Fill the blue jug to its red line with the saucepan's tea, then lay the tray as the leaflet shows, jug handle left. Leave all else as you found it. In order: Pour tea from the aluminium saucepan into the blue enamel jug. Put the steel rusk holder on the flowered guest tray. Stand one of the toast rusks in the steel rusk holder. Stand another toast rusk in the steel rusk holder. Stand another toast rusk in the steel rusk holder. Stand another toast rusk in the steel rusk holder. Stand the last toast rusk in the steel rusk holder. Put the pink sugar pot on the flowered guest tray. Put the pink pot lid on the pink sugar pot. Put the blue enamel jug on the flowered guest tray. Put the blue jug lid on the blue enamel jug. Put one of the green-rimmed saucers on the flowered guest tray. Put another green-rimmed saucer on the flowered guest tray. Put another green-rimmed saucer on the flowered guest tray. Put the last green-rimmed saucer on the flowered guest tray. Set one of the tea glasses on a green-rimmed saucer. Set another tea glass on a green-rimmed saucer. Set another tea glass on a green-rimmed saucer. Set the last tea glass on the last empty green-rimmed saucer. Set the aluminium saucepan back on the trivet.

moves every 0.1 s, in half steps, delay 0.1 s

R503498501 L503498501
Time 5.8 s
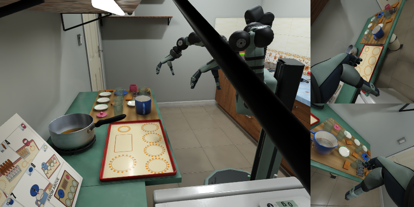C523 R514577555499600500404500529081t513490603i518589604m503590605r489590602e599534574 L550561443499600500596501471081t513510603i518411604m503411605r489410602e607514482

R503494503 L503492501
R503480503e499484498 L503480501e497482499
R503466501e498468501 L503468503e496466502
R504464500e496464502 L503464503e495462502
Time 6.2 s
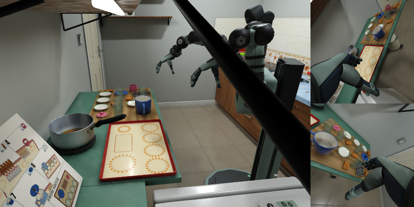C523 R514573555500600500404500529081t513490603i518589604m503590605r489590602e599530574 L550557443499600500596501471081t513510603i518411604m503411605r489410602e607511482

R505478502e498478501 L503476503e496476502
hold
L503498501
hold
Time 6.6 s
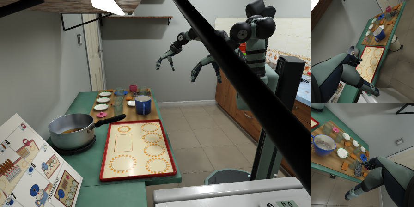C523 R514570555500600500404500529081t513490603i518589604m503590605r489590602e599527574 L550554443500600500596500471081t513510603i518411604m503411605r489410602e607508482

hold
hold
B502501499
B510505496
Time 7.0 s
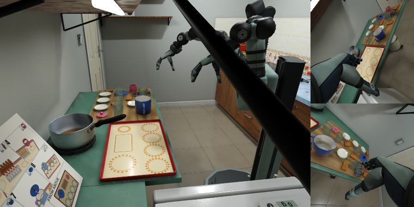C523 R514570555500600500404500529081t513490603i518589604m503590605r489590602e599527574 L550554443499600500596501471081t513510603i518411604m503411605r489410602e607508482

B523510491
B535515487
B543519484
B548521481
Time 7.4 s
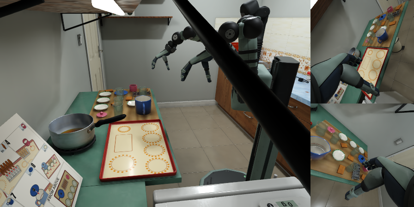C523 R498570559500600500406500533081t513490603i518589604m503590605r489590602e586528574 L529554446499600500594501467081t513510603i518411604m503411605r489410602e590508482

B550522481
B548521481
B542518484
B534514487
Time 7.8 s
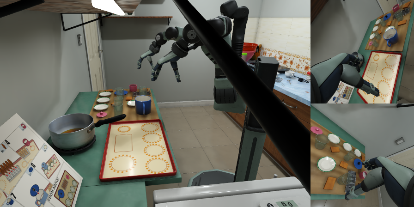C523 R480571564500600500407500538081t513490603i518589604m503590605r489590602e567527576 L505555449500600500593500462081t513510603i518411604m503411605r489410602e567508483

B523510491
B510505496
hold
hold
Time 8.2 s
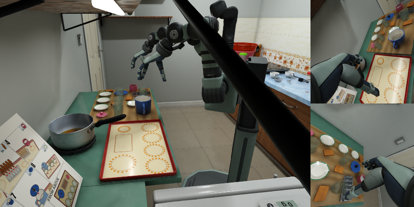C523 R474570566500600500408500539081t513490603i518589604m503590605r489590602e562527577 L498554451500600500592500461081t513510603i518411604m503411605r489410602e560508484

hold
hold
hold
hold
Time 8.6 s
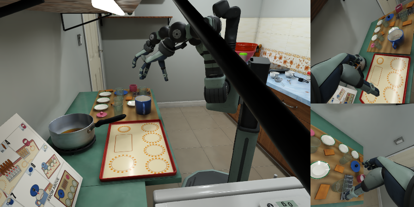C523 R475570566500600500408500539081t513490603i518589604m503590605r489590602e562528576 L498554451500600500592500461081t513510603i518411604m503411605r489410602e559508484

hold
R507496501
hold
R502500504 L502500499500498500500t500499500i500501500m500501500r500502500
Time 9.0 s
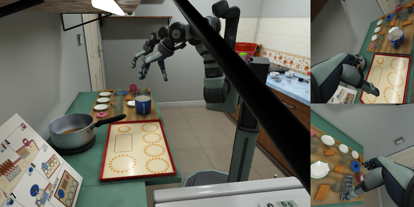C523 R475570566499600500408500539081t513490603i518589604m503590605r489590602e562527576 L499554451499600500592501461081t513510603i518411604m503411605r489410602e560508484

R499498518 L498514477500482491500t500496501i500504501m500505500r500505500e492500493
R499494538501500502500 L497528449502464479500t500492501i500508501m500508500r500508500e480502485
R501494552502498504500 L498536433502452475500t500492501i500510501m500510500r500509500
R505496559 L502540422499446474500t500494500i500505500m500510500r500505500
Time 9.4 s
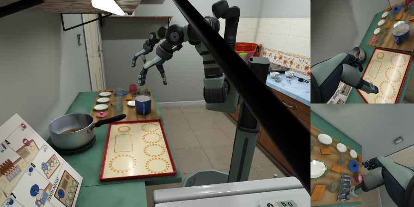C523 R474569573498600501408498539081t513490603i518589604m503590605r489590602e562527581 L498559441511599503598489482071t513503605i518420606m503418605r490418602e556508481

R508498567 L511542416498440472500t500495500i500504500m500505500r500505500e440516488
R515502572499500498500 L517542411496434471500t500496500i500504500m500504500r500505500
R524508577496500495500 L527542403493426470500t500496500i500502500m500501500
R532512582493500494500 L536540400491422469500t500483500i500508500m500506500
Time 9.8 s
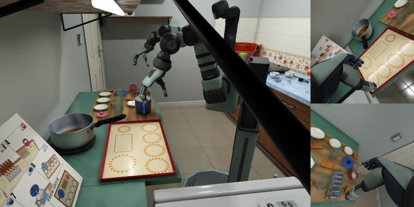C523 R477570588500600500408500538081t513490603i518589604m503590605r489590602e566526592 L501569422529595511590469530061t513498605i518424606m503425605r490424602e544512478

R543518586490502493500 L542534402485422472500t500498500i500501500m500501500
R551524585487502490500 L541526410481424473500
R559530579484502489500 L527516429479434479500m500498500
R568534573482502488500 L508508448477446484500
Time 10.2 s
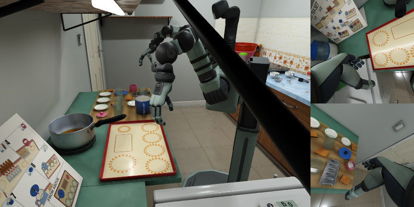C523 R487576605506599491408509539081t513490603i518589604m503590605r489590602e574527609 L509575403539590520553461575056t513494605i518426606m503426605r490425602e532518474

R575536565479504487500 L480502474476462491500
R577538555476504486500e546530574 L455498498477478497500t500501500
R577538544475502487500 L439492516478488501500
R576538534473502488500 L431492527480490505500
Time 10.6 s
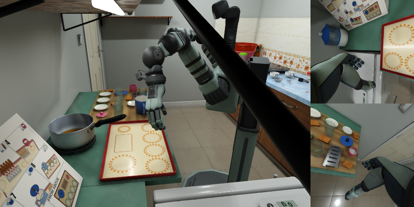C523 R503584617514595473411524538081t513490603i518589604m503590605r489590602e585533625 L500575401538591513535473590058t513496605i518426606m503426605r490425602e525523478

R573532522474502490500 L430492536481492506500
R567528514474502492500 L432492539484494507500
R562526507477502493500 L435494545484494507500
R554522502480502494500 L439494549484494509500
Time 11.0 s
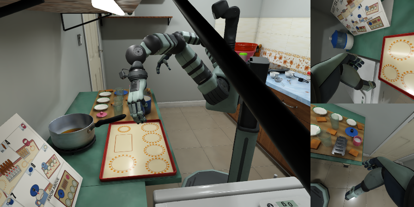C523 R519591619520587454414538533081t513490603i518589604m503590605r489590602e597539635 L483573410533594502530488595058t513496605i518426606m503426605r490425602e522526486

R535512500485500496500 L443494554484494509500
R513504501 L448496556487492510500
L454498558489494509500
L455498557490494511500
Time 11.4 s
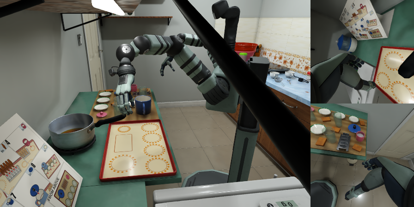C523 R522592620521584450414540531081t513490603i518589604m503590605r489590602e600542638 L472573421527596495526498596058t513496605i518426606m503426605r490425602e521529496

L464498556492494510500
L471500557493494510500
L475500553493496510500
L478500549494496507500
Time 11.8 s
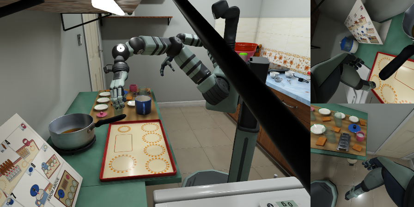C523 R522592620521584450414540531081t513490603i518589604m503590605r489590602e600542638 L465573433520597490522506597058t513496605i518426606m503426605r490425602e522531503

L484502547494496507500
L486502541495496509500
L494502525
L500500509
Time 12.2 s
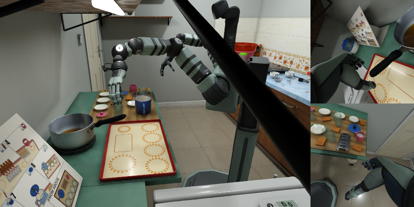C523 R522592620521584450414540531081t513490603i518589604m503590605r489590602e600542638 L461574442516598487519510598058t513496605i518426606m503426605r490425602e524532508

hold
hold
hold
hold
L503498497
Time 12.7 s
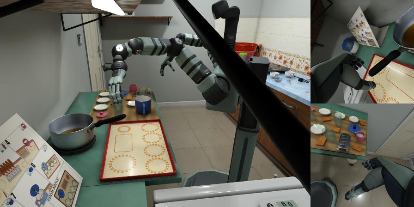C523 R522592620521584450414540531081t513490603i518589604m503590605r489590602e600542638 L461574442516598487519510598058t513496605i518426606m503426605r490425602e524532508

R504498498
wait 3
Li500499500
Lt500503500i500496500m500498500r500505500
Lt500508500i501491500m501493500r500523493
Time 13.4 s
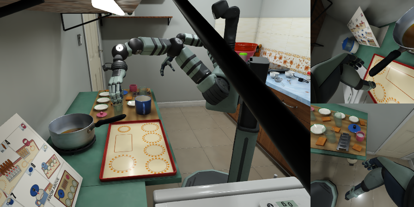C523 R522592620521584450414540531081t513490603i518589604m503590605r489590602e600542638 L461574442516598487519510598058t513496605i518425606m503426605r490425602e524532508

Lt500512499i502491500m501488500r501539473
Lt500511499i502490499m502488500r502533459
Lt500507499m501492500r502517466
Lm501496500
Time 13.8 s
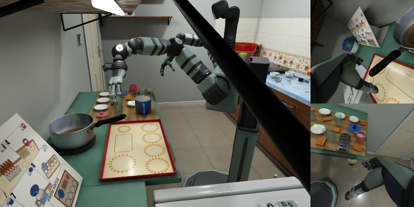C523 R522592620521584450414540531081t513490603i518589604m503590605r489590602e600542638 L461574442516598487519510598081t513509604i520412605m505413606r491466568e524532508

Lr501501494
Lr500499496
L496504495t500498501i500503501m500503500
L479512492t500494501i500507500m500506499
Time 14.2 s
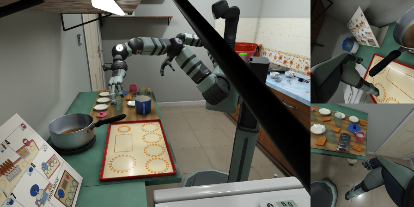C523 R522592620521584450414540531081t513490603i518589604m503590605r489590602e600542638 L461574442516598487519510598081t513510603i520413605m505411606r492467557e524532508

L457524487t500491501i500509500m500509500r500500499
L438536479t500489501i500509500m500510500
L436540478i500503499m500505500
L451530483t500494499i500503500m500505500
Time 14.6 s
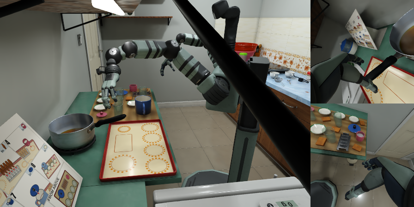C523 R522592620521584450414540531081t513490603i518589604m503590605r489590602e600542638 L451580439516598487519510598064t513499606i520423606m505421605r492466556e515537499

L468518488t500502500i500502500
Lt501485500i500511500m500512499r500500498
Lt500500499i501500500m500501500r499500500
Lt500504498r500500501
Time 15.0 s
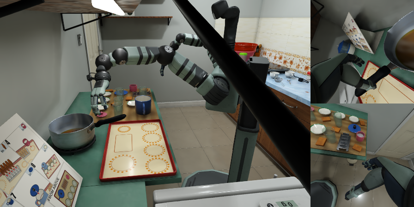C523 R522592619521584450414540531081t513490603i518589604m503590605r489590602e600542638 L445583437516598487519510598049t513491606i520430605m505429605r492466555e512539496

Lt499506499i500495500r500500501
L501508502
L500524504500502500500
L499542507
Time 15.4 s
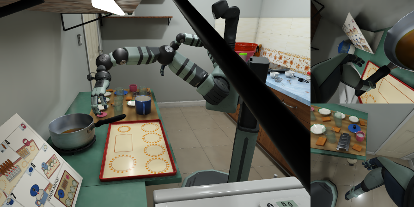C523 R522592619521584450414540531081t513490603i518589604m503590605r489590602e600542638 L445586437516598487520510597058t512496605i520426605m505425605r492466556e512540496

L499558507
L500560504
L501548502
L502534499
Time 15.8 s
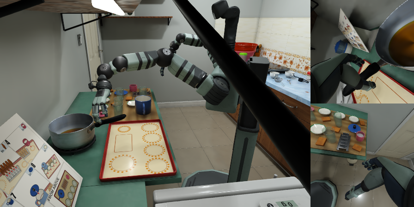C523 R522592620521584450414540531081t513490603i518589604m503590605r489590602e600542638 L444597439516598487520510597058t512496605i520425605m505425605r492466556e510544499

L504526498e491520504
L504518498
hold
hold
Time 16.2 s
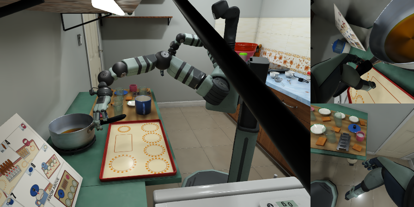C523 R522592620521584450414540531081t513490603i518589604m503590605r489590602e600542638 L444601438516598487520510597058t512496605i520425605m505425605r492466555e509547500

Li500501500m500501500
Lt500496500i500505500m500505500
hold
Li500505500m500505500
Lt500497500i500505500m500505500
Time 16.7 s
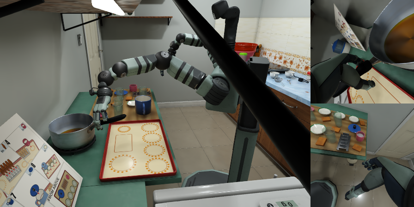C523 R522592620521584450414540531081t513490603i518589604m503590605r489590602e600542638 L444601439516598487520510597049t512492605i520431605m505431605r492466555e509547500

Lt500497500i500505500m500505500
Lt500497500i500505500m500505500
Lt500496500i500505500m500505500
Lt500496500i500505500m500505500
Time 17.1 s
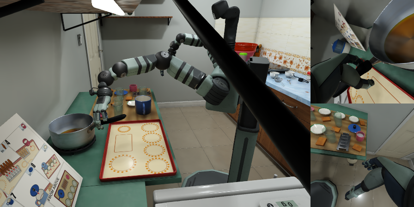C523 R522592620521584450414540531081t513490603i518589604m503590605r489590602e600542638 L444601439516598487520510597040t513489605i520437605m505436605r492466555e509547500

Lt500496500i500505500m500505500
Lt500495500i500505500m500505500
Lt500495500i500500499m500505500
Lt500495500i500499500m500505500
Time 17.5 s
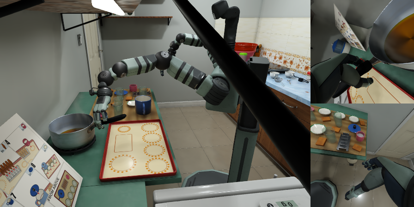C523 R522592619521584450414540531081t513490603i518589604m503590605r489590602e600542638 L444601438516598487520510597030t513484605i520440605m505443605r492466555e509547500

Lt500495500i500499500m500505500
Lt500494500m500505500
Lt500494500m500505500
Lt500494500m500505500
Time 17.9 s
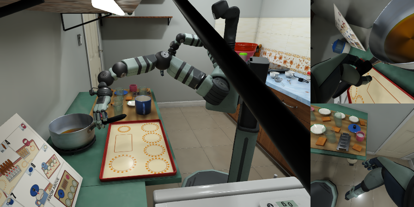C523 R522592619521584450414540531081t513490603i518589604m503590605r489590602e600542638 L444601438516598487520510597020t513476605i520439605m505449606r492466555e509547500

Lt500495500m500501500
Lt500494500
Lt500494500
Lt500494500
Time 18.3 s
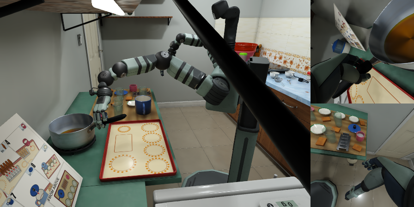C523 R522592619521584450414540531081t513490603i518589604m503590605r489590602e600542638 L444601438516598487520510597014t513471605i520439605m505449606r492466555e509547500

Lt500498499i500501500m500502499
L502500499t502485494i499508498m499509496r500500499
Lt504470484i498517495m499516492r500500497
L502500499500500500500t506461474i498522492m499520488
Li498520493m499517490r500500498
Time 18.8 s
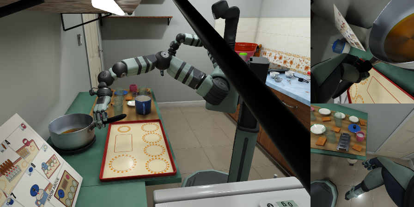C523 R522592619521584450414540531081t513490603i518589604m503590605r489590602e600542638 L444601439517598487521509597007t513467604i519443605m505453604r492466553e509547500

Li498518494m499515492r500500498
L501484497t505465476r500500498
L501472497500502504500r500499498
L504462498t504468478i498518493
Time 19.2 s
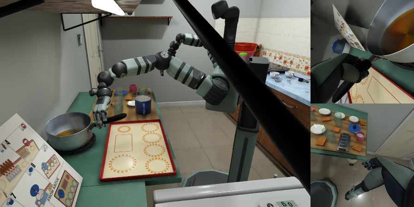C523 R522592619521584450414540531081t513490603i518589604m503590605r489590602e600542638 L444600439517598487521510597001t515463602i519443605m505455603r491464550e509546500

L503458501501502506500t503469479i498520492r500499498
L503454501
L503456501500502509500
L503456501500502509500t501469480m499512493r500501499
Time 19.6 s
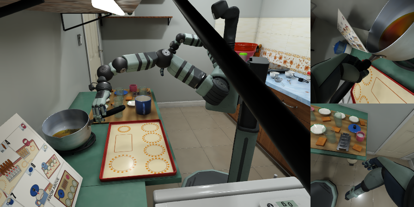C523 R522592619521584450414540531081t513490603i518589604m503590605r489590602e600542638 L444593438517598487523509597000t516463602i517444604m505456603r491462548e511543499

L503460501500502509500
L502474499500502509500
hold
L503494501499500507500t499469480
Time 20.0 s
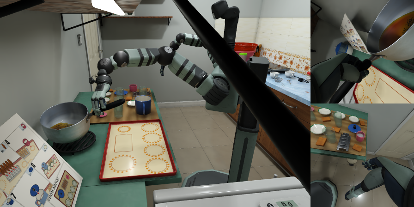C523 R522592619521584450414540531081t513490603i518589604m503590605r489590602e600542638 L444588438514598487524510597000t516463602i517444604m506456603r491463548e512541498

hold
hold
hold
hold
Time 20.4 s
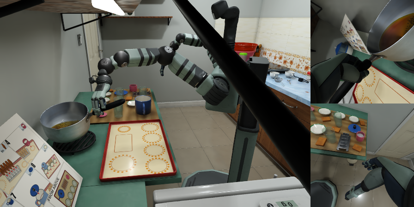C523 R522592619521584450414540531081t513490603i518589604m503590605r489590602e600542638 L444588438513598487524510597001t516464602i518444604m506457603r491463548e513540499

Lt499468480i500518493m499511494
L503492501
hold
hold
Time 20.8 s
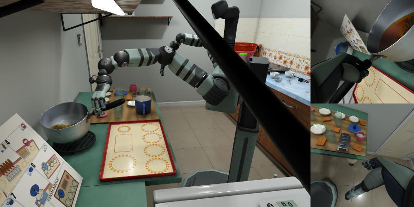C523 R522592619521584450414540531081t513490603i518589604m503590605r489590602e600542638 L444587438513598487524510597000t515464602i518444604m503458602r491462548e513540499

Lt498468479m502508495
L503494501
hold
hold
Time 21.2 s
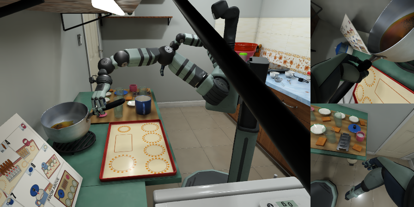C523 R522592619521584450414540531081t513490603i518589604m503590605r489590602e600542638 L444587439513598487524510597000t514464602i518444604m502459601r491462548e513540499

hold
hold
Lt497468480i499519492m502508496
hold
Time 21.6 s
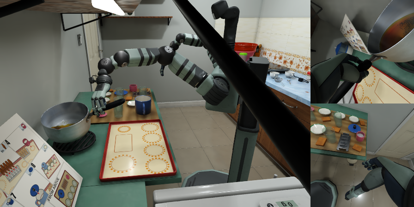C523 R522592619521584450414540531081t513490603i518589604m503590605r489590602e600542638 L444587439513598487524510597000t514464602i519444604m502459602r491462548e513540499

hold
Li498518493m499509495
hold
hold
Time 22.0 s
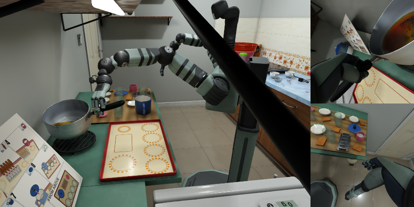C523 R522592619521584450414540531081t513490603i518589604m503590605r489590602e600542638 L444587439513598486524510597002t513465602i520445604m507456603r491462548e513541499

hold
hold
hold
hold
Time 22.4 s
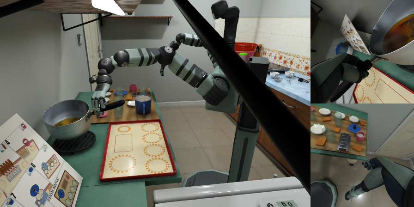C523 R522592619521584450414540531081t513490603i518589604m503590605r489590602e600542638 L444587439513598486524510597002t513465602i519445604m507456603r491462548e513541499

hold
hold
hold
hold
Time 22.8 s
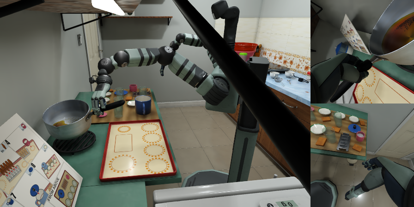C523 R522592619521584450414540531081t513490603i518589604m503590605r489590602e600542638 L444587439513598486524510597002t513465602i519445604m507456603r491462548e513541499

hold
hold
hold
hold
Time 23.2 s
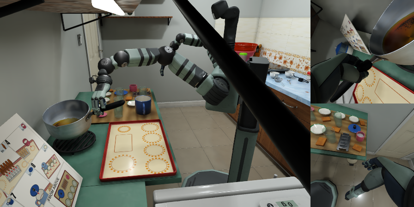C523 R522592619521584450414540531081t513490603i518589604m503590605r489590602e600542638 L444587439513598486524510597002t513465602i519445604m507456603r491462548e513541499

hold
hold
hold
hold
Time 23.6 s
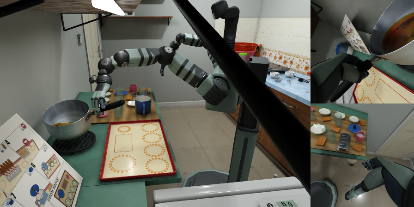C523 R522592619521584450414540531081t513490603i518589604m503590605r489590602e600542638 L444587439513598486524510597002t513465602i519445604m507456603r491462548e513541499

hold
hold
hold
hold
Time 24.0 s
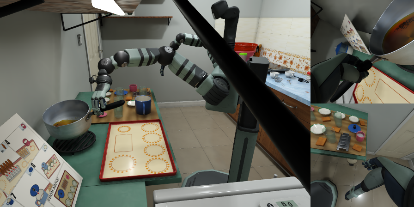C523 R522592619521584450414540531081t513490603i518589604m503590605r489590602e600542638 L444587439513598486524510597002t513465602i519445604m507456603r491462548e513541499

hold
hold
hold
hold
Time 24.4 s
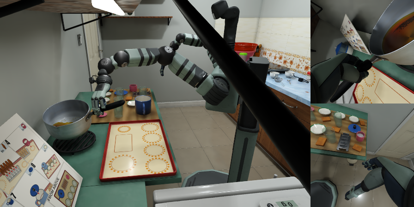C523 R522592619521584450414540531081t513490603i518589604m503590605r489590602e600542638 L444587439513598486524510597002t513465602i519445604m507456603r491462548e513541499

hold
hold
hold
hold
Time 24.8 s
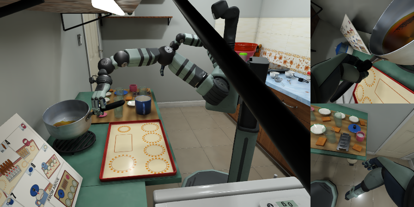C523 R522592619521584450414540531081t513490603i518589604m503590605r489590602e600542638 L444587439513598486524510597002t513465602i519445604m507456603r491462548e513541499

hold
Lt499468480
hold
hold
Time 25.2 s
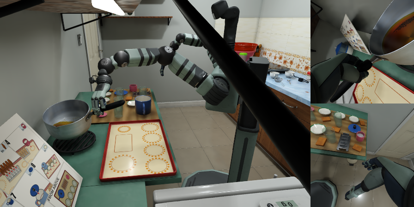C523 R522592619521584450414540531081t513490603i518589604m503590605r489590602e600542638 L444587439513598486524510597002t513465602i519445604m507456603r491462548e513541499

hold
hold
hold
hold
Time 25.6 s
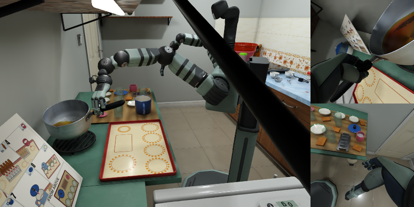C523 R522592619521584450414540531081t513490603i518589604m503590605r489590602e600542638 L444587439513598486524510597002t513465602i519445604m507456603r491462548e513541499

hold
hold
hold
hold
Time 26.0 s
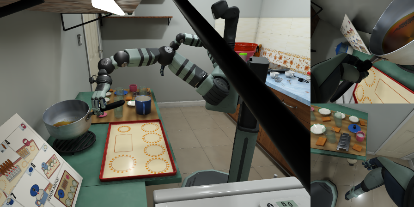C523 R522592619521584450414540531081t513490603i518589604m503590605r489590602e600542638 L444587439513598486524510597002t513465602i519445604m507456603r491462548e513541499

hold
L505474506495504509500
L508458512490508511500
L512454517490518511500
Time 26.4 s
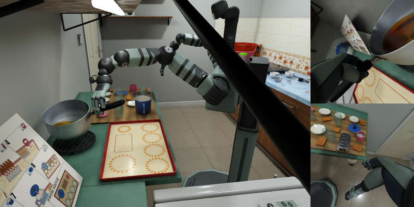C523 R522592619521584450414540531081t513490603i518589604m503590605r489590602e600542638 L444585439512598484525513596002t513465602i519445604m507456603r491462548e514540502

L517464519493528508500
L518476516496534506500
L515486515498536505500e521496532
L513490514500536504500
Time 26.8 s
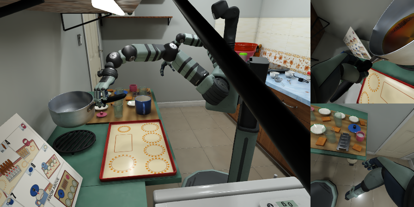C523 R522592619521584450414540531081t513490603i518589604m503590605r489590602e600542638 L447580443505597478544518588002t513465602i519446604m507456603r491462548e520538511

L511490515501536506500
L509488516502536505500
L506488519502536505500t500468481
L503490521502534505500
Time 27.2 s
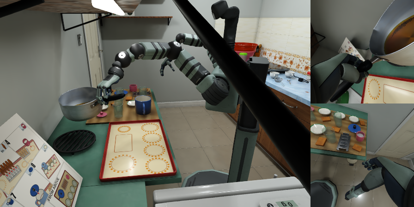C523 R522592619521584450414540531081t513490603i518589604m503590605r489590602e600542638 L448578447498597477569518570002t512465602i519446604m507456603r491462548e525536514

L501492522502536504500
L500492524502536504500
L499490527502536505500
L495490528504536505500
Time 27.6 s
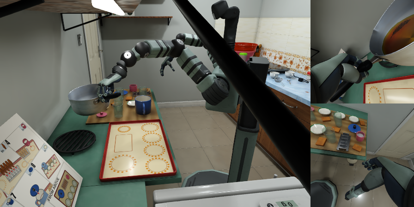C523 R522592619521584450414540531081t513490603i518589604m503590605r489590602e600542638 L447578451493597478583518552002t512465603i519446604m507456603r491462548e528533515

L494490531503536503500
L492490532504536505500
L491492535506536504500
L492492536505534502500
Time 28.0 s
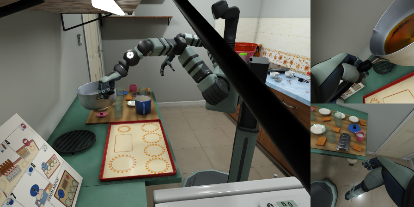C523 R522592619521584450414540531081t513490603i518589604m503590605r489590602e600542638 L445577458487597480594518528002t512465603i519446604m507456603r491462548e530530513

L492492541503534503500
L489490544503536503500
L488490547505536502500e489492476
L489490549505536502500
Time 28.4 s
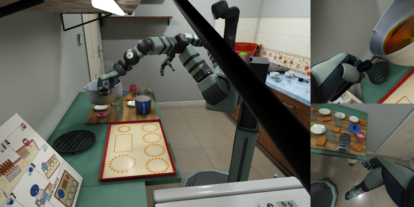C523 R522592620521584450414540531081t513490603i518589604m503590605r489590602e600542638 L442576468483597484598518503002t512465603i519446604m507456603r491462548e530528510

L488490551505536502500t501468480i498517492m498511494
L487490554507536501500
L489490558507536501500t501468481m499509495
L489490560505534502500i499518492m502504499
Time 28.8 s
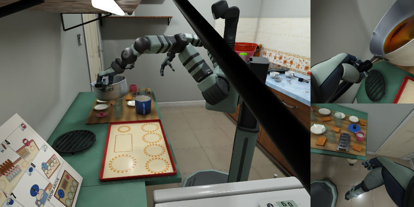C523 R522592619521584450414540531081t513490603i518589604m503590605r489590602e600542638 L438575481479597490595518473001t512465603i518445604m502458602r491462548e529527507

L491490563505534502500
L490490566505536502500
L491490568506536499500m501508495
L493490569506536499500
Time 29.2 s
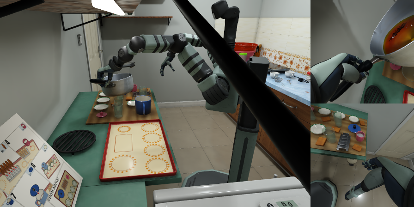C523 R522592620521584450414540531081t513490603i518589604m503590605r489590602e600542638 L436575496477597496584518449002t512465603i520445604m503456604r491462549e527528504

L495490572506536499500
L495490577504536500500
L496490579504534500500
L498490580505534498500
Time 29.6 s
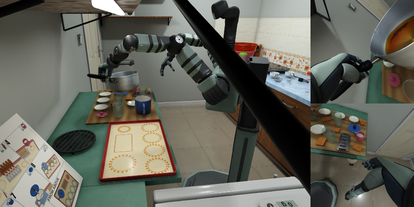C523 R522592620521584450414540531081t513490603i518589604m503590605r489590602e600542638 L434574512476597502568518429002t512465603i520446604m503457603r491462549e523529501

L499488577506534499500
L502488558510526502500
L506490537512516503500
L510490517519504509500
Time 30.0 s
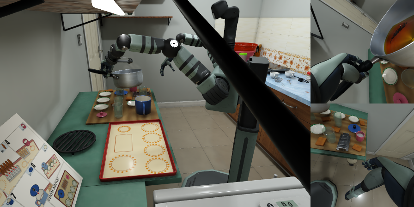C523 R522592620521584450414540531081t513490603i518589604m503590605r489590602e600542638 L433573525476597508553520418002t512465603i520446604m503457603r491462549e519532499

L511490500524494514500
L512490492527490516500
L511492491527490516500
L510492489526490515500e513486499
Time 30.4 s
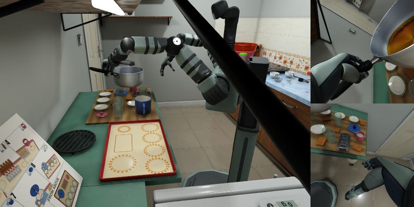C523 R522592620521584450414540531081t513490603i518589604m503590605r489590602e600542638 L434571526463591521552539424002t511466603i520446604m503457603r491462549e525529504

L508492490526490515500
L510496489527490512500
L513498490529492511500
L514500487530492513500
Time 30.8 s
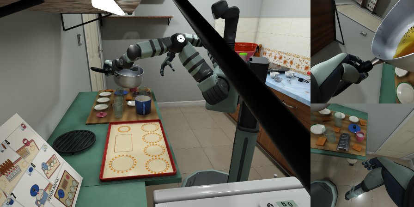C523 R522592620521584450414540531081t513490603i518589604m503590605r489590602e600542638 L435570525450580533552558437002t509467603i521447604m504457603r491462549e528526504

L513502485528492514500t505467480m501507496r501501499
L515504485528492514500
L517506484528492514500
L517506484527492512500t509467481i497514493m499509495r500501499
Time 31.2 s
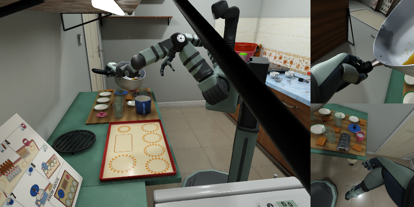C523 R522592620521584450414540531081t513490603i518589604m503590605r489590602e600542638 L437571522437563545545577455001t505466602i521450603m505456604r491461550e527526502

L515506485525494511500
L510502489518498505500t513466481m499510495r500501499
hold
L505496498505500496500t515466481
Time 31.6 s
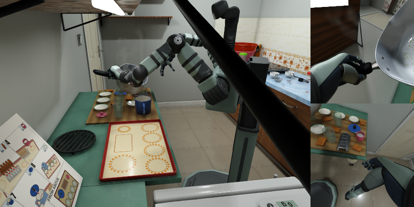C523 R522592619521584450414540531081t513490603i518589604m503590605r489590602e600542638 L438572520432554549541584465002t504466602i521451603m502454605r490461551e524527498

L505496498504500494500
L505494498506500493500
Lt515466480m503512493
hold
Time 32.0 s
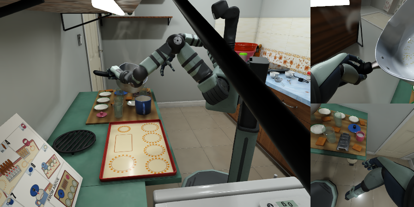C523 R522592620521584450414540531081t513490603i518589604m503590605r489590602e600542638 L438572520432555549543584466002t505467602i521450603m502454605r490461551e524527499

L505498498502500495500t516466480i496513493m501513493
Lm497514492
hold
hold
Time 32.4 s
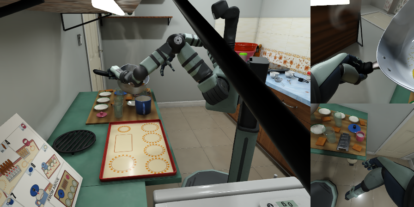C523 R522592620521584450414540531081t513490603i518589604m503590605r489590602e600542638 L438572520433555549543583465002t508466602i518450602m504453605r491461551e525527499

L503496497
hold
hold
hold
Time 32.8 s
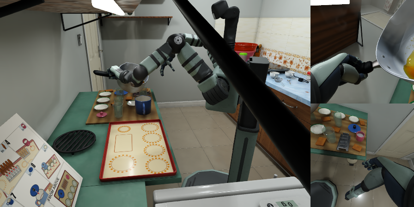C523 R522592620521584450414540531081t513490603i518589604m503590605r489590602e600542638 L438572520433555549543583465002t508466602i518450602m504453604r490461551e525527499

L505496498505500496500
Lt514466480i499513494
hold
hold
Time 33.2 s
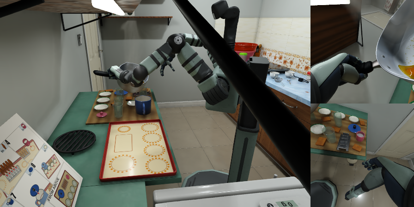C523 R522592620521584450414540531081t513490603i518589604m503590605r489590602e600542638 L438572520433555549544583466002t509466602i519450602m504453604r490461551e525527499

hold
hold
Lt514467479
hold
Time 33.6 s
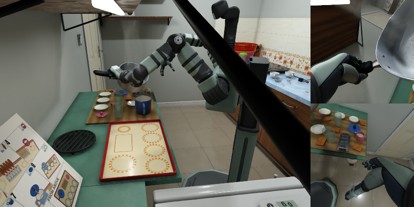C523 R522592620521584450414540531081t513490603i518589604m503590605r489590602e600542638 L438572520433555549543583466002t509466602i519450603m504453604r490461551e525527499

hold
hold
hold
hold
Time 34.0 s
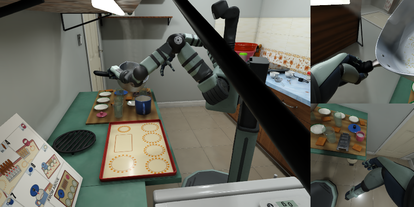C523 R522592620521584450414540531081t513490603i518589604m503590605r489590602e600542638 L438572520433555549544583466001t510465602i519450603m504453604r490461550e525527499

hold
Lt514468480m500516490r501501499
hold
hold
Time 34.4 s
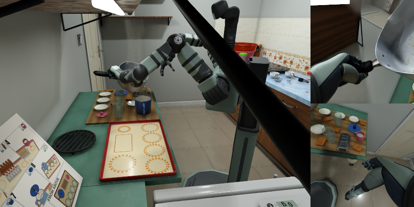C523 R522592620521584450414540531081t513490603i518589604m503590605r489590602e600542638 L438572520433555549544583466001t511465602i519450603m504454604r491461550e525527499

hold
hold
Li498514493m500514492r500501499
hold
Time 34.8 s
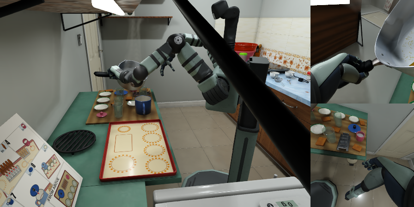C523 R522592620521584450414540531081t513490603i518589604m503590605r489590602e600542638 L438572520433555549544583466001t513466602i519449603m504454603r491462550e525527499

hold
hold
hold
hold
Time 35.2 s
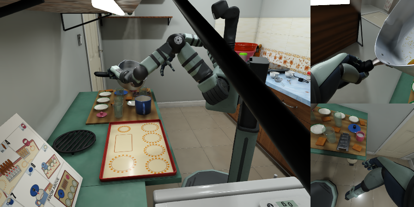C523 R522592620521584450414540531081t513490603i518589604m503590605r489590602e600542638 L438572520433555549544583466001t513466602i519449603m504454603r491462549e525527499

hold
Lt510467480
hold
hold
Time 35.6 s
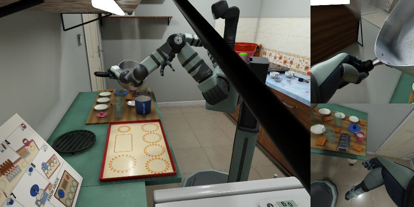C523 R522592620521584450414540531081t513490603i518589604m503590605r489590602e600542638 L438572520433555549544583466001t513466602i519449603m504454603r491462549e525527499

hold
hold
hold
hold
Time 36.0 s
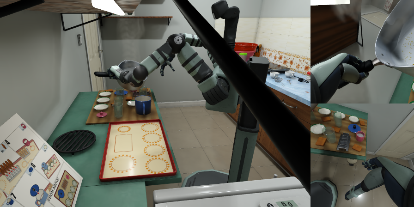C523 R522592620521584450414540531081t513490603i518589604m503590605r489590602e600542638 L438572520433555549544583466001t513466602i519449603m504454603r491462550e525527499

hold
hold
hold
hold
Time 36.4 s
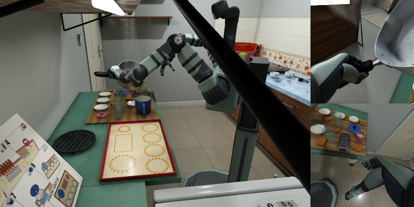C523 R522592620521584450414540531081t513490603i518589604m503590605r489590602e600542638 L438572520433555549544583466001t513466602i519449603m504454603r491462550e525527499

hold
hold
hold
hold
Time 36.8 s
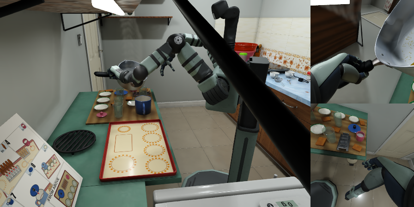C523 R522592620521584450414540531081t513490603i518589604m503590605r489590602e600542638 L438572520433555549544583466001t513466602i519449603m504454603r491462550e525527499

hold
hold
hold
hold
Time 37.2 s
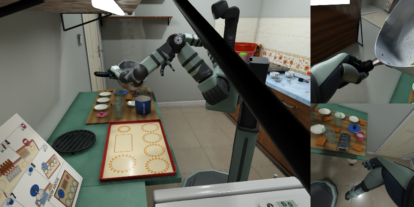C523 R522592620521584450414540531081t513490603i518589604m503590605r489590602e600542638 L438572520433555549544583466001t513466602i519449603m504454603r491462550e525527499

hold
hold
Lt510468481i498514494m500515492
hold
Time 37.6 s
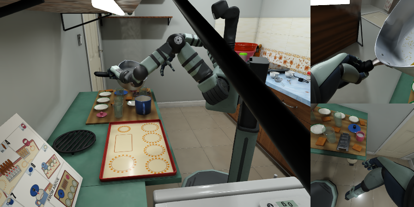C523 R522592620521584450414540531081t513490603i518589604m503590605r489590602e600542638 L438572520433555549544583466001t513466602i519449603m504454603r491462550e525527499

hold
hold
hold
hold
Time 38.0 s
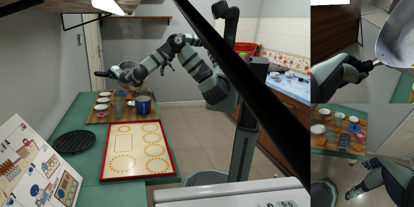C523 R522592620521584450414540531081t513490603i518589604m503590605r489590602e600542638 L438572520433555549544583466001t512466602i518449603m505454604r491462550e525527499

hold
L508498490507500501500
L514498483511500506500e478508466
L519498474517502510500e468510433
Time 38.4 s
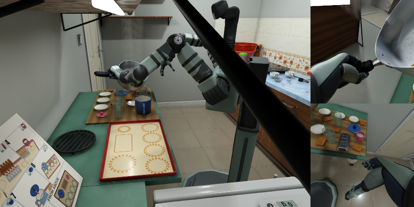C523 R522592620521584450414540531081t513490603i518589604m503590605r489590602e600542638 L439573519432553550542585467001t512466602i518449603m505454604r491462550e523527496

L521498469521502513500e467510372
L524498465524500515500e472524320
L527494466527500516500e477556307
L526490471528502518500e481582331
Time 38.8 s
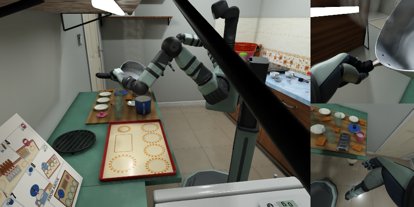C523 R522592620521584450414540531081t513490603i518589604m503590605r489590602e600542638 L442573513426538556531593479001t512466602i518450603m505454604r490462550e517533463

L523490474527500516500t510468481i499513494m499516490e485602364
L519492478526498515500e490604395
L515494485522498510500e494586433
L512494488518498507500e495568459
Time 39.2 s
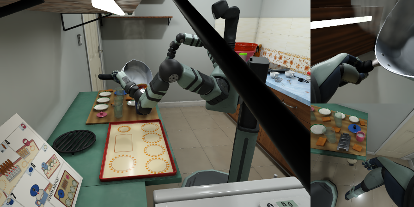C523 R522592619521584450414540531081t513490603i518589604m503590605r489590602e600542638 L446572508421518559519598495000t511466602i518451602m505454603r490462550e515553439

L512494492515498504500e496552476
L510494493513498501500e499538483
L506494495t513468481i500510496m498517490e500524491
L505494498506500499500e499518494
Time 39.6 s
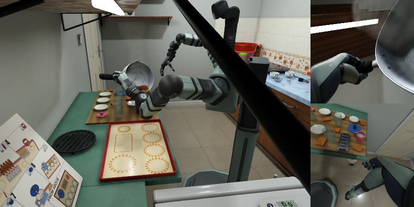C523 R522592619521584450414540531081t513490603i518589604m503590605r489590602e600542638 L447572506420510559514599503000t509466602i518452602m506454603r491462550e515561434

L505496498506500499500e498516496
Le498516496
L505496498506500499500m498518489e498514496
L505496498506500499500e498516496
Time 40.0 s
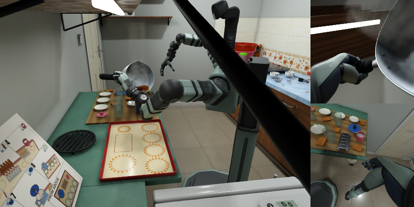C523 R522592619521584450414540531081t513490603i518589604m503590605r489590602e600542638 L447572506420507559513599505000t510466602i520452602m506454604r491462550e515564433

L505496496506500499500e498514496
L505494498506500499500t514467481e497514499
Le499514498
L505496498505500498500
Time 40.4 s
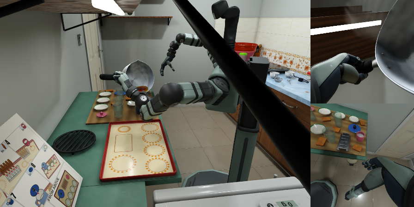C523 R522592619521584450414540531081t513490603i518589604m503590605r489590602e600542638 L448571505420505559511599507000t510466602i520452602m506454603r491462550e515567432

L505496498507500497500e498512501
L505496498506500499500e496514502
L505496498506500499500e499518498
L505496496506500499500e498516501
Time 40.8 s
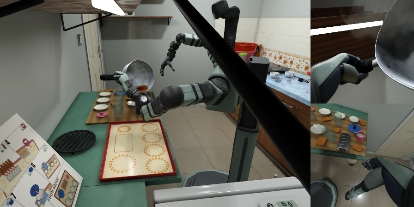C523 R522592619521584450414540531081t513490603i518589604m503590605r489590602e600542638 L448571505419503559510599509000t511466602i520452602m506454603r491462549e515570431

Le496512502
L505494498506500499500e498512501
L505496498e497514503
L505496498506498499500t513467480e496512502
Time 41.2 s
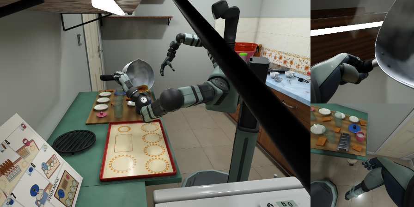C523 R522592619521584450414540531081t513490603i518589604m503590605r489590602e600542638 L448571504419500559509599512000t511465602i520452602m506454603r491462549e515572430

L505494498e498512501
L505496498506500499500
hold
L504496498506500499500e496508502
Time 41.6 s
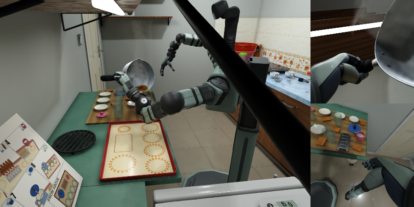C523 R522592619521584450414540531081t513490603i518589604m503590605r489590602e600542638 L449571504419498559508599514000t512465602i520452602m506454603r491462549e515574430

Le498512501
L505496496506500499500
L505494498506500499500e498510501
L505494498506500499500e498510501
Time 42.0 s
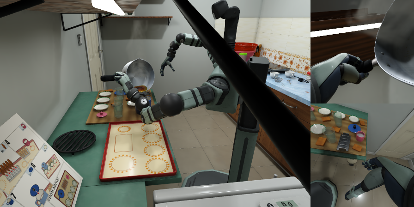C523 R522592619521584450414540531081t513490603i518589604m503590605r489590602e600542638 L449571504419496559506599516000t512465602i520452602m506454603r491462549e515577430

L505496498e497508503
L505496498504498500500e497512503
L505496498506498499500m498519488r500501499
L504496498504500498500
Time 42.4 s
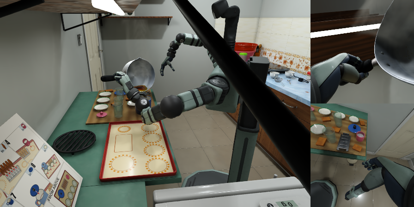C523 R522592619521584450414540531081t513490603i518589604m503590605r489590602e600542638 L449571503419494558505598518000t512465602i520452602m506454603r491463549e515579429

L501494502500502496500
L498498505494502492500
L496498511490502487500
L493498514485502485500
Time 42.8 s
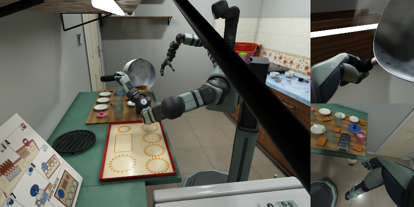C523 R522592619521584450414540531081t513490603i518589604m503590605r489590602e600542638 L448571504419498559508599513000t514465602i520452602m506454603r491463549e517577427

L490498517477504482500
L486496522473506479500
L480494529472508477500
L476492535470508478500
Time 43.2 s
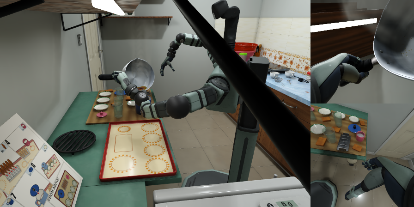C523 R522592619521584450414540531081t513490603i518589604m503590605r489590602e600542638 L445572509422519560519598494000t514465602i520452602m506454603r491463549e522574423

L472492541470508476500
L472490541470508476500t510468480i498509496r501500498
L474486540470510476500
L477482537471510476500
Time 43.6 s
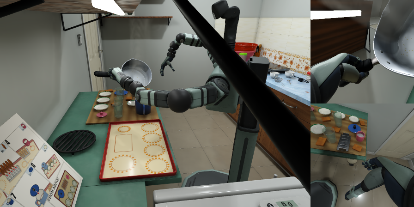C523 R522592619521584450414540531081t513490603i518589604m503590605r489590602e600542638 L438572519432547556533588466000t515465602i519451602m505455603r491463547e521565426

L482480528471510474500
L489482520471510476500t507469481m499517490
L495484513475510478500
L498490510483508481500
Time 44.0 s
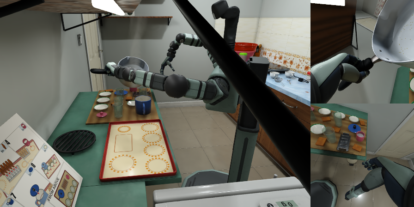C523 R522592619521584450414540531081t513490603i518589604m503590605r489590602e600542638 L435570523444567549541574446000t517464602i519450602m505455603r492463546e519553433

L499492507489506485500
L500492504493504490500t505469481m500516490
hold
L504494498501500497500t503470482
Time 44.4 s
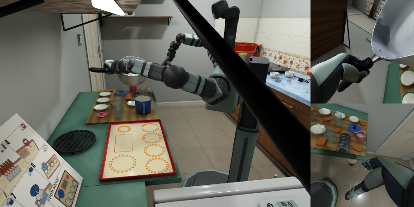C523 R522592619521584450414540531081t513490603i518589604m503590605r489590602e600542638 L434569525451575544544565438000t518464602i519450602m504455603r492463546e519549436

L504496498501500497500
hold
L504496498501500497500
L504496498
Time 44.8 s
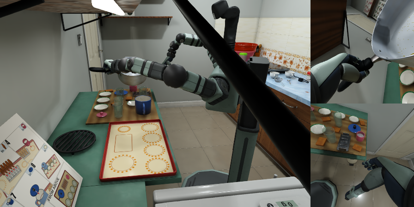C523 R522592619521584450414540531081t513490603i518589604m503590605r489590602e600542638 L434570525451575544544565438000t517464602i519450603m504455603r492463546e519549437

Lt503470483m500516491
hold
hold
Lt503470482
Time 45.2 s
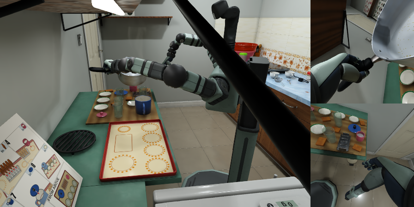C523 R522592619521584450414540531081t513490603i518589604m503590605r489590602e600542638 L434570525451575543544565438000t516464602i519450603m504455603r492463547e519549437

hold
hold
hold
Lt502470482m499516490
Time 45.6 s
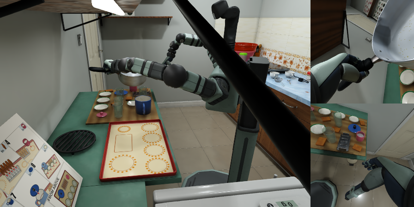C523 R522592619521584450414540531081t513490603i518589604m503590605r489590602e600542638 L434570525451575543544565438000t515464602i519450603m505455603r492463547e519549437

hold
hold
hold
Li499510496m498517489
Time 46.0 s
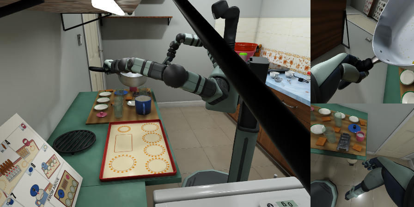C523 R522592619521584450414540531081t513490603i518589604m503590605r489590602e600542638 L434570525451575543544565438000t514464602i519450602m506455603r492463547e519549437

hold
hold
hold
hold
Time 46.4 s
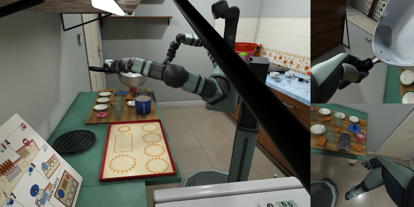C523 R522592619521584450414540531081t513490603i518589604m503590605r489590602e600542638 L434570525451575543544565438000t514464602i519450602m505455603r492463547e519549437

hold
hold
hold
hold
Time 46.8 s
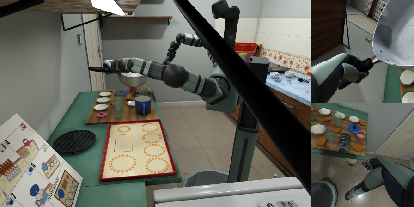C523 R522592619521584450414540531081t513490603i518589604m503590605r489590602e600542638 L434570525451575543544565438000t514464602i519450602m505455603r492463547e519549437

L503498503489492496500
L502500505477484493500
L501500508472484491500t502470482
L501500506471488489500
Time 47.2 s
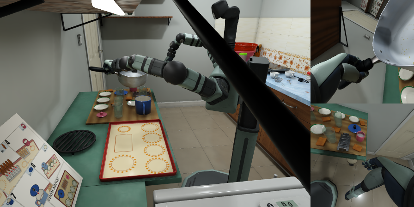C523 R522592619521584450414540531081t513490603i518589604m503590605r489590602e600542638 L433571525449581531550556434000t514464602i519450602m505455603r492463547e519543442

L499500507471496484500
L500504504473502479500
L498504490479502479500
L498502470485498481500
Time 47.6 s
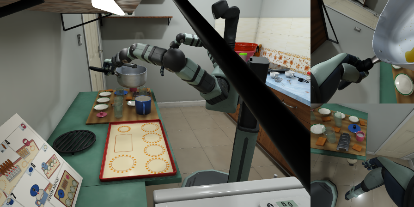C523 R522592620521584450414540531081t513490603i518589604m503590605r489590602e600542638 L433572525457590511556535425000t514464602i519450603m505455603r492463547e518535453

L496500443492488488500e503500497
L494500419498478495500
L496500408501474497500
L497500409503472497500
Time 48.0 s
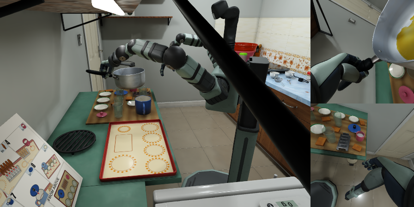C523 R522592619521584450414540531081t513490603i518589604m503590605r489590602e600542638 L431573511462592500566527430000t514464602i519450603m505455603r492463547e521535448

L496500412503472497500
L496500412503472497500
L498500411503472497500
L500500412503472497500
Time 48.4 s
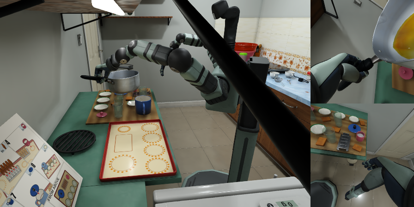C523 R522592619521584450414540531081t513490603i518589604m503590605r489590602e600542638 L429574489463593492580527447000t514464602i519450603m505455603r492463547e525536441

L502500411502470499500e511514471
L502500411502470499500t501471482m499516490e510516474
L502500411503470497500
L502500411503468497500
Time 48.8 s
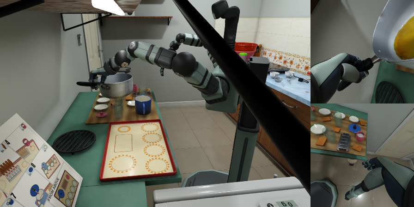C523 R522592619521584450414540531081t513490603i518589604m503590605r489590602e600542638 L428575472465592485589528464000t514463602i519450603m505455603r492463547e528539435

L504500415504468498500
L505500412504466498500
L504500411502466499500
L504500415502464499500t500472484m500516491
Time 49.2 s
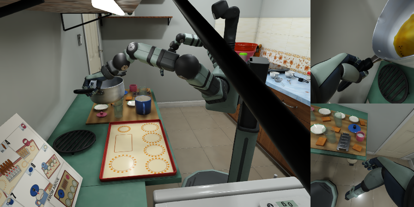C523 R522592619521584450414540531081t513490603i518589604m503590605r489590602e600542638 L428576452470593477595527486000t514463602i519449603m504455603r492463547e530540432

L504500415504464500500
L504500417504464500500
L505502419503464501500
L504500421502462499500
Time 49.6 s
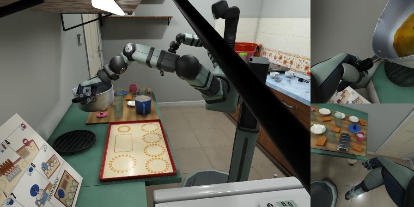C523 R522592619521584450414540531081t513490603i518589604m503590605r489590602e600542638 L428577433477593470595528512000t513463602i519449603m504455603r492463547e529540433

L501502425504462500500
L502506431504464500500
L502528440503470501500e478524505
L501548453503476501500e480534496
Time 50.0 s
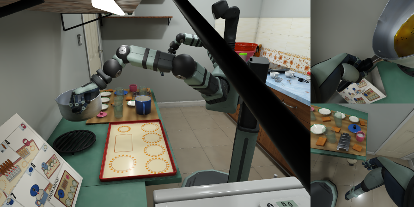C523 R522592619521584450414540531081t513490603i518589604m503590605r489590602e600542638 L428579417486592465589528537000t512463602i519449603m504455603r492463547e524542437

L502552471503486501500e488528492
L500538491e497518493
L503516503e502508495
L506500504503500503500
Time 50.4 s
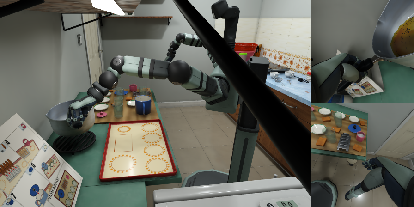C523 R522592619521584451414540531081t513490603i518589604m503590605r489590602e600542638 L427590411489592464585528544000t512463602i519449603m504455603r492463546e522546435

L504492505504500505500
L503494503504500505500
hold
hold
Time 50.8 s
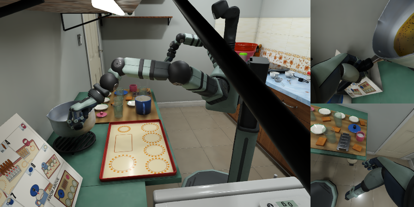C523 R522592619521584450414540531081t513490603i518589604m503590605r489590602e600542638 L428590412488592464585529544000t512463602i519449603m504455603r492463546e522546435

hold
L505494502504500505500
hold
hold
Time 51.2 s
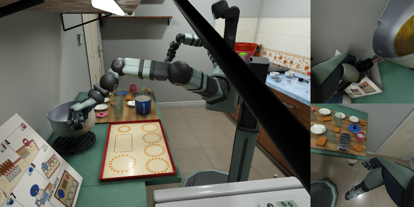C523 R522592619521584450414540531081t513490603i518589604m503590605r489590602e600542638 L428590412487593464585529545000t512463602i519449603m504455603r492463546e523546434

hold
hold
hold
hold
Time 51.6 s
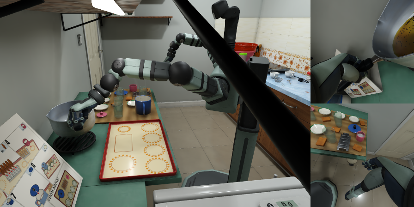C523 R522592619521584450414540531081t513490603i518589604m503590605r489590602e600542638 L428590412487593464585529545000t512463602i519449603m504455603r492463546e523546434

hold
hold
hold
hold
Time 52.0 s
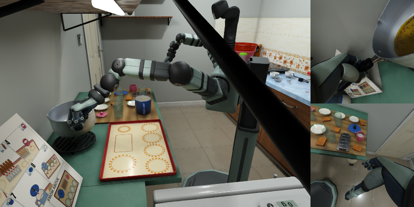C523 R522592619521584450414540531081t513490603i518589604m503590605r489590602e600542638 L428590412487593464585529545000t512463602i519449603m504455603r492463546e523546434

hold
hold
hold
hold
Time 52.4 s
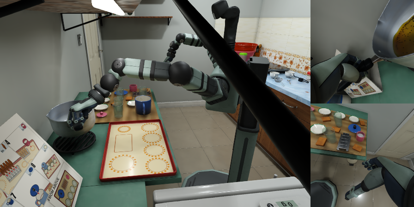C523 R522592619521584450414540531081t513490603i518589604m503590605r489590602e600542638 L428590412487593464585529545000t512463602i519449603m504455603r492463546e523546434

hold
hold
hold
hold
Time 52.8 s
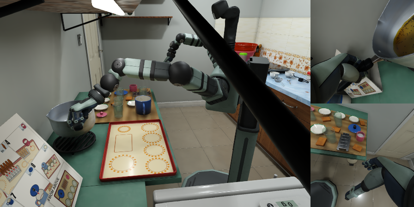C523 R522592619521584450414540531081t513490603i518589604m503590605r489590602e600542638 L428590412487593464585529545000t512463602i519449603m504455603r492463546e523546434

Lt501473484i499512495m500516490
hold
hold
hold
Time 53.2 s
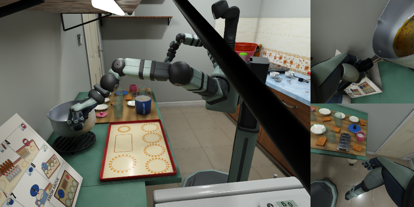C523 R522592619521584450414540531081t513490603i518589604m503590605r489590602e600542638 L428590412487593464585529545000t512463602i520449603m505455603r492463547e523546434

hold
hold
hold
hold
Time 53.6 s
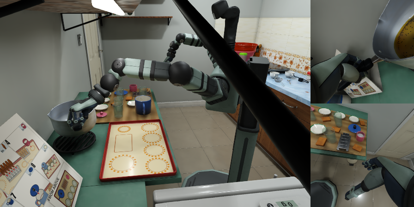C523 R522592619521584450414540531081t513490603i518589604m503590605r489590602e600542638 L428590412487593464585529545000t512463602i520449603m505455603r492463547e523546434

hold
hold
hold
hold
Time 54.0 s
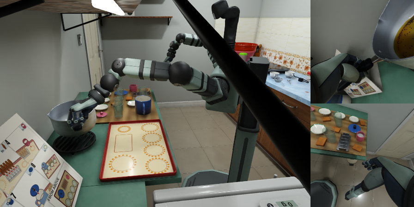C523 R522592619521584450414540531081t513490603i518589604m503590605r489590602e600542638 L428590412487593464585529545000t512463602i520449603m505455603r492463547e523546434

hold
hold
hold
hold
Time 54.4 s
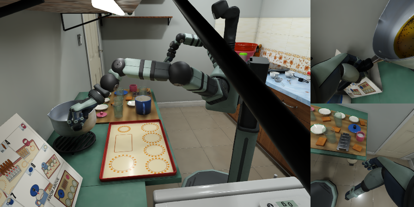C523 R522592619521584450414540531081t513490603i518589604m503590605r489590602e600542638 L428590412487593464585529545000t512463602i520449603m505455603r492463547e523546434

hold
hold
hold
hold
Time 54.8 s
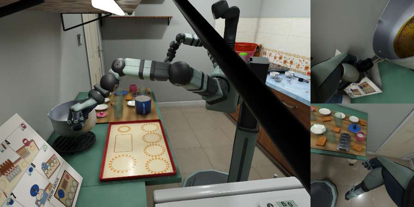C523 R522592619521584450414540531081t513490603i518589604m503590605r489590602e600542638 L428590412487593464585529545000t512463602i520449603m505455603r492463547e523546434

hold
hold
hold
hold
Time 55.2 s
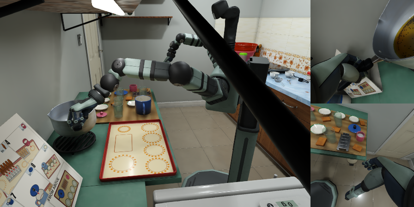C523 R522592619521584450414540531081t513490603i518589604m503590605r489590602e600542638 L428590412487593464585529545000t512463602i520449603m505455603r492463547e523546434

hold
hold
hold
Lt503473484i498513494
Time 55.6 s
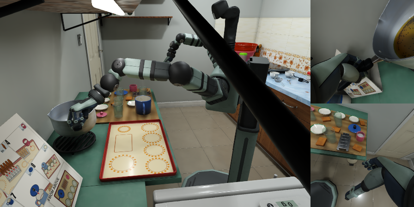C523 R522592619521584450414540531081t513490603i518589604m503590605r489590602e600542638 L428590412487593464585529545000t512463602i520449603m505455603r492463547e523546434

hold
hold
hold
hold
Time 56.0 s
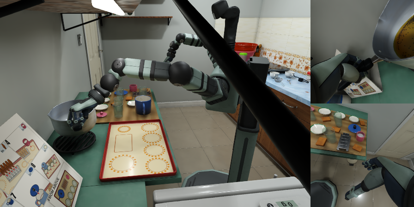C523 R522592619521584450414540531081t513490603i518589604m503590605r489590602e600542638 L428590412487593464585529545000t512463602i520450603m505455603r492463547e523546434

L503506503501498502500
L504520505499498503500
L504530505496498502500
L503530503496498502500
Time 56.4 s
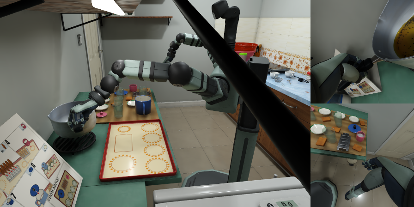C523 R522592619521584450414540531081t513490603i518589604m503590605r489590602e600542638 L428593412487592462584530545000t512463602i520450603m505455603r492463547e522547434

L505520502494498501500
L505508502493500499500
L504502505495500498500
L503500503494500496500
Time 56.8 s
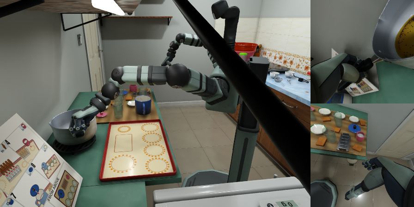C523 R522592619521584450414540531081t513490603i518589604m503590605r489590602e600542638 L428599412489589456584532543000t512463602i520450603m505455603r492463547e520548435

L503500503492500497500
L504504500489500496500t502479490i498509496m499512493
L504500500494500496500t500493497i499503499m500505498
Lt500501500i500499500m499500500
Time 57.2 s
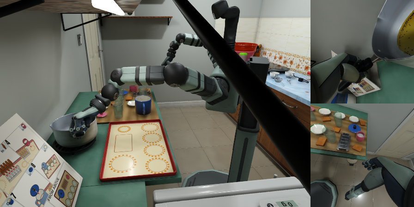C523 R522592619521584450414540531081t513490603i518589604m503590605r489590602e600542638 L428600412492586449585532541000t512463602i520450602m506455603r492463547e518548438

hold
Lt500500499i500499501m499500500
Lt500500499i500499500m500499499
Lt500502500i500497501m500497500
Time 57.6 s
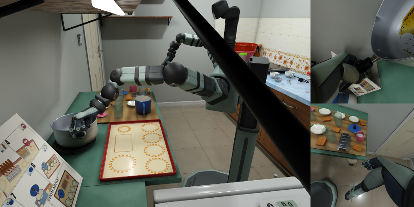C523 R522592619521584450414540531081t513490603i518589604m503590605r489590602e600542638 L428600412492586450586531541003t512466602i520448603m505453604r492463546e518548438

Lt500510501i501492501m500490500r500501503
Lt500518502i500487502m500483501r500501504
Lt501523501i500485501m500479500r500501504
Lt501520500i499487501m500483500r500501505
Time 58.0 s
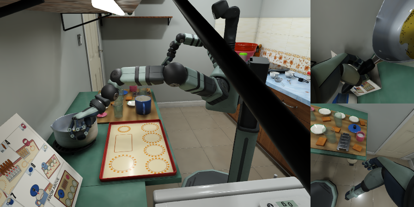C523 R522592619521584450414540531081t513490603i518589604m503590605r489590602e600542638 L428599412492586450586532541029t512480604i521437605m505439604r492464550e518548438

Lt500508501m500494501
L503498501t500500501i499497500m500501501r500501504
L504486505i500501500
L505470511
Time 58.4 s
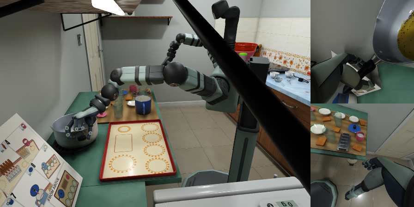C523 R522592619521584450414540531081t513490603i518589604m503590605r489590602e600542638 L428599412492586450586531541050t512491605i520428605m505430605r492466555e518547438

L506456517i500502500
L506448517i500503500
L507442515
L506442508
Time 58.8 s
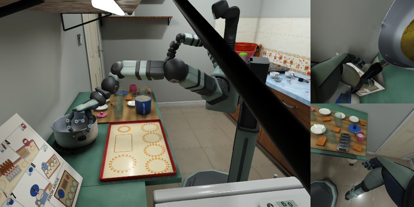C523 R522592619521584450414540531081t513490603i518589604m503590605r489590602e600542638 L428590415492586450586532541047t513490605i520431605m505431605r492466555e520543441

L504452505
L503464503
L503482501
hold
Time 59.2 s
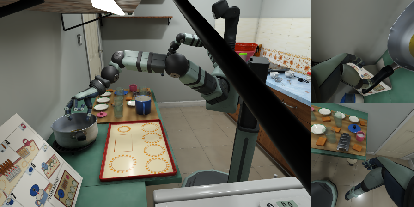C523 R522592619521584450414540531081t513490603i518589604m503590605r489590602e600542638 L429581416492586450585532541046t513490605i520431605m505431605r492466555e520540443

hold
hold
hold
hold
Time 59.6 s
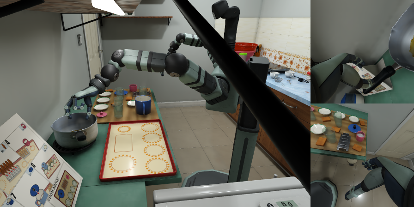C523 R522592619521584450414540531081t513490603i518589604m503590605r489590602e600542638 L429581416492586450586532541046t513490605i520431605m505431605r492466555e520540443

hold
hold
hold
hold
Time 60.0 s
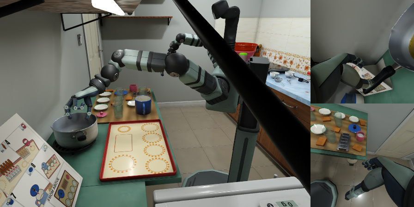C523 R522592619521584450414540531081t513490603i518589604m503590605r489590602e600542638 L429581416492586450586532541046t513490605i520431605m505431605r492466555e520540443

hold
L498506540513510499500
L495516581524520496500
L498520608530526493500
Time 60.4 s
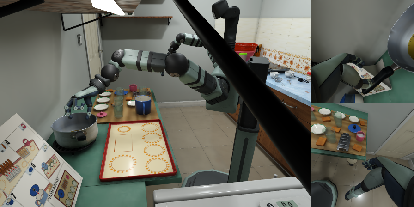C523 R522592619521584450414540531081t513490603i518589604m503590605r489590602e600542638 L428582422491589455588528539046t513490605i520431605m505431605r492466555e520540443

L503520624531528491500
L513516637534532489500e497502503
L523512650535536486500e496504502
L539506656537538484500
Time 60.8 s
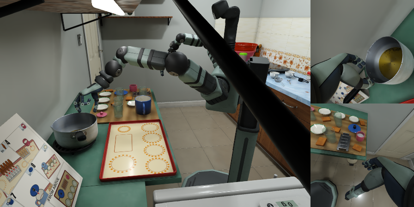C523 R522592619521584450414540531081t513490603i518589604m503590605r489590602e600542638 L429587450491598480596513523046t513490605i520431605m505431605r492466555e520540443

L553500658538540481500
L568494656535540480500
L580490648531542477500
L591486635527540477500
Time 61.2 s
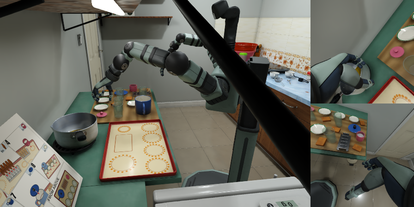C523 R522592619521584450414540531081t513490603i518589604m503590605r489590602e600542638 L441588485504600505600496495046t513490605i520431605m505431605r492466555e521538444

L595484620524538476500
L594482598518536477500e496500506
L591482580514534478500
L586484565512530482500
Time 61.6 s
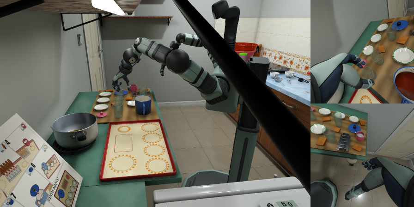C523 R522592619521584450414540531081t513490603i518589604m503590605r489590602e600542638 L462585509525596516593482467046t513490605i520431605m505431605r492466555e521537445

L575486550509524485500
L548490529506514489500
hold
hold
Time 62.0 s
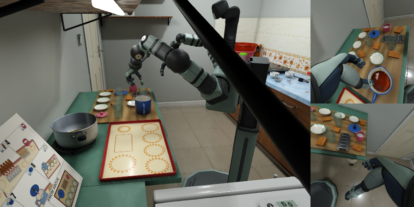C523 R522592619521584450414540531081t513490603i518589604m503590605r489590602e600542638 L475583518536592517585475453046t513490605i520431605m505431605r492466555e522537445

hold
hold
hold
hold
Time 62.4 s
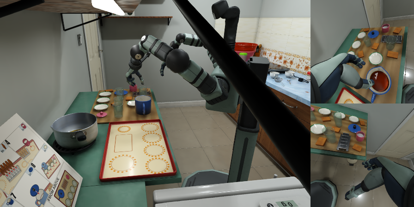C523 R522592619521584450414540531081t513490603i518589604m503590605r489590602e600542638 L475583518537591517585475453046t513490605i520431605m505431605r492466555e522537445

L501500497
hold
hold
hold
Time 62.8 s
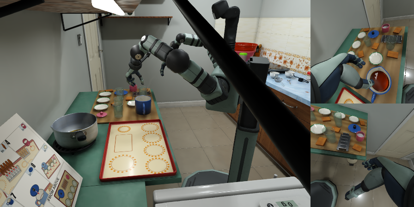C523 R522592619521584450414540531081t513490603i518589604m503590605r489590602e600542638 L475583518537591517585475453046t513490605i520431605m505431605r492466555e522537445

R504482498504500509500
R505464498508500518500
R507450497511500526500
R507446497515500528500
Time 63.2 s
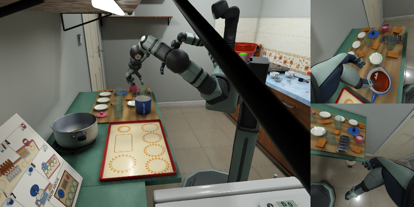C523 R522586619511589455410528533081t513490603i518589604m503590605r489590602e606542639 L475583518537591517585475453046t513490605i520431605m505431605r492466555e522537445

R505444498516500530500
R505444498514498531500
R505452498511498526500
R503464497509500520500
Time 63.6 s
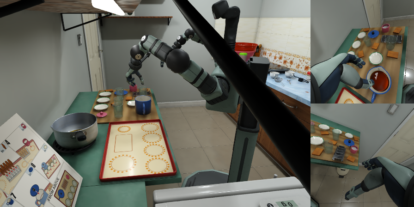C523 R522576619494593463406507534081t513490603i518589604m503590605r489590602e614542639 L475583518537591517585475453046t513490605i520431605m505431605r492466555e521537445

R503480497505500511500
hold
hold
hold
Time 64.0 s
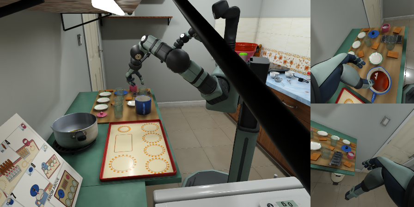C523 R522572619487593467406499534081t513490603i518589604m503590605r489590602e616543640 L475583518537591517585475453046t513490605i520431605m505431605r492466555e521537445

B500500502
B500501508
B500502518
R501498497 B500503528
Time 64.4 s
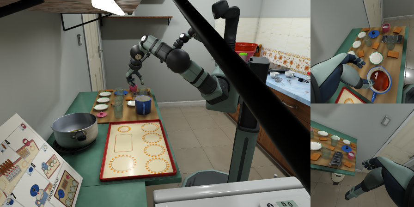C523 R521572618488593466406500533081t513490603i518589604m503590605r489590602e612543639 L475583516536592518586475455046t513490605i520431605m505431605r492466555e523537442

B500504536
B500505545
B500505553
B500506560
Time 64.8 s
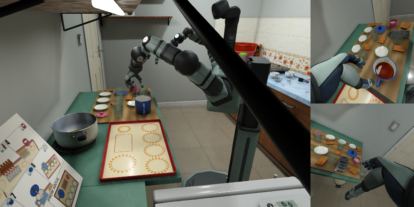C523 R509572605492593465402500522081t513490603i518589604m503590605r489590602e596543637 L475583498534592522590475465046t513490605i520431605m505431605r492466555e533537430

B500507566
B500508572
B500508576
B500508579
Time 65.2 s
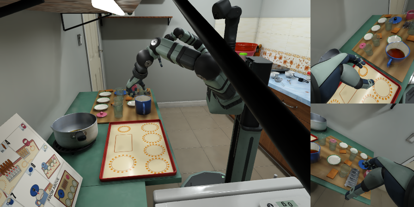C523 R493572580499593464400500501081t513490603i518589604m503590605r489590602e571542629 L481583469529591528595475484046t513490605i520431605m505431605r492466555e553537414

B500508581
B500508581
B500509581
B500509581
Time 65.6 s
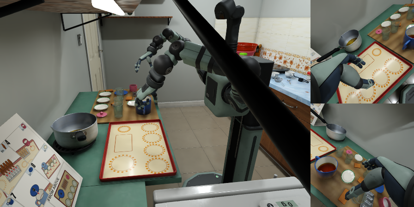C523 R480572547508593465403500477081t513490603i518589604m503590605r489590602e544542613 L496583437521591534597475507046t513490605i520431605m505431605r492466555e579537400

B500508577
B499507574
B499507570
B500507564
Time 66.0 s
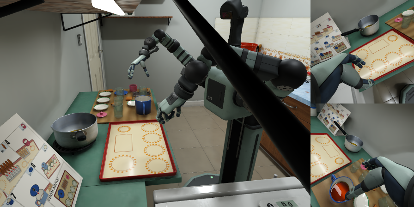C523 R477572510517593468412500453081t513490603i518589604m503590605r489590602e524542593 L520583407512591539591475532046t513490605i520431605m505431605r492466555e606537393

B501506557
B500505549
B500504542
B500504534
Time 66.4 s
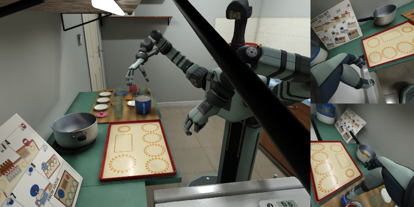C523 R479572488521593471420500440081t513490603i518589604m503590605r489590602e513542577 L537583393506591540586475545046t513490605i520431605m505431605r492466555e624537392

B500503524
B500501515
hold
hold
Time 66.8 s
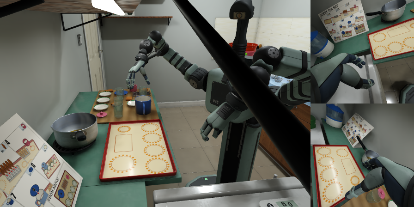C523 R481572481523593472423500436081t513490603i518589604m503590605r489590602e510542572 L544583389503591540583475550046t513490605i520431605m505431605r492466555e630537393

hold
hold
hold
hold
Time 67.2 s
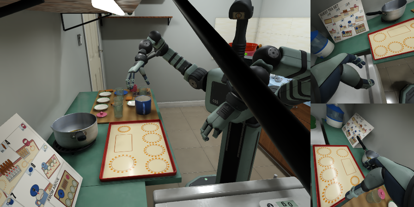C523 R480572481523593472423500436081t513490603i518589604m503590605r489590602e510542572 L543583389504591540583475550046t513490605i520431605m505431605r492466555e630537393

hold
hold
Rm500498500
Ri498500500m500484499r500491501
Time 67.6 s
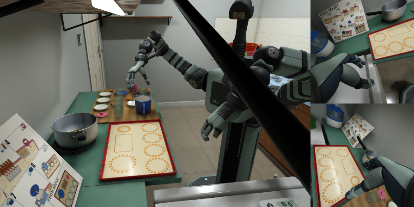C523 R480572481523593472423500436081t513490603i518589604m503590605r489590602e510542572 L543583389504591540583475550046t513490605i520431605m505431605r492466555e630537393

Ri496500500m500463488r500464495
Ri496500500m501454468r502447473
Ri497500500m502466463r502458456
Rr502482464
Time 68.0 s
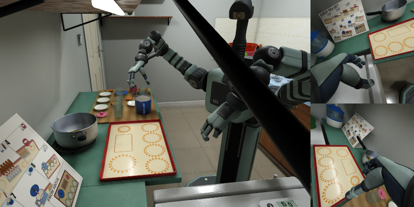C523 R480572481523593472423500436062t513490603i514589604m504540576r491536577e510542572 L544583389504591540583475550046t513490605i520431605m505431605r492466555e630537393

Rr501497482
Rm500499495r500499494
Rm500500496r500500496
R502500499
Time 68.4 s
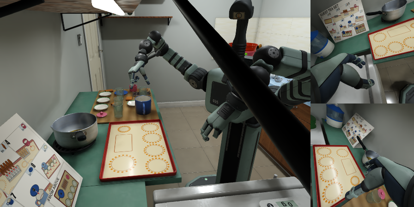C523 R480572481523593472423500436061t513489603i513589604m505536565r492533558e510542572 L544583389504591540583475550046t513490605i520431605m505431605r492466555e630537393

R502502490
R505508476497496499500r500500499e498492486
R505514458495494498500e497486479
R506520445494494496500e496482471
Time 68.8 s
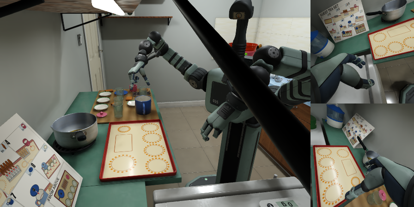C523 R481574478524593472424500435061t513489603i513589604m505537563r491534556e509541569 L544583389504591540583475550046t513490605i520431605m505431605r492466555e630537393

R508528435492492493500e494480463
R513534431491490491500e496478458
R516540429491490489500e496478451
R520544432490490487500e497478449
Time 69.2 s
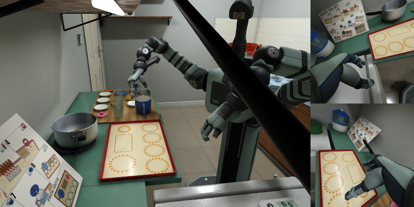C523 R483580463531590469428500430061t513489603i513589604m505537563r491534555e509536561 L543583389504591540583475550046t513490605i520431605m505431605r492466555e630537393

R522546436490490487500e498480446
R524546446489492485500e500482445
R526544455489492485500e501484445
R526540464491492484500e502486446
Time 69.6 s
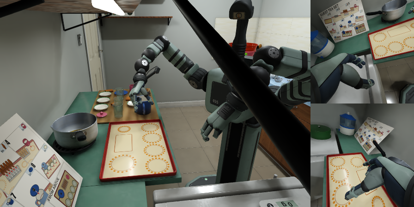C523 R488590449543583465434503425061t513489603i513589604m505537563r491534555e509531549 L544583389504591540583475550046t513490605i520431605m505431605r492466555e630537393

R525534473491492484500e501490449
R523528483493492485500e502492455
R519522489495494489500e503496462
R516516493496496491500e501498469
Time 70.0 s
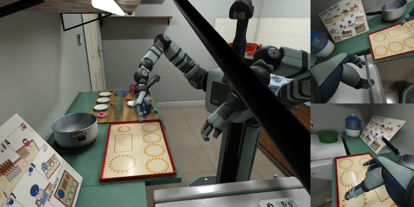C523 R493597444554576464439506421061t513489603i513589604m505537563r491534555e510529540 L544583389504591540583475550046t513490605i520431605m505431605r492466555e630537393

R512510497497496493500e501500478
R507504501e501500487
hold
hold
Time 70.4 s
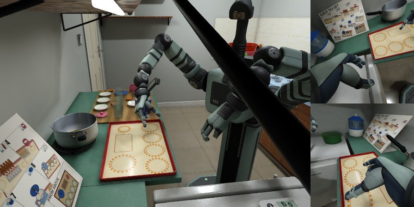C523 R495599443557574464441507420061t513489603i513589604m505537563r491534555e511529537 L544583389504591540583475550046t513490605i520431605m505431605r492466555e630537393

hold
hold
R500502504
R496508511503502501500e505494487
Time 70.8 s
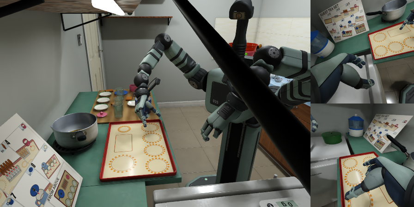C523 R495599443557574464441507420061t513489603i513589604m505537563r491534555e510529537 L544583389504591540583475550046t513490605i520431605m505431605r492466555e630537393

R492512517505502502500e514486476
R488512523508502503500e520484471
R483514532511504504500e525482467
R478510538511504506500e530478465
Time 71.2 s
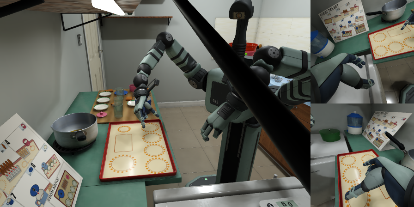C523 R493602447556576466439510421061t513489603i513589604m505537563r491534555e515525532 L544583389504591540583475550046t513490605i520431605m505431605r492466555e630537393

R473502547510506507500e535476460
R468492556510508508500e543476459
R467478559511508510500e547476459
R469464562510508513500e549478458
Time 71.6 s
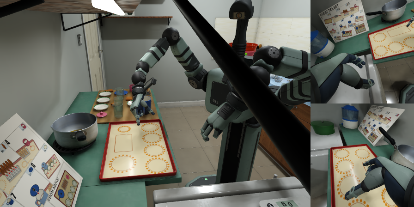C523 R486602457550582470435512425061t513489603i513589604m505537563r491534555e524519524 L544583389504591540583475550046t513490605i520431605m505431605r492466555e630537393

R471450563509510516500e554480458
R478440563507510516500e555484462
R484432558505510515500e554488465
R492428552505510515500e551490468
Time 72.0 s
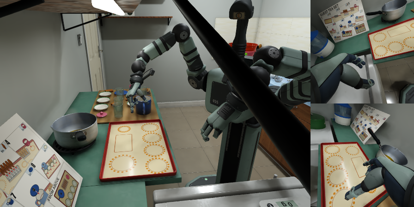C523 R480591470538588472428509431061t513489603i513589604m505537563r491534555e537515516 L544583389504591540583475550046t513490605i520431605m505431605r492466555e630537393

R500430544503508516500e547494472
R504436538502506514500e540496476
R507446530502504510500e530498480
R507458521501504508500e522500486
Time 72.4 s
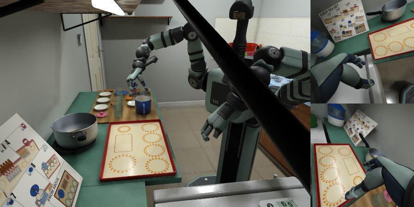C523 R479577479526593473424502435061t513489603i513589604m505537563r491534555e547514511 L544583389504591540583475550046t513490605i520431605m505431605r492466555e630537393

R506474513e514500492
R503486507499500503500e503500497
hold
hold
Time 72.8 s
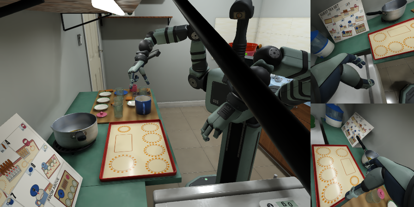C523 R480572481523593472423500436061t513489603i513589604m505537563r491534555e549513509 L544583389504591540583475550046t513490605i520431605m505431605r492466555e630537392

hold
R502500504
R501500508500502500500t500502501i500498501
R501504526503504501500t500505501i500495501e503496512
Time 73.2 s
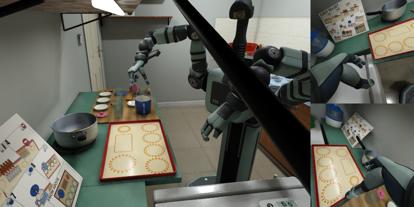C523 R480572481523593472423500437060t513490603i513588604m505537563r491534555e549513510 L544583389504591540583475550046t513490605i520431605m505431605r492466555e630537392

R499508547505506502500t500508501i500492501
R500514572505510502500t500511501i500491501
R499518590508512503500t500510500i500492499
R497520602508514503500
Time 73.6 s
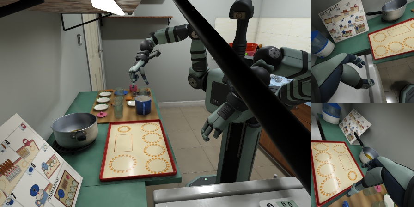C523 R480575493520595474419501441044t513500606i513576607m505537563r491534555e550512513 L544583389504591540583475550046t513490605i520431605m505431605r492466555e630537393

R496518605509516505500t500505499
R497520606511516504500t500507500i500497499
R499520606511516504500t500510500i500495500e483498516
R497522606511516504500t500509500i500494500e473502514
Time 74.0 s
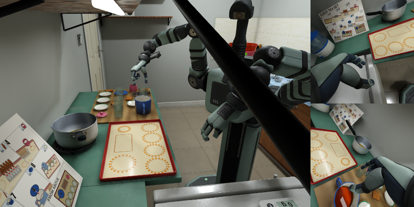C523 R479580518513597480412502452031t513510605i513570605m505537563r491534555e549511518 L544583389504591540583475550046t513490605i520431605m505431605r492466555e630537393

R496520605511514504500t500503500i500495500e463508510
R496520605510514502500t500502500i500495500e458508514
R496520605511516504500t500505499i500493499m500500499e463504525
R497520606511516504500t501520496i502480496m500500498r500500498e470502535
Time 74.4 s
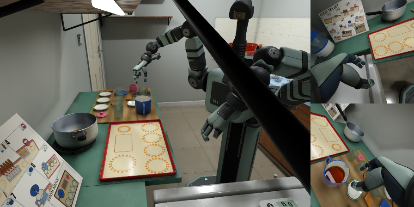C523 R477585540508599486407502463023t513515604i513563605m505537562r491534555e541511522 L543583389504591540583475550046t513490605i520431605m505431605r492466555e630537393

R499522606511514504500t499500500i500499500m501500500r501500500e458510534
R498522604509514505500i499506501m500500501r500500501e451514533
R496520603509516505500r500500501e459512540
R496520605511516504500
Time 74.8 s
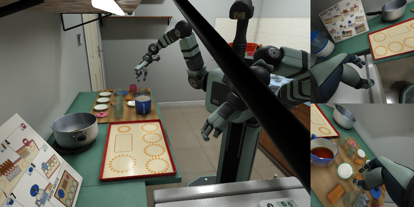C523 R477589560504599491404502472019t512517604i513561605m505537562r492534555e533513531 L544583389504591540583475550046t513490605i520431605m505431605r492466555e630537393

R498520604511516504500
R498522599508516503500e470514551
R498522589508514503500t501500500e457524541
R498524564508510503500e462524528
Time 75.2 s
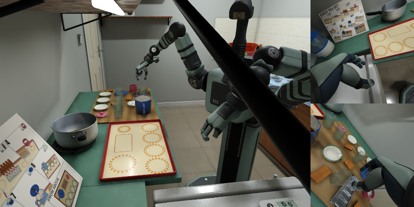C523 R476593582501600497401501483022t512515604i513563605m505537562r492534556e526517542 L544583389504591540583475550046t513490605i520431605m505431605r492466555e630537393

R499522538
R500512515503502501500
hold
hold
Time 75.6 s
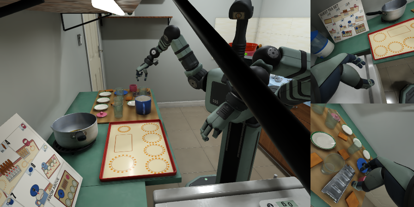C523 R475597589500600500401500487022t513515604i513563605m505537562r492534556e523519545 L543583389504591540583475550046t513490605i520431605m505431605r492466555e630537393

hold
hold
R503502501
R503514501
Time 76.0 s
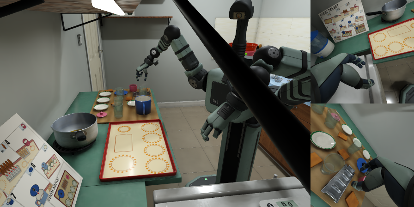C523 R475597589500600500401500487022t513515604i513563605m505537562r492534556e523519545 L543583389504591540583475550046t513490605i520431605m505431605r492466555e630537393

R502530499498498501500
R501550497498496501500
R501564497500496500500
R502568499500496500500
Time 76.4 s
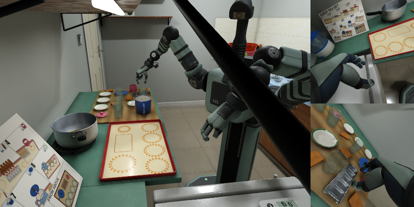C523 R475607589500600500401500485022t513515604i513563605m505537562r492534556e519522548 L544583389504591540583475550046t513490605i520431605m505431605r492466555e630537393

R502560499
R502544499
R502530499
R502522499
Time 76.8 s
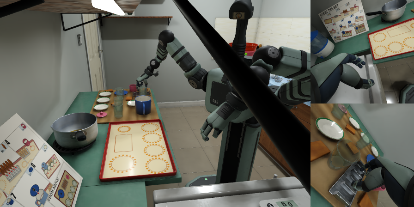C523 R475617589500600499401500484022t513515604i513563605m505537562r492534556e515526552 L543583389504592540583475550046t513490605i520431605m505431605r492466555e630537393

R503518501
R504512500
Rt500497500
hold
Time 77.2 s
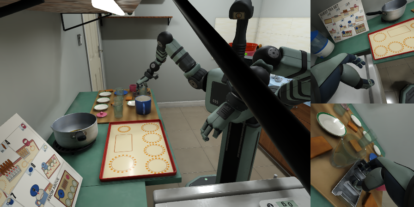C523 R475620588500600500401500484019t513518604i513563605m505537562r492534556e514527553 L543583389504591540583475550046t513490605i520431605m505431605r492466555e630537393

Rt500499500i500499500
Rt500503500i500495500
Ri500492500
Ri500500501
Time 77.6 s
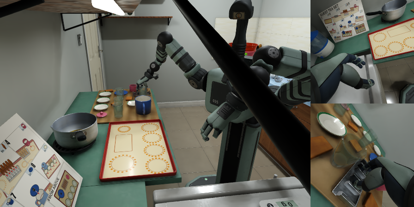C523 R475621588500600500401500484017t513520604i512562606m505537562r492534556e514527553 L543583389504591540583475550046t513490605i520431605m505431605r492466555e630537393

Rt499499501i500499500
Rt500506499i501491498m500500499r500500499
Rt501514497i502483496m500500497r500500497
Rt502519494i503479494
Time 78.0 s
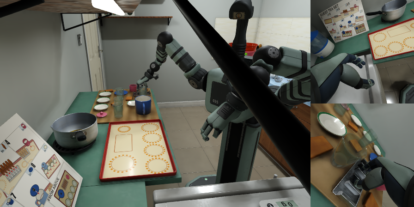C523 R475621589500600500401500484016t513521604i513561605m505537562r492534555e514527553 L543583389504591540583475550046t513490605i520431605m505431605r492466555e630537393

R503494501m500500497r500500498
R503478501t502520494i503480494m500500497r500500498
R502454499r500500498
R502426499m500500497r500500498
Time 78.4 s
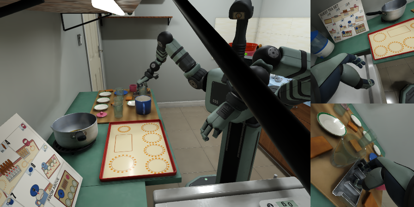C523 R475618589500600500401500484014t513521604i514560606m505537558r492534552e516525552 L543583389504592540583475550046t513490605i520431605m505431605r492466555e630537393

R504404498t502519494r500500498e532466464
R503396488500496500500
R501404469500490500500m500500498r500501498
R498434437500482500500
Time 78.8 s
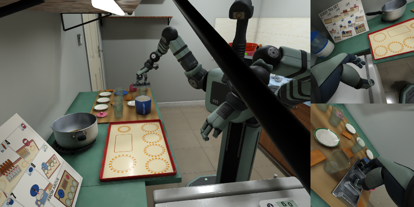C523 R475596585500600500402500480014t513522604i514560606m505537555r492534549e524518544 L543583389504592540583475550046t513490605i520431605m505431605r492466555e630537393

R495466410500474500500
R495488395500468500500m500501499r500501499
R493498391500466500500
R493500391500466500500e520494452
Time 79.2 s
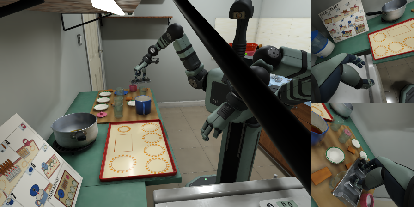C523 R474592567500600500407500463014t513522604i514560606m505537554r492535548e527516531 L543583389504591540583475550046t513490605i520431605m505431605r492466555e630537392

R494498393498468501500e524494456
R496496394498468501500
R495498395500468500500
R493500396500468500500e513502461
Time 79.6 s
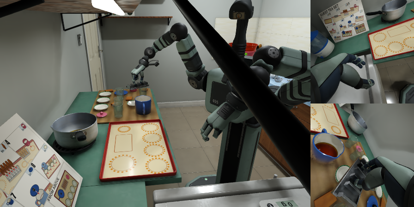C523 R472592544500600500419500441015t513522604i514560606m505538553r492536548e531516522 L544583389504592540583475550046t513490605i520431605m505431605r492466555e630537393

R494500393500468500500e517500470
R495496395499468503500t503519494m500500499r500501499
R495496395499466503500
R492498394500468500500e500508476
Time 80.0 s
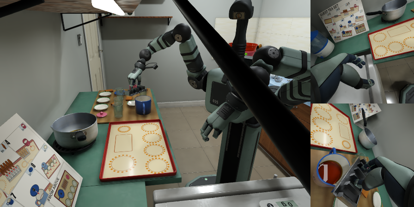C523 R470593521500600500436500424015t513522604i514560606m505538553r492536547e534517514 L544583389504591540583475550046t513490605i520431605m505431605r492466555e630537393

R492500394500468500500e500506485
R493498396500468500500
R494498393498466501500
R495498395498468501500
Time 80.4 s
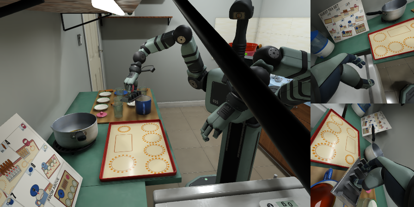C523 R468593497500600500456501410015t514522604i514560606m505538552r492537547e533519510 L544583389504591540583475550046t513490605i520431605m505431605r492466555e630537393

R494498393498468501500e476516491
R493498396500468500500e470518496
R493498396500468500500
R493498396498468501500
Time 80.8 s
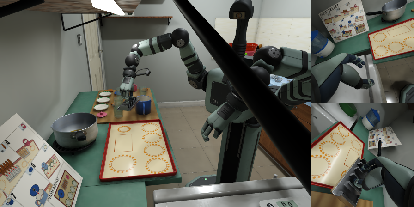C523 R466593474500600500479501402015t514522604i514560606m505538552r492537547e527523508 L544583389504591540583475550046t513490605i520431605m505431605r492466555e630537393

R494500393498468501500
R493510396498468501500
R494526404498470501500
R496552432498480501500
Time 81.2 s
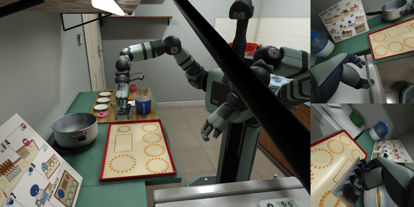C523 R465596448501600500506500400015t514522604i514560606m505538552r492537547e515535504 L544583389503591540583475550046t513490605i520431605m505431605r492466555e630537392

R498570461498488501500
R500566485
R501546497
R502522504
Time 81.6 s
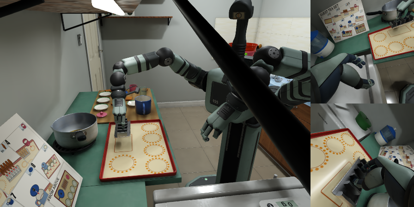C523 R464609443501600500511500401015t514522604i514560606m505538552r492537547e511544500 L544583389504591540583475550046t513490605i520431605m505431605r492466555e630537393

Rt503519494i501480494
hold
hold
hold
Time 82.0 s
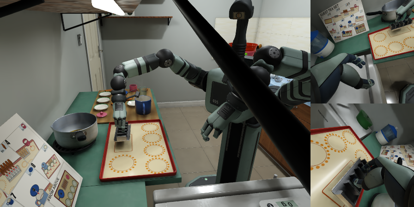C523 R464610443500600500511500401015t515521604i513560605m505538552r492537547e511544500 L544583389504591540583475550046t513490605i520431605m505431605r492466555e630537393

hold
R504496505
hold
hold
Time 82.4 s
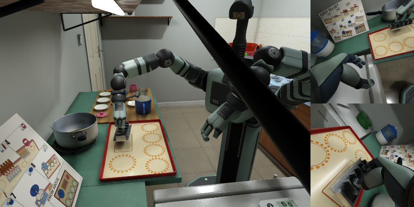C523 R464610443500600500511500401015t516521604i513560605m505538552r492537547e512544500 L544583389504591540583475550046t513490605i520431605m505431605r492466555e630537393

hold
R501516502501498502500t500519494
R503534501
R503542503
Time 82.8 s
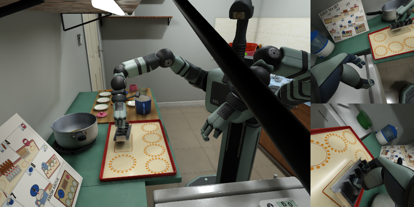C523 R464613443499600500512500401015t515521604i513560605m505538552r492537547e512545498 L544583389504591540583475550046t513490605i520431605m505431605r492466555e630537393

R501538502
R502532504
R503522503t500515496i502485496
R503510503t500505499i501495499
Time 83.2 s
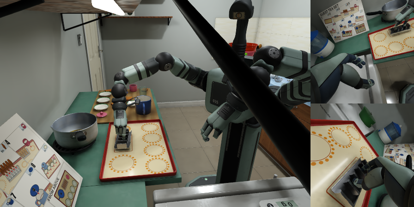C523 R464621443500600500512500401015t515521604i513560605m505538552r492537547e511548497 L544583389504591540583475550046t513490605i520431605m505431605r492466555e630537393

Rt500499500i500501500
hold
hold
Rt500499500i500501500
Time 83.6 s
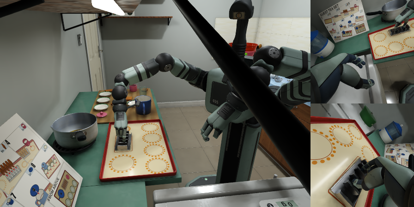C523 R464622443499600500512500401018t515519604i513562605m505538552r492537547e511548497 L544583389504591540583475550046t513490605i520431605m505431605r492466555e630537393

Rt500497500i500503500
Rt500496500i500504500
Ri500502500m500500501r500500501
Rm500499502r500499502
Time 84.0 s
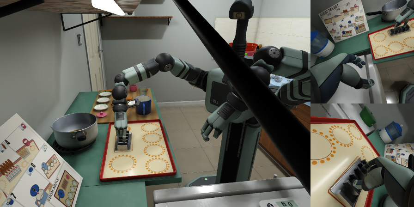C523 R464622443499600500512500401021t515517604i513564605m505538552r492537547e511548497 L544583389504591540583475550046t513490605i520431605m505431605r492466555e630537392

hold
Rt499497500
Rm500500501
hold
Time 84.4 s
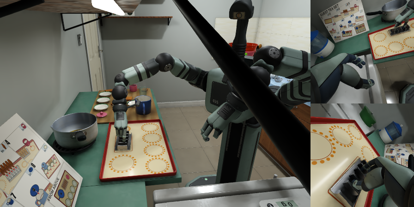C523 R464622443499600500512500401021t515517604i513564605m505537554r492536549e511548497 L544583389504591540583475550046t513490605i520431605m505431605r492466555e630537392

Rt499496500
R501496502
R501480502
R502456504t500496500
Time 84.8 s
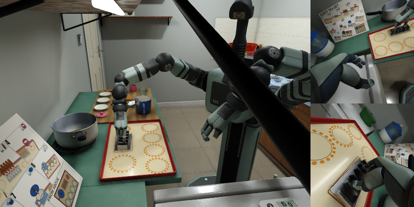C523 R464621443499600500512500401022t514516604i513564605m505537555r492536549e511548497 L544583389504591540583475550046t513490605i520431605m505431605r492466555e630537392

R502426504t500499500i500499500m500500501r500499501
R501408506t500498500i500502500m500500504r500499504
R495402524501504502500t499496500i500505500m500500505r500499505
R490412546502510504500t499492500i500509500m500500505r500499504
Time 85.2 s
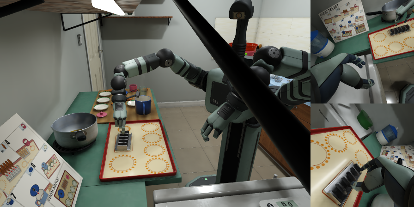C523 R464605444499600500512500401026t514512604i513565605m505537557r492534551e512540502 L544583389504591540583475550046t513490605i520431605m505431605r492466555e630537393

R481440574501518508500t499490500i500510500r500499503
R475470597502522510500t499489500i500511500m500500502
R472490604503524512500t500490500i500509500r500500501
R470498605504524514500t500494500m500500501
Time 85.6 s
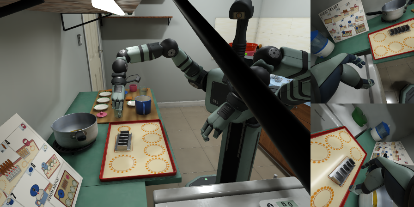C523 R459594460493600502498502400044t512501604i513578606m505537561r492533555e519529507 L544583389504591540583475550046t513490605i520431605m505431605r492466555e630537393

R470500605504524514500e520480506
R470500605503526512500
R470500605503526512500
R470500605502524514500
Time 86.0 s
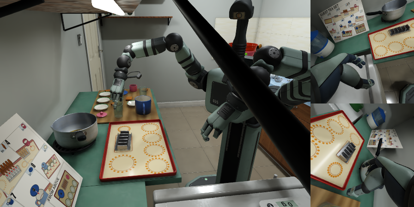C523 R452594482485599506479503402050t513496604i513582606m505537562r492534555e523525510 L544583389504591540583475550046t513490605i520431605m505431605r492466555e630537393

R470500605504524514500
R470500605504524514500
R470500603504526514500
R471500603503526512500
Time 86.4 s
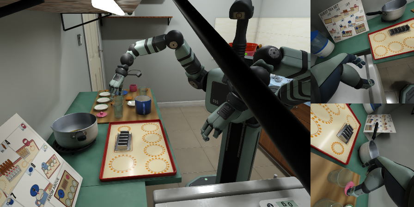C523 R445595505476596512461502408050t513496604i513582606m505537562r492534555e523523514 L544583389504591540583475550046t513490605i520431605m505431605r492466555e630537393

R471500603505524511500
R470500605506524513500
R470498603508524512500e480508520
R470498603509526509500
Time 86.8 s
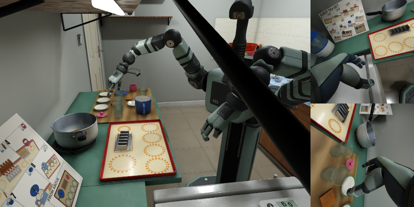C523 R438595528471593520445501417050t513496604i513582606m505537562r492534555e520523520 L544583389504591540583475550046t513490605i520431605m505431605r492466555e630537393

R471500601510526508500
R471500601510526508500
R471500601510524508500
R469500602510524508500
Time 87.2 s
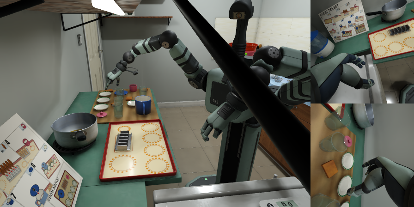C523 R431595550470590533430503429050t513496604i513582606m505537562r492534555e515525526 L544583389504591540583475550046t513490605i520431605m505431605r492466555e630537393

R469500602511526510500
R469498602511526510500
R470498599510524508500
R471500601510524508500
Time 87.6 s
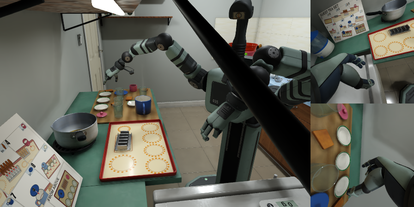C523 R424595572472585545418503443050t513496604i513582606m505537562r492534555e510530533 L543583389504591540583475550046t513490605i520431605m505431605r492466555e630537393

R469500602511526510500
R468502600511524510500
R471516592510522508500
R478532578508520507500
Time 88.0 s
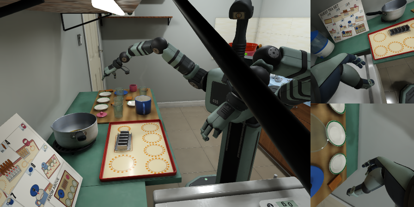C523 R417597597477579557408502461050t513496604i513582606m505537562r492534555e504537542 L543583389504591540583475550046t513490605i520431605m505431605r492466555e630537393

R487538550504512505500
R496536520503504503500
R502522504
hold
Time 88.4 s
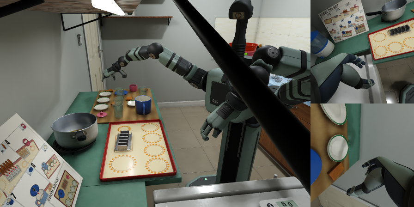C523 R415604604479577561406500467050t513496604i513582606m505537562r492534555e500543545 L543583389504592540583475550046t513490605i520431605m505431605r492466555e630537392

hold
hold
hold
hold
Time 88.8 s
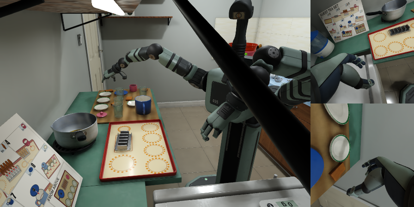C523 R415604604479577561406500466050t513496604i513582606m505537562r492534555e500543545 L543583389504592540583475550046t513490605i520431605m505431605r492466555e630537393

R501496497
R503496497
hold
hold
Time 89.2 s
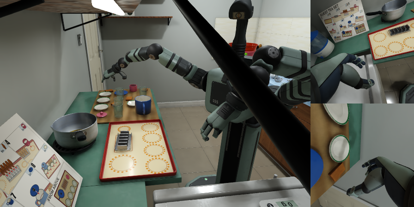C523 R415604603479577561406500466050t513496604i513582606m505537562r492534555e500543545 L543583389504592540583475550046t513490605i520431605m505431605r492466555e630537393

hold
R501498497
R500498489 B500499498
R496498482500498500500 B499498495
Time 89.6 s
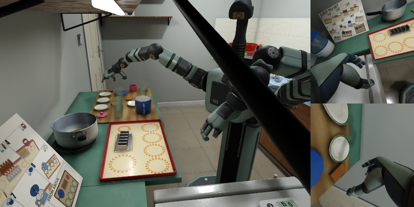C523 R415604603479577561406500466050t513496604i513582606m505537562r492534555e500542544 L543583389504592540583475550046t513490605i520431605m505431605r492466555e630537393

R494498476 B499498492
R491500469500496500500 B499497490
R490498458500494500500 B499496488
R487498451500494500500 B498496486
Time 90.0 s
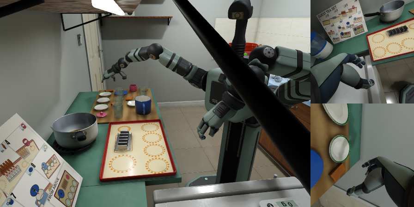C523 R415604603479576561406501467050t513496604i513582606m505537562r492534555e501542545 L540583392505592540584475547046t513490605i520431605m505431605r492466555e626537393

R484498446500494500500 B498496484
R484498439500492500500 B498495482
R481496434500492500500 B497494480
R478500431498492501500 B497494479
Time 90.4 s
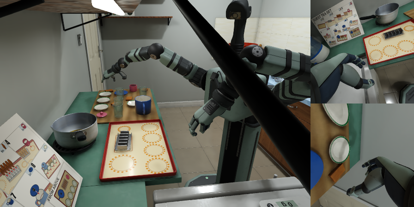C523 R415604602479576561406501466050t513496604i513582606m505537562r492534555e502542546 L534583398507591540587475543046t513490605i520431605m505431605r492466555e620537395

R479498428498492501500 B497493478
R479498424500490500500 B497493477
R477498420500490500500 B497493477
R476498423500492500500 B498493477
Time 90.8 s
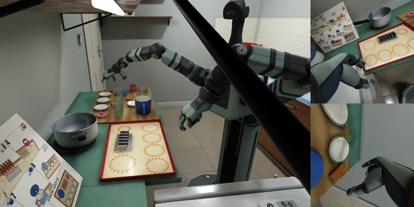C523 R415604603479577561406500466050t513496604i513582606m505537562r492534555e504542549 L526583406509592539589475537046t513490605i520431605m505431605r492466555e612537398

R477498420500490500500 B497493476
R476498423500490500500e499512459 B497493477
R479498424501490502500 B497493477
R481498428501492502500 B497494478
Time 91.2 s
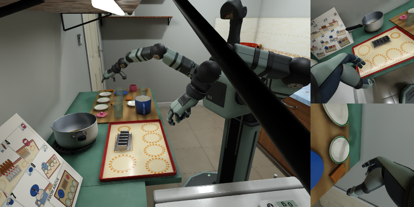C523 R415604603479577561406501467050t513496604i513582606m505537562r492534555e506544550 L519583415512592538592475531046t513490605i520431605m505431605r492466555e603537401

R481498432500492500500 B497494479
R482496436500492500500 B498494481
R483498442500492500500 B498495482
R483500448500494500500 B498495484
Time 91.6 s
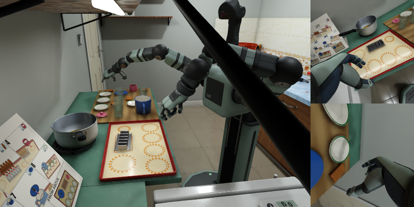C523 R415604603479576561406500467050t513496604i513582606m505537562r492534555e508545553 L513583424514592538594475525046t513490605i520431605m505431605r492466555e597537404

R488498453500496500500 B498496486
R491496460500496500500 B499496488
R492498468500496500500 B499497490
R494498476498496501500 B499498493
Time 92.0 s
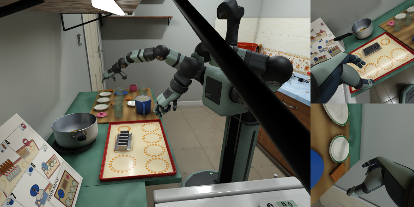C523 R415604603479576561406501467050t513496604i513582606m505537562r492534555e510546555 L509583430516591537594475521046t513490605i520431605m505431605r492466555e592537406

R498500486 B499499496
R501496493 B500499498
hold
hold
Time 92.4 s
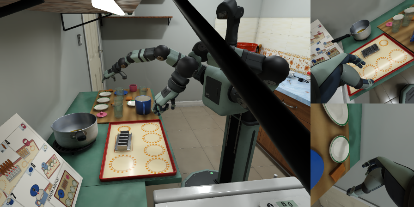C523 R415604603479577560406500467050t513496604i513582606m505537562r492534555e510546556 L508583431516591537595475520046t513490605i520431605m505431605r492466555e591537407

hold
hold
hold
R503500501 L503494501
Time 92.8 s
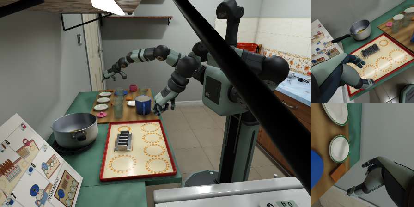C523 R415604603479577560406500467050t513496604i513582606m505537562r492534555e510546556 L508583431516591537595475520046t513490605i520431605m505431605r492466555e591537407

Re496498500 L503488501e496488502
Re493492499 L503478501e496478500
Re490488498 L503472501e496472500
Re490488498 L503468501e494468501
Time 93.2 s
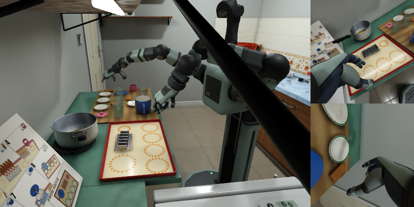C523 R415604603479577560406500467050t513496604i513582606m505537562r492534555e509544555 L508580431516591537595475520046t513490605i520431605m505431605r492466555e592533407

R502500499e489486500 L503464501e495464502
Re489486500 L503462501e495464502
Re489488500 L501464502e494466501
Re491490500 L501470502e494470501
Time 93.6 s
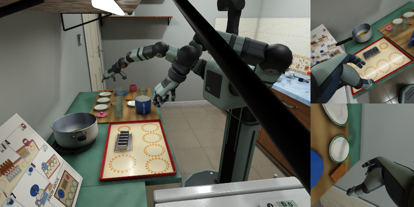C523 R415604603479577560406500467050t513496604i513582606m505537562r492534555e507540555 L508572431516591537595475520046t513490605i520431605m505431605r492466555e591525407

R503498501e494494501 L503478501e496476502
Re496496502 L503484501e496486502
hold
hold
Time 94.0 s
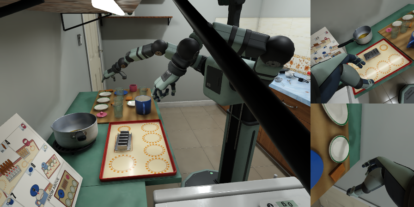C523 R415604603479577560406500467050t513496604i513582606m505537562r492534555e507538555 L508568431516591537595475520046t513490605i520431605m505431605r492466555e591522407

R502500504489496496500
R500498509478494490500
R499498513473494488500 L503498503
R499498513471492489500
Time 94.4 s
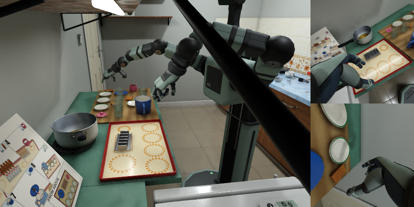C523 R415604604481583552406501465050t513496604i513582606m505537562r492534555e506538564 L508568431516591537595475520046t513490605i520431605m505431605r492466555e591522407

R500500511469492490500
R500500511471492489500
R500500509473492488500
R502500510476494491500
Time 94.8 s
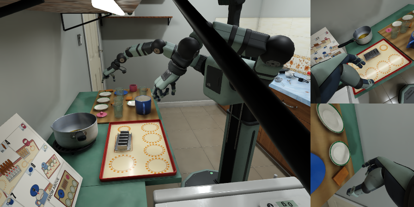C523 R414605605486594532409501459050t513496604i513582606m505537562r492534555e506543582 L508568431516591537595475520046t513490605i520431605m505431605r492466555e591522407

R503498507485496496500
hold
hold
hold
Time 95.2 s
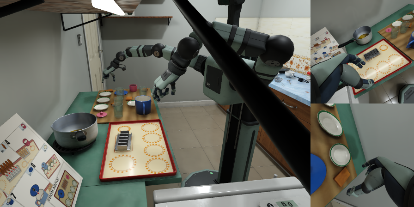C523 R414605607489597523410500457050t513496604i513582606m505537562r492534555e506547588 L508568432516592537595475520046t513490605i520431605m505431605r492466555e591522407

hold
R504498500
R505498502
R507498501
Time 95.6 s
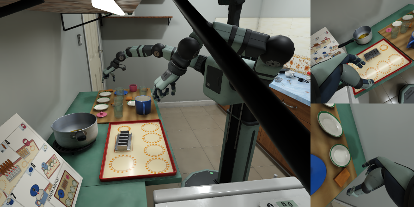C523 R414605606489597523410500457050t513496604i513582606m505537562r492534555e506547588 L508568431516591537595475520046t513490605i520431605m505431605r492466555e591522407

hold
hold
hold
R504516500
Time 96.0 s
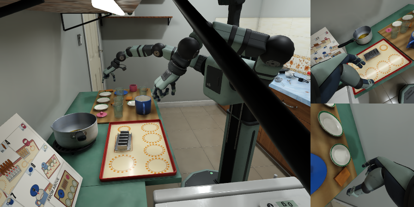C523 R414605607489597523410500457050t513496604i513582606m505537562r492534555e507547588 L508568431516591537595475520046t513490605i520431605m505431605r492466555e591522407

R503536501502500499500
R503554501
R501560502
R503552503
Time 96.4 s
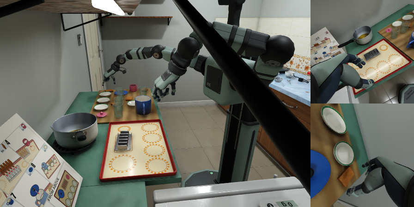C523 R414614607489597524410501457050t513496604i513582606m505537562r492534555e505553588 L508568431516591537595475520046t513490605i520431605m505431605r492466555e591522407

R504536500
R505526498
R504520498
R504510498
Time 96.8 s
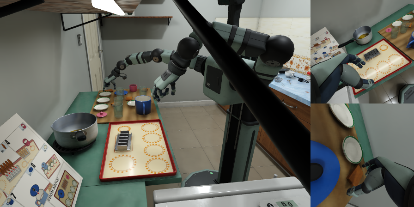C523 R414622607489597524410500457050t513496604i513582606m505537562r492534555e505557588 L508568431516592537595475520046t513490605i520431605m505431605r492466555e591522407

hold
hold
Rt500502500i500499500
Rt500506500i500496500
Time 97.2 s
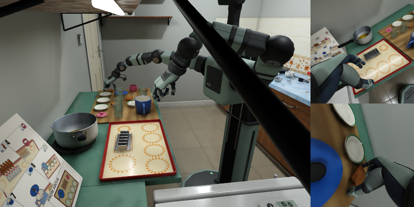C523 R414623607489597524410500457050t513497604i513582606m505537562r492534555e505557588 L508568431516591537595475520046t513490605i520431605m505431605r492466555e591522407

Rt500509500i500493500
Rt500511500i500491500
Rt500510500i500490500
Rt500504500i500492500
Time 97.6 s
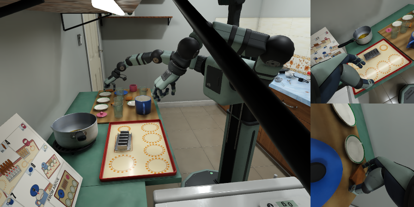C523 R414623607489597524410500457036t513507604i513573606m505537562r492534555e505557588 L508568431516591537595475520046t513490605i520431605m505431605r492466555e591522407

Rt500501500i500500499
Rt500505500i500496500m500500499r500500499
Rt501511500i501492500m500500497r500500497
Rt501511499i501490500
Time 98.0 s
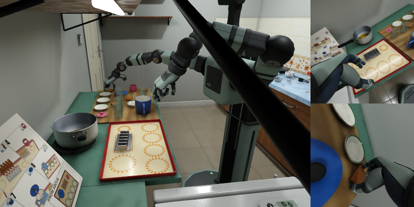C523 R414623607489597524410500457034t513508604i512572605m505537562r492534555e505557588 L508568431516591537595475520046t513490605i520431605m505431605r492466555e591522407

R504496500t501512499i501488499m500500497r500500498
R504478500m500500497r500500498
R504456498r500500498
R505428498t500512499m500500497r500500498
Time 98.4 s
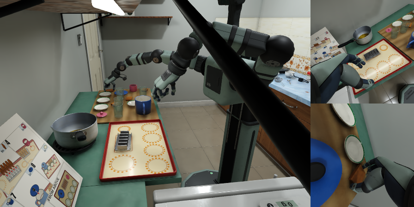C523 R414620607489597524410500457033t513509605i513571605m505537558r492534551e505554588 L508568431516591537595475520046t513490605i520431605m505431605r492466555e591522407

R507408497
R512400484500498500500m500500498r500500498
R520408467500492500500m500500498
R534438439500486500500
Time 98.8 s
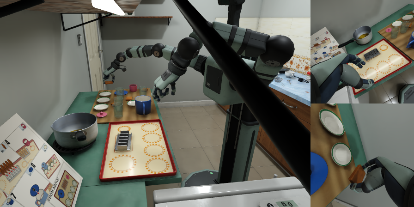C523 R415602605488597523410500456033t513509605i513571605m505537555r492534549e508541585 L508568432516592537595475520046t513490605i520431605m505431605r492466555e591522407

R546470418502480499500m500501498r500501499
R552488406502478499500
R553496404500478500500e517454420
R552498405499478498500e517466425
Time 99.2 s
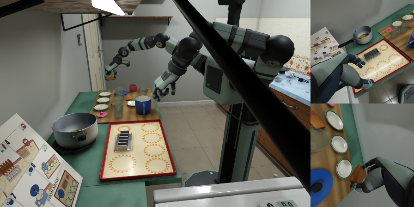C523 R424595587485596522418500443033t513509605i513571605m505538553r492535548e512527569 L508568431516591537595475520046t513490605i520431605m505431605r492466555e591522407

R552500406499476498500r500501499
R551502409500476500500
R552500406500476500500
R550498405499478498500
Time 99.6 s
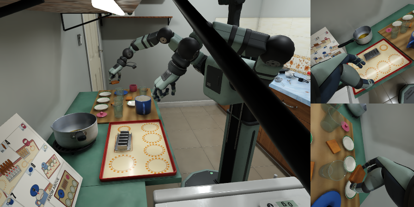C523 R435596567481596519429500430033t513509605i513571605m505538553r492536547e517520554 L508568431516591537595475520046t513490605i520431605m505431605r492466555e591522407

R550500405499478498500
R552500405499476498500
R552500405500476500500
R549500408500478500500
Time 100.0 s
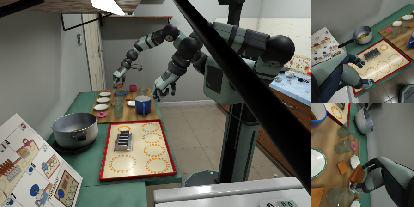C523 R445596546479597515442500419033t513509605i513571605m505538553r492536547e524517542 L508568431516591537595475520046t513490605i520431605m505431605r492466555e591522407

R549500408500478500500e533484472
R550500407499478498500e534474493
R551500409499476498500e530472504
R549500410500476500500e525476506
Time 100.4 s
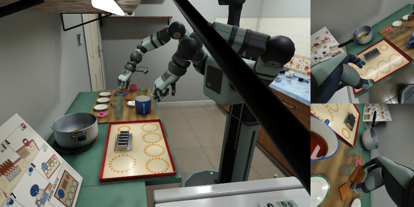C523 R455596525477597512456500410033t513509605i513571605m505538553r492536547e532512538 L508568431516591537595475520046t513490605i520431605m505431605r492466555e591522407

R549498408500478500500e518482507
R549500408499478498500e515486509
R549498408500476500500e508492503
R549500410500476500500e505498498
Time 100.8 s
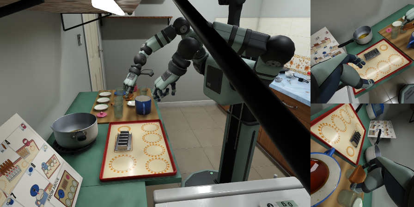C523 R465596504476597508472501404033t513509605i513571605m505538553r492536547e536508539 L508568431516591537595475520046t513490605i520431605m505431605r492466555e591522407

R549500408500478500500e501502493
R549500408499478498500e498506490
R550498405498476501500e493510490
R550500407498476501500e488514488
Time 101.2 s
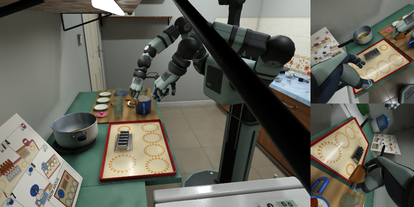C523 R476596483475597503490501401033t513509605i513571605m505538553r492536547e536509537 L508568431516591537595475520046t513490605i520431605m505431605r492466555e591522407

R549502410500478500500e486520482
R547512413500478500500e479528477
R543528419499480498500e473538475
R533554441499486498500e466546473
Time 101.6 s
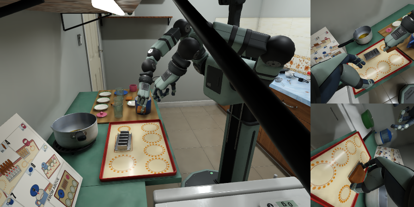C523 R486598463474597499506501400033t513509605i513571605m505538553r492536547e533514533 L508568431516591537595475520046t513490605i520431605m505431605r492466555e591522407

R518574468498492501500e462550478
R510568489498496501500e465542490
R504546500e473532494
R502522504
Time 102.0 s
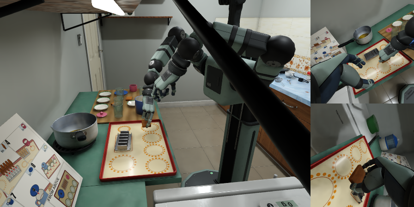C523 R489611456475597497512500401033t513509605i513571605m505538553r492536547e526522530 L508568431516591537595475520046t513490605i520431605m505431605r492466555e591522407

R502506504
hold
hold
hold
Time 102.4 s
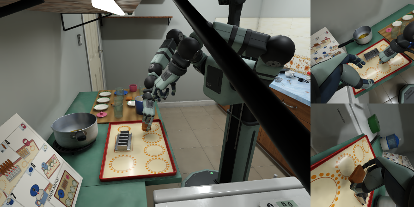C523 R489613457475597497512500401033t513509605i513571605m505538553r492536547e526523530 L508568431516591537595475520046t513490605i520431605m505431605r492466555e591522407

hold
R500498504
R498498505
hold
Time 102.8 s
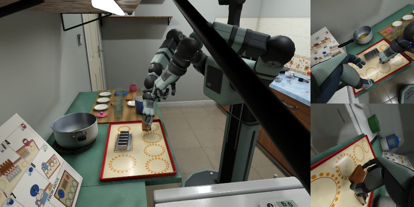C523 R489613457475597497512500401033t513509605i513571605m505538553r492536547e526523530 L508568431516591537595475520046t513490605i520431605m505431605r492466555e591522407

hold
hold
R498514501
R497530499499498503500
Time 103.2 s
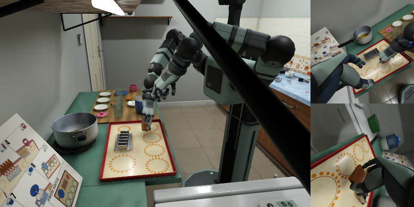C523 R489614457475597497512500401033t513509605i513571605m505538553r492536547e525524530 L508568431516591537595475520046t513490605i520431605m505431605r492466555e591522407

R498536501
R501530502e483526497
R501518502
hold
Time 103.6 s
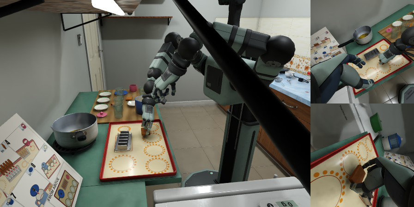C523 R488621456474596497512500401033t513509605i513571605m505538553r492536547e523528529 L508568431516591537595475520046t513490605i520431605m505431605r492466555e591522407

R502498504500500500500
hold
hold
R501500502
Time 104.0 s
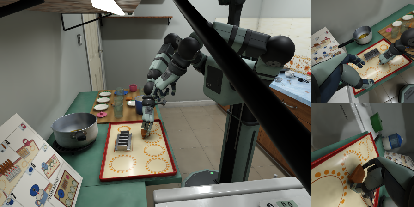C523 R488621457474596497512500401033t513509605i513571605m505538553r492536547e523528529 L508568431516591537595475520046t513490605i520431605m505431605r492466555e591522407

R502502504
R503504503
R503504503
R502504504
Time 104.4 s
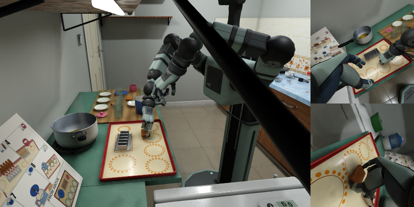C523 R488622457474597497512500401033t513509605i513571605m505538553r492536547e522529529 L508568431516591537595475520046t513490605i520431605m505431605r492466555e591522407

R502504504499500498500
R501504502t502512499r500501500
R501504502
hold
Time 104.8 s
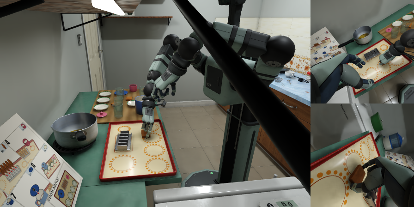C523 R488623457475597497512500401033t514509605i513571605m505538553r492536547e522530529 L508568431516591537595475520046t513490605i520431605m505431605r492466555e591522407

hold
hold
hold
Rt500509499i500491500
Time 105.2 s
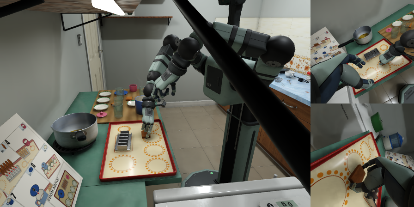C523 R488623457475597497512500401033t514509605i513571605m505538553r492537547e522530529 L508568431516591537595475520046t513490605i520431605m505431605r492466555e591522407

Rt500503500i500497500
Rt500499500i500501500
hold
Rt500499500i500501500
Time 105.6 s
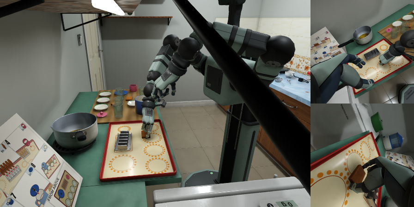C523 R488623457475597497512500401035t514507605i512573605m505538553r492537547e522530529 L508568431516591537595475520046t513490605i520431605m505431605r492466555e591522407

Rt500499500
Rt500497500i500503500
Rt500493500i500506500m500499503r500499502
Ri500505500m500500505r500499504
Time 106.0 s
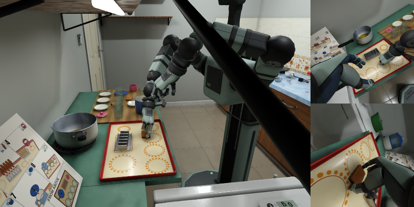C523 R488623457475597497512500401039t514505605i512575605m505538553r492536547e522530529 L508568431516591537595475520046t513490605i520431605m505431605r492466555e591522407

Rt499496500i500502500m500500505r500499504
Rm500500505r500499505
Rm500500504r500499504
Rm500499504r500499503
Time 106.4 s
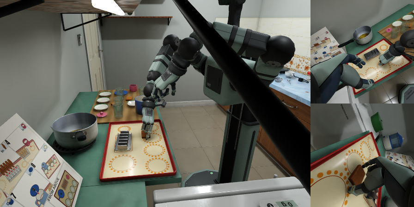C523 R488623457475597497512500401046t513500605i512579605m505537559r492535553e522530529 L508568431516591537595475520046t513490605i520431605m505431605r492466555e591522407

Rr500499502
hold
R502496504
R503482503
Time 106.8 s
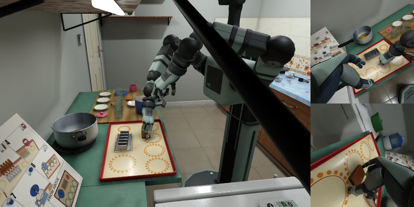C523 R488623457475597497512500401045t513500605i512579605m505536562r492534555e522529529 L508568431516591537595475520046t513490605i520431605m505431605r492466555e591522407

R503464503499502503500
R503446503499502507500
R505436502499500513500t500498500i500502500
R509444505498500521500t500497500i500504500
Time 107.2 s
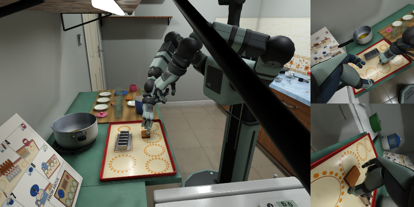C523 R488613457470595496512500401046t513499605i512579605m505536562r492534555e527522530 L508568431516591537595475520046t513490605i520431605m505431605r492466555e591522407

R511458504497500528500e530466504
R511474504496500530500e520478504
R511484504495500533500e514486502
R511492504496500535500e512492497
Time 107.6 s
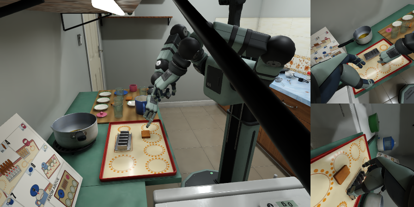C523 R490607457453588494511500401050t512497605i512583605m505536562r492534555e532516531 L508568431516591537595475520046t513490605i520431605m505431605r492466555e591522407

R511494504498500534500e508496494
R512494503496500530500e503500492
R512496503496500526500e499504494
R506498504498500516500e498506495
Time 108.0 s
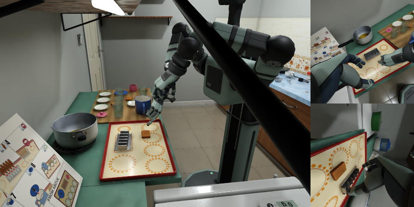C523 R491605457433574492511500401050t513497605i512583605m505536562r492534555e533515530 L508568431516591537595475520046t513490605i520431605m505431605r492466555e591522407

hold
hold
hold
R503516503e482518499
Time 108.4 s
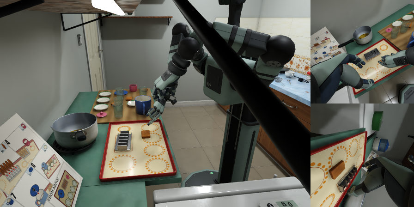C523 R491605457430571492511500401050t513497605i512583605m505536562r492534555e533515530 L508568431516591537595475520046t513490605i520431605m505431605r492466555e591522407

R503536503e464534498
R503556503498502501500e449552499
R502562504e455556492
R502554504e472546486
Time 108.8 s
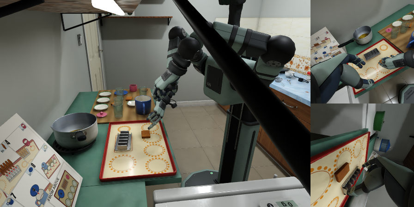C523 R492614457430571492510500401050t513497605i512583605m505536562r492534555e525524530 L508568431516591537595475520046t513490605i520431605m505431605r492466555e591522407

R502538504e485532487
R503526503e486526493
R503520501t500501500i500498500e484524498
R501512502t500505500i500494500e487518501
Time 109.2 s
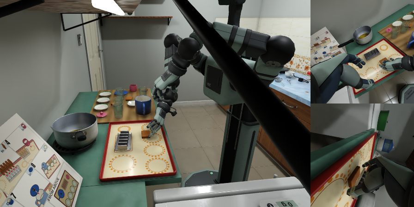C523 R492622457429570493510500401050t513497605i512582605m505536562r492534555e522530528 L508568431516591537595475520046t513490605i520431605m505431605r492466555e591522407

Rt500508500i500492500
Rt500510500i500490500
Rt500511500i500490500
Rt500502500i500497500
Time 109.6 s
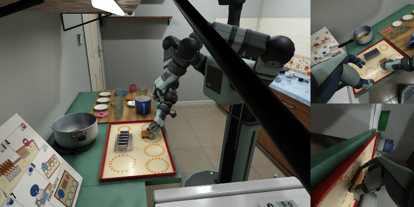C523 R492623457430571493510500400036t513506605i512572605m505536562r492534555e521531528 L508568431516591537595475520046t513490605i520431605m505431605r492466555e591522407

Rt501505500i501494500m500500498r500500498
Rt500510500i501489500m500500497
R502496504r500500497
R502480504t500512499i501489499m500500497
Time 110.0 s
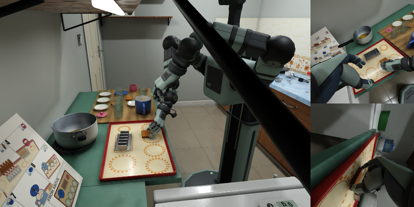C523 R492623457429571493510500401034t513507605i513570606m505536560r492534554e521531528 L508568431516591537595475520046t513490605i520431605m505431605r492466555e591522407

R501460502r500500498
R500440500499504498500m500500497r500500498
R497428497499510492500r500500498
R489436490494520481500
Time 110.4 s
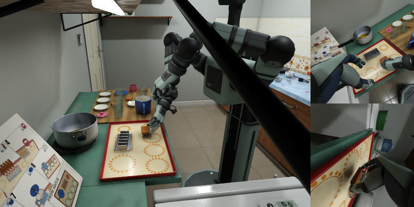C523 R491614457430571494508499400033t513507605i513570605m505536557r492534551e524523532 L508568431516591537595475520046t513490605i520431605m505431605r492466555e591522407

R479452483490530472500t501511499m500500497r500500498
R475474478488538464500
R471486476486544460500
R471494476486544460500m500501499r500501499
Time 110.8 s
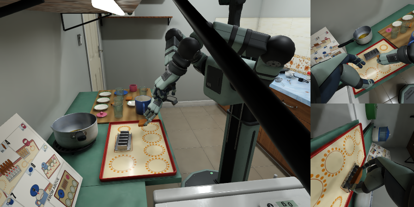C523 R487606453448585502484493402033t513507604i513570605m505536554r492534549e524524532 L508568431516591537595475520046t513490605i520431605m505431605r492466555e591522407

R471494476486544460500
R471496476484544459500
R472496477480542461500r500501499
R470496478477542464500
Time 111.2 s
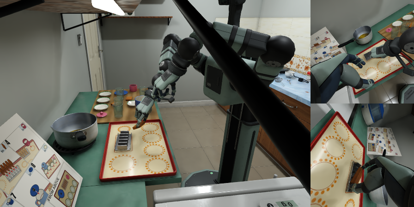C523 R481606447478597504450493413034t513507604i513570605m505537553r492535548e521532528 L508568431516591537595475520046t513490605i520431605m505431605r492466555e591522407

R470496478475544468500
R471498480469544470500
R472498482466542473500
R472498482463542477500
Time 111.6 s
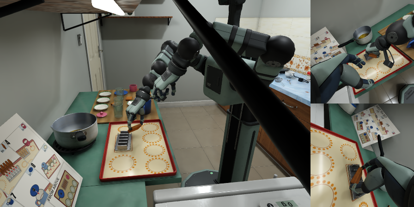C523 R475606442501599487424493436034t513507604i513570605m505537553r492535547e517539527 L508568431516591537595475520046t513490605i520431605m505431605r492466555e591522407

R474500481462542480500e479544503
R477500482461544482500
R477502482461544482500
R478502481461540482500
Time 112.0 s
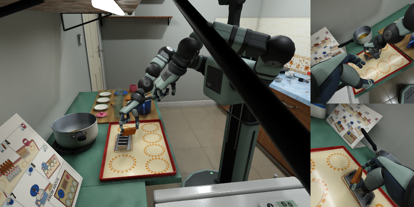C523 R469606436507591459406492466034t513507604i513570605m505537553r492535547e514547528 L508568431516591537595475520046t513490605i520431605m505431605r492466555e591522407

R479502483464538483500
R484502488470532487500
R490504492478524490500
R495502498489512496500
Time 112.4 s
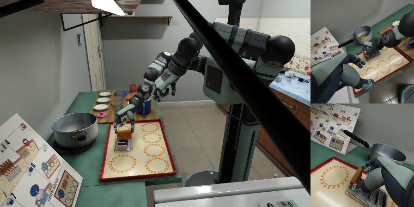C523 R464606432503576436400499494034t513507604i513570605m505537553r492535547e512554528 L508568431516591537595475520046t513490605i520431605m505431605r492466555e591522407

R500498500496504500500
hold
R503500503500500500500
R502500504502500499500
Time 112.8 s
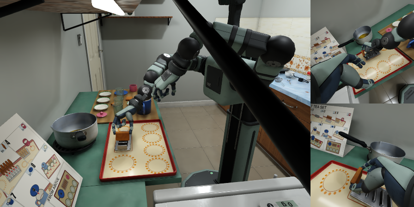C523 R464606431502575434400499496034t513507604i513570605m505537553r492535547e513554527 L508568431516591537595475520046t513490605i520431605m505431605r492466555e591522407

R497508503511498500500
R495516502520498500500
R496522502
R502524504
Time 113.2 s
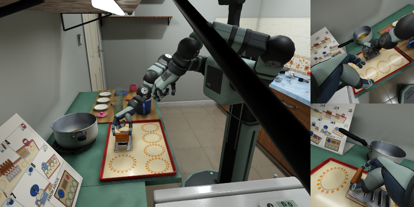C523 R463609431503581441400500495034t513507604i513570605m505537553r492535547e516555522 L508568431516591537595475520046t513490605i520431605m505431605r492466555e591522407

R501524506494500501500
R499520507489500500500
R501520506488500499500
R502518505490500498500t501509500i500492500r500501500
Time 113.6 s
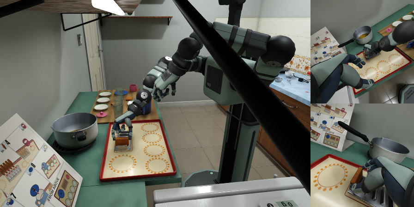C523 R463614432503578438400500495034t513507604i513570605m505537553r492535547e513559525 L508568431516591537595475520046t513490605i520431605m505431605r492466555e591522407

Rt500503500i500497500r500501500
R503502503498500501500t500499500i501500500r500499500
Ri500501500r500499500
Rt500499500
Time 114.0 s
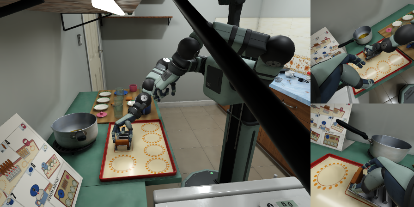C523 R463617432503576435400500495036t513506604i513572605m505537553r492535547e512560526 L508568431516591537595475520046t513490605i520431605m505431605r492466555e591522407

Rt500499500i500501500
Rt500497500i500503500
Rt500494500i500507500m500499503r500499502
Ri500506500m500500505r500499505
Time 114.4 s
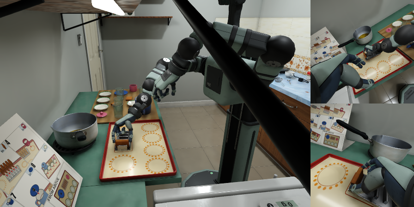C523 R463617432503576435400500495039t512504605i513574605m505537553r492535547e512560526 L508568431516591537595475520046t513490605i520431605m505431605r492466555e591522407

Ri500503500m500499506
Rt500499500m500500505r500499505
Rm500500504r500500504
hold
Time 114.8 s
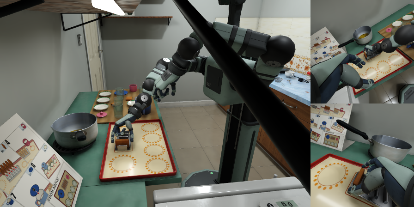C523 R463617432503576435400500495045t512500604i513579605m505536560r492534553e512560526 L508568431516591537595475520046t513490605i520431605m505431605r492466555e591522407

hold
R502478504498500501500m500500501
R500456504
R500430509500498500500
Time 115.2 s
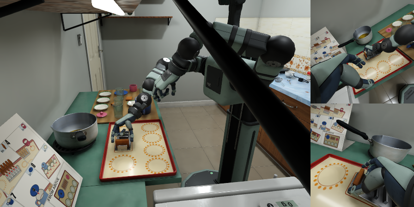C523 R463614432503576435400500495045t512500605i513579605m505536562r492534555e512557527 L508568431516591537595475520046t513490605i520431605m505431605r492466555e591522407

R504414518503496501500t500498500i500502500
R505420546509492505500t500497500i500503500
R507440574514486507500e479450566
R508466595518482507500e476460583
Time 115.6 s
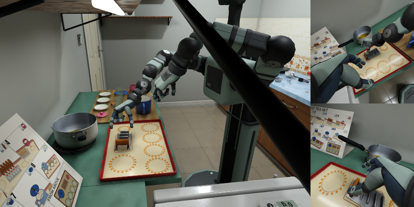C523 R463598438504578438400498491049t512498605i513581605m505536562r492534555e510545536 L508568431516591537595475520046t513490605i520431605m505431605r492466555e591522407

R508486606521478508500
R510496605524478509500
R512498604524478509500
R514498604523478507500
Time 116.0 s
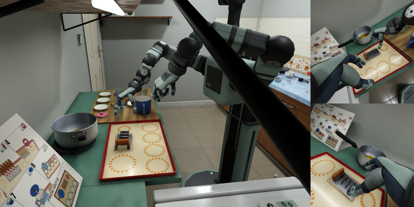C523 R465595460507588452403494475050t512497605i513582605m505536562r492534555e507537556 L508568431516591537595475520046t513490605i520431605m505431605r492466555e591522407

R512498604523478507500
R511498607523478507500e506484583
R511498607524478509500e510488581
R512498606524478509500
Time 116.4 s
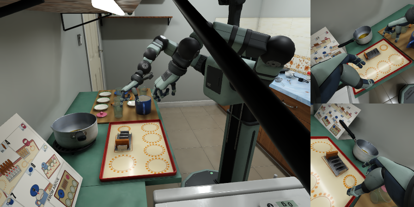C523 R468595483508595469409494459050t512497605i513582605m505536562r492534555e509533574 L508568431516591537595475520046t513490605i520431605m505431605r492466555e591522407

R512498604521478508500
R512498604521478508500
R512498604524478509500
R514498604522478510500
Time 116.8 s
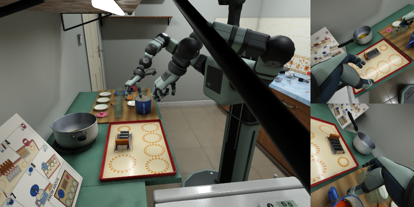C523 R470595506504599486418496443050t512497605i513582605m505536562r492534555e514531591 L508568431516591537595475520046t513490605i520431605m505431605r492466555e591522407

R514498604520478511500e531510574
R514500604517480514500e535520578
R514500604516480517500e541526582
R514498604513478520500
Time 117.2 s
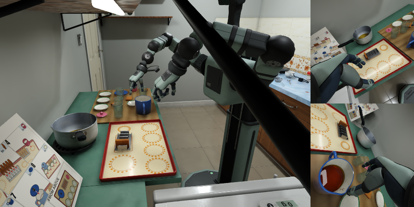C523 R472596528496600500428497431050t512497605i513582605m505536562r492534555e523534608 L508568431516591537595475520046t513490605i520431605m505431605r492466555e591522407

R515498607513478520500
R514500605513478520500
R514500604513478520500
R515500603512478521500
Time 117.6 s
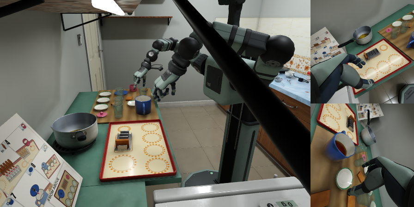C523 R475595551479598508441494420050t512497605i513582605m505536562r492534555e536547626 L508568431516591537595475520046t513490605i520431605m505431605r492466555e591522407

R516500605512478521500
R516500605512478521500
R515500603513478520500e558590527
R515500603513478520500e560576517
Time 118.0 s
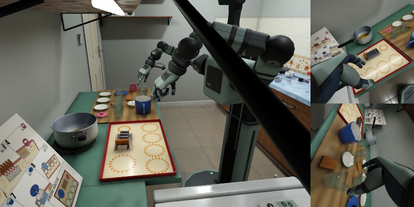C523 R477596574463592510456492411050t512497605i513582605m505536562r492534555e550569636 L508568432516591537595475520046t513490605i520431605m505431605r492466555e591522407

R514502605513478520500e563554513
R514500604512478521500e564536511
R514504604512480521500e563520509
R513518593511480519500e562508507
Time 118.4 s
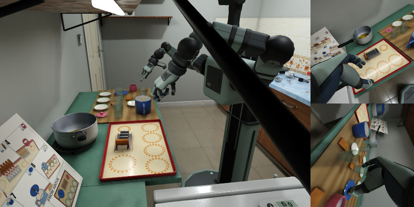C523 R480596597447584511472495404050t512497605i513582605m505536562r492534555e564579638 L508568431516591537595475520046t513490605i520431605m505431605r492466555e591522407

R510532577510484517500e562498505
R507538550508490512500e543498503
R505536520
R503522503
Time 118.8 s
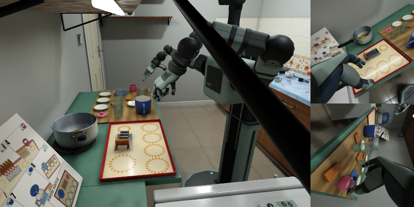C523 R481603611438578511481499402050t512497605i513582605m505536562r492534555e574579639 L508568432516592537595475520046t513490605i520431605m505431605r492466555e591522407

R502506499
hold
hold
hold
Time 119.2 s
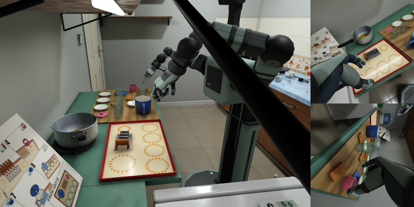C523 R481605611438578511481499402050t512497605i513582605m505536562r492534555e574579639 L508568431516591537595475520046t513490605i520431605m505431605r492466555e591522407

hold
R504498494
hold
hold
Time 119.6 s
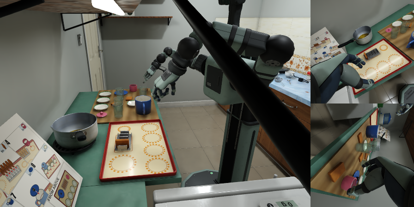C523 R481605611438578511481499402050t512497605i513582605m505536562r492534555e574579639 L508568432516592537595475520046t513490605i520431605m505431605r492466555e591522407

hold
R504516500501500502500
R508536503
R510554502501500502500
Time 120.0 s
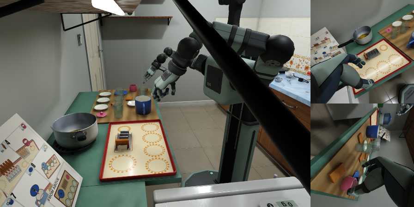C523 R482607611438577511481499402050t512497605i513582605m505536562r492534555e576581638 L508568431516591537595475520046t513490605i520431605m505431605r492466555e591522407

R508562503
R504554500501500502500
R502538499
R502528499
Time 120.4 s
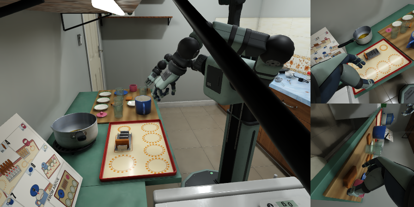C523 R483619611437577512481500402050t512497605i513582605m505536562r492534555e580583638 L508568432516592537595475520046t513490605i520431605m505431605r492466555e591522407

R504520498
R504512498
hold
hold
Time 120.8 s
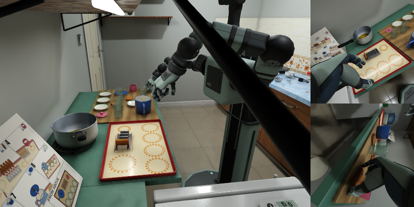C523 R483623611437577512481500402050t512497604i513582605m505536562r492534555e580584637 L508568431516592537595475520046t513490605i520431605m505431605r492466555e591522407

Rt500502500i500499500
Rt501505500i500495500
Rt501509500i500492500
Rt501511500i500490500
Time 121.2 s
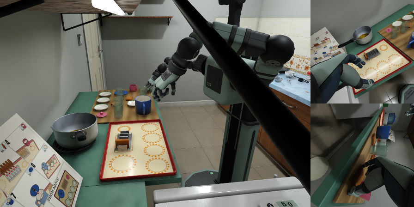C523 R483623611437577512481500402046t512499604i513578605m505536562r492534555e580584637 L508568431516592537595475520046t513490605i520431605m505431605r492466555e591522407

Rt501512500i500489500
Rt501504500i500497500
Rt501507500i501494500m500500498r500500499
Rt501512500i501490500m500500497r500500497
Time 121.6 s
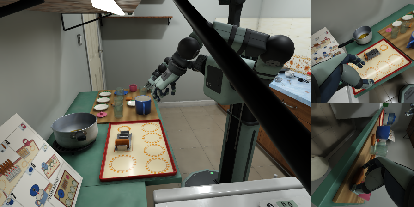C523 R483623611437577512481500402035t512506604i512571605m505536562r492534555e580584637 L508568431516592537595475520046t513490605i520431605m505431605r492466555e591522407

R502496499
R502480499t502512499i501488499m500500497
R502458499r500500498
R503430501t501511499m500500497r500500498
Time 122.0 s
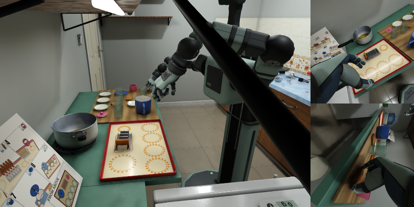C523 R483619611437577512481500402033t513508604i513570606m505537558r492534552e580583638 L508568432516592537595475520046t513490605i520431605m505431605r492466555e591522407

R503408501r500500498
R503396497
R502396490499502498500m500500498r500500498
R499414463496508491500e457460506
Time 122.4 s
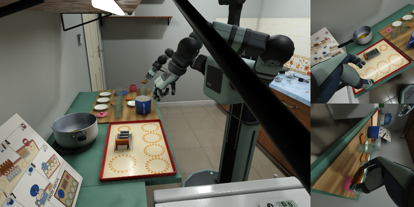C523 R483601611437577512481500402033t513507604i513570605m505537556r492534550e575578639 L508568431516592537595475520046t513490605i520431605m505431605r492466555e591522407

R495434434493514485500
R491464412491518480500t500512499m500501498r500501498
R488484400488520479500
R488496394488522477500
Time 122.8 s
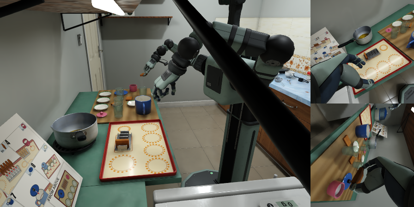C523 R481590596448584513470497405034t512508604i513570605m505537554r492535548e562570639 L508568431516592537595475520046t513490605i520431605m505431605r492466555e591522407

R488498396486524478500
R491498397486524478500r499501500
R490498395488522477500
R488498396488522477500
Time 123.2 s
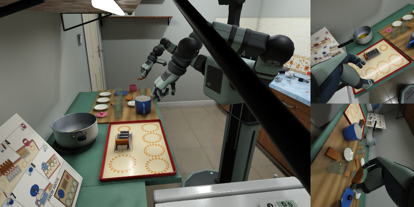C523 R479590573465593512454494411034t512508604i513570605m505538553r491536547e545561634 L508568431516592537595475520046t513490605i520431605m505431605r492466555e591522407

R488498396486522478500
R489498397486522478500
R491498397488524477500
R491498397488524477500
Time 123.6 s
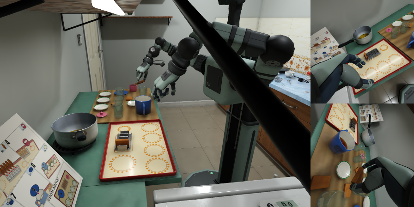C523 R476590551483598507439495421034t512508604i513570605m505538553r491536547e527551621 L508568431516592537595475520046t513490605i520431605m505431605r492466555e591522407

R488498396486522478500
R487498398484522479500
R490498399483522481500e448490423
R492500398480522485500
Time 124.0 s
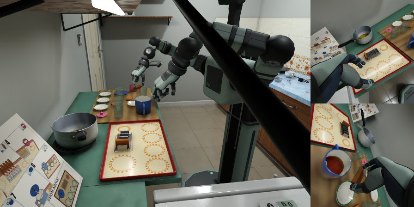C523 R473590528500600497426498432034t512508604i513570605m505538553r491536547e515545604 L508568431516592537595475520046t513490605i520431605m505431605r492466555e591522407

R492500398477522488500
R490498399475522489500
R491500401475522489500
R491500401474522492500
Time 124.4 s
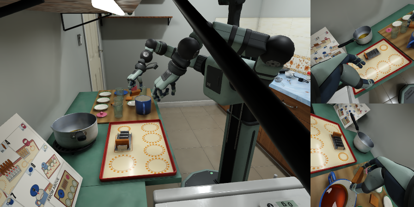C523 R471590505508598480416496446034t512508604i513570605m505538553r491536547e508545589 L508568431516592537595475520046t513490605i520431605m505431605r492466555e591522407

R493502400474522492500e476514427
R492500398474522492500e478518422
R492500398474522492500e483520422
R492500398474522492500e487518418
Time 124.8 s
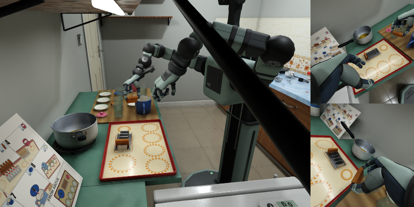C523 R469590482510592461408494461034t512508604i513570605m505538553r491536547e503548573 L508568431516591537595475520046t513490605i520431605m505431605r492466555e591522407

R493500400474522492500e493520420
R493500402474522492500e497522420
R493502400474524492500e503524413
R493504400474522492500e508524411
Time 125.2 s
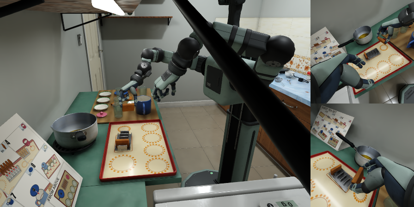C523 R466591460508582444402495478034t512508604i513570605m505538553r491536547e503552556 L508568431516591537595475520046t513490605i520431605m505431605r492466555e591522407

R493512402476522491500e515532412
R493534422479518492500t499511499e514538428
R496554443484514494500e513546446
R498554470490508498500
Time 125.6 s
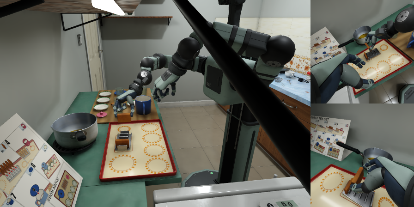C523 R464596440504572430400500493034t511507604i513570605m505538553r491536547e505559540 L508568431516591537595475520046t513490605i520431605m505431605r492466555e591522407

R500544491
R500522504
hold
Rt502512499
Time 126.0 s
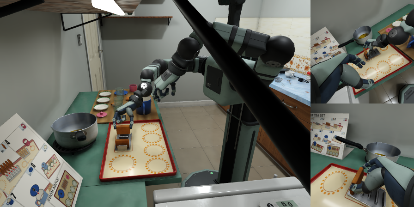C523 R464603437503569428400500496034t511507604i513570605m505538553r491536547e506563539 L508568431516591537595475520046t513490605i520431605m505431605r492466555e591522407

hold
hold
hold
hold
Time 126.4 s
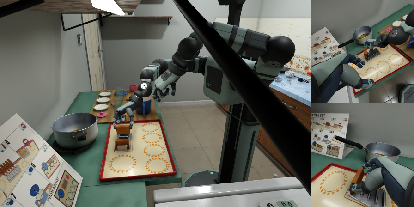C523 R464603437503570428400500496034t512508604i513570605m505538553r491536547e506563539 L508568431516591537595475520046t513490605i520431605m505431605r492466555e591522407

R501498506
hold
hold
hold
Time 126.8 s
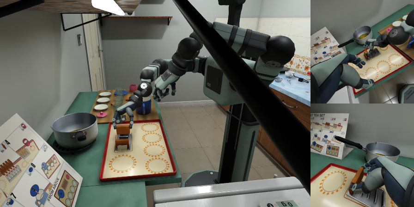C523 R464603437503570428400500496034t512508604i513570605m505538553r491536547e505563540 L508568431516591537595475520046t513490605i520431605m505431605r492466555e591522407

R501514502509502500500
R497532499518504501500
R499538498516504502500
R500534500
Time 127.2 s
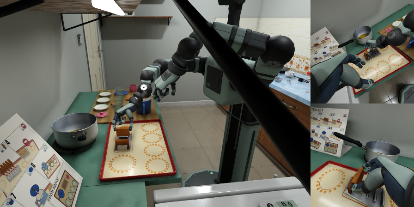C523 R463608437502575434400500497034t512508604i513570605m505538553r491536547e508563535 L508568431516591537595475520046t513490605i520431605m505431605r492466555e591522407

R501532506494500501500
R500528511480500500500
R501524513475500498500
R502520510476500500500t501509500i501492500
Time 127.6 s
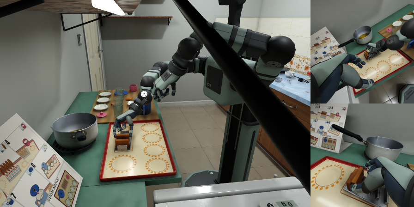C523 R463616438501569427400500498034t512508604i513570605m505538553r491536547e505570540 L508568431516591537595475520046t513490605i520431605m505431605r492466555e591522407

R502512505485500500500t500503500i500497500
Rt500499500i500501500
hold
Rt500499500
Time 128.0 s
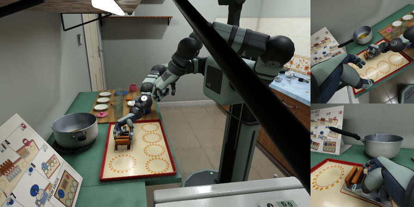C523 R463617438501564423400500498036t512506604i513572605m505538553r491536547e505572542 L508568431516591537595475520046t513490605i520431605m505431605r492466555e591522407

Rt500499500i500501500
Rt500497500i500503500
Rt501494500i500507500m500499503r500499502
Rm500499506r500498505
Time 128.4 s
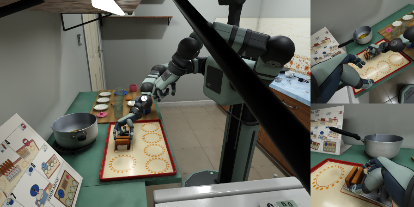C523 R463617438501564423400500498039t511504604i513574606m505537553r491536547e505572543 L508568431516591537595475520046t513490605i520431605m505431605r492466555e591522407

Rt501497500i500503500m500499506r501498505
Rm500500505r501499505
Rm500500504r500500504
hold
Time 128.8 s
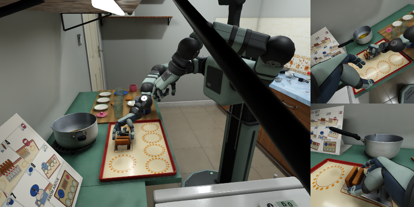C523 R463617438501564423400500498045t513500604i512578606m505536560r492534553e505572542 L508568431516591537595475520046t513490605i520431605m505431605r492466555e591522407

hold
R502480504
R502458504
R499430507500498500500
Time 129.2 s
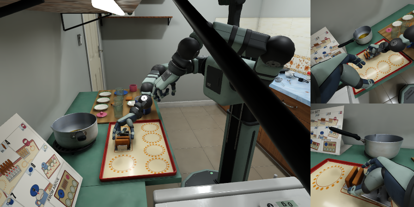C523 R463615438501564423400500498045t513500604i512578606m505536562r491534555e504570543 L508568431516591537595475520046t513490605i520431605m505431605r492466555e591522407

R497418512503492501500t500498500i500502500e496462511
R489420534511480504500t500497500i500504500
R482438558516466506500i500503500
R477462576521454508500
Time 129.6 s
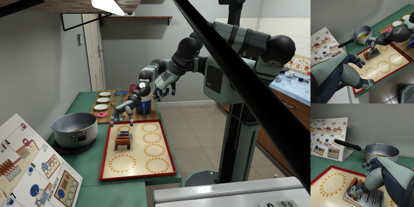C523 R461599443508567427401498488049t513497604i512582605m505536562r491534555e503560549 L508568431516591537595475520046t513490605i520431605m505431605r492466555e591522407

R475482586525448511500
R474490588525446511500
R477494585525446511500
R479494586524444514500
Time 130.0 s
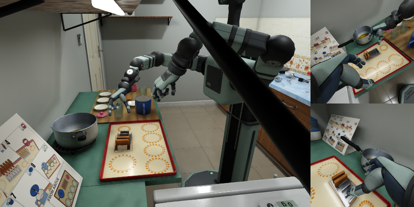C523 R456596461527580447413496451050t513497604i512582605m505536562r491534555e502552559 L508568431516591537595475520046t513490605i520431605m505431605r492466555e591522407

R479496586523446516500
R479496586517446519500
R479494586514446522500
R482496587512446523500
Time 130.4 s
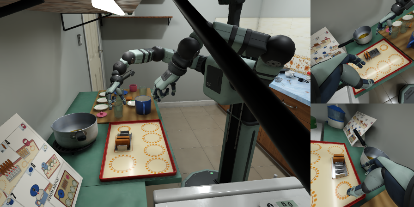C523 R451596480532591472440496420050t513497604i512582605m505536562r491534555e503546560 L508568431516591537595475520046t513490605i520431605m505431605r492466555e592522407

R482496587513446525500e506488484
R484496586511446526500e504494485
R484496586508446527500e501498493
R483498589505446526500
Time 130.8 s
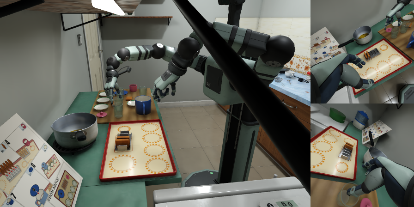C523 R447595499521597491476496403050t513497604i512582605m505536562r491534555e504544560 L508568431516591537595475520046t513490605i520431605m505431605r492466555e591522407

R484500591502446528500
R486500592497446528500
R486500592494446527500
R484500591492446526500
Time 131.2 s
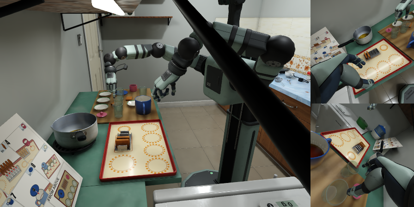C523 R442595518502600496518496402050t513497604i512582605m505536562r491534555e504544565 L508568431516591537595475520046t513490605i520431605m505431605r492466555e591522407

R484500586491448524500
R487504574492458521500
R492506556495468518500
R497508547493472514500e486572473
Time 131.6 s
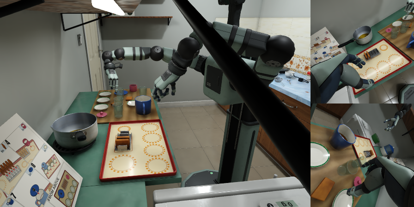C523 R437596535487599488551496414050t513497604i512582605m505536562r491534555e502551568 L508568431516591537595475520046t513490605i520431605m505431605r492466555e591522407

R501514537496478511500e490566474
R506514519498488505500e500532489
hold
R507500501
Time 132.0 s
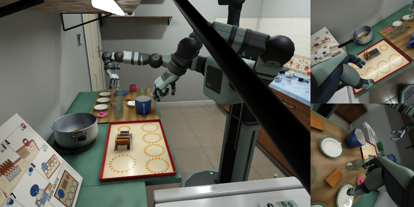C523 R436598541483597484562498422050t513497604i512582605m505536562r491534555e501559565 L508568431516591537595475520046t513490605i520431605m505431605r492466555e591522407

hold
hold
R507486501501500502500
R509472500503500501500e503474507
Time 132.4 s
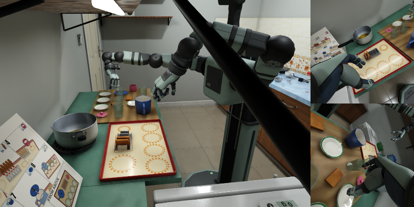C523 R436598541483597484562498421050t513497604i512582605m505536562r491534555e501559565 L508568431516591537595475520046t513490605i520431605m505431605r492466555e591522407

R509466500e506474508
R509470500501500502500e504486500
R507484501501500502500e505498496
Re503504497
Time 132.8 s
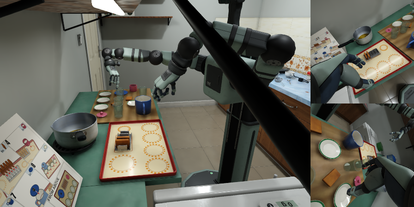C523 R436592541482597485562500422050t513497604i512582605m505536562r491534555e501555566 L508568431516591537595475520046t513490605i520431605m505431605r492466555e591522406

hold
R507498501
hold
hold
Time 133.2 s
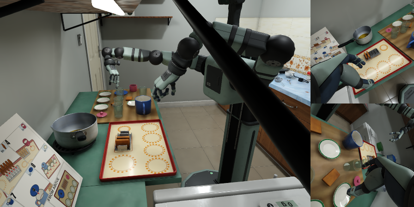C523 R436591541482597486562500421050t513497604i512582605m505536562r491534555e501555566 L508568431516591537595475520046t513490605i520431605m505431605r492466555e591522406

hold
hold
R507500501500502500500
R505500498502506499500
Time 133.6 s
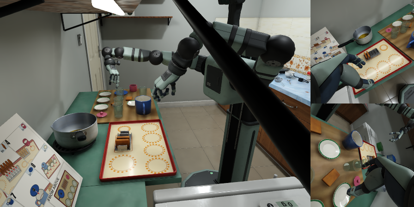C523 R436592541482597486562500421050t513497604i512582605m505536562r491534555e501555566 L508568431516591537595475520046t513490605i520431605m505431605r492466555e591522406

R502498495506512499500
R498498490508520499500
R496498486510530498500
R495500485514538496500e508470507
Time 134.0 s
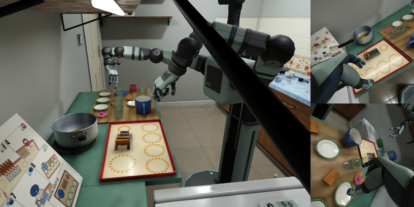C523 R435592539482598492553503415050t513497604i512582605m505536562r491534555e502549567 L508568431516591537595475520046t513490605i520431605m505431605r492466555e592522406

R493500485514546496500e509470509
R494502487511554495500e510464513
R496502491509560496500
R498506496506564495500
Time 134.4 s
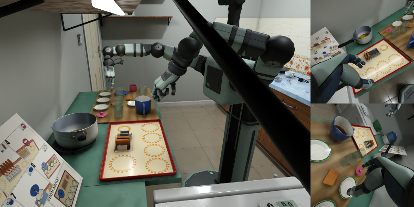C523 R433592536486599507519510402050t513497604i512582605m505536562r491534555e505540570 L508568431516591537595475520046t513490605i520431605m505431605r492466555e591522407

R501506502503566497500
R506508508499566498500e523452518
R508508514495566498500e527454516
R512506517490564498500e527458516
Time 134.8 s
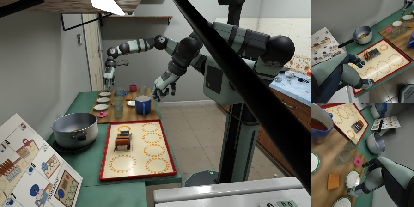C523 R433594537494599513471511405050t513497604i512582606m505536562r491534555e511529574 L508568431516591537595475520046t513490605i520431605m505431605r492466555e591522407

R514506518488560499500e525464517
R515506519489552500500e524470515
R515504519489544500500e521476513
R514502516489536500500e516482511
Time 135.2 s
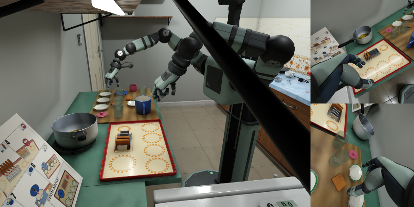C523 R436596540500600506435504424050t513497604i512582605m505536562r491534555e517521578 L508568431516591537595475520046t513490605i520431605m505431605r492466555e591522407

R510502513491526500500e511486506
R509500509494514501500
R506500504498506501500
hold
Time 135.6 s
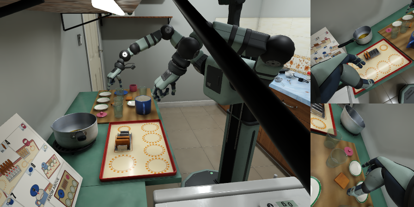C523 R438596542500600500423500436050t513497604i512582605m505536562r491534555e519519580 L508568431516591537595475520046t513490605i520431605m505431605r492466555e591522407

hold
hold
hold
hold
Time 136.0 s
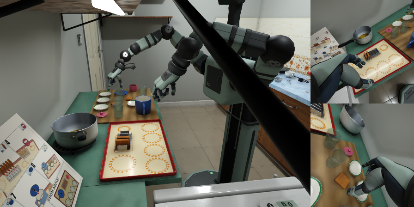C523 R438596542500600500423500436050t513497604i512582605m505536562r491534555e519519580 L508568431516591537595475520046t513490605i520431605m505431605r492466555e591522407

R502498499
hold
hold
hold
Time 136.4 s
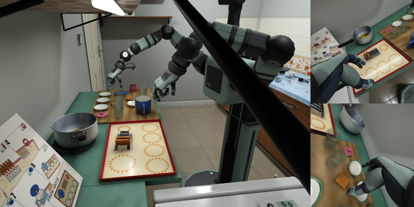C523 R438596542500600500423500436050t513497604i512582605m505536562r491534555e519519579 L508568431516591537595475520046t513490605i520431605m505431605r492466555e591522407

R504506500t500504500i500498500
R504514500t500506500i500496500
R503518501t500506500i500496500
R503516501t500505500i500496500
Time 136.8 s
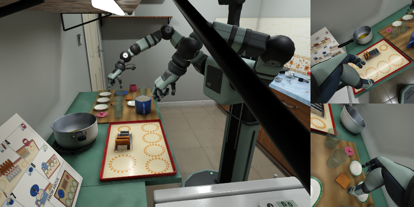C523 R438598542500600500423500436044t513501604i512579606m505536562r491534555e518519579 L508568431516591537595475520046t513490605i520431605m505431605r492466555e591522407

R503508501i500496500
R503502501t500501500i500499500
Rt500505500i500497500
Rt500501500i500500499
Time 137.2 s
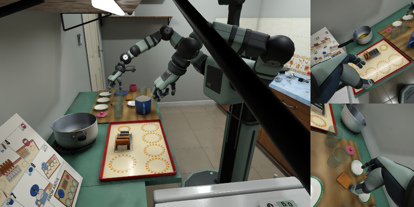C523 R438600542500600500423500436038t513505604i513575606m505536562r491534555e518520579 L508568431516591537595475520046t513490605i520431605m505431605r492466555e591522407

R503500501t500501500i500499500
R502512499498498501500t500498500
R503530497i500499500
R504550494500496500500
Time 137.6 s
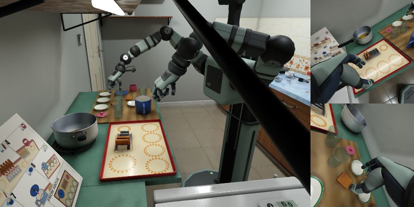C523 R438603542500600500424499436037t513505604i513574605m505536562r491534555e517521580 L508568431516591537595475520046t513490605i520431605m505431605r492466555e591522407

R504564494500494500500
R502564495
R502556499
R503542501
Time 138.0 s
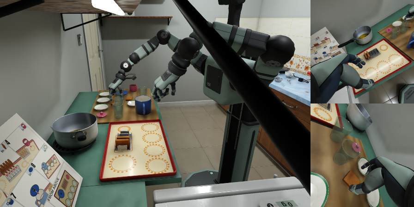C523 R438615540500600500425500434037t513505604i513573605m505536562r491534555e512528578 L508568431516591537595475520046t513490605i520431605m505431605r492466555e591522407

R503530501
R503522501
R503518501
R502510499
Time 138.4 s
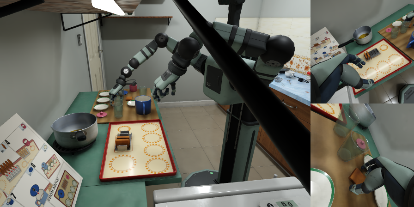C523 R438622541500600500425500434037t513505604i513573605m505536562r491534555e510531578 L508568431516591537595475520046t513490605i520431605m505431605r492466555e591522407

hold
hold
Rt500502500i500498500
Rt500505500i500494500
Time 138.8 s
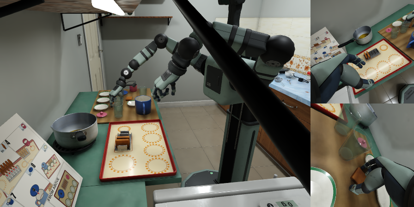C523 R438623540500600500425500434037t513505604i513573605m505536562r491534555e510532578 L508568431516591537595475520046t513490605i520431605m505431605r492466555e591522407

Rt500508500i500491500
R501498502t500510500i500489500
Rt500511500i500495500
Rt500504500i500495500
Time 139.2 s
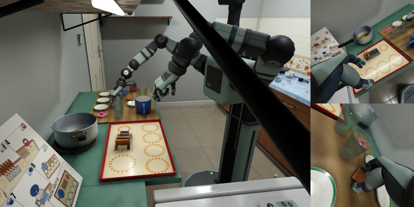C523 R438623540500600500425500434024t513513605i513564605m505536562r491534555e510532578 L508568431516591537595475520046t513490605i520431605m505431605r492466555e591522407

Rt500500499
Rt500504499i501491499m500500498r500500498
Rt501509499i502488498m500500497
Rt501511499i501490498r500500498e498512514
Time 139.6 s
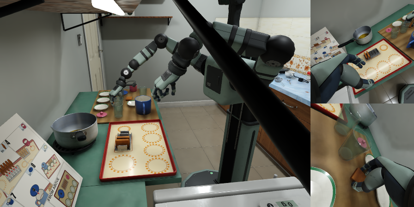C523 R438623541500600500425500434023t512513604i513562605m505536561r491534554e510532578 L508568431516591537595475520046t513490605i520431605m505431605r492466555e591522407

Rt501513498i501488498m500500497r500500498e498518529
Rt501513498r500500498e497524537
Rm500500497r500500498e497526532
R503500501r500500498e496528530
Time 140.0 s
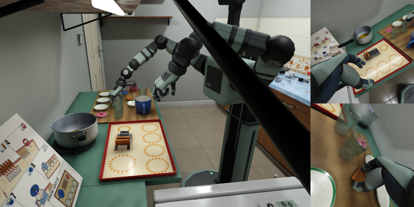C523 R438623541500600500425500434023t513514604i513562606m505536558r491534552e510536585 L508568431516591537595475520046t513490605i520431605m505431605r492466555e591522407

R504500498e496528526
R504494498m500500498r500501498e497526523
R503476501
R503452501
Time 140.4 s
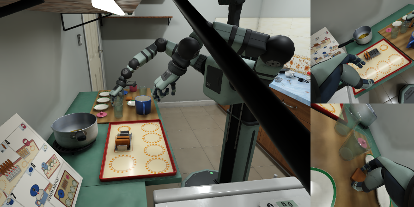C523 R438622541500600500425500434023t513514604i513562606m505536555r491535550e510539591 L508568431516591537595475520046t513490605i520431605m505431605r492466555e591522407

R503424501m500501498r500501498
R505406498
R513400485500504500500
R525410467499508498500
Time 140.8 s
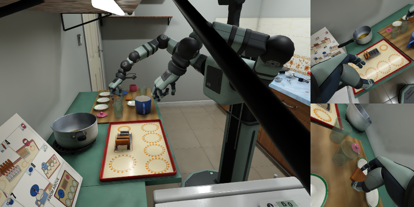C523 R439606540499600500425499434023t513514604i513561606m505537553r491536548e515530591 L508568431516591537595475520046t513490605i520431605m505431605r492466555e591522407

R541442440500514500500
R554474419500520500500
R558492410502522499500e500478452
R558498410502522499500
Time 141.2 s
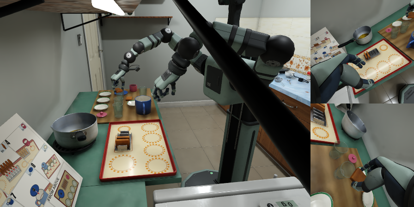C523 R448595526500600499418500443023t513514604i513561606m505537553r491536547e517522584 L508568431516591537595475520046t513490605i520431605m505431605r492466555e591522407

R560500409500522500500
R561498411501522502500
R561498411501522502500
R561500411500522500500
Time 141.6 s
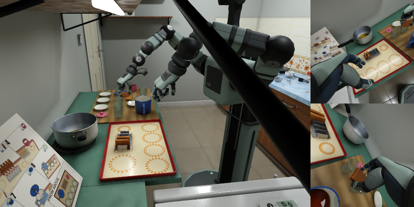C523 R460595506500600500410500457023t513514604i513561606m505537553r491536547e519517568 L508568431516591537595475520046t513490605i520431605m505431605r492466555e591522407

R561500411500522500500
R559498412498522501500
R560498409498522501500
R559502412500522500500e526514396
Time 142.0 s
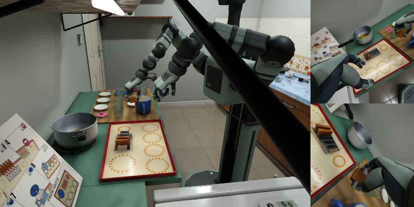C523 R474595484500600499403500475023t513514604i513561606m505537553r491536547e523516547 L508568431516591537595475520046t513490605i520431605m505431605r492466555e591522407

R558516415500522500500e526526396
R552534424500520500500e525536403
R534560450500512500500
R520576476498506501500e490554454
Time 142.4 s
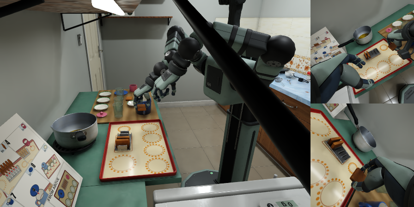C523 R484600469500600500401500487023t513514604i513561606m505537553r491536547e528523527 L508568431516591537595475520046t513490605i520431605m505431605r492466555e591522407

R508568494e482548475
R501546502
R500522504
R503504503500500500500
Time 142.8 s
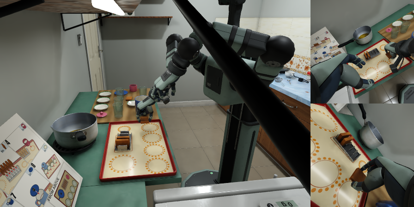C523 R485613467500600499401500489023t513514604i513561606m505537553r491536547e525529524 L508568431516591537595475520046t513490605i520431605m505431605r492466555e591522407

hold
hold
hold
hold
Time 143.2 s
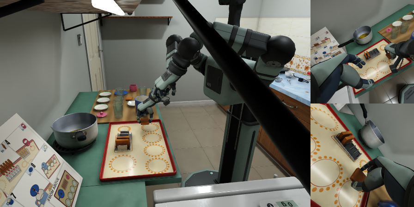C523 R486613467500600499401500489023t513514604i513561606m505537553r491536547e525529524 L508568431516591537595475520046t513490605i520431605m505431605r492466555e591522407

R500500504
R500500504
hold
hold
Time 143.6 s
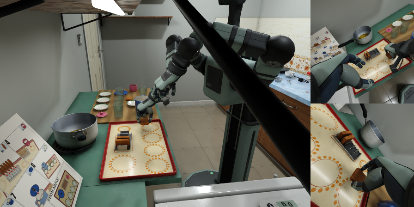C523 R485613467500600499401500489023t513514604i513561606m505537553r491536547e525529524 L508568431516591537595475520046t513490605i520431605m505431605r492466555e591522407

R503514497
R503530492
R504536494
R502532499501500502500
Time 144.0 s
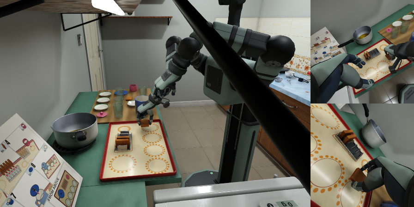C523 R485618465500600499401500489023t513514604i513561606m505537553r491536547e525533522 L508568431516591537595475520046t513490605i520431605m505431605r492466555e591522407

R502518504
R502506504500500500500
hold
hold
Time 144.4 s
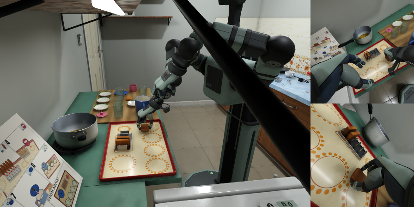C523 R486622465500600500401500489023t513514604i513561606m505537553r491536547e525535521 L508568431516591537595475520046t513490605i520431605m505431605r492466555e591522407

hold
R501500502
R501502502e492512501
R502502504e486516504
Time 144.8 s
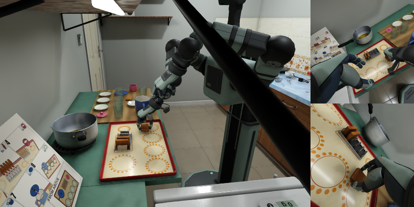C523 R485622465500600500401500489023t513514604i513561606m505537553r491536547e524535521 L508568431516591537595475520046t513490605i520431605m505431605r492466555e591522407

R502502504e490514502
R502504504e495512498
R503504501
R503502501
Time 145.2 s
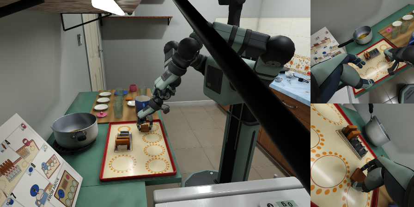C523 R485623465500600500401500489023t513514604i513561606m505537553r491536547e522537522 L508568431516591537595475520046t513490605i520431605m505431605r492466555e591522407

R503502503
R502504504
hold
R501502502
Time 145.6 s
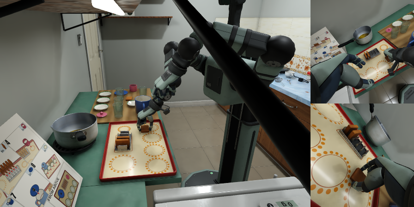C523 R485624465500600500401500489023t513514604i513561606m505537553r491536547e522538521 L508568431516591537595475520046t513490605i520431605m505431605r492466555e591522407

hold
hold
Rt501509499i501491498
Rt500503500i500497500
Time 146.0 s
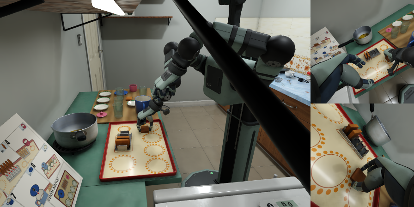C523 R485624465500600500401500489023t513514604i513562606m505537553r491536547e522538521 L508568431516591537595475520046t513490605i520431605m505431605r492466555e591522407

Rt500499500i500501500
hold
Rt500499500i500501500
Rt500499500
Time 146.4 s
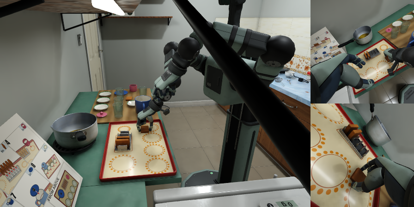C523 R485624465500600500401500489026t512512604i512563606m505537553r491536547e522538521 L508568431516591537595475520046t513490605i520431605m505431605r492466555e591522407

Rt500497500i500503500
Rt500494500i500509500m500499503r500499502
Rt500494500i500511499m500500505r500499504
Rt500497500i500509499m500500505r500499504
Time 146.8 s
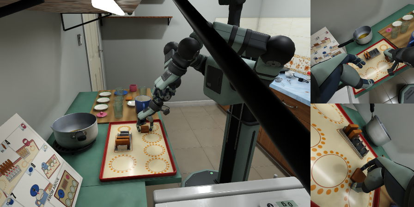C523 R485624465500600500401500489034t512507605i512571606m505537556r491535549e522538521 L508568431516591537595475520046t513490605i520431605m505431605r492466555e591522407

Ri500502500m500500505r500499505
Rt500501500i500498500m500500504r500499504
Rm500500503
Rm500500502r500500502
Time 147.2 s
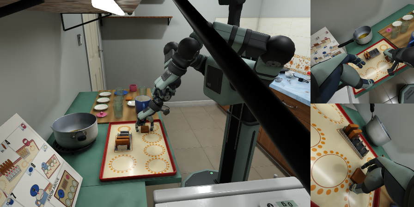C523 R485624465500600500401500489036t512507604i512573605m505537561r491534554e522538521 L508568431516591537595475520046t513490605i520431605m505431605r492466555e591522407

hold
R502494504
R502478504
R502460504500498500500
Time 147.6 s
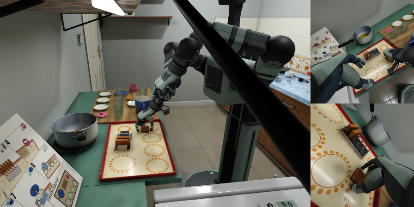C523 R485623465500600500401500489035t512507605i512572605m505537562r491534556e523537522 L508568431516591537595475520046t513490605i520431605m505431605r492466555e591522407

R503442503503492501500
R503432503506486504500t500498500i500502500
R506440504512474508500t500494500i500505500
R506456504519462509500t500491500i500508500
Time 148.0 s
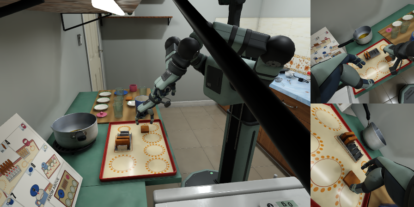C523 R486610466496600505403498478038t512505605i512574605m505537562r491534556e525528525 L508568431516591537595475520046t513490605i520431605m505431605r492466555e591522407

R506474504522452510500t500491500i500508500
R507486506524446514500
R510494507524446515500
R510496507523446516500
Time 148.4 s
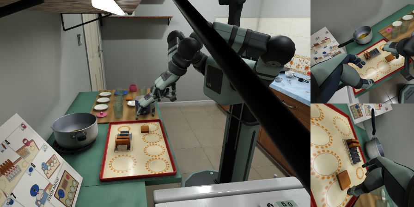C523 R487606466482597518418496443051t512496605i512582605m505537562r491534556e528523528 L508568431516591537595475520046t513490605i520431605m505431605r492466555e591522407

R510500507521444517500
R510500507518444520500e495488522
R508500507516446521500
R509500509514446522500
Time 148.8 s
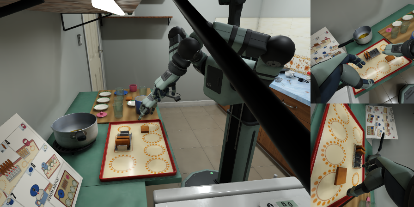C523 R488606467463591520445496417051t512496605i512582605m505537562r491534556e528519532 L508568431516591537595475520046t513490605i520431605m505431605r492466555e591522407

R509500509511446526500
R510500508510446526500
R510500508509446525500
R509500509506448524500
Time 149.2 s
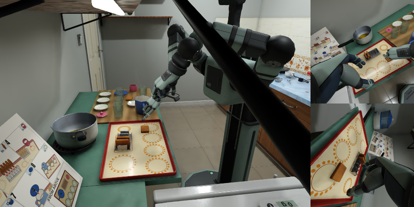C523 R489606468440580508483497402051t512496605i512582605m505537562r491534556e527516538 L508568431516591537595475520046t513490605i520431605m505431605r492466555e591522407

R507500510505458520500
R504500509504470514500
R502498505501482508500
hold
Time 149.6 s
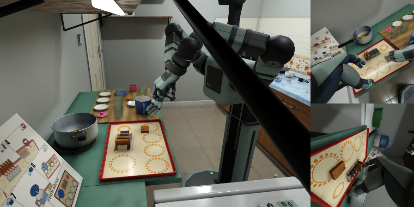C523 R489605469430571493510500401051t512496605i512582605m505537562r491534556e524516544 L508568431516591537595475520046t513490605i520431605m505431605r492466555e591522407

hold
hold
hold
hold
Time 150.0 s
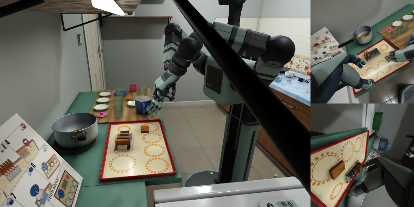C523 R490605469430571491512500401051t512496605i512582605m505537562r491534556e524516544 L508568431516591537595475520046t513490605i520431605m505431605r492466555e591522407

R503500501
hold
hold
hold
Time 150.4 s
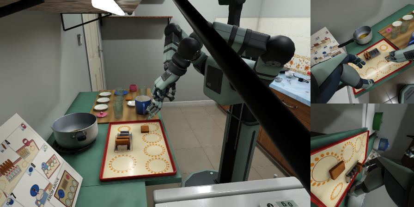C523 R490605469430571492512500401051t512496605i512582605m505537562r491534556e524516544 L508568431516591537595475520046t513490605i520431605m505431605r492466555e591522407

R503516503502502499500
R506536504502504499500
R505554502501506502500
R503562503e475546469
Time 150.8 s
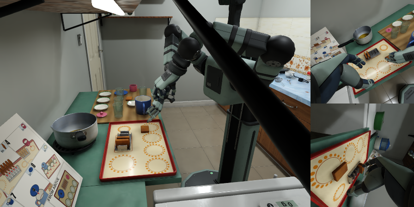C523 R490611469430571494510500400051t512496605i512582605m505537562r491534556e523520539 L508568431516591537595475520046t513490605i520431605m505431605r492466555e591522407

R502554504500502500500
R502540504
R503526503
R503520503t500502500i500497500
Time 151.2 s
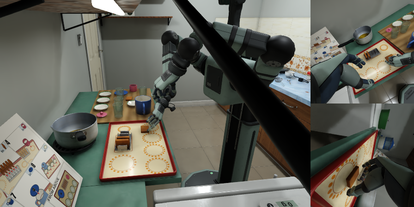C523 R490622469430571495508501400051t512496605i512582605m505537562r491534556e519527536 L508568431516591537595475520046t513490605i520431605m505431605r492466555e591522407

R501512502t500505500i500494500
Rt500508500i500491500
R501498502t500510500i500490500
Rt500511500i500494500
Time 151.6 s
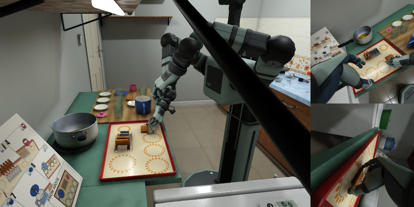C523 R490624469430571495508501400041t512502605i512574605m505537562r491534556e519528535 L508568431516591537595475520046t513490605i520431605m505431605r492466555e591522407

Ri500494500
Rt500499500i500497500
Rt501503500i501491500m500500499r500500499
Rt501508500i501488500m500500497r500500497
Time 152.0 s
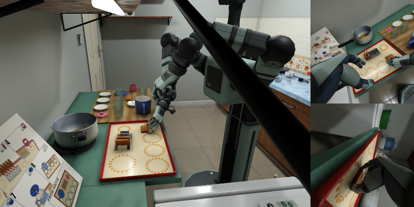C523 R491624469430571495508501400036t512506605i512571605m505537562r491534556e519528535 L508568431516591537595475520046t513490605i520431605m505431605r492466555e591522407

Rt500511499i501489499
R502496504t500513499i501489499m500500497
R502478504m500500497r500500498
R501454502r500500498
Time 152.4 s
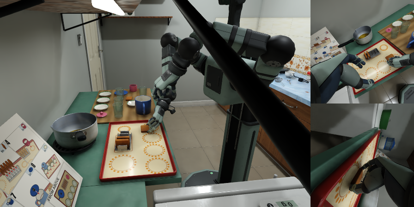C523 R491623469430571495508501400034t513506604i513569605m505537558r491534553e519527536 L508568431516591537595475520046t513490605i520431605m505431605r492466555e591522407

R501426502m500500497r500500498
R503406503r500500498
R502394504500502500500e535442544
R501398502499504498500i501488499m500500498r500501498
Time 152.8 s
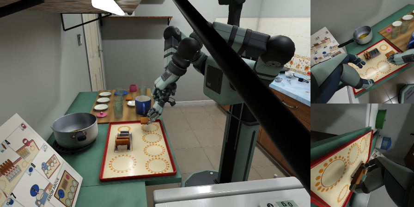C523 R491606469429571495508501400034t513506604i513569605m505537555r491534550e526515543 L508568431516591537595475520046t513490605i520431605m505431605r492466555e591522407

R493420494495512489500
R485442487493522479500
R478466479491534469500m500501499r500501498
R471486476486542460500
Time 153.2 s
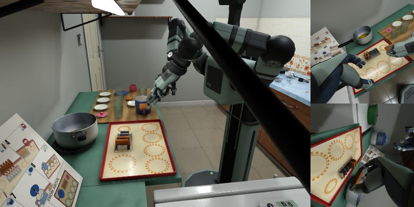C523 R488591467437578500496497400034t513506604i513569605m505537554r491535548e530510546 L508568431516591537595475520046t513490605i520431605m505431605r492466555e591522407

R471502474486546458500
R469506475484546459500
R471508474481546458500
R469508475479546459500
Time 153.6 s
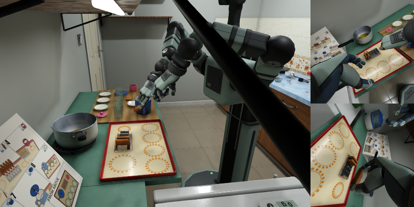C523 R482592461466594507462493408035t513506604i513569605m505538553r491536547e525517540 L508568431516591537595475520046t513490605i520431605m505431605r492466555e591522407

R470510476478546460500
R470510476473544464500
R470512476468544468500
R469512479465546472500
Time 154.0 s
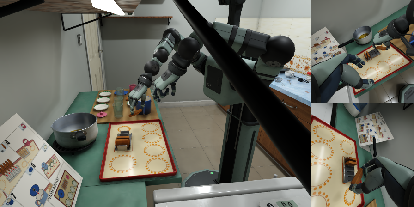C523 R476595455496600495431494427035t512506604i513569605m505538553r491536547e519526537 L508568431516591537595475520046t513490605i520431605m505431605r492466555e591522407

R471512480462546473500
R474512481460544479500
R474514481459544481500
R476514480459546481500e472552506
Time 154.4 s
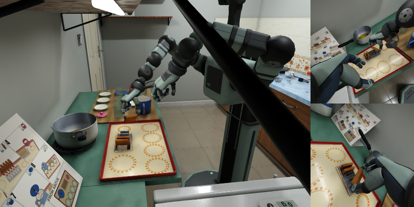C523 R470598449508594467410492457035t512506604i513569605m505538553r491536547e513534539 L508568431516591537595475520046t513490605i520431605m505431605r492466555e591522407

R477516482461542480500e475552503
R477520484464538483500
R485522487473530488500
R492522493481520491500
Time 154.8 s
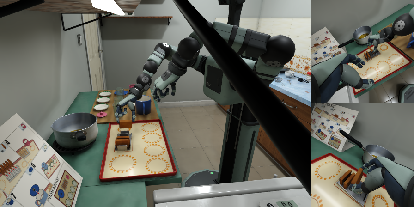C523 R465602444506580440401498487035t512506604i513569605m505538553r491536547e509544539 L508568431516591537595475520046t513490605i520431605m505431605r492466555e591522407

R497514497489510496500
hold
hold
hold
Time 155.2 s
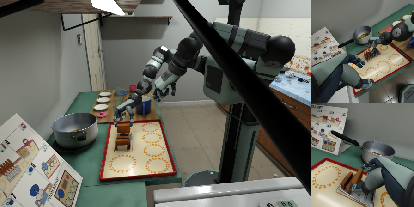C523 R463604443504576435400500494035t512506604i513569605m505538553r491536547e509546538 L508568431516591537595475520046t513490605i520431605m505431605r492466555e591522407

hold
R501510502513502501500
R497522499525504502500
R499528498523504503500
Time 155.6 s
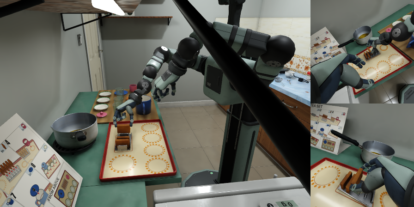C523 R463606443503580440400500495035t512506604i513569605m505538553r491536547e511546533 L508568431516591537595475520046t513490605i520431605m505431605r492466555e591522407

R500530500513504501500
R500528504496502500500
R498526510480502500500
R499526513476500500500
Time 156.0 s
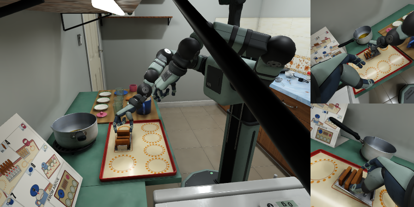C523 R463612443502582443400500497035t512506604i513569605m505538553r491536547e510550533 L508568431516591537595475520046t513490605i520431605m505431605r492466555e591522407

R503522512476500500500t501509500i500491499
R503510507484500498500t500503500i500497500
R503502503t500499500i500501500
R503498501500500500500
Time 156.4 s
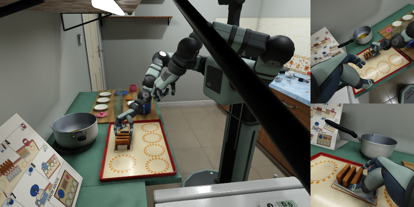C523 R463616444502574432400500498036t513506604i512570605m505538553r491536547e507553538 L508568431516591537595475520046t513490605i520431605m505431605r492466555e591522407

Rt500499500i500501500
Rt500499500
Rt500497500i500503500
Rt500494500i500507500m500499503r500499502
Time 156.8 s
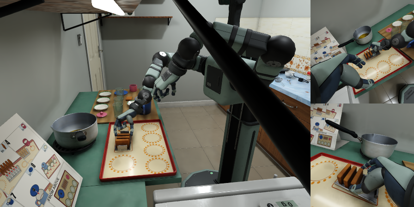C523 R463616444502574433400500498038t512504604i512571605m505538553r491536547e507553538 L508568431516591537595475520046t513490605i520431605m505431605r492466555e591522407

Rt500495500i500507500m500500505r500499504
Rt500498500m500500505r500500505
Rm500500505r500499505
Rm500499504r500499504
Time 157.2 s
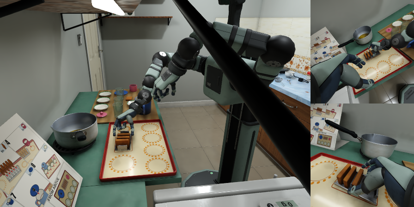C523 R463616444502574433400500498046t512499604i512578605m505537559r491535552e507553538 L508568431516591537595475520046t513490605i520431605m505431605r492466555e591522407

Rm500499503r500499503
Rm500500502
hold
R502496504r500500501
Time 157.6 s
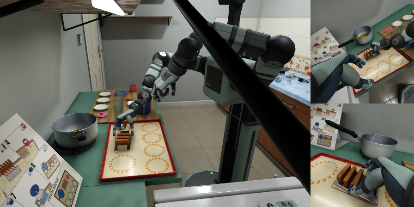C523 R463616444502574433400500498046t512499604i512578605m505537562r491534555e507553538 L508568431516591537595475520046t513490605i520431605m505431605r492466555e591522407

R501480502
R501458502
R501432506501498502500
R499414518503494501500t500498500i500503500
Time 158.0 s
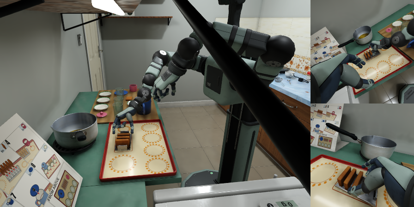C523 R462608444502574433400500497046t512499604i512578605m505537562r491534556e508548539 L508568431516591537595475520046t513490605i520431605m505431605r492466555e591522407

R496420541508486503500t500497500i500504500
R495438566513478505500 L502498504
R493466582517472508500e492470576
R493486587517470508500e492484576
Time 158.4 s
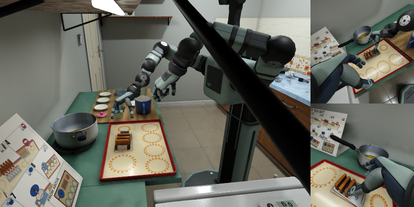C523 R462595454507579439401497485051t512497604i512582605m505537562r491534556e507538552 L508568431516591537595475520046t513490605i520431605m505431605r492466555e591522407

R493496587518468507500e495488572
R495498586518468507500
R495498588519468509500
R495498588519470509500
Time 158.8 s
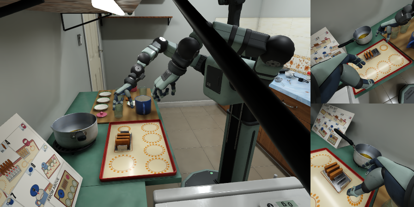C523 R460595473515587453408495462051t512496604i512582605m505537562r491534556e507534567 L508568431516591537595475520046t513490605i520431605m505431605r492466555e591522407

R493496587518470507500
R493498587518470507500
R495498586517470508500
R496498585517468508500
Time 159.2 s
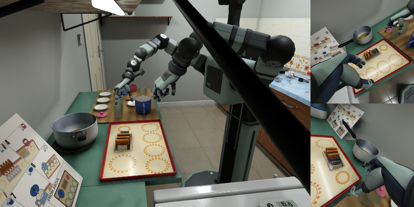C523 R459595491517593469419496442051t512496604i512582605m505537562r491534556e510531578 L508568431516591537595475520046t513490605i520431605m505431605r492466555e591522407

R495496588516468511500
R495496588515470513500
R497498587514470516500
R498500589512470517500
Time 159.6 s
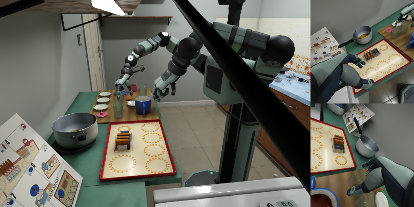C523 R457595510514598484435497424051t512496604i512582605m505537562r491534556e514529588 L508568431516591537595475520046t513490605i520431605m505431605r492466555e591522407

R498500589508468518500e518506549
R497498587508468518500
R495498588508470518500
R497498587506470519500
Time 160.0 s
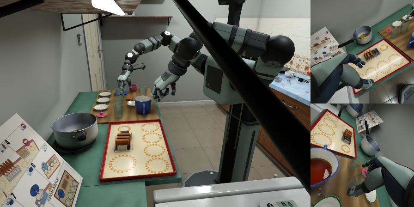C523 R456595529503600493454495411051t512496604i512582605m505537562r491534556e519529599 L508568431516591537595475520046t513490605i520431605m505431605r492466555e591522407

R499498586506470519500
R497498587508470518500
R497500587508470518500
R497500587508470518500
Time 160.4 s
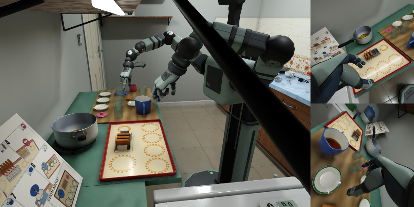C523 R455595548490599497476495403051t512496604i512582605m505537562r491534556e525529607 L508568431516591537595475520046t513490605i520431605m505431605r492466555e591522407

R498502584506470519500
R498508580506470519500
R500518559506480513500
R500520535503488507500
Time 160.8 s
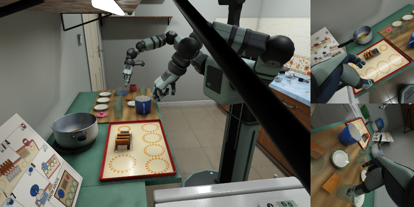C523 R454597566477597498498498400051t512496604i512582605m505537562r491534556e528530612 L508568431516591537595475520046t513490605i520431605m505431605r492466555e591522407

R502514514
hold
hold
hold
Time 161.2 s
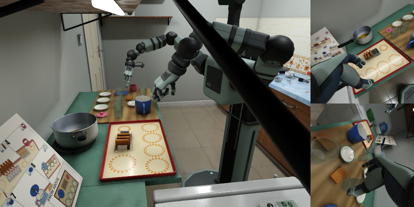C523 R454600569475597498502499400051t512496604i512582605m505537562r491534556e528531612 L508568431516591537595475520046t513490605i520431605m505431605r492466555e591522407

hold
hold
R503498497
hold
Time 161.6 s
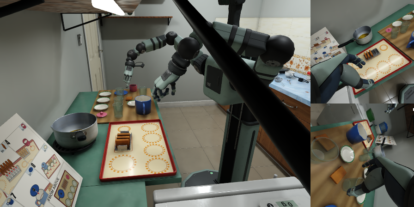C523 R454599569475597498501499400051t512496604i512582605m505537562r491534556e528531612 L508568431516592537595475520046t513490605i520431605m505431605r492466555e591522407

R504498498
hold
hold
R504514500503500501500e495512502
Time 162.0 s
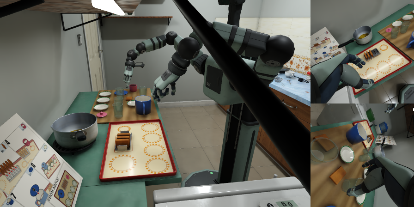C523 R454599568476597498501499400051t512496604i512582605m505537562r491534556e528531612 L508568431516591537595475520046t513490605i520431605m505431605r492466555e591522407

R507532497e494518505
R509550496501502502500
R507562497501502502500
R506564499
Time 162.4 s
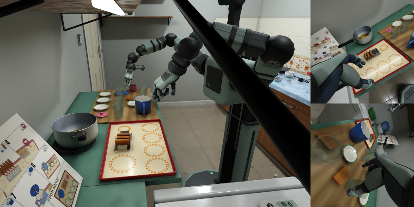C523 R455609568475597500500500400051t512496604i512582605m505537562r491534556e527535613 L508568431516591537595475520046t513490605i520431605m505431605r492466555e591522407

R504560500501500502500
R504546498
R504532498
R502522499
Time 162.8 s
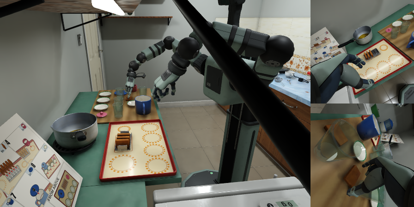C523 R455620568474597500500501400051t512496604i512582605m505537562r491534556e524539613 L508568431516592537595475520046t513490605i520431605m505431605r492466555e591522407

R503516501
R503510501
hold
hold
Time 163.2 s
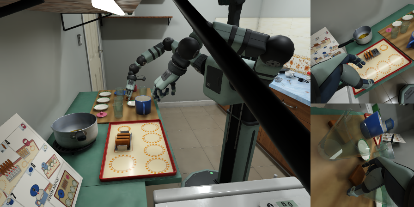C523 R455623568474597500500500400051t512496604i512582605m505537562r491534556e523541613 L508568431516592537595475520046t513490605i520431605m505431605r492466555e591522407

Rt500502500i500499500
Rt500505500i500495500
Rt500508500i500492500
Rt500510500i500490500
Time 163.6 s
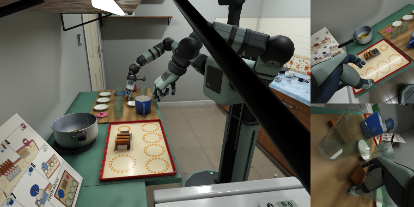C523 R455623568474597500500500400045t512500605i512579606m505537562r491534556e523541613 L508568431516591537595475520046t513490605i520431605m505431605r492466555e591522407

Rt500511500i500490500
Rt500502500i500499500
Rt501505500i501495500m500500499r500500498
Rt501509500i501490500m500500497
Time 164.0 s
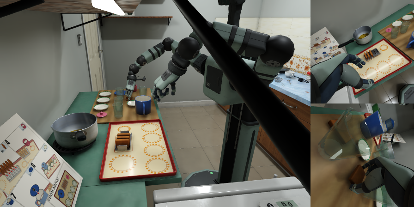C523 R455623568474597500500500400035t512507605i512572606m505537562r491534555e523541613 L508568431516591537595475520046t513490605i520431605m505431605r492466555e591522407

R502494499t501510500r500500497
R502478499t500511499i501488499m500500497
R503454501t500512499i501489499m500500497r500500498
R504424500r500500498
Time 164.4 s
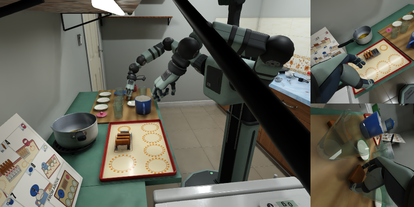C523 R455620568474597500500500400033t513508605i513570606m505537559r491534552e525539613 L508568431516591537595475520046t513490605i520431605m505431605r492466555e591522407

R505404496m500500497r500500498
R510398483
R517408464m500500498r500501498e515462489
R523440435502498499500m500500498r500501498e503474483
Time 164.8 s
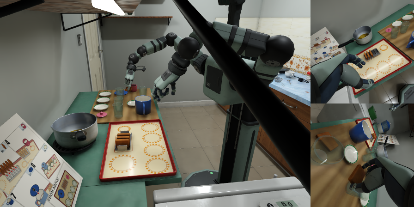C523 R456600565474596500500500400033t512508605i513571606m505537555r491534550e530530613 L508568431516592537595475520046t513490605i520431605m505431605r492466555e591522407

R531474407
R535494397500496500500m500501498r500501498
R536498394500496500500
R535502397500496500500
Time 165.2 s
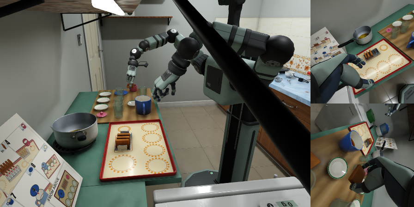C523 R462595546474597500503501400034t512508605i513571606m505538553r491535548e527525606 L508568431516591537595475520046t513490605i520431605m505431605r492466555e591522407

R535502397
R537500396498496501500
R537500396
R535502397500496500500e471492436
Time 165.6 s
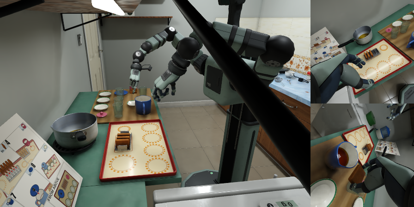C523 R469595523474597499505501400034t512508605i513571606m505538552r491536547e522522595 L508568431516592537595475520046t513490605i520431605m505431605r492466555e591522407

R536502394500496500500
R535500397500496500500
R537500396
R537500396498496501500
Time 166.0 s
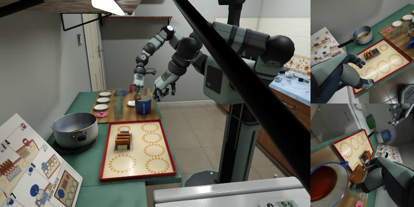C523 R476595500475597499508501400034t512508605i513571606m505538552r491536547e518520578 L508568431516591537595475520046t513490605i520431605m505431605r492466555e591522407

R536502399
R534510399498496501500
R533526406e487522416
R524554432500498500500e481536432
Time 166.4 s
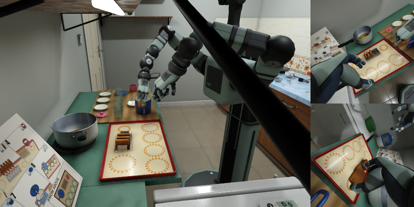C523 R484597477475597498510501401034t512508605i513571606m505538552r491536547e516521560 L508568431516591537595475520046t513490605i520431605m505431605r492466555e591522407

R513574461e477544449
R505568487e478540470
R504550498
R502524504
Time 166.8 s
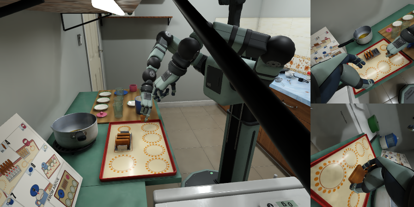C523 R486611469475597498511501401034t512508605i513571606m505538552r491536547e512529553 L508568431516591537595475520046t513490605i520431605m505431605r492466555e591522407

R502508504499498503500
Rt501511499i500489499r500501500
R503498503500500500500
hold
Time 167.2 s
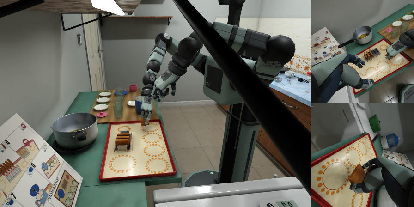C523 R486614469474596498512501401034t513508605i512571605m505538552r491536547e511529552 L508568431516591537595475520046t513490605i520431605m505431605r492466555e591522407

hold
hold
hold
R500498504
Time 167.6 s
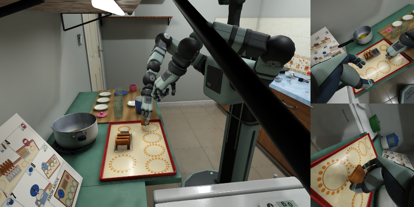C523 R486613469474597498511501401034t513508605i512571605m505538552r491536547e511529553 L508568431516591537595475520046t513490605i520431605m505431605r492466555e591522407

hold
R500498504
hold
hold
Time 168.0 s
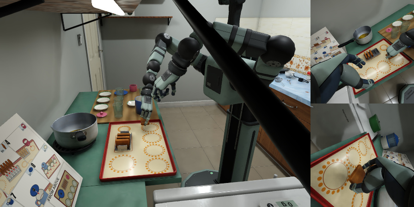C523 R486613470474597498511501401034t513508605i512571605m505538552r491536547e511529553 L508568431516591537595475520046t513490605i520431605m505431605r492466555e591522407

hold
R503514501
R504530498497500499500
R504536498
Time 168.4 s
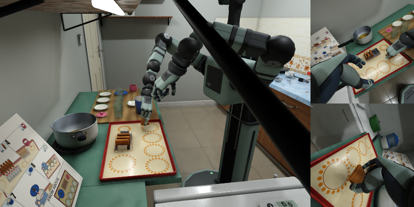C523 R486616469474597498511501401034t513508605i512571605m505538552r491536547e510531552 L508568431516591537595475520046t513490605i520431605m505431605r492466555e591522407

R503532501
R502520504
hold
hold
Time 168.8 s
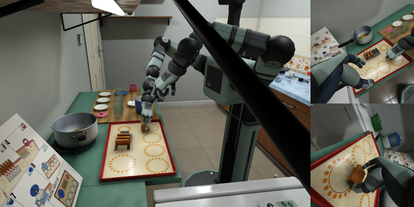C523 R486621469475597497511500401034t513508605i512571605m505538552r491536547e509534551 L508568431516591537595475520046t513490605i520431605m505431605r492466555e591522407

hold
hold
R503500501
R503502501
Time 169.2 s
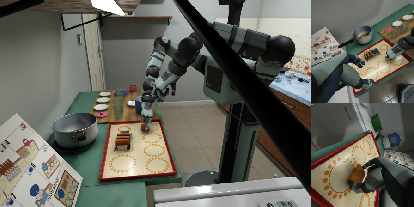C523 R486621469475597497511500401034t513508605i512571605m505538552r491536547e509534551 L508568431516591537595475520046t513490605i520431605m505431605r492466555e591522407

R503504503
R502504504
R502504504
R501504502
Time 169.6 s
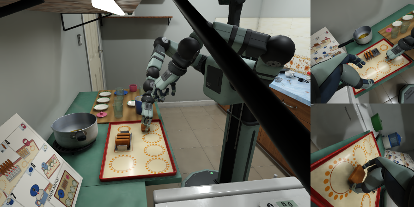C523 R487622469475597497511500401034t513508605i512571605m505538552r491536547e509534551 L508568431516591537595475520046t513490605i520431605m505431605r492466555e591522407

R501504502501500502500
R501504502
hold
Rt499511499
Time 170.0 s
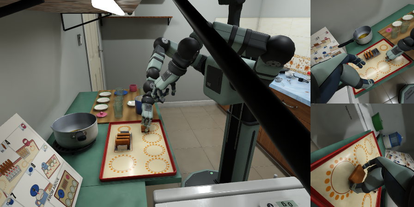C523 R486624469474597497511500401034t513508605i512571605m505538552r491536547e509535550 L508568431516591537595475520046t513490605i520431605m505431605r492466555e591522407

R502498504
hold
Rt500509500i501492500
Rt500503500i500497500
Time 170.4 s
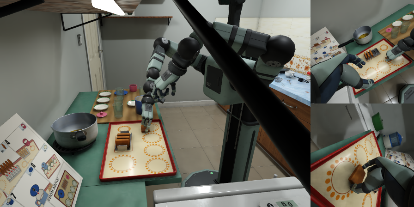C523 R487623469474597497511500401034t512508604i512571605m505538552r491536547e509535550 L508568431516591537595475520046t513490605i520431605m505431605r492466555e591522407

Rt501500500i500501500
Rt501499500
Ri500501500
Rt500499500
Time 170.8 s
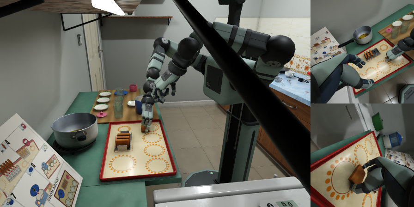C523 R486623469474597497511500401036t512506604i512572605m505538552r491536547e509535550 L508568431516591537595475520046t513490605i520431605m505431605r492466555e591522407

Rt500497500i500503500
Rt500494500i500506500m500499503r500499502
Rm500499506r500499504
Rm500498506r500499504
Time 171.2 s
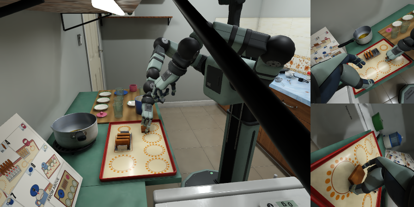C523 R486623469474597497511500401042t512502605i512577605m505537554r491536548e509535550 L508568431516591537595475520046t513490605i520431605m505431605r492466555e591522407

Rm500500505r500499504
Rm500500504r500499504
Rr500499504
Rm500500502
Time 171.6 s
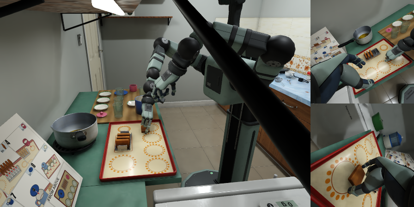C523 R486623469474597497511500401045t512500604i512578605m505536561r491534554e509535550 L508568431516591537595475520046t513490605i520431605m505431605r492466555e591522407

hold
R501496502
R501478502
R502456504
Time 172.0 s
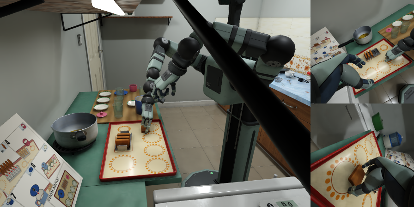C523 R486623469474597497511500401045t512500604i512578605m505536562r491534556e509534551 L508568431516591537595475520046t513490605i520431605m505431605r492466555e591522407

R503430503
R503412503499500503500t500498500i500502500e521458521
R504412505498500510500t500497500i500504500
R507426506497500517500
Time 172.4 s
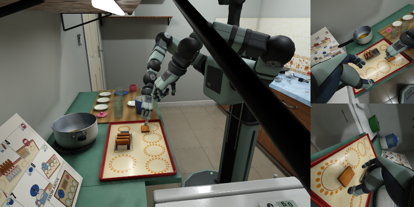C523 R487605469471596496511500401048t512498604i512581605m505536562r491534556e514525555 L508568431516591537595475520046t513490605i520431605m505431605r492466555e591522407

R511448504497500528500
R512472503498500534500
R512490503495500537500
R511502504495500537500
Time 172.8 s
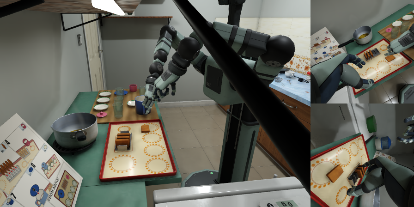C523 R488597469453588494511500401050t512497604i512583605m505536562r491534556e520517555 L508568431516591537595475520046t513490605i520431605m505431605r492466555e591522407

R511516504497500537500
R512526503496500535500
R511534504497500523500
R506534504499500512500
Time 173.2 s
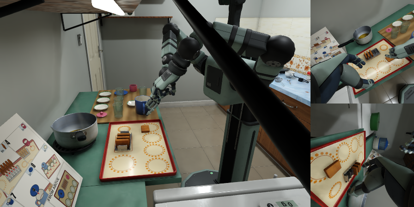C523 R490601469432573492511500401050t512497604i512583605m505536562r491534556e522517549 L508568431516591537595475520046t513490605i520431605m505431605r492466555e591522407

R502522504498500505500
hold
hold
R503498501
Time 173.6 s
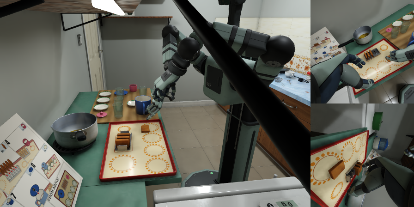C523 R490605470430571492511499401050t512497604i512583605m505536562r491534556e521518547 L508568431516591537595475520046t513490605i520431605m505431605r492466555e591522407

R503502501
R506516504502502499500
R508534507e487522486
R510552508500504500500e478536481
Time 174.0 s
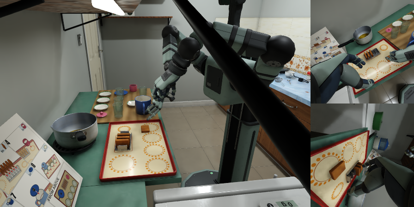C523 R490608470430571493510500401050t512497604i512583605m505536562r491534556e520520546 L508568431516591537595475520046t513490605i520431605m505431605r492466555e591522407

R508562507500504500500
R507554506
R503538503
R503528503
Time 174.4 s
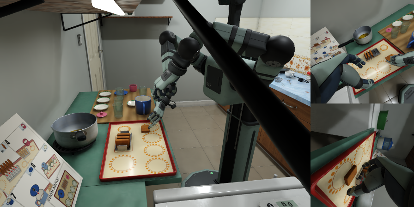C523 R492619471430571495508500400050t512497604i512583605m505536562r491534556e516528541 L508568431516591537595475520046t513490605i520431605m505431605r492466555e591522407

R502522504t500502500i500498500
R502512504t500505500i500495500
R501502502t500508500i500492500
Rt500510500i500491500
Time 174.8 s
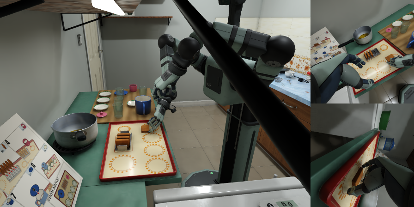C523 R492623471430571495508500400045t512500605i512579605m505536562r491534556e515530540 L508568431516591537595475520046t513490605i520431605m505431605r492466555e591522407

Rt500511500i500490500
Rt501502500i501498500
Rt500506500i501494500m500500498r500500498
Rt500510500i501490500m500500497
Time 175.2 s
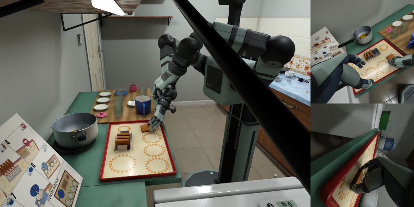C523 R492623471430571495508500400035t513507605i512572605m505536562r491534556e515530540 L508568431516591537595475520046t513490605i520431605m505431605r492466555e591522407

R501496502r500500497
R501480502t501512498i501489498m500500497
R501458502t500498500i500503500m500500503r500500502
R502450504t500495500i499505500
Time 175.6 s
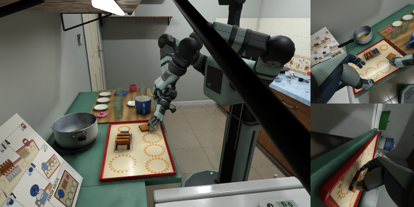C523 R491619471430571494508500400017t513519604i513560605m505536559r491534553e517527541 L508568431516591537595475520046t513490605i520431605m505431605r492466555e591522407

R502470504
hold
hold
R496482506500490500500t500498500i500502500
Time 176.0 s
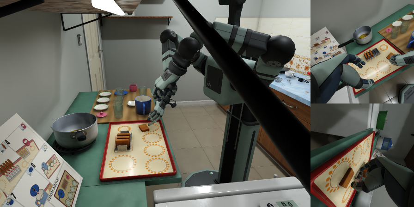C523 R492615471430571494508500400025t513513604i512566605m505536562r491534555e518524543 L508568431516591537595475520046t513490605i520431605m505431605r492466555e591522407

R492462510500478500500t500495500i500505500
R488446516500470500500t500491500i500508500
R486442517499466498500t500489500i500510500
R489446514497470499500t500489500i500511500
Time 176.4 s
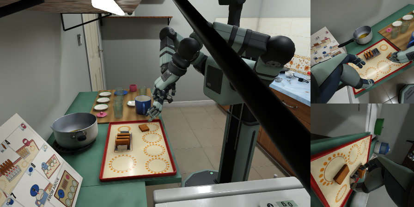C523 R489606473432571481528500404038t513505604i512574605m505536562r491534555e517520556 L508568431516591537595475520046t513490605i520431605m505431605r492466555e591522407

R490458511498476501500t500492500i500508500
R494476507500486500500t500495500
hold
hold
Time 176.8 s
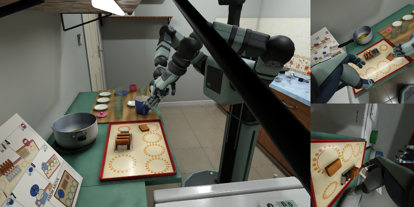C523 R487600474435571473539500408050t513497604i512582605m505536562r491534555e518518563 L508568431516591537595475520046t513490605i520431605m505431605r492466555e591522407

hold
hold
hold
R503500501
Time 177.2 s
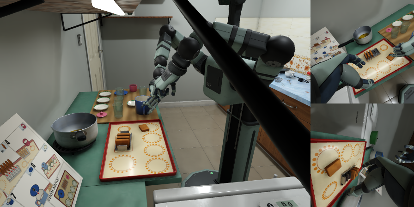C523 R487600474435571473538500408050t513496604i512582605m505536562r491534555e518518563 L508568431516591537595475520046t513490605i520431605m505431605r492466555e591522407

hold
R501500502
hold
hold
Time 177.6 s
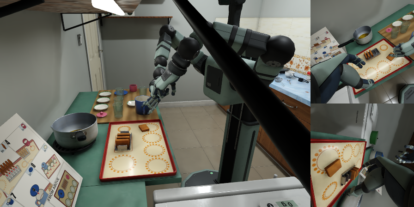C523 R487600474435571473538500408050t513496604i512582605m505536562r491534555e518519562 L508568431516591537595475520046t513490605i520431605m505431605r492466555e591522407

hold
R503514501
R503532501
R504552500
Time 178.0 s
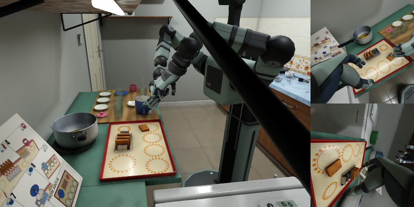C523 R488602473435571473538500408050t513496604i512582605m505536562r491534555e516521561 L508568431516591537595475520046t513490605i520431605m505431605r492466555e591522407

R504564500
R503564503
R503560503e472550486
R503546503
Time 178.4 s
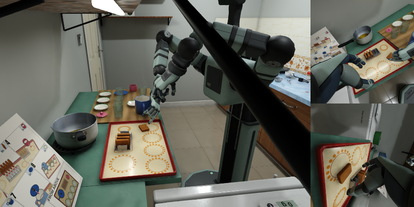C523 R488617473435571473538500408050t513496604i512582605m505536562r491534555e511530557 L508568431516591537595475520046t513490605i520431605m505431605r492466555e591522407

R502530504498500501500
R502522504
R501518502t500502500i500498500
R503512501t500505500i500494500
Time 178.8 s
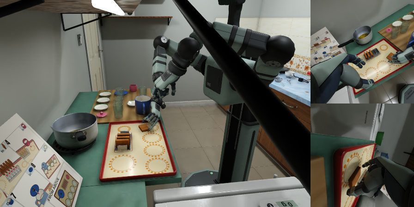C523 R488623474435571473538500408050t513496604i512582605m505536562r491534555e508534556 L508568431516591537595475520046t513490605i520431605m505431605r492466555e591522407

Rt500508500i500491500
Rt500510500i500490500
Rt500511500i500495500
Rt500504500i500495500
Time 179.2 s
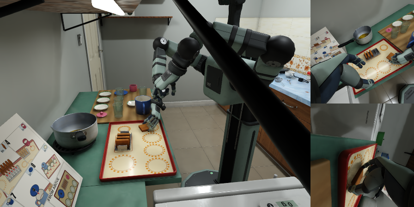C523 R488624473435571473538500408036t513506605i512572605m505536562r491534555e508535556 L508568431516591537595475520046t513490605i520431605m505431605r492466555e591522407

Rt500499500
Rt500503500i501491500m500500498r500500499
Rt500510500i501489500m500500497r500500497
Rt500512499i501490499
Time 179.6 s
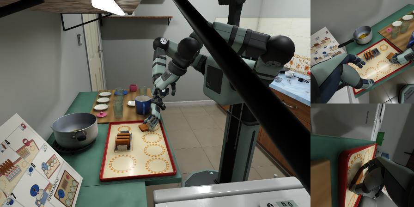C523 R488624473435571473538500408035t513505605i513569605m505537561r491534555e508535556 L508568431516591537595475520046t513490605i520431605m505431605r492466555e591522407

R501496502t501514499i501489499m500500497
R501480502r500500498
R501458502t501512499m500500497r500500498
R502430504r500500498
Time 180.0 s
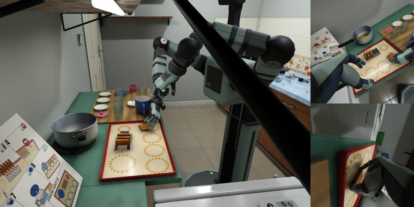C523 R488621473434571473538500408034t513507604i513569605m505537558r491534552e510532557 L508568431516591537595475520046t513490605i520431605m505431605r492466555e591522407

R502410504
R501398502m500500498r500501498e538438527
R501398502502502499500e541444528
R498408501500506496500
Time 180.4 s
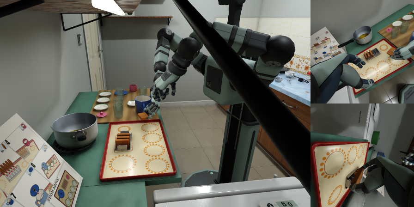C523 R488602473435571473538500408034t513507604i513569605m505537555r491535549e518518563 L508568431516591537595475520046t513490605i520431605m505431605r492466555e591522407

R494426496500512491500m500501498r500501498
R487446490498524481500
R484468483498536472500
R479488479498542466500
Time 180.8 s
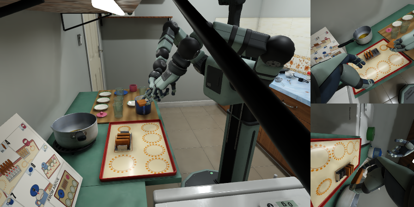C523 R486588471441579483522495403034t513507604i513569605m505538553r491536547e524512561 L508568431516591537595475520046t513490605i520431605m505431605r492466555e591522407

R477500478496546462500
R477508478495548460500
R476510480495548460500
R476510480494548461500
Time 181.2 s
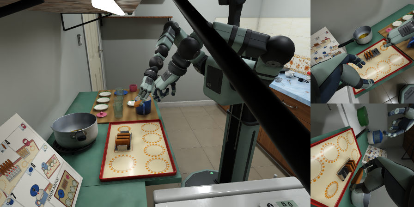C523 R481589467460592496491492401034t513507604i513569605m505538553r491536547e522515552 L508568431516591537595475520046t513490605i520431605m505431605r492466555e591522407

R476510480493548464500
R476510480490548463500
R476510480486548465500
R477512482481548467500
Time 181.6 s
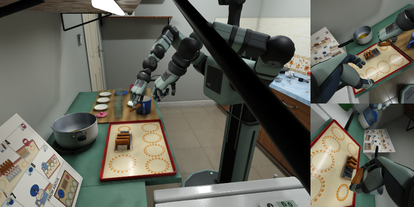C523 R476592462491600499450494413034t513507604i513569605m505538553r491536547e519521545 L508568431516591537595475520046t513490605i520431605m505431605r492466555e591522407

R476512485476548471500
R476512486471548476500
R478512486468548477500e471542504
R480514485466548478500
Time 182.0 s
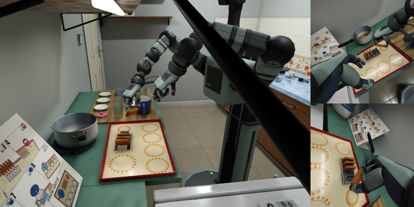C523 R471595457507597478422492438034t513507604i513569605m505538553r491536547e514529545 L508568431516591537595475520046t513490605i520431605m505431605r492466555e591522407

R480514485465546481500
R480514485465548481500
R481516487465548481500
R483518486468544483500
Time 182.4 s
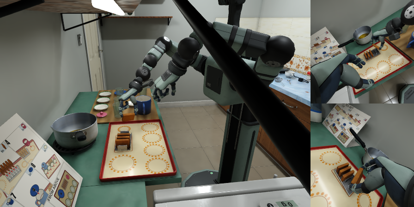C523 R467598453510589455406493467034t513507604i513569605m505538553r491536547e510536546 L508568431516591537595475520046t513490605i520431605m505431605r492466555e591522407

R486520489471538484500
R491522491477528488500
R494524496486520493500
R499516498
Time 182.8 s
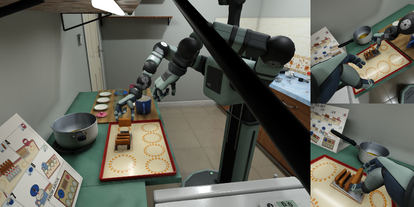C523 R464603450505578437400500493034t513507604i513569605m505538553r491536547e508543544 L508568431516591537595475520046t513490605i520431605m505431605r492466555e591522407

R501504502497502499500
hold
hold
hold
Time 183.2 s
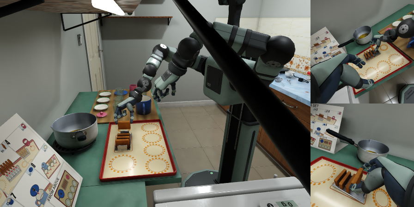C523 R463604450504576435400501495034t513507604i513569605m505538553r491536547e507544544 L508568431516591537595475520046t513490605i520431605m505431605r492466555e591522407

hold
R501510497514502502500
R499522494525502502500
R499526494521502502500
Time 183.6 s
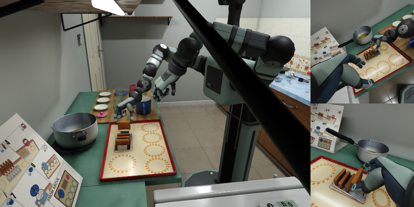C523 R463606449503580441400500496034t513507604i513569605m505538553r491536547e509544539 L508568431516591537595475520046t513490605i520431605m505431605r492466555e591522407

R500530500510502502500
R501530506495500502500
R501526508480500500500
R501522513475500498500
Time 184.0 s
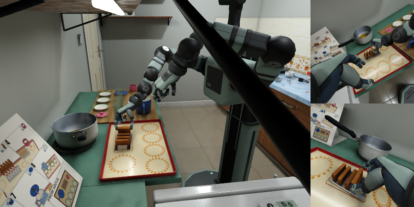C523 R463613449502581441400500497034t513507604i513569605m505538553r491536547e508547539 L508568431516591537595475520046t513490605i520431605m505431605r492466555e591522407

R500520511478500499500t501509500i500491499
R502512505487500499500t500503500i500497500
R503502503t500499500i500501500
hold
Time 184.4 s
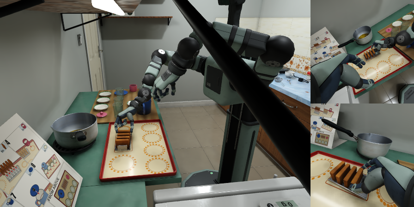C523 R463616450502574433400500497035t513506604i512570605m505538553r491536547e506551543 L508568431516591537595475520046t513490605i520431605m505431605r492466555e591522407

Rt500499500i500501500
Rt500499500
Rt500497500i500503500
Rt500494500i500507500m500499503r500499502
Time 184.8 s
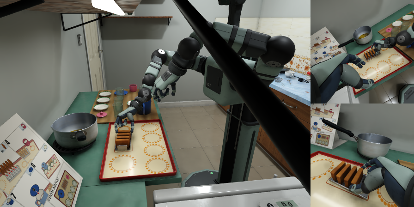C523 R463616450502574433400500497038t513505604i512572605m505538553r491536547e506551544 L508568431516591537595475520046t513490605i520431605m505431605r492466555e591522407

Rt500495500m500500505r500499504
Rt500498500m500500505r500499504
Rm500500505r500499505
Rm500499504r500499504
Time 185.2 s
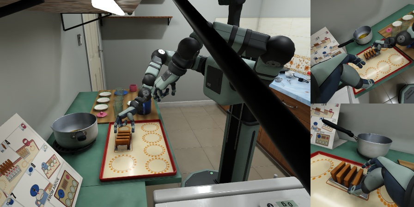C523 R463616450502574433400500497046t513500604i512578605m505537558r491535551e506551544 L508568431516591537595475520046t513490605i520431605m505431605r492466555e591522407

Rr500499503
Rm500500502r500500502
hold
R501496502
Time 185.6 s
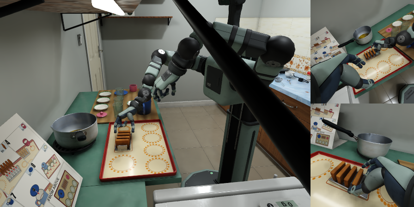C523 R463616450502574433400500497045t513500604i512578605m505536562r491534555e506551544 L508568431516591537595475520046t513490605i520431605m505431605r492466555e591522407

R501478502
R502454504
R503428512503500501500e505464515
R505414526507500501500
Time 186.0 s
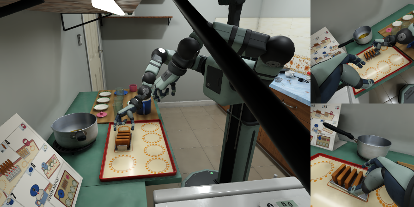C523 R463610450502574433400500497045t513500604i512578605m505537562r491534555e506546545 L508568431516591537595475520046t513490605i520431605m505431605r492466555e591522407

R509424555518498501500
R516448585529498502500
R521470600537498503500
R523488606540498502500
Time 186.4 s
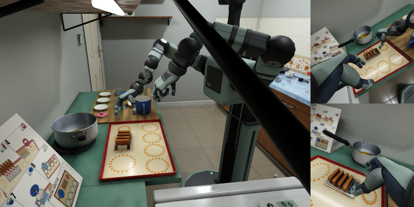C523 R465596463502584445400499495045t513500604i512579605m505537562r491534555e510532554 L508568431516591537595475520046t513490605i520431605m505431605r492466555e591522407

R522496608540498502500
R521496607540498502500
R522496608540498502500e519468533
R524496608540498502500e518472531
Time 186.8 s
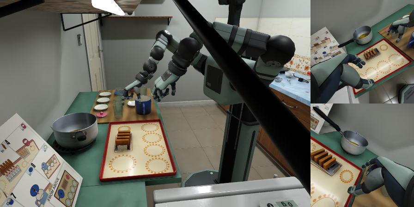C523 R470595486501596472400499493045t513500604i512579605m505537562r491534555e514523562 L508568431516591537595475520046t513490605i520431605m505431605r492466555e591522407

R522498608540498502500
R522496608541498504500
R523496606541498504500
R523496606539498504500e534464511
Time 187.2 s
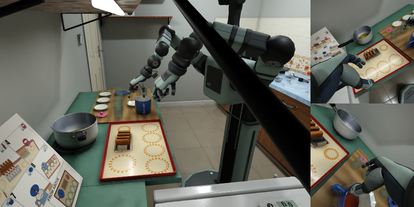C523 R475595513499600504400499491045t513500604i512579605m505537562r491534555e519517568 L508568431516591537595475520046t513490605i520431605m505431605r492466555e591522407

R523498606538498503500e547454501
R523498606538500503500e542460501
R522498604539500504500e537470499
R523498606539498504500e535472495
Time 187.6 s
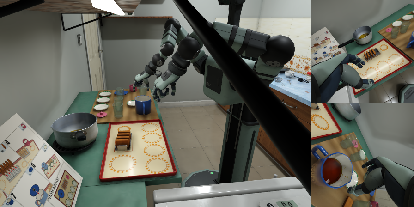C523 R480594536496595532401499490045t513500604i512579605m505537562r491534555e528508570 L508568431516591537595475520046t513490605i520431605m505431605r492466555e591522407

R523500601538498503500e524480496
R522506593537498503500e517486488
R515516568525500502500e511492475
R509520540514500502500
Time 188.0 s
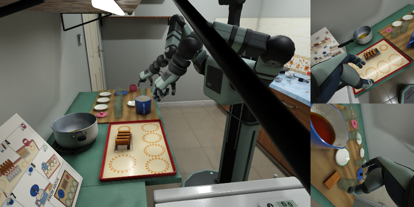C523 R484595554493585553401500488045t513500604i512579605m505537562r491534555e533504568 L508568431516591537595475520046t513490605i520431605m505431605r492466555e591522407

R504512518507500501500
hold
R502500504
R503500503
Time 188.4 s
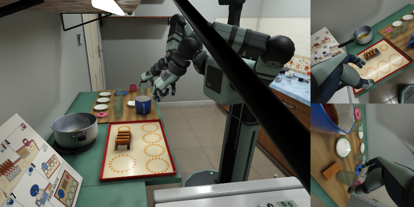C523 R484598557493582557401500488045t513500604i512579605m505537562r491534555e532505566 L508568431516591537595475520046t513490605i520431605m505431605r492466555e591522407

R503502501
R504516498
R505534498
R507554497500498500500
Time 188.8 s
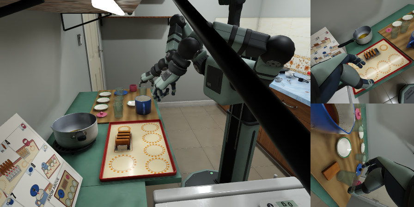C523 R485600557493582557401500488045t513500604i512579605m505537562r491534555e530506563 L508568431516591537595475520046t513490605i520431605m505431605r492466555e591522407

R506570495
R505574498
R502568499
R503552501
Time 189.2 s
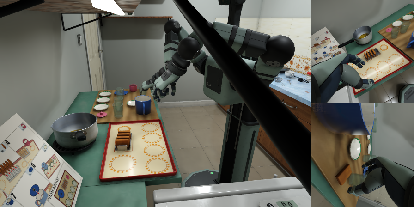C523 R486617556493582557401500488045t513500604i512579605m505537562r491534555e521516554 L508568431516591537595475520046t513490605i520431605m505431605r492466555e591522407

R503536501
R502526504
R501522502
R501512502
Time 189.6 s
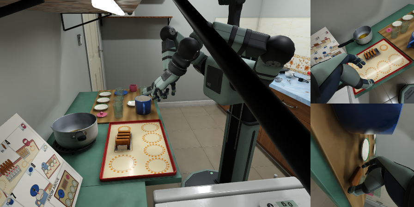C523 R486623556493582557401500488045t513500604i512579605m505537562r491534555e517521550 L508568431516591537595475520046t513490605i520431605m505431605r492466555e591522407

hold
hold
Rt500502500i500498500
Rt500505500i500495500
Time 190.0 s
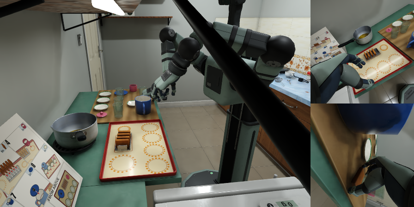C523 R486624556493582557401500488045t512500604i512578605m505537562r491534555e517522550 L508568431516591537595475520046t513490605i520431605m505431605r492466555e591522407

Rt500509500i500492500
Rt501511500i500490500
Rt501504500i500497500
Rt502507500i501494500m500500498r500500498
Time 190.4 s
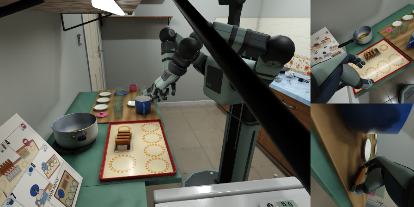C523 R486624556493582557401500488035t511506604i512571605m505537562r491534555e517522550 L508568431516591537595475520046t513490605i520431605m505431605r492466555e591522407

Rt501511500i501489500m500500497
Rr500500497
R501498502t501512499i501488499m500500497
R503482501r500500498
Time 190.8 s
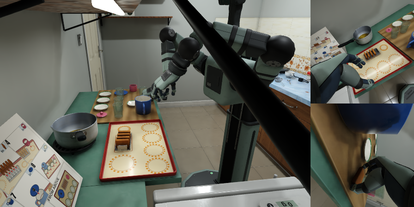C523 R486623556493582557401500488034t512507605i512570606m505537560r491534553e517522550 L508568431516591537595475520046t513490605i520431605m505431605r492466555e591522407

R503458503m500500497r500500498e518470525
R503430503r500500498e535450544
R503410503e552438551
R504398500m500500498r500501498e565434556
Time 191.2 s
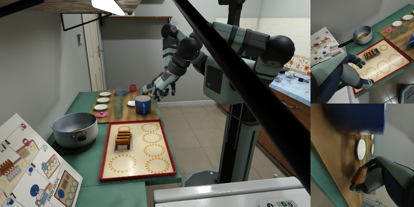C523 R486613556493582557401500487034t512507604i513570605m505537556r491534550e525511558 L508568431516591537595475520046t513490605i520431605m505431605r492466555e591522407

R503398492496500500500e565444556
R494418468484502498500
R486440440474502496500m500501498r500501498
R482470425467502495500
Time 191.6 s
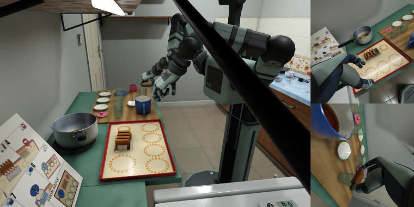C523 R485593551493586550401500488034t512507604i513570605m505537555r491535549e536502568 L508568431516591537595475520046t513490605i520431605m505431605r492466555e591522407

R480490421463502495500
R480498421463502495500
R482498420462500497500
R484498420462502497500
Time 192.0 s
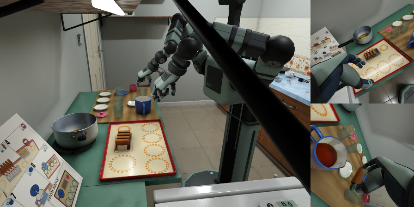C523 R481591532498597525401500489034t512507604i513570605m505538553r491536547e533504570 L508568431516591537595475520046t513490605i520431605m505431605r492466555e591522407

R482498420463502497500
R481500419463502497500
R481502419462500497500
R482500420462500497500
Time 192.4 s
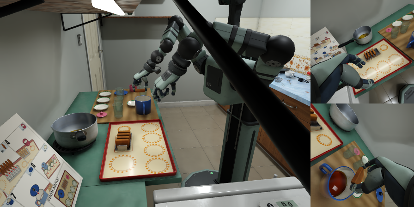C523 R476591514500600498400500491034t512507604i513570605m505538553r491536547e528508569 L508568431516591537595475520046t513490605i520431605m505431605r492466555e591522407

R482500420461502496500e462534497
R481500419462502497500
R481502419462502497500
R484502420462500497500
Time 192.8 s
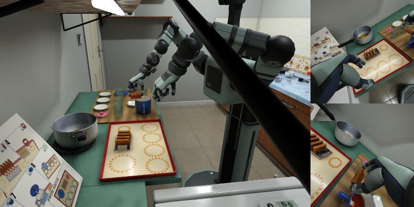C523 R472591495502595470400500492034t512507604i513570605m505538553r491536547e520515567 L508568431516591537595475520046t513490605i520431605m505431605r492466555e591522407

R484500420462500497500
R482500420462502497500
R483502418462502497500
R483506418460502498500
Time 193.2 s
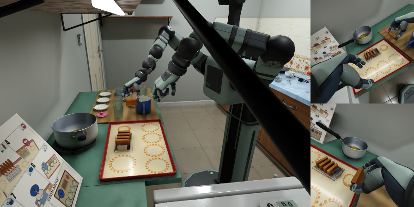C523 R467591474504581442400501493034t512507604i513570605m505538553r491536547e514523562 L508568431516591537595475520046t513490605i520431605m505431605r492466555e591522407

R484512420462502499500
R486532430467502499500
R488552444473500499500
R493554470482500499500
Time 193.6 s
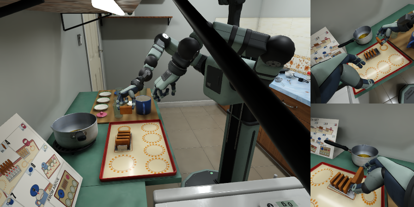C523 R464596459504567426400500495034t512507604i513570605m505538553r491536547e508536555 L508568431516591537595475520046t513490605i520431605m505431605r492466555e591522407

R499542492
R501522502
R503506503
hold
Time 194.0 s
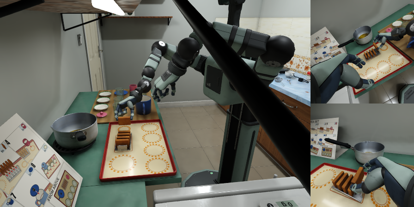C523 R463603456504563422400500495034t512507604i512570605m505538553r491536547e506540554 L508568431516591537595475520046t513490605i520431605m505431605r492466555e591522407

hold
R497514499509500500500
R497528497518502501500
R500536496515502500500
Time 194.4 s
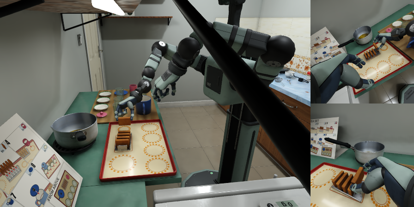C523 R463606456504566425400500495034t512507604i512570605m505538553r491536547e507541550 L508568431516591537595475520046t513490605i520431605m505431605r492466555e591522407

R500532500504500500500t499512499
R500530504491500500500
R501526508480500500500
R502524510476500500500
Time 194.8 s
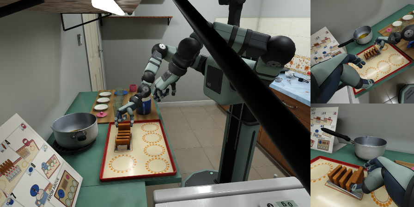C523 R462613455504566425400501495034t511507604i513570605m505538553r491536547e505546550 L508568431516591537595475520046t513490605i520431605m505431605r492466555e591522407

R501520508478500499500t501509500i501491500
R502512505485500500500t500503500i500497500
Rt500499500i500501500
R502500504
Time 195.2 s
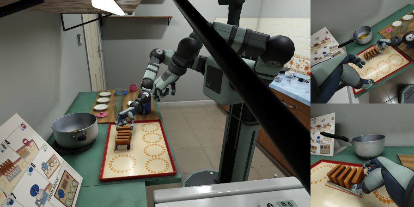C523 R462616456503556417400500496035t510507604i513571606m505538553r491536547e503551553 L508568431516591537595475520046t513490605i520431605m505431605r492466555e591522407

Rt500499500
Rt500499500i500501500
Rt500497500i500503500
R501498502t501494500i500507500m500499503r500499502
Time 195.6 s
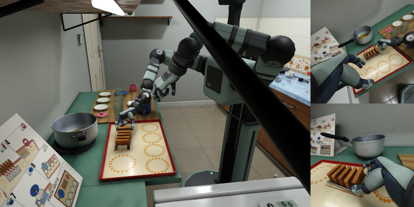C523 R462616456503556417400500496038t510505604i513572605m505538553r491536547e503551553 L508568431516591537595475520046t513490605i520431605m505431605r492466555e591522407

Rt502495500m500499506r500499504
Rm500499506r500499504
Rm500500505r500499505
Rt501500500m500500503r500499504
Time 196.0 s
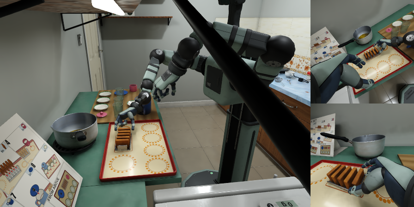C523 R462616456503556417400500496045t512500604i512579606m505536559r491534551e503551553 L508568431516591537595475520046t513490605i520431605m505431605r492466555e591522407

Rm500500502r500500503
Rr500500502
Rm500500501
hold
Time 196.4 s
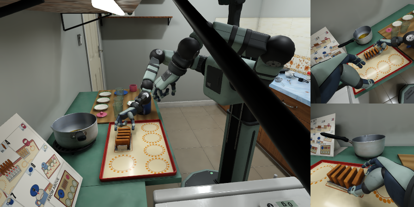C523 R462616456503556417400500496045t513500604i513579606m505536562r491534555e503551553 L508568431516591537595475520046t513490605i520431605m505431605r492466555e591522407

hold
R502496504
hold
hold
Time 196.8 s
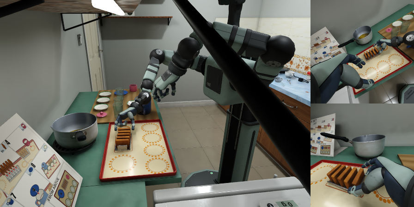C523 R462616456503556417400500496045t513500604i513579606m505536562r491534555e503551553 L508568431516591537595475520046t513490605i520431605m505431605r492466555e591522407

hold
R501478502
R501454502
R501430502e507466515
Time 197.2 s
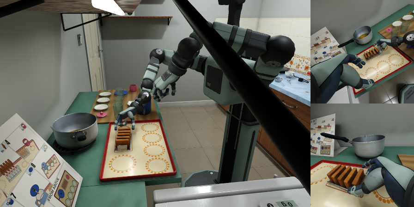C523 R462612456503556417400500496045t513500604i513579606m505536562r491534555e504548554 L508568431516591537595475520046t513490605i520431605m505431605r492466555e591522407

R501416502
R502428504501500497500
R501448502
R501474502
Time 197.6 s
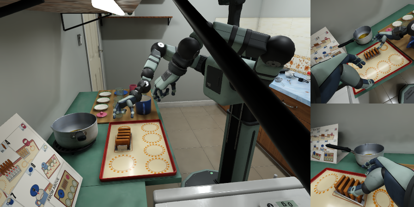C523 R462598456504556417400501496045t513500604i513579606m505536562r491534555e506540557 L508568431516591537595475520046t513490605i520431605m505431605r492466555e591522407

hold
hold
hold
hold
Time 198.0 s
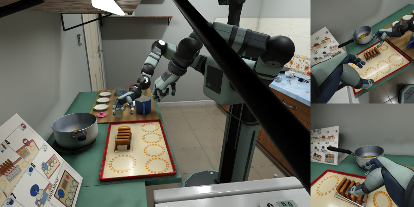C523 R462596456504556417400501496045t513500604i513579606m505536562r491534555e506540557 L508568431516591537595475520046t513490605i520431605m505431605r492466555e591522407

Rt500496500i501505498m500501504r500500501
Rt500486497i502516494m499510520r500501513
Rt500477492i504525489m498539534r498521536
Rt498476487i504525487m498566525r497553539
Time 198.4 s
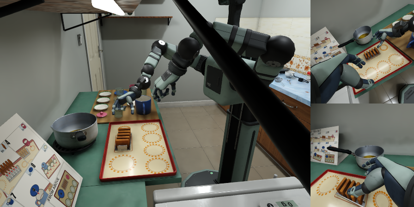C523 R462596456504556417400501496062t513491603i514589602m504541576r492533564e506540557 L508568431516591537595475520046t513490605i520431605m505431605r492466555e591522407

Rt499482488i503516490m499563506r496574516
Rt501490492r500557496
hold
Rt501498497r502509495
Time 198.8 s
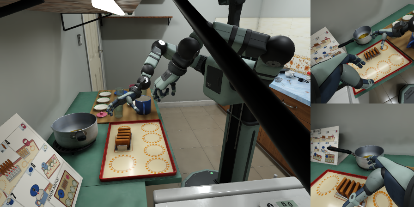C523 R462596456504556417400501496081t512469591i517610590m503609592r488606591e506540557 L508568431516591537595475520046t513490605i520431605m505431605r492466555e591522407

R502498505500498500500t500501501i500497502m500499502r501498502
R501498522503496501500t500505504i500494505m500494505r500493506
R498496545506492504500t500508506i500491507m500491507r500489508
R497496571511486506500t500511508i500490508m500489508r500489507
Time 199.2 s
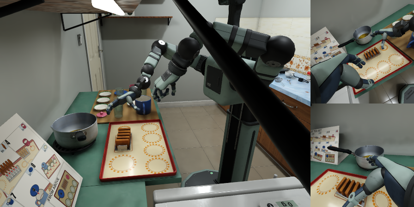C523 R462596459506557418400500493081t513471592i517606593m503607594r490605593e506538561 L508568431516591537595475520046t513490605i520431605m505431605r492466555e591522407

R497496591515482504500i500489507m500489507r500489507
R496496603516480506500t500506504i500489507m500489507r500489506
R496496605518478505500t500505503i500489506m500489505r500490504
R496496605518478505500t500506503i500494503m500495503r500495501
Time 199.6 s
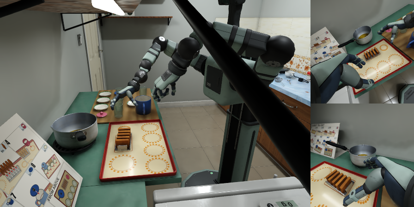C523 R461596481514568428402497478081t513483600i517591603m503591605r490590602e509534578 L508568431516591537595475520046t513490605i520431605m505431605r492466555e591522407

R496496605518478507500t500507503i500494502m500495501r500496500
R496496605518478507500t500508503
R496496605518478505500t500505502r500499500e526498563
R496496605518478505500t500503501m500499500e526500558
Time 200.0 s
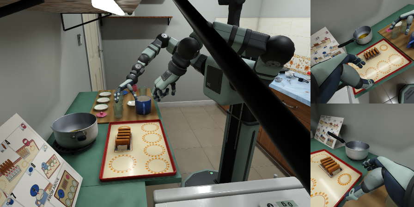C523 R460596504521578441408496462081t513491603i517585605m503586606r490586602e515532593 L508568431516591537595475520046t513490605i520431605m505431605r492466555e591522407

R496498605518480505500t500502501
R498496604518480507500t500503501i500499501m500498500
R498496604518478507500t500501501i501500500m500499500
R498496604517478508500
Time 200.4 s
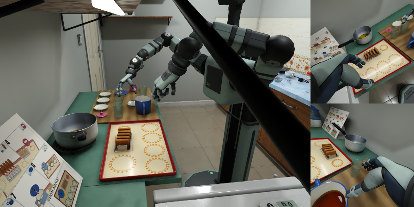C523 R460596524525585453414497449080t513493604i517585605m503585606r490586602e521531604 L508568431516591537595475520046t513490605i520431605m505431605r492466555e591522407

R498496604516478511500i500501500
R498496604515480513500
R498498604513480514500
R500498603513478514500
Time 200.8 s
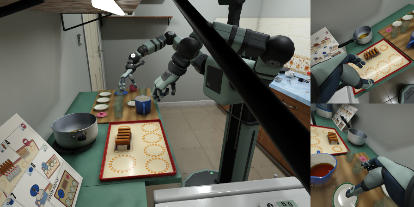C523 R459596547524591467423497436079t513493604i518585606m503585606r490586602e528530611 L508568431516591537595475520046t513490605i520431605m505431605r492466555e591522407

R500496603513478514500
R500496603513478514500
R500496603513478514500
R500496603513480514500
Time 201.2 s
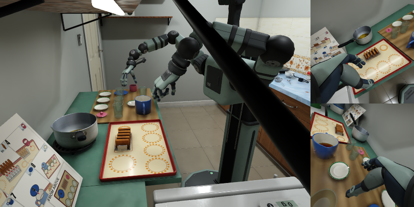C523 R459596570518596479435496424080t513493604i518585606m503585606r490586602e533529615 L508568431516591537595475520046t513490605i520431605m505431605r492466555e591522407

R500498603513480514500
R500498603513478514500
R499498601511478515500
R501498596511480515500
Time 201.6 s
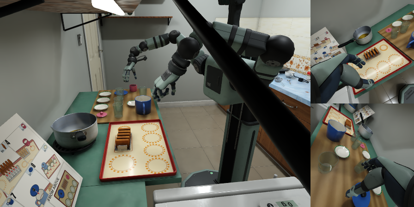C523 R458596592510599490448497415080t513493604i518585606m503585606r490586602e534529616 L508568431516591537595475520046t513490605i520431605m505431605r492466555e591522407

R502500589512482512500
R502504569509486511500
R503506545505490506500
R501504522503496503500
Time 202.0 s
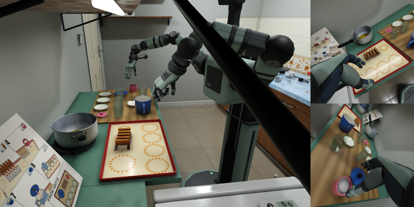C523 R457597610501600498459498409080t513493604i518585606m503585606r490586602e533532617 L508568431516592537595475520046t513490605i520431605m505431605r492466555e591522407

R502500505
hold
hold
hold
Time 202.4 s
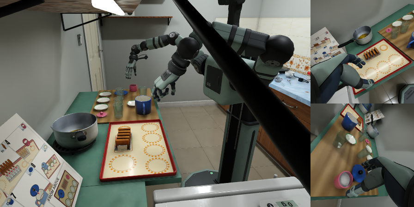C523 R457597612501600499460499408080t513493604i518585606m503585606r490586602e533532617 L508568431516591537595475520046t513490605i520431605m505431605r492466555e591522407

hold
R503498497
R502498495
R503498497
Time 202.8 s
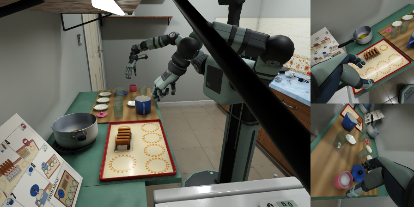C523 R457597611501600499460499408080t513493604i518585606m503585606r490586602e533532617 L508568431516592537595475520046t513490605i520431605m505431605r492466555e591522407

hold
hold
R505518498501500502500
R509540496
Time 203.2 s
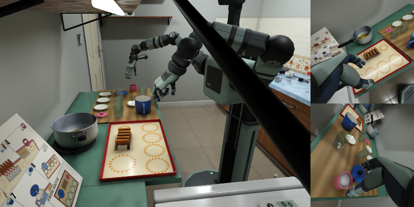C523 R457598611501600499460499408080t513493604i518585606m503585606r490586602e533532617 L508568431516592537595475520046t513490605i520431605m505431605r492466555e591522407

R510562498
R508574499501500502500
R505564498
R504546498
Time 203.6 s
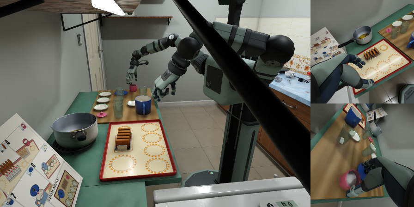C523 R459612611500600500460500408080t513493604i518585606m503585606r490586602e532537619 L508568431516592537595475520046t513490605i520431605m505431605r492466555e591522407

R502532499
R502522499
R504512498
R504502498
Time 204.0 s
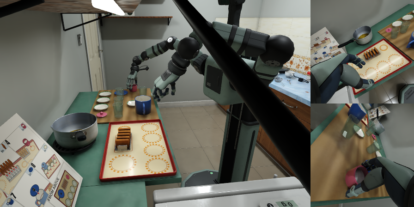C523 R459618611500600500460500408080t513493604i518585606m503585606r490586602e530540619 L508568431516592537595475520046t513490605i520431605m505431605r492466555e591522407

hold
Rt500502500m500499500r500498500
Rt500506500i500497500m500496500r500494500
Rt500509500i500494500m500492500r500491500
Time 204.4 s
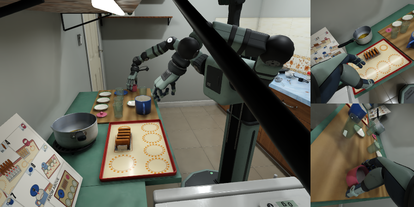C523 R459619611499600500460499408078t513495605i518585606m503585606r490585602e530540619 L508568431516592537595475520046t513490605i520431605m505431605r492466555e591522407

Rt500510500i500491500m500490500r500490500
Rt500510500i500491500m500489500r500490500
Rt499505500i500490500m500490500r500495500
Rt500501500i500492500m500495500r500495500
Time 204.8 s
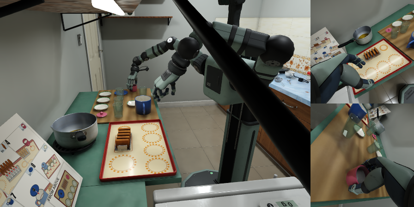C523 R459619611500600500460500408055t513506605i517574606m503573606r490572602e530540619 L508568431516592537595475520046t513490605i520431605m505431605r492466555e591522407

Ri500498500m500500499r500496500
Rt500505500i500502500m500499500r500496500
Rt500512500i500500499m500498500
Rt500517499i500495500m500496500
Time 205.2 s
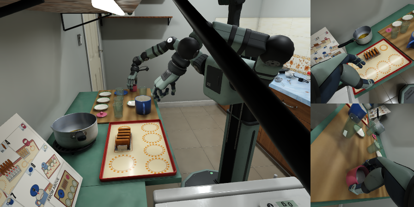C523 R459619611500600500460500408053t513506605i518572606m503572605r490568602e530540619 L508568431516592537595475520046t513490605i520431605m505431605r492466555e591522407

Rt500515499i500493500m500494499
R504494498i500492500m500492499r500498500
R504476498
R504454498
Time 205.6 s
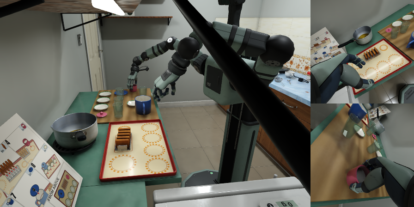C523 R459618611500600500460500408051t513508605i518571606m503572606r490567602e531539619 L508568431516592537595475520046t513490605i520431605m505431605r492466555e591522407

R504424498t500515498r500498500
R504404494
R505402472e518458487
R505418443e517458484
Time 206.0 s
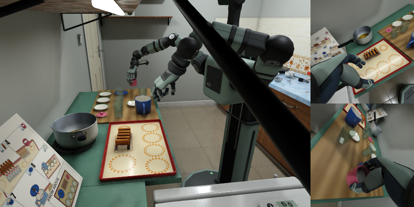C523 R459600609499600500460499408051t513508605i518571606m503571606r490567602e535530618 L508568432516592537595475520046t513490605i520431605m505431605r492466555e591522407

R506448416e509464481
R504476397502500499500e502472479
R506494390
R505496388
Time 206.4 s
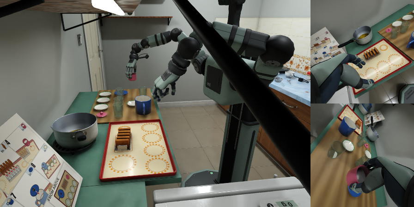C523 R459593591500600500460500408051t513508604i518571606m503571606r490567602e537524614 L508568431516592537595475520046t513490605i520431605m505431605r492466555e591522407

R506494390
R506494390
R506494392
R506494390
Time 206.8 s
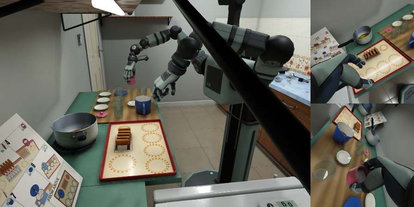C523 R460592567500600500460500408051t513508604i518571606m503571606r490567602e533520607 L508568431516592537595475520046t513490605i520431605m505431605r492466555e591522407

R504494391
R504496391
R506496390
R506494390t499514499m501493499r500498500
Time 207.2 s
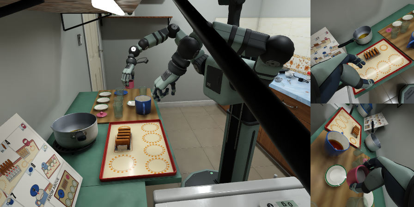C523 R460592544500600500460500408051t513508604i518571606m503571606r490567602e527517596 L508568431516592537595475520046t513490605i520431605m505431605r492466555e591522407

R506492392
R505494393501500502500
R505494393
R505494393e473508429
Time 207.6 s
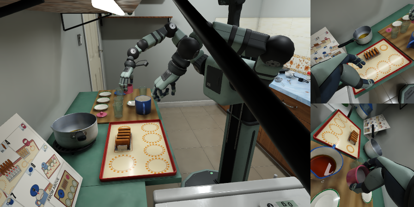C523 R461591520500600501460500408051t513507605i518570606m503571606r490566602e522516582 L508568431516592537595475520046t513490605i520431605m505431605r492466555e591522407

R504494391
R505496393
R506494392
R506496392
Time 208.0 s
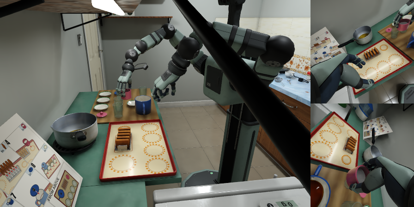C523 R461590493500600500460500408051t513507605i518570606m503571606r490566602e518518565 L508568431516591537595475520046t513490605i520431605m505431605r492466555e591522407

R505510395
R504528406
R502556436
R502576466
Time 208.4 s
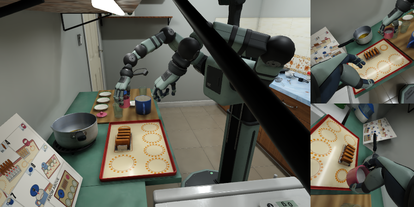C523 R461596473500600501460501408051t513507605i518570606m503571606r490566602e515525548 L508568431516591537595475520046t513490605i520431605m505431605r492466555e591522407

R500568491
R501548502
R502524505
hold
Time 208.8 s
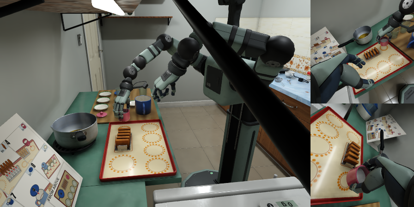C523 R461607472500600500460500408051t513507605i518570606m503571606r490566602e513531546 L508568431516591537595475520046t513490605i520431605m505431605r492466555e591522407

hold
hold
hold
hold
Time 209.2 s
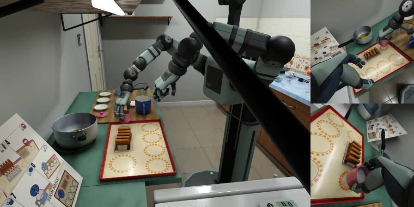C523 R461608472500600500460500408051t513507605i518570606m503571606r490566602e513531546 L508568431516591537595475520046t513490605i520431605m505431605r492466555e591522407

R500498504
R501498506
R501498506
hold
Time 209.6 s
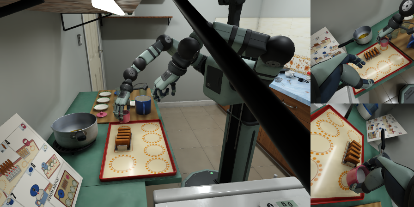C523 R461608472500600500460500408051t513507605i518570606m503571606r490566602e512531546 L508568431516591537595475520046t513490605i520431605m505431605r492466555e591522407

hold
R501514502
R500530500
R500538500
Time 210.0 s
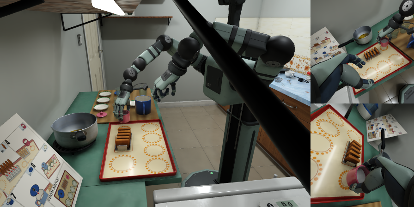C523 R461610472500600500460500408051t513507605i518570606m503571606r490566602e512533545 L508568431516591537595475520046t513490605i520431605m505431605r492466555e591522407

R500534500
R501528502
R502520504t500511500i499495500m500495499r501498500
Rt500504500i500498500m500498500r500499500
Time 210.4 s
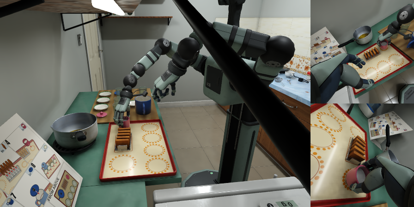C523 R461617472500600500460500409051t513507605i518570606m503571606r490566602e510537544 L508568431516591537595475520046t513490605i520431605m505431605r492466555e591522407

R503500503t500499500i500501500m500501500r500501500
hold
Ri500501500m500501500r500502500
R501498502t500499500i500501500m500501500
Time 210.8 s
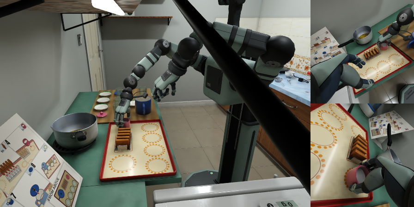C523 R461618472500600500460500408054t513505605i518572606m503573606r490567602e510537544 L508568431516591537595475520046t513490605i520431605m505431605r492466555e591522407

Rt500497500i500503500m500503500r500504500
Rt500493500i500507500m500506500r500508500
Rt500493500i500508500m500507500r500512500
hold
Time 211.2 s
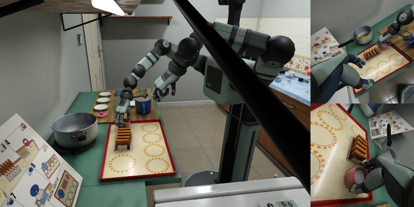C523 R461618472500600500460500408064t513500605i518577606m503577606r490574603e510537544 L508568431516591537595475520046t513490605i520431605m505431605r492466555e591522407

Rt500499500
hold
hold
R502478504
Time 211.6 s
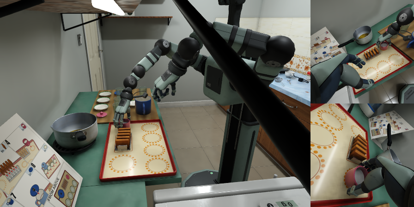C523 R461618472500600500460500408070t513498605i518581606m503580606r490581602e510537544 L508568431516591537595475520046t513490605i520431605m505431605r492466555e591522407

R502452504
R497424508
R488412518499502498500t500501500m500499500r500499500
R464422538497508499500t500505500i500496500m500496500r500496500
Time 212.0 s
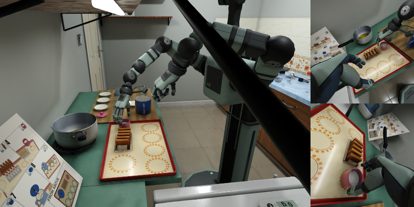C523 R460607472500600500460500408070t513498605i518581606m503580606r490581602e513530547 L508568431516591537595475520046t513490605i520431605m505431605r492466555e591522407

R440448557498512501500t500508500i500493500m500492500r500492500
R424476569500514500500t500510500i500491500m500490500r500490500
R419492574499516498500t500510500i500490500m500489500r500489500
R418500576499516498500t500509500i500491500m500495500r500496500
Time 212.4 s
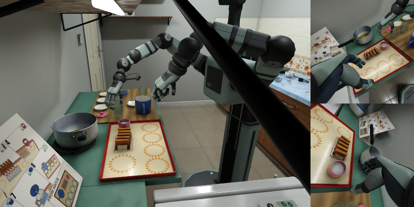C523 R446597484500600499452499412052t513507605i518572606m503571606r490571602e511531552 L508568431516591537595475520046t513490605i520431605m505431605r492466555e591522407

R421502573500516500500t500503500i500497500m500495500r500495500
R423504572501516502500t500503500i500497500
R430510564501514502500t500502499i500497499m500497499
R451518546500510500500t499500500i500498500
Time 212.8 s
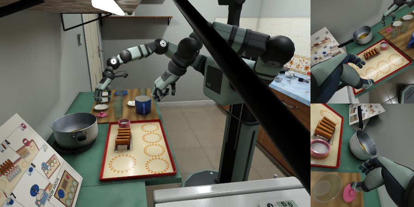C523 R429598500500600500442500419040t513513605i518566606m503565606r490565602e506541553 L508568431516591537595475520046t513490605i520431605m505431605r492466555e591522407

R475524527500506500500t499500500
R492516512m500501500
Rt500501500
hold
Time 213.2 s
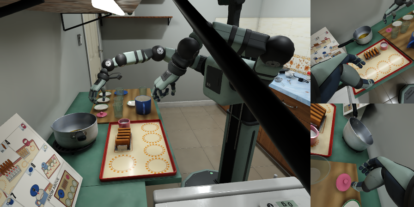C523 R423603505501600500439500421039t512513605i518564606m503564605r490565602e504546553 L508568431516591537595475520046t513490605i520431605m505431605r492466555e592522407

hold
hold
hold
R505500502
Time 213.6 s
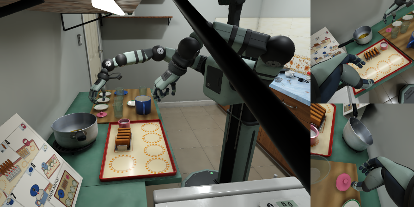C523 R423602505500600500439500421038t512514605i518564606m503565605r490565602e504546553 L508568431516591537595475520046t513490605i520431605m505431605r492466555e592522407

hold
R505498502
hold
hold
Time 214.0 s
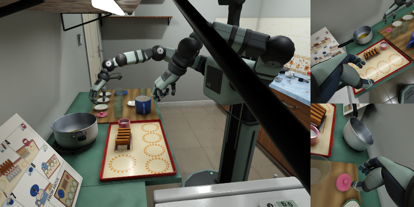C523 R423603505500600500439500421038t512514605i518564606m503565605r490565602e505546553 L508568431516591537595475520046t513490605i520431605m505431605r492466555e591522407

R504516505
R504534509
R505554511
R504560509
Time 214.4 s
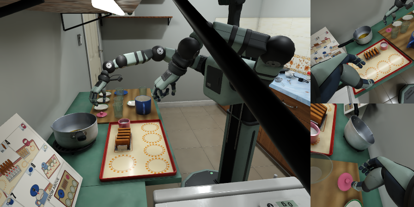C523 R423607506500600500439500421038t512514605i518564606m503565605r490565602e504548554 L508568431516591537595475520046t513490605i520431605m505431605r492466555e591522407

R505552506
R503536503499500503500
R503524503
R505520502
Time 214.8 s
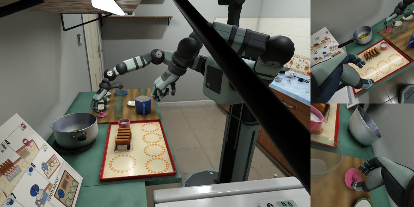C523 R424618506500600500439499421038t512514605i518564606m503565605r490565602e503552555 L508568431516591537595475520046t513490605i520431605m505431605r492466555e591522407

R503510503
hold
hold
Rt500502500i500497499m500499500r500498500
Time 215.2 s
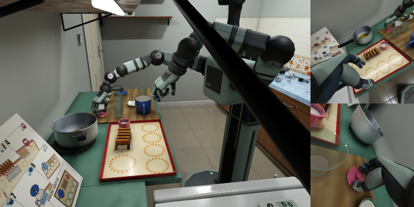C523 R424620507499600499438499421038t512514605i518564606m503565605r490565602e503553554 L508568431516591537595475520046t513490605i520431605m505431605r492466555e592522407

Rt500505500i500493499m500495500r500495500
Rt500505500i500494500r500494500
Rt500505500i500496500m500495500r500494500
Rt500505500i500496500m500495500r500494500
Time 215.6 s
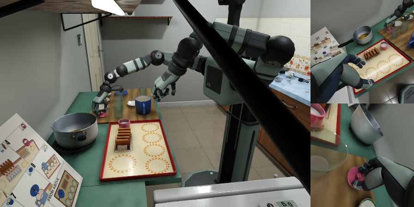C523 R424620506499600499438499421029t512518605i518558605m503560605r490560602e503553554 L508568431516591537595475520046t513490605i520431605m505431605r492466555e592522407

Rt500504500i500495500m500495500r500494500
Rt500505500m500495500r500494500
Rt500505500i500495500m500495500r500494500
Rt500505500i500495500m500495500r500494500
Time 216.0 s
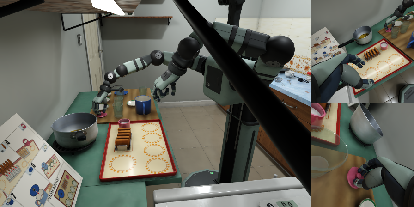C523 R424620506499600499438499421018t513524605i518553605m503554605r490552603e503553554 L508568431516591537595475520046t513490605i520431605m505431605r492466555e591522407

Rt500505500i500495500m500495500r500494500
Rm500495500r500494500
Rt500500499i499500500m500495500r500494499
Rt500505499i499497499m500500499r500498499
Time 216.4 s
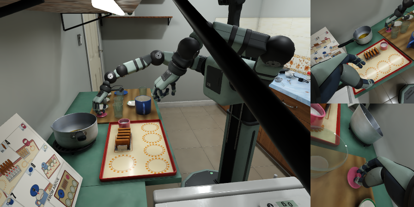C523 R424620506499600499438499421011t513526605i518550606m503549606r490544602e503553554 L508568431516591537595475520046t513490605i520431605m505431605r492466555e591522407

Rt501511497i499494498m500499499
Rt501514497i500493498r500501500
Rt501512497m500497499
R503496501i500492497
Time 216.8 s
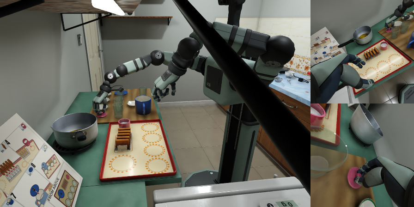C523 R424620507499600499438499421009t513528605i518550606m503550605r490544602e503553554 L508568431516591537595475520046t513490605i520431605m505431605r492466555e591522407

R503480501t501511496m500496498
R505458502
R505430502
R507410501t501512496
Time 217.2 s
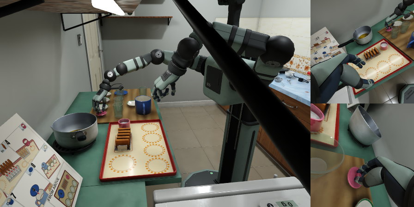C523 R424614506499600499439499421009t513528605i518550605m503549605r490544602e504548555 L508568431516591537595475520046t513490605i520431605m505431605r492466555e592522407

R517402490
R533412476i499492497
R555444456t501513496
R570476440502500499500i499491497e521456493
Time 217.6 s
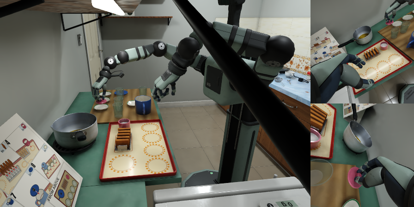C523 R428595502499600499438499421009t512528605i518549605m503549605r490544602e508535555 L508568431516591537595475520046t513490605i520431605m505431605r492466555e592522407

R577496433m501496498e518466487
R579500432t501514495
R579502432i499490497m501495498
R578502430
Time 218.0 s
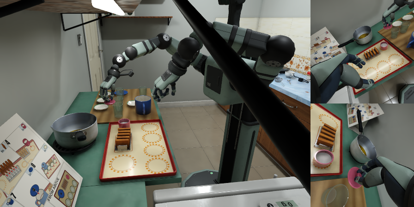C523 R444594487500600500438500421009t512529604i518550606m503550605r490544602e513527552 L508568431516591537595475520046t513490605i520431605m505431605r492466555e591522407

R574510434t502514495
R564518443
R543526463
R521530484
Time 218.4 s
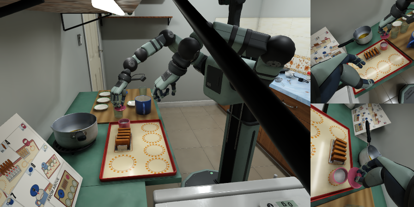C523 R459597473500600500439500421009t512529604i517550606m504550605r490544602e516525545 L508568431516591537595475520046t513490605i520431605m505431605r492466555e591522407

R508522499
hold
hold
hold
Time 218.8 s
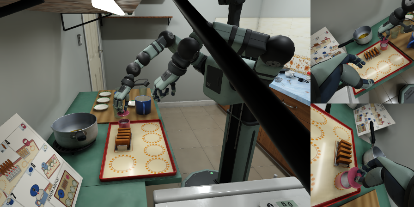C523 R460601472500600500438500421009t512529604i517550606m504550605r490544602e516526545 L508568431516591537595475520046t513490605i520431605m505431605r492466555e591522407

hold
hold
hold
R499498503
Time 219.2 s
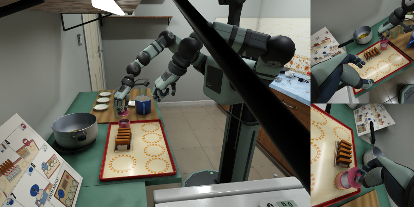C523 R460601472500600500439500421009t512529604i517550606m504550605r490544602e516526545 L508568431516591537595475520046t513490605i520431605m505431605r492466555e591522407

hold
R502498504
hold
hold
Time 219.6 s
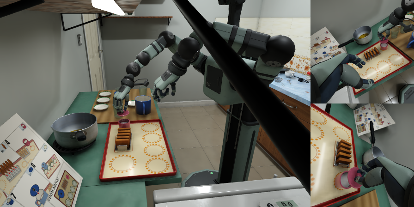C523 R460601472500600500439500421009t512529604i517550606m504550605r490544602e516526545 L508568431516591537595475520046t513490605i520431605m505431605r492466555e591522407

R505514502
R508530503501502502500
R506538504
R503534503
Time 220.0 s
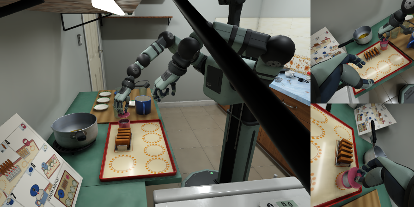C523 R461605472499600500438500422009t512529604i517550606m504550605r490544602e515528544 L508568431516591537595475520046t513490605i520431605m505431605r492466555e591522407

R502526504
R502518504t501510497i500492497m500496498
R502508504t500504499i500497499m500499499
R503502501t500499500i500501500m500501500
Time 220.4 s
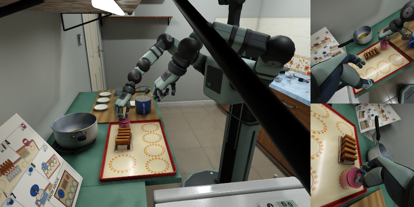C523 R461611472499600500438500422009t512528605i518550606m503550605r490544602e514530544 L508568431516591537595475520046t513490605i520431605m505431605r492466555e591522407

Rr500501500
Rt500499500i500501500m500501500r500502500
R502498504i500501500m500501500r500502500
Rt500497500i499503500m500503500r500504500
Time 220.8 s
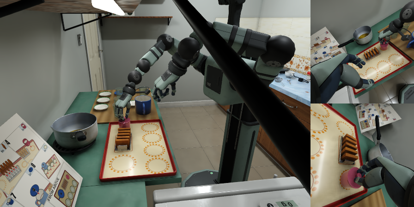C523 R461611472499600500438500422013t512526605i518551606m503552605r490545602e514530543 L508568431516591537595475520046t513490605i520431605m505431605r492466555e591522407

Rt500494500i499507500m500506500r500509500
Rt501492500i500509499m500508500r500511500
Ri500506499r500510500
Rt500497500r500507500
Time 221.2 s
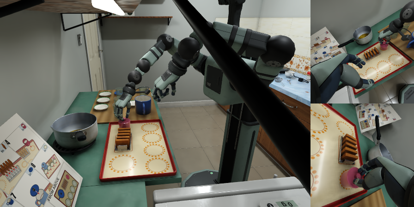C523 R461611472499600500438500422026t512520605i517559605m503558605r490555602e514530543 L508568431516591537595475520046t513490605i520431605m505431605r492466555e591522407

Rr500504500
hold
hold
hold
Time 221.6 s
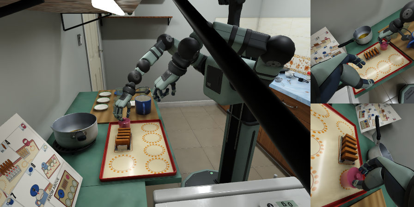C523 R461611472499600500438500422030t512518605i517560605m503560605r490560602e514530543 L508568431516591537595475520046t513490605i520431605m505431605r492466555e591522407

R502482504501500497500
R501460502503500497500
R501434502505500496500
R503418501506500495500
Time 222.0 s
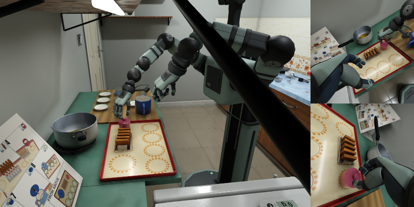C523 R461603472502600502438503422030t512518605i517560605m503560605r490560602e516527543 L508568431516591537595475520046t513490605i520431605m505431605r492466555e591522407

R503404501506500495500
R503400501506500495500
R502398504507500492500
R502400504507500492500
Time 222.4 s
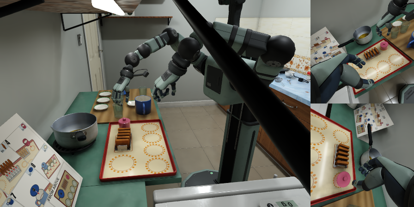C523 R461585472505600507438509422030t512518605i517560605m503560605r490560602e522520540 L508568431516591537595475520046t513490605i520431605m505431605r492466555e591522407

R501406502508500494500
R501416502506500495500
R503434501505500496500
R503454503503500497500
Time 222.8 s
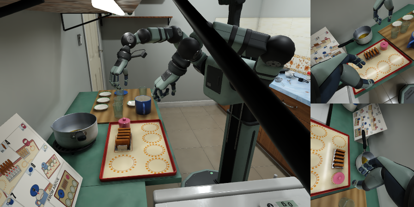C523 R461566472510599512439516422030t512518605i517560605m503560605r490560602e526520534 L508568431516591537595475520046t513490605i520431605m505431605r492466555e591522407

R503478503
hold
hold
hold
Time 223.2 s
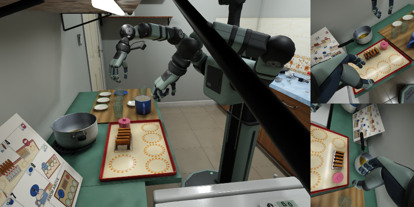C523 R461562472511599513439517422030t512518605i517560605m503560605r490560602e526521532 L508568431516591537595475520046t513490605i520431605m505431605r492466555e591522407

hold
hold
R502500505
hold
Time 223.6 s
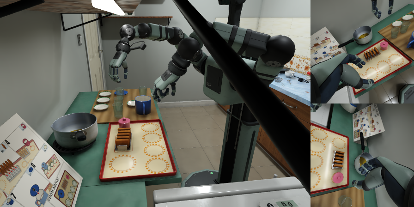C523 R461562472511599513439517422030t512518605i517560605m503560605r490560602e526521532 L508568431516591537595475520046t513490605i520431605m505431605r492466555e591522407

hold
hold
B501501503
B502504513
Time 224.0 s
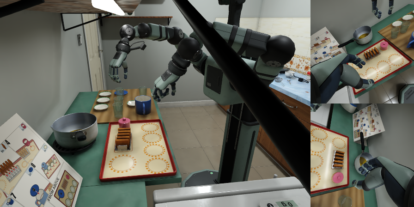C523 R461562472511599513439517422030t512518605i517560605m503560605r490560602e526520532 L508568431516591537595475520046t513490605i520431605m505431605r492466555e592522406

B504508526
B506513540
B508517552
B510521561
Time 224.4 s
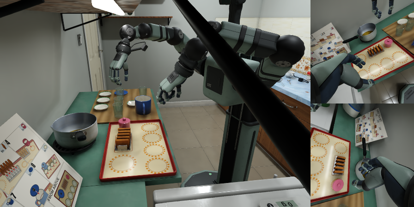C523 R465562455510599514447517417030t512518605i517560605m503560605r490560602e525521517 L516568419513592538592475529046t513490605i520431605m505431605r492466555e604522400

B511523568
B511524574
B511524575
B511524574
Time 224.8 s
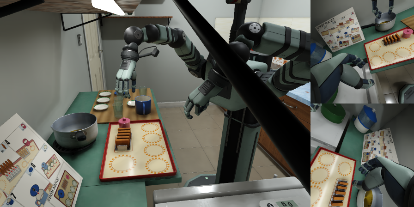C523 R481562415507598516465517408030t512518605i517560605m503560605r490560602e526520489 L538568390505591540584475547046t513490605i520431605m505431605r492466555e629522391

R501498508 B510523570
B509521562
B509518554
B507514544
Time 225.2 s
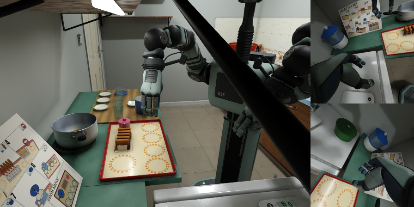C523 R504562382503598517484517403030t512518605i517560605m503560605r490560602e533520464 L565568368496591540573475563046t513490605i520431605m505431605r492466555e652522387

B505509530
B502505516
hold
hold
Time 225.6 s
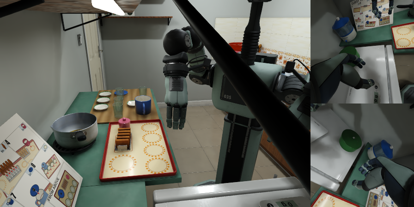C523 R514562370502599517492517402030t512518605i517560605m503560605r490560602e536520457 L577568362493591540568475569046t513490605i520431605m505431605r492466555e659522387

hold
hold
hold
hold
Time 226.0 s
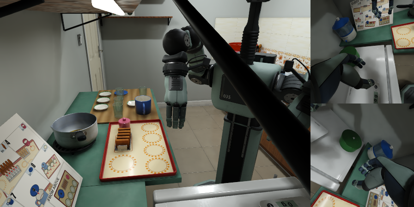C523 R514562371502599517491517402030t512518605i517560605m503560605r490560602e536520457 L576568362493591540568475569046t513490605i520431605m505431605r492466555e659522387

hold
hold
R501500506 L500500504
R500510504e499518494 L499510503e495510498
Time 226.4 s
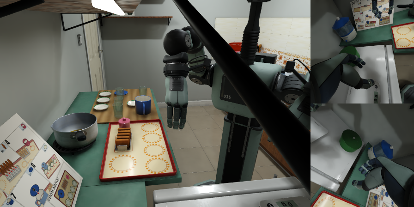C523 R514562371502599517491517402030t512518605i517560605m503560605r490560602e536520457 L576568362493591540568475569046t513490605i520431605m505431605r492466555e659522387

R502526504e499534494 L501526502e495528498
R502542504e500546496 L501540502e497540497
R500550504e498546496 L499548503e498546496
R498548505e497544497 L500548504e498544496
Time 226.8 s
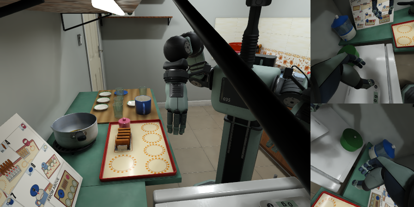C523 R514569370502599517491517402030t512518605i517560605m503560605r490560602e536528457 L576575362493591540568475569046t513490605i520431605m505431605r492466555e659529387

R500540504e498544496 L500540504e497540499
R500530504e502546495 L500530504e494536501
R500516504e504538494 L500514504e493524503
hold
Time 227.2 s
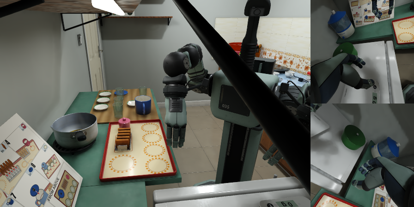C523 R514577370502599517491517402030t512518605i517560605m503560605r490560602e536535457 L576583362493591540568475569046t513490605i520431605m505431605r492466555e659537387

hold
hold
hold
R500500504
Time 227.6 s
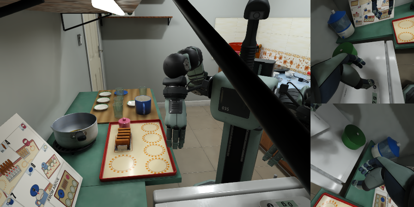C523 R514577370502599517491517402030t512518605i517560605m503560605r490560602e536536457 L576583362493591540568475569046t513490605i520431605m505431605r492466555e659537387

R498500505
R493502508502500504500
R482504513503498507500
R470508520505496511500
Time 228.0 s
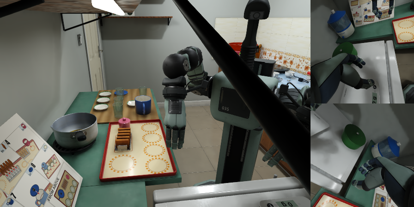C523 R513577371500598518491518402030t512518605i517560605m503560605r490560602e536536457 L576583362493591540568475569046t513490605i520431605m505431605r492466555e659537387

R457512526506496513500
R445514533507496516500
R434514543509496520500
R423516554512496521500e492486517
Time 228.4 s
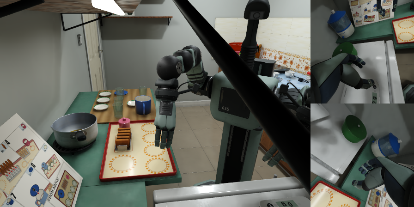C523 R502580377489597523492522403030t512518605i517560605m503560605r490560602e534534459 L576583362493591540568475569046t513490605i520431605m505431605r492466555e659537387

R416518566513496520500e493484518
R407516581517496519500e491484519
R402516594518498516500e489486520
R400514610519500513500e486484524
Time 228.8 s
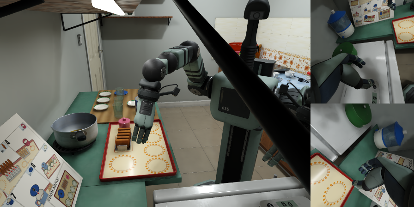C523 R483584392475591533491532406030t512518605i517560605m503560605r490560602e533529464 L576583362493591540568475569046t513490605i520431605m505431605r492466555e659537387

R404512628517502510500e488482527
R409510644518504505500e490482531
R419508657516506502500e489482534
R433506664514508496500e490480535
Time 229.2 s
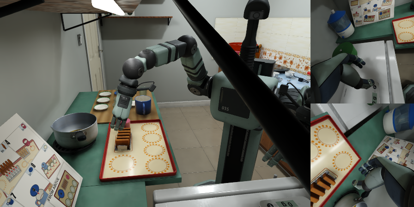C523 R463587420470584545488543411030t512518605i517560605m503560605r490560602e531524472 L576583362493591540568475569046t513490605i520431605m505431605r492466555e659537387

R450504672510512493500e490480537
R468504672504514489500e495480537
R486502670499514487500e496482539
R504502660494516487500e496482539
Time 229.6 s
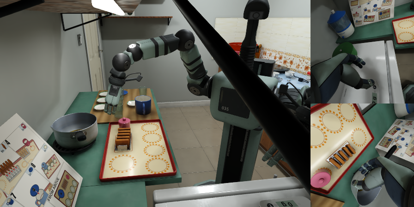C523 R454588456479583551483549414030t512518605i517560605m503560605r490560602e531519481 L576583362493591540568475569046t513490605i520431605m505431605r492466555e659537387

R518502648490518487500e497484538
R529502634487518486500e497484538
R540502618483518486500e499486538
R546500602480518489500e500488535
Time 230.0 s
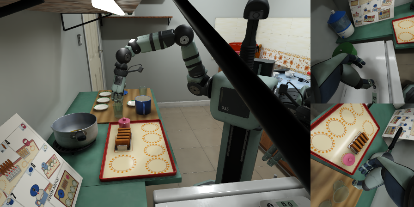C523 R459589486494589546477543413030t512518605i517560605m503560605r490560602e531515489 L576583362493591540568475569046t513490605i520431605m505431605r492466555e659537387

R549500585479516492500e503490531
R548500568477516493500e502490530
R543498553478514495500e502492528
R539496542480512496500e504494523
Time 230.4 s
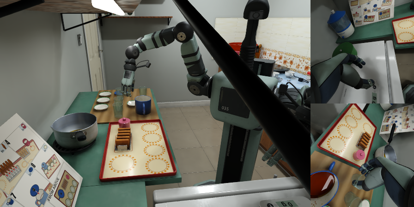C523 R470589504504596528467528410030t512518605i517560605m503560605r490560602e532513496 L576583362493591540568475569046t513490605i520431605m505431605r492466555e659537387

R532498532483512497500e504496518
R526498523487510499500e502496514
R521496517489506500500e502496510
R514496511493504499500
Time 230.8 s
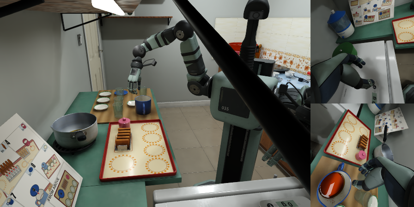C523 R476589509506598518461519410030t512518605i517560605m503560605r490560602e533512499 L576583362494591540568475569046t513490605i520431605m505431605r492466555e659537387

hold
hold
hold
R503500501
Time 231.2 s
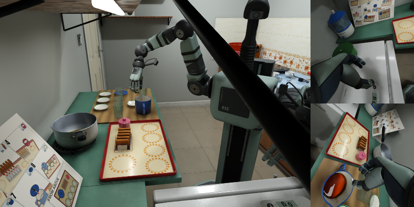C523 R477588509507598516460517410030t512518605i517560605m503560605r490560602e533512500 L576583362493591540568475569046t513490605i520431605m505431605r492466555e659537387

R503502501t500498500i500502500m500502500r500502500
R503510501t500497500i500503500m500503500r500504500
R504516500501500502500
R503512501
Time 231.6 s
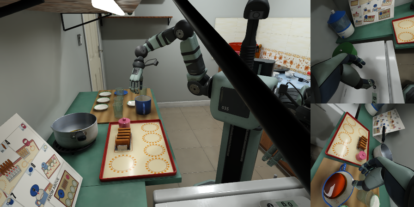C523 R477590509507598516460518410035t512516605i517563605m503563605r489564602e533512499 L576583362493591540568475569046t513490605i520431605m505431605r492466555e659537387

hold
hold
hold
hold
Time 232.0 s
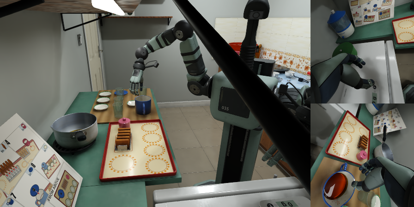C523 R477591509507598516460518410035t512515605i517563605m503563605r489564602e532512499 L576583362493591540568475569046t513490605i520431605m505431605r492466555e659537387

R503498501
R504498498
hold
hold
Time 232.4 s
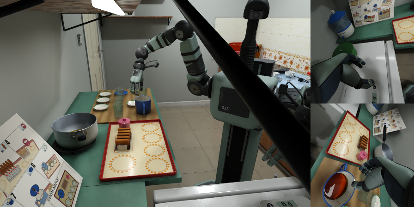C523 R477591509507598516460518410035t512515605i517563605m503563605r489564602e533512498 L576583362493591540568475569046t513490605i520431605m505431605r492466555e659537387

hold
R499516498500498500500
R498538495
R497556493499498498500
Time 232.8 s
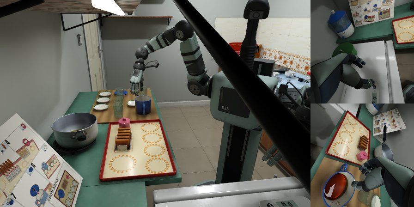C523 R477593508506598516461518410035t512515605i517563605m503563605r489564602e531513497 L576583362493591540568475569046t513490605i520431605m505431605r492466555e659537387

R498564495497498499500
R499556498498498501500
R503540501
R503528503
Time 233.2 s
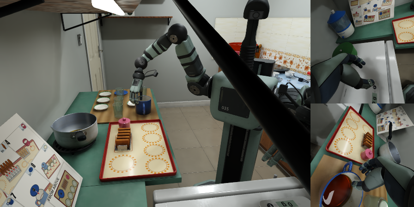C523 R477605507507599516462517409035t512515605i517563605m503563605r489564602e524517496 L576583362494591540568475569046t513490605i520431605m505431605r492466555e659537387

R503522501
R501512502
hold
hold
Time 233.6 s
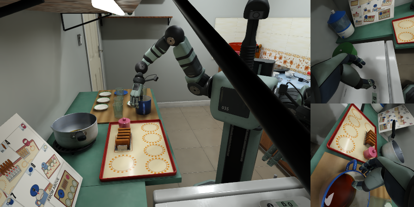C523 R477610507507599516462517409035t512515605i517563605m503563605r489564602e522518496 L576583362493591540568475569046t513490605i520431605m505431605r492466555e659537387

Rt500503500i500499500m500498500r500499500
Rt500506500i500495500m500495500r500495500
Rt500506500m500495500
Rt500505500i500496500m500495500r500495500
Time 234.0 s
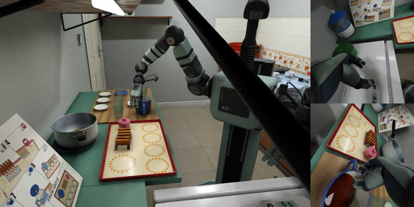C523 R477609507507599516462517409029t512519605i517561605m503560605r490561602e522518496 L576583362493591540568475569046t513490605i520431605m505431605r492466555e659537387

Rt500505500i500496500m500495500r500495500
Rt500505500i500496500m500495500r500496500
Rt500504500i500496500m500495500r500495500
Rt500505500i500496500m500495500r500496500
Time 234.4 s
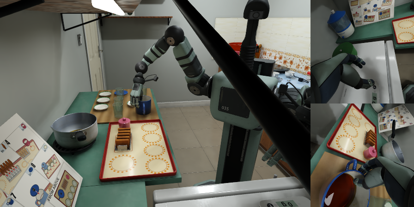C523 R477609507507599516462517409016t512526605i517555605m503553605r490555602e522518496 L576583362493591540568475569046t513490605i520431605m505431605r492466555e659537387

Rt500505500i500496500m500495500r500495500
Rt500505500i500495500m500494500r500495500
Rt500505500i500495500m500494500r500495500
Rt500505500i500495500m500494500r500495500
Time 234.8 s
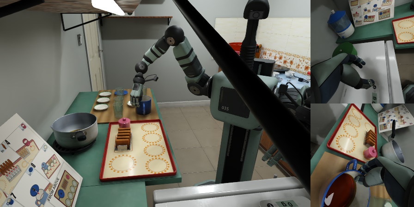C523 R477609507507599516462517409006t513530605i517550605m503547606r489550602e522518496 L576583362493591540568475569046t513490605i520431605m505431605r492466555e659537387

Rt500501500i500495500m500495500r500495500
Rt500500499i500495500r500495500
Rt500504499m500498499r500496500
Rt502522491i500491495m500494496r500495500
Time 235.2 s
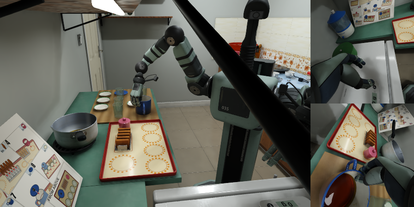C523 R477609507507599516462517409001t512531605i517545606m503543606r489544602e522518496 L576583362493591540568475569046t513490605i520431605m505431605r492466555e659537387

R503500501t505538479i499483490m501489494
Rt508545466i498477484m502485491
Rt508543467i498477485e496506491
Ri498476485m502484490r500499500e489512481
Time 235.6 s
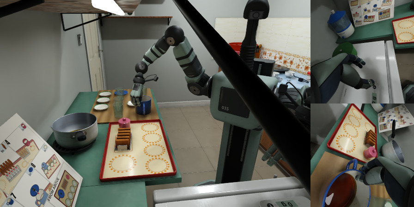C523 R477610507507599515462517409000t512535604i518544604m502543606r489540602e521518496 L576583362493592540568475569046t513490605i520431605m505431605r492466555e659537387

Rt507540471i498477486m502485491r500498500e484516474
R500498500t505534479i498481490m502487493r500499500e484518474
R503482501t504532481i499482491m501488493e504502489
R504460500e525484502
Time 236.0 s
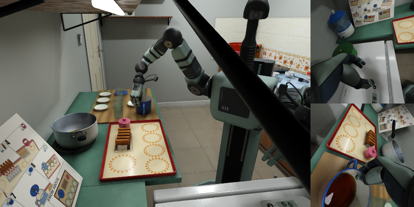C523 R477609507507599516462517409000t513535604i518544605m503543606r489539603e520521492 L576583362494591540568475569046t513490605i520431605m505431605r492466555e659537387

R511442486t505536477i498479488m502487492
R518434468t506539473i499476485m502486491
R526448447502500499500t506541469i499474483m502484490e563478474
R531472431i498474484e565484469
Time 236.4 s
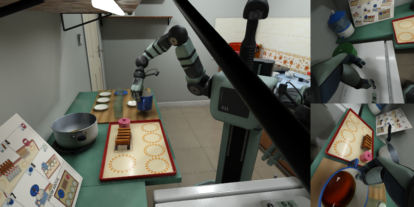C523 R479598502506599515462516409000t514535604i518545605m504543606r489539603e531515489 L576583362494592540568475569046t513490605i520431605m505431605r492466555e659537387

R533486426i498475485 L502500499
R532490424
R527490424
R524490421
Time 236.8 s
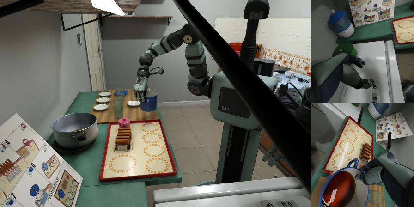C523 R486595483507599516462517409000t514535604i518545605m503543606r489539603e542515480 L576583362494591540568475569046t513490605i520431605m505431605r492466555e659537387

R519490421
R518492422e540506476
R512492420e537498494
R508488420e531494506
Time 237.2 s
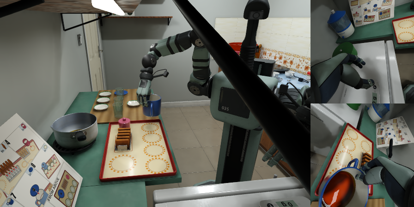C523 R490594466507598516462517409000t514535604i518545605m503543606r489539603e551516475 L576583362494591540568475569046t513490605i520431605m505431605r492466555e659537387

R502488422e517494508
R497490420501502502500e506494508
R491490421e495500498
R488488420
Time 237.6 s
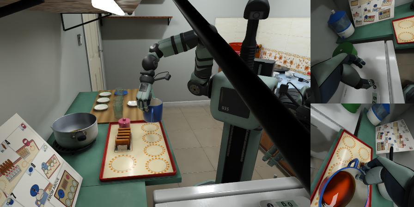C523 R489592450507598516462518409000t514535604i518545605m503543606r489539603e554515476 L576583362493591540568475569046t513490605i520431605m505431605r492466555e659537387

R485490421
R481490423
R475490424
R469490426
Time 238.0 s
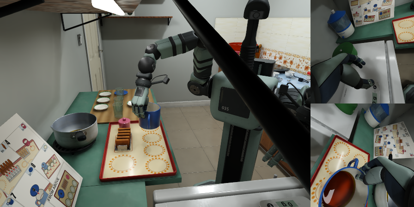C523 R486591433507598516462518409000t514535604i518545605m503543606r489539603e548519472 L576583362493591540568475569046t513490605i520431605m505431605r492466555e659537387

R465490428
R464488429
R461490432
R457490434t505541470i498474484m501483489
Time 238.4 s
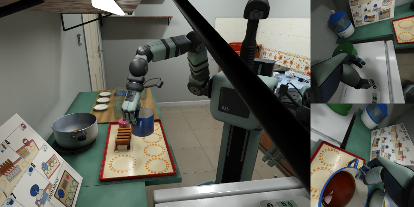C523 R478589416507598516462518409000t514535604i518545605m503543606r489539603e536524469 L576583362493591540568475569046t513490605i520431605m505431605r492466555e659537387

R455492435
R454494435
R457512443498500501500
R464534455
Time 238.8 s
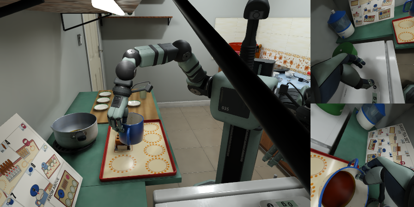C523 R468589402507598517461518409000t514535604i518545605m504543606r489539603e520536466 L576583362493591540568475569046t513490605i520431605m505431605r492466555e659537387

R479544472
R493542490
R502524499
R503508503
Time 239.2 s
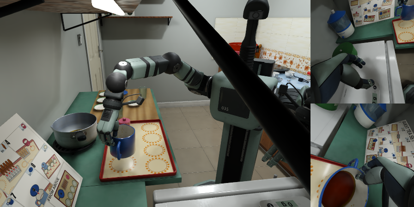C523 R463599396507598516461517409000t514535604i518545605m504543606r489539603e516543463 L576583362494591540568475569046t513490605i520431605m505431605r492466555e660537387

hold
hold
hold
hold
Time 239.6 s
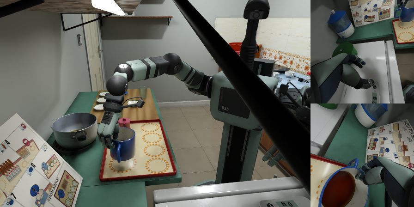C523 R463599396506599516461517409000t514535604i518545605m504543606r489539603e516543463 L576583362493591540568475569046t513490605i520431605m505431605r492466555e659537387

R505496506
Rt504540471
R505496506
hold
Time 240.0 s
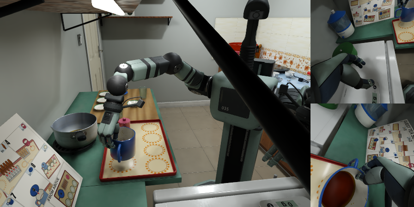C523 R463599397506599516461517409000t513535604i518545605m504543606r489539603e517542463 L576583362493591540568475569046t513490605i520431605m505431605r492466555e659537387

hold
R501514506501490497500
R498532510501482497500
R498540510502484499500
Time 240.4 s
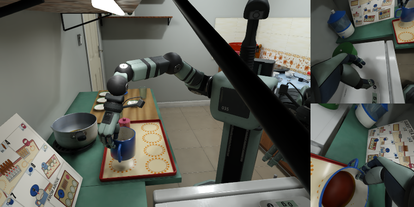C523 R463602397506598516467517407000t513535604i518545605m504543606r489539603e515544463 L576583362493591540568475569046t513490605i520431605m505431605r492466555e659537387

R499536507
R502526505500496500500
R504520505t502533480i498480489m501486491
R506510504t500512495i499493497m500495497
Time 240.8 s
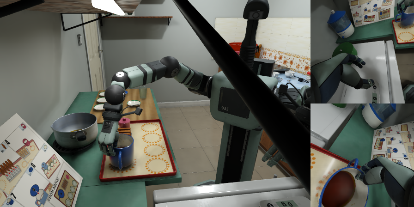C523 R462609398505599516471517406000t513535604i518545605m504543606r489539603e514546462 L576583362494591540568475569046t513490605i520431605m505431605r492466555e659537387

Rt500499500i499500500m500501500
R502496504i500501500r500501500
Rm500501500r500502500
Rt500500499i500501500m500501500
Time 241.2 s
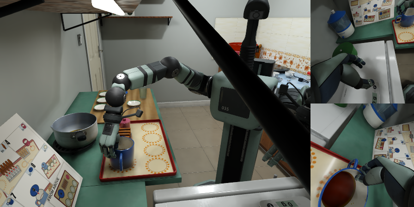C523 R463610398505598517471517406001t513533604i517547605m503545606r489539602e514547462 L576583362493591540568475569046t513490605i520431605m505431605r492466555e659537387

Rt500498499i500502499m500502499r500504500
Rt500493500i500506499m501507499r500508500
Rt499490500i500510499m501511498r500513500
Rt499489500i500512500m500512499r500515500
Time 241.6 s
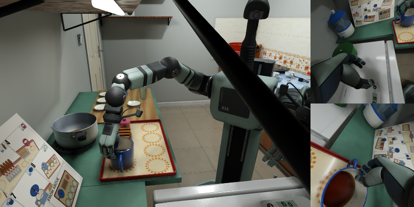C523 R463610398505598517471518406009t513529604i518552605m504550605r489546602e514547462 L576583362493591540568475569046t513490605i520431605m505431605r492466555e659537387

Rt500490500i500510500m500510500r501510500
Rt500493501i500505501r500509500
Ri500501501m500502501
hold
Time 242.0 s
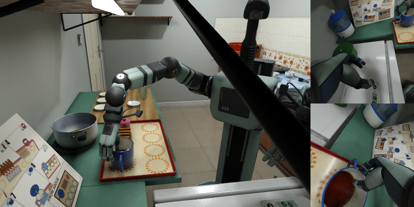C523 R463610398505598517471518406032t513518604i518563605m504562605r490560602e514547462 L576583362493591540568475569046t513490605i520431605m505431605r492466555e659537387

Ri500499500
hold
hold
hold
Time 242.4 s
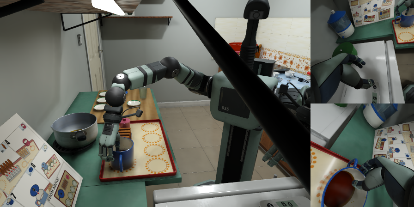C523 R463610398505598517471518406032t513517605i518562605m504562606r489562602e514547462 L576583362493591540568475569046t513490605i520431605m505431605r492466555e659537387

hold
hold
R501498502
hold
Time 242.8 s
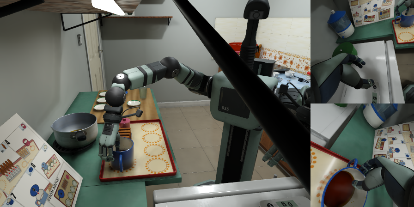C523 R463610398505598517471518406032t513517605i518562605m504562606r489562602e514547462 L576583362493591540568475569046t513490605i520431605m505431605r492466555e659537387

R501500502
hold
hold
R501478506493500503500
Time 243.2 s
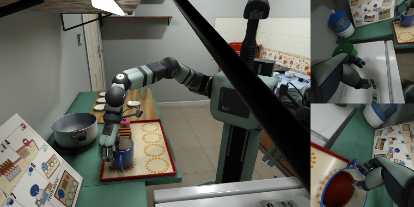C523 R463610398505598517471518406032t513517605i518562605m504562606r489562602e514547462 L576583362493591540568475569046t513490605i520431605m505431605r492466555e659537387

R501454513485502505500t500499500i500501500m500501500r500501500
R500434535479506507500t500496500i500504500m500504500r500505500
R498430560477510508500t500494500i500506500m500506500r500506500
R492450585485516507500e546440523
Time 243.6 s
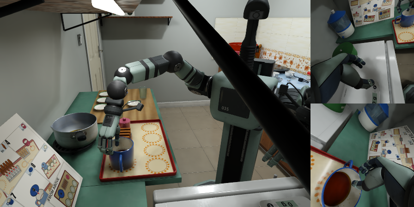C523 R462600402502600505468505405037t512515605i518564605m504564606r489565602e522534466 L576583362493591540568475569046t513490605i520431605m505431605r492466555e659537387

R488478604493522503500
R486496611498524501500
R484502612500522500500
R485502614502522499500
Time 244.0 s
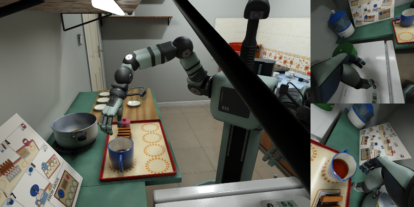C523 R460595423499600499453499412044t512511605i518568605m504568606r489568602e530525472 L576583362493591540568475569046t513490605i520431605m505431605r492466555e659537387

R487500613502522499500
R488500611500522500500
R487502613500524500500
R487502613499524498500
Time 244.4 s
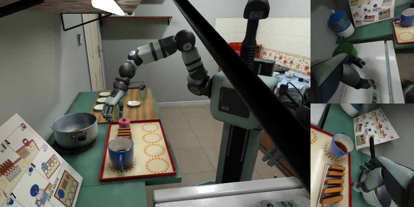C523 R457596447499600499439499420044t512511605i518568605m504568606r489568602e531520478 L576583362493591540568475569046t513490605i520431605m505431605r492466555e659537387

R486502611501522497500
R486500611502522499500
R487500613500522500500
R488502611500522500500e486496533
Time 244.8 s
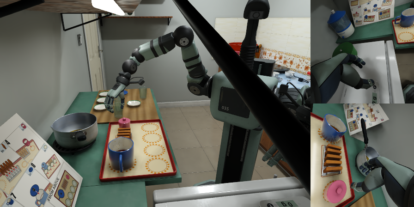C523 R454596471500600500427500432044t512511605i518568605m504568606r489568602e530516487 L576583362493591540568475569046t513490605i520431605m505431605r492466555e659537387

R488502611500522500500
R488502611500522500500
R486500611500524500500
R486500611502524499500
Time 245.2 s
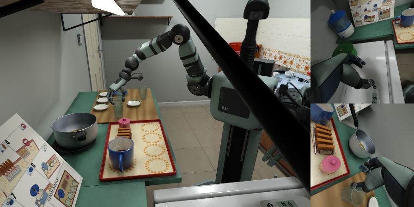C523 R450597497500600499415499447044t512511605i518568605m504568606r489568602e527515496 L576583362493591540568475569046t513490605i520431605m505431605r492466555e659537387

R488500611502522499500e473506532
R488500611500522500500e468512527
R488502611500524500500e467514534
R487502609500522500500e465518535
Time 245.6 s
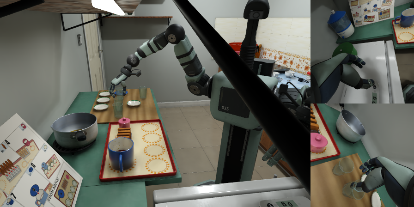C523 R448597518500600500408500460044t512511605i518568605m504568606r489568602e521517504 L576583362493591540568475569046t513490605i520431605m505431605r492466555e659537387

R488500611500522500500e466518542
R488500611500524500500e467522543
R488500611501524502500e466524546
R488502611501522502500e471526552
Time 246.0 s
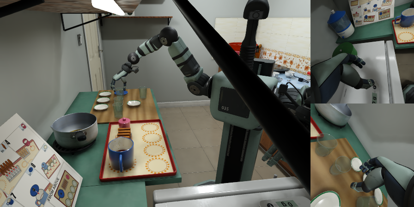C523 R445597542500600500403500477044t512511605i518568605m504568606r489568602e513522514 L576583362493591540568475569046t513490605i520431605m505431605r492466555e659537387

R488502611500522500500e470530555
R488500611500524500500e467536554
R488500611501524502500e470540555
R488500611501522502500e475544562
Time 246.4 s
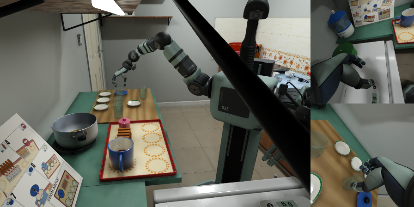C523 R442598566500600500400500494044t512511605i518568605m504568606r489568602e507529526 L576583362493592540568475569046t513490605i520431605m505431605r492466555e659537387

R488500611501522502500e480550568
R489502608501522502500e484556571
R491508598500522500500e492554571
R494514570500516500500e495544553
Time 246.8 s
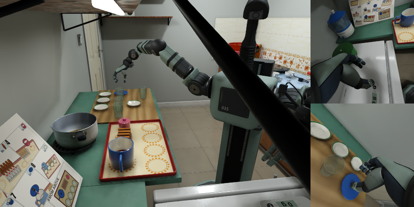C523 R439599589500600500400500510044t512511605i518568605m504568606r489568602e504540542 L576583362494591540568475569046t513490605i520431605m505431605r492466555e659537387

R496518541501508502500e494534527
R498512516e493520510
hold
hold
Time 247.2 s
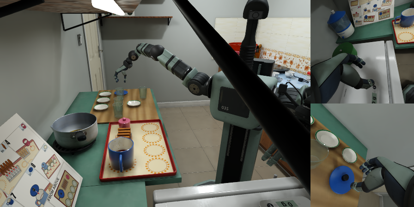C523 R438602597500600500401500515044t512511605i518568605m504568606r489568602e503545546 L576583362494592540568475569046t513490605i520431605m505431605r492466555e659537387

hold
hold
R503498501
R502506499
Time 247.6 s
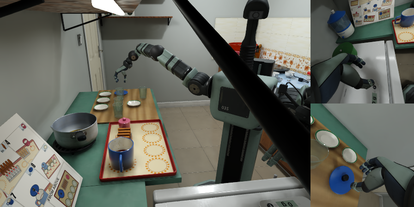C523 R438602597500600500401500515044t512511605i518568605m504568606r489568602e503545546 L576583362494592540568475569046t513490605i520431605m505431605r492466555e659537387

R500522496
R499542494500502500500
R500558496
R500554496
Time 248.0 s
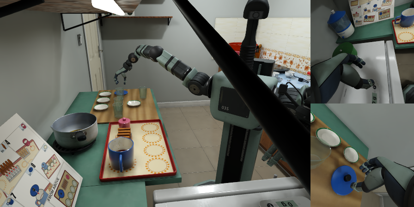C523 R438609596500600500401500516044t512511605i518568605m504568606r489568602e500548544 L576583362494592540568475569046t513490605i520431605m505431605r492466555e659537387

R502542499
R502528499
R504522500
R503516501
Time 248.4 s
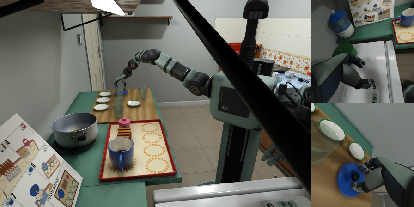C523 R437618596500600500401500516044t512511605i518568605m504568606r489568602e499551544 L576583362494592540568475569046t513490605i520431605m505431605r492466555e659537387

hold
hold
Rt500504500i500498500m500498500r500498500
Rt500507500i500495500m500494500r500494500
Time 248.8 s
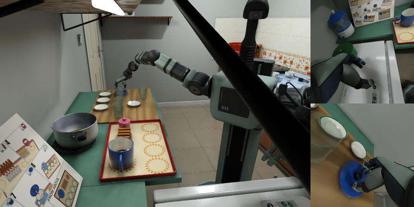C523 R437620596500600500401500516044t512511605i518568605m504568606r489568602e498551544 L576583362494592540568475569046t513490605i520431605m505431605r492466555e659537387

Rt500510500i500492500m500491500r500491500
Rt500511500i500490500m500490500r500490500
Rt500512500i500489500m500489500r500489500
Rt500505500i500491500m500494500r500494500
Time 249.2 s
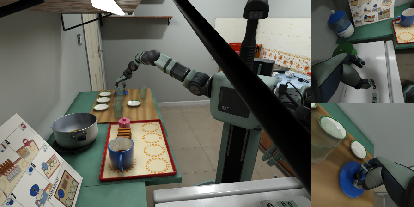C523 R437619596500600500401500516023t513523605i518558606m504557606r489558602e498551544 L576583362494592540568475569046t513490605i520431605m505431605r492466555e659537387

Rt500499500i500496500m500494500r500494500
Rt501507498i500496499m500498499r500495500
Rt502515495i500494497m500497498
Rt502521493i499492497m500497498
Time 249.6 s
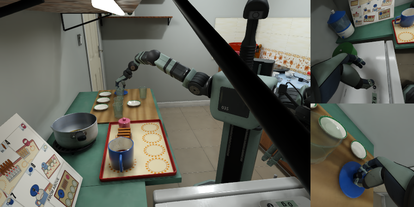C523 R437619596500600500401500516017t513524605i518554606m504553606r489550603e498551544 L576583362494592540568475569046t513490605i520431605m505431605r492466555e659537387

R504494498t502518494i499491497m500495498
R504476498i499489497
R503452501m500494498
R503424501
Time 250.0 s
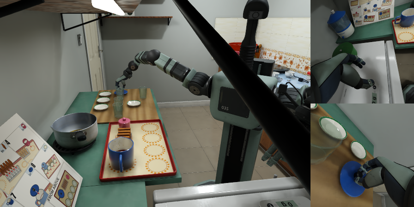C523 R437616595500600500401500516015t513527604i518555606m503554606r489549603e499549544 L576583362494592540568475569046t513490605i520431605m505431605r492466555e659537387

R505404498
R509400476500494500500
R511414451500490500500
R515446421500484500500
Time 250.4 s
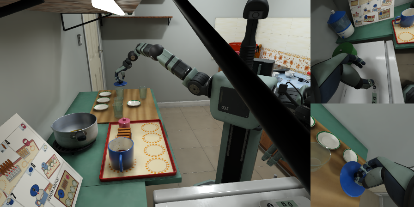C523 R438597592500600500401500513015t513527604i518555606m503554606r489549603e504540541 L576583362494592540568475569046t513490605i520431605m505431605r492466555e659537387

R519478400500480500500
R518494389500478500500e498464407
R519498391500478500500t501516494e513462417
R523496391499476498500e518464422
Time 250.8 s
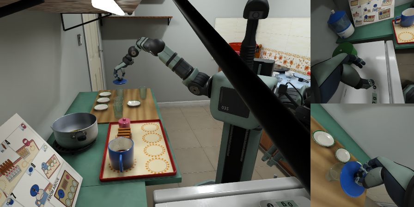C523 R441593571500600500400500499015t513527604i518555606m503554606r489549603e504532522 L576583362494592540568475569046t513490605i520431605m505431605r492466555e659537387

R524496393499478498500e524466426
R522496392500478500500e525472428
R519496391500478500500e531476431
R519496391500478500500e533476437
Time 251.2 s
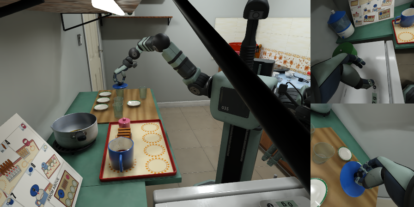C523 R445592547500600501402500483015t513527604i518555606m503554606r489549603e509525506 L576583362494592540568475569046t513490605i520431605m505431605r492466555e659537387

R520496393499478498500
R521496394499478498500t500515495m501494497
R521496394500478500500
R520496393498478501500e537494442
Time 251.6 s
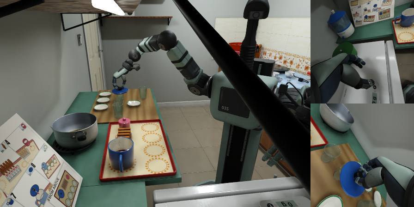C523 R449592524500600501406500467015t512527604i518555606m503554605r489549603e516523492 L576583362494592540568475569046t513490605i520431605m505431605r492466555e659537387

R519496391498478501500e542490453
R520496393500478500500e540496453
R521496394500478500500e536504449
R518498393500478500500e532510449
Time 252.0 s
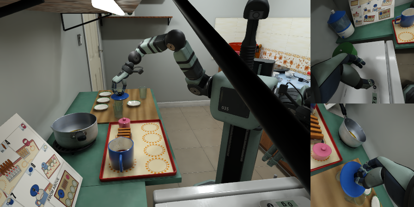C523 R453592500500600501413500451015t512527604i518555606m503554605r489549603e525522481 L576583362494592540568475569046t513490605i520431605m505431605r492466555e659537387

R518496393500478500500e529510452
R520496393500478500500e530512454
R520498393500478500500e529512463
R518498393498478501500e531504477
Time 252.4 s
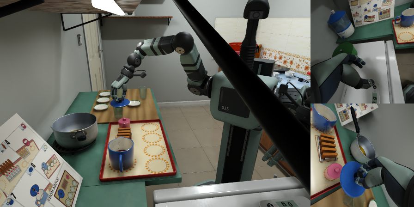C523 R457591476500600501422500438015t512527604i518555606m503554605r489549603e532524471 L576583362494591540568475569046t513490605i520431605m505431605r492466555e659537387

R517496396498478501500e527502481
R518494393500478500500
R519496391500478500500
R519498391498478501500
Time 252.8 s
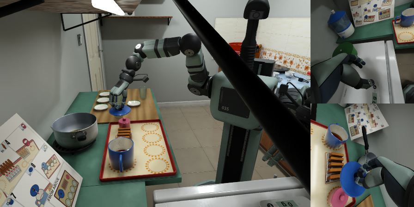C523 R460591453500600501433501426015t512527604i518555606m503554605r489549603e537526466 L576583362493592540568475569046t513490605i520431605m505431605r492466555e659537387

R518498393498478501500e504510489
R519498395500478500500e497508493
R519494395500478500500e490514487
R516496399498478501500
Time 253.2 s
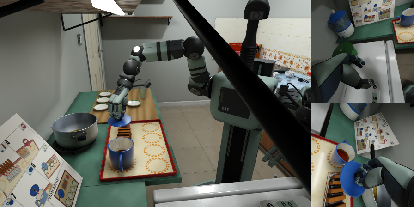C523 R464590429500600501446501416015t512527604i518555606m503554605r489549603e538528463 L576583362493591540568475569046t513490605i520431605m505431605r492466555e659537387

R515498406498480501500
R513498426498486501500
R509498452498490501500
R505498478
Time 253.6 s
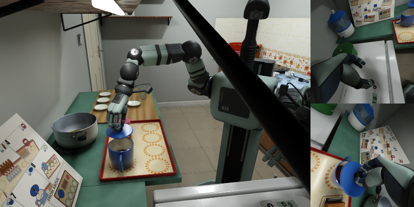C523 R467590410500600501457501409015t512527604i518555606m503554605r489549603e535532461 L576583362493591540568475569046t513490605i520431605m505431605r492466555e659537387

hold
hold
hold
hold
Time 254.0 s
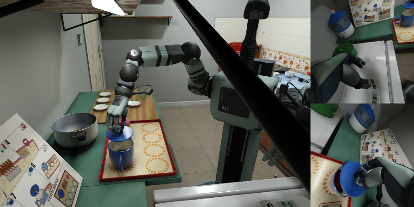C523 R468590408500600500459500409015t512527604i518555606m503554605r489549603e534532461 L576583362493591540568475569046t513490605i520431605m505431605r492466555e659537387

hold
R502516504499498498500
R503534503
R503542503
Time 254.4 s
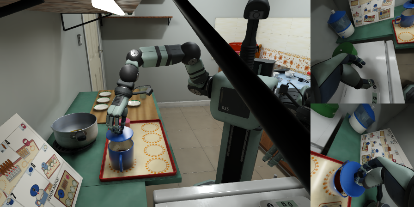C523 R468593408500600500459500409015t512527604i518555606m503554605r489549603e534533460 L576583362493591540568475569046t513490605i520431605m505431605r492466555e659537387

R503538503t502515495i499488496
R502528504e494508496
R502520504t502512496i500491497m500495498e492504501
R500510504t500504499i500497499m500499499e492502501
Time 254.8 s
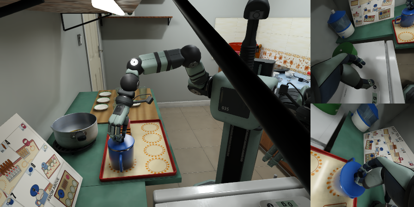C523 R468600408500600500459500409015t512527604i517554605m503554605r489549603e534534459 L576583362493591540568475569046t513490605i520431605m505431605r492466555e659537387

Rt499500500i500501500m500501500
Rt500499500r500501500
Rt500499500i500501500m500501500r500502500
Rt500499500r500502500
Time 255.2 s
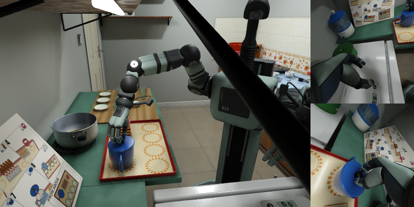C523 R468601408500600500459500409018t512525604i517556606m503556605r489549603e534534459 L576583362493591540568475569046t513490605i520431605m505431605r492466555e659537387

Rt500497500i500503500m500503500r500504500
Rt500493500i500506500m501507500r500508500
Rt501491500i500506500m500508500r500513500
R501498502m500505500
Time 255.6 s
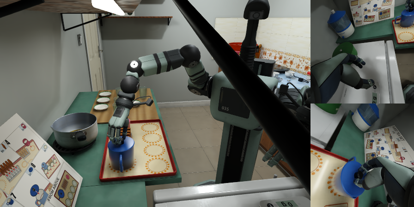C523 R468601408500600500459500409028t512521604i517561606m503561605r489556603e534534459 L576583362493591540568475569046t513490605i520431605m505431605r492466555e659537387

Rm500501500
hold
hold
hold
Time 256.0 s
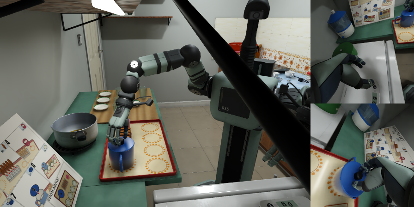C523 R468601408500600500459500409035t512516604i518563606m503563605r489564603e534534459 L576583362493591540568475569046t513490605i520431605m505431605r492466555e659537387

hold
hold
R500478504
R500456509498500501500t500499500i500501500m500501500r500501500
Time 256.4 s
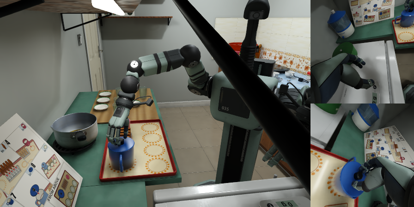C523 R468601408500600500459500409035t512516604i518564606m503563605r489564603e534534459 L576583362493591540568475569046t513490605i520431605m505431605r492466555e659537387

R500438530496502502500t500495500i500504500m500505500r500504500
R500434555495502502500t500492500i500508500m500508500r500508500
R499454581496504502500t500490500i500510500m500510500r500510500
R497484602498504501500t500489500i500511500m500511500r500511500
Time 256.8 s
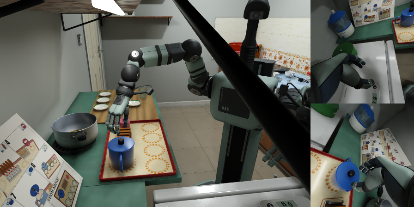C523 R468588416499600497458497409047t512510604i518569606m503569606r489570603e537526465 L576583362493591540568475569046t513490605i520431605m505431605r492466555e659537387

R499504610500504500500t500488500i500511500m500511500r500511499
R498510613502506499500t500488500i500511500m500511500r500511499
R497510611502506499500t500489499i500510499m500511500r500511500
R497508611500506500500t500490497i500509497m500511498r500510499
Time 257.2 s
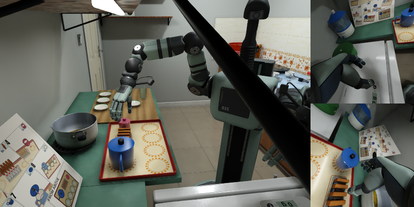C523 R468589439498600497455497411077t512495605i518584606m503584606r489584602e538521472 L576583362493591540568475569046t513490605i520431605m505431605r492466555e659537387

R499508610499506498500t500490495i500509495m500511496r500510497e483486530
R499510610t500490495i500510494m500509495r500509495
R499510610502504499500i500510495
R499510610502506499500m500503498
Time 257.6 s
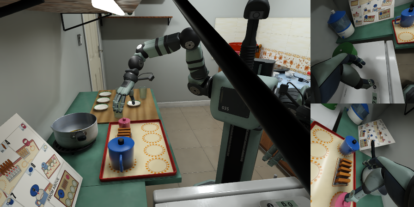C523 R467591462498600496451496413081t512483600i518593603m503596601r489596599e534518480 L576583362493591540568475569046t513490605i520431605m505431605r492466555e659537387

R499510610502506499500
R499508610500506500500i500504497
R499508610500506500500
R498508608499506498500
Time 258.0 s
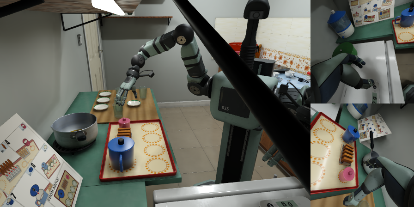C523 R467593485498600497447496415081t512481599i517596601m503598600r489598597e529515492 L576583362493591540568475569046t513490605i520431605m505431605r492466555e659537387

R499508610e468502560
R499510610502506499500
R498510608502506499500
R498508608500506500500
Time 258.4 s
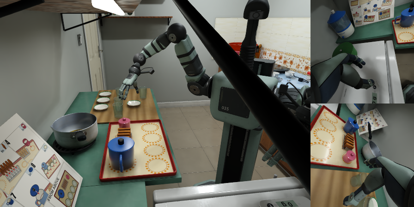C523 R466595512498600497444497418081t512481599i517596601m503598600r489598597e523516507 L576583362493591540568475569046t513490605i520431605m505431605r492466555e659537387

R501508609500506500500
R501510609500506500500
R499516601500504500500
R499524590500504500500
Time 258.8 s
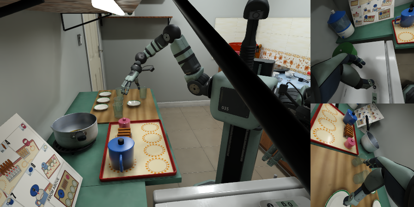C523 R466597532498600497441496420081t512481599i517596601m503598600r489598597e520519524 L576583362493591540568475569046t513490605i520431605m505431605r492466555e659537387

R501532561
R502532530503502501500
R502520510503502501500
hold
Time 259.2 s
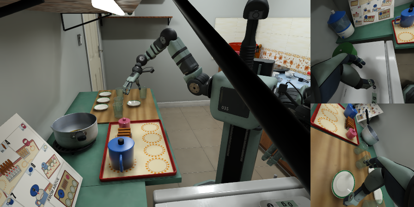C523 R465604543498600497439497421081t512481599i517596601m503598600r489598597e517522531 L576583362494592540568475569046t513490605i520431605m505431605r492466555e659537387

hold
hold
hold
hold
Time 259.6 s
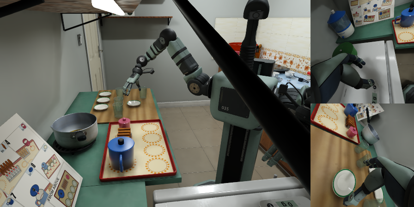C523 R466604543498600498439497421081t512481599i517596601m503598600r489598597e517522531 L576583362494592540568475569046t513490605i520431605m505431605r492466555e659537387

R502498499
R501498497
hold
hold
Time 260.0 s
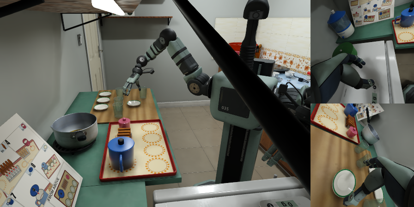C523 R465604543498600498439497421081t512481599i517596601m503598600r489598597e517522530 L576583362494592540568475569046t513490605i520431605m505431605r492466555e659537387

hold
R503516503
R503538503
R503556503498500501500
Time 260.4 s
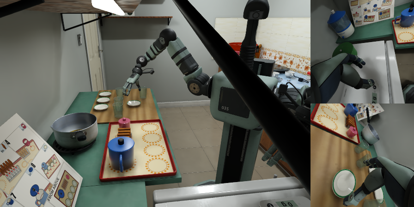C523 R466607543498600498439497421081t512481599i517596601m503598600r489598597e515524531 L576583362493591540568475569046t513490605i520431605m505431605r492466555e659537387

R503564503
R503554501
R502538499
R502526499500500500500
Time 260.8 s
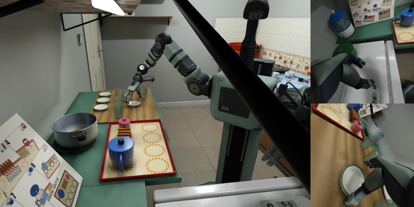C523 R466619543498600497439496421081t512481599i517596601m503598600r489598597e510529534 L576583362494592540568475569046t513490605i520431605m505431605r492466555e659537387

R504522500
R503512501
hold
hold
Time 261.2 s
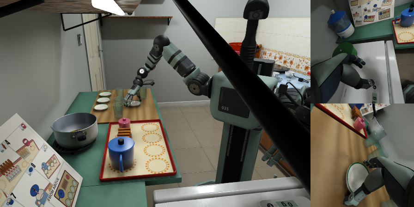C523 R466623543498600497439496421081t512481599i517596601m503598600r489598597e508531534 L576583362494592540568475569046t513490605i520431605m505431605r492466555e659537387

Rt500503501i500495502m500499501r501499501
Rt500506503i500489504m500495503r501495503
Rt500509505m500492505r500492505
Rt500510505m500490504r500490504
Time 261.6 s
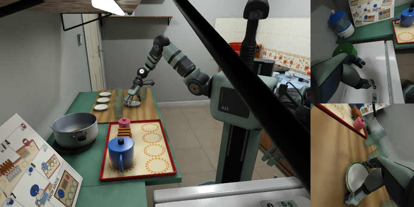C523 R466623543498600497439496421081t512484600i517586605m503595602r490595599e509531534 L576583362494592540568475569046t513490605i520431605m505431605r492466555e659537387

Rt500501500i500503499m500489502r500489502
R503500501t501505501i500499500m500501499r500493501
Rt501509502i500496501m500503499r500497500
Ri500495501
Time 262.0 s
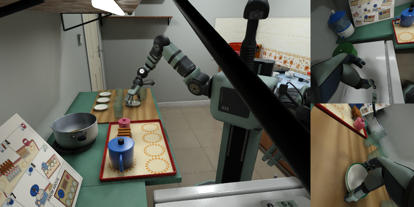C523 R466623543498600497439496421081t513487602i517585606m503589604r490584602e509531534 L576583362494592540568475569046t513490605i520431605m505431605r492466555e659537387

hold
hold
Ri500496501
Rt499506502
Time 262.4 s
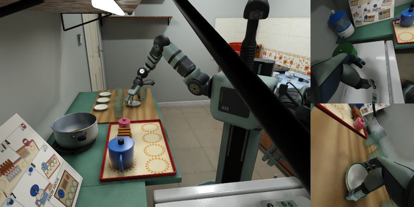C523 R466623543498600497439496421081t513488602i518585606m503590604r490584602e509531534 L576583362493592540568475569046t513490605i520431605m505431605r492466555e659537387

hold
R502498499
R502482499
R502462495
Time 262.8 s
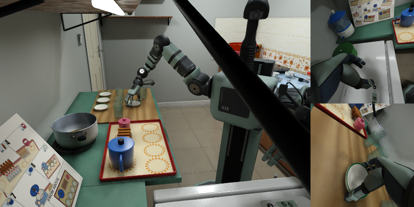C523 R466622543498600497439496421081t512487602i518584606m503590604r490584602e509530534 L576583362494591540568475569046t513490605i520431605m505431605r492466555e659537387

R508444474500496500500t501511503i499493500m500495501r500498500
R517442451502492499500t501510503i500497500r500499500
R524462426502490499500t500508502m500495501
R529486413500490500500t500499499i500506498m500498500
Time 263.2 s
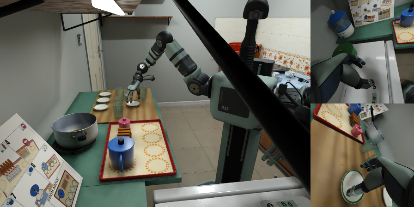C523 R468612536498600498442497419071t513498606i517577607m503585605r490583602e514523524 L576583362494592540568475569046t513490605i520431605m505431605r492466555e659537387

R520498441500492500500t500496499i500506499
Rt500501500i500501500m500498500
Rt500498499i500501499
R502498504i500501499m500499500
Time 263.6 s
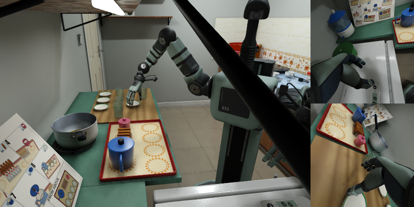C523 R471611525498600498445497416072t513498605i517581606m503583605r490583602e515521518 L576583362494591540568475569046t513490605i520431605m505431605r492466555e659537387

R503486501
R503468501t500499500i500501500
R499448512501508502500t500496500i500504500m500504500r500504500
R493434527498516501500t500493499i500507499m500507500r500507500
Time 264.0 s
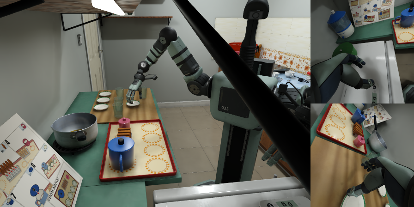C523 R471607526498600498445497417075t512496604i517583605m503583605r490583602e519518517 L576583362494591540568475569046t513490605i520431605m505431605r492466555e659537387

R488444542498524501500t500491497i500509497m500510498r500510498
R483468556498530501500t500490495i500509495m500510496r500510496
R479496560500534500500t500491495i500508495m500509495r500509495
R478518558500532500500m500505497e471518509
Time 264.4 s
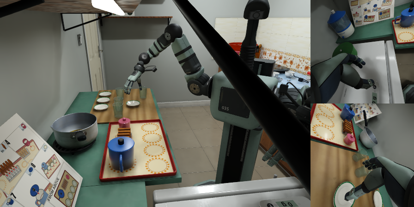C523 R467598537497600497428496431081t513483600i518595601m503596602r490596599e522517522 L576583362493591540568475569046t513490605i520431605m505431605r492466555e659537387

R486530541500524500500e461524502
R492534521500512500500m500501500
R499524507t501500500
Rt500499500
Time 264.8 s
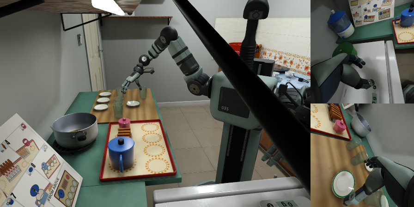C523 R464604543498600497421497439081t513481598i518598599m503598600r490599597e516521523 L576583362494591540568475569046t513490605i520431605m505431605r492466555e659537387

Rt500499500
R503498501t499500500
hold
R503512501
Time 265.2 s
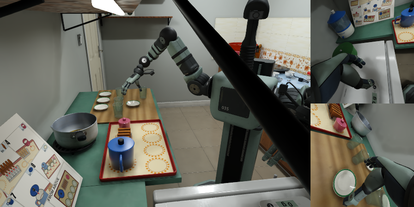C523 R464604543497600498421496439081t512481599i518598599m503598600r490599597e516521523 L576583362493591540568475569046t513490605i520431605m505431605r492466555e659537387

R503530503
R503550503t501500500
R503564501501500502500
R503560501
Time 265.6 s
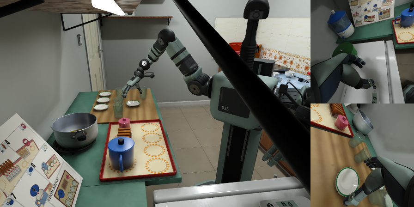C523 R465612543497600498421496439081t513481599i518598599m503598600r490599597e512525525 L576583362493591540568475569046t513490605i520431605m505431605r492466555e659537387

R503544501
R503532501
R503524501e479520498
R503514501e482516493
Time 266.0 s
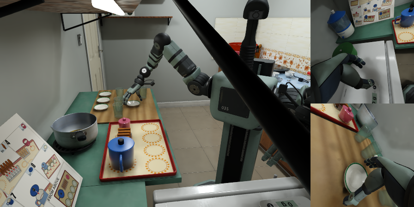C523 R465622543497600498420496439081t513481599i518598599m503598600r490599597e508529527 L576583362494592540568475569046t513490605i520431605m505431605r492466555e659537387

R502504499
hold
Rm500499501
Rt500504502i500497502m500495503r500496502
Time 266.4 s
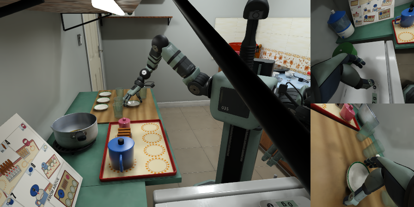C523 R465623543497600498420496439081t513481599i518598599m503598601r490599597e507530526 L576583362494592540568475569046t513490605i520431605m505431605r492466555e659537387

Rt500507504i500494504m500492504r500493504
Rt500510505i500491506m500490504r500490505
Rt500509504i500489505m500489502r500489503
Ri500494503m500496501r500491502
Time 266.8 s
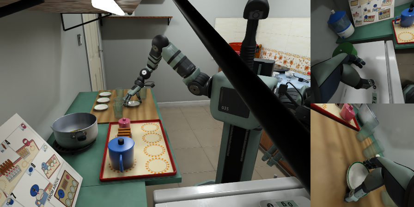C523 R465623543497600498420496439081t513488603i518591603m503589605r490590601e507530526 L576583362494592540568475569046t513490605i520431605m505431605r492466555e659537387

Rt499500500i500499500m500496500r500497500
Rt500505501i500499500m500499500r500497500
Rt500510502i500496501m500498500
Rt500511503
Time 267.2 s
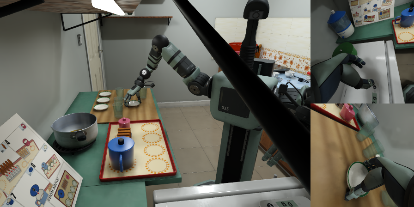C523 R465623543497600498420496439081t513489603i518588604m503586605r490584602e507530526 L576583362494591540568475569046t513490605i520431605m505431605r492466555e659537387

R503500501t500513503i500492502m500493500
Rr500497501
hold
hold
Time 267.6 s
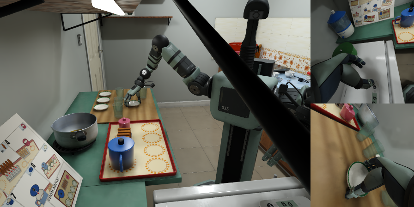C523 R465623543497600498420496439081t513491604i518586605m503585605r489584602e507530526 L576583362493591540568475569046t513490605i520431605m505431605r492466555e659537387

R503480501r501498500
R505458498500498500500
R518442477500490500500
R535442451498480501500
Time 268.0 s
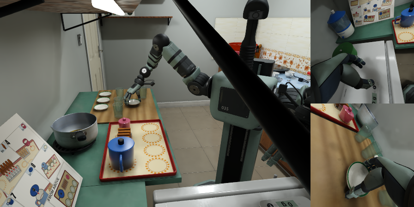C523 R465618542497600498421497438081t513491604i518586605m503585605r490584602e510526523 L576583362494592540568475569046t513490605i520431605m505431605r492466555e659537387

R547462429498470501500
R553486417500464500500
R552500411499462498500e526478460
R550502412499462498500e529478463
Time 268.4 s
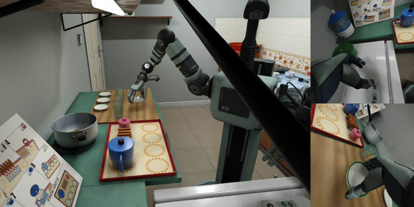C523 R475612526497600498437497422081t513491604i518586605m503585605r490584602e515520513 L576583362494592540568475569046t513490605i520431605m505431605r492466555e659537387

R549500410500460500500
R548502411500460500500
R542502409500462500500
R539502406499462498500
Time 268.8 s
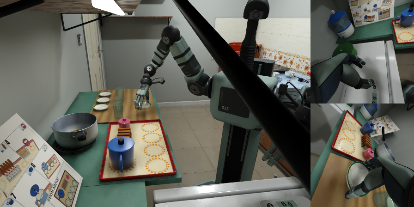C523 R485612507498600497462497407081t513491604i518586605m503585605r490584602e520518502 L576583362494592540568475569046t513490605i520431605m505431605r492466555e659537387

R536502405499462498500e527492457
R533502406500462500500e529494461
R531500407498462501500
R526500407500462500500t499512503i499494502m501494501r500497501
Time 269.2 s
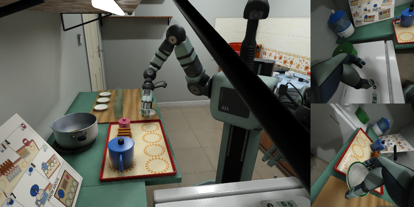C523 R492613486500600497490497401081t513491604i518586605m503585605r490584602e525517492 L576583362494592540568475569046t513490605i520431605m505431605r492466555e659537387

R523502404500462500500e516506458
R520502403500462500500e513506470
R516500403498462501500i499494501m500495500r501499500
R513500402498464501500
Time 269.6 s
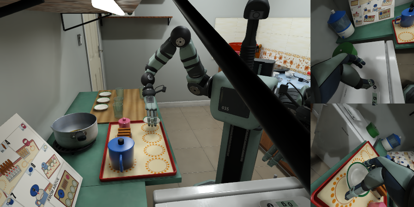C523 R497613465501600497519497402081t513489603i518587605m503584605r489583602e529519483 L576583362494591540568475569046t513490605i520431605m505431605r492466555e659537387

R511502398498464501500
R510502399500462500500e487520475
R507502403500462500500e478522481
R503500409498466501500
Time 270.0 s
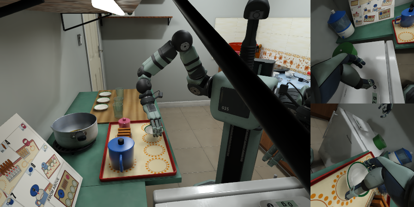C523 R499614442502600498546497411081t513490603i518586605m503584605r490584602e527523477 L576583362493591540568475569046t513490605i520431605m505431605r492466555e659537387

R502500431498476501500
R502500451497484499500
R503498477497492499500
hold
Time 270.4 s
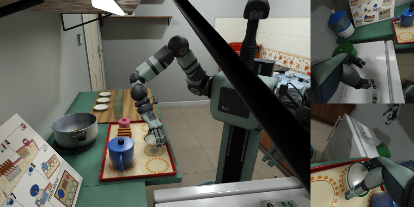C523 R500614428502600497560496420081t513490603i518586605m503585605r490584602e523528473 L576583362493591540568475569046t513490605i520431605m505431605r492466555e659537387

hold
hold
R499500503
hold
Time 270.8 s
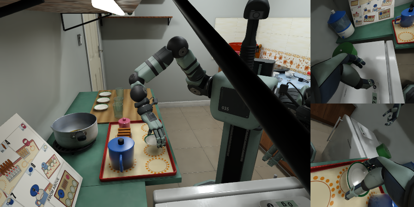C523 R500614428502600497560496420081t513490603i518586605m503585605r490584602e523528473 L576583362493591540568475569046t513490605i520431605m505431605r492466555e659537387

R499500503
R497500503
hold
R500500504
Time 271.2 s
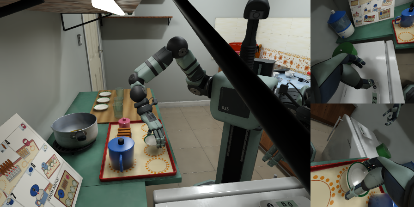C523 R499615428502600497560496420081t513490603i518586605m503585605r490584602e523528473 L576583362493591540568475569046t513490605i520431605m505431605r492466555e659537387

hold
hold
R502514499501498502500
R502530499
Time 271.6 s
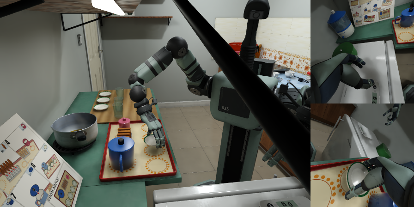C523 R499615428502600497560496420081t513490603i518586605m503585605r490584602e523528472 L576583362493591540568475569046t513490605i520431605m505431605r492466555e659537387

R502536499
R500534500
R501528502500498500500
R502520504t500509502i499497501m501496500r500498500
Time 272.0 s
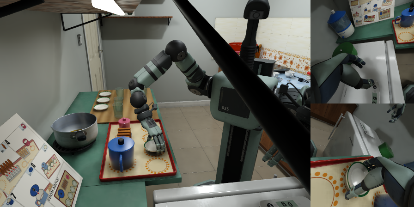C523 R499623428502600497561497421081t513490603i518586605m503585605r490584602e521532469 L576583362493591540568475569046t513490605i520431605m505431605r492466555e659537387

R502510504500500500500t500503501i500499500m500499500r500499500
Rt500499500i500499500m500501500r500501500
Ri500501500
Rr500501500
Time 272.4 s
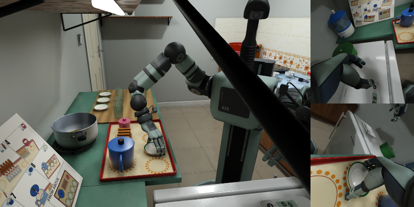C523 R499624428502600497561497421081t513488603i518587604m503585605r489585602e520533469 L576583362493591540568475569046t513490605i520431605m505431605r492466555e659537387

Rt501500500i500501500m500502500r500502500
Rt500498499i500502500m500504501r500504500
Rt500493496i500507497m500511498r500509498
Rt500494497i500506497m500513497r500508497
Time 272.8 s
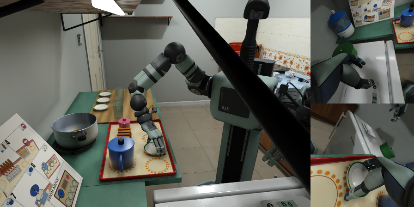C523 R499624428502600497561496421081t513487602i518590604m503586605r489588602e520533469 L576583362493591540568475569046t513490605i520431605m505431605r492466555e659537387

Rt500498498i500504497m500511496
Rt501502500m500502498r500502499
Rt501502501i500502498m500498500
Rm500497501
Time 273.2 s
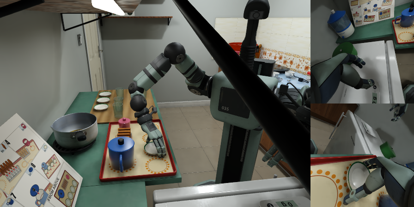C523 R499625428502600498561497421081t514484600i518592603m503597602r489595599e520533469 L576583362493591540568475569046t513490605i520431605m505431605r492466555e659537387

R499498503
Rt499500500
hold
hold
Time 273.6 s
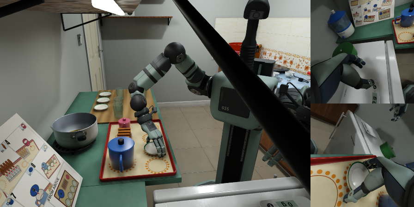C523 R499625428502600498561497421081t514484601i517591603m503595603r489595599e520533469 L576583362493591540568475569046t513490605i520431605m505431605r492466555e659537387

hold
hold
R503498501
Ri500504498
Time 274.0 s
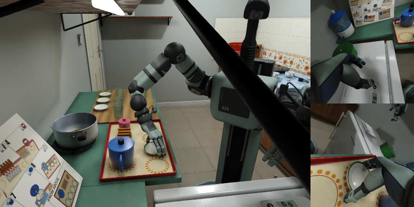C523 R499625428502600498561497421081t513484601i517591603m503595603r489595599e520533469 L576583362493591540568475569046t513490605i520431605m505431605r492466555e659537387

Ri500503498
hold
hold
R500478504
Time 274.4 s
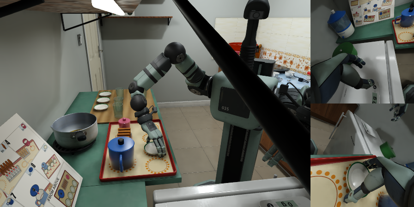C523 R499625428502600498561497421081t513484601i517591603m503595603r489595599e520533469 L576583362493591540568475569046t513490605i520431605m505431605r492466555e659537387

R498456505500502500500
R489434516500508500500t500497498i500508496m500503498r500504498
R479422531500514500500
R460434553497522499500i500507496r500503498
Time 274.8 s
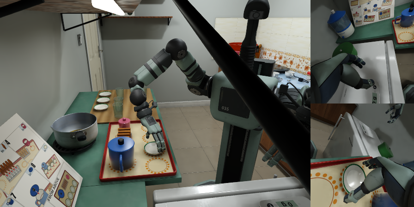C523 R497612431502600498557497418081t513482599i517594602m503597601r489598598e523526475 L576583362493591540568475569046t513490605i520431605m505431605r492466555e659537387

R444454571497530499500
R437472581500534500500
R436480583502536499500
R436482583500536500500
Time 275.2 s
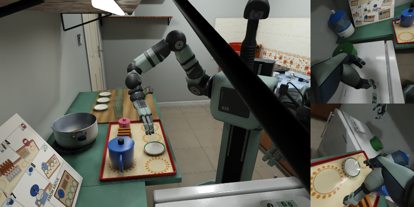C523 R486605445501600497538496408081t513481599i517596601m503598601r489599597e521521488 L576583362493591540568475569046t513490605i520431605m505431605r492466555e659537387

R436482583500536500500
R435482584500536500500
R435482584500536500500e484500542
R435480584501536502500
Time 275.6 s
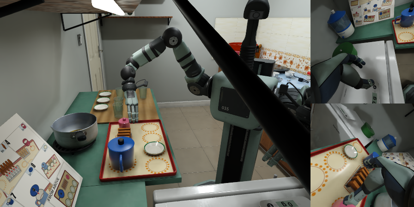C523 R472601462501600496512496401081t513481599i517596601m503598601r489599597e518520499 L576583362493591540568475569046t513490605i520431605m505431605r492466555e659537387

R436482581500536500500
R437482581500536500500
R436482583500538500500
R436480583501536502500
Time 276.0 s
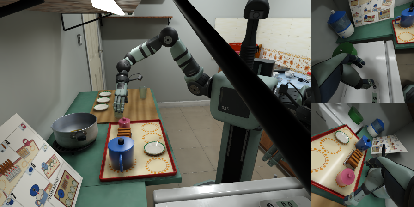C523 R456597482500600496481496402081t513481599i517596601m503598601r489599597e515520509 L576583362493591540568475569046t513490605i520431605m505431605r492466555e659537387

R436482583501536502500e481516535
R437482581500536500500e477520528
R436482581500536500500
R436482581501536502500
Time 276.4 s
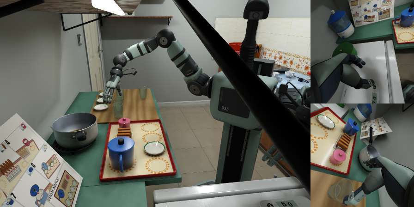C523 R443594498499600497459497409081t513481599i517596601m503598601r489599597e511524518 L576583362493591540568475569046t513490605i520431605m505431605r492466555e659537387

R436482583501538502500e476526535
R436480583501538502500e473532534
R437482581500536500500e475534542
R437490581498536501500
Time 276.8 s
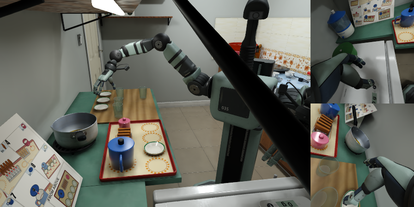C523 R429591516498600498436497423081t513481599i517596601m503598601r489599597e506530527 L576583362493591540568475569046t513490605i520431605m505431605r492466555e659537387

R440506577499534503500
R454540558501526502500
R473566534501516502500
R489564514
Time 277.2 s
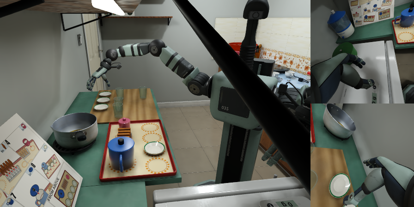C523 R417596530498600497421497439081t513481599i517596601m503598601r489599597e501539533 L576583362493592540568475569046t513490605i520431605m505431605r492466555e659537387

R500544504
R504522500
R504506500500500500500
hold
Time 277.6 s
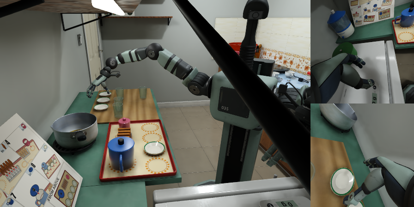C523 R416604531497600498420496440081t513481599i517596601m503598601r489599597e499541532 L576583362494592540568475569046t513490605i520431605m505431605r492466555e659537387

hold
hold
hold
R504496500
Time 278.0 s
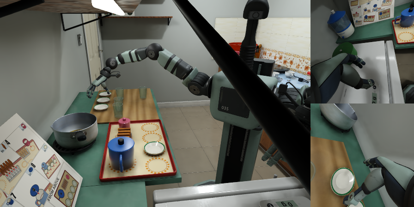C523 R416605531497600498420496440081t513481599i517596601m503598601r489599597e499541532 L576583362494592540568475569046t513490605i520431605m505431605r492466555e659537387

R505496498
R505496498
hold
hold
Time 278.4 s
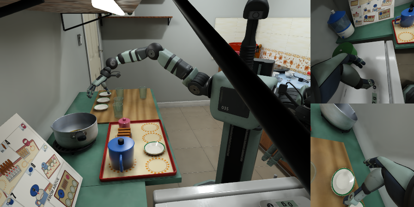C523 R417604531497600498420496440081t513481599i517596601m503598601r489599597e500540532 L576583362494592540568475569046t513490605i520431605m505431605r492466555e659537387

R504508498500512500500
R506522495500524500500
R508532494501530502500
R508536494501530502500
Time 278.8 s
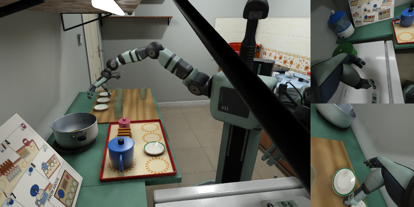C523 R417608530497600498413497450081t513481599i517596601m503598601r489599597e500537526 L576583362494592540568475569046t513490605i520431605m505431605r492466555e659537387

R507544497500522500500
R504550498500514500500
R503544501
R503532501
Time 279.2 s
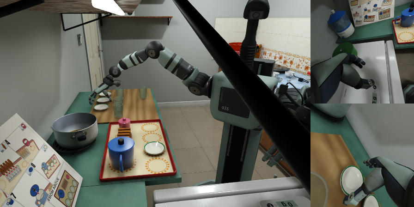C523 R418618529497600499407497463081t513481599i517596601m503598601r489599597e498538521 L576583362494592540568475569046t513490605i520431605m505431605r492466555e659537387

R503524501
R502518499
R502508499
hold
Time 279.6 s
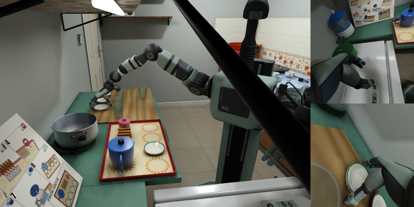C523 R418623529497600499407496463081t513481599i517596601m503598601r489599597e497540521 L576583362494592540568475569046t513490605i520431605m505431605r492466555e659537387

hold
Rt500503502i501490504m500496502r500497502
Rt500507504i501489504m500493504r500493504
Rt500510505m500490504r500490505
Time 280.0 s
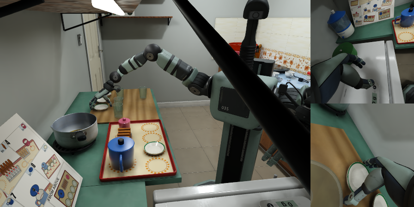C523 R418623529497600499407496463081t513484600i518587605m503594603r489596599e497540521 L576583362494592540568475569046t513490605i520431605m505431605r492466555e659537387

Rt500510504i500502500m500489503r500489503
Rt500502501i500502500m500501500
R503500501t500506501i500499500m500503499
Rt500507502i499494502m500503499
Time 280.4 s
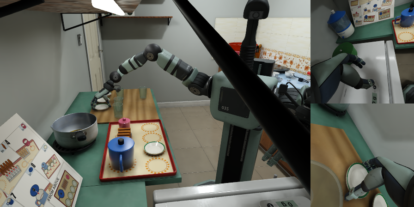C523 R418623529497600499407496463081t513488603i518587605m503589605r489585602e497540521 L576583362493592540568475569046t513490605i520431605m505431605r492466555e659537387

Rt500508502i499496501
Rt500508502i500495501m500499500r500498500
Ri500496501m500499501
Rt500511503i500492501m500496502r500497500
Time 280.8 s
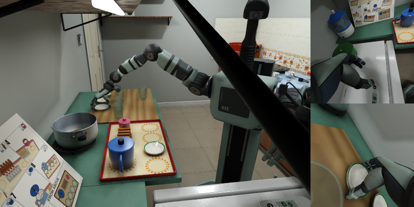C523 R418623529497600499407497463081t513490603i518585605m503589604r489584602e497540521 L576583362494591540568475569046t513490605i520431605m505431605r492466555e659537387

Rm500496501
hold
hold
Re507494516
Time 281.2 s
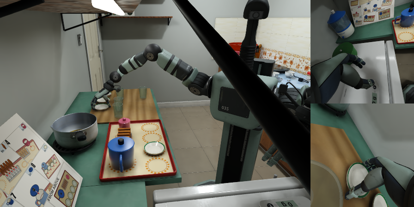C523 R418623529497600499407497463081t513490603i518584605m503586605r489584602e497540521 L576583362494591540568475569046t513490605i520431605m505431605r492466555e659537387

Re514490531
Re514492535
R503490501e514492527
R503470501e515486509
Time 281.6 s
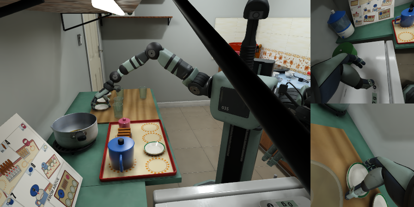C523 R418623529497600499407497463081t513490603i518584605m503586605r489584602e500538528 L576583362494591540568475569046t513490605i520431605m505431605r492466555e659537387

R502444499e514476487
R504414498e520466480
R504394500e525464482
R504388500t499510502r501497501e526468484
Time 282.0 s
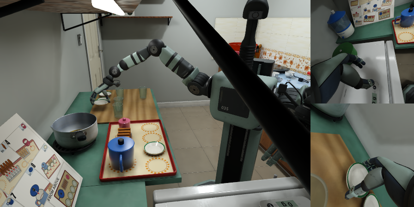C523 R418610529497600499407496463081t513490604i518584605m503586605r489584602e504532525 L576583362494592540568475569046t513490605i520431605m505431605r492466555e659537387

R515398489e533464485
R536420468e547452477
R558450448500498500500
R573486432500494500500r500499500
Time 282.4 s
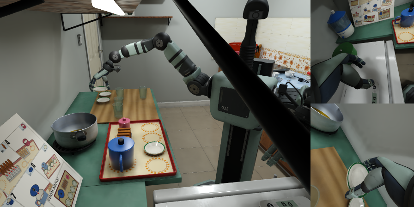C523 R422591525497600499407496463081t513490603i518584605m503586605r490584602e514522520 L576583362494592540568475569046t513490605i520431605m505431605r492466555e659537387

R578510424502494499500
R579520421500494500500
R577520422500494500500
R573518423500494500500
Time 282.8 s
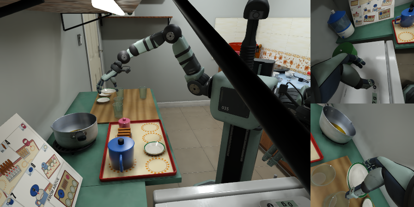C523 R439593508496600499409496459081t513491603i518584605m503586605r489584602e525514507 L576583362494591540568475569046t513490605i520431605m505431605r492466555e659537387

R571518420500494500500
R571518418500494500500
R568518417499494498500
R565520416499494498500
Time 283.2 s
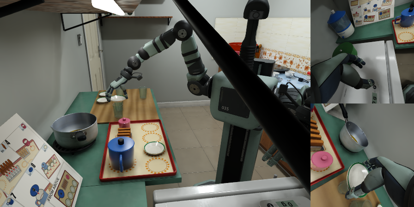C523 R454597490496600499411496455081t512491603i518584605m503586605r489584602e536512495 L576583362494592540568475569046t513490605i520431605m505431605r492466555e659537387

R564520417500496500500
R563518415500496500500
R561518411500494500500
R558520410500494500500
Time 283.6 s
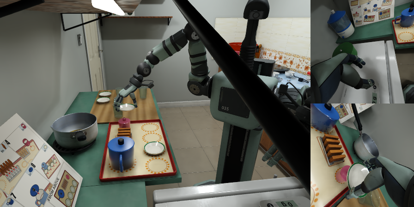C523 R467601471497600499412497452081t512491603i518584605m503586605r489584602e547513483 L576583362494591540568475569046t513490605i520431605m505431605r492466555e659537387

R557520411500494500500
R556518409499494498500e542512472
R553520408499494498500e528502494
R549518408498494501500e516498502
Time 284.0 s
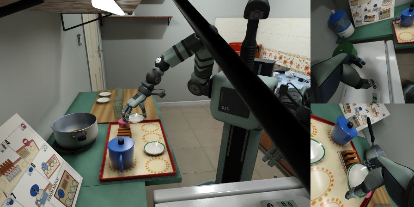C523 R480605451497600499415497448081t512491603i518584605m503586605r489584602e557516476 L576583362493591540568475569046t513490605i520431605m505431605r492466555e659537387

R546518407t500509502r500497501e505500498
R544518403498496501500e493504494
R545518401500494500500e482506488
R544518402500494500500r501499500e473510484
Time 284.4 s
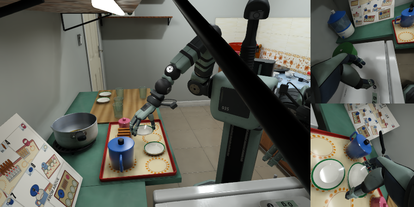C523 R490610430497600499416497445081t513490603i518584605m503586605r489584602e556516475 L576583362493591540568475569046t513490605i520431605m505431605r492466555e659537387

R541518405498494501500e464516479
R539518410498494501500e460522474
R532514420500494500500e459524472
R524512441e467522475
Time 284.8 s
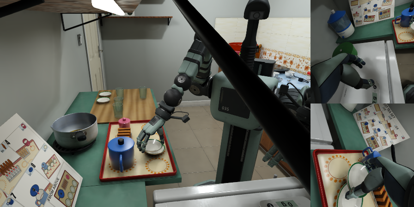C523 R498614409497600498419497442081t513490603i518584605m503586605r490584602e548520470 L576583362493591540568475569046t513490605i520431605m505431605r492466555e659537387

R515508465e477516484
hold
hold
hold
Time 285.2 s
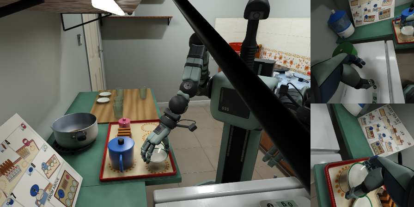C523 R501615403497600499419497441081t513490603i518584605m503586605r490584602e546522468 L576583362493591540568475569046t513490605i520431605m505431605r492466555e659537387

Rt501509502r500498500
hold
hold
R497498503
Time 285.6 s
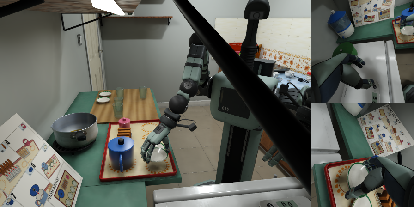C523 R501615403497600499419497441081t513490603i518584605m503586605r489584602e546522468 L576583362493591540568475569046t513490605i520431605m505431605r492466555e659537387

R495498504
hold
hold
hold
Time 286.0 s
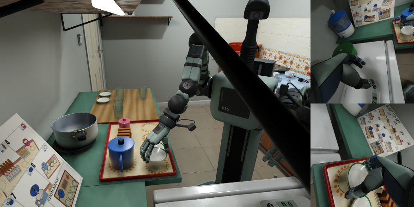C523 R500615403497600499419497441081t513490603i518584605m503586605r489584602e545522468 L576583362493591540568475569046t513490605i520431605m505431605r492466555e659537387

R502514504e482508493
R502530504497498499500e467514491
R499536503e472518486
R499532503e484518483
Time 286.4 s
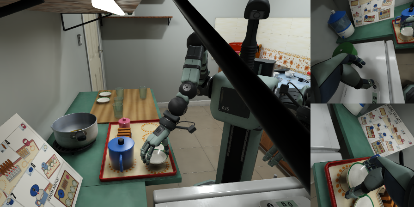C523 R500619403497600498420496440081t513490603i518584605m503586605r489584602e541524467 L576583362493591540568475569046t513490605i520431605m505431605r492466555e659537387

R501524502t499509502m500498500e491516484
R503518503t499506502i499495501m500499501
R501508502t500502500i500498500m500499500r500499500
R500504504t501500500i500501500m500501500r500501500
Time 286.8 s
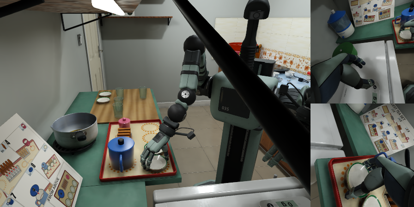C523 R500624403497600497420496440081t513489603i518584605m503586606r489584602e540526465 L576583362493591540568475569046t513490605i520431605m505431605r492466555e659537387

Rt501500500
Ri500501500m500502500r500501500
Rt500499500m500502500r500501500
Rt500498499i500502500m500504499r500503500
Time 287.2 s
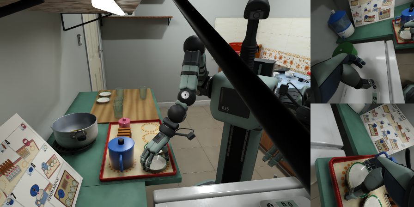C523 R500625403497600498420497440081t514488603i518587605m503587605r489585602e540526465 L576583362493591540568475569046t513490605i520431605m505431605r492466555e659537387

Rt500495498i500507498m500507497r500508499
Rt499494496i500509496m500507496r500509497
Rt499497498i500505497m500504498
Rt499500500i500502499
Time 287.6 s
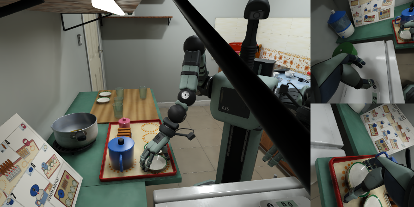C523 R500625403497600498420497440081t513482600i518593603m503595602r489593600e540526465 L576583362493591540568475569046t513490605i520431605m505431605r492466555e659537387

Rt500502501i500501499r500501500
hold
hold
Ri500503498
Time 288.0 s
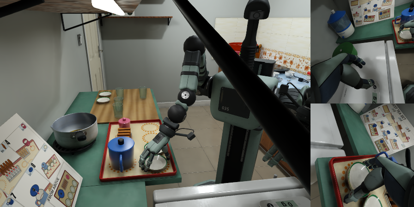C523 R500625403497600498420496440081t513484601i518591603m503595602r489595599e540526465 L576583362493591540568475569046t513490605i520431605m505431605r492466555e659537387

hold
hold
hold
R501480502
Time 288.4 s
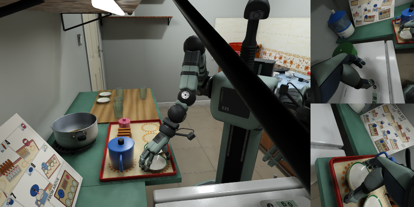C523 R500625403497600498420496440081t513484600i518591603m503595602r489595600e540526465 L576583362493591540568475569046t513490605i520431605m505431605r492466555e659537387

R501458502
R500432504
R500416504
R500402504
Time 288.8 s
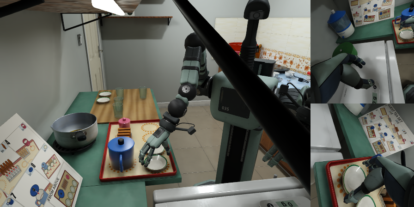C523 R500614403497600497420496440081t513484600i518591603m503595602r489595600e543520471 L576583362493591540568475569046t513490605i520431605m505431605r492466555e659537387

R501398502
R501398502
R501398502
R501402502500502500500
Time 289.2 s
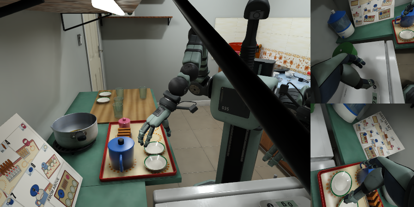C523 R500593403497600497420496440081t513484600i518591603m503595602r489595600e548514481 L576583362493591540568475569046t513490605i520431605m505431605r492466555e659537387

R499412503
R500432504
R500454504
R499476503
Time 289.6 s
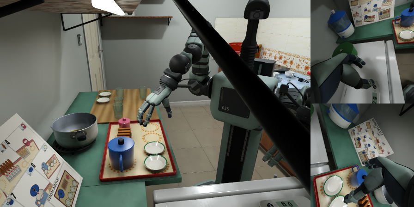C523 R500576403497600498420496441081t513484600i518591603m503595602r489595600e551512484 L576583362493591540568475569046t513490605i520431605m505431605r492466555e659537387

hold
R499498503
hold
B499499499
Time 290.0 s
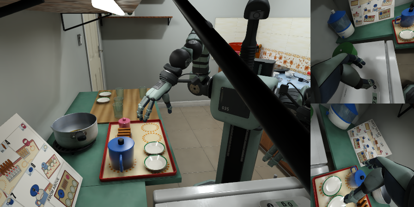C523 R500574403497600498420496441081t513484600i518591603m503595602r489595600e551512485 L576583362493591540568475569046t513490605i520431605m505431605r492466555e659537387

B495493489
B486481473
B476470456
B469462445
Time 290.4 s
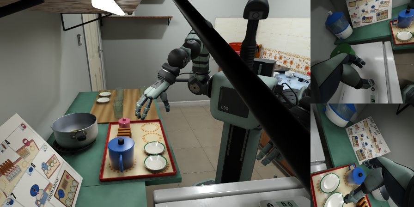C523 R495575413497600499417496445081t513484600i518591603m503595602r489595600e549512498 L569584368495591541572475565046t513490605i520431605m505431605r492466555e650537393

B467460440
B471464447
B478473460
B488485478
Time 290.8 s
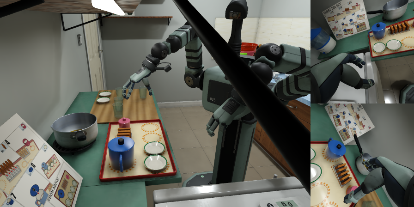C523 R479574458497600497409496459081t513484600i518591603m503595602r489595600e547512526 L545582401502592539581475552046t513490605i520431605m505431605r492466555e630537407

hold
hold
hold
R501498508500500500500
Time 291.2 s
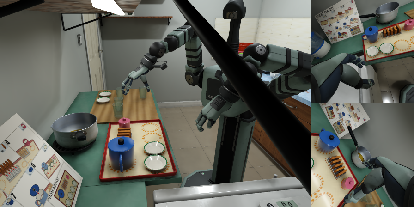C523 R478575460497600499408496461081t513484600i518591603m503595602r489595600e547512528 L543584402503591541583475550046t513490605i520431605m505431605r492466555e629537408

hold
hold
hold
hold
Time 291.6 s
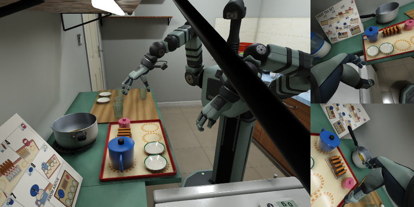C523 R478574462497600498408496461081t513484600i518591603m503595602r489595600e547512528 L543583404503592540583475550046t513490605i520431605m505431605r492466555e629537408

R501498502 L501498502
R500486504e497490499 L500486504e497488499
R501470506e497472497 L501468506e497472499
R501456506e497460497 L500454504e496458500
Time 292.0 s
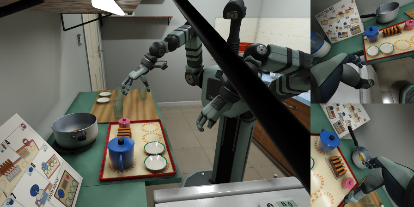C523 R478572461497600499408496461081t513484600i518591603m503595602r489595600e547509529 L543581403503591540583475550046t513490605i520431605m505431605r492466555e629534408

R502450504e498458496 L502450504e496454502
R501450502e498460496 L501450502e497454503
R501456502e498462496 L501456502e496458502
R499470503e496462495 L500468504e498466496
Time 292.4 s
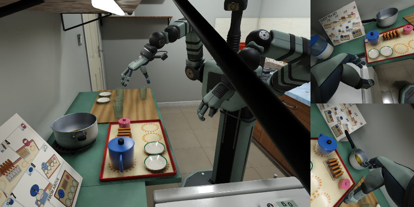C523 R478562461497600499408496461081t513484600i518591603m503595602r489595600e548500529 L543571403503592540583475550046t513490605i520431605m505431605r492466555e629524409

R500486504e494478496 L500486504
hold
R501500502
hold
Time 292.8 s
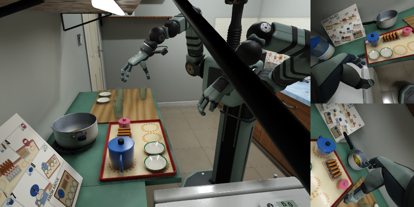C523 R478560461497600499408496461081t513484600i518591603m503595602r489595600e547497528 L543569403503591540583475550046t513490605i520431605m505431605r492466555e629522408

L502496504
R500500509i500504498r500501499
R488506523t500497498i500507496m500503498r500504498
R474512540500498500500i500507496
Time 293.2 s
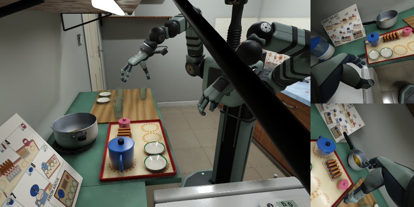C523 R478560462497600499408496461081t513484600i518591603m503595602r489596599e547497529 L543568403503591540583475550046t513490605i520431605m505431605r492466555e629522408

R460522562500494500500i500506496
R452528579500494500500i500504497
R445532588500494500500i500503497
R444534591500494500500i500503497
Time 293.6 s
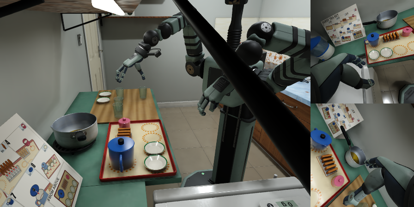C523 R469565475496600499409496458081t513481599i518594602m503598600r489599598e540496539 L543568403503591540583475550046t513490605i520431605m505431605r492466555e629522408

R444534591499494498500i500503497
R445534588499494498500i500503497
R445534588500494500500i500503497
R443532589500494500500i500503497
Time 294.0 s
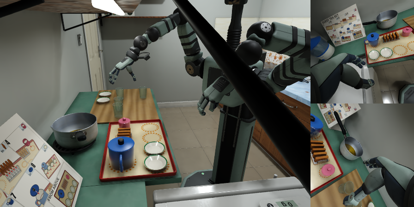C523 R457573494497600498411497454081t513481599i517595602m503598600r489599598e531498550 L543568403503591540583475550046t513490605i520431605m505431605r492466555e629522408

R443532589500494500500i500503497
R443534589500494500500i501503497
R447532587500492500500i501503497
R445534588500492500500i500503497
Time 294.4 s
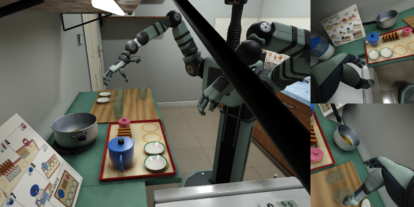C523 R444580513497600498413497450081t513481599i517595602m503598600r489599598e523503561 L543568404503591540583475550046t513490605i520431605m505431605r492466555e629522408

R445534588498494501500i500503497
R445532588498494501500i500503497
R444532586500494500500i500503497
R444532586500494500500i500503497
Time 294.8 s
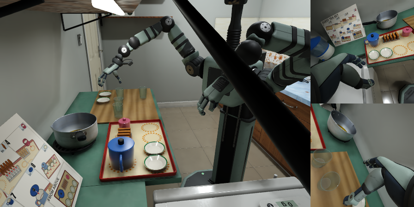C523 R431589534497600498416497445081t513481599i517595602m503598600r489599598e514511570 L542568404503591540583475550046t513490605i520431605m505431605r492466555e629522408

R444532586500494500500i500503497
R447534583500494500500i500503497
R450542579501496502500i501503497
R458544567501496502500i501503497
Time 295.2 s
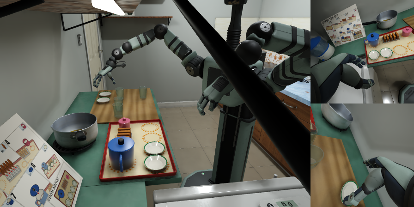C523 R420596550498600498419497442081t513481599i517595602m503598600r489599598e505522577 L542568404503591540583475550046t513490605i520431605m505431605r492466555e629522408

R475544542i500503497
R490536517498498501500i500503497
R500516504i500503497
R503502501i500503497
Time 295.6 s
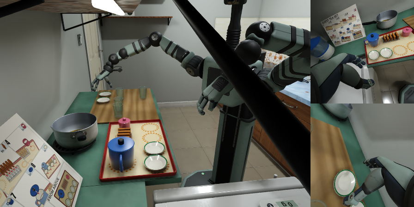C523 R415605558498600497420497440081t513481599i517595602m503598600r489599598e501530579 L542568404503592540583475550046t513490605i520431605m505431605r492466555e629522408

Ri500503497
Ri500503497
Ri501503497
Ri501503497
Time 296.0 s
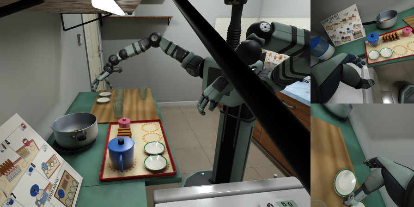C523 R415605558497600497420496440081t513481599i517595602m503598600r489599598e501530579 L542568404503592540583475550046t513490605i520431605m505431605r492466555e629522408

R505498498i500503497
R507496497i500503497
Ri500503497
Ri500503497
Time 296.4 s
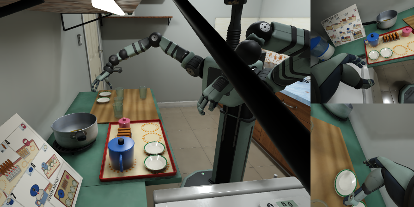C523 R415604558497600497420496440081t513481599i517595602m503598600r489599598e502530579 L542568404503592540583475550046t513490605i520431605m505431605r492466555e629522408

Ri500503497
Ri500503497
R503506501500494500500i500503497
R501516502502482499500i501503497
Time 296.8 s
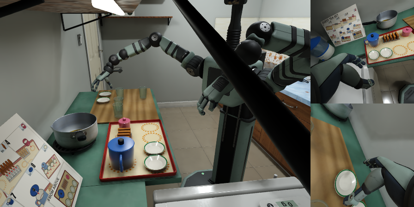C523 R415605558497600497420496440081t513481599i517595602m503598600r489599598e501530579 L542568404503592540583475550046t513490605i520431605m505431605r492466555e629522408

R501528502502474499500i501503497
R498536501500470500500i500503497
R499542503501474502500i500503497
R501548502501482502500i500503497
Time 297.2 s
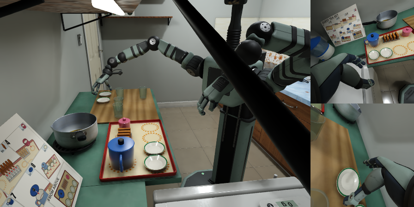C523 R414613558498600498434497425081t513481599i517595602m503598600r489599598e497539580 L542568404503592540583475550046t513490605i520431605m505431605r492466555e629522408

R504546500500490500500i500503497
R504536500i500503497
R504526498i500503497
R504520498i501503497
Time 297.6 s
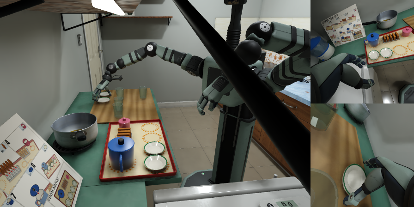C523 R414621559498600498438497422081t513481599i517595602m503598600r489599598e495546579 L542568404503592540583475550046t513490605i520431605m505431605r492466555e629522408

R503514501i501503497
Ri500503497
Ri500503497
Ri500503497
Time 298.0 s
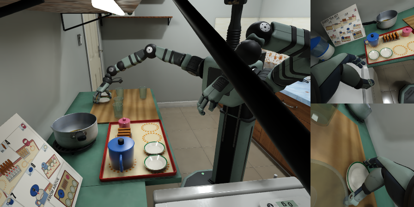C523 R414624559498600498437497422081t513481599i517595602m503598600r489599598e494547579 L542568404503592540583475550046t513490605i520431605m505431605r492466555e629522408

Rt500503502i500492503m500497502r500495503
Rt500507504i500490503m500493504r500491505
Rt500510505m500490505r500489504
Rt500510504i500502499m500489503r500493502
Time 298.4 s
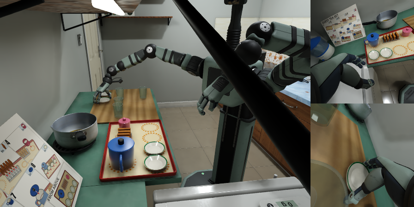C523 R414623559498600498437497422081t513485601i517585606m503594603r489593601e494547579 L542568404503592540583475550046t513490605i520431605m505431605r492466555e629522408

Rt500503501i500501500m500501500r500494500
Rt500507502i500498501m500503499
Rt500508502i500494502m500502499
Rr500499500
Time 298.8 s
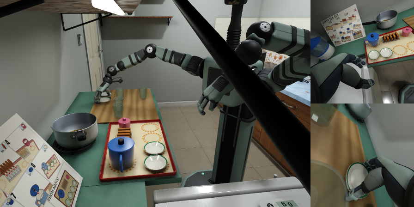C523 R415623559498600498437497422081t513487602i517586605m503591604r489585602e494547579 L542568404503592540583475550046t513490605i520431605m505431605r492466555e629522408

R504498498t500510503i500491501m500495501r500498500
Rt500510503i500490501r500495500
Rt500511503i500492500
hold
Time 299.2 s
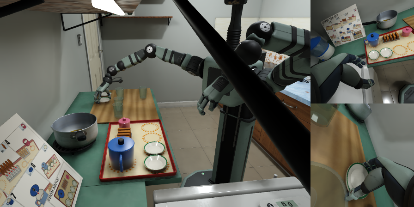C523 R414623558498600498437497422081t512486602i518583606m503586605r489581602e494547579 L542568404503591540583475550046t513490605i520431605m505431605r492466555e629522408

hold
R503478501
R502454499r500497501
R504426498498498501500
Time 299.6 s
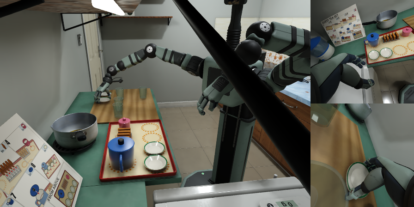C523 R414621559498600498437497422081t513489603i518583605m503586605r489581602e495544580 L542568404503592540583475550046t513490605i520431605m505431605r492466555e629522408

R507406497
R518400486i499493502r501498500
R532412468
R547444444
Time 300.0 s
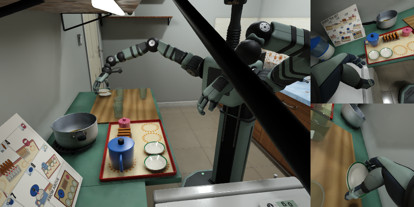C523 R416602556498600497438496421081t513489603i518583605m503586605r489581602e500532579 L542568404503592540583475550046t513490605i520431605m505431605r492466555e629522408

R560474425e534436483
R566494418
R568498417
R568500417
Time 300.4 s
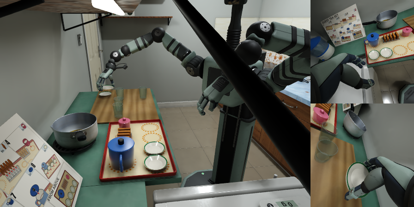C523 R429597540498600497438496421081t513489603i518583605m503586605r489581602e508519575 L542568404503591540583475550046t513490605i520431605m505431605r492466555e629522408

R567498415
R567498415t500509502
R568500417
R566500418
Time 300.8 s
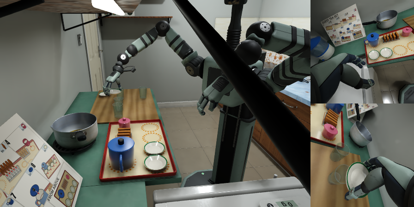C523 R443597522498600497438496421081t513489603i518583605m503586605r489581602e513511567 L542568404503591540583475550046t513490605i520431605m505431605r492466555e629522408

R568500417500500500500
R567498415
R566498418
R566500418
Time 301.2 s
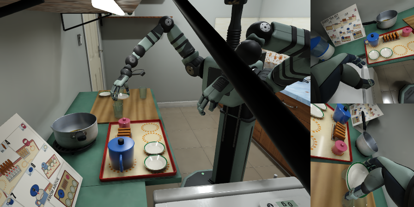C523 R457597503498600497438496421081t513489603i518583605m503586605r489581602e517506557 L542568404503591540583475550046t513490605i520431605m505431605r492466555e629522408

R566500418501500502500
R564500419
R567500415
R566500418
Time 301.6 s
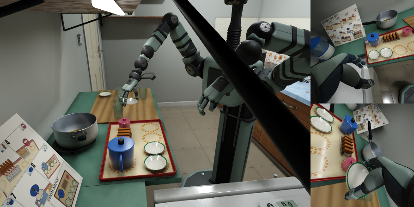C523 R471598485498600497438496422081t513489603i518583605m503586605r489581602e523502544 L543568403503591540583475550046t513490605i520431605m505431605r492466555e629522408

R566498418
R564498419
R564500419498500501500
R564510419
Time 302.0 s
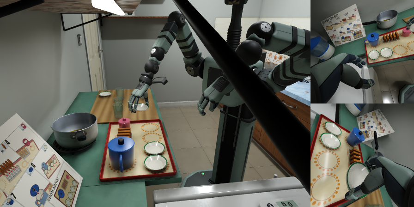C523 R485598467498600497438497421081t513489603i518583605m503586605r489581602e530502530 L543568403503591540583475550046t513490605i520431605m505431605r492466555e629522408

R559524426
R542550446
R525572469
R512566488
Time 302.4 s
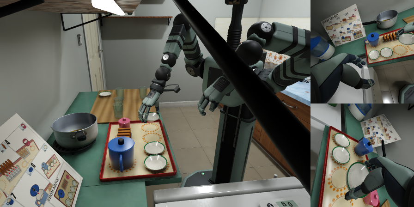C523 R496606452498600497438496421081t513489603i518583605m503586605r489581602e532508516 L543568403503591540583475550046t513490605i520431605m505431605r492466555e629522408

R504546498
R500522504
hold
hold
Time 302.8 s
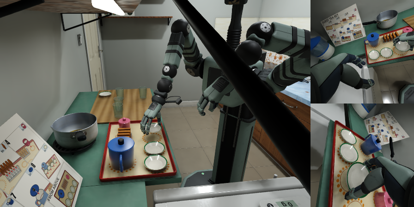C523 R496615451498600497438496422081t513489603i518583605m503586605r489581602e531511512 L543568403503591540583475550046t513490605i520431605m505431605r492466555e629522408

hold
hold
hold
R499498503
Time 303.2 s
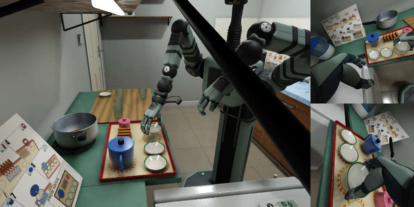C523 R496615451498600497438496421081t513489603i518583605m503586605r489581602e531511512 L543568403503591540583475550046t513490605i520431605m505431605r492466555e629522408

R498498505
hold
hold
hold
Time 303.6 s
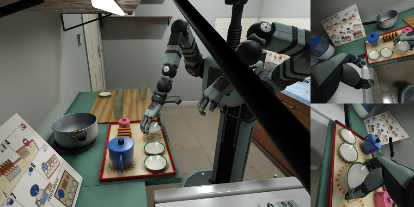C523 R496615451498600497438496421081t513489603i518583605m503586605r489581602e530511513 L543568403503591540583475550046t513490605i520431605m505431605r492466555e629522408

R497514497
R493530494501502502500
R494538496
R497534499500500500500
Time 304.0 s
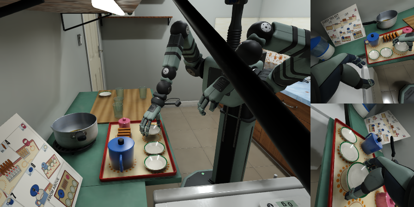C523 R495619450497600497438496422081t513489603i518583605m503586605r489581602e529515509 L543568403503591540583475550046t513490605i520431605m505431605r492466555e629522408

R499526503
R500520504t499507502i500494501
R502510504t500502501i500498500r500499500
Rt501500500i500501500r500501500
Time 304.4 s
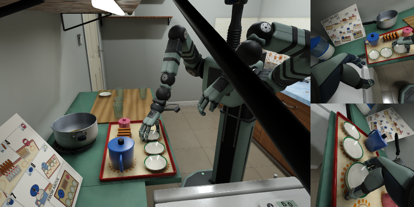C523 R495624450497600497438496422081t513488602i518583605m503586605r489581602e527518507 L543568403503591540583475550046t513490605i520431605m505431605r492466555e629522408

Rt501500500m500501500
Ri500501500m500502500r500501500
Rt500499500r500501500
Rt500498499i500502500m500505500r500503500
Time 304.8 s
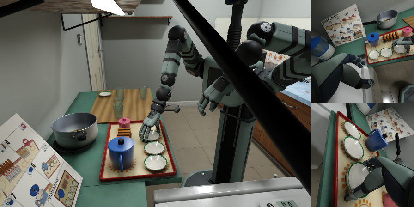C523 R495625450497600497438496422081t513487602i518586605m503586605r489583602e527518507 L543568403503591540583475550046t513490605i520431605m505431605r492466555e629522408

Rt500495498i500507498m500509497r500508500
Rt500495497i500509496m500513495r500512497
Rt500498498i500506497m500507496r500508497
Rt500501500i500502498m500501499
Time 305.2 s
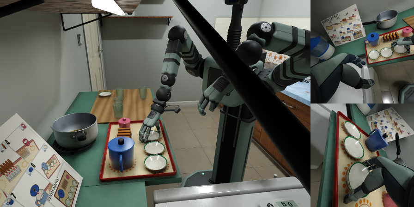C523 R495625450498600497438496422081t513482600i518592603m503597602r489593601e527518507 L543568403503591540583475550046t513490605i520431605m505431605r492466555e629522408

Rt501502501m500497501
hold
Rt501501500i500503498
Rt499501500
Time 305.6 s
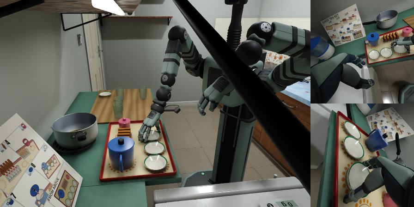C523 R495625450498600497438496422081t514484601i518591604m503595602r489595599e527518507 L543568403503591540583475550046t513490605i520431605m505431605r492466555e629522408

hold
Rt499500500
hold
hold
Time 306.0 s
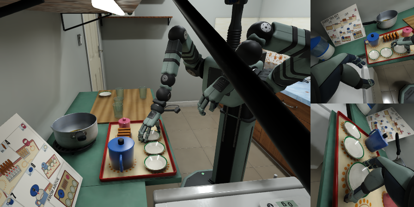C523 R495625450498600497438496422081t513485601i518591603m503595602r489595599e527518507 L543568403503591540583475550046t513490605i520431605m505431605r492466555e629522408

R499478503
R499454503
R501426502
R499406507i500504498m500501500r500501500
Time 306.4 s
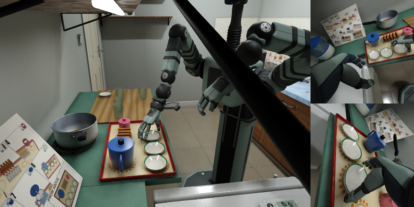C523 R495618450498600497438496422081t513485601i518591603m503595602r489595599e530513511 L543568403503591540583475550046t513490605i520431605m505431605r492466555e629522408

R488400523500502500500t500496498i500507496m500504498r500504498
R478412543i500507496
R460442566501504497500i500506496
R446472585i500504497
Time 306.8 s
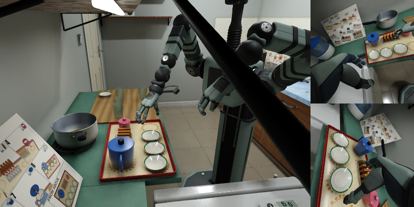C523 R491599456497600497437496422081t513481599i517594602m503598601r489598597e533503525 L543568403503591540583475550046t513490605i520431605m505431605r492466555e629522408

R442492596500504500500i500503497
R443498598500506500500i500503497
R445498597500506500500i500503497
R444498595500506500500i501503497
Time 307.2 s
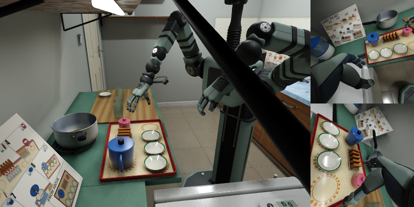C523 R479597476498600498434497425081t513481599i517594602m503599600r489599597e527501540 L542568403503591540583475550046t513490605i520431605m505431605r492466555e629522408

R444500595500506500500i501503497
R442498596500504500500i500503497
R443498598500504500500i500503497e475514571
R444498595500506500500i500503497
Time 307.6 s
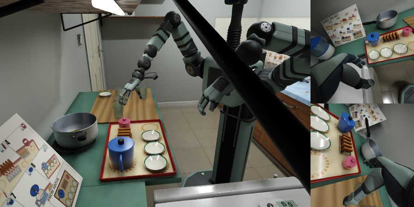C523 R466597496498600497431497427081t513481599i517594602m503599600r489599597e522502555 L543568403503591540583475550046t513490605i520431605m505431605r492466555e629522408

R445500597500506500500i500503497
R444498595500506500500i500503497
R443498593500506500500i500503497
R443498593i500503497
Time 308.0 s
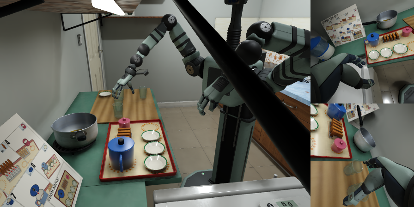C523 R452597519498600497428497431081t513481599i517594602m503599600r489599597e519506568 L543568404503591540583475550046t513490605i520431605m505431605r492466555e629522408

R444498595500504500500i501503497
R444498595500506500500i501503497
R444498595500506500500i500503497
R443498593500506500500i500503497e479526516
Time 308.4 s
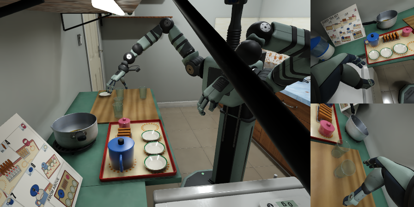C523 R441597537498600497426497433081t513481599i518594602m503599600r489599597e516511576 L542568404503591540583475550046t513490605i520431605m505431605r492466555e629522408

R445498593500506500500i500503497
R445498593501506502500i500503497
R445498593501506502500i500503497
R445498593500506500500i500503497
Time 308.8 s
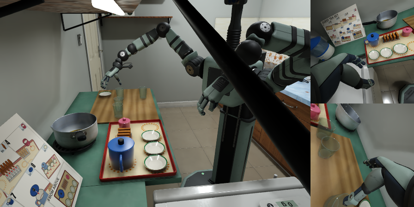C523 R429597557497600498423497436081t513481599i517594602m503599600r489599597e511519581 L542568404503591540583475550046t513490605i520431605m505431605r492466555e629522408

R443498593i501503497
R444500591500504500500i501503497
R446508585501506502500i500503497
R453518576i500503497
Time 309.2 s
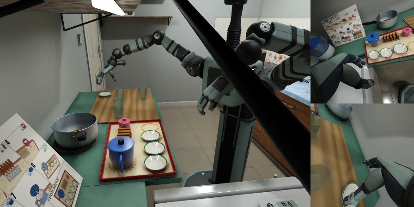C523 R416598577498600498421497439081t513481599i518594602m503599600r489599597e503533587 L542568404503592540583475550046t513490605i520431605m505431605r492466555e629522408

R471528552501504502500i500503497
R488532527i500503497
R499518507i500503497
R503504501i500503497
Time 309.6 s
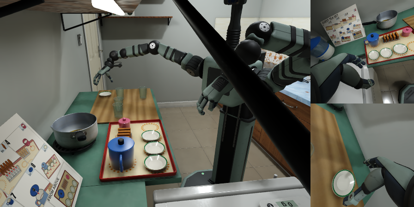C523 R410604588498600498420497441081t513481599i517594602m503599600r489599597e499544588 L542568404503592540583475550046t513490605i520431605m505431605r492466555e629522408

Ri500503497
Ri501503497
Ri501503497
Ri500503497
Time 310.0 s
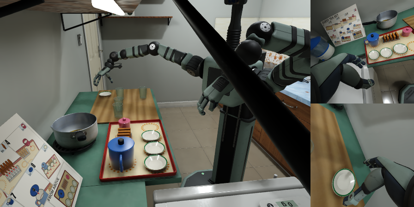C523 R410604587497600498420497441081t513481599i517594602m503599600r489599597e499545588 L542568404503592540583475550046t513490605i520431605m505431605r492466555e629522408

R505498498i500503497
R506496495i500503497
R506494495i500503497
Ri500503497
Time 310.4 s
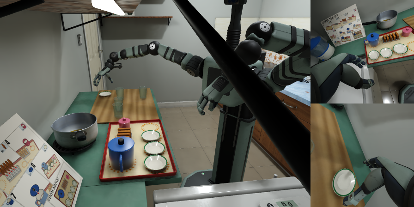C523 R410604587497600499420497441081t513481599i517594602m503599600r489599597e500543588 L542568404503592540583475550046t513490605i520431605m505431605r492466555e629522408

Ri500503497
Ri500503497
R504504500i501503497
R504520500i501503497
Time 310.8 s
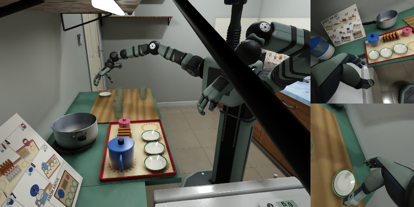C523 R411604587497600499420497441081t513481599i517594602m503599600r489599597e500543588 L542568404503592540583475550046t513490605i520431605m505431605r492466555e629522408

R506540499497500499500i500503497
R504558500i500503497
R504564500i500503497
R504552500i500503497
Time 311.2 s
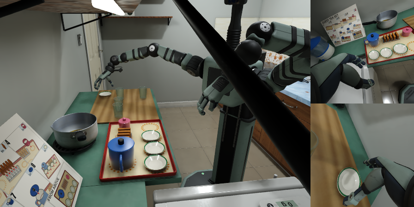C523 R411616587498600497419497441081t513481599i517594602m503599600r489599597e498550589 L542568404503592540583475550046t513490605i520431605m505431605r492466555e629522408

R504536498i500503497
R504526498i500503497
R504518498i501503497
R504508498i501503497
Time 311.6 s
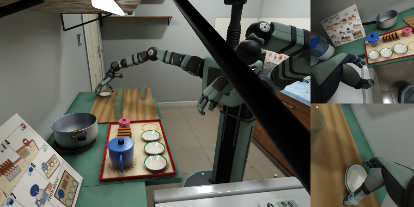C523 R411623587498600497419497441081t513481599i517594602m503599600r489599597e497554589 L542568404503592540583475550046t513490605i520431605m505431605r492466555e629522408

Ri500503497
Ri500503497
Rt500503502i500493503m500497502r501497502
Rt500507504i500490504m500494504r501494504
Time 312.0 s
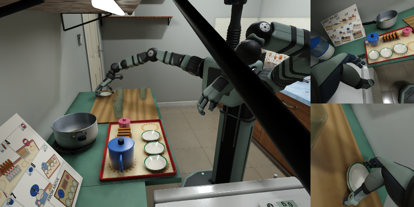C523 R411623587498600497419497441081t513481599i517594602m503598600r489599597e497554589 L542568404503592540583475550046t513490605i520431605m505431605r492466555e629522408

Rt500510505m500491505r500491505
Rt500509503i501500500m500489503r500489503
Rt500503501i501500500m500499500r500494501
Rt500506502i500496501m500501499r500495500
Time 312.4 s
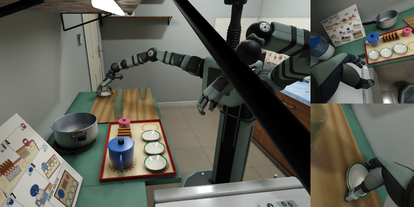C523 R411623587498600497419497441081t513488603i518588605m503588605r490587602e497554589 L542568404503592540583475550046t513490605i520431605m505431605r492466555e629522408

Rt500509503i499493502m500502500
hold
Ri499495501m500499500
Ri500496501
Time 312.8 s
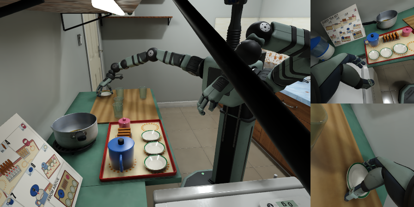C523 R411623587497600497419496441081t513488603i518586605m503590605r490585602e497554589 L542568404503592540583475550046t513490605i520431605m505431605r492466555e629522408

hold
hold
R504480500
R504454500
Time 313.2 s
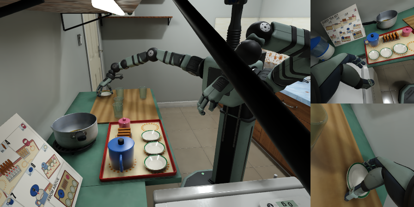C523 R411623587498600497419497441081t513488603i518586605m503589604r490585602e497553589 L542568404503592540583475550046t513490605i520431605m505431605r492466555e629522408

R502422499t500510503i500494502m500498501r500499500
R507404497501498502500t500509502m500497501
R520402480i500498499r500499500
R532414464502498499500t500496499i500506498
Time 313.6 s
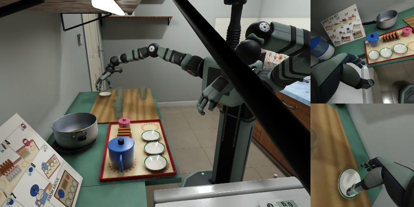C523 R412607586497600498420496440071t513499606i518579607m503587605r490584602e501541589 L542568404503592540583475550046t513490605i520431605m505431605r492466555e629522408

R524450471502498499500t500496498i500504498m500496500
Rt500499500i500503500m500499500
R503502501t500497499i500501500
Rt499498500m500501500
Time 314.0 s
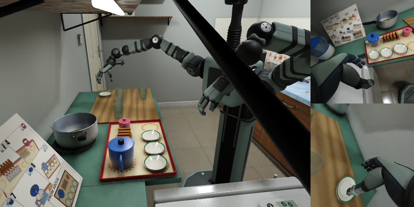C523 R415598581497600498421497439075t513497605i518584606m503585605r490584602e503534587 L542568404503591540583475550046t513490605i520431605m505431605r492466555e629522408

R504498500t500503500i500498500m500498500
Rt500509501i500495501m500497500
hold
Rt500495499i500502499m501500500
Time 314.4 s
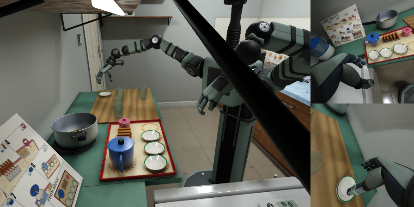C523 R415598581497600498421497439068t513501606i518580606m503583605r490584602e504534588 L542568404503592540583475550046t513490605i520431605m505431605r492466555e629522408

Rt500493499m500501500
R500502504t500491499i500506499m500503500r500503500
R491512515t500492498i500507499m500506500r500506500
R485522524500502500500t500491497i500508497m500509498r500509499
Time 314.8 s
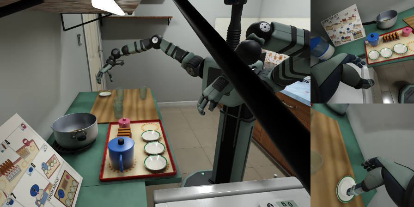C523 R415599582498600498421497439078t513494605i518585605m503585605r490585602e503536588 L542568404503592540583475550046t513490605i520431605m505431605r492466555e629522408

R484528527t500490495i500509495m500510496r500510496
R486524524498502501500t500490495i500509495m500509495r500509495
R493510514i500509495
R500500504501502502500t500497498i500507496
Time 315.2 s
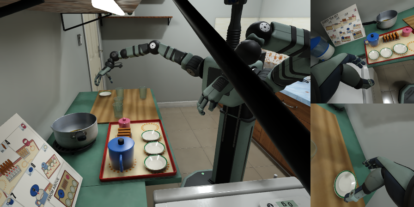C523 R411605588498600497420497440081t513483600i518593602m503596601r489597598e499545589 L542568404503592540583475550046t513490605i520431605m505431605r492466555e629522408

Ri500505497
R505496498i500504497
hold
R504504500
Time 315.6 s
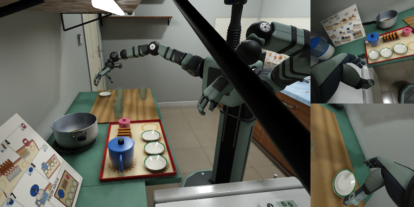C523 R411604588497600498419497441081t513481599i517596601m503598600r489599597e500544589 L543568404503591540583475550046t513490605i520431605m505431605r492466555e629522408

R504520500
R505538502
R504556500500498500500
R504562498
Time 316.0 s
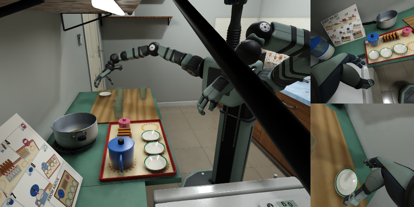C523 R411610588497600498420497441081t513481598i517596601m503598600r489599597e499548589 L542568404503592540583475550046t513490605i520431605m505431605r492466555e629522408

R504552500
R502536499
R504526498
R506518499
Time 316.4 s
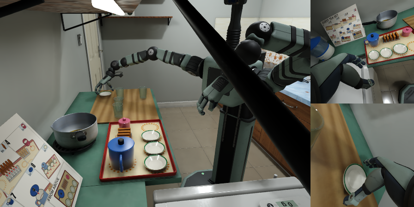C523 R411621588497600498420497440081t513481598i517596601m503598600r489599597e497554589 L542568404503592540583475550046t513490605i520431605m505431605r492466555e629522408

R504508500
hold
hold
R504496498t500502501i500491503m500499501r500498501
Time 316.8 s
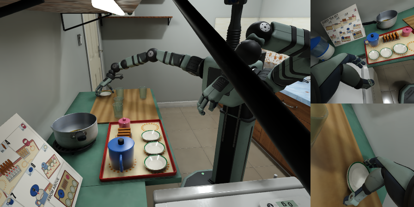C523 R411623588497600498420497440081t513481598i517596601m503598600r489599597e497555589 L542568404503592540583475550046t513490605i520431605m505431605r492466555e629522408

Rt500505503i500487504m500495503r500495503
Rt500508505i500487503m500492505r500492505
Rt500510505i500501500m500490504r500490504
Rt500501500i500506498m500489502r500489502
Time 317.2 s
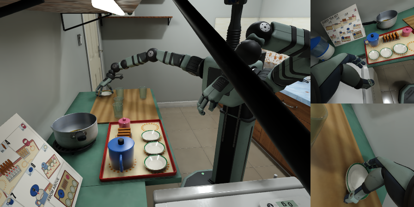C523 R411623588497600498420496440081t513484601i517583606m503592604r490592601e497555589 L542568404503592540583475550046t513490605i520431605m505431605r492466555e629522408

Rt500497498m500489501r500490501
Rt500501500i501500500m500501500r500495500
Rt500510504i500497501m500502501
Rt500514505i500496501m500502500
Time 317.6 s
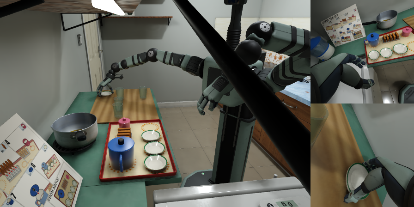C523 R411623588497600498420497440081t513485601i518586605m503584605r490582602e497555589 L542568404503592540583475550046t513490605i520431605m505431605r492466555e629522408

hold
Rt500510503i500496501r500498501
Rr500496501
Rt500508502i500495501
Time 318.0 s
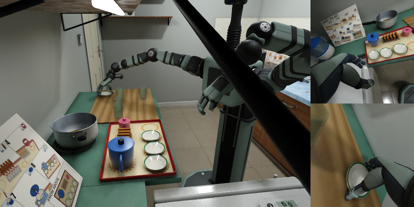C523 R411623588497600498420497440081t513488603i518586605m503585605r489583602e497555589 L543568404503592540583475550046t513490605i520431605m505431605r492466555e629522408

Rr500498500
Ri500496501
R502492499
R504472498
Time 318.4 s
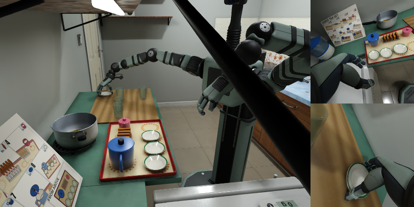C523 R411623588497600498420497440081t513489603i518585605m503585605r489582602e497555589 L542568404503592540583475550046t513490605i520431605m505431605r492466555e629522408

R504446498r500497501
R504418498
R508402494
R521402478498500501500
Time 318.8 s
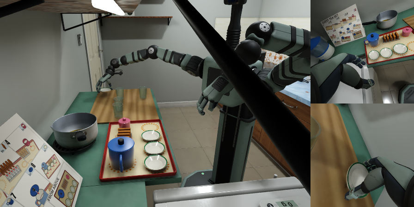C523 R411611588497600498420496440081t513489603i518585605m503585605r489582602e499545589 L542568404503592540583475550046t513490605i520431605m505431605r492466555e629522408

R538418457498498501500t499507502r501498500
R554452434500496500500
R564480419502494499500
R568496412502494499500
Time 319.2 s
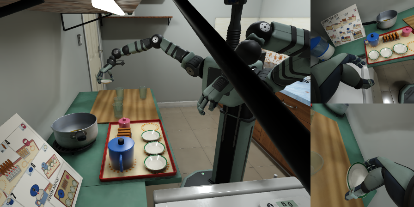C523 R419597577497600497421496439081t513489603i518585605m503585605r490583602e507526585 L542568404503592540583475550046t513490605i520431605m505431605r492466555e629522408

R568500412500494500500
R568500412500494500500e525442443
R568498412500494500500e519446426
R567500411500494500500e518454422
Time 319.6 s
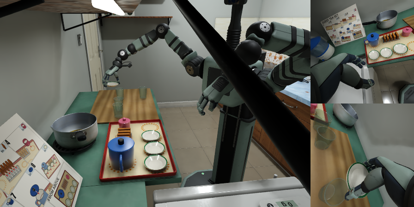C523 R433597558496600498424496435081t513489603i518585605m503585605r490583602e514513574 L542568404503592540583475550046t513490605i520431605m505431605r492466555e629522408

R568500408499494498500e523460433
R567498411499494498500
R566498413500494500500
R566500413500492500500
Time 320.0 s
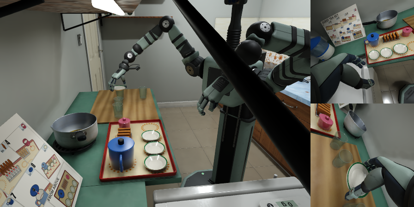C523 R447597538497600497427496432081t512489603i518585605m503585605r490583602e520504561 L542568403503591540583475550046t513490605i520431605m505431605r492466555e629522408

R567500411500492500500
R566498413500494500500
R566498413500494500500
R566500411500494500500
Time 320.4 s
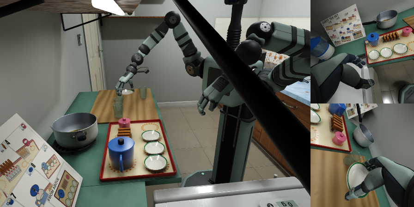C523 R461597519497600497430496429081t512489603i518585605m503585605r490583602e527500550 L542568404503591540583475550046t513490605i520431605m505431605r492466555e629522408

R566500413500494500500
R566500413500494500500
R565498414500494500500
R565498414499494498500
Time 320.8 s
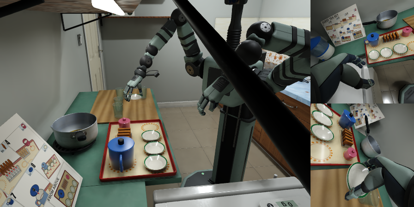C523 R475597500497600498433496426081t512489603i518585605m503585605r490583602e535498537 L543568403503591540583475550046t513490605i520431605m505431605r492466555e629522408

R565502414498494501500t500507502i499495502
R564512417498494501500e533508446
R556528424500494500500e518516446
R541556444e486526445
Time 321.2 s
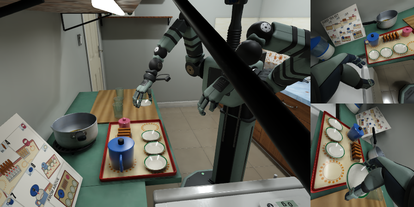C523 R489599481497600497437496423081t512488603i517585606m503585605r490582602e543499525 L543568403503591540583475550046t513490605i520431605m505431605r492466555e629522408

R523572468e455534459
R510566487498498501500e450532472
R502544499
R502520505
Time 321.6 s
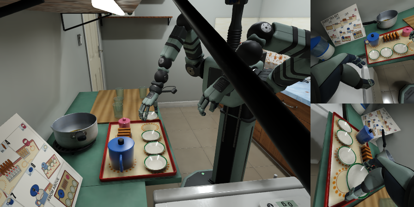C523 R493613474498600497438496422081t512488603i517584606m503585605r490582602e535505518 L542568403503591540583475550046t513490605i520431605m505431605r492466555e629522408

R502504505500500500500
hold
hold
hold
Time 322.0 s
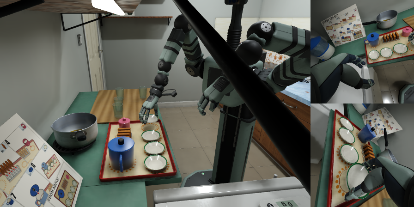C523 R493614474497600497438496422081t512488603i517584606m503585605r490582602e534506518 L543568403503591540583475550046t513490605i520431605m505431605r492466555e629522408

R499498503
R498498505
R498498505
R498500505
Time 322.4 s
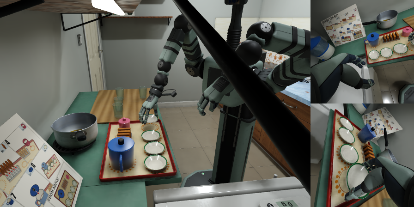C523 R493614474497600497438496422081t512488603i517584606m503585605r490582602e534506518 L543568403503591540583475550046t513490605i520431605m505431605r492466555e629522408

hold
hold
hold
R500514500
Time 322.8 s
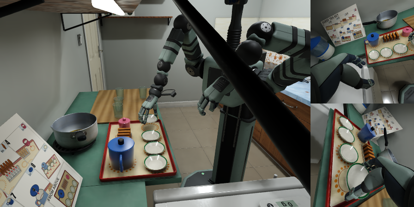C523 R492615475498600497438496422081t512488603i517584606m503585605r490582602e534506518 L543568403503591540583475550046t513490605i520431605m505431605r492466555e629522408

R501530497
R499536498
R500534500
R501526502
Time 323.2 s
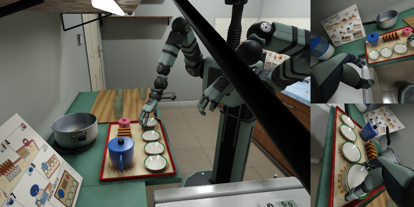C523 R492621474498600497438496422081t512488603i517584606m503585605r490582602e530510514 L543568403503591540583475550046t513490605i520431605m505431605r492466555e629522408

R502518504500500500500t501506502i500497501r499499500
R502510504t500502501i500499500r500499500
Rt500501500i500501500r500501500
Rt500501500m500501500
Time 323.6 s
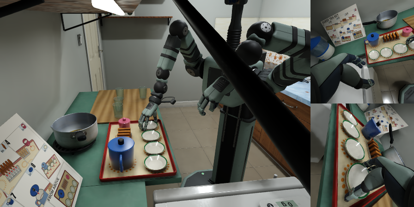C523 R492624474498600497438496422081t512486602i518585606m503585605r489582602e528512513 L543568403503591540583475550046t513490605i520431605m505431605r492466555e629522408

Rt500501500i500501500m500502500r500502500
Rt501500500i500501500m500502500
Rt500498499i500503499m500504500r500503500
Rt500495497i500507497m500507498r500507499
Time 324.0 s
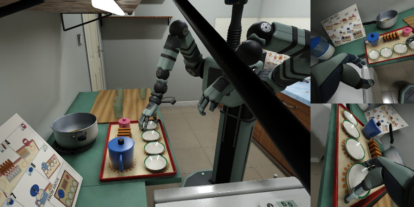C523 R492624474498600497438496422081t512485601i518587605m503587605r489584602e528512513 L543568403503591540583475550046t513490605i520431605m505431605r492466555e629522408

Rt500495496i500508495m500507497r500510497
Rt500498499i500506497r500508497
Rt500502501i500503498
Rt500503503
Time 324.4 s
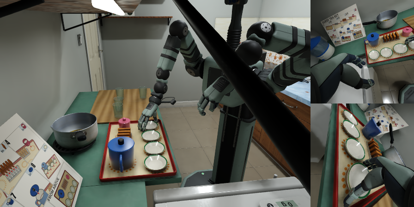C523 R492624474498600497438496422081t512481599i518594602m503594603r489594600e528512513 L543568403503591540583475550046t513490605i520431605m505431605r492466555e629522408

hold
Rt500502500
hold
hold
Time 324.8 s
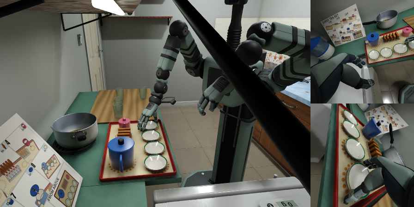C523 R492624474498600497438496422081t512485601i518594601m503594602r489595599e528512513 L543568403503591540583475550046t513490605i520431605m505431605r492466555e629522408

hold
hold
hold
hold
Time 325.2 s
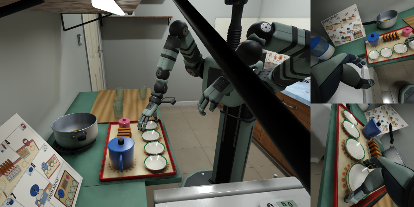C523 R492624474498600497438496422081t512485601i518594601m503594602r489595599e528512513 L543568403503591540583475550046t513490605i520431605m505431605r492466555e629522408

hold
hold
R502480504502500499500
R502456504
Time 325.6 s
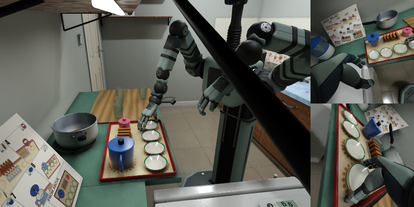C523 R492624474498600497438497422081t512485601i518594601m503594602r489595599e529511514 L543568403503591540583475550046t513490605i520431605m505431605r492466555e629522408

R500430504502500499500
R493414510503500497500t500501501i500498501m500499501r500499501
R477412526503500497500t500504503i500495503m500495503r500496503
R459424545t500508504i500495503r500492503
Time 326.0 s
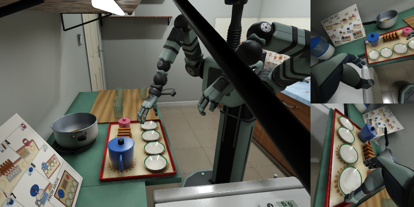C523 R490606476499600500438499422081t512486602i518593602m503593604r489594600e537502524 L543568403503591540583475550046t513490605i520431605m505431605r492466555e629522408

R443448563501500497500t500506502i500494502m500495501r500494502
R432468574t500505502i500494502m500495501r500495500
R431480575i500497501m500495500r500497500
R430482578i500498500
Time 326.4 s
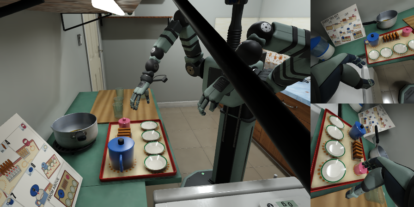C523 R479599488500600500438500422081t512492604i517586605m503587605r489586602e532499538 L543568403503591540583475550046t513490605i520431605m505431605r492466555e629522408

R431482577t500502501m500501500
R431482577t500501500i500499500m500499500
R431482577m500499500
R430482578500500500500m500499500
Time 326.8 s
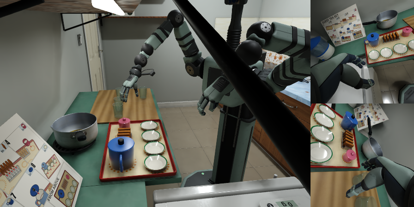C523 R463595505500600500438500422079t512494604i517585605m503585605r489585602e525501550 L543568403503591540583475550046t513490605i520431605m505431605r492466555e629522408

R433484571
R440486566t500498500
R455490551
R470494535t500499500
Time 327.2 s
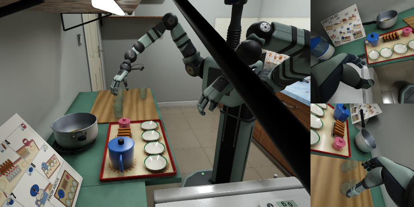C523 R449592519500600500438500422079t512494604i517584605m503585605r489585602e519505558 L542568404503591540583475550046t513490605i520431605m505431605r492466555e629522408

R486498517t500501500
hold
hold
hold
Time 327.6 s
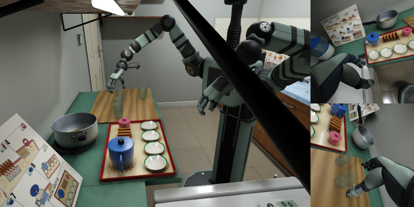C523 R446592523500600500438500422078t512494604i517584605m503585605r489585602e518506559 L542568404503591540583475550046t513490605i520431605m505431605r492466555e629522408

hold
hold
hold
R504498498
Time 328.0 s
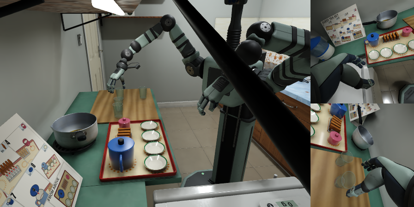C523 R446592523500600500438500422078t512494604i517584605m503585605r489585602e518506559 L542568404503591540583475550046t513490605i520431605m505431605r492466555e629522408

hold
hold
hold
R503510503500488500500
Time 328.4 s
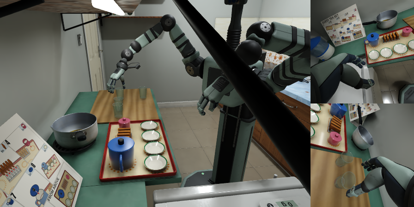C523 R447592522500600500438500422078t512494604i517584605m503585605r489585602e518505558 L543568404503591540583475550046t513490605i520431605m505431605r492466555e629522408

R503522503500476500500
R502532504499470498500
R502538504499470498500
R503546503498478501500
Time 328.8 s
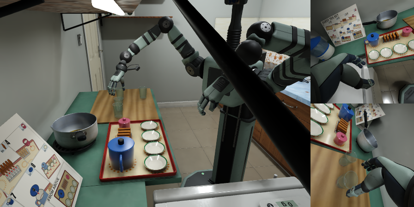C523 R447597522500600500452500412078t512494604i517584605m503585605r489585602e512510560 L543568404503591540583475550046t513490605i520431605m505431605r492466555e629522408

R503548501498486501500
R504542500
R503530501
R503522501
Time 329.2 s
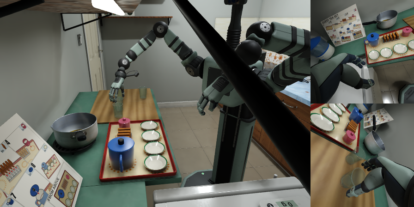C523 R447607523500600500460500408078t512494604i517584605m503585605r489585602e507515560 L542568404503591540583475550046t513490605i520431605m505431605r492466555e629522408

R503518501500500500500
R503512501
hold
hold
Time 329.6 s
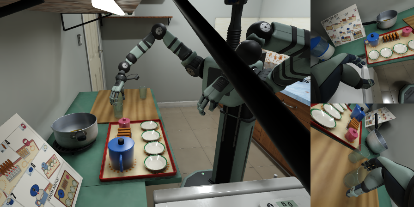C523 R447611523500600500460500408078t512494604i517584605m503585605r489585602e506517560 L542568404503591540583475550046t513490605i520431605m505431605r492466555e629522408

Rt500502500i500498500m500498500r500498500
Rt500506500i500494500m500495500r500495500
Rt500509500i500492500m500492500r500492500
Rt500510500i500490500m500490500r500490500
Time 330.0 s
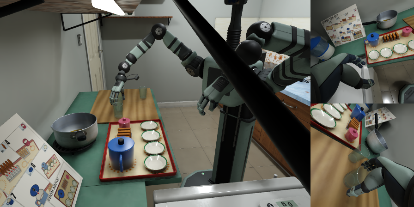C523 R447610523500600500460500408070t513498605i517580605m504581605r489582602e506517560 L543568404503591540583475550046t513490605i520431605m505431605r492466555e629522408

Rt500510500i500490500m500489500r500489500
Rt500510500i500490500m500489500r500489500
Rt500504500i500499500m500499500r500494500
Rt500508500i500498500m500500499r500496500
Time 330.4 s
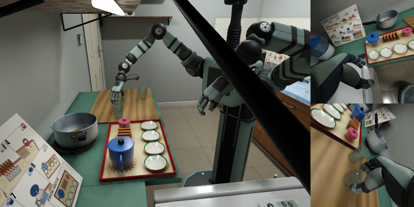C523 R447610523500600500460500408048t513509605i517568605m503570605r489568602e506517560 L542568404503591540583475550046t513490605i520431605m505431605r492466555e629522408

Rt501513498i500495499m500498499
Rt501514498i500493499m500496499
R502494499t501514498i500491499m500493499r500498500
R503476501i500490499m500492499r500497500
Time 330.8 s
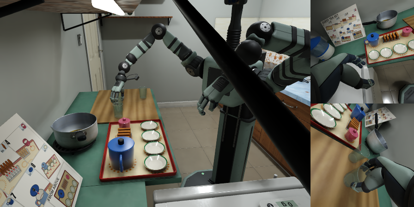C523 R447611523500600500460500408046t513512604i518569605m503571605r489567602e506517560 L542568404503591540583475550046t513490605i520431605m505431605r492466555e629522408

R503454501t500513498
R503426501t500514498m500494499
R503404501
R505394498
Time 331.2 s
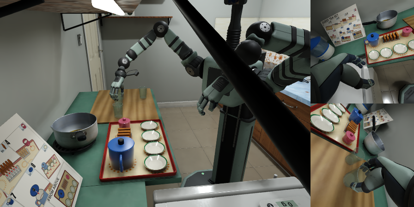C523 R447599523500600499460500408045t513511604i518567605m503570605r489565602e512510562 L542568404503591540583475550046t513490605i520431605m505431605r492466555e629522408

R511398486500498500500
R527430457500492500500
R542466427500488500500
R549496410500486500500
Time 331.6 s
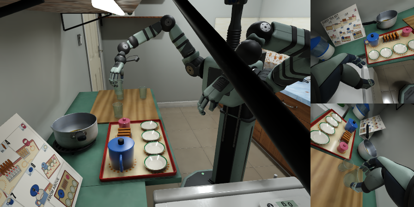C523 R452581514500600499465500406045t513511604i518567605m503570605r489565602e520504559 L543568404503592540583475550046t513490605i520431605m505431605r492466555e629522408

R554514406500486500500
R555520407500486500500t499515498i499492499r501498499
R555518407500484500500
R554518410500484500500
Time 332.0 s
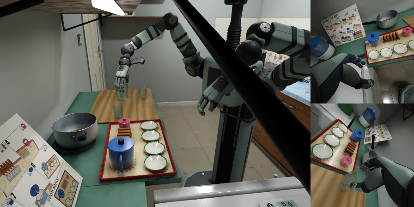C523 R463585493500600500476500403045t513511604i517567605m503570605r490565602e521503548 L542568403503591540583475550046t513490605i520431605m505431605r492466555e629522408

R554520410500486500500
R553518408498486501500
R553518408498484501500
R553518408500484500500
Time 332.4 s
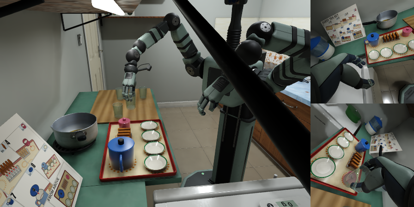C523 R473588475500600500485500401045t513511604i517567605m503570605r490565602e522505536 L543568403503591540583475550046t513490605i520431605m505431605r492466555e629522408

R553520408500484500500
R551518409498486501500
R553518408498486501500
R554518410500484500500
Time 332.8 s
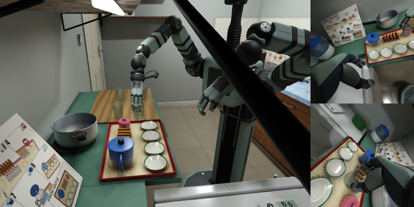C523 R486593452500600500498500400045t513511604i517567605m503570605r490565602e523509523 L543568403503591540583475550046t513490605i520431605m505431605r492466555e629522408

R554520410500484500500
R550520412498486501500
R547520420498488501500
R536520442498490501500
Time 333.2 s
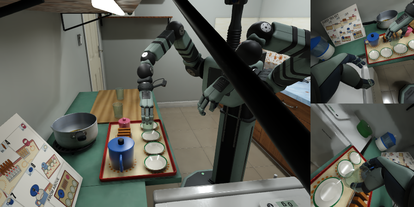C523 R495597435500600500508500400045t513511604i517567605m503570605r490565602e525516511 L543568403503591540583475550046t513490605i520431605m505431605r492466555e629522408

R522518466
R510510487500498500500
hold
hold
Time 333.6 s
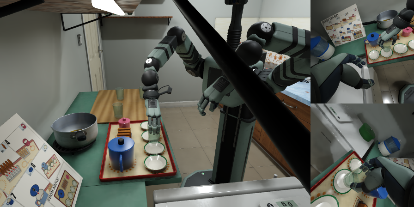C523 R499601428500600501511500401045t513511604i517567605m503570605r490565602e525519507 L543568403503591540583475550046t513490605i520431605m505431605r492466555e629522408

hold
R501498502
hold
R501508502t498515498m501495500r500499500
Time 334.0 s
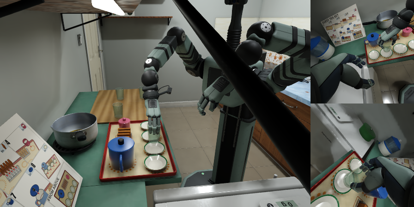C523 R499601428500600500511500401045t513511604i517567605m503570605r490565602e525519507 L543568403503591540583475550046t513490605i520431605m505431605r492466555e629522408

R502524499498500501500
R504534498
R503536501
R503532501
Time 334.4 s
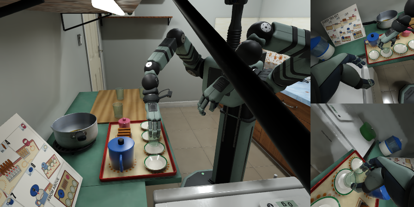C523 R500606427500600500511500401046t511511604i517567605m504570605r490566602e524523505 L543568403503591540583475550046t513490605i520431605m505431605r492466555e629522408

R501524502t501515498r500498500
R502514504t501507500i500496500m500497500r500499500
Rt499500500i500499500m500499500r500499500
R500502504t499500500i500501500m500501500r500501500
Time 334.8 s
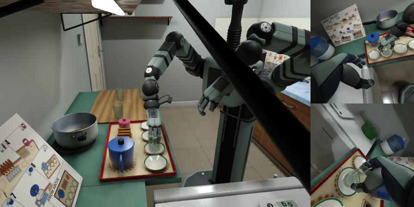C523 R500611427500600500511500401046t511510604i517568605m504570605r489566602e523524504 L543568403503591540583475550046t513490605i520431605m505431605r492466555e629522408

Rt499500500i500501500
Rt500499500i500501500m500502500r500502500
Ri500502500r500502500
Rt500495500i500505500m500505500r500506500
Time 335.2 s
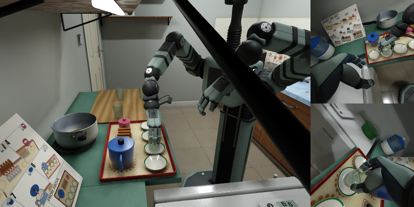C523 R500611427500600500511500401050t511508604i517569605m504572605r489568602e523525504 L543568403503591540583475550046t513490605i520431605m505431605r492466555e629522408

Rt501492500i500508500m500508500r500510500
Rt501492500i500509500m500508500r500510500
Rt502495500m500504500r500507500
hold
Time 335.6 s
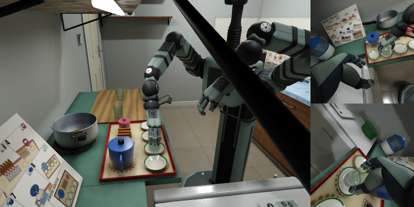C523 R500611427500600500511500401066t511501605i517578605m504580606r489578602e523525504 L543568403503591540583475550046t513490605i520431605m505431605r492466555e629522408

Rm500499500
hold
hold
hold
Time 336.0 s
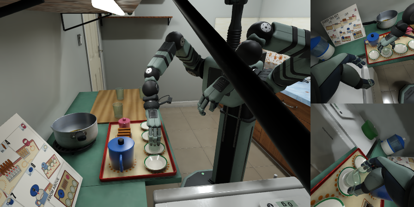C523 R499611427500600500511500401068t513499604i517580605m504580605r489580602e523525504 L543568403503591540583475550046t513490605i520431605m505431605r492466555e629522408

hold
R500498504
hold
hold
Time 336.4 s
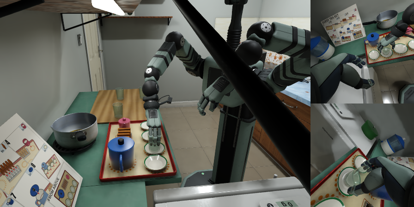C523 R499611427500600500511500401068t513499604i517580605m504579605r489580602e523524504 L543568403503591540583475550046t513490605i520431605m505431605r492466555e629522408

hold
R500478504
R500456509t500498500i500501500m500502500r500502500
R492436526t500495500i500505500m500505500r500505500
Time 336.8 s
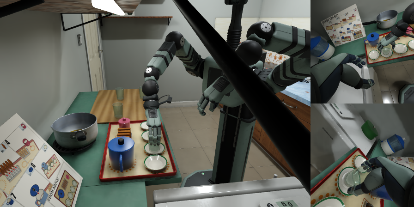C523 R499608428500600500511500401068t513499604i517580605m504580606r489580602e524522505 L543568403503591540583475550046t513490605i520431605m505431605r492466555e629522408

R484430547
R472446574499504498500
R463472593
R458490602502504499500
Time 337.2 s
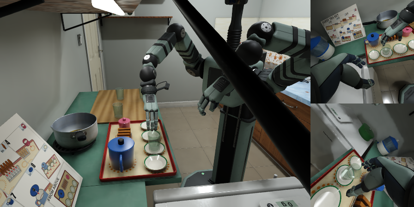C523 R495596439500600499509499400078t513494604i518585605m504584606r489585602e524513517 L543568403503591540583475550046t513490605i520431605m505431605r492466555e629522408

R456496603502506499500
R456496603500506500500
R458496602500506500500
R459496604500506500500
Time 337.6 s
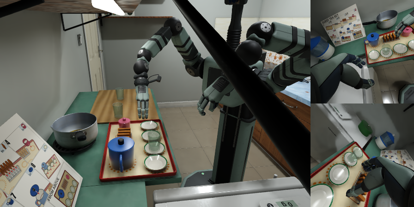C523 R484595463500600499505499400078t513494604i518585605m504584606r489585602e521508529 L543568403503591540583475550046t513490605i520431605m505431605r492466555e629522408

R457496605
R458496602502504499500
R458496602502506499500
R460496601500506500500
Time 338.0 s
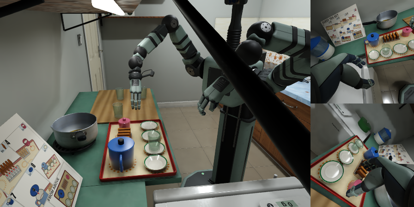C523 R476595483500600500502500400078t513494604i518585605m504584606r489585602e519506542 L543568403503591540583475550046t513490605i520431605m505431605r492466555e629522408

R460496601500506500500
R459496599500506500500
R457496600500506500500
R458496602502506499500
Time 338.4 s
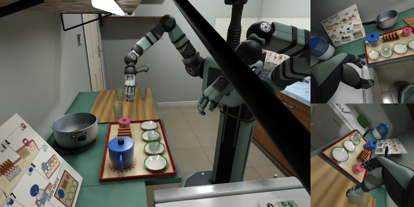C523 R466594507500600499497499400078t513494604i518585605m504584606r489585602e516506554 L543568404503591540583475550046t513490605i520431605m505431605r492466555e629522408

R460496601502504499500
R458494602500504500500
R458496602500506500500
R459496599500506500500
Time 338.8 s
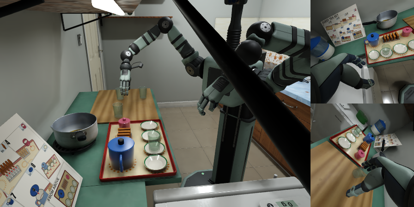C523 R458594526500600499494499400078t513494604i518585605m504584606r489585602e514510566 L543568404503591540583475550046t513490605i520431605m505431605r492466555e629522408

R459496599500506500500
R459496599500506500500
R460496601500506500500
R463496598500506500500
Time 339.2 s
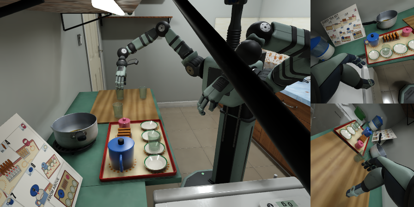C523 R448593548500600499489499401078t513494604i518585605m504584606r489585602e511517578 L542568404503591540583475550046t513490605i520431605m505431605r492466555e629522408

R465496588
R474496569503504501500
R483496545
R494496520500502500500
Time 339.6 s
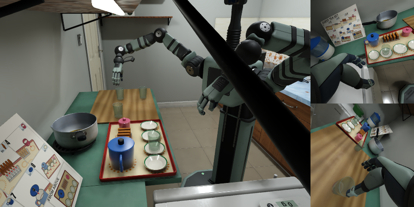C523 R441593566500600500486500401078t513494604i518585605m504584606r489585602e508525586 L542568404503592540583475550046t513490605i520431605m505431605r492466555e629522408

R501498506
hold
hold
hold
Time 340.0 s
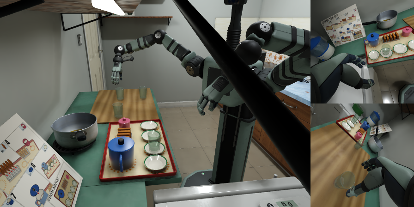C523 R440593567501600499486499401078t513494604i518585605m504584606r489585602e508526587 L542568404503591540583475550046t513490605i520431605m505431605r492466555e629522408

hold
R505498496
hold
hold
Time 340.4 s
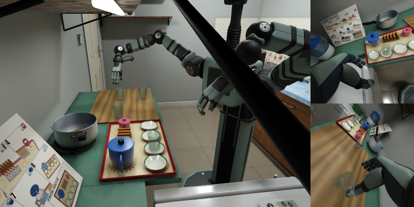C523 R441593566501600499486499401078t513494604i518585605m504584606r489585602e508526587 L542568404503592540583475550046t513490605i520431605m505431605r492466555e629522408

hold
R505514502
R508534503501500502500
R508552503
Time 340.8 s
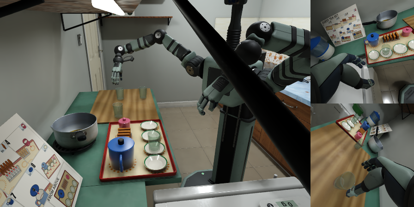C523 R441595566500600499485499401078t513494604i518585605m504584606r489585602e508526586 L542568404503592540583475550046t513490605i520431605m505431605r492466555e629522408

R507560501
R505552502
R505536502
R504526500
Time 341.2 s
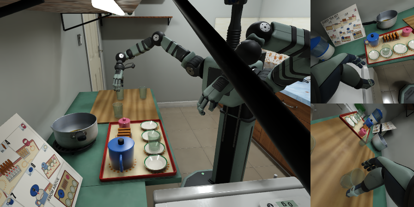C523 R442607567500600500485500401078t513494604i518585605m504584606r489585602e505530586 L542568404503592540583475550046t513490605i520431605m505431605r492466555e629522408

R504520500
R502510499
hold
hold
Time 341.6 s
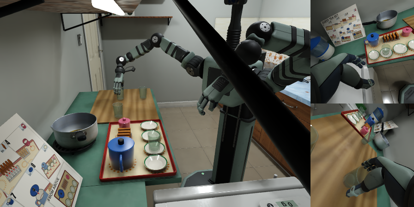C523 R442611567500600500485500401078t513494604i518585605m504584606r489585602e504531585 L542568404503592540583475550046t513490605i520431605m505431605r492466555e629522408

Rt500502500i500497500m500499500r500499500
Rt500505500i500494500m500495500r500495500
Rt500508500i500491500m500492500r500492500
Rt500510500i500491500m500490500r500490500
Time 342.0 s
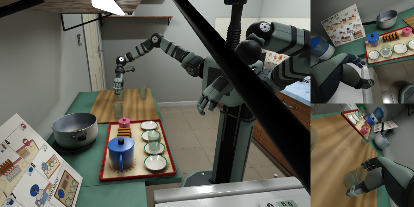C523 R442611567500600500485500401070t513498605i517580605m504581605r489582602e504531585 L542568404503592540583475550046t513490605i520431605m505431605r492466555e629522408

Rt500511500i500490500m500489500r500489500
Rt500511500m500489500r500489500
Rt500504500i500495500m500495500r500495500
Rt500499500i500499500m500500499r500495500
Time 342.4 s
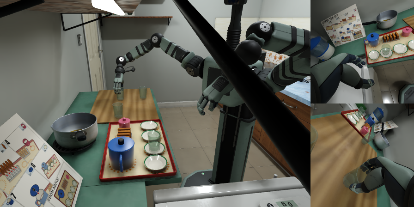C523 R442610567500600500485500401049t513508605i517569605m504570606r489568602e504531585 L542568404503592540583475550046t513490605i520431605m505431605r492466555e629522408

Rt500505500i500497500m500498499
Rt500512499i500495500m500497499
R504494500t500515498i500493499m500496499
R504478498i500493499r500497500
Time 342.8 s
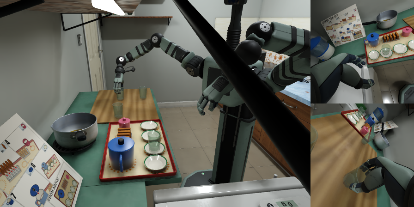C523 R442611567500600500485500401047t513509605i518568605m504570605r489566602e504531585 L542568404503592540583475550046t513490605i520431605m505431605r492466555e629522408

R506458495t500514498i500491499m500493499
R522442477501498502500
R541438455
R558458434502496499500r501497499
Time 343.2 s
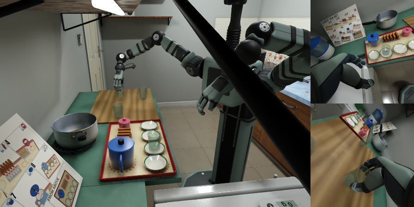C523 R444602563499600500486500401046t513509604i518567605m503569605r489565603e509522582 L542568404503592540583475550046t513490605i520431605m505431605r492466555e629522408

R568486421502494499500
R567500415500492500500
R566502413500492500500e525458449
R564502412500494500500
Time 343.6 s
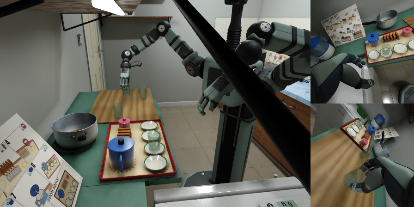C523 R458599546500600501491501400046t513509604i518566605m503569605r490564602e515510570 L542568403503591540583475550046t513490605i520431605m505431605r492466555e629522408

R563500410500494500500
R558500410500494500500t499515498r500498500
R555502407500494500500
R552502406498494501500
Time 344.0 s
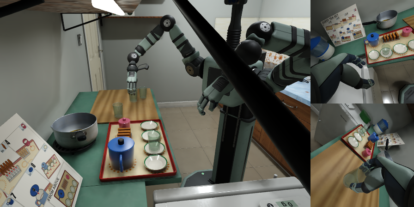C523 R471599527499600501495501400046t513509604i518566605m503569605r490565602e520504559 L543568404503592540583475550046t513490605i520431605m505431605r492466555e629522408

R552502405497492499500
R547502404500492500500
R544502402500494500500
R541502401500494500500
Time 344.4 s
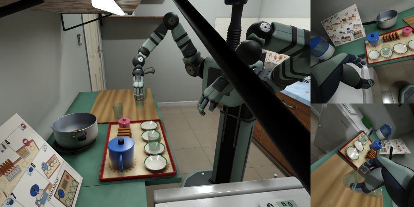C523 R482600503500600501501501400046t513509604i518566605m503569605r489565602e523502547 L543568404503592540583475550046t513490605i520431605m505431605r492466555e629522408

R539502401500494500500
R534500399498494501500
R531500398498494501500
R529502397498494501500
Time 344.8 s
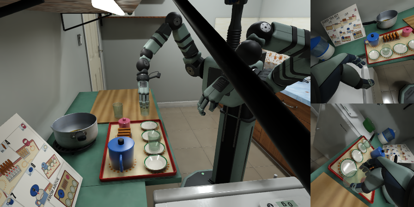C523 R489600480500600501505501400046t513509604i518566605m503569605r489565602e525504534 L543568403503591540583475550046t513490605i520431605m505431605r492466555e629522408

R527502398498494501500
R523500400498494501500
R518500409500494500500
R515500430
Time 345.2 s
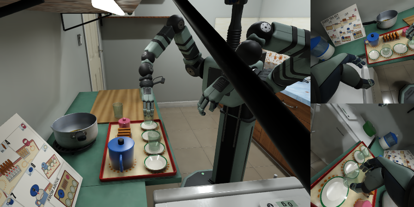C523 R494601461500600501509501400046t513509604i518566605m503569605r489565602e526508521 L543568403503591540583475550046t513490605i520431605m505431605r492466555e629522408

R510498454498498501500
R506498480498498501500
hold
R500498504
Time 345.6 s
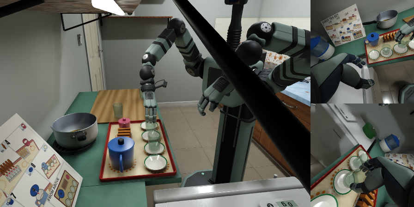C523 R496601452500600501512501401046t513509604i518566605m503569605r489565602e526510518 L543568403503591540583475550046t513490605i520431605m505431605r492466555e629522408

hold
hold
hold
R500498504
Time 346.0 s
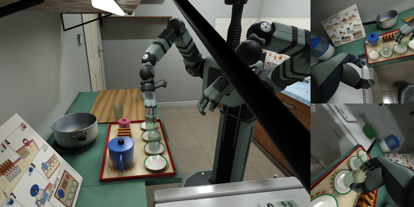C523 R495601452500600500511500401046t513509604i518566605m503569605r489565602e526510518 L543568403503591540583475550046t513490605i520431605m505431605r492466555e629522408

R499498507
hold
hold
R499500503
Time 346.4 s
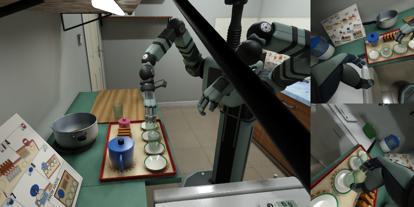C523 R495601452500600500511500401046t513509604i518566605m503569605r489565602e526510518 L543568403503591540583475550046t513490605i520431605m505431605r492466555e629522408

hold
R501504502
R502518499
R503530497
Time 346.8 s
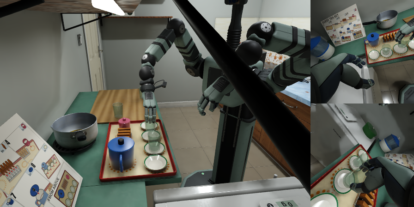C523 R495602452500600500511500401046t513509604i518566605m503569605r489565602e525511517 L543568403503591540583475550046t513490605i520431605m505431605r492466555e629522408

R500534496t499515498i499493499m501495500
R500530500
R501524502
R502516504t499509500i500496500m500497500r500498500
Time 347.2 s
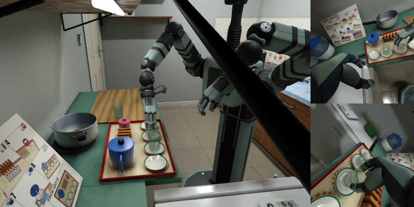C523 R495609451500600500511500401046t513509604i517566605m504569606r489565602e523515515 L543568403503591540583475550046t513490605i520431605m505431605r492466555e629522408

Rt500502500i500499500m500499500r500499500
R502504504t501500500i500501500m500501500r500501500
R502504504499500498500t501500500
Ri500501500m500502500r500502500
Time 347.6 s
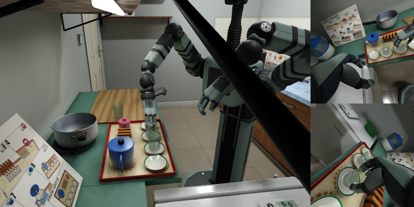C523 R495611451500600500511500401049t513507604i518567605m504570606r489565602e522515514 L543568403503591540583475550046t513490605i520431605m505431605r492466555e629522408

Rt500499500i500502500r500502500
Rt500496500i500504500m500504500r500504500
Rt499493500i500509500m500507500r500510500
Rt500492500i500510500m500509500r500513500
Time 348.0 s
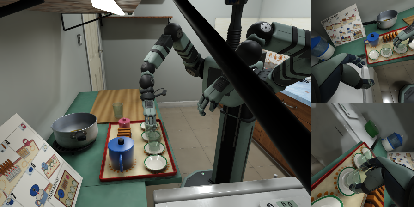C523 R495611451500600500511500401054t513505604i518570605m504573606r489569602e522515515 L543568403503591540583475550046t513490605i520431605m505431605r492466555e629522408

R499498503t500495500m499505500
hold
Rr500501500
hold
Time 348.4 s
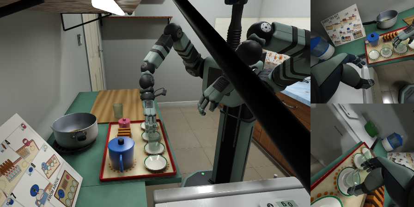C523 R495611451500600500511500401068t513499604i518579605m503579606r489580602e522515515 L543568403503591540583475550046t513490605i520431605m505431605r492466555e629522408

hold
R502480504
R501458506t500499500i500502500m500502500r500502500
R500436524t500495500i500505500m500505500r500505500
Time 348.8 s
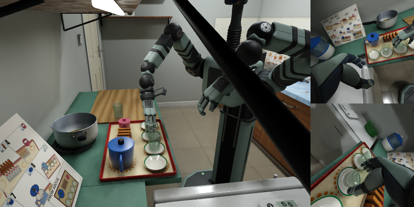C523 R495607451500600500511500401069t513498604i518580605m503580606r489581602e523513516 L543568403503591540583475550046t513490605i520431605m505431605r492466555e629522408

R497428547t500496500i500505500
R491444574
R488470595
R488486604
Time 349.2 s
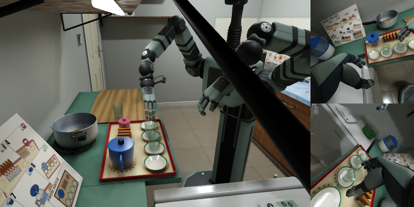C523 R494596463500600500511500401078t513494604i518585605m503584606r489585602e527505528 L543568403503591540583475550046t513490605i520431605m505431605r492466555e629522408

R487494607
R487496607
R488496606
R488494606
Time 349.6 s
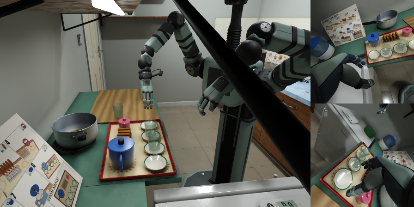C523 R491595485500600499511499401078t513494604i518585605m503584606r489585602e527500541 L543568403503591540583475550046t513490605i520431605m505431605r492466555e629522408

R487494607
R487496607
R488496606e504496533
R488496606e501500508
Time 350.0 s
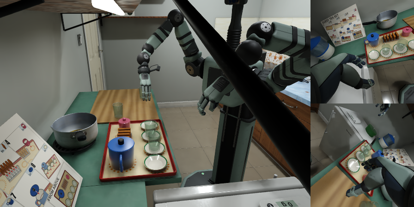C523 R488594508500600499511499401078t513494604i518585605m503584606r489585602e528499553 L543568404503591540583475550046t513490605i520431605m505431605r492466555e629522408

R488496606e492504493
R488496604e483510490
R488496604e473514493
R488496604e467518508
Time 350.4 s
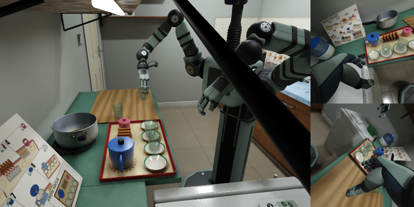C523 R485593530499600500511500401078t513494604i518585605m503584606r489585602e526500552 L543568403503591540583475550046t513490605i520431605m505431605r492466555e629522408

R488496604e464520523
R488496606e469520543
R488496606e479520560
R489496602e485520568
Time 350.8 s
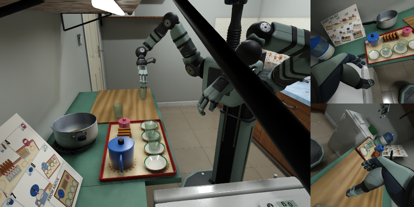C523 R482593553499600500512500401078t513494604i518585605m503584606r489585602e520504560 L542568404503591540583475550046t513490605i520431605m505431605r492466555e629522408

R491496592
R492498571
R495498548
R497498523
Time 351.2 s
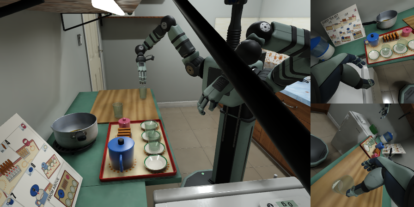C523 R480592571499600500512500401078t513494604i518585605m503584606r489585602e519508572 L542568404503592540583475550046t513490605i520431605m505431605r492466555e629522408

hold
R502498499
hold
hold
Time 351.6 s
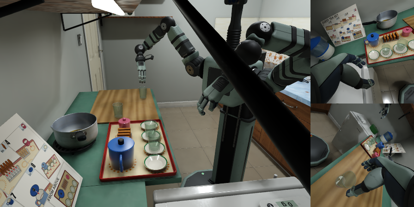C523 R479592572499600500512500401078t513494604i518585605m503584606r489585602e519508573 L542568404503591540583475550046t513490605i520431605m505431605r492466555e629522408

hold
R504498498
R505498498
hold
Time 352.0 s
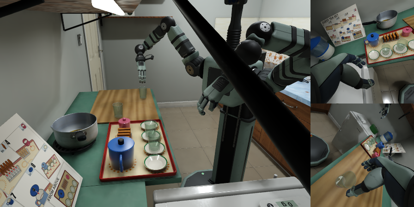C523 R480592572499600500511500401078t513494604i518585605m503584606r489585602e519508572 L542568404503592540583475550046t513490605i520431605m505431605r492466555e629522408

hold
hold
R502516499499500498500
R502536499
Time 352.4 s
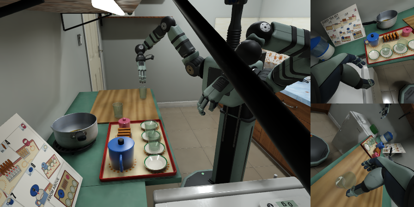C523 R480592572499600500511500401078t513494604i518585605m503584606r489585602e518508572 L542568404503591540583475550046t513490605i520431605m505431605r492466555e629522408

R500554500
R500562500
R503554501
R503538501
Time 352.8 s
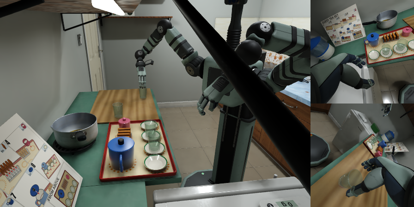C523 R480604572501600500511500401078t513494604i518585605m503584606r489585602e512514572 L542568404503591540583475550046t513490605i520431605m505431605r492466555e629522408

R502528499
R504522498
R504512500
hold
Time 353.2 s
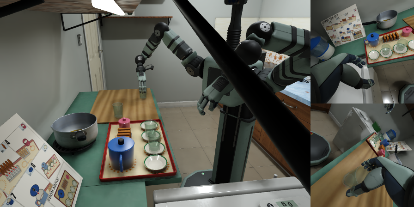C523 R480610572500600500511500401078t513494604i518585605m503584606r489585602e509516572 L542568404503592540583475550046t513490605i520431605m505431605r492466555e629522408

hold
Rt500502500i500498500m500499500r500499500
Rt500505500i500494500m500496500r500496500
Rt500508500i500491500m500492500r500492500
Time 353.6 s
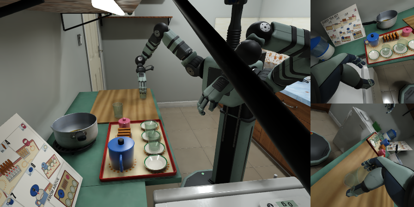C523 R480610572500600500511500401075t513496605i518583605m503584606r489584602e509516572 L542568404503592540583475550046t513490605i520431605m505431605r492466555e629522408

Rt500510500i500490500m500490500r500490500
Rt500511500i500490500m500489500r500489500
Rt500511500i500490500m500489500r500489500
Rt500504500i500495500m500495500r500496500
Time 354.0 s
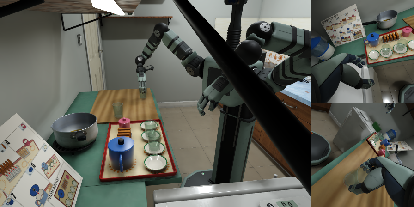C523 R480610572500600500511500401048t513509605i518569605m503570606r489570602e509516572 L542568404503591540583475550046t513490605i520431605m505431605r492466555e629522408

Rt500499500i500500499m500500499r500496500
Rt500505500i500498500m500499499r500496500
Rt500512499i500495500m501497499
R502496499t500515499i500493500m501496500
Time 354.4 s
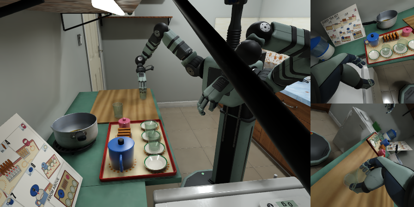C523 R480610572500600500511500401048t513509605i518568605m503570605r489566603e509516572 L542568404503591540583475550046t513490605i520431605m505431605r492466555e629522408

R502480499m500495499
R502460495t500514498i499491499m500493499r501497499
R505446478500498500500
R510440454500496500500
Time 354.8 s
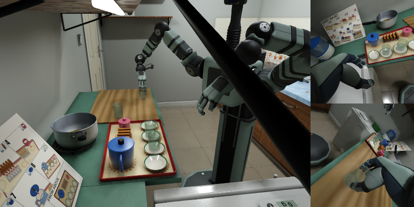C523 R480604570500600500512500401046t513510605i518567605m503569605r490565602e513512570 L542568404503592540583475550046t513490605i520431605m505431605r492466555e629522408

R513458426500494500500t500515498i500492499r500498500
R516484408500492500500
R516498399500492500500
R515502401500492500500
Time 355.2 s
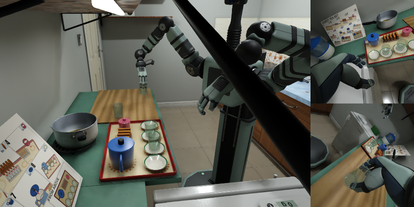C523 R482598554500600500516500401046t513510605i518567605m503569605r489565602e516507557 L543568404503592540583475550046t513490605i520431605m505431605r492466555e629522408

R515502401498492501500
R518502402498492501500
R516500403498492501500
R515500401500494500500
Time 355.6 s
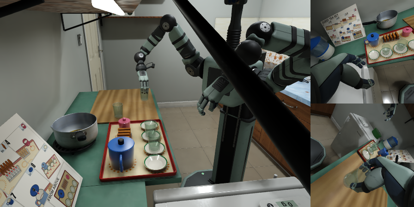C523 R485599532500600500522500403046t513510605i518567605m503569605r489565602e519505544 L542568404503592540583475550046t513490605i520431605m505431605r492466555e629522408

R515502401500494500500
R515502401498492501500
R515502401498492501500
R515502401498492501500
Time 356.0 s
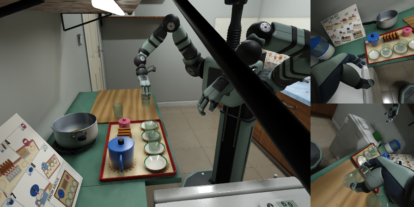C523 R488600511501600500528500404046t513510605i518567605m503569605r489565602e522506532 L543568403503591540583475550046t513490605i520431605m505431605r492466555e629522408

R513500402499492503500
R513500402498492501500
R514502408500492500500
R513502417500494500500
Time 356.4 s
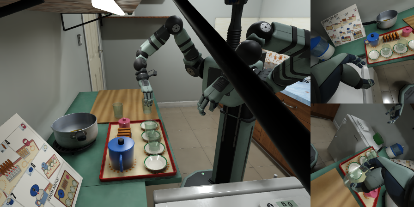C523 R491600489501600500533500406046t513510605i518567605m503569605r489565602e524508523 L543568403503591540583475550046t513490605i520431605m505431605r492466555e629522408

R511500436498496501500
R507498457498496501500
R504498480
Re500506489
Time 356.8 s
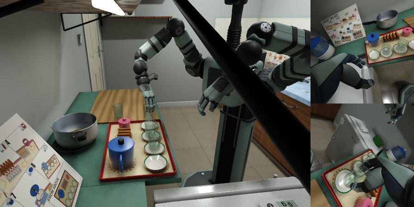C523 R493601476501600500537500407046t513510605i518567605m503569605r489565602e525510518 L543568403503591540583475550046t513490605i520431605m505431605r492466555e629522408

hold
hold
hold
hold
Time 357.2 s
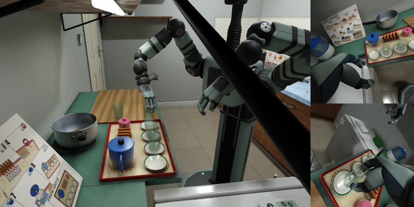C523 R493601476500600500537500407046t513510605i518567605m503569605r489565602e525511518 L543568403503591540583475550046t513490605i520431605m505431605r492466555e629522408

R500498504
R498498505
hold
hold
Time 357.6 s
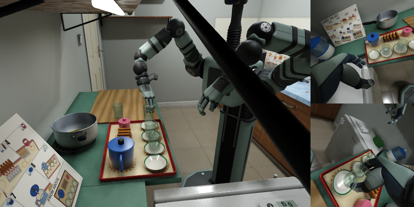C523 R492600476500600500537500407046t513510605i518567605m503569605r489565602e525511518 L543568403503591540583475550046t513490605i520431605m505431605r492466555e629522408

R502500504
hold
R503508503
R504524500
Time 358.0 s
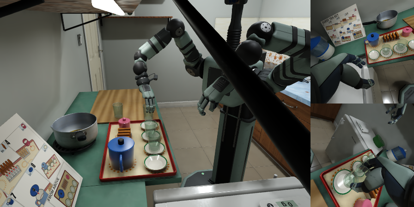C523 R492601476500600500537500407046t513510605i518567605m503569605r489565602e525511517 L543568403503591540583475550046t513490605i520431605m505431605r492466555e629522408

R504534500
R503536501
R501532502
R502524504t501515498m500495500
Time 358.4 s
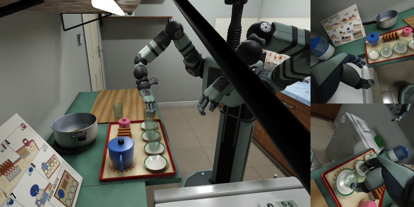C523 R493608476501600500537500407046t513510605i518567605m503569605r489565602e522515515 L543568403503591540583475550046t513490605i520431605m505431605r492466555e629522408

R502514504t501508500i500496500m500497500r500499500
R502506504t499500500i500499500m500500499r500499500
R501502502501500502500t500499500i500501500m500501500r500501500
Rm500501500
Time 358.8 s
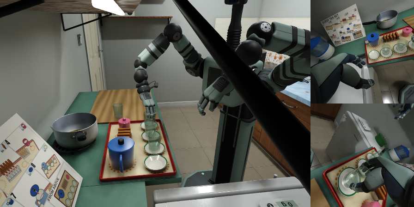C523 R493611476500600500537500407048t513508605i518567605m503569605r489565602e522516514 L543568403503591540583475550046t513490605i520431605m505431605r492466555e629522408

Rt500499500i500501500m500501500r500502500
Ri500502500m500502500r500502500
Rt500496500i500505500m500505500r500506500
Rt500493500i500509500m500508500r500512500
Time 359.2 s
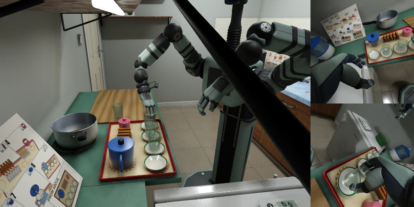C523 R493611476500600500537500407051t513507605i518569605m503571605r489567602e522516514 L543568403503591540583475550046t513490605i520431605m505431605r492466555e629522408

Rt500492500i500510500m500508500r500512500
Rm500505500
hold
hold
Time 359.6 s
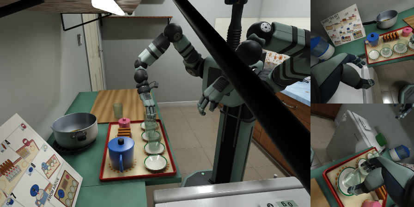C523 R493611476500600500537500407068t513499605i518580605m503580605r489579602e522516514 L543568403503591540583475550046t513490605i520431605m505431605r492466555e629522408

hold
Rt500501500
hold
hold
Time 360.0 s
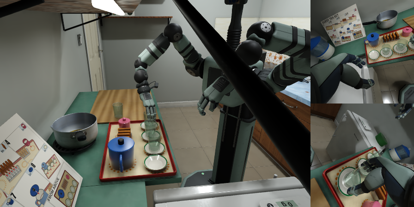C523 R493611476500600500537500407069t513499605i518580605m503580605r489580602e522516514 L543568403503591540583475550046t513490605i520431605m505431605r492466555e629522408

R502480504
R498460505t499497500i500502500m500502500r500503500
R486440513500504500500t499495500i500505500m500505500r500505500
R470430520497506499500
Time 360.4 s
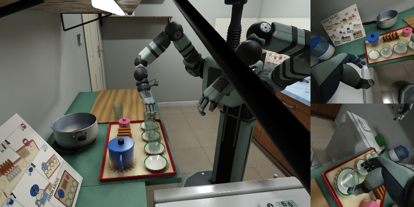C523 R492606476500600500536500407071t513497605i518581605m503581605r489581602e524512517 L543568403503591540583475550046t513490605i520431605m505431605r492466555e629522408

R446440535497510499500t500498500
R426462546500514500500
R415480551500514500500
R414490552500514500500
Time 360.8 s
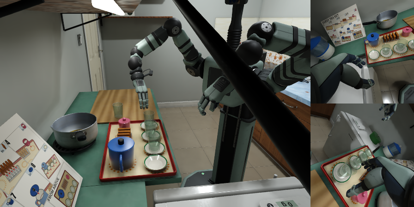C523 R480595484500600500529500404078t512494605i518585605m503585605r489584602e518511527 L543568403503591540583475550046t513490605i520431605m505431605r492466555e629522408

R414492552500516500500
R417490550500516500500
R419490549500514500500
R428492545500514500500
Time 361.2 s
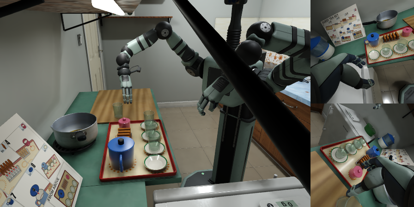C523 R461593495500600500518499402078t512494605i518585605m503585605r489584602e507516538 L543568403503591540583475550046t513490605i520431605m505431605r492466555e629522408

R446494535500510500500
R464494523501506502500
R483498512501504502500
R497498503
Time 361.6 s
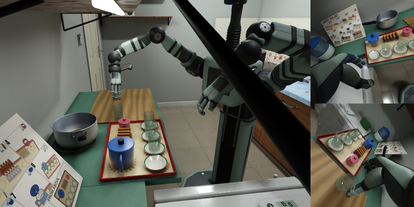C523 R450592501500600500511500401078t512494605i518585605m503585605r489584602e502521543 L542568404503592540583475550046t513490605i520431605m505431605r492466555e629522408

hold
hold
hold
hold
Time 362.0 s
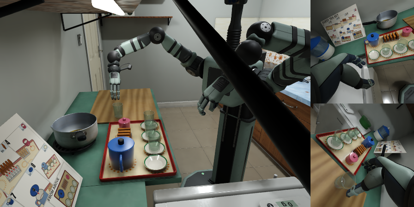C523 R450592501500600500511500401078t512494605i518585605m503585605r489584602e503521543 L543568404503591540583475550046t513490605i520431605m505431605r492466555e629522408

hold
R504498498
hold
hold
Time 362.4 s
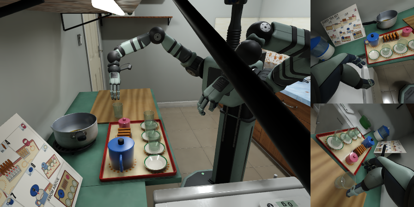C523 R450592501500600500511500401078t512494605i518585605m503585605r489584602e503521543 L543568404503591540583475550046t513490605i520431605m505431605r492466555e629522408

hold
R503516503
R504536505
R502556504
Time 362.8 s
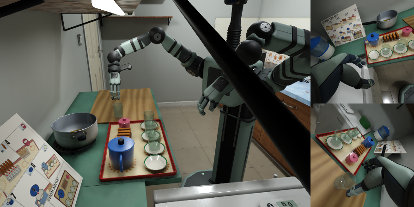C523 R450595501500600500511500401078t512494605i518585605m503585605r489584602e502522542 L543568404503591540583475550046t513490605i520431605m505431605r492466555e629522408

R501562502
R503554501
R503538501
R503528503
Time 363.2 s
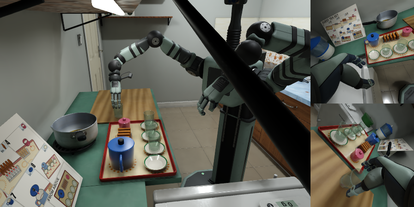C523 R450607501500600500511500401078t512494605i518585605m503585605r489584602e499526540 L542568403503591540583475550046t513490605i520431605m505431605r492466555e629522408

R503522503
hold
R503502501
Rt500501500i499498500m500498500r500499500
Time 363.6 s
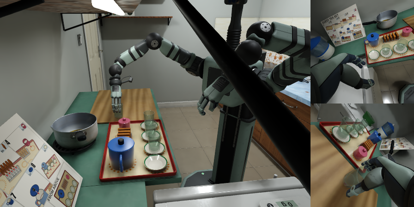C523 R450610502500600500511500401078t512494605i518585605m503585605r489584602e498528539 L542568404503591540583475550046t513490605i520431605m505431605r492466555e629522408

Rt500504500i499495500m500495500r500496500
Rt500507500i500492500m500492500r500492500
Rt500509500i500491500m500490500r500490500
Rt500510500i500490500m500489500r500489500
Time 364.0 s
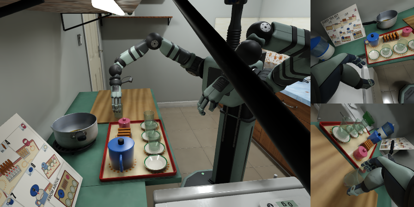C523 R450610502500600500511500401066t513500605i518578606m503578605r489578602e498528539 L543568404503591540583475550046t513490605i520431605m505431605r492466555e629522408

Rt500510500i500489500m500489500r500489500
Rt500509500i500496500m500495500r500495500
Rt500498500i500496500m501500500r500496500
Rt500501500i500498500m500498500r500495500
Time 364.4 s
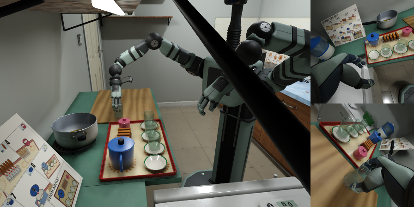C523 R450610502500600500511500401048t513508605i518568606m503569606r489568602e498528539 L543568404503591540583475550046t513490605i520431605m505431605r492466555e629522408

Rt500507499i500495499m500496499
Rt501514499i500493499m500495499
Rr500497499
R503496501t500515498i500492499m500494499
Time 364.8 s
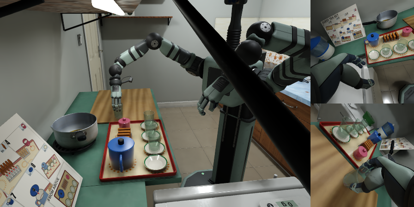C523 R450610502500600500511500401046t513509605i518566605m503568605r489564602e498528539 L542568404503591540583475550046t513490605i520431605m505431605r492466555e629522408

R503480501m500493499
R503458501
R503430501r501498500
R505412496
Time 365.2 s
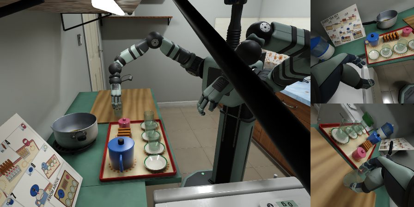C523 R450602502500600500511500401046t513509605i518566605m503568605r489563602e501524541 L542568404503591540583475550046t513490605i520431605m505431605r492466555e629522408

R517412475
R531428451
R542454427
R547478413
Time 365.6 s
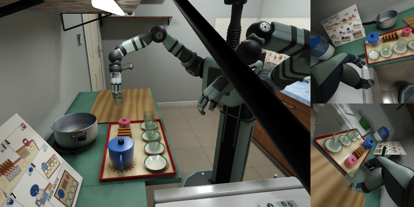C523 R454588494500600500511500401045t513509605i518566605m503568605r490563602e507516538 L543568404503592540583475550046t513490605i520431605m505431605r492466555e629522408

R551492409
R551492409498500501500
R551492409
R550492412
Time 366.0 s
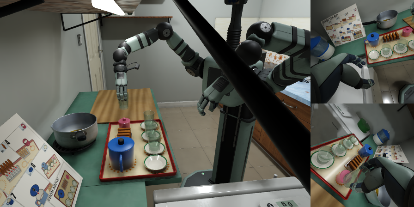C523 R464586474500600500511500401045t513509605i518566605m503568605r490563602e514514527 L543568403503591540583475550046t513490605i520431605m505431605r492466555e629522408

R550492412
R549492410
R548492411
R550494412
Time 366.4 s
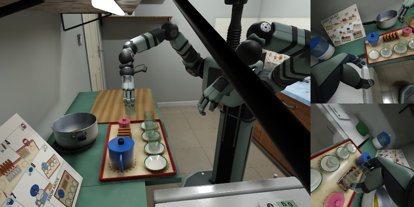C523 R475585454500600500511500401045t513509605i518566605m503568605r490563602e520515517 L543568403503591540583475550046t513490605i520431605m505431605r492466555e629522408

R550494412
R549492410
R548492413
R550492412
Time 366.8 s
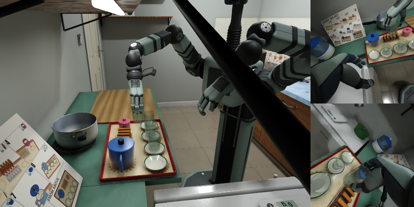C523 R486583432500600500511500401045t513509605i518566605m503568605r490563602e524519508 L543568403503591540583475550046t513490605i520431605m505431605r492466555e629522408

R550492412
R550494412
R548512417
R543532426
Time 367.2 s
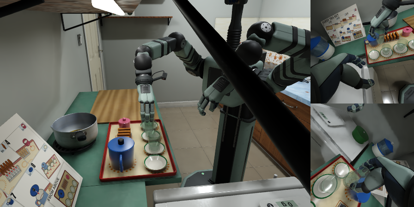C523 R496583414500600500511500401045t513509605i518566605m503568605r490563602e525530498 L543568403503591540583475550046t513490605i520431605m505431605r492466555e629522408

R529558452
R514576478
R503566497
R502546504
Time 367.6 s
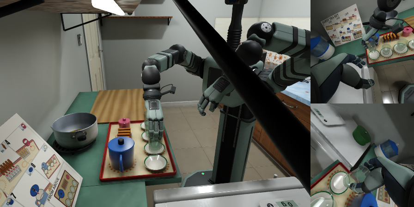C523 R501596404501600500511500401045t513509605i518566605m503568605r490563602e526540493 L543568403503591540583475550046t513490605i520431605m505431605r492466555e629522408

R500520504
R502506505t498515498m501494499
hold
hold
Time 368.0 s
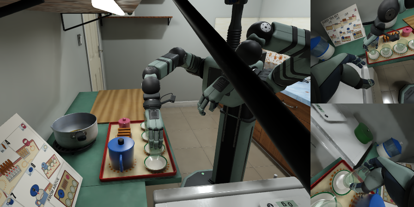C523 R501601404500600500511500401046t512509604i518566605m503568605r490563602e526541492 L543568403503591540583475550046t513490605i520431605m505431605r492466555e629522408

hold
hold
Rt501515498i499493499
R501496508
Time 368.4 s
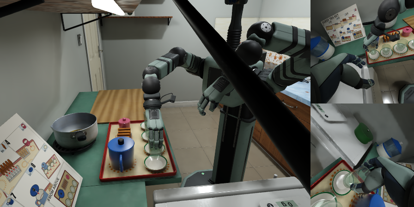C523 R501601404500600500511500401046t512508604i518565605m504568605r490564602e526541492 L543568403503591540583475550046t513490605i520431605m505431605r492466555e629522408

hold
R501498506
hold
hold
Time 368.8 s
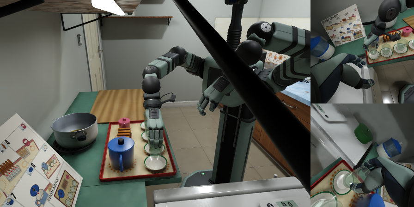C523 R501600405500600500511500401046t512509604i518565605m504568605r490564602e526540492 L543568403503591540583475550046t513490605i520431605m505431605r492466555e629522408

R501516502
R501532502
R501538502
R501534502
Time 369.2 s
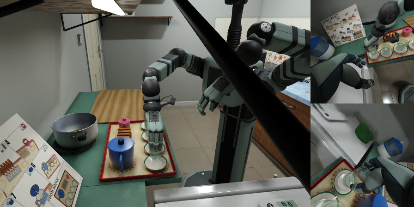C523 R500605405500600500511500401046t512509604i518565605m504568605r490564602e525543491 L543568403503591540583475550046t513490605i520431605m505431605r492466555e629522408

R502530504
R502520505t501511499i500495499m500496499
R502510505t500504500i500498500m500499500r500499500
Rt499500500i500501500m500501500r500501500
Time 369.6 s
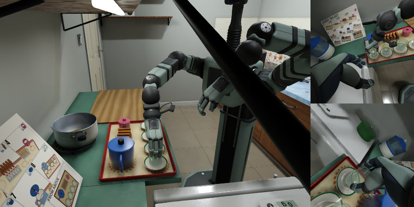C523 R500611404500600500511500401046t513508604i518566605m503568605r490563602e525545491 L543568403503591540583475550046t513490605i520431605m505431605r492466555e629522408

Rt500499500
Ri500501500m500501500r500501500
Rt500499500i500501500m500501500r500502500
Rt500497500i500503500m500503500r500503500
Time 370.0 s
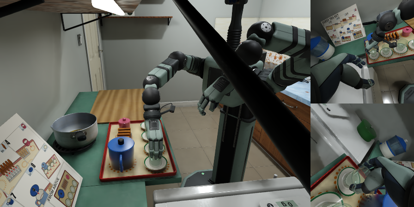C523 R500611404500600500511500401049t513507604i518567605m503569605r489565602e525545491 L543568403503591540583475550046t513490605i520431605m505431605r492466555e629522408

Rt500494500i500508500m500506500r500509500
Rt500492500i500511500m500509500r500513500
Rt500495500i500509500r500512500
R502498504
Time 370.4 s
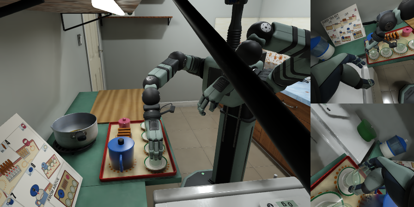C523 R500611405500600500511500401064t513500604i518577605m503577605r489576603e525545491 L543568403503591540583475550046t513490605i520431605m505431605r492466555e629522408

hold
Rm500501500
hold
hold
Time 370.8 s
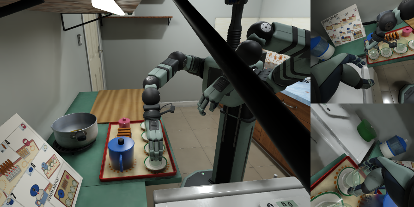C523 R500611404500600500511500401068t512499604i518579605m503579605r489580602e525546491 L543568403503591540583475550046t513490605i520431605m505431605r492466555e629522408

R502478504
R502456505
R502430505
R502410505
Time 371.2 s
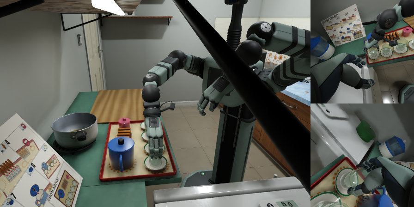C523 R501603404500600500511500401068t512499604i518579605m503580605r489580602e526542492 L543568403503591540583475550046t513490605i520431605m505431605r492466555e629522408

R502402505
R502406505
R502426504
R502450504
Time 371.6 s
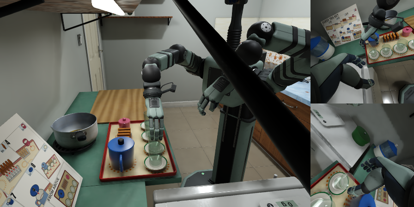C523 R501586404500600500511500401068t512499604i518579605m503580605r489580602e525537494 L543568403503591540583475550046t513490605i520431605m505431605r492466555e629522408

R502476505
R502492505
R502498505
hold
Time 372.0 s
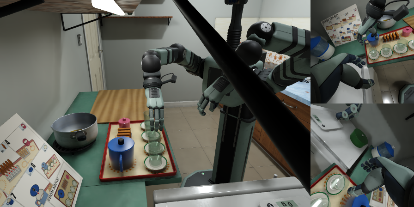C523 R501581404500600500511500401068t512499604i518579605m503580605r489580602e525537494 L543568403503591540583475550046t513490605i520431605m505431605r492466555e629522408

R496500511501500502500
R462504537508508503500
R421508568515520504500
R398510594520526504500
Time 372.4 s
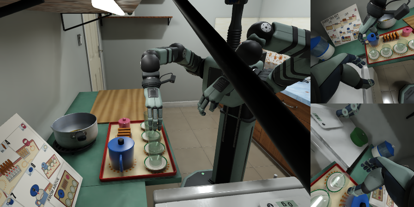C523 R492582411498600506504506400068t512499604i518579605m503580605r489580602e523535497 L543568403503591540583475550046t513490605i520431605m505431605r492466555e629522408

R389508613521530504500
R385506635523534503500
R387504654524538500500
R394504675523544496500
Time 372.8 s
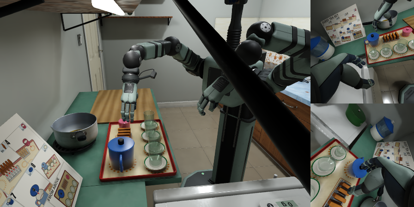C523 R471584435500598521483520403068t512499604i518580605m503580605r489580602e517526507 L543568403503591540583475550046t513490605i520431605m505431605r492466555e629522408

R406502682521546493500
R430498681514548487500
R458496661506548484500
R489490628498546481500
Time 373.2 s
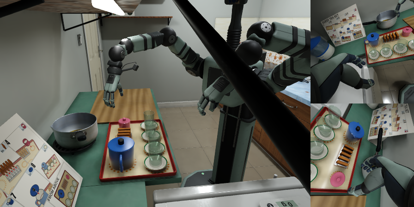C523 R453584473516594530455534418068t512499604i518580605m503580605r489580602e515517521 L543568403503591540583475550046t513490605i520431605m505431605r492466555e629522408

R515486592491542480500
R535484559486536482500
R547482540484532483500
R554482528486528482500
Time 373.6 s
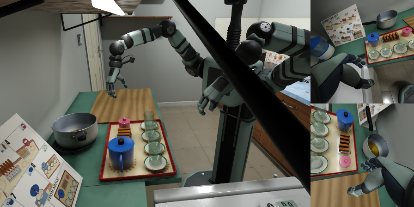C523 R458582490536592515437536431068t512499604i518580605m503580605r489580602e518508534 L543568404503591540583475550046t513490605i520431605m505431605r492466555e629522408

R556484523487524482500
R554488518489518485500
R553490516490514487500
R552490514492510488500
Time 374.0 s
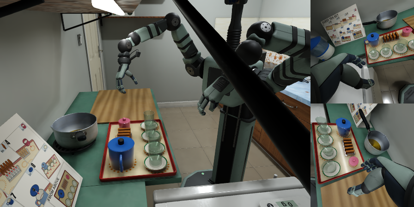C523 R470579493548588499431538439068t512499604i518580605m503580605r489580602e525502542 L543568403503591540583475550046t513490605i520431605m505431605r492466555e629522408

R547490512496508491500
R529494507498504495500
hold
hold
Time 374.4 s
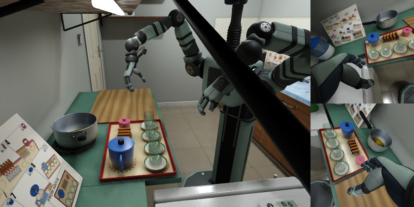C523 R478577495553585494430540441068t512499604i518580605m503580605r489580602e528499545 L543568404503591540583475550046t513490605i520431605m505431605r492466555e629522408

hold
hold
hold
hold
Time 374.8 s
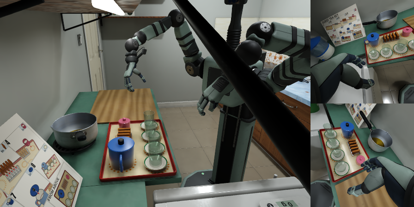C523 R477577495553584494430540441068t512499604i518580605m503580605r489580602e528499545 L542568403503591540583475550046t513490605i520431605m505431605r492466555e629522408

R503500501
hold
hold
R501498502
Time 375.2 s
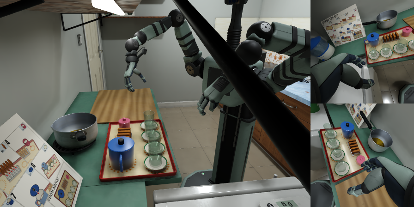C523 R478577495553584494430540441068t512499604i518580605m503580605r489580602e528499545 L543568403503591540583475550046t513490605i520431605m505431605r492466555e629522408

hold
R501500502 L498508501499498498500t500504500i500496500m500496500
L492526497499492492500t500506500i500494500m500494500
R498502501 L486542493501488487500
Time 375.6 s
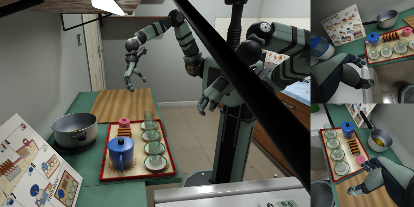C523 R478577495553584494430540441068t512499604i518580605m503580605r489580602e528499545 L542570403504592540582474552050t513492605i520429605m505429605r492466555e627522408

R496502502500502500500 L484548489500486485500
L486550484497484484500
L494554481494482483500
L498556477493480484500
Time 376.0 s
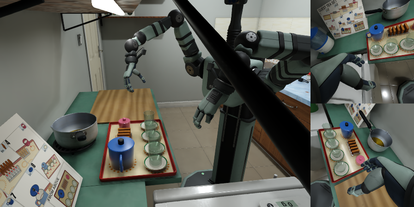C523 R477578494553584494430540441068t512499604i518580605m503580605r489580602e528500545 L539581400510591540572466560058t513496605i520426605m505425605r492466555e619522408

R503496503 L501556473492478482500
R503496503 L505554467490476483500
R503496503 L509552461488476483500
R504496505 L514546454484476483500
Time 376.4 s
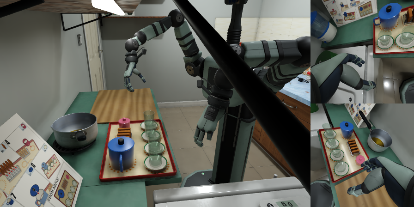C523 R477577495553584494430540441068t512499604i518580605m503580605r489580602e528499545 L540593393516592536556462574058t513496605i520426605m505425605r492466555e610524408

R503496503 L519538450482474484500
L525528447479474487500
L527518442475474489500
L529506437474476492500e474498511
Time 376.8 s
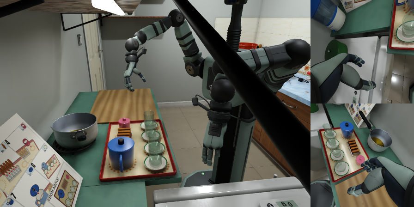C523 R477577495553584494430540441068t512499604i518580605m503580605r489580602e529499545 L544600381520595526537468587058t513496605i520426605m505425605r492466555e604525409

L529492432475478494500e483496510
L531480423476482500500
L534474410480488505500
L542470398484494507500
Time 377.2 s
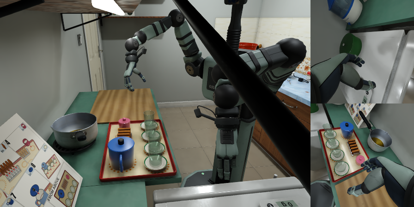C523 R477577495553584493430540441068t512499604i518580605m503580605r489580602e529499545 L550598364519597512522484596058t513496605i520426605m505425605r492466555e604524410

L551468389485500511500
L562470389485504511500
L573470393486504508500
L579472401487506506500
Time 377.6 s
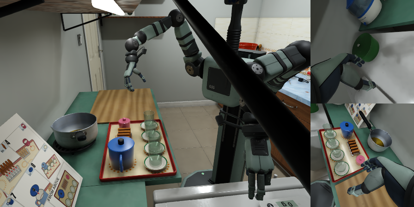C523 R478577495553584494430540441068t512499604i518580605m503580605r489580602e529499545 L561592340512599501523496597058t513496605i520426605m505425605r492466555e613526406

L579474412486508504500
L577478426487508499500
L574480436488508497500
L568482447489508496500
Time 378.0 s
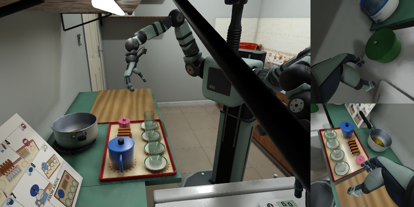C523 R478577495553584494430540441068t512499604i518580605m503580605r489580602e528499545 L578587321511599492529504596058t513496605i520426605m505425605r492466555e621529403

L566484457489506496500
L550488471492504497500
L524492489
hold
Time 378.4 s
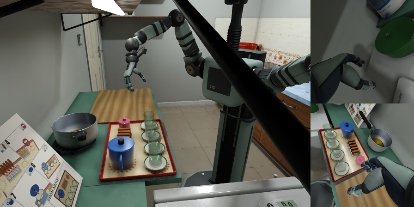C523 R478577495553584494430540441068t512499604i518580605m503580605r489580602e528499545 L590584312513598486533509594058t513496605i520426605m505425605r492466555e625530402

L498496505499500498500
hold
hold
hold
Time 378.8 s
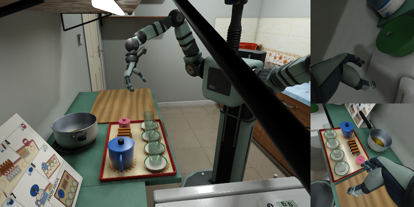C523 R477577495553584494430540441068t512499604i518580605m503580605r489580602e528499545 L590583312514598485533509594058t513496605i520426605m505425605r492466555e625530403

hold
L501498506
hold
hold
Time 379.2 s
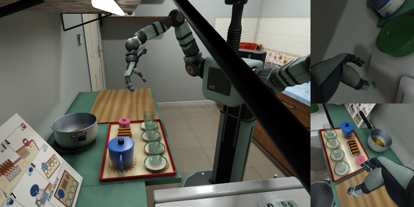C523 R478577495553584494430540441068t512499604i518580605m503580605r489580602e528499545 L590584312514598485533509594058t513496605i520426605m505425605r492466555e625530403

hold
B500499497
B501497490
B502494479
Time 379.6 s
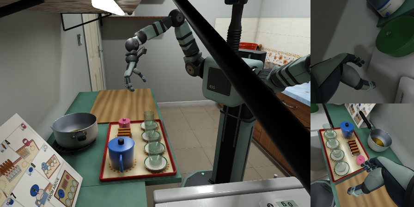C523 R477577495553585493429540442068t512499604i518580605m503580605r489580602e528499547 L589584312514598485533509594058t513496605i520426605m505425605r492466555e624530403

B503490467
B503486456
B504484446
B505482438
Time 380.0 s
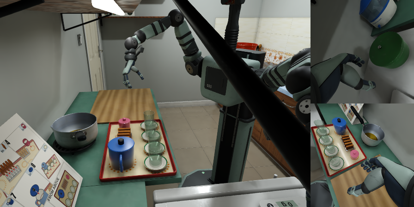C523 R471577513552584488423540450068t512499604i518580605m503580605r489580602e528499560 L562584318512598484543509590058t513496605i520426605m505425605r492466555e604530405

B505480432
B505478427
B505477423
B505476421
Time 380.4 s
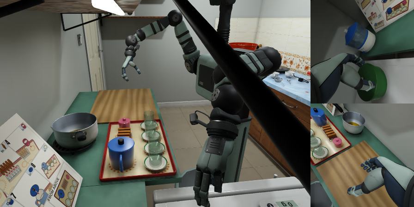C523 R466577547548584477415540467068t512499604i518580605m503580605r489580602e531499582 L514584338509598482561509579058t513496605i520426605m505425605r492466555e572530415

B505476421
B506476422
B506478426
B505479431
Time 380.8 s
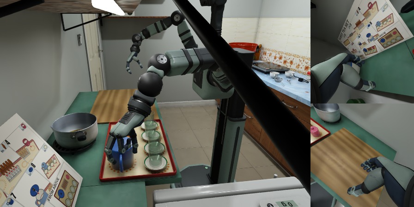C523 R468577587542584466409540488068t512499604i518580605m503580605r489580602e540499605 L466583372504598480578509562058t513496605i520426605m505425605r492466555e541530432

B504481438
B504484447
B503487456
B503490466
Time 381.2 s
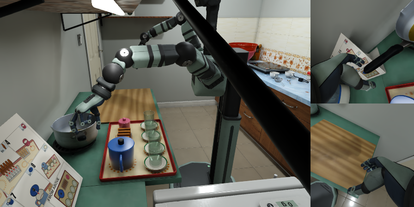C523 R476577616535584459408540504068t512499604i518580605m503580605r489580602e549499620 L436583405501598479588509547058t513496605i520426605m505425605r492466555e522530449

B502494477
B501497489
hold
hold
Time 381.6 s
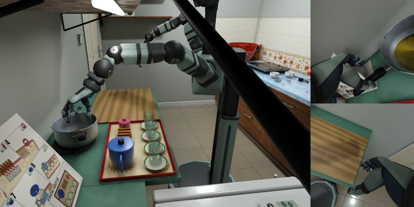C523 R480577624533584457409540509068t512499604i518580605m503580605r489580602e552499623 L428583416500598479590509542058t513496605i520426605m505425605r492466555e518530454

hold
hold
hold
L506494499
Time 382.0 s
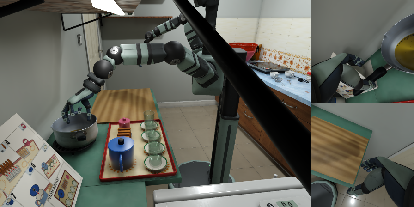C523 R480577624533584458409540509068t512499604i518580605m503580605r489580602e552499623 L428584416500598480590509542058t513496605i520426605m505425605r492466555e518530454

L511492495498502501500
hold
L506496499
hold
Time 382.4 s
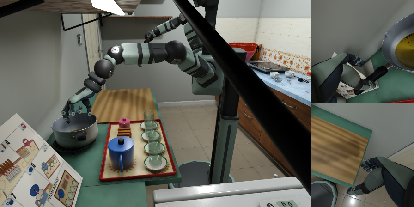C523 R480577624533584458409540509068t512499604i518580605m503580605r489580602e552499623 L429583415499598479590510542058t513496605i520426605m505425605r492466555e519530453

hold
hold
hold
L502516499
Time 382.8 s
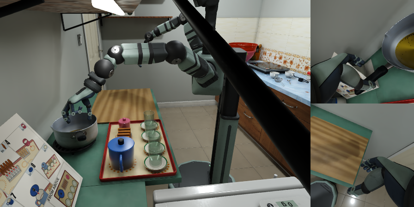C523 R480577624533584458409540509068t512499604i518580605m503580605r489580602e552499623 L429583415499598479590510542058t513496605i520426605m505425605r492466555e519530453

L499536498
L498556496
L497564499
L500558500
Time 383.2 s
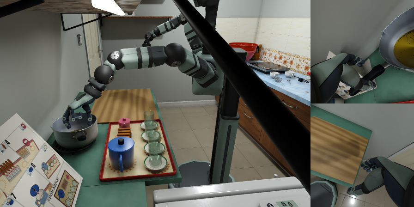C523 R480577624533584458409540509068t512499604i518580605m503580605r489580602e552499623 L428592414499598479590509542058t513496605i520426605m505425605r492466555e518534451

L503538501
L503526503
L503520503
L503512501
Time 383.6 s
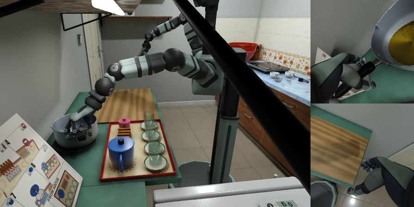C523 R480577624533584458409540509068t512499604i518580605m503580605r489580602e552499623 L428601414499598479591509541058t513496605i520426605m505425605r492466555e517537450

hold
hold
Lt500499500i500502500m500502500
Lt500496500i500505500m500505500
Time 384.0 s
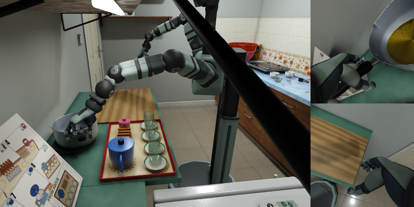C523 R480577624533584458409540509068t512499604i518580605m503580605r489580602e552499623 L428602414499598479591510541058t513496605i520426605m505425605r492466555e517537450

Li500505500
Lt500496500i500505500m500505500
Lt500496500i500505500m500505500
Li500505500m500505500
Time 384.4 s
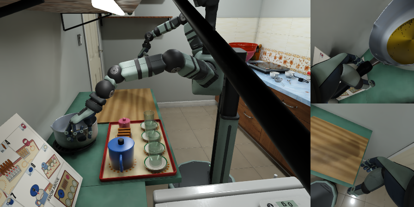C523 R480577624533584458409540509068t512499604i518580605m503580605r489580602e552499623 L428602414499598479591510541048t513492605i520432605m505431605r492466555e517537450

Lt500496500i500505500m500505500
Lt500496500i500505500m500505500
Lt500496500i500505500m500505500
Lt500496500i500505500m500505500
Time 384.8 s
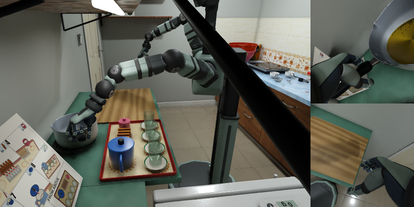C523 R480577624533584458409540509068t512499604i518580605m503580605r489580602e552499623 L428602414499598479591510541037t513487605i520438605m505437605r492466555e517537450

Lt500495500i500505500m500505500
Lt500495500i500505500m500505500
Lt500495500i500501500m500505500
Lt500495500i500499500m500505500
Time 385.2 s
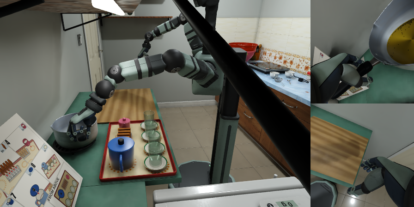C523 R480577624533584458409540509068t512499604i518580605m503580605r489580602e552499623 L428602414499598479590510541026t513482605i520443606m505444605r492466555e517537450

Lt500494500m500505500
Lt500494500m500505500
Lt500495500m500505500
Lt500494500m500505500
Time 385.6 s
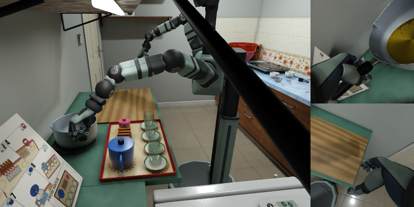C523 R480577624533584458409540509068t512499604i518580605m503580605r489580602e552499623 L428602414499598479591510541016t513475605i520442606m505451605r492466555e517537450

Lt500494500m500505500
Lt500499500m500505500
Lt501484494i499509498m500507496r500500499
Lt504469484i498517495m499514491r500500498
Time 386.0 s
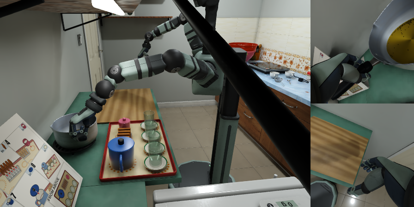C523 R480577624533584458409540509068t512499604i518580605m503580605r489580602e552499623 L428602414499598479591510541013t513473605i520442605m505453606r492466555e517537450

Lt505464479i498518493m499516489r500500498
Lt506463477i498518493m498516490r500500498
L502490504t505463477i497518493r500500498
L502476505500500504500t504466478r500500498
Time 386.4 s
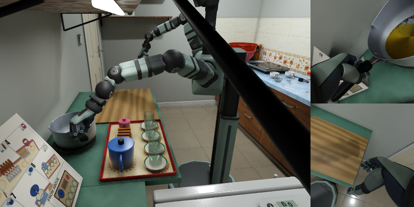C523 R480577624533584458409540509068t512499604i518580605m503580605r489580602e552499623 L428602414500598479591509541001t515465602i520446604m505458602r492464552e517537450

L504462505497498508500t503469480i497518493r500500498
L507454506496494511500i499519492r500499498
L510452508499488512500
L520462515500478509500
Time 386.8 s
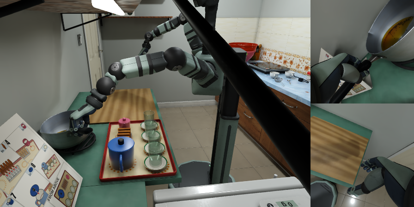C523 R480577624533584458409540509068t512499604i518580605m503580605r489580602e552499623 L428596414496597476589515544000t516465602i518446604m505458602r491462548e520533450

L526474523500470504500t500469481m499512493r500501499
L530484528499466503500
L531488530501464502500
L529490531502464504500
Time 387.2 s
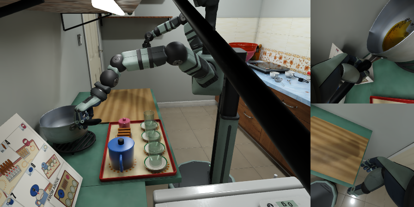C523 R480577624533584458409540509068t512499604i518580605m503580605r489580602e552499623 L434592418499596473577518562001t516465602i519446604m505458602r491462548e519529454

L527492532502462504500
L526496534501462502500
L523496538503464501500
L521496537503464501500t499469481
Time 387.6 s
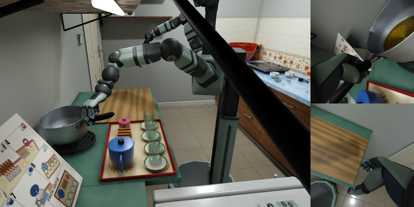C523 R480577624533584458409540509068t512499604i518580605m503580605r489580602e552499623 L439592425506596474557518580001t516465602i519446604m505458602r491462548e513528462

L517494538501462502500e463500560
L515494539501462502500e460502568
L514494542502464504500e462508567
L515496537500466504500e466514561
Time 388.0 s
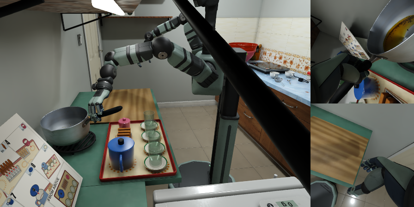C523 R480577624533584458409540509068t512499604i518580605m503580605r489580602e552499623 L443592434514596478530517594001t515465602i519446604m505458602r491462548e505528475

L512494532499472503500e470516555
L506494519499484503500e481512535
L503494507500494504500t498469481e493506514
hold
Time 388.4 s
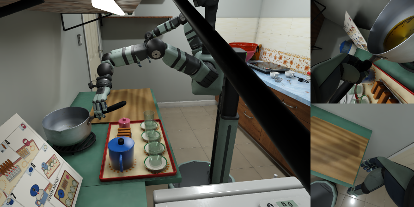C523 R480577624533584458409540509068t512499604i518580605m503580605r489580602e552499623 L444592438517596479517518597001t515465602i519446604m505458602r491462548e501531483

hold
hold
L503494503501500506500
hold
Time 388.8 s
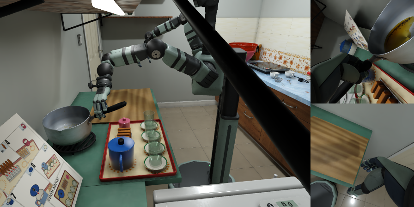C523 R480577624533584458409540509068t512499604i518580605m503580605r489580602e552499623 L444592438516596479517518597001t514466602i519446604m505458603r491462548e501530482

hold
hold
hold
Lt499470482m499512493
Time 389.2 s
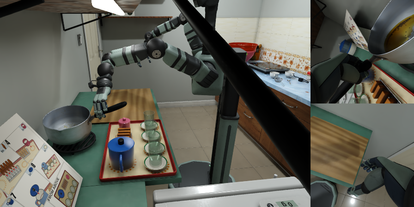C523 R480577624533584458409540509068t512499604i518580605m503580605r489580602e552499623 L444592438516597480517518597001t514466602i519446604m505458603r491462548e502530482

hold
hold
hold
hold
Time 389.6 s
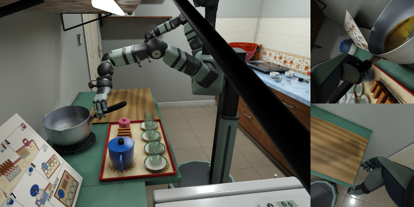C523 R480577624533584458409540509068t512499604i518580605m503580605r489580602e552499623 L444592438516597480517518597001t514466602i519446604m504458603r491462548e502530482

hold
hold
Lt498470482i498520491
hold
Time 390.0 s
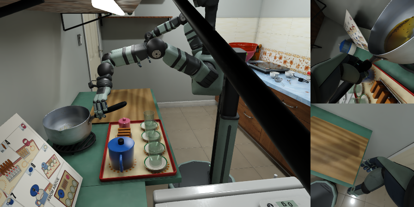C523 R480577624533584458409540509068t512499604i518580605m503580605r489580602e552499623 L444592438516597480517518597001t514466602i519446604m504458603r491462548e502530482

hold
hold
hold
hold
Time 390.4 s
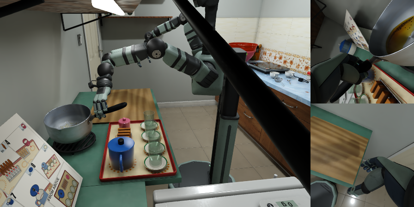C523 R480577624533584458409540509068t512499604i518580605m503580605r489580602e552499623 L444592438516597480517518597001t512466602i520447604m504458603r491462548e502530482

hold
hold
hold
Lt501470483i497518491m500511494
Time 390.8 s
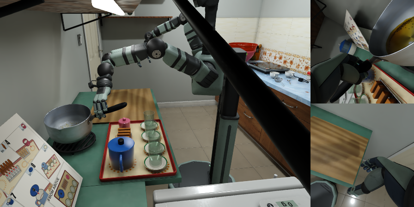C523 R480577624533584458409540509068t512499604i518580605m503580605r489580602e552499623 L444592438516597480517518597001t512466602i520447604m504458603r491462548e502530482

hold
hold
Li499520490
hold
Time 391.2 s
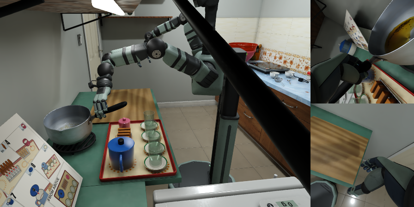C523 R480577624533584458409540509068t512499604i518580605m503580605r489580602e552499623 L444592438516597480517518597001t512466602i517447604m504458603r491463548e502530482

hold
Li503522489r500501499
hold
hold
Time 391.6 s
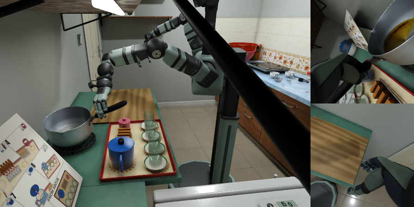C523 R480577624533584458409540509068t512499604i518580605m503580605r489580602e552499623 L444592438516597480517518597001t512466602i515447604m503458603r491463547e502530482

Lt500470483i501520491
hold
hold
Li503521490
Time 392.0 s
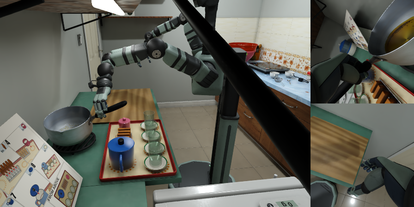C523 R480577624533584458409540509068t512499604i518580605m503580605r489580602e552499623 L444592438516597480517518597001t512466602i514447604m503458603r491463547e502530482

hold
hold
hold
hold
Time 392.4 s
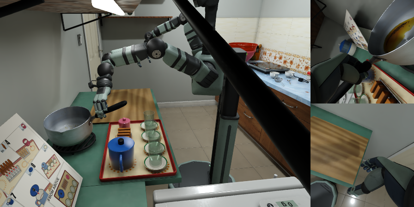C523 R480577624533584458409540509068t512499604i518580605m503580605r489580602e552499623 L444592438516597480517518597001t511466602i515447604m503458603r491463547e502530482

hold
hold
hold
Lt499470483
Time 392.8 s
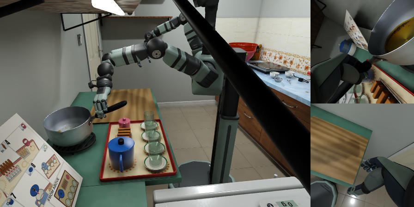C523 R480577624533584458409540509068t512499604i518580605m503580605r489580602e552499623 L444592438516597480517518597001t511466602i515447604m503458603r491463547e502530482

hold
hold
hold
hold
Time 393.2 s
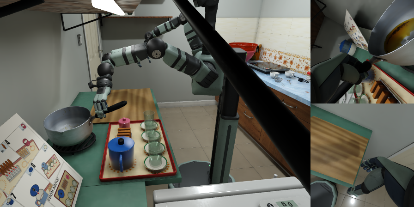C523 R480577624533584458409540509068t512499604i518580605m503580605r489580602e552499623 L444592438516597480517518597001t511466602i515447604m503458603r491463547e502530482

hold
hold
L503508501494512505500
L503520501489524505500e511480491
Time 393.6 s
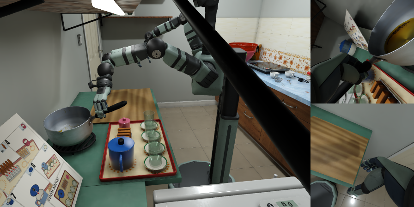C523 R480577624533584458409540509068t512499604i518580605m503580605r489580602e552499623 L444592438515597479518518597001t511466602i515447604m503458603r491463547e502529481

L503526503486530504500e513476499
L503526503488528503500e510482502
L503520503492520501500
L503510503494510496500
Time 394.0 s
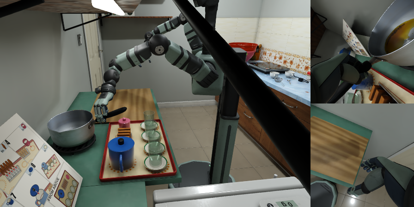C523 R480577624533584458409540509068t512499604i518580605m503580605r489580602e552499623 L444599438511594469537525589001t511467602i515447604m504458603r491463547e505525481

L503504501497504493500
L503502503499500492500
L503502503500500491500
L503506503499500487500t499477488i502516493m501508495
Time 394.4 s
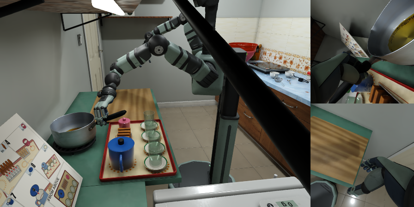C523 R480577624533584458409540509068t512499604i518580605m503580605r489580602e552499623 L444600438516593466541525588000t510466602i515448603m504458603r491463547e503527483

Lt499492497i501505498m500503498
L503500501501502497500t500501500i499500500m501500500r500499500
Lt500502500i499500500m501500500
Lt500501500i499500500m501500500
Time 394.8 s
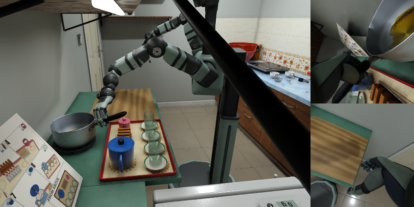C523 R480577624533584458409540509068t512499604i518580605m503580605r489580602e552499623 L445601438521592466542523588004t510467602i515446603m503457603r491463547e502528484

Lt500501500
Lt500502500i500497500m500497500
Lt500509501i501491501m499490500r500502503
Lt501516502i501487502m500480501r500501504
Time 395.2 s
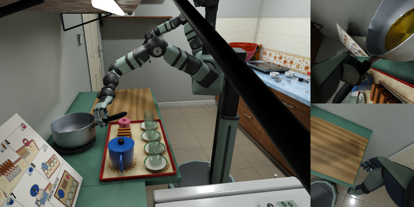C523 R480577624533584458409540509068t512499604i518580605m503580605r489580602e552499623 L445601438520592466543523588009t510471602i515444604m504455603r491463547e502528484

Lt502521501i501485501m500475500r500503506
Lt502516501i504488501m502481501r500502505
Lt501507500i504493500m502493500
L503498501t501500500i503498500m501501501r500500502
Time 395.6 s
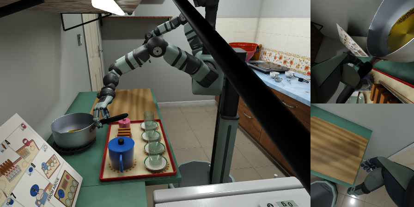C523 R480577624533584458409540509068t512499604i518580605m503580605r489580602e552499623 L445601438520592466543523587051t512491604i517427605m504429605r491466554e502528484

L500486504i502501500
L499470507i501502500e500490520
L498456510i500503500r500500501e502484530
L497446512
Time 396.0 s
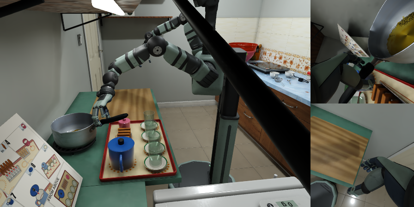C523 R480577624533584458409540509068t512499604i518580605m503580605r489580602e552499623 L444597439521592466542523588048t513490604i520428605m505431605r491466555e503526487

L498442510i500503500
L500442504
L501452502
L503464501i500501500
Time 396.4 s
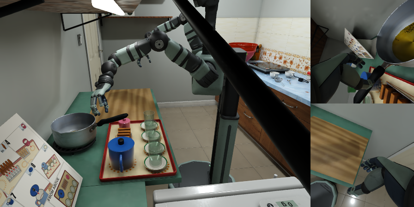C523 R480577624533584458409540509068t512499604i518580605m503580605r489580602e552499623 L443584440520592466542523588047t513490604i520431605m505431605r491466556e505522490

L503480501
hold
hold
hold
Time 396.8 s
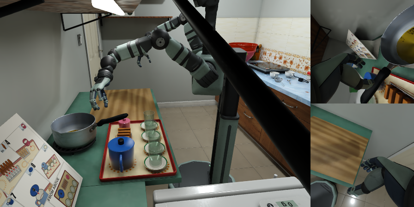C523 R480577624533584458409540509068t512499604i518580605m503580605r489580602e552499623 L443582440521592466542523587046t513490604i520431605m505431605r491466556e506521490

hold
hold
hold
hold
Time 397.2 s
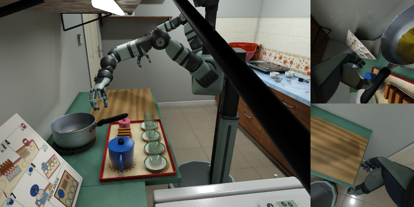C523 R480577624533584458409540509068t512499604i518580605m503580605r489580602e552499623 L443582440521592465542523587046t513490604i520431605m505431605r491466556e506521490

hold
hold
hold
hold
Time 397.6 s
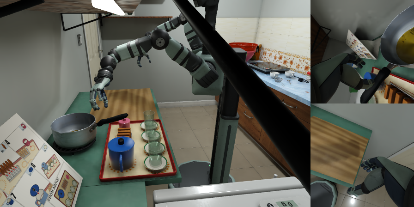C523 R480577624533584458409540509068t512499604i518580605m503580605r489580602e552499623 L443582440521592465542523587046t513490604i520431605m505431605r491466556e506521490

hold
hold
hold
hold
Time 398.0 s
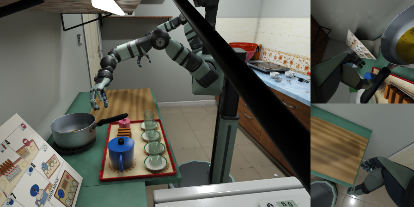C523 R480577624533584458409540509068t512499604i518580605m503580605r489580602e552499623 L443582440521592466542523587046t513490604i520431605m505431605r491466556e506521490

hold
hold
hold
L497504512509506500500
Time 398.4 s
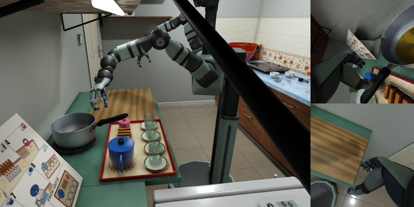C523 R480577624533584458409540509068t512499604i518580605m503580605r489580602e552499623 L443582440521592466542523587046t513490604i520431605m505431605r491466556e506521490

L491510524519514498500
L491512533523520498500
L491514539525522497500
L492514550528526498500
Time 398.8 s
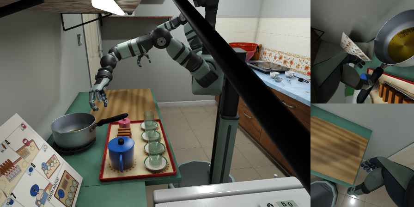C523 R480577624533584458409540509068t512499604i518580605m503580605r489580602e552499623 L441585446519595476552511585046t513490604i520431605m505432605r491466556e509518486

L493512558530528498500
L496508565533530496500
L501506572535532495500
L508502577535534495500
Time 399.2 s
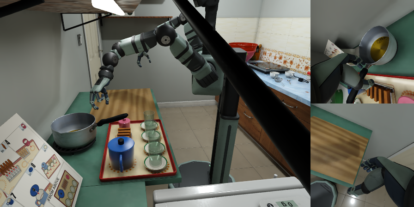C523 R480577624533584458409540509068t512499604i518580605m503580605r489580602e552499623 L439588460519598495569491572046t513490604i520431605m505432605r491466556e514515480

L515498583535536495500
L522492589535540495500
L527486589533540496500
L534482586533538496500
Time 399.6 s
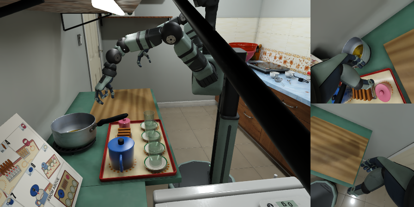C523 R480577624533584458409540509068t512499604i518580605m503580605r489580602e552499623 L443588479524596513584472546046t513490604i520431605m505432605r491466556e520513472

L539478583531538495500
L544476579529538496500
L548474573527536497500
L548474564523534496500
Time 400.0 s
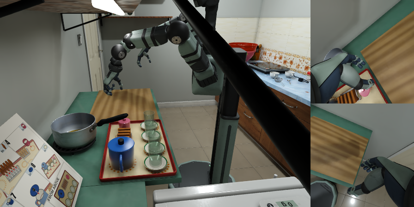C523 R480577624533584457409540509068t512499604i518580605m503580605r489580602e552499623 L451583497534590526592462513046t513490604i520431605m505432605r491466556e525513465

L547474556519532498500
L544476548519528498500
L538478540514524498500
L526488523508514499500
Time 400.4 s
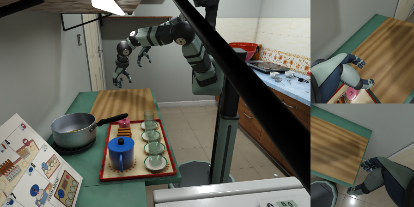C523 R480577624533584457409540509068t512499604i518580605m503580605r489580602e552499623 L461578509542586531591460487046t513490604i520431605m505432605r491466556e529513461

hold
L503498501
hold
hold
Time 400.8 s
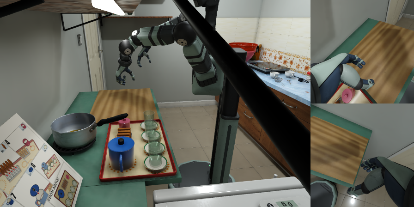C523 R480577624533584458409540509068t512499604i518580605m503580605r489580602e552499623 L463577511543585531590460482046t513490604i520431605m505432605r491466556e529513461

hold
L502500499
hold
L502500499
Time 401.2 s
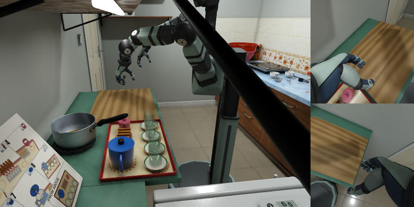C523 R480577624533584458409540509068t512499604i518580605m503580605r489580602e552499623 L463577511543585531590460483046t513490604i520431605m505432605r491466556e529513461

hold
hold
hold
hold
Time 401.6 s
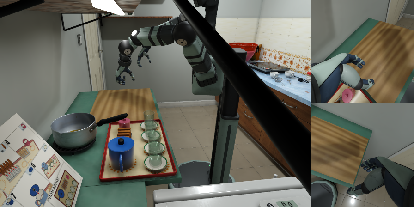C523 R480577624533584458409540509068t512499604i518580605m503580605r489580602e552499623 L463577510543585531590460483046t513490604i520431605m505432605r491466556e529513461

hold
hold
hold
hold
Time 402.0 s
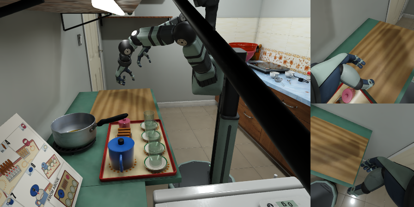C523 R480577624533584458409540509068t512499604i518580605m503580605r489580602e552499623 L463577511543585531590460483046t513490604i520431605m505432605r491466556e529513461

hold
hold
hold
hold
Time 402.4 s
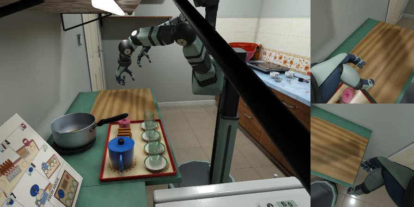C523 R480577624533584458409540509068t512499604i518580605m503580605r489580602e552499623 L463577511543585531590460483046t513490604i520431605m505432605r491466556e529513461

hold
hold
hold
hold
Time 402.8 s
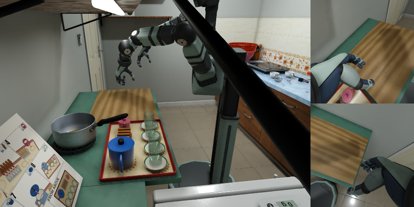C523 R480577624533584458409540509068t512499604i518580605m503580605r489580602e552499623 L463577511543585531590460483046t513490604i520431605m505432605r491466556e529513461

done
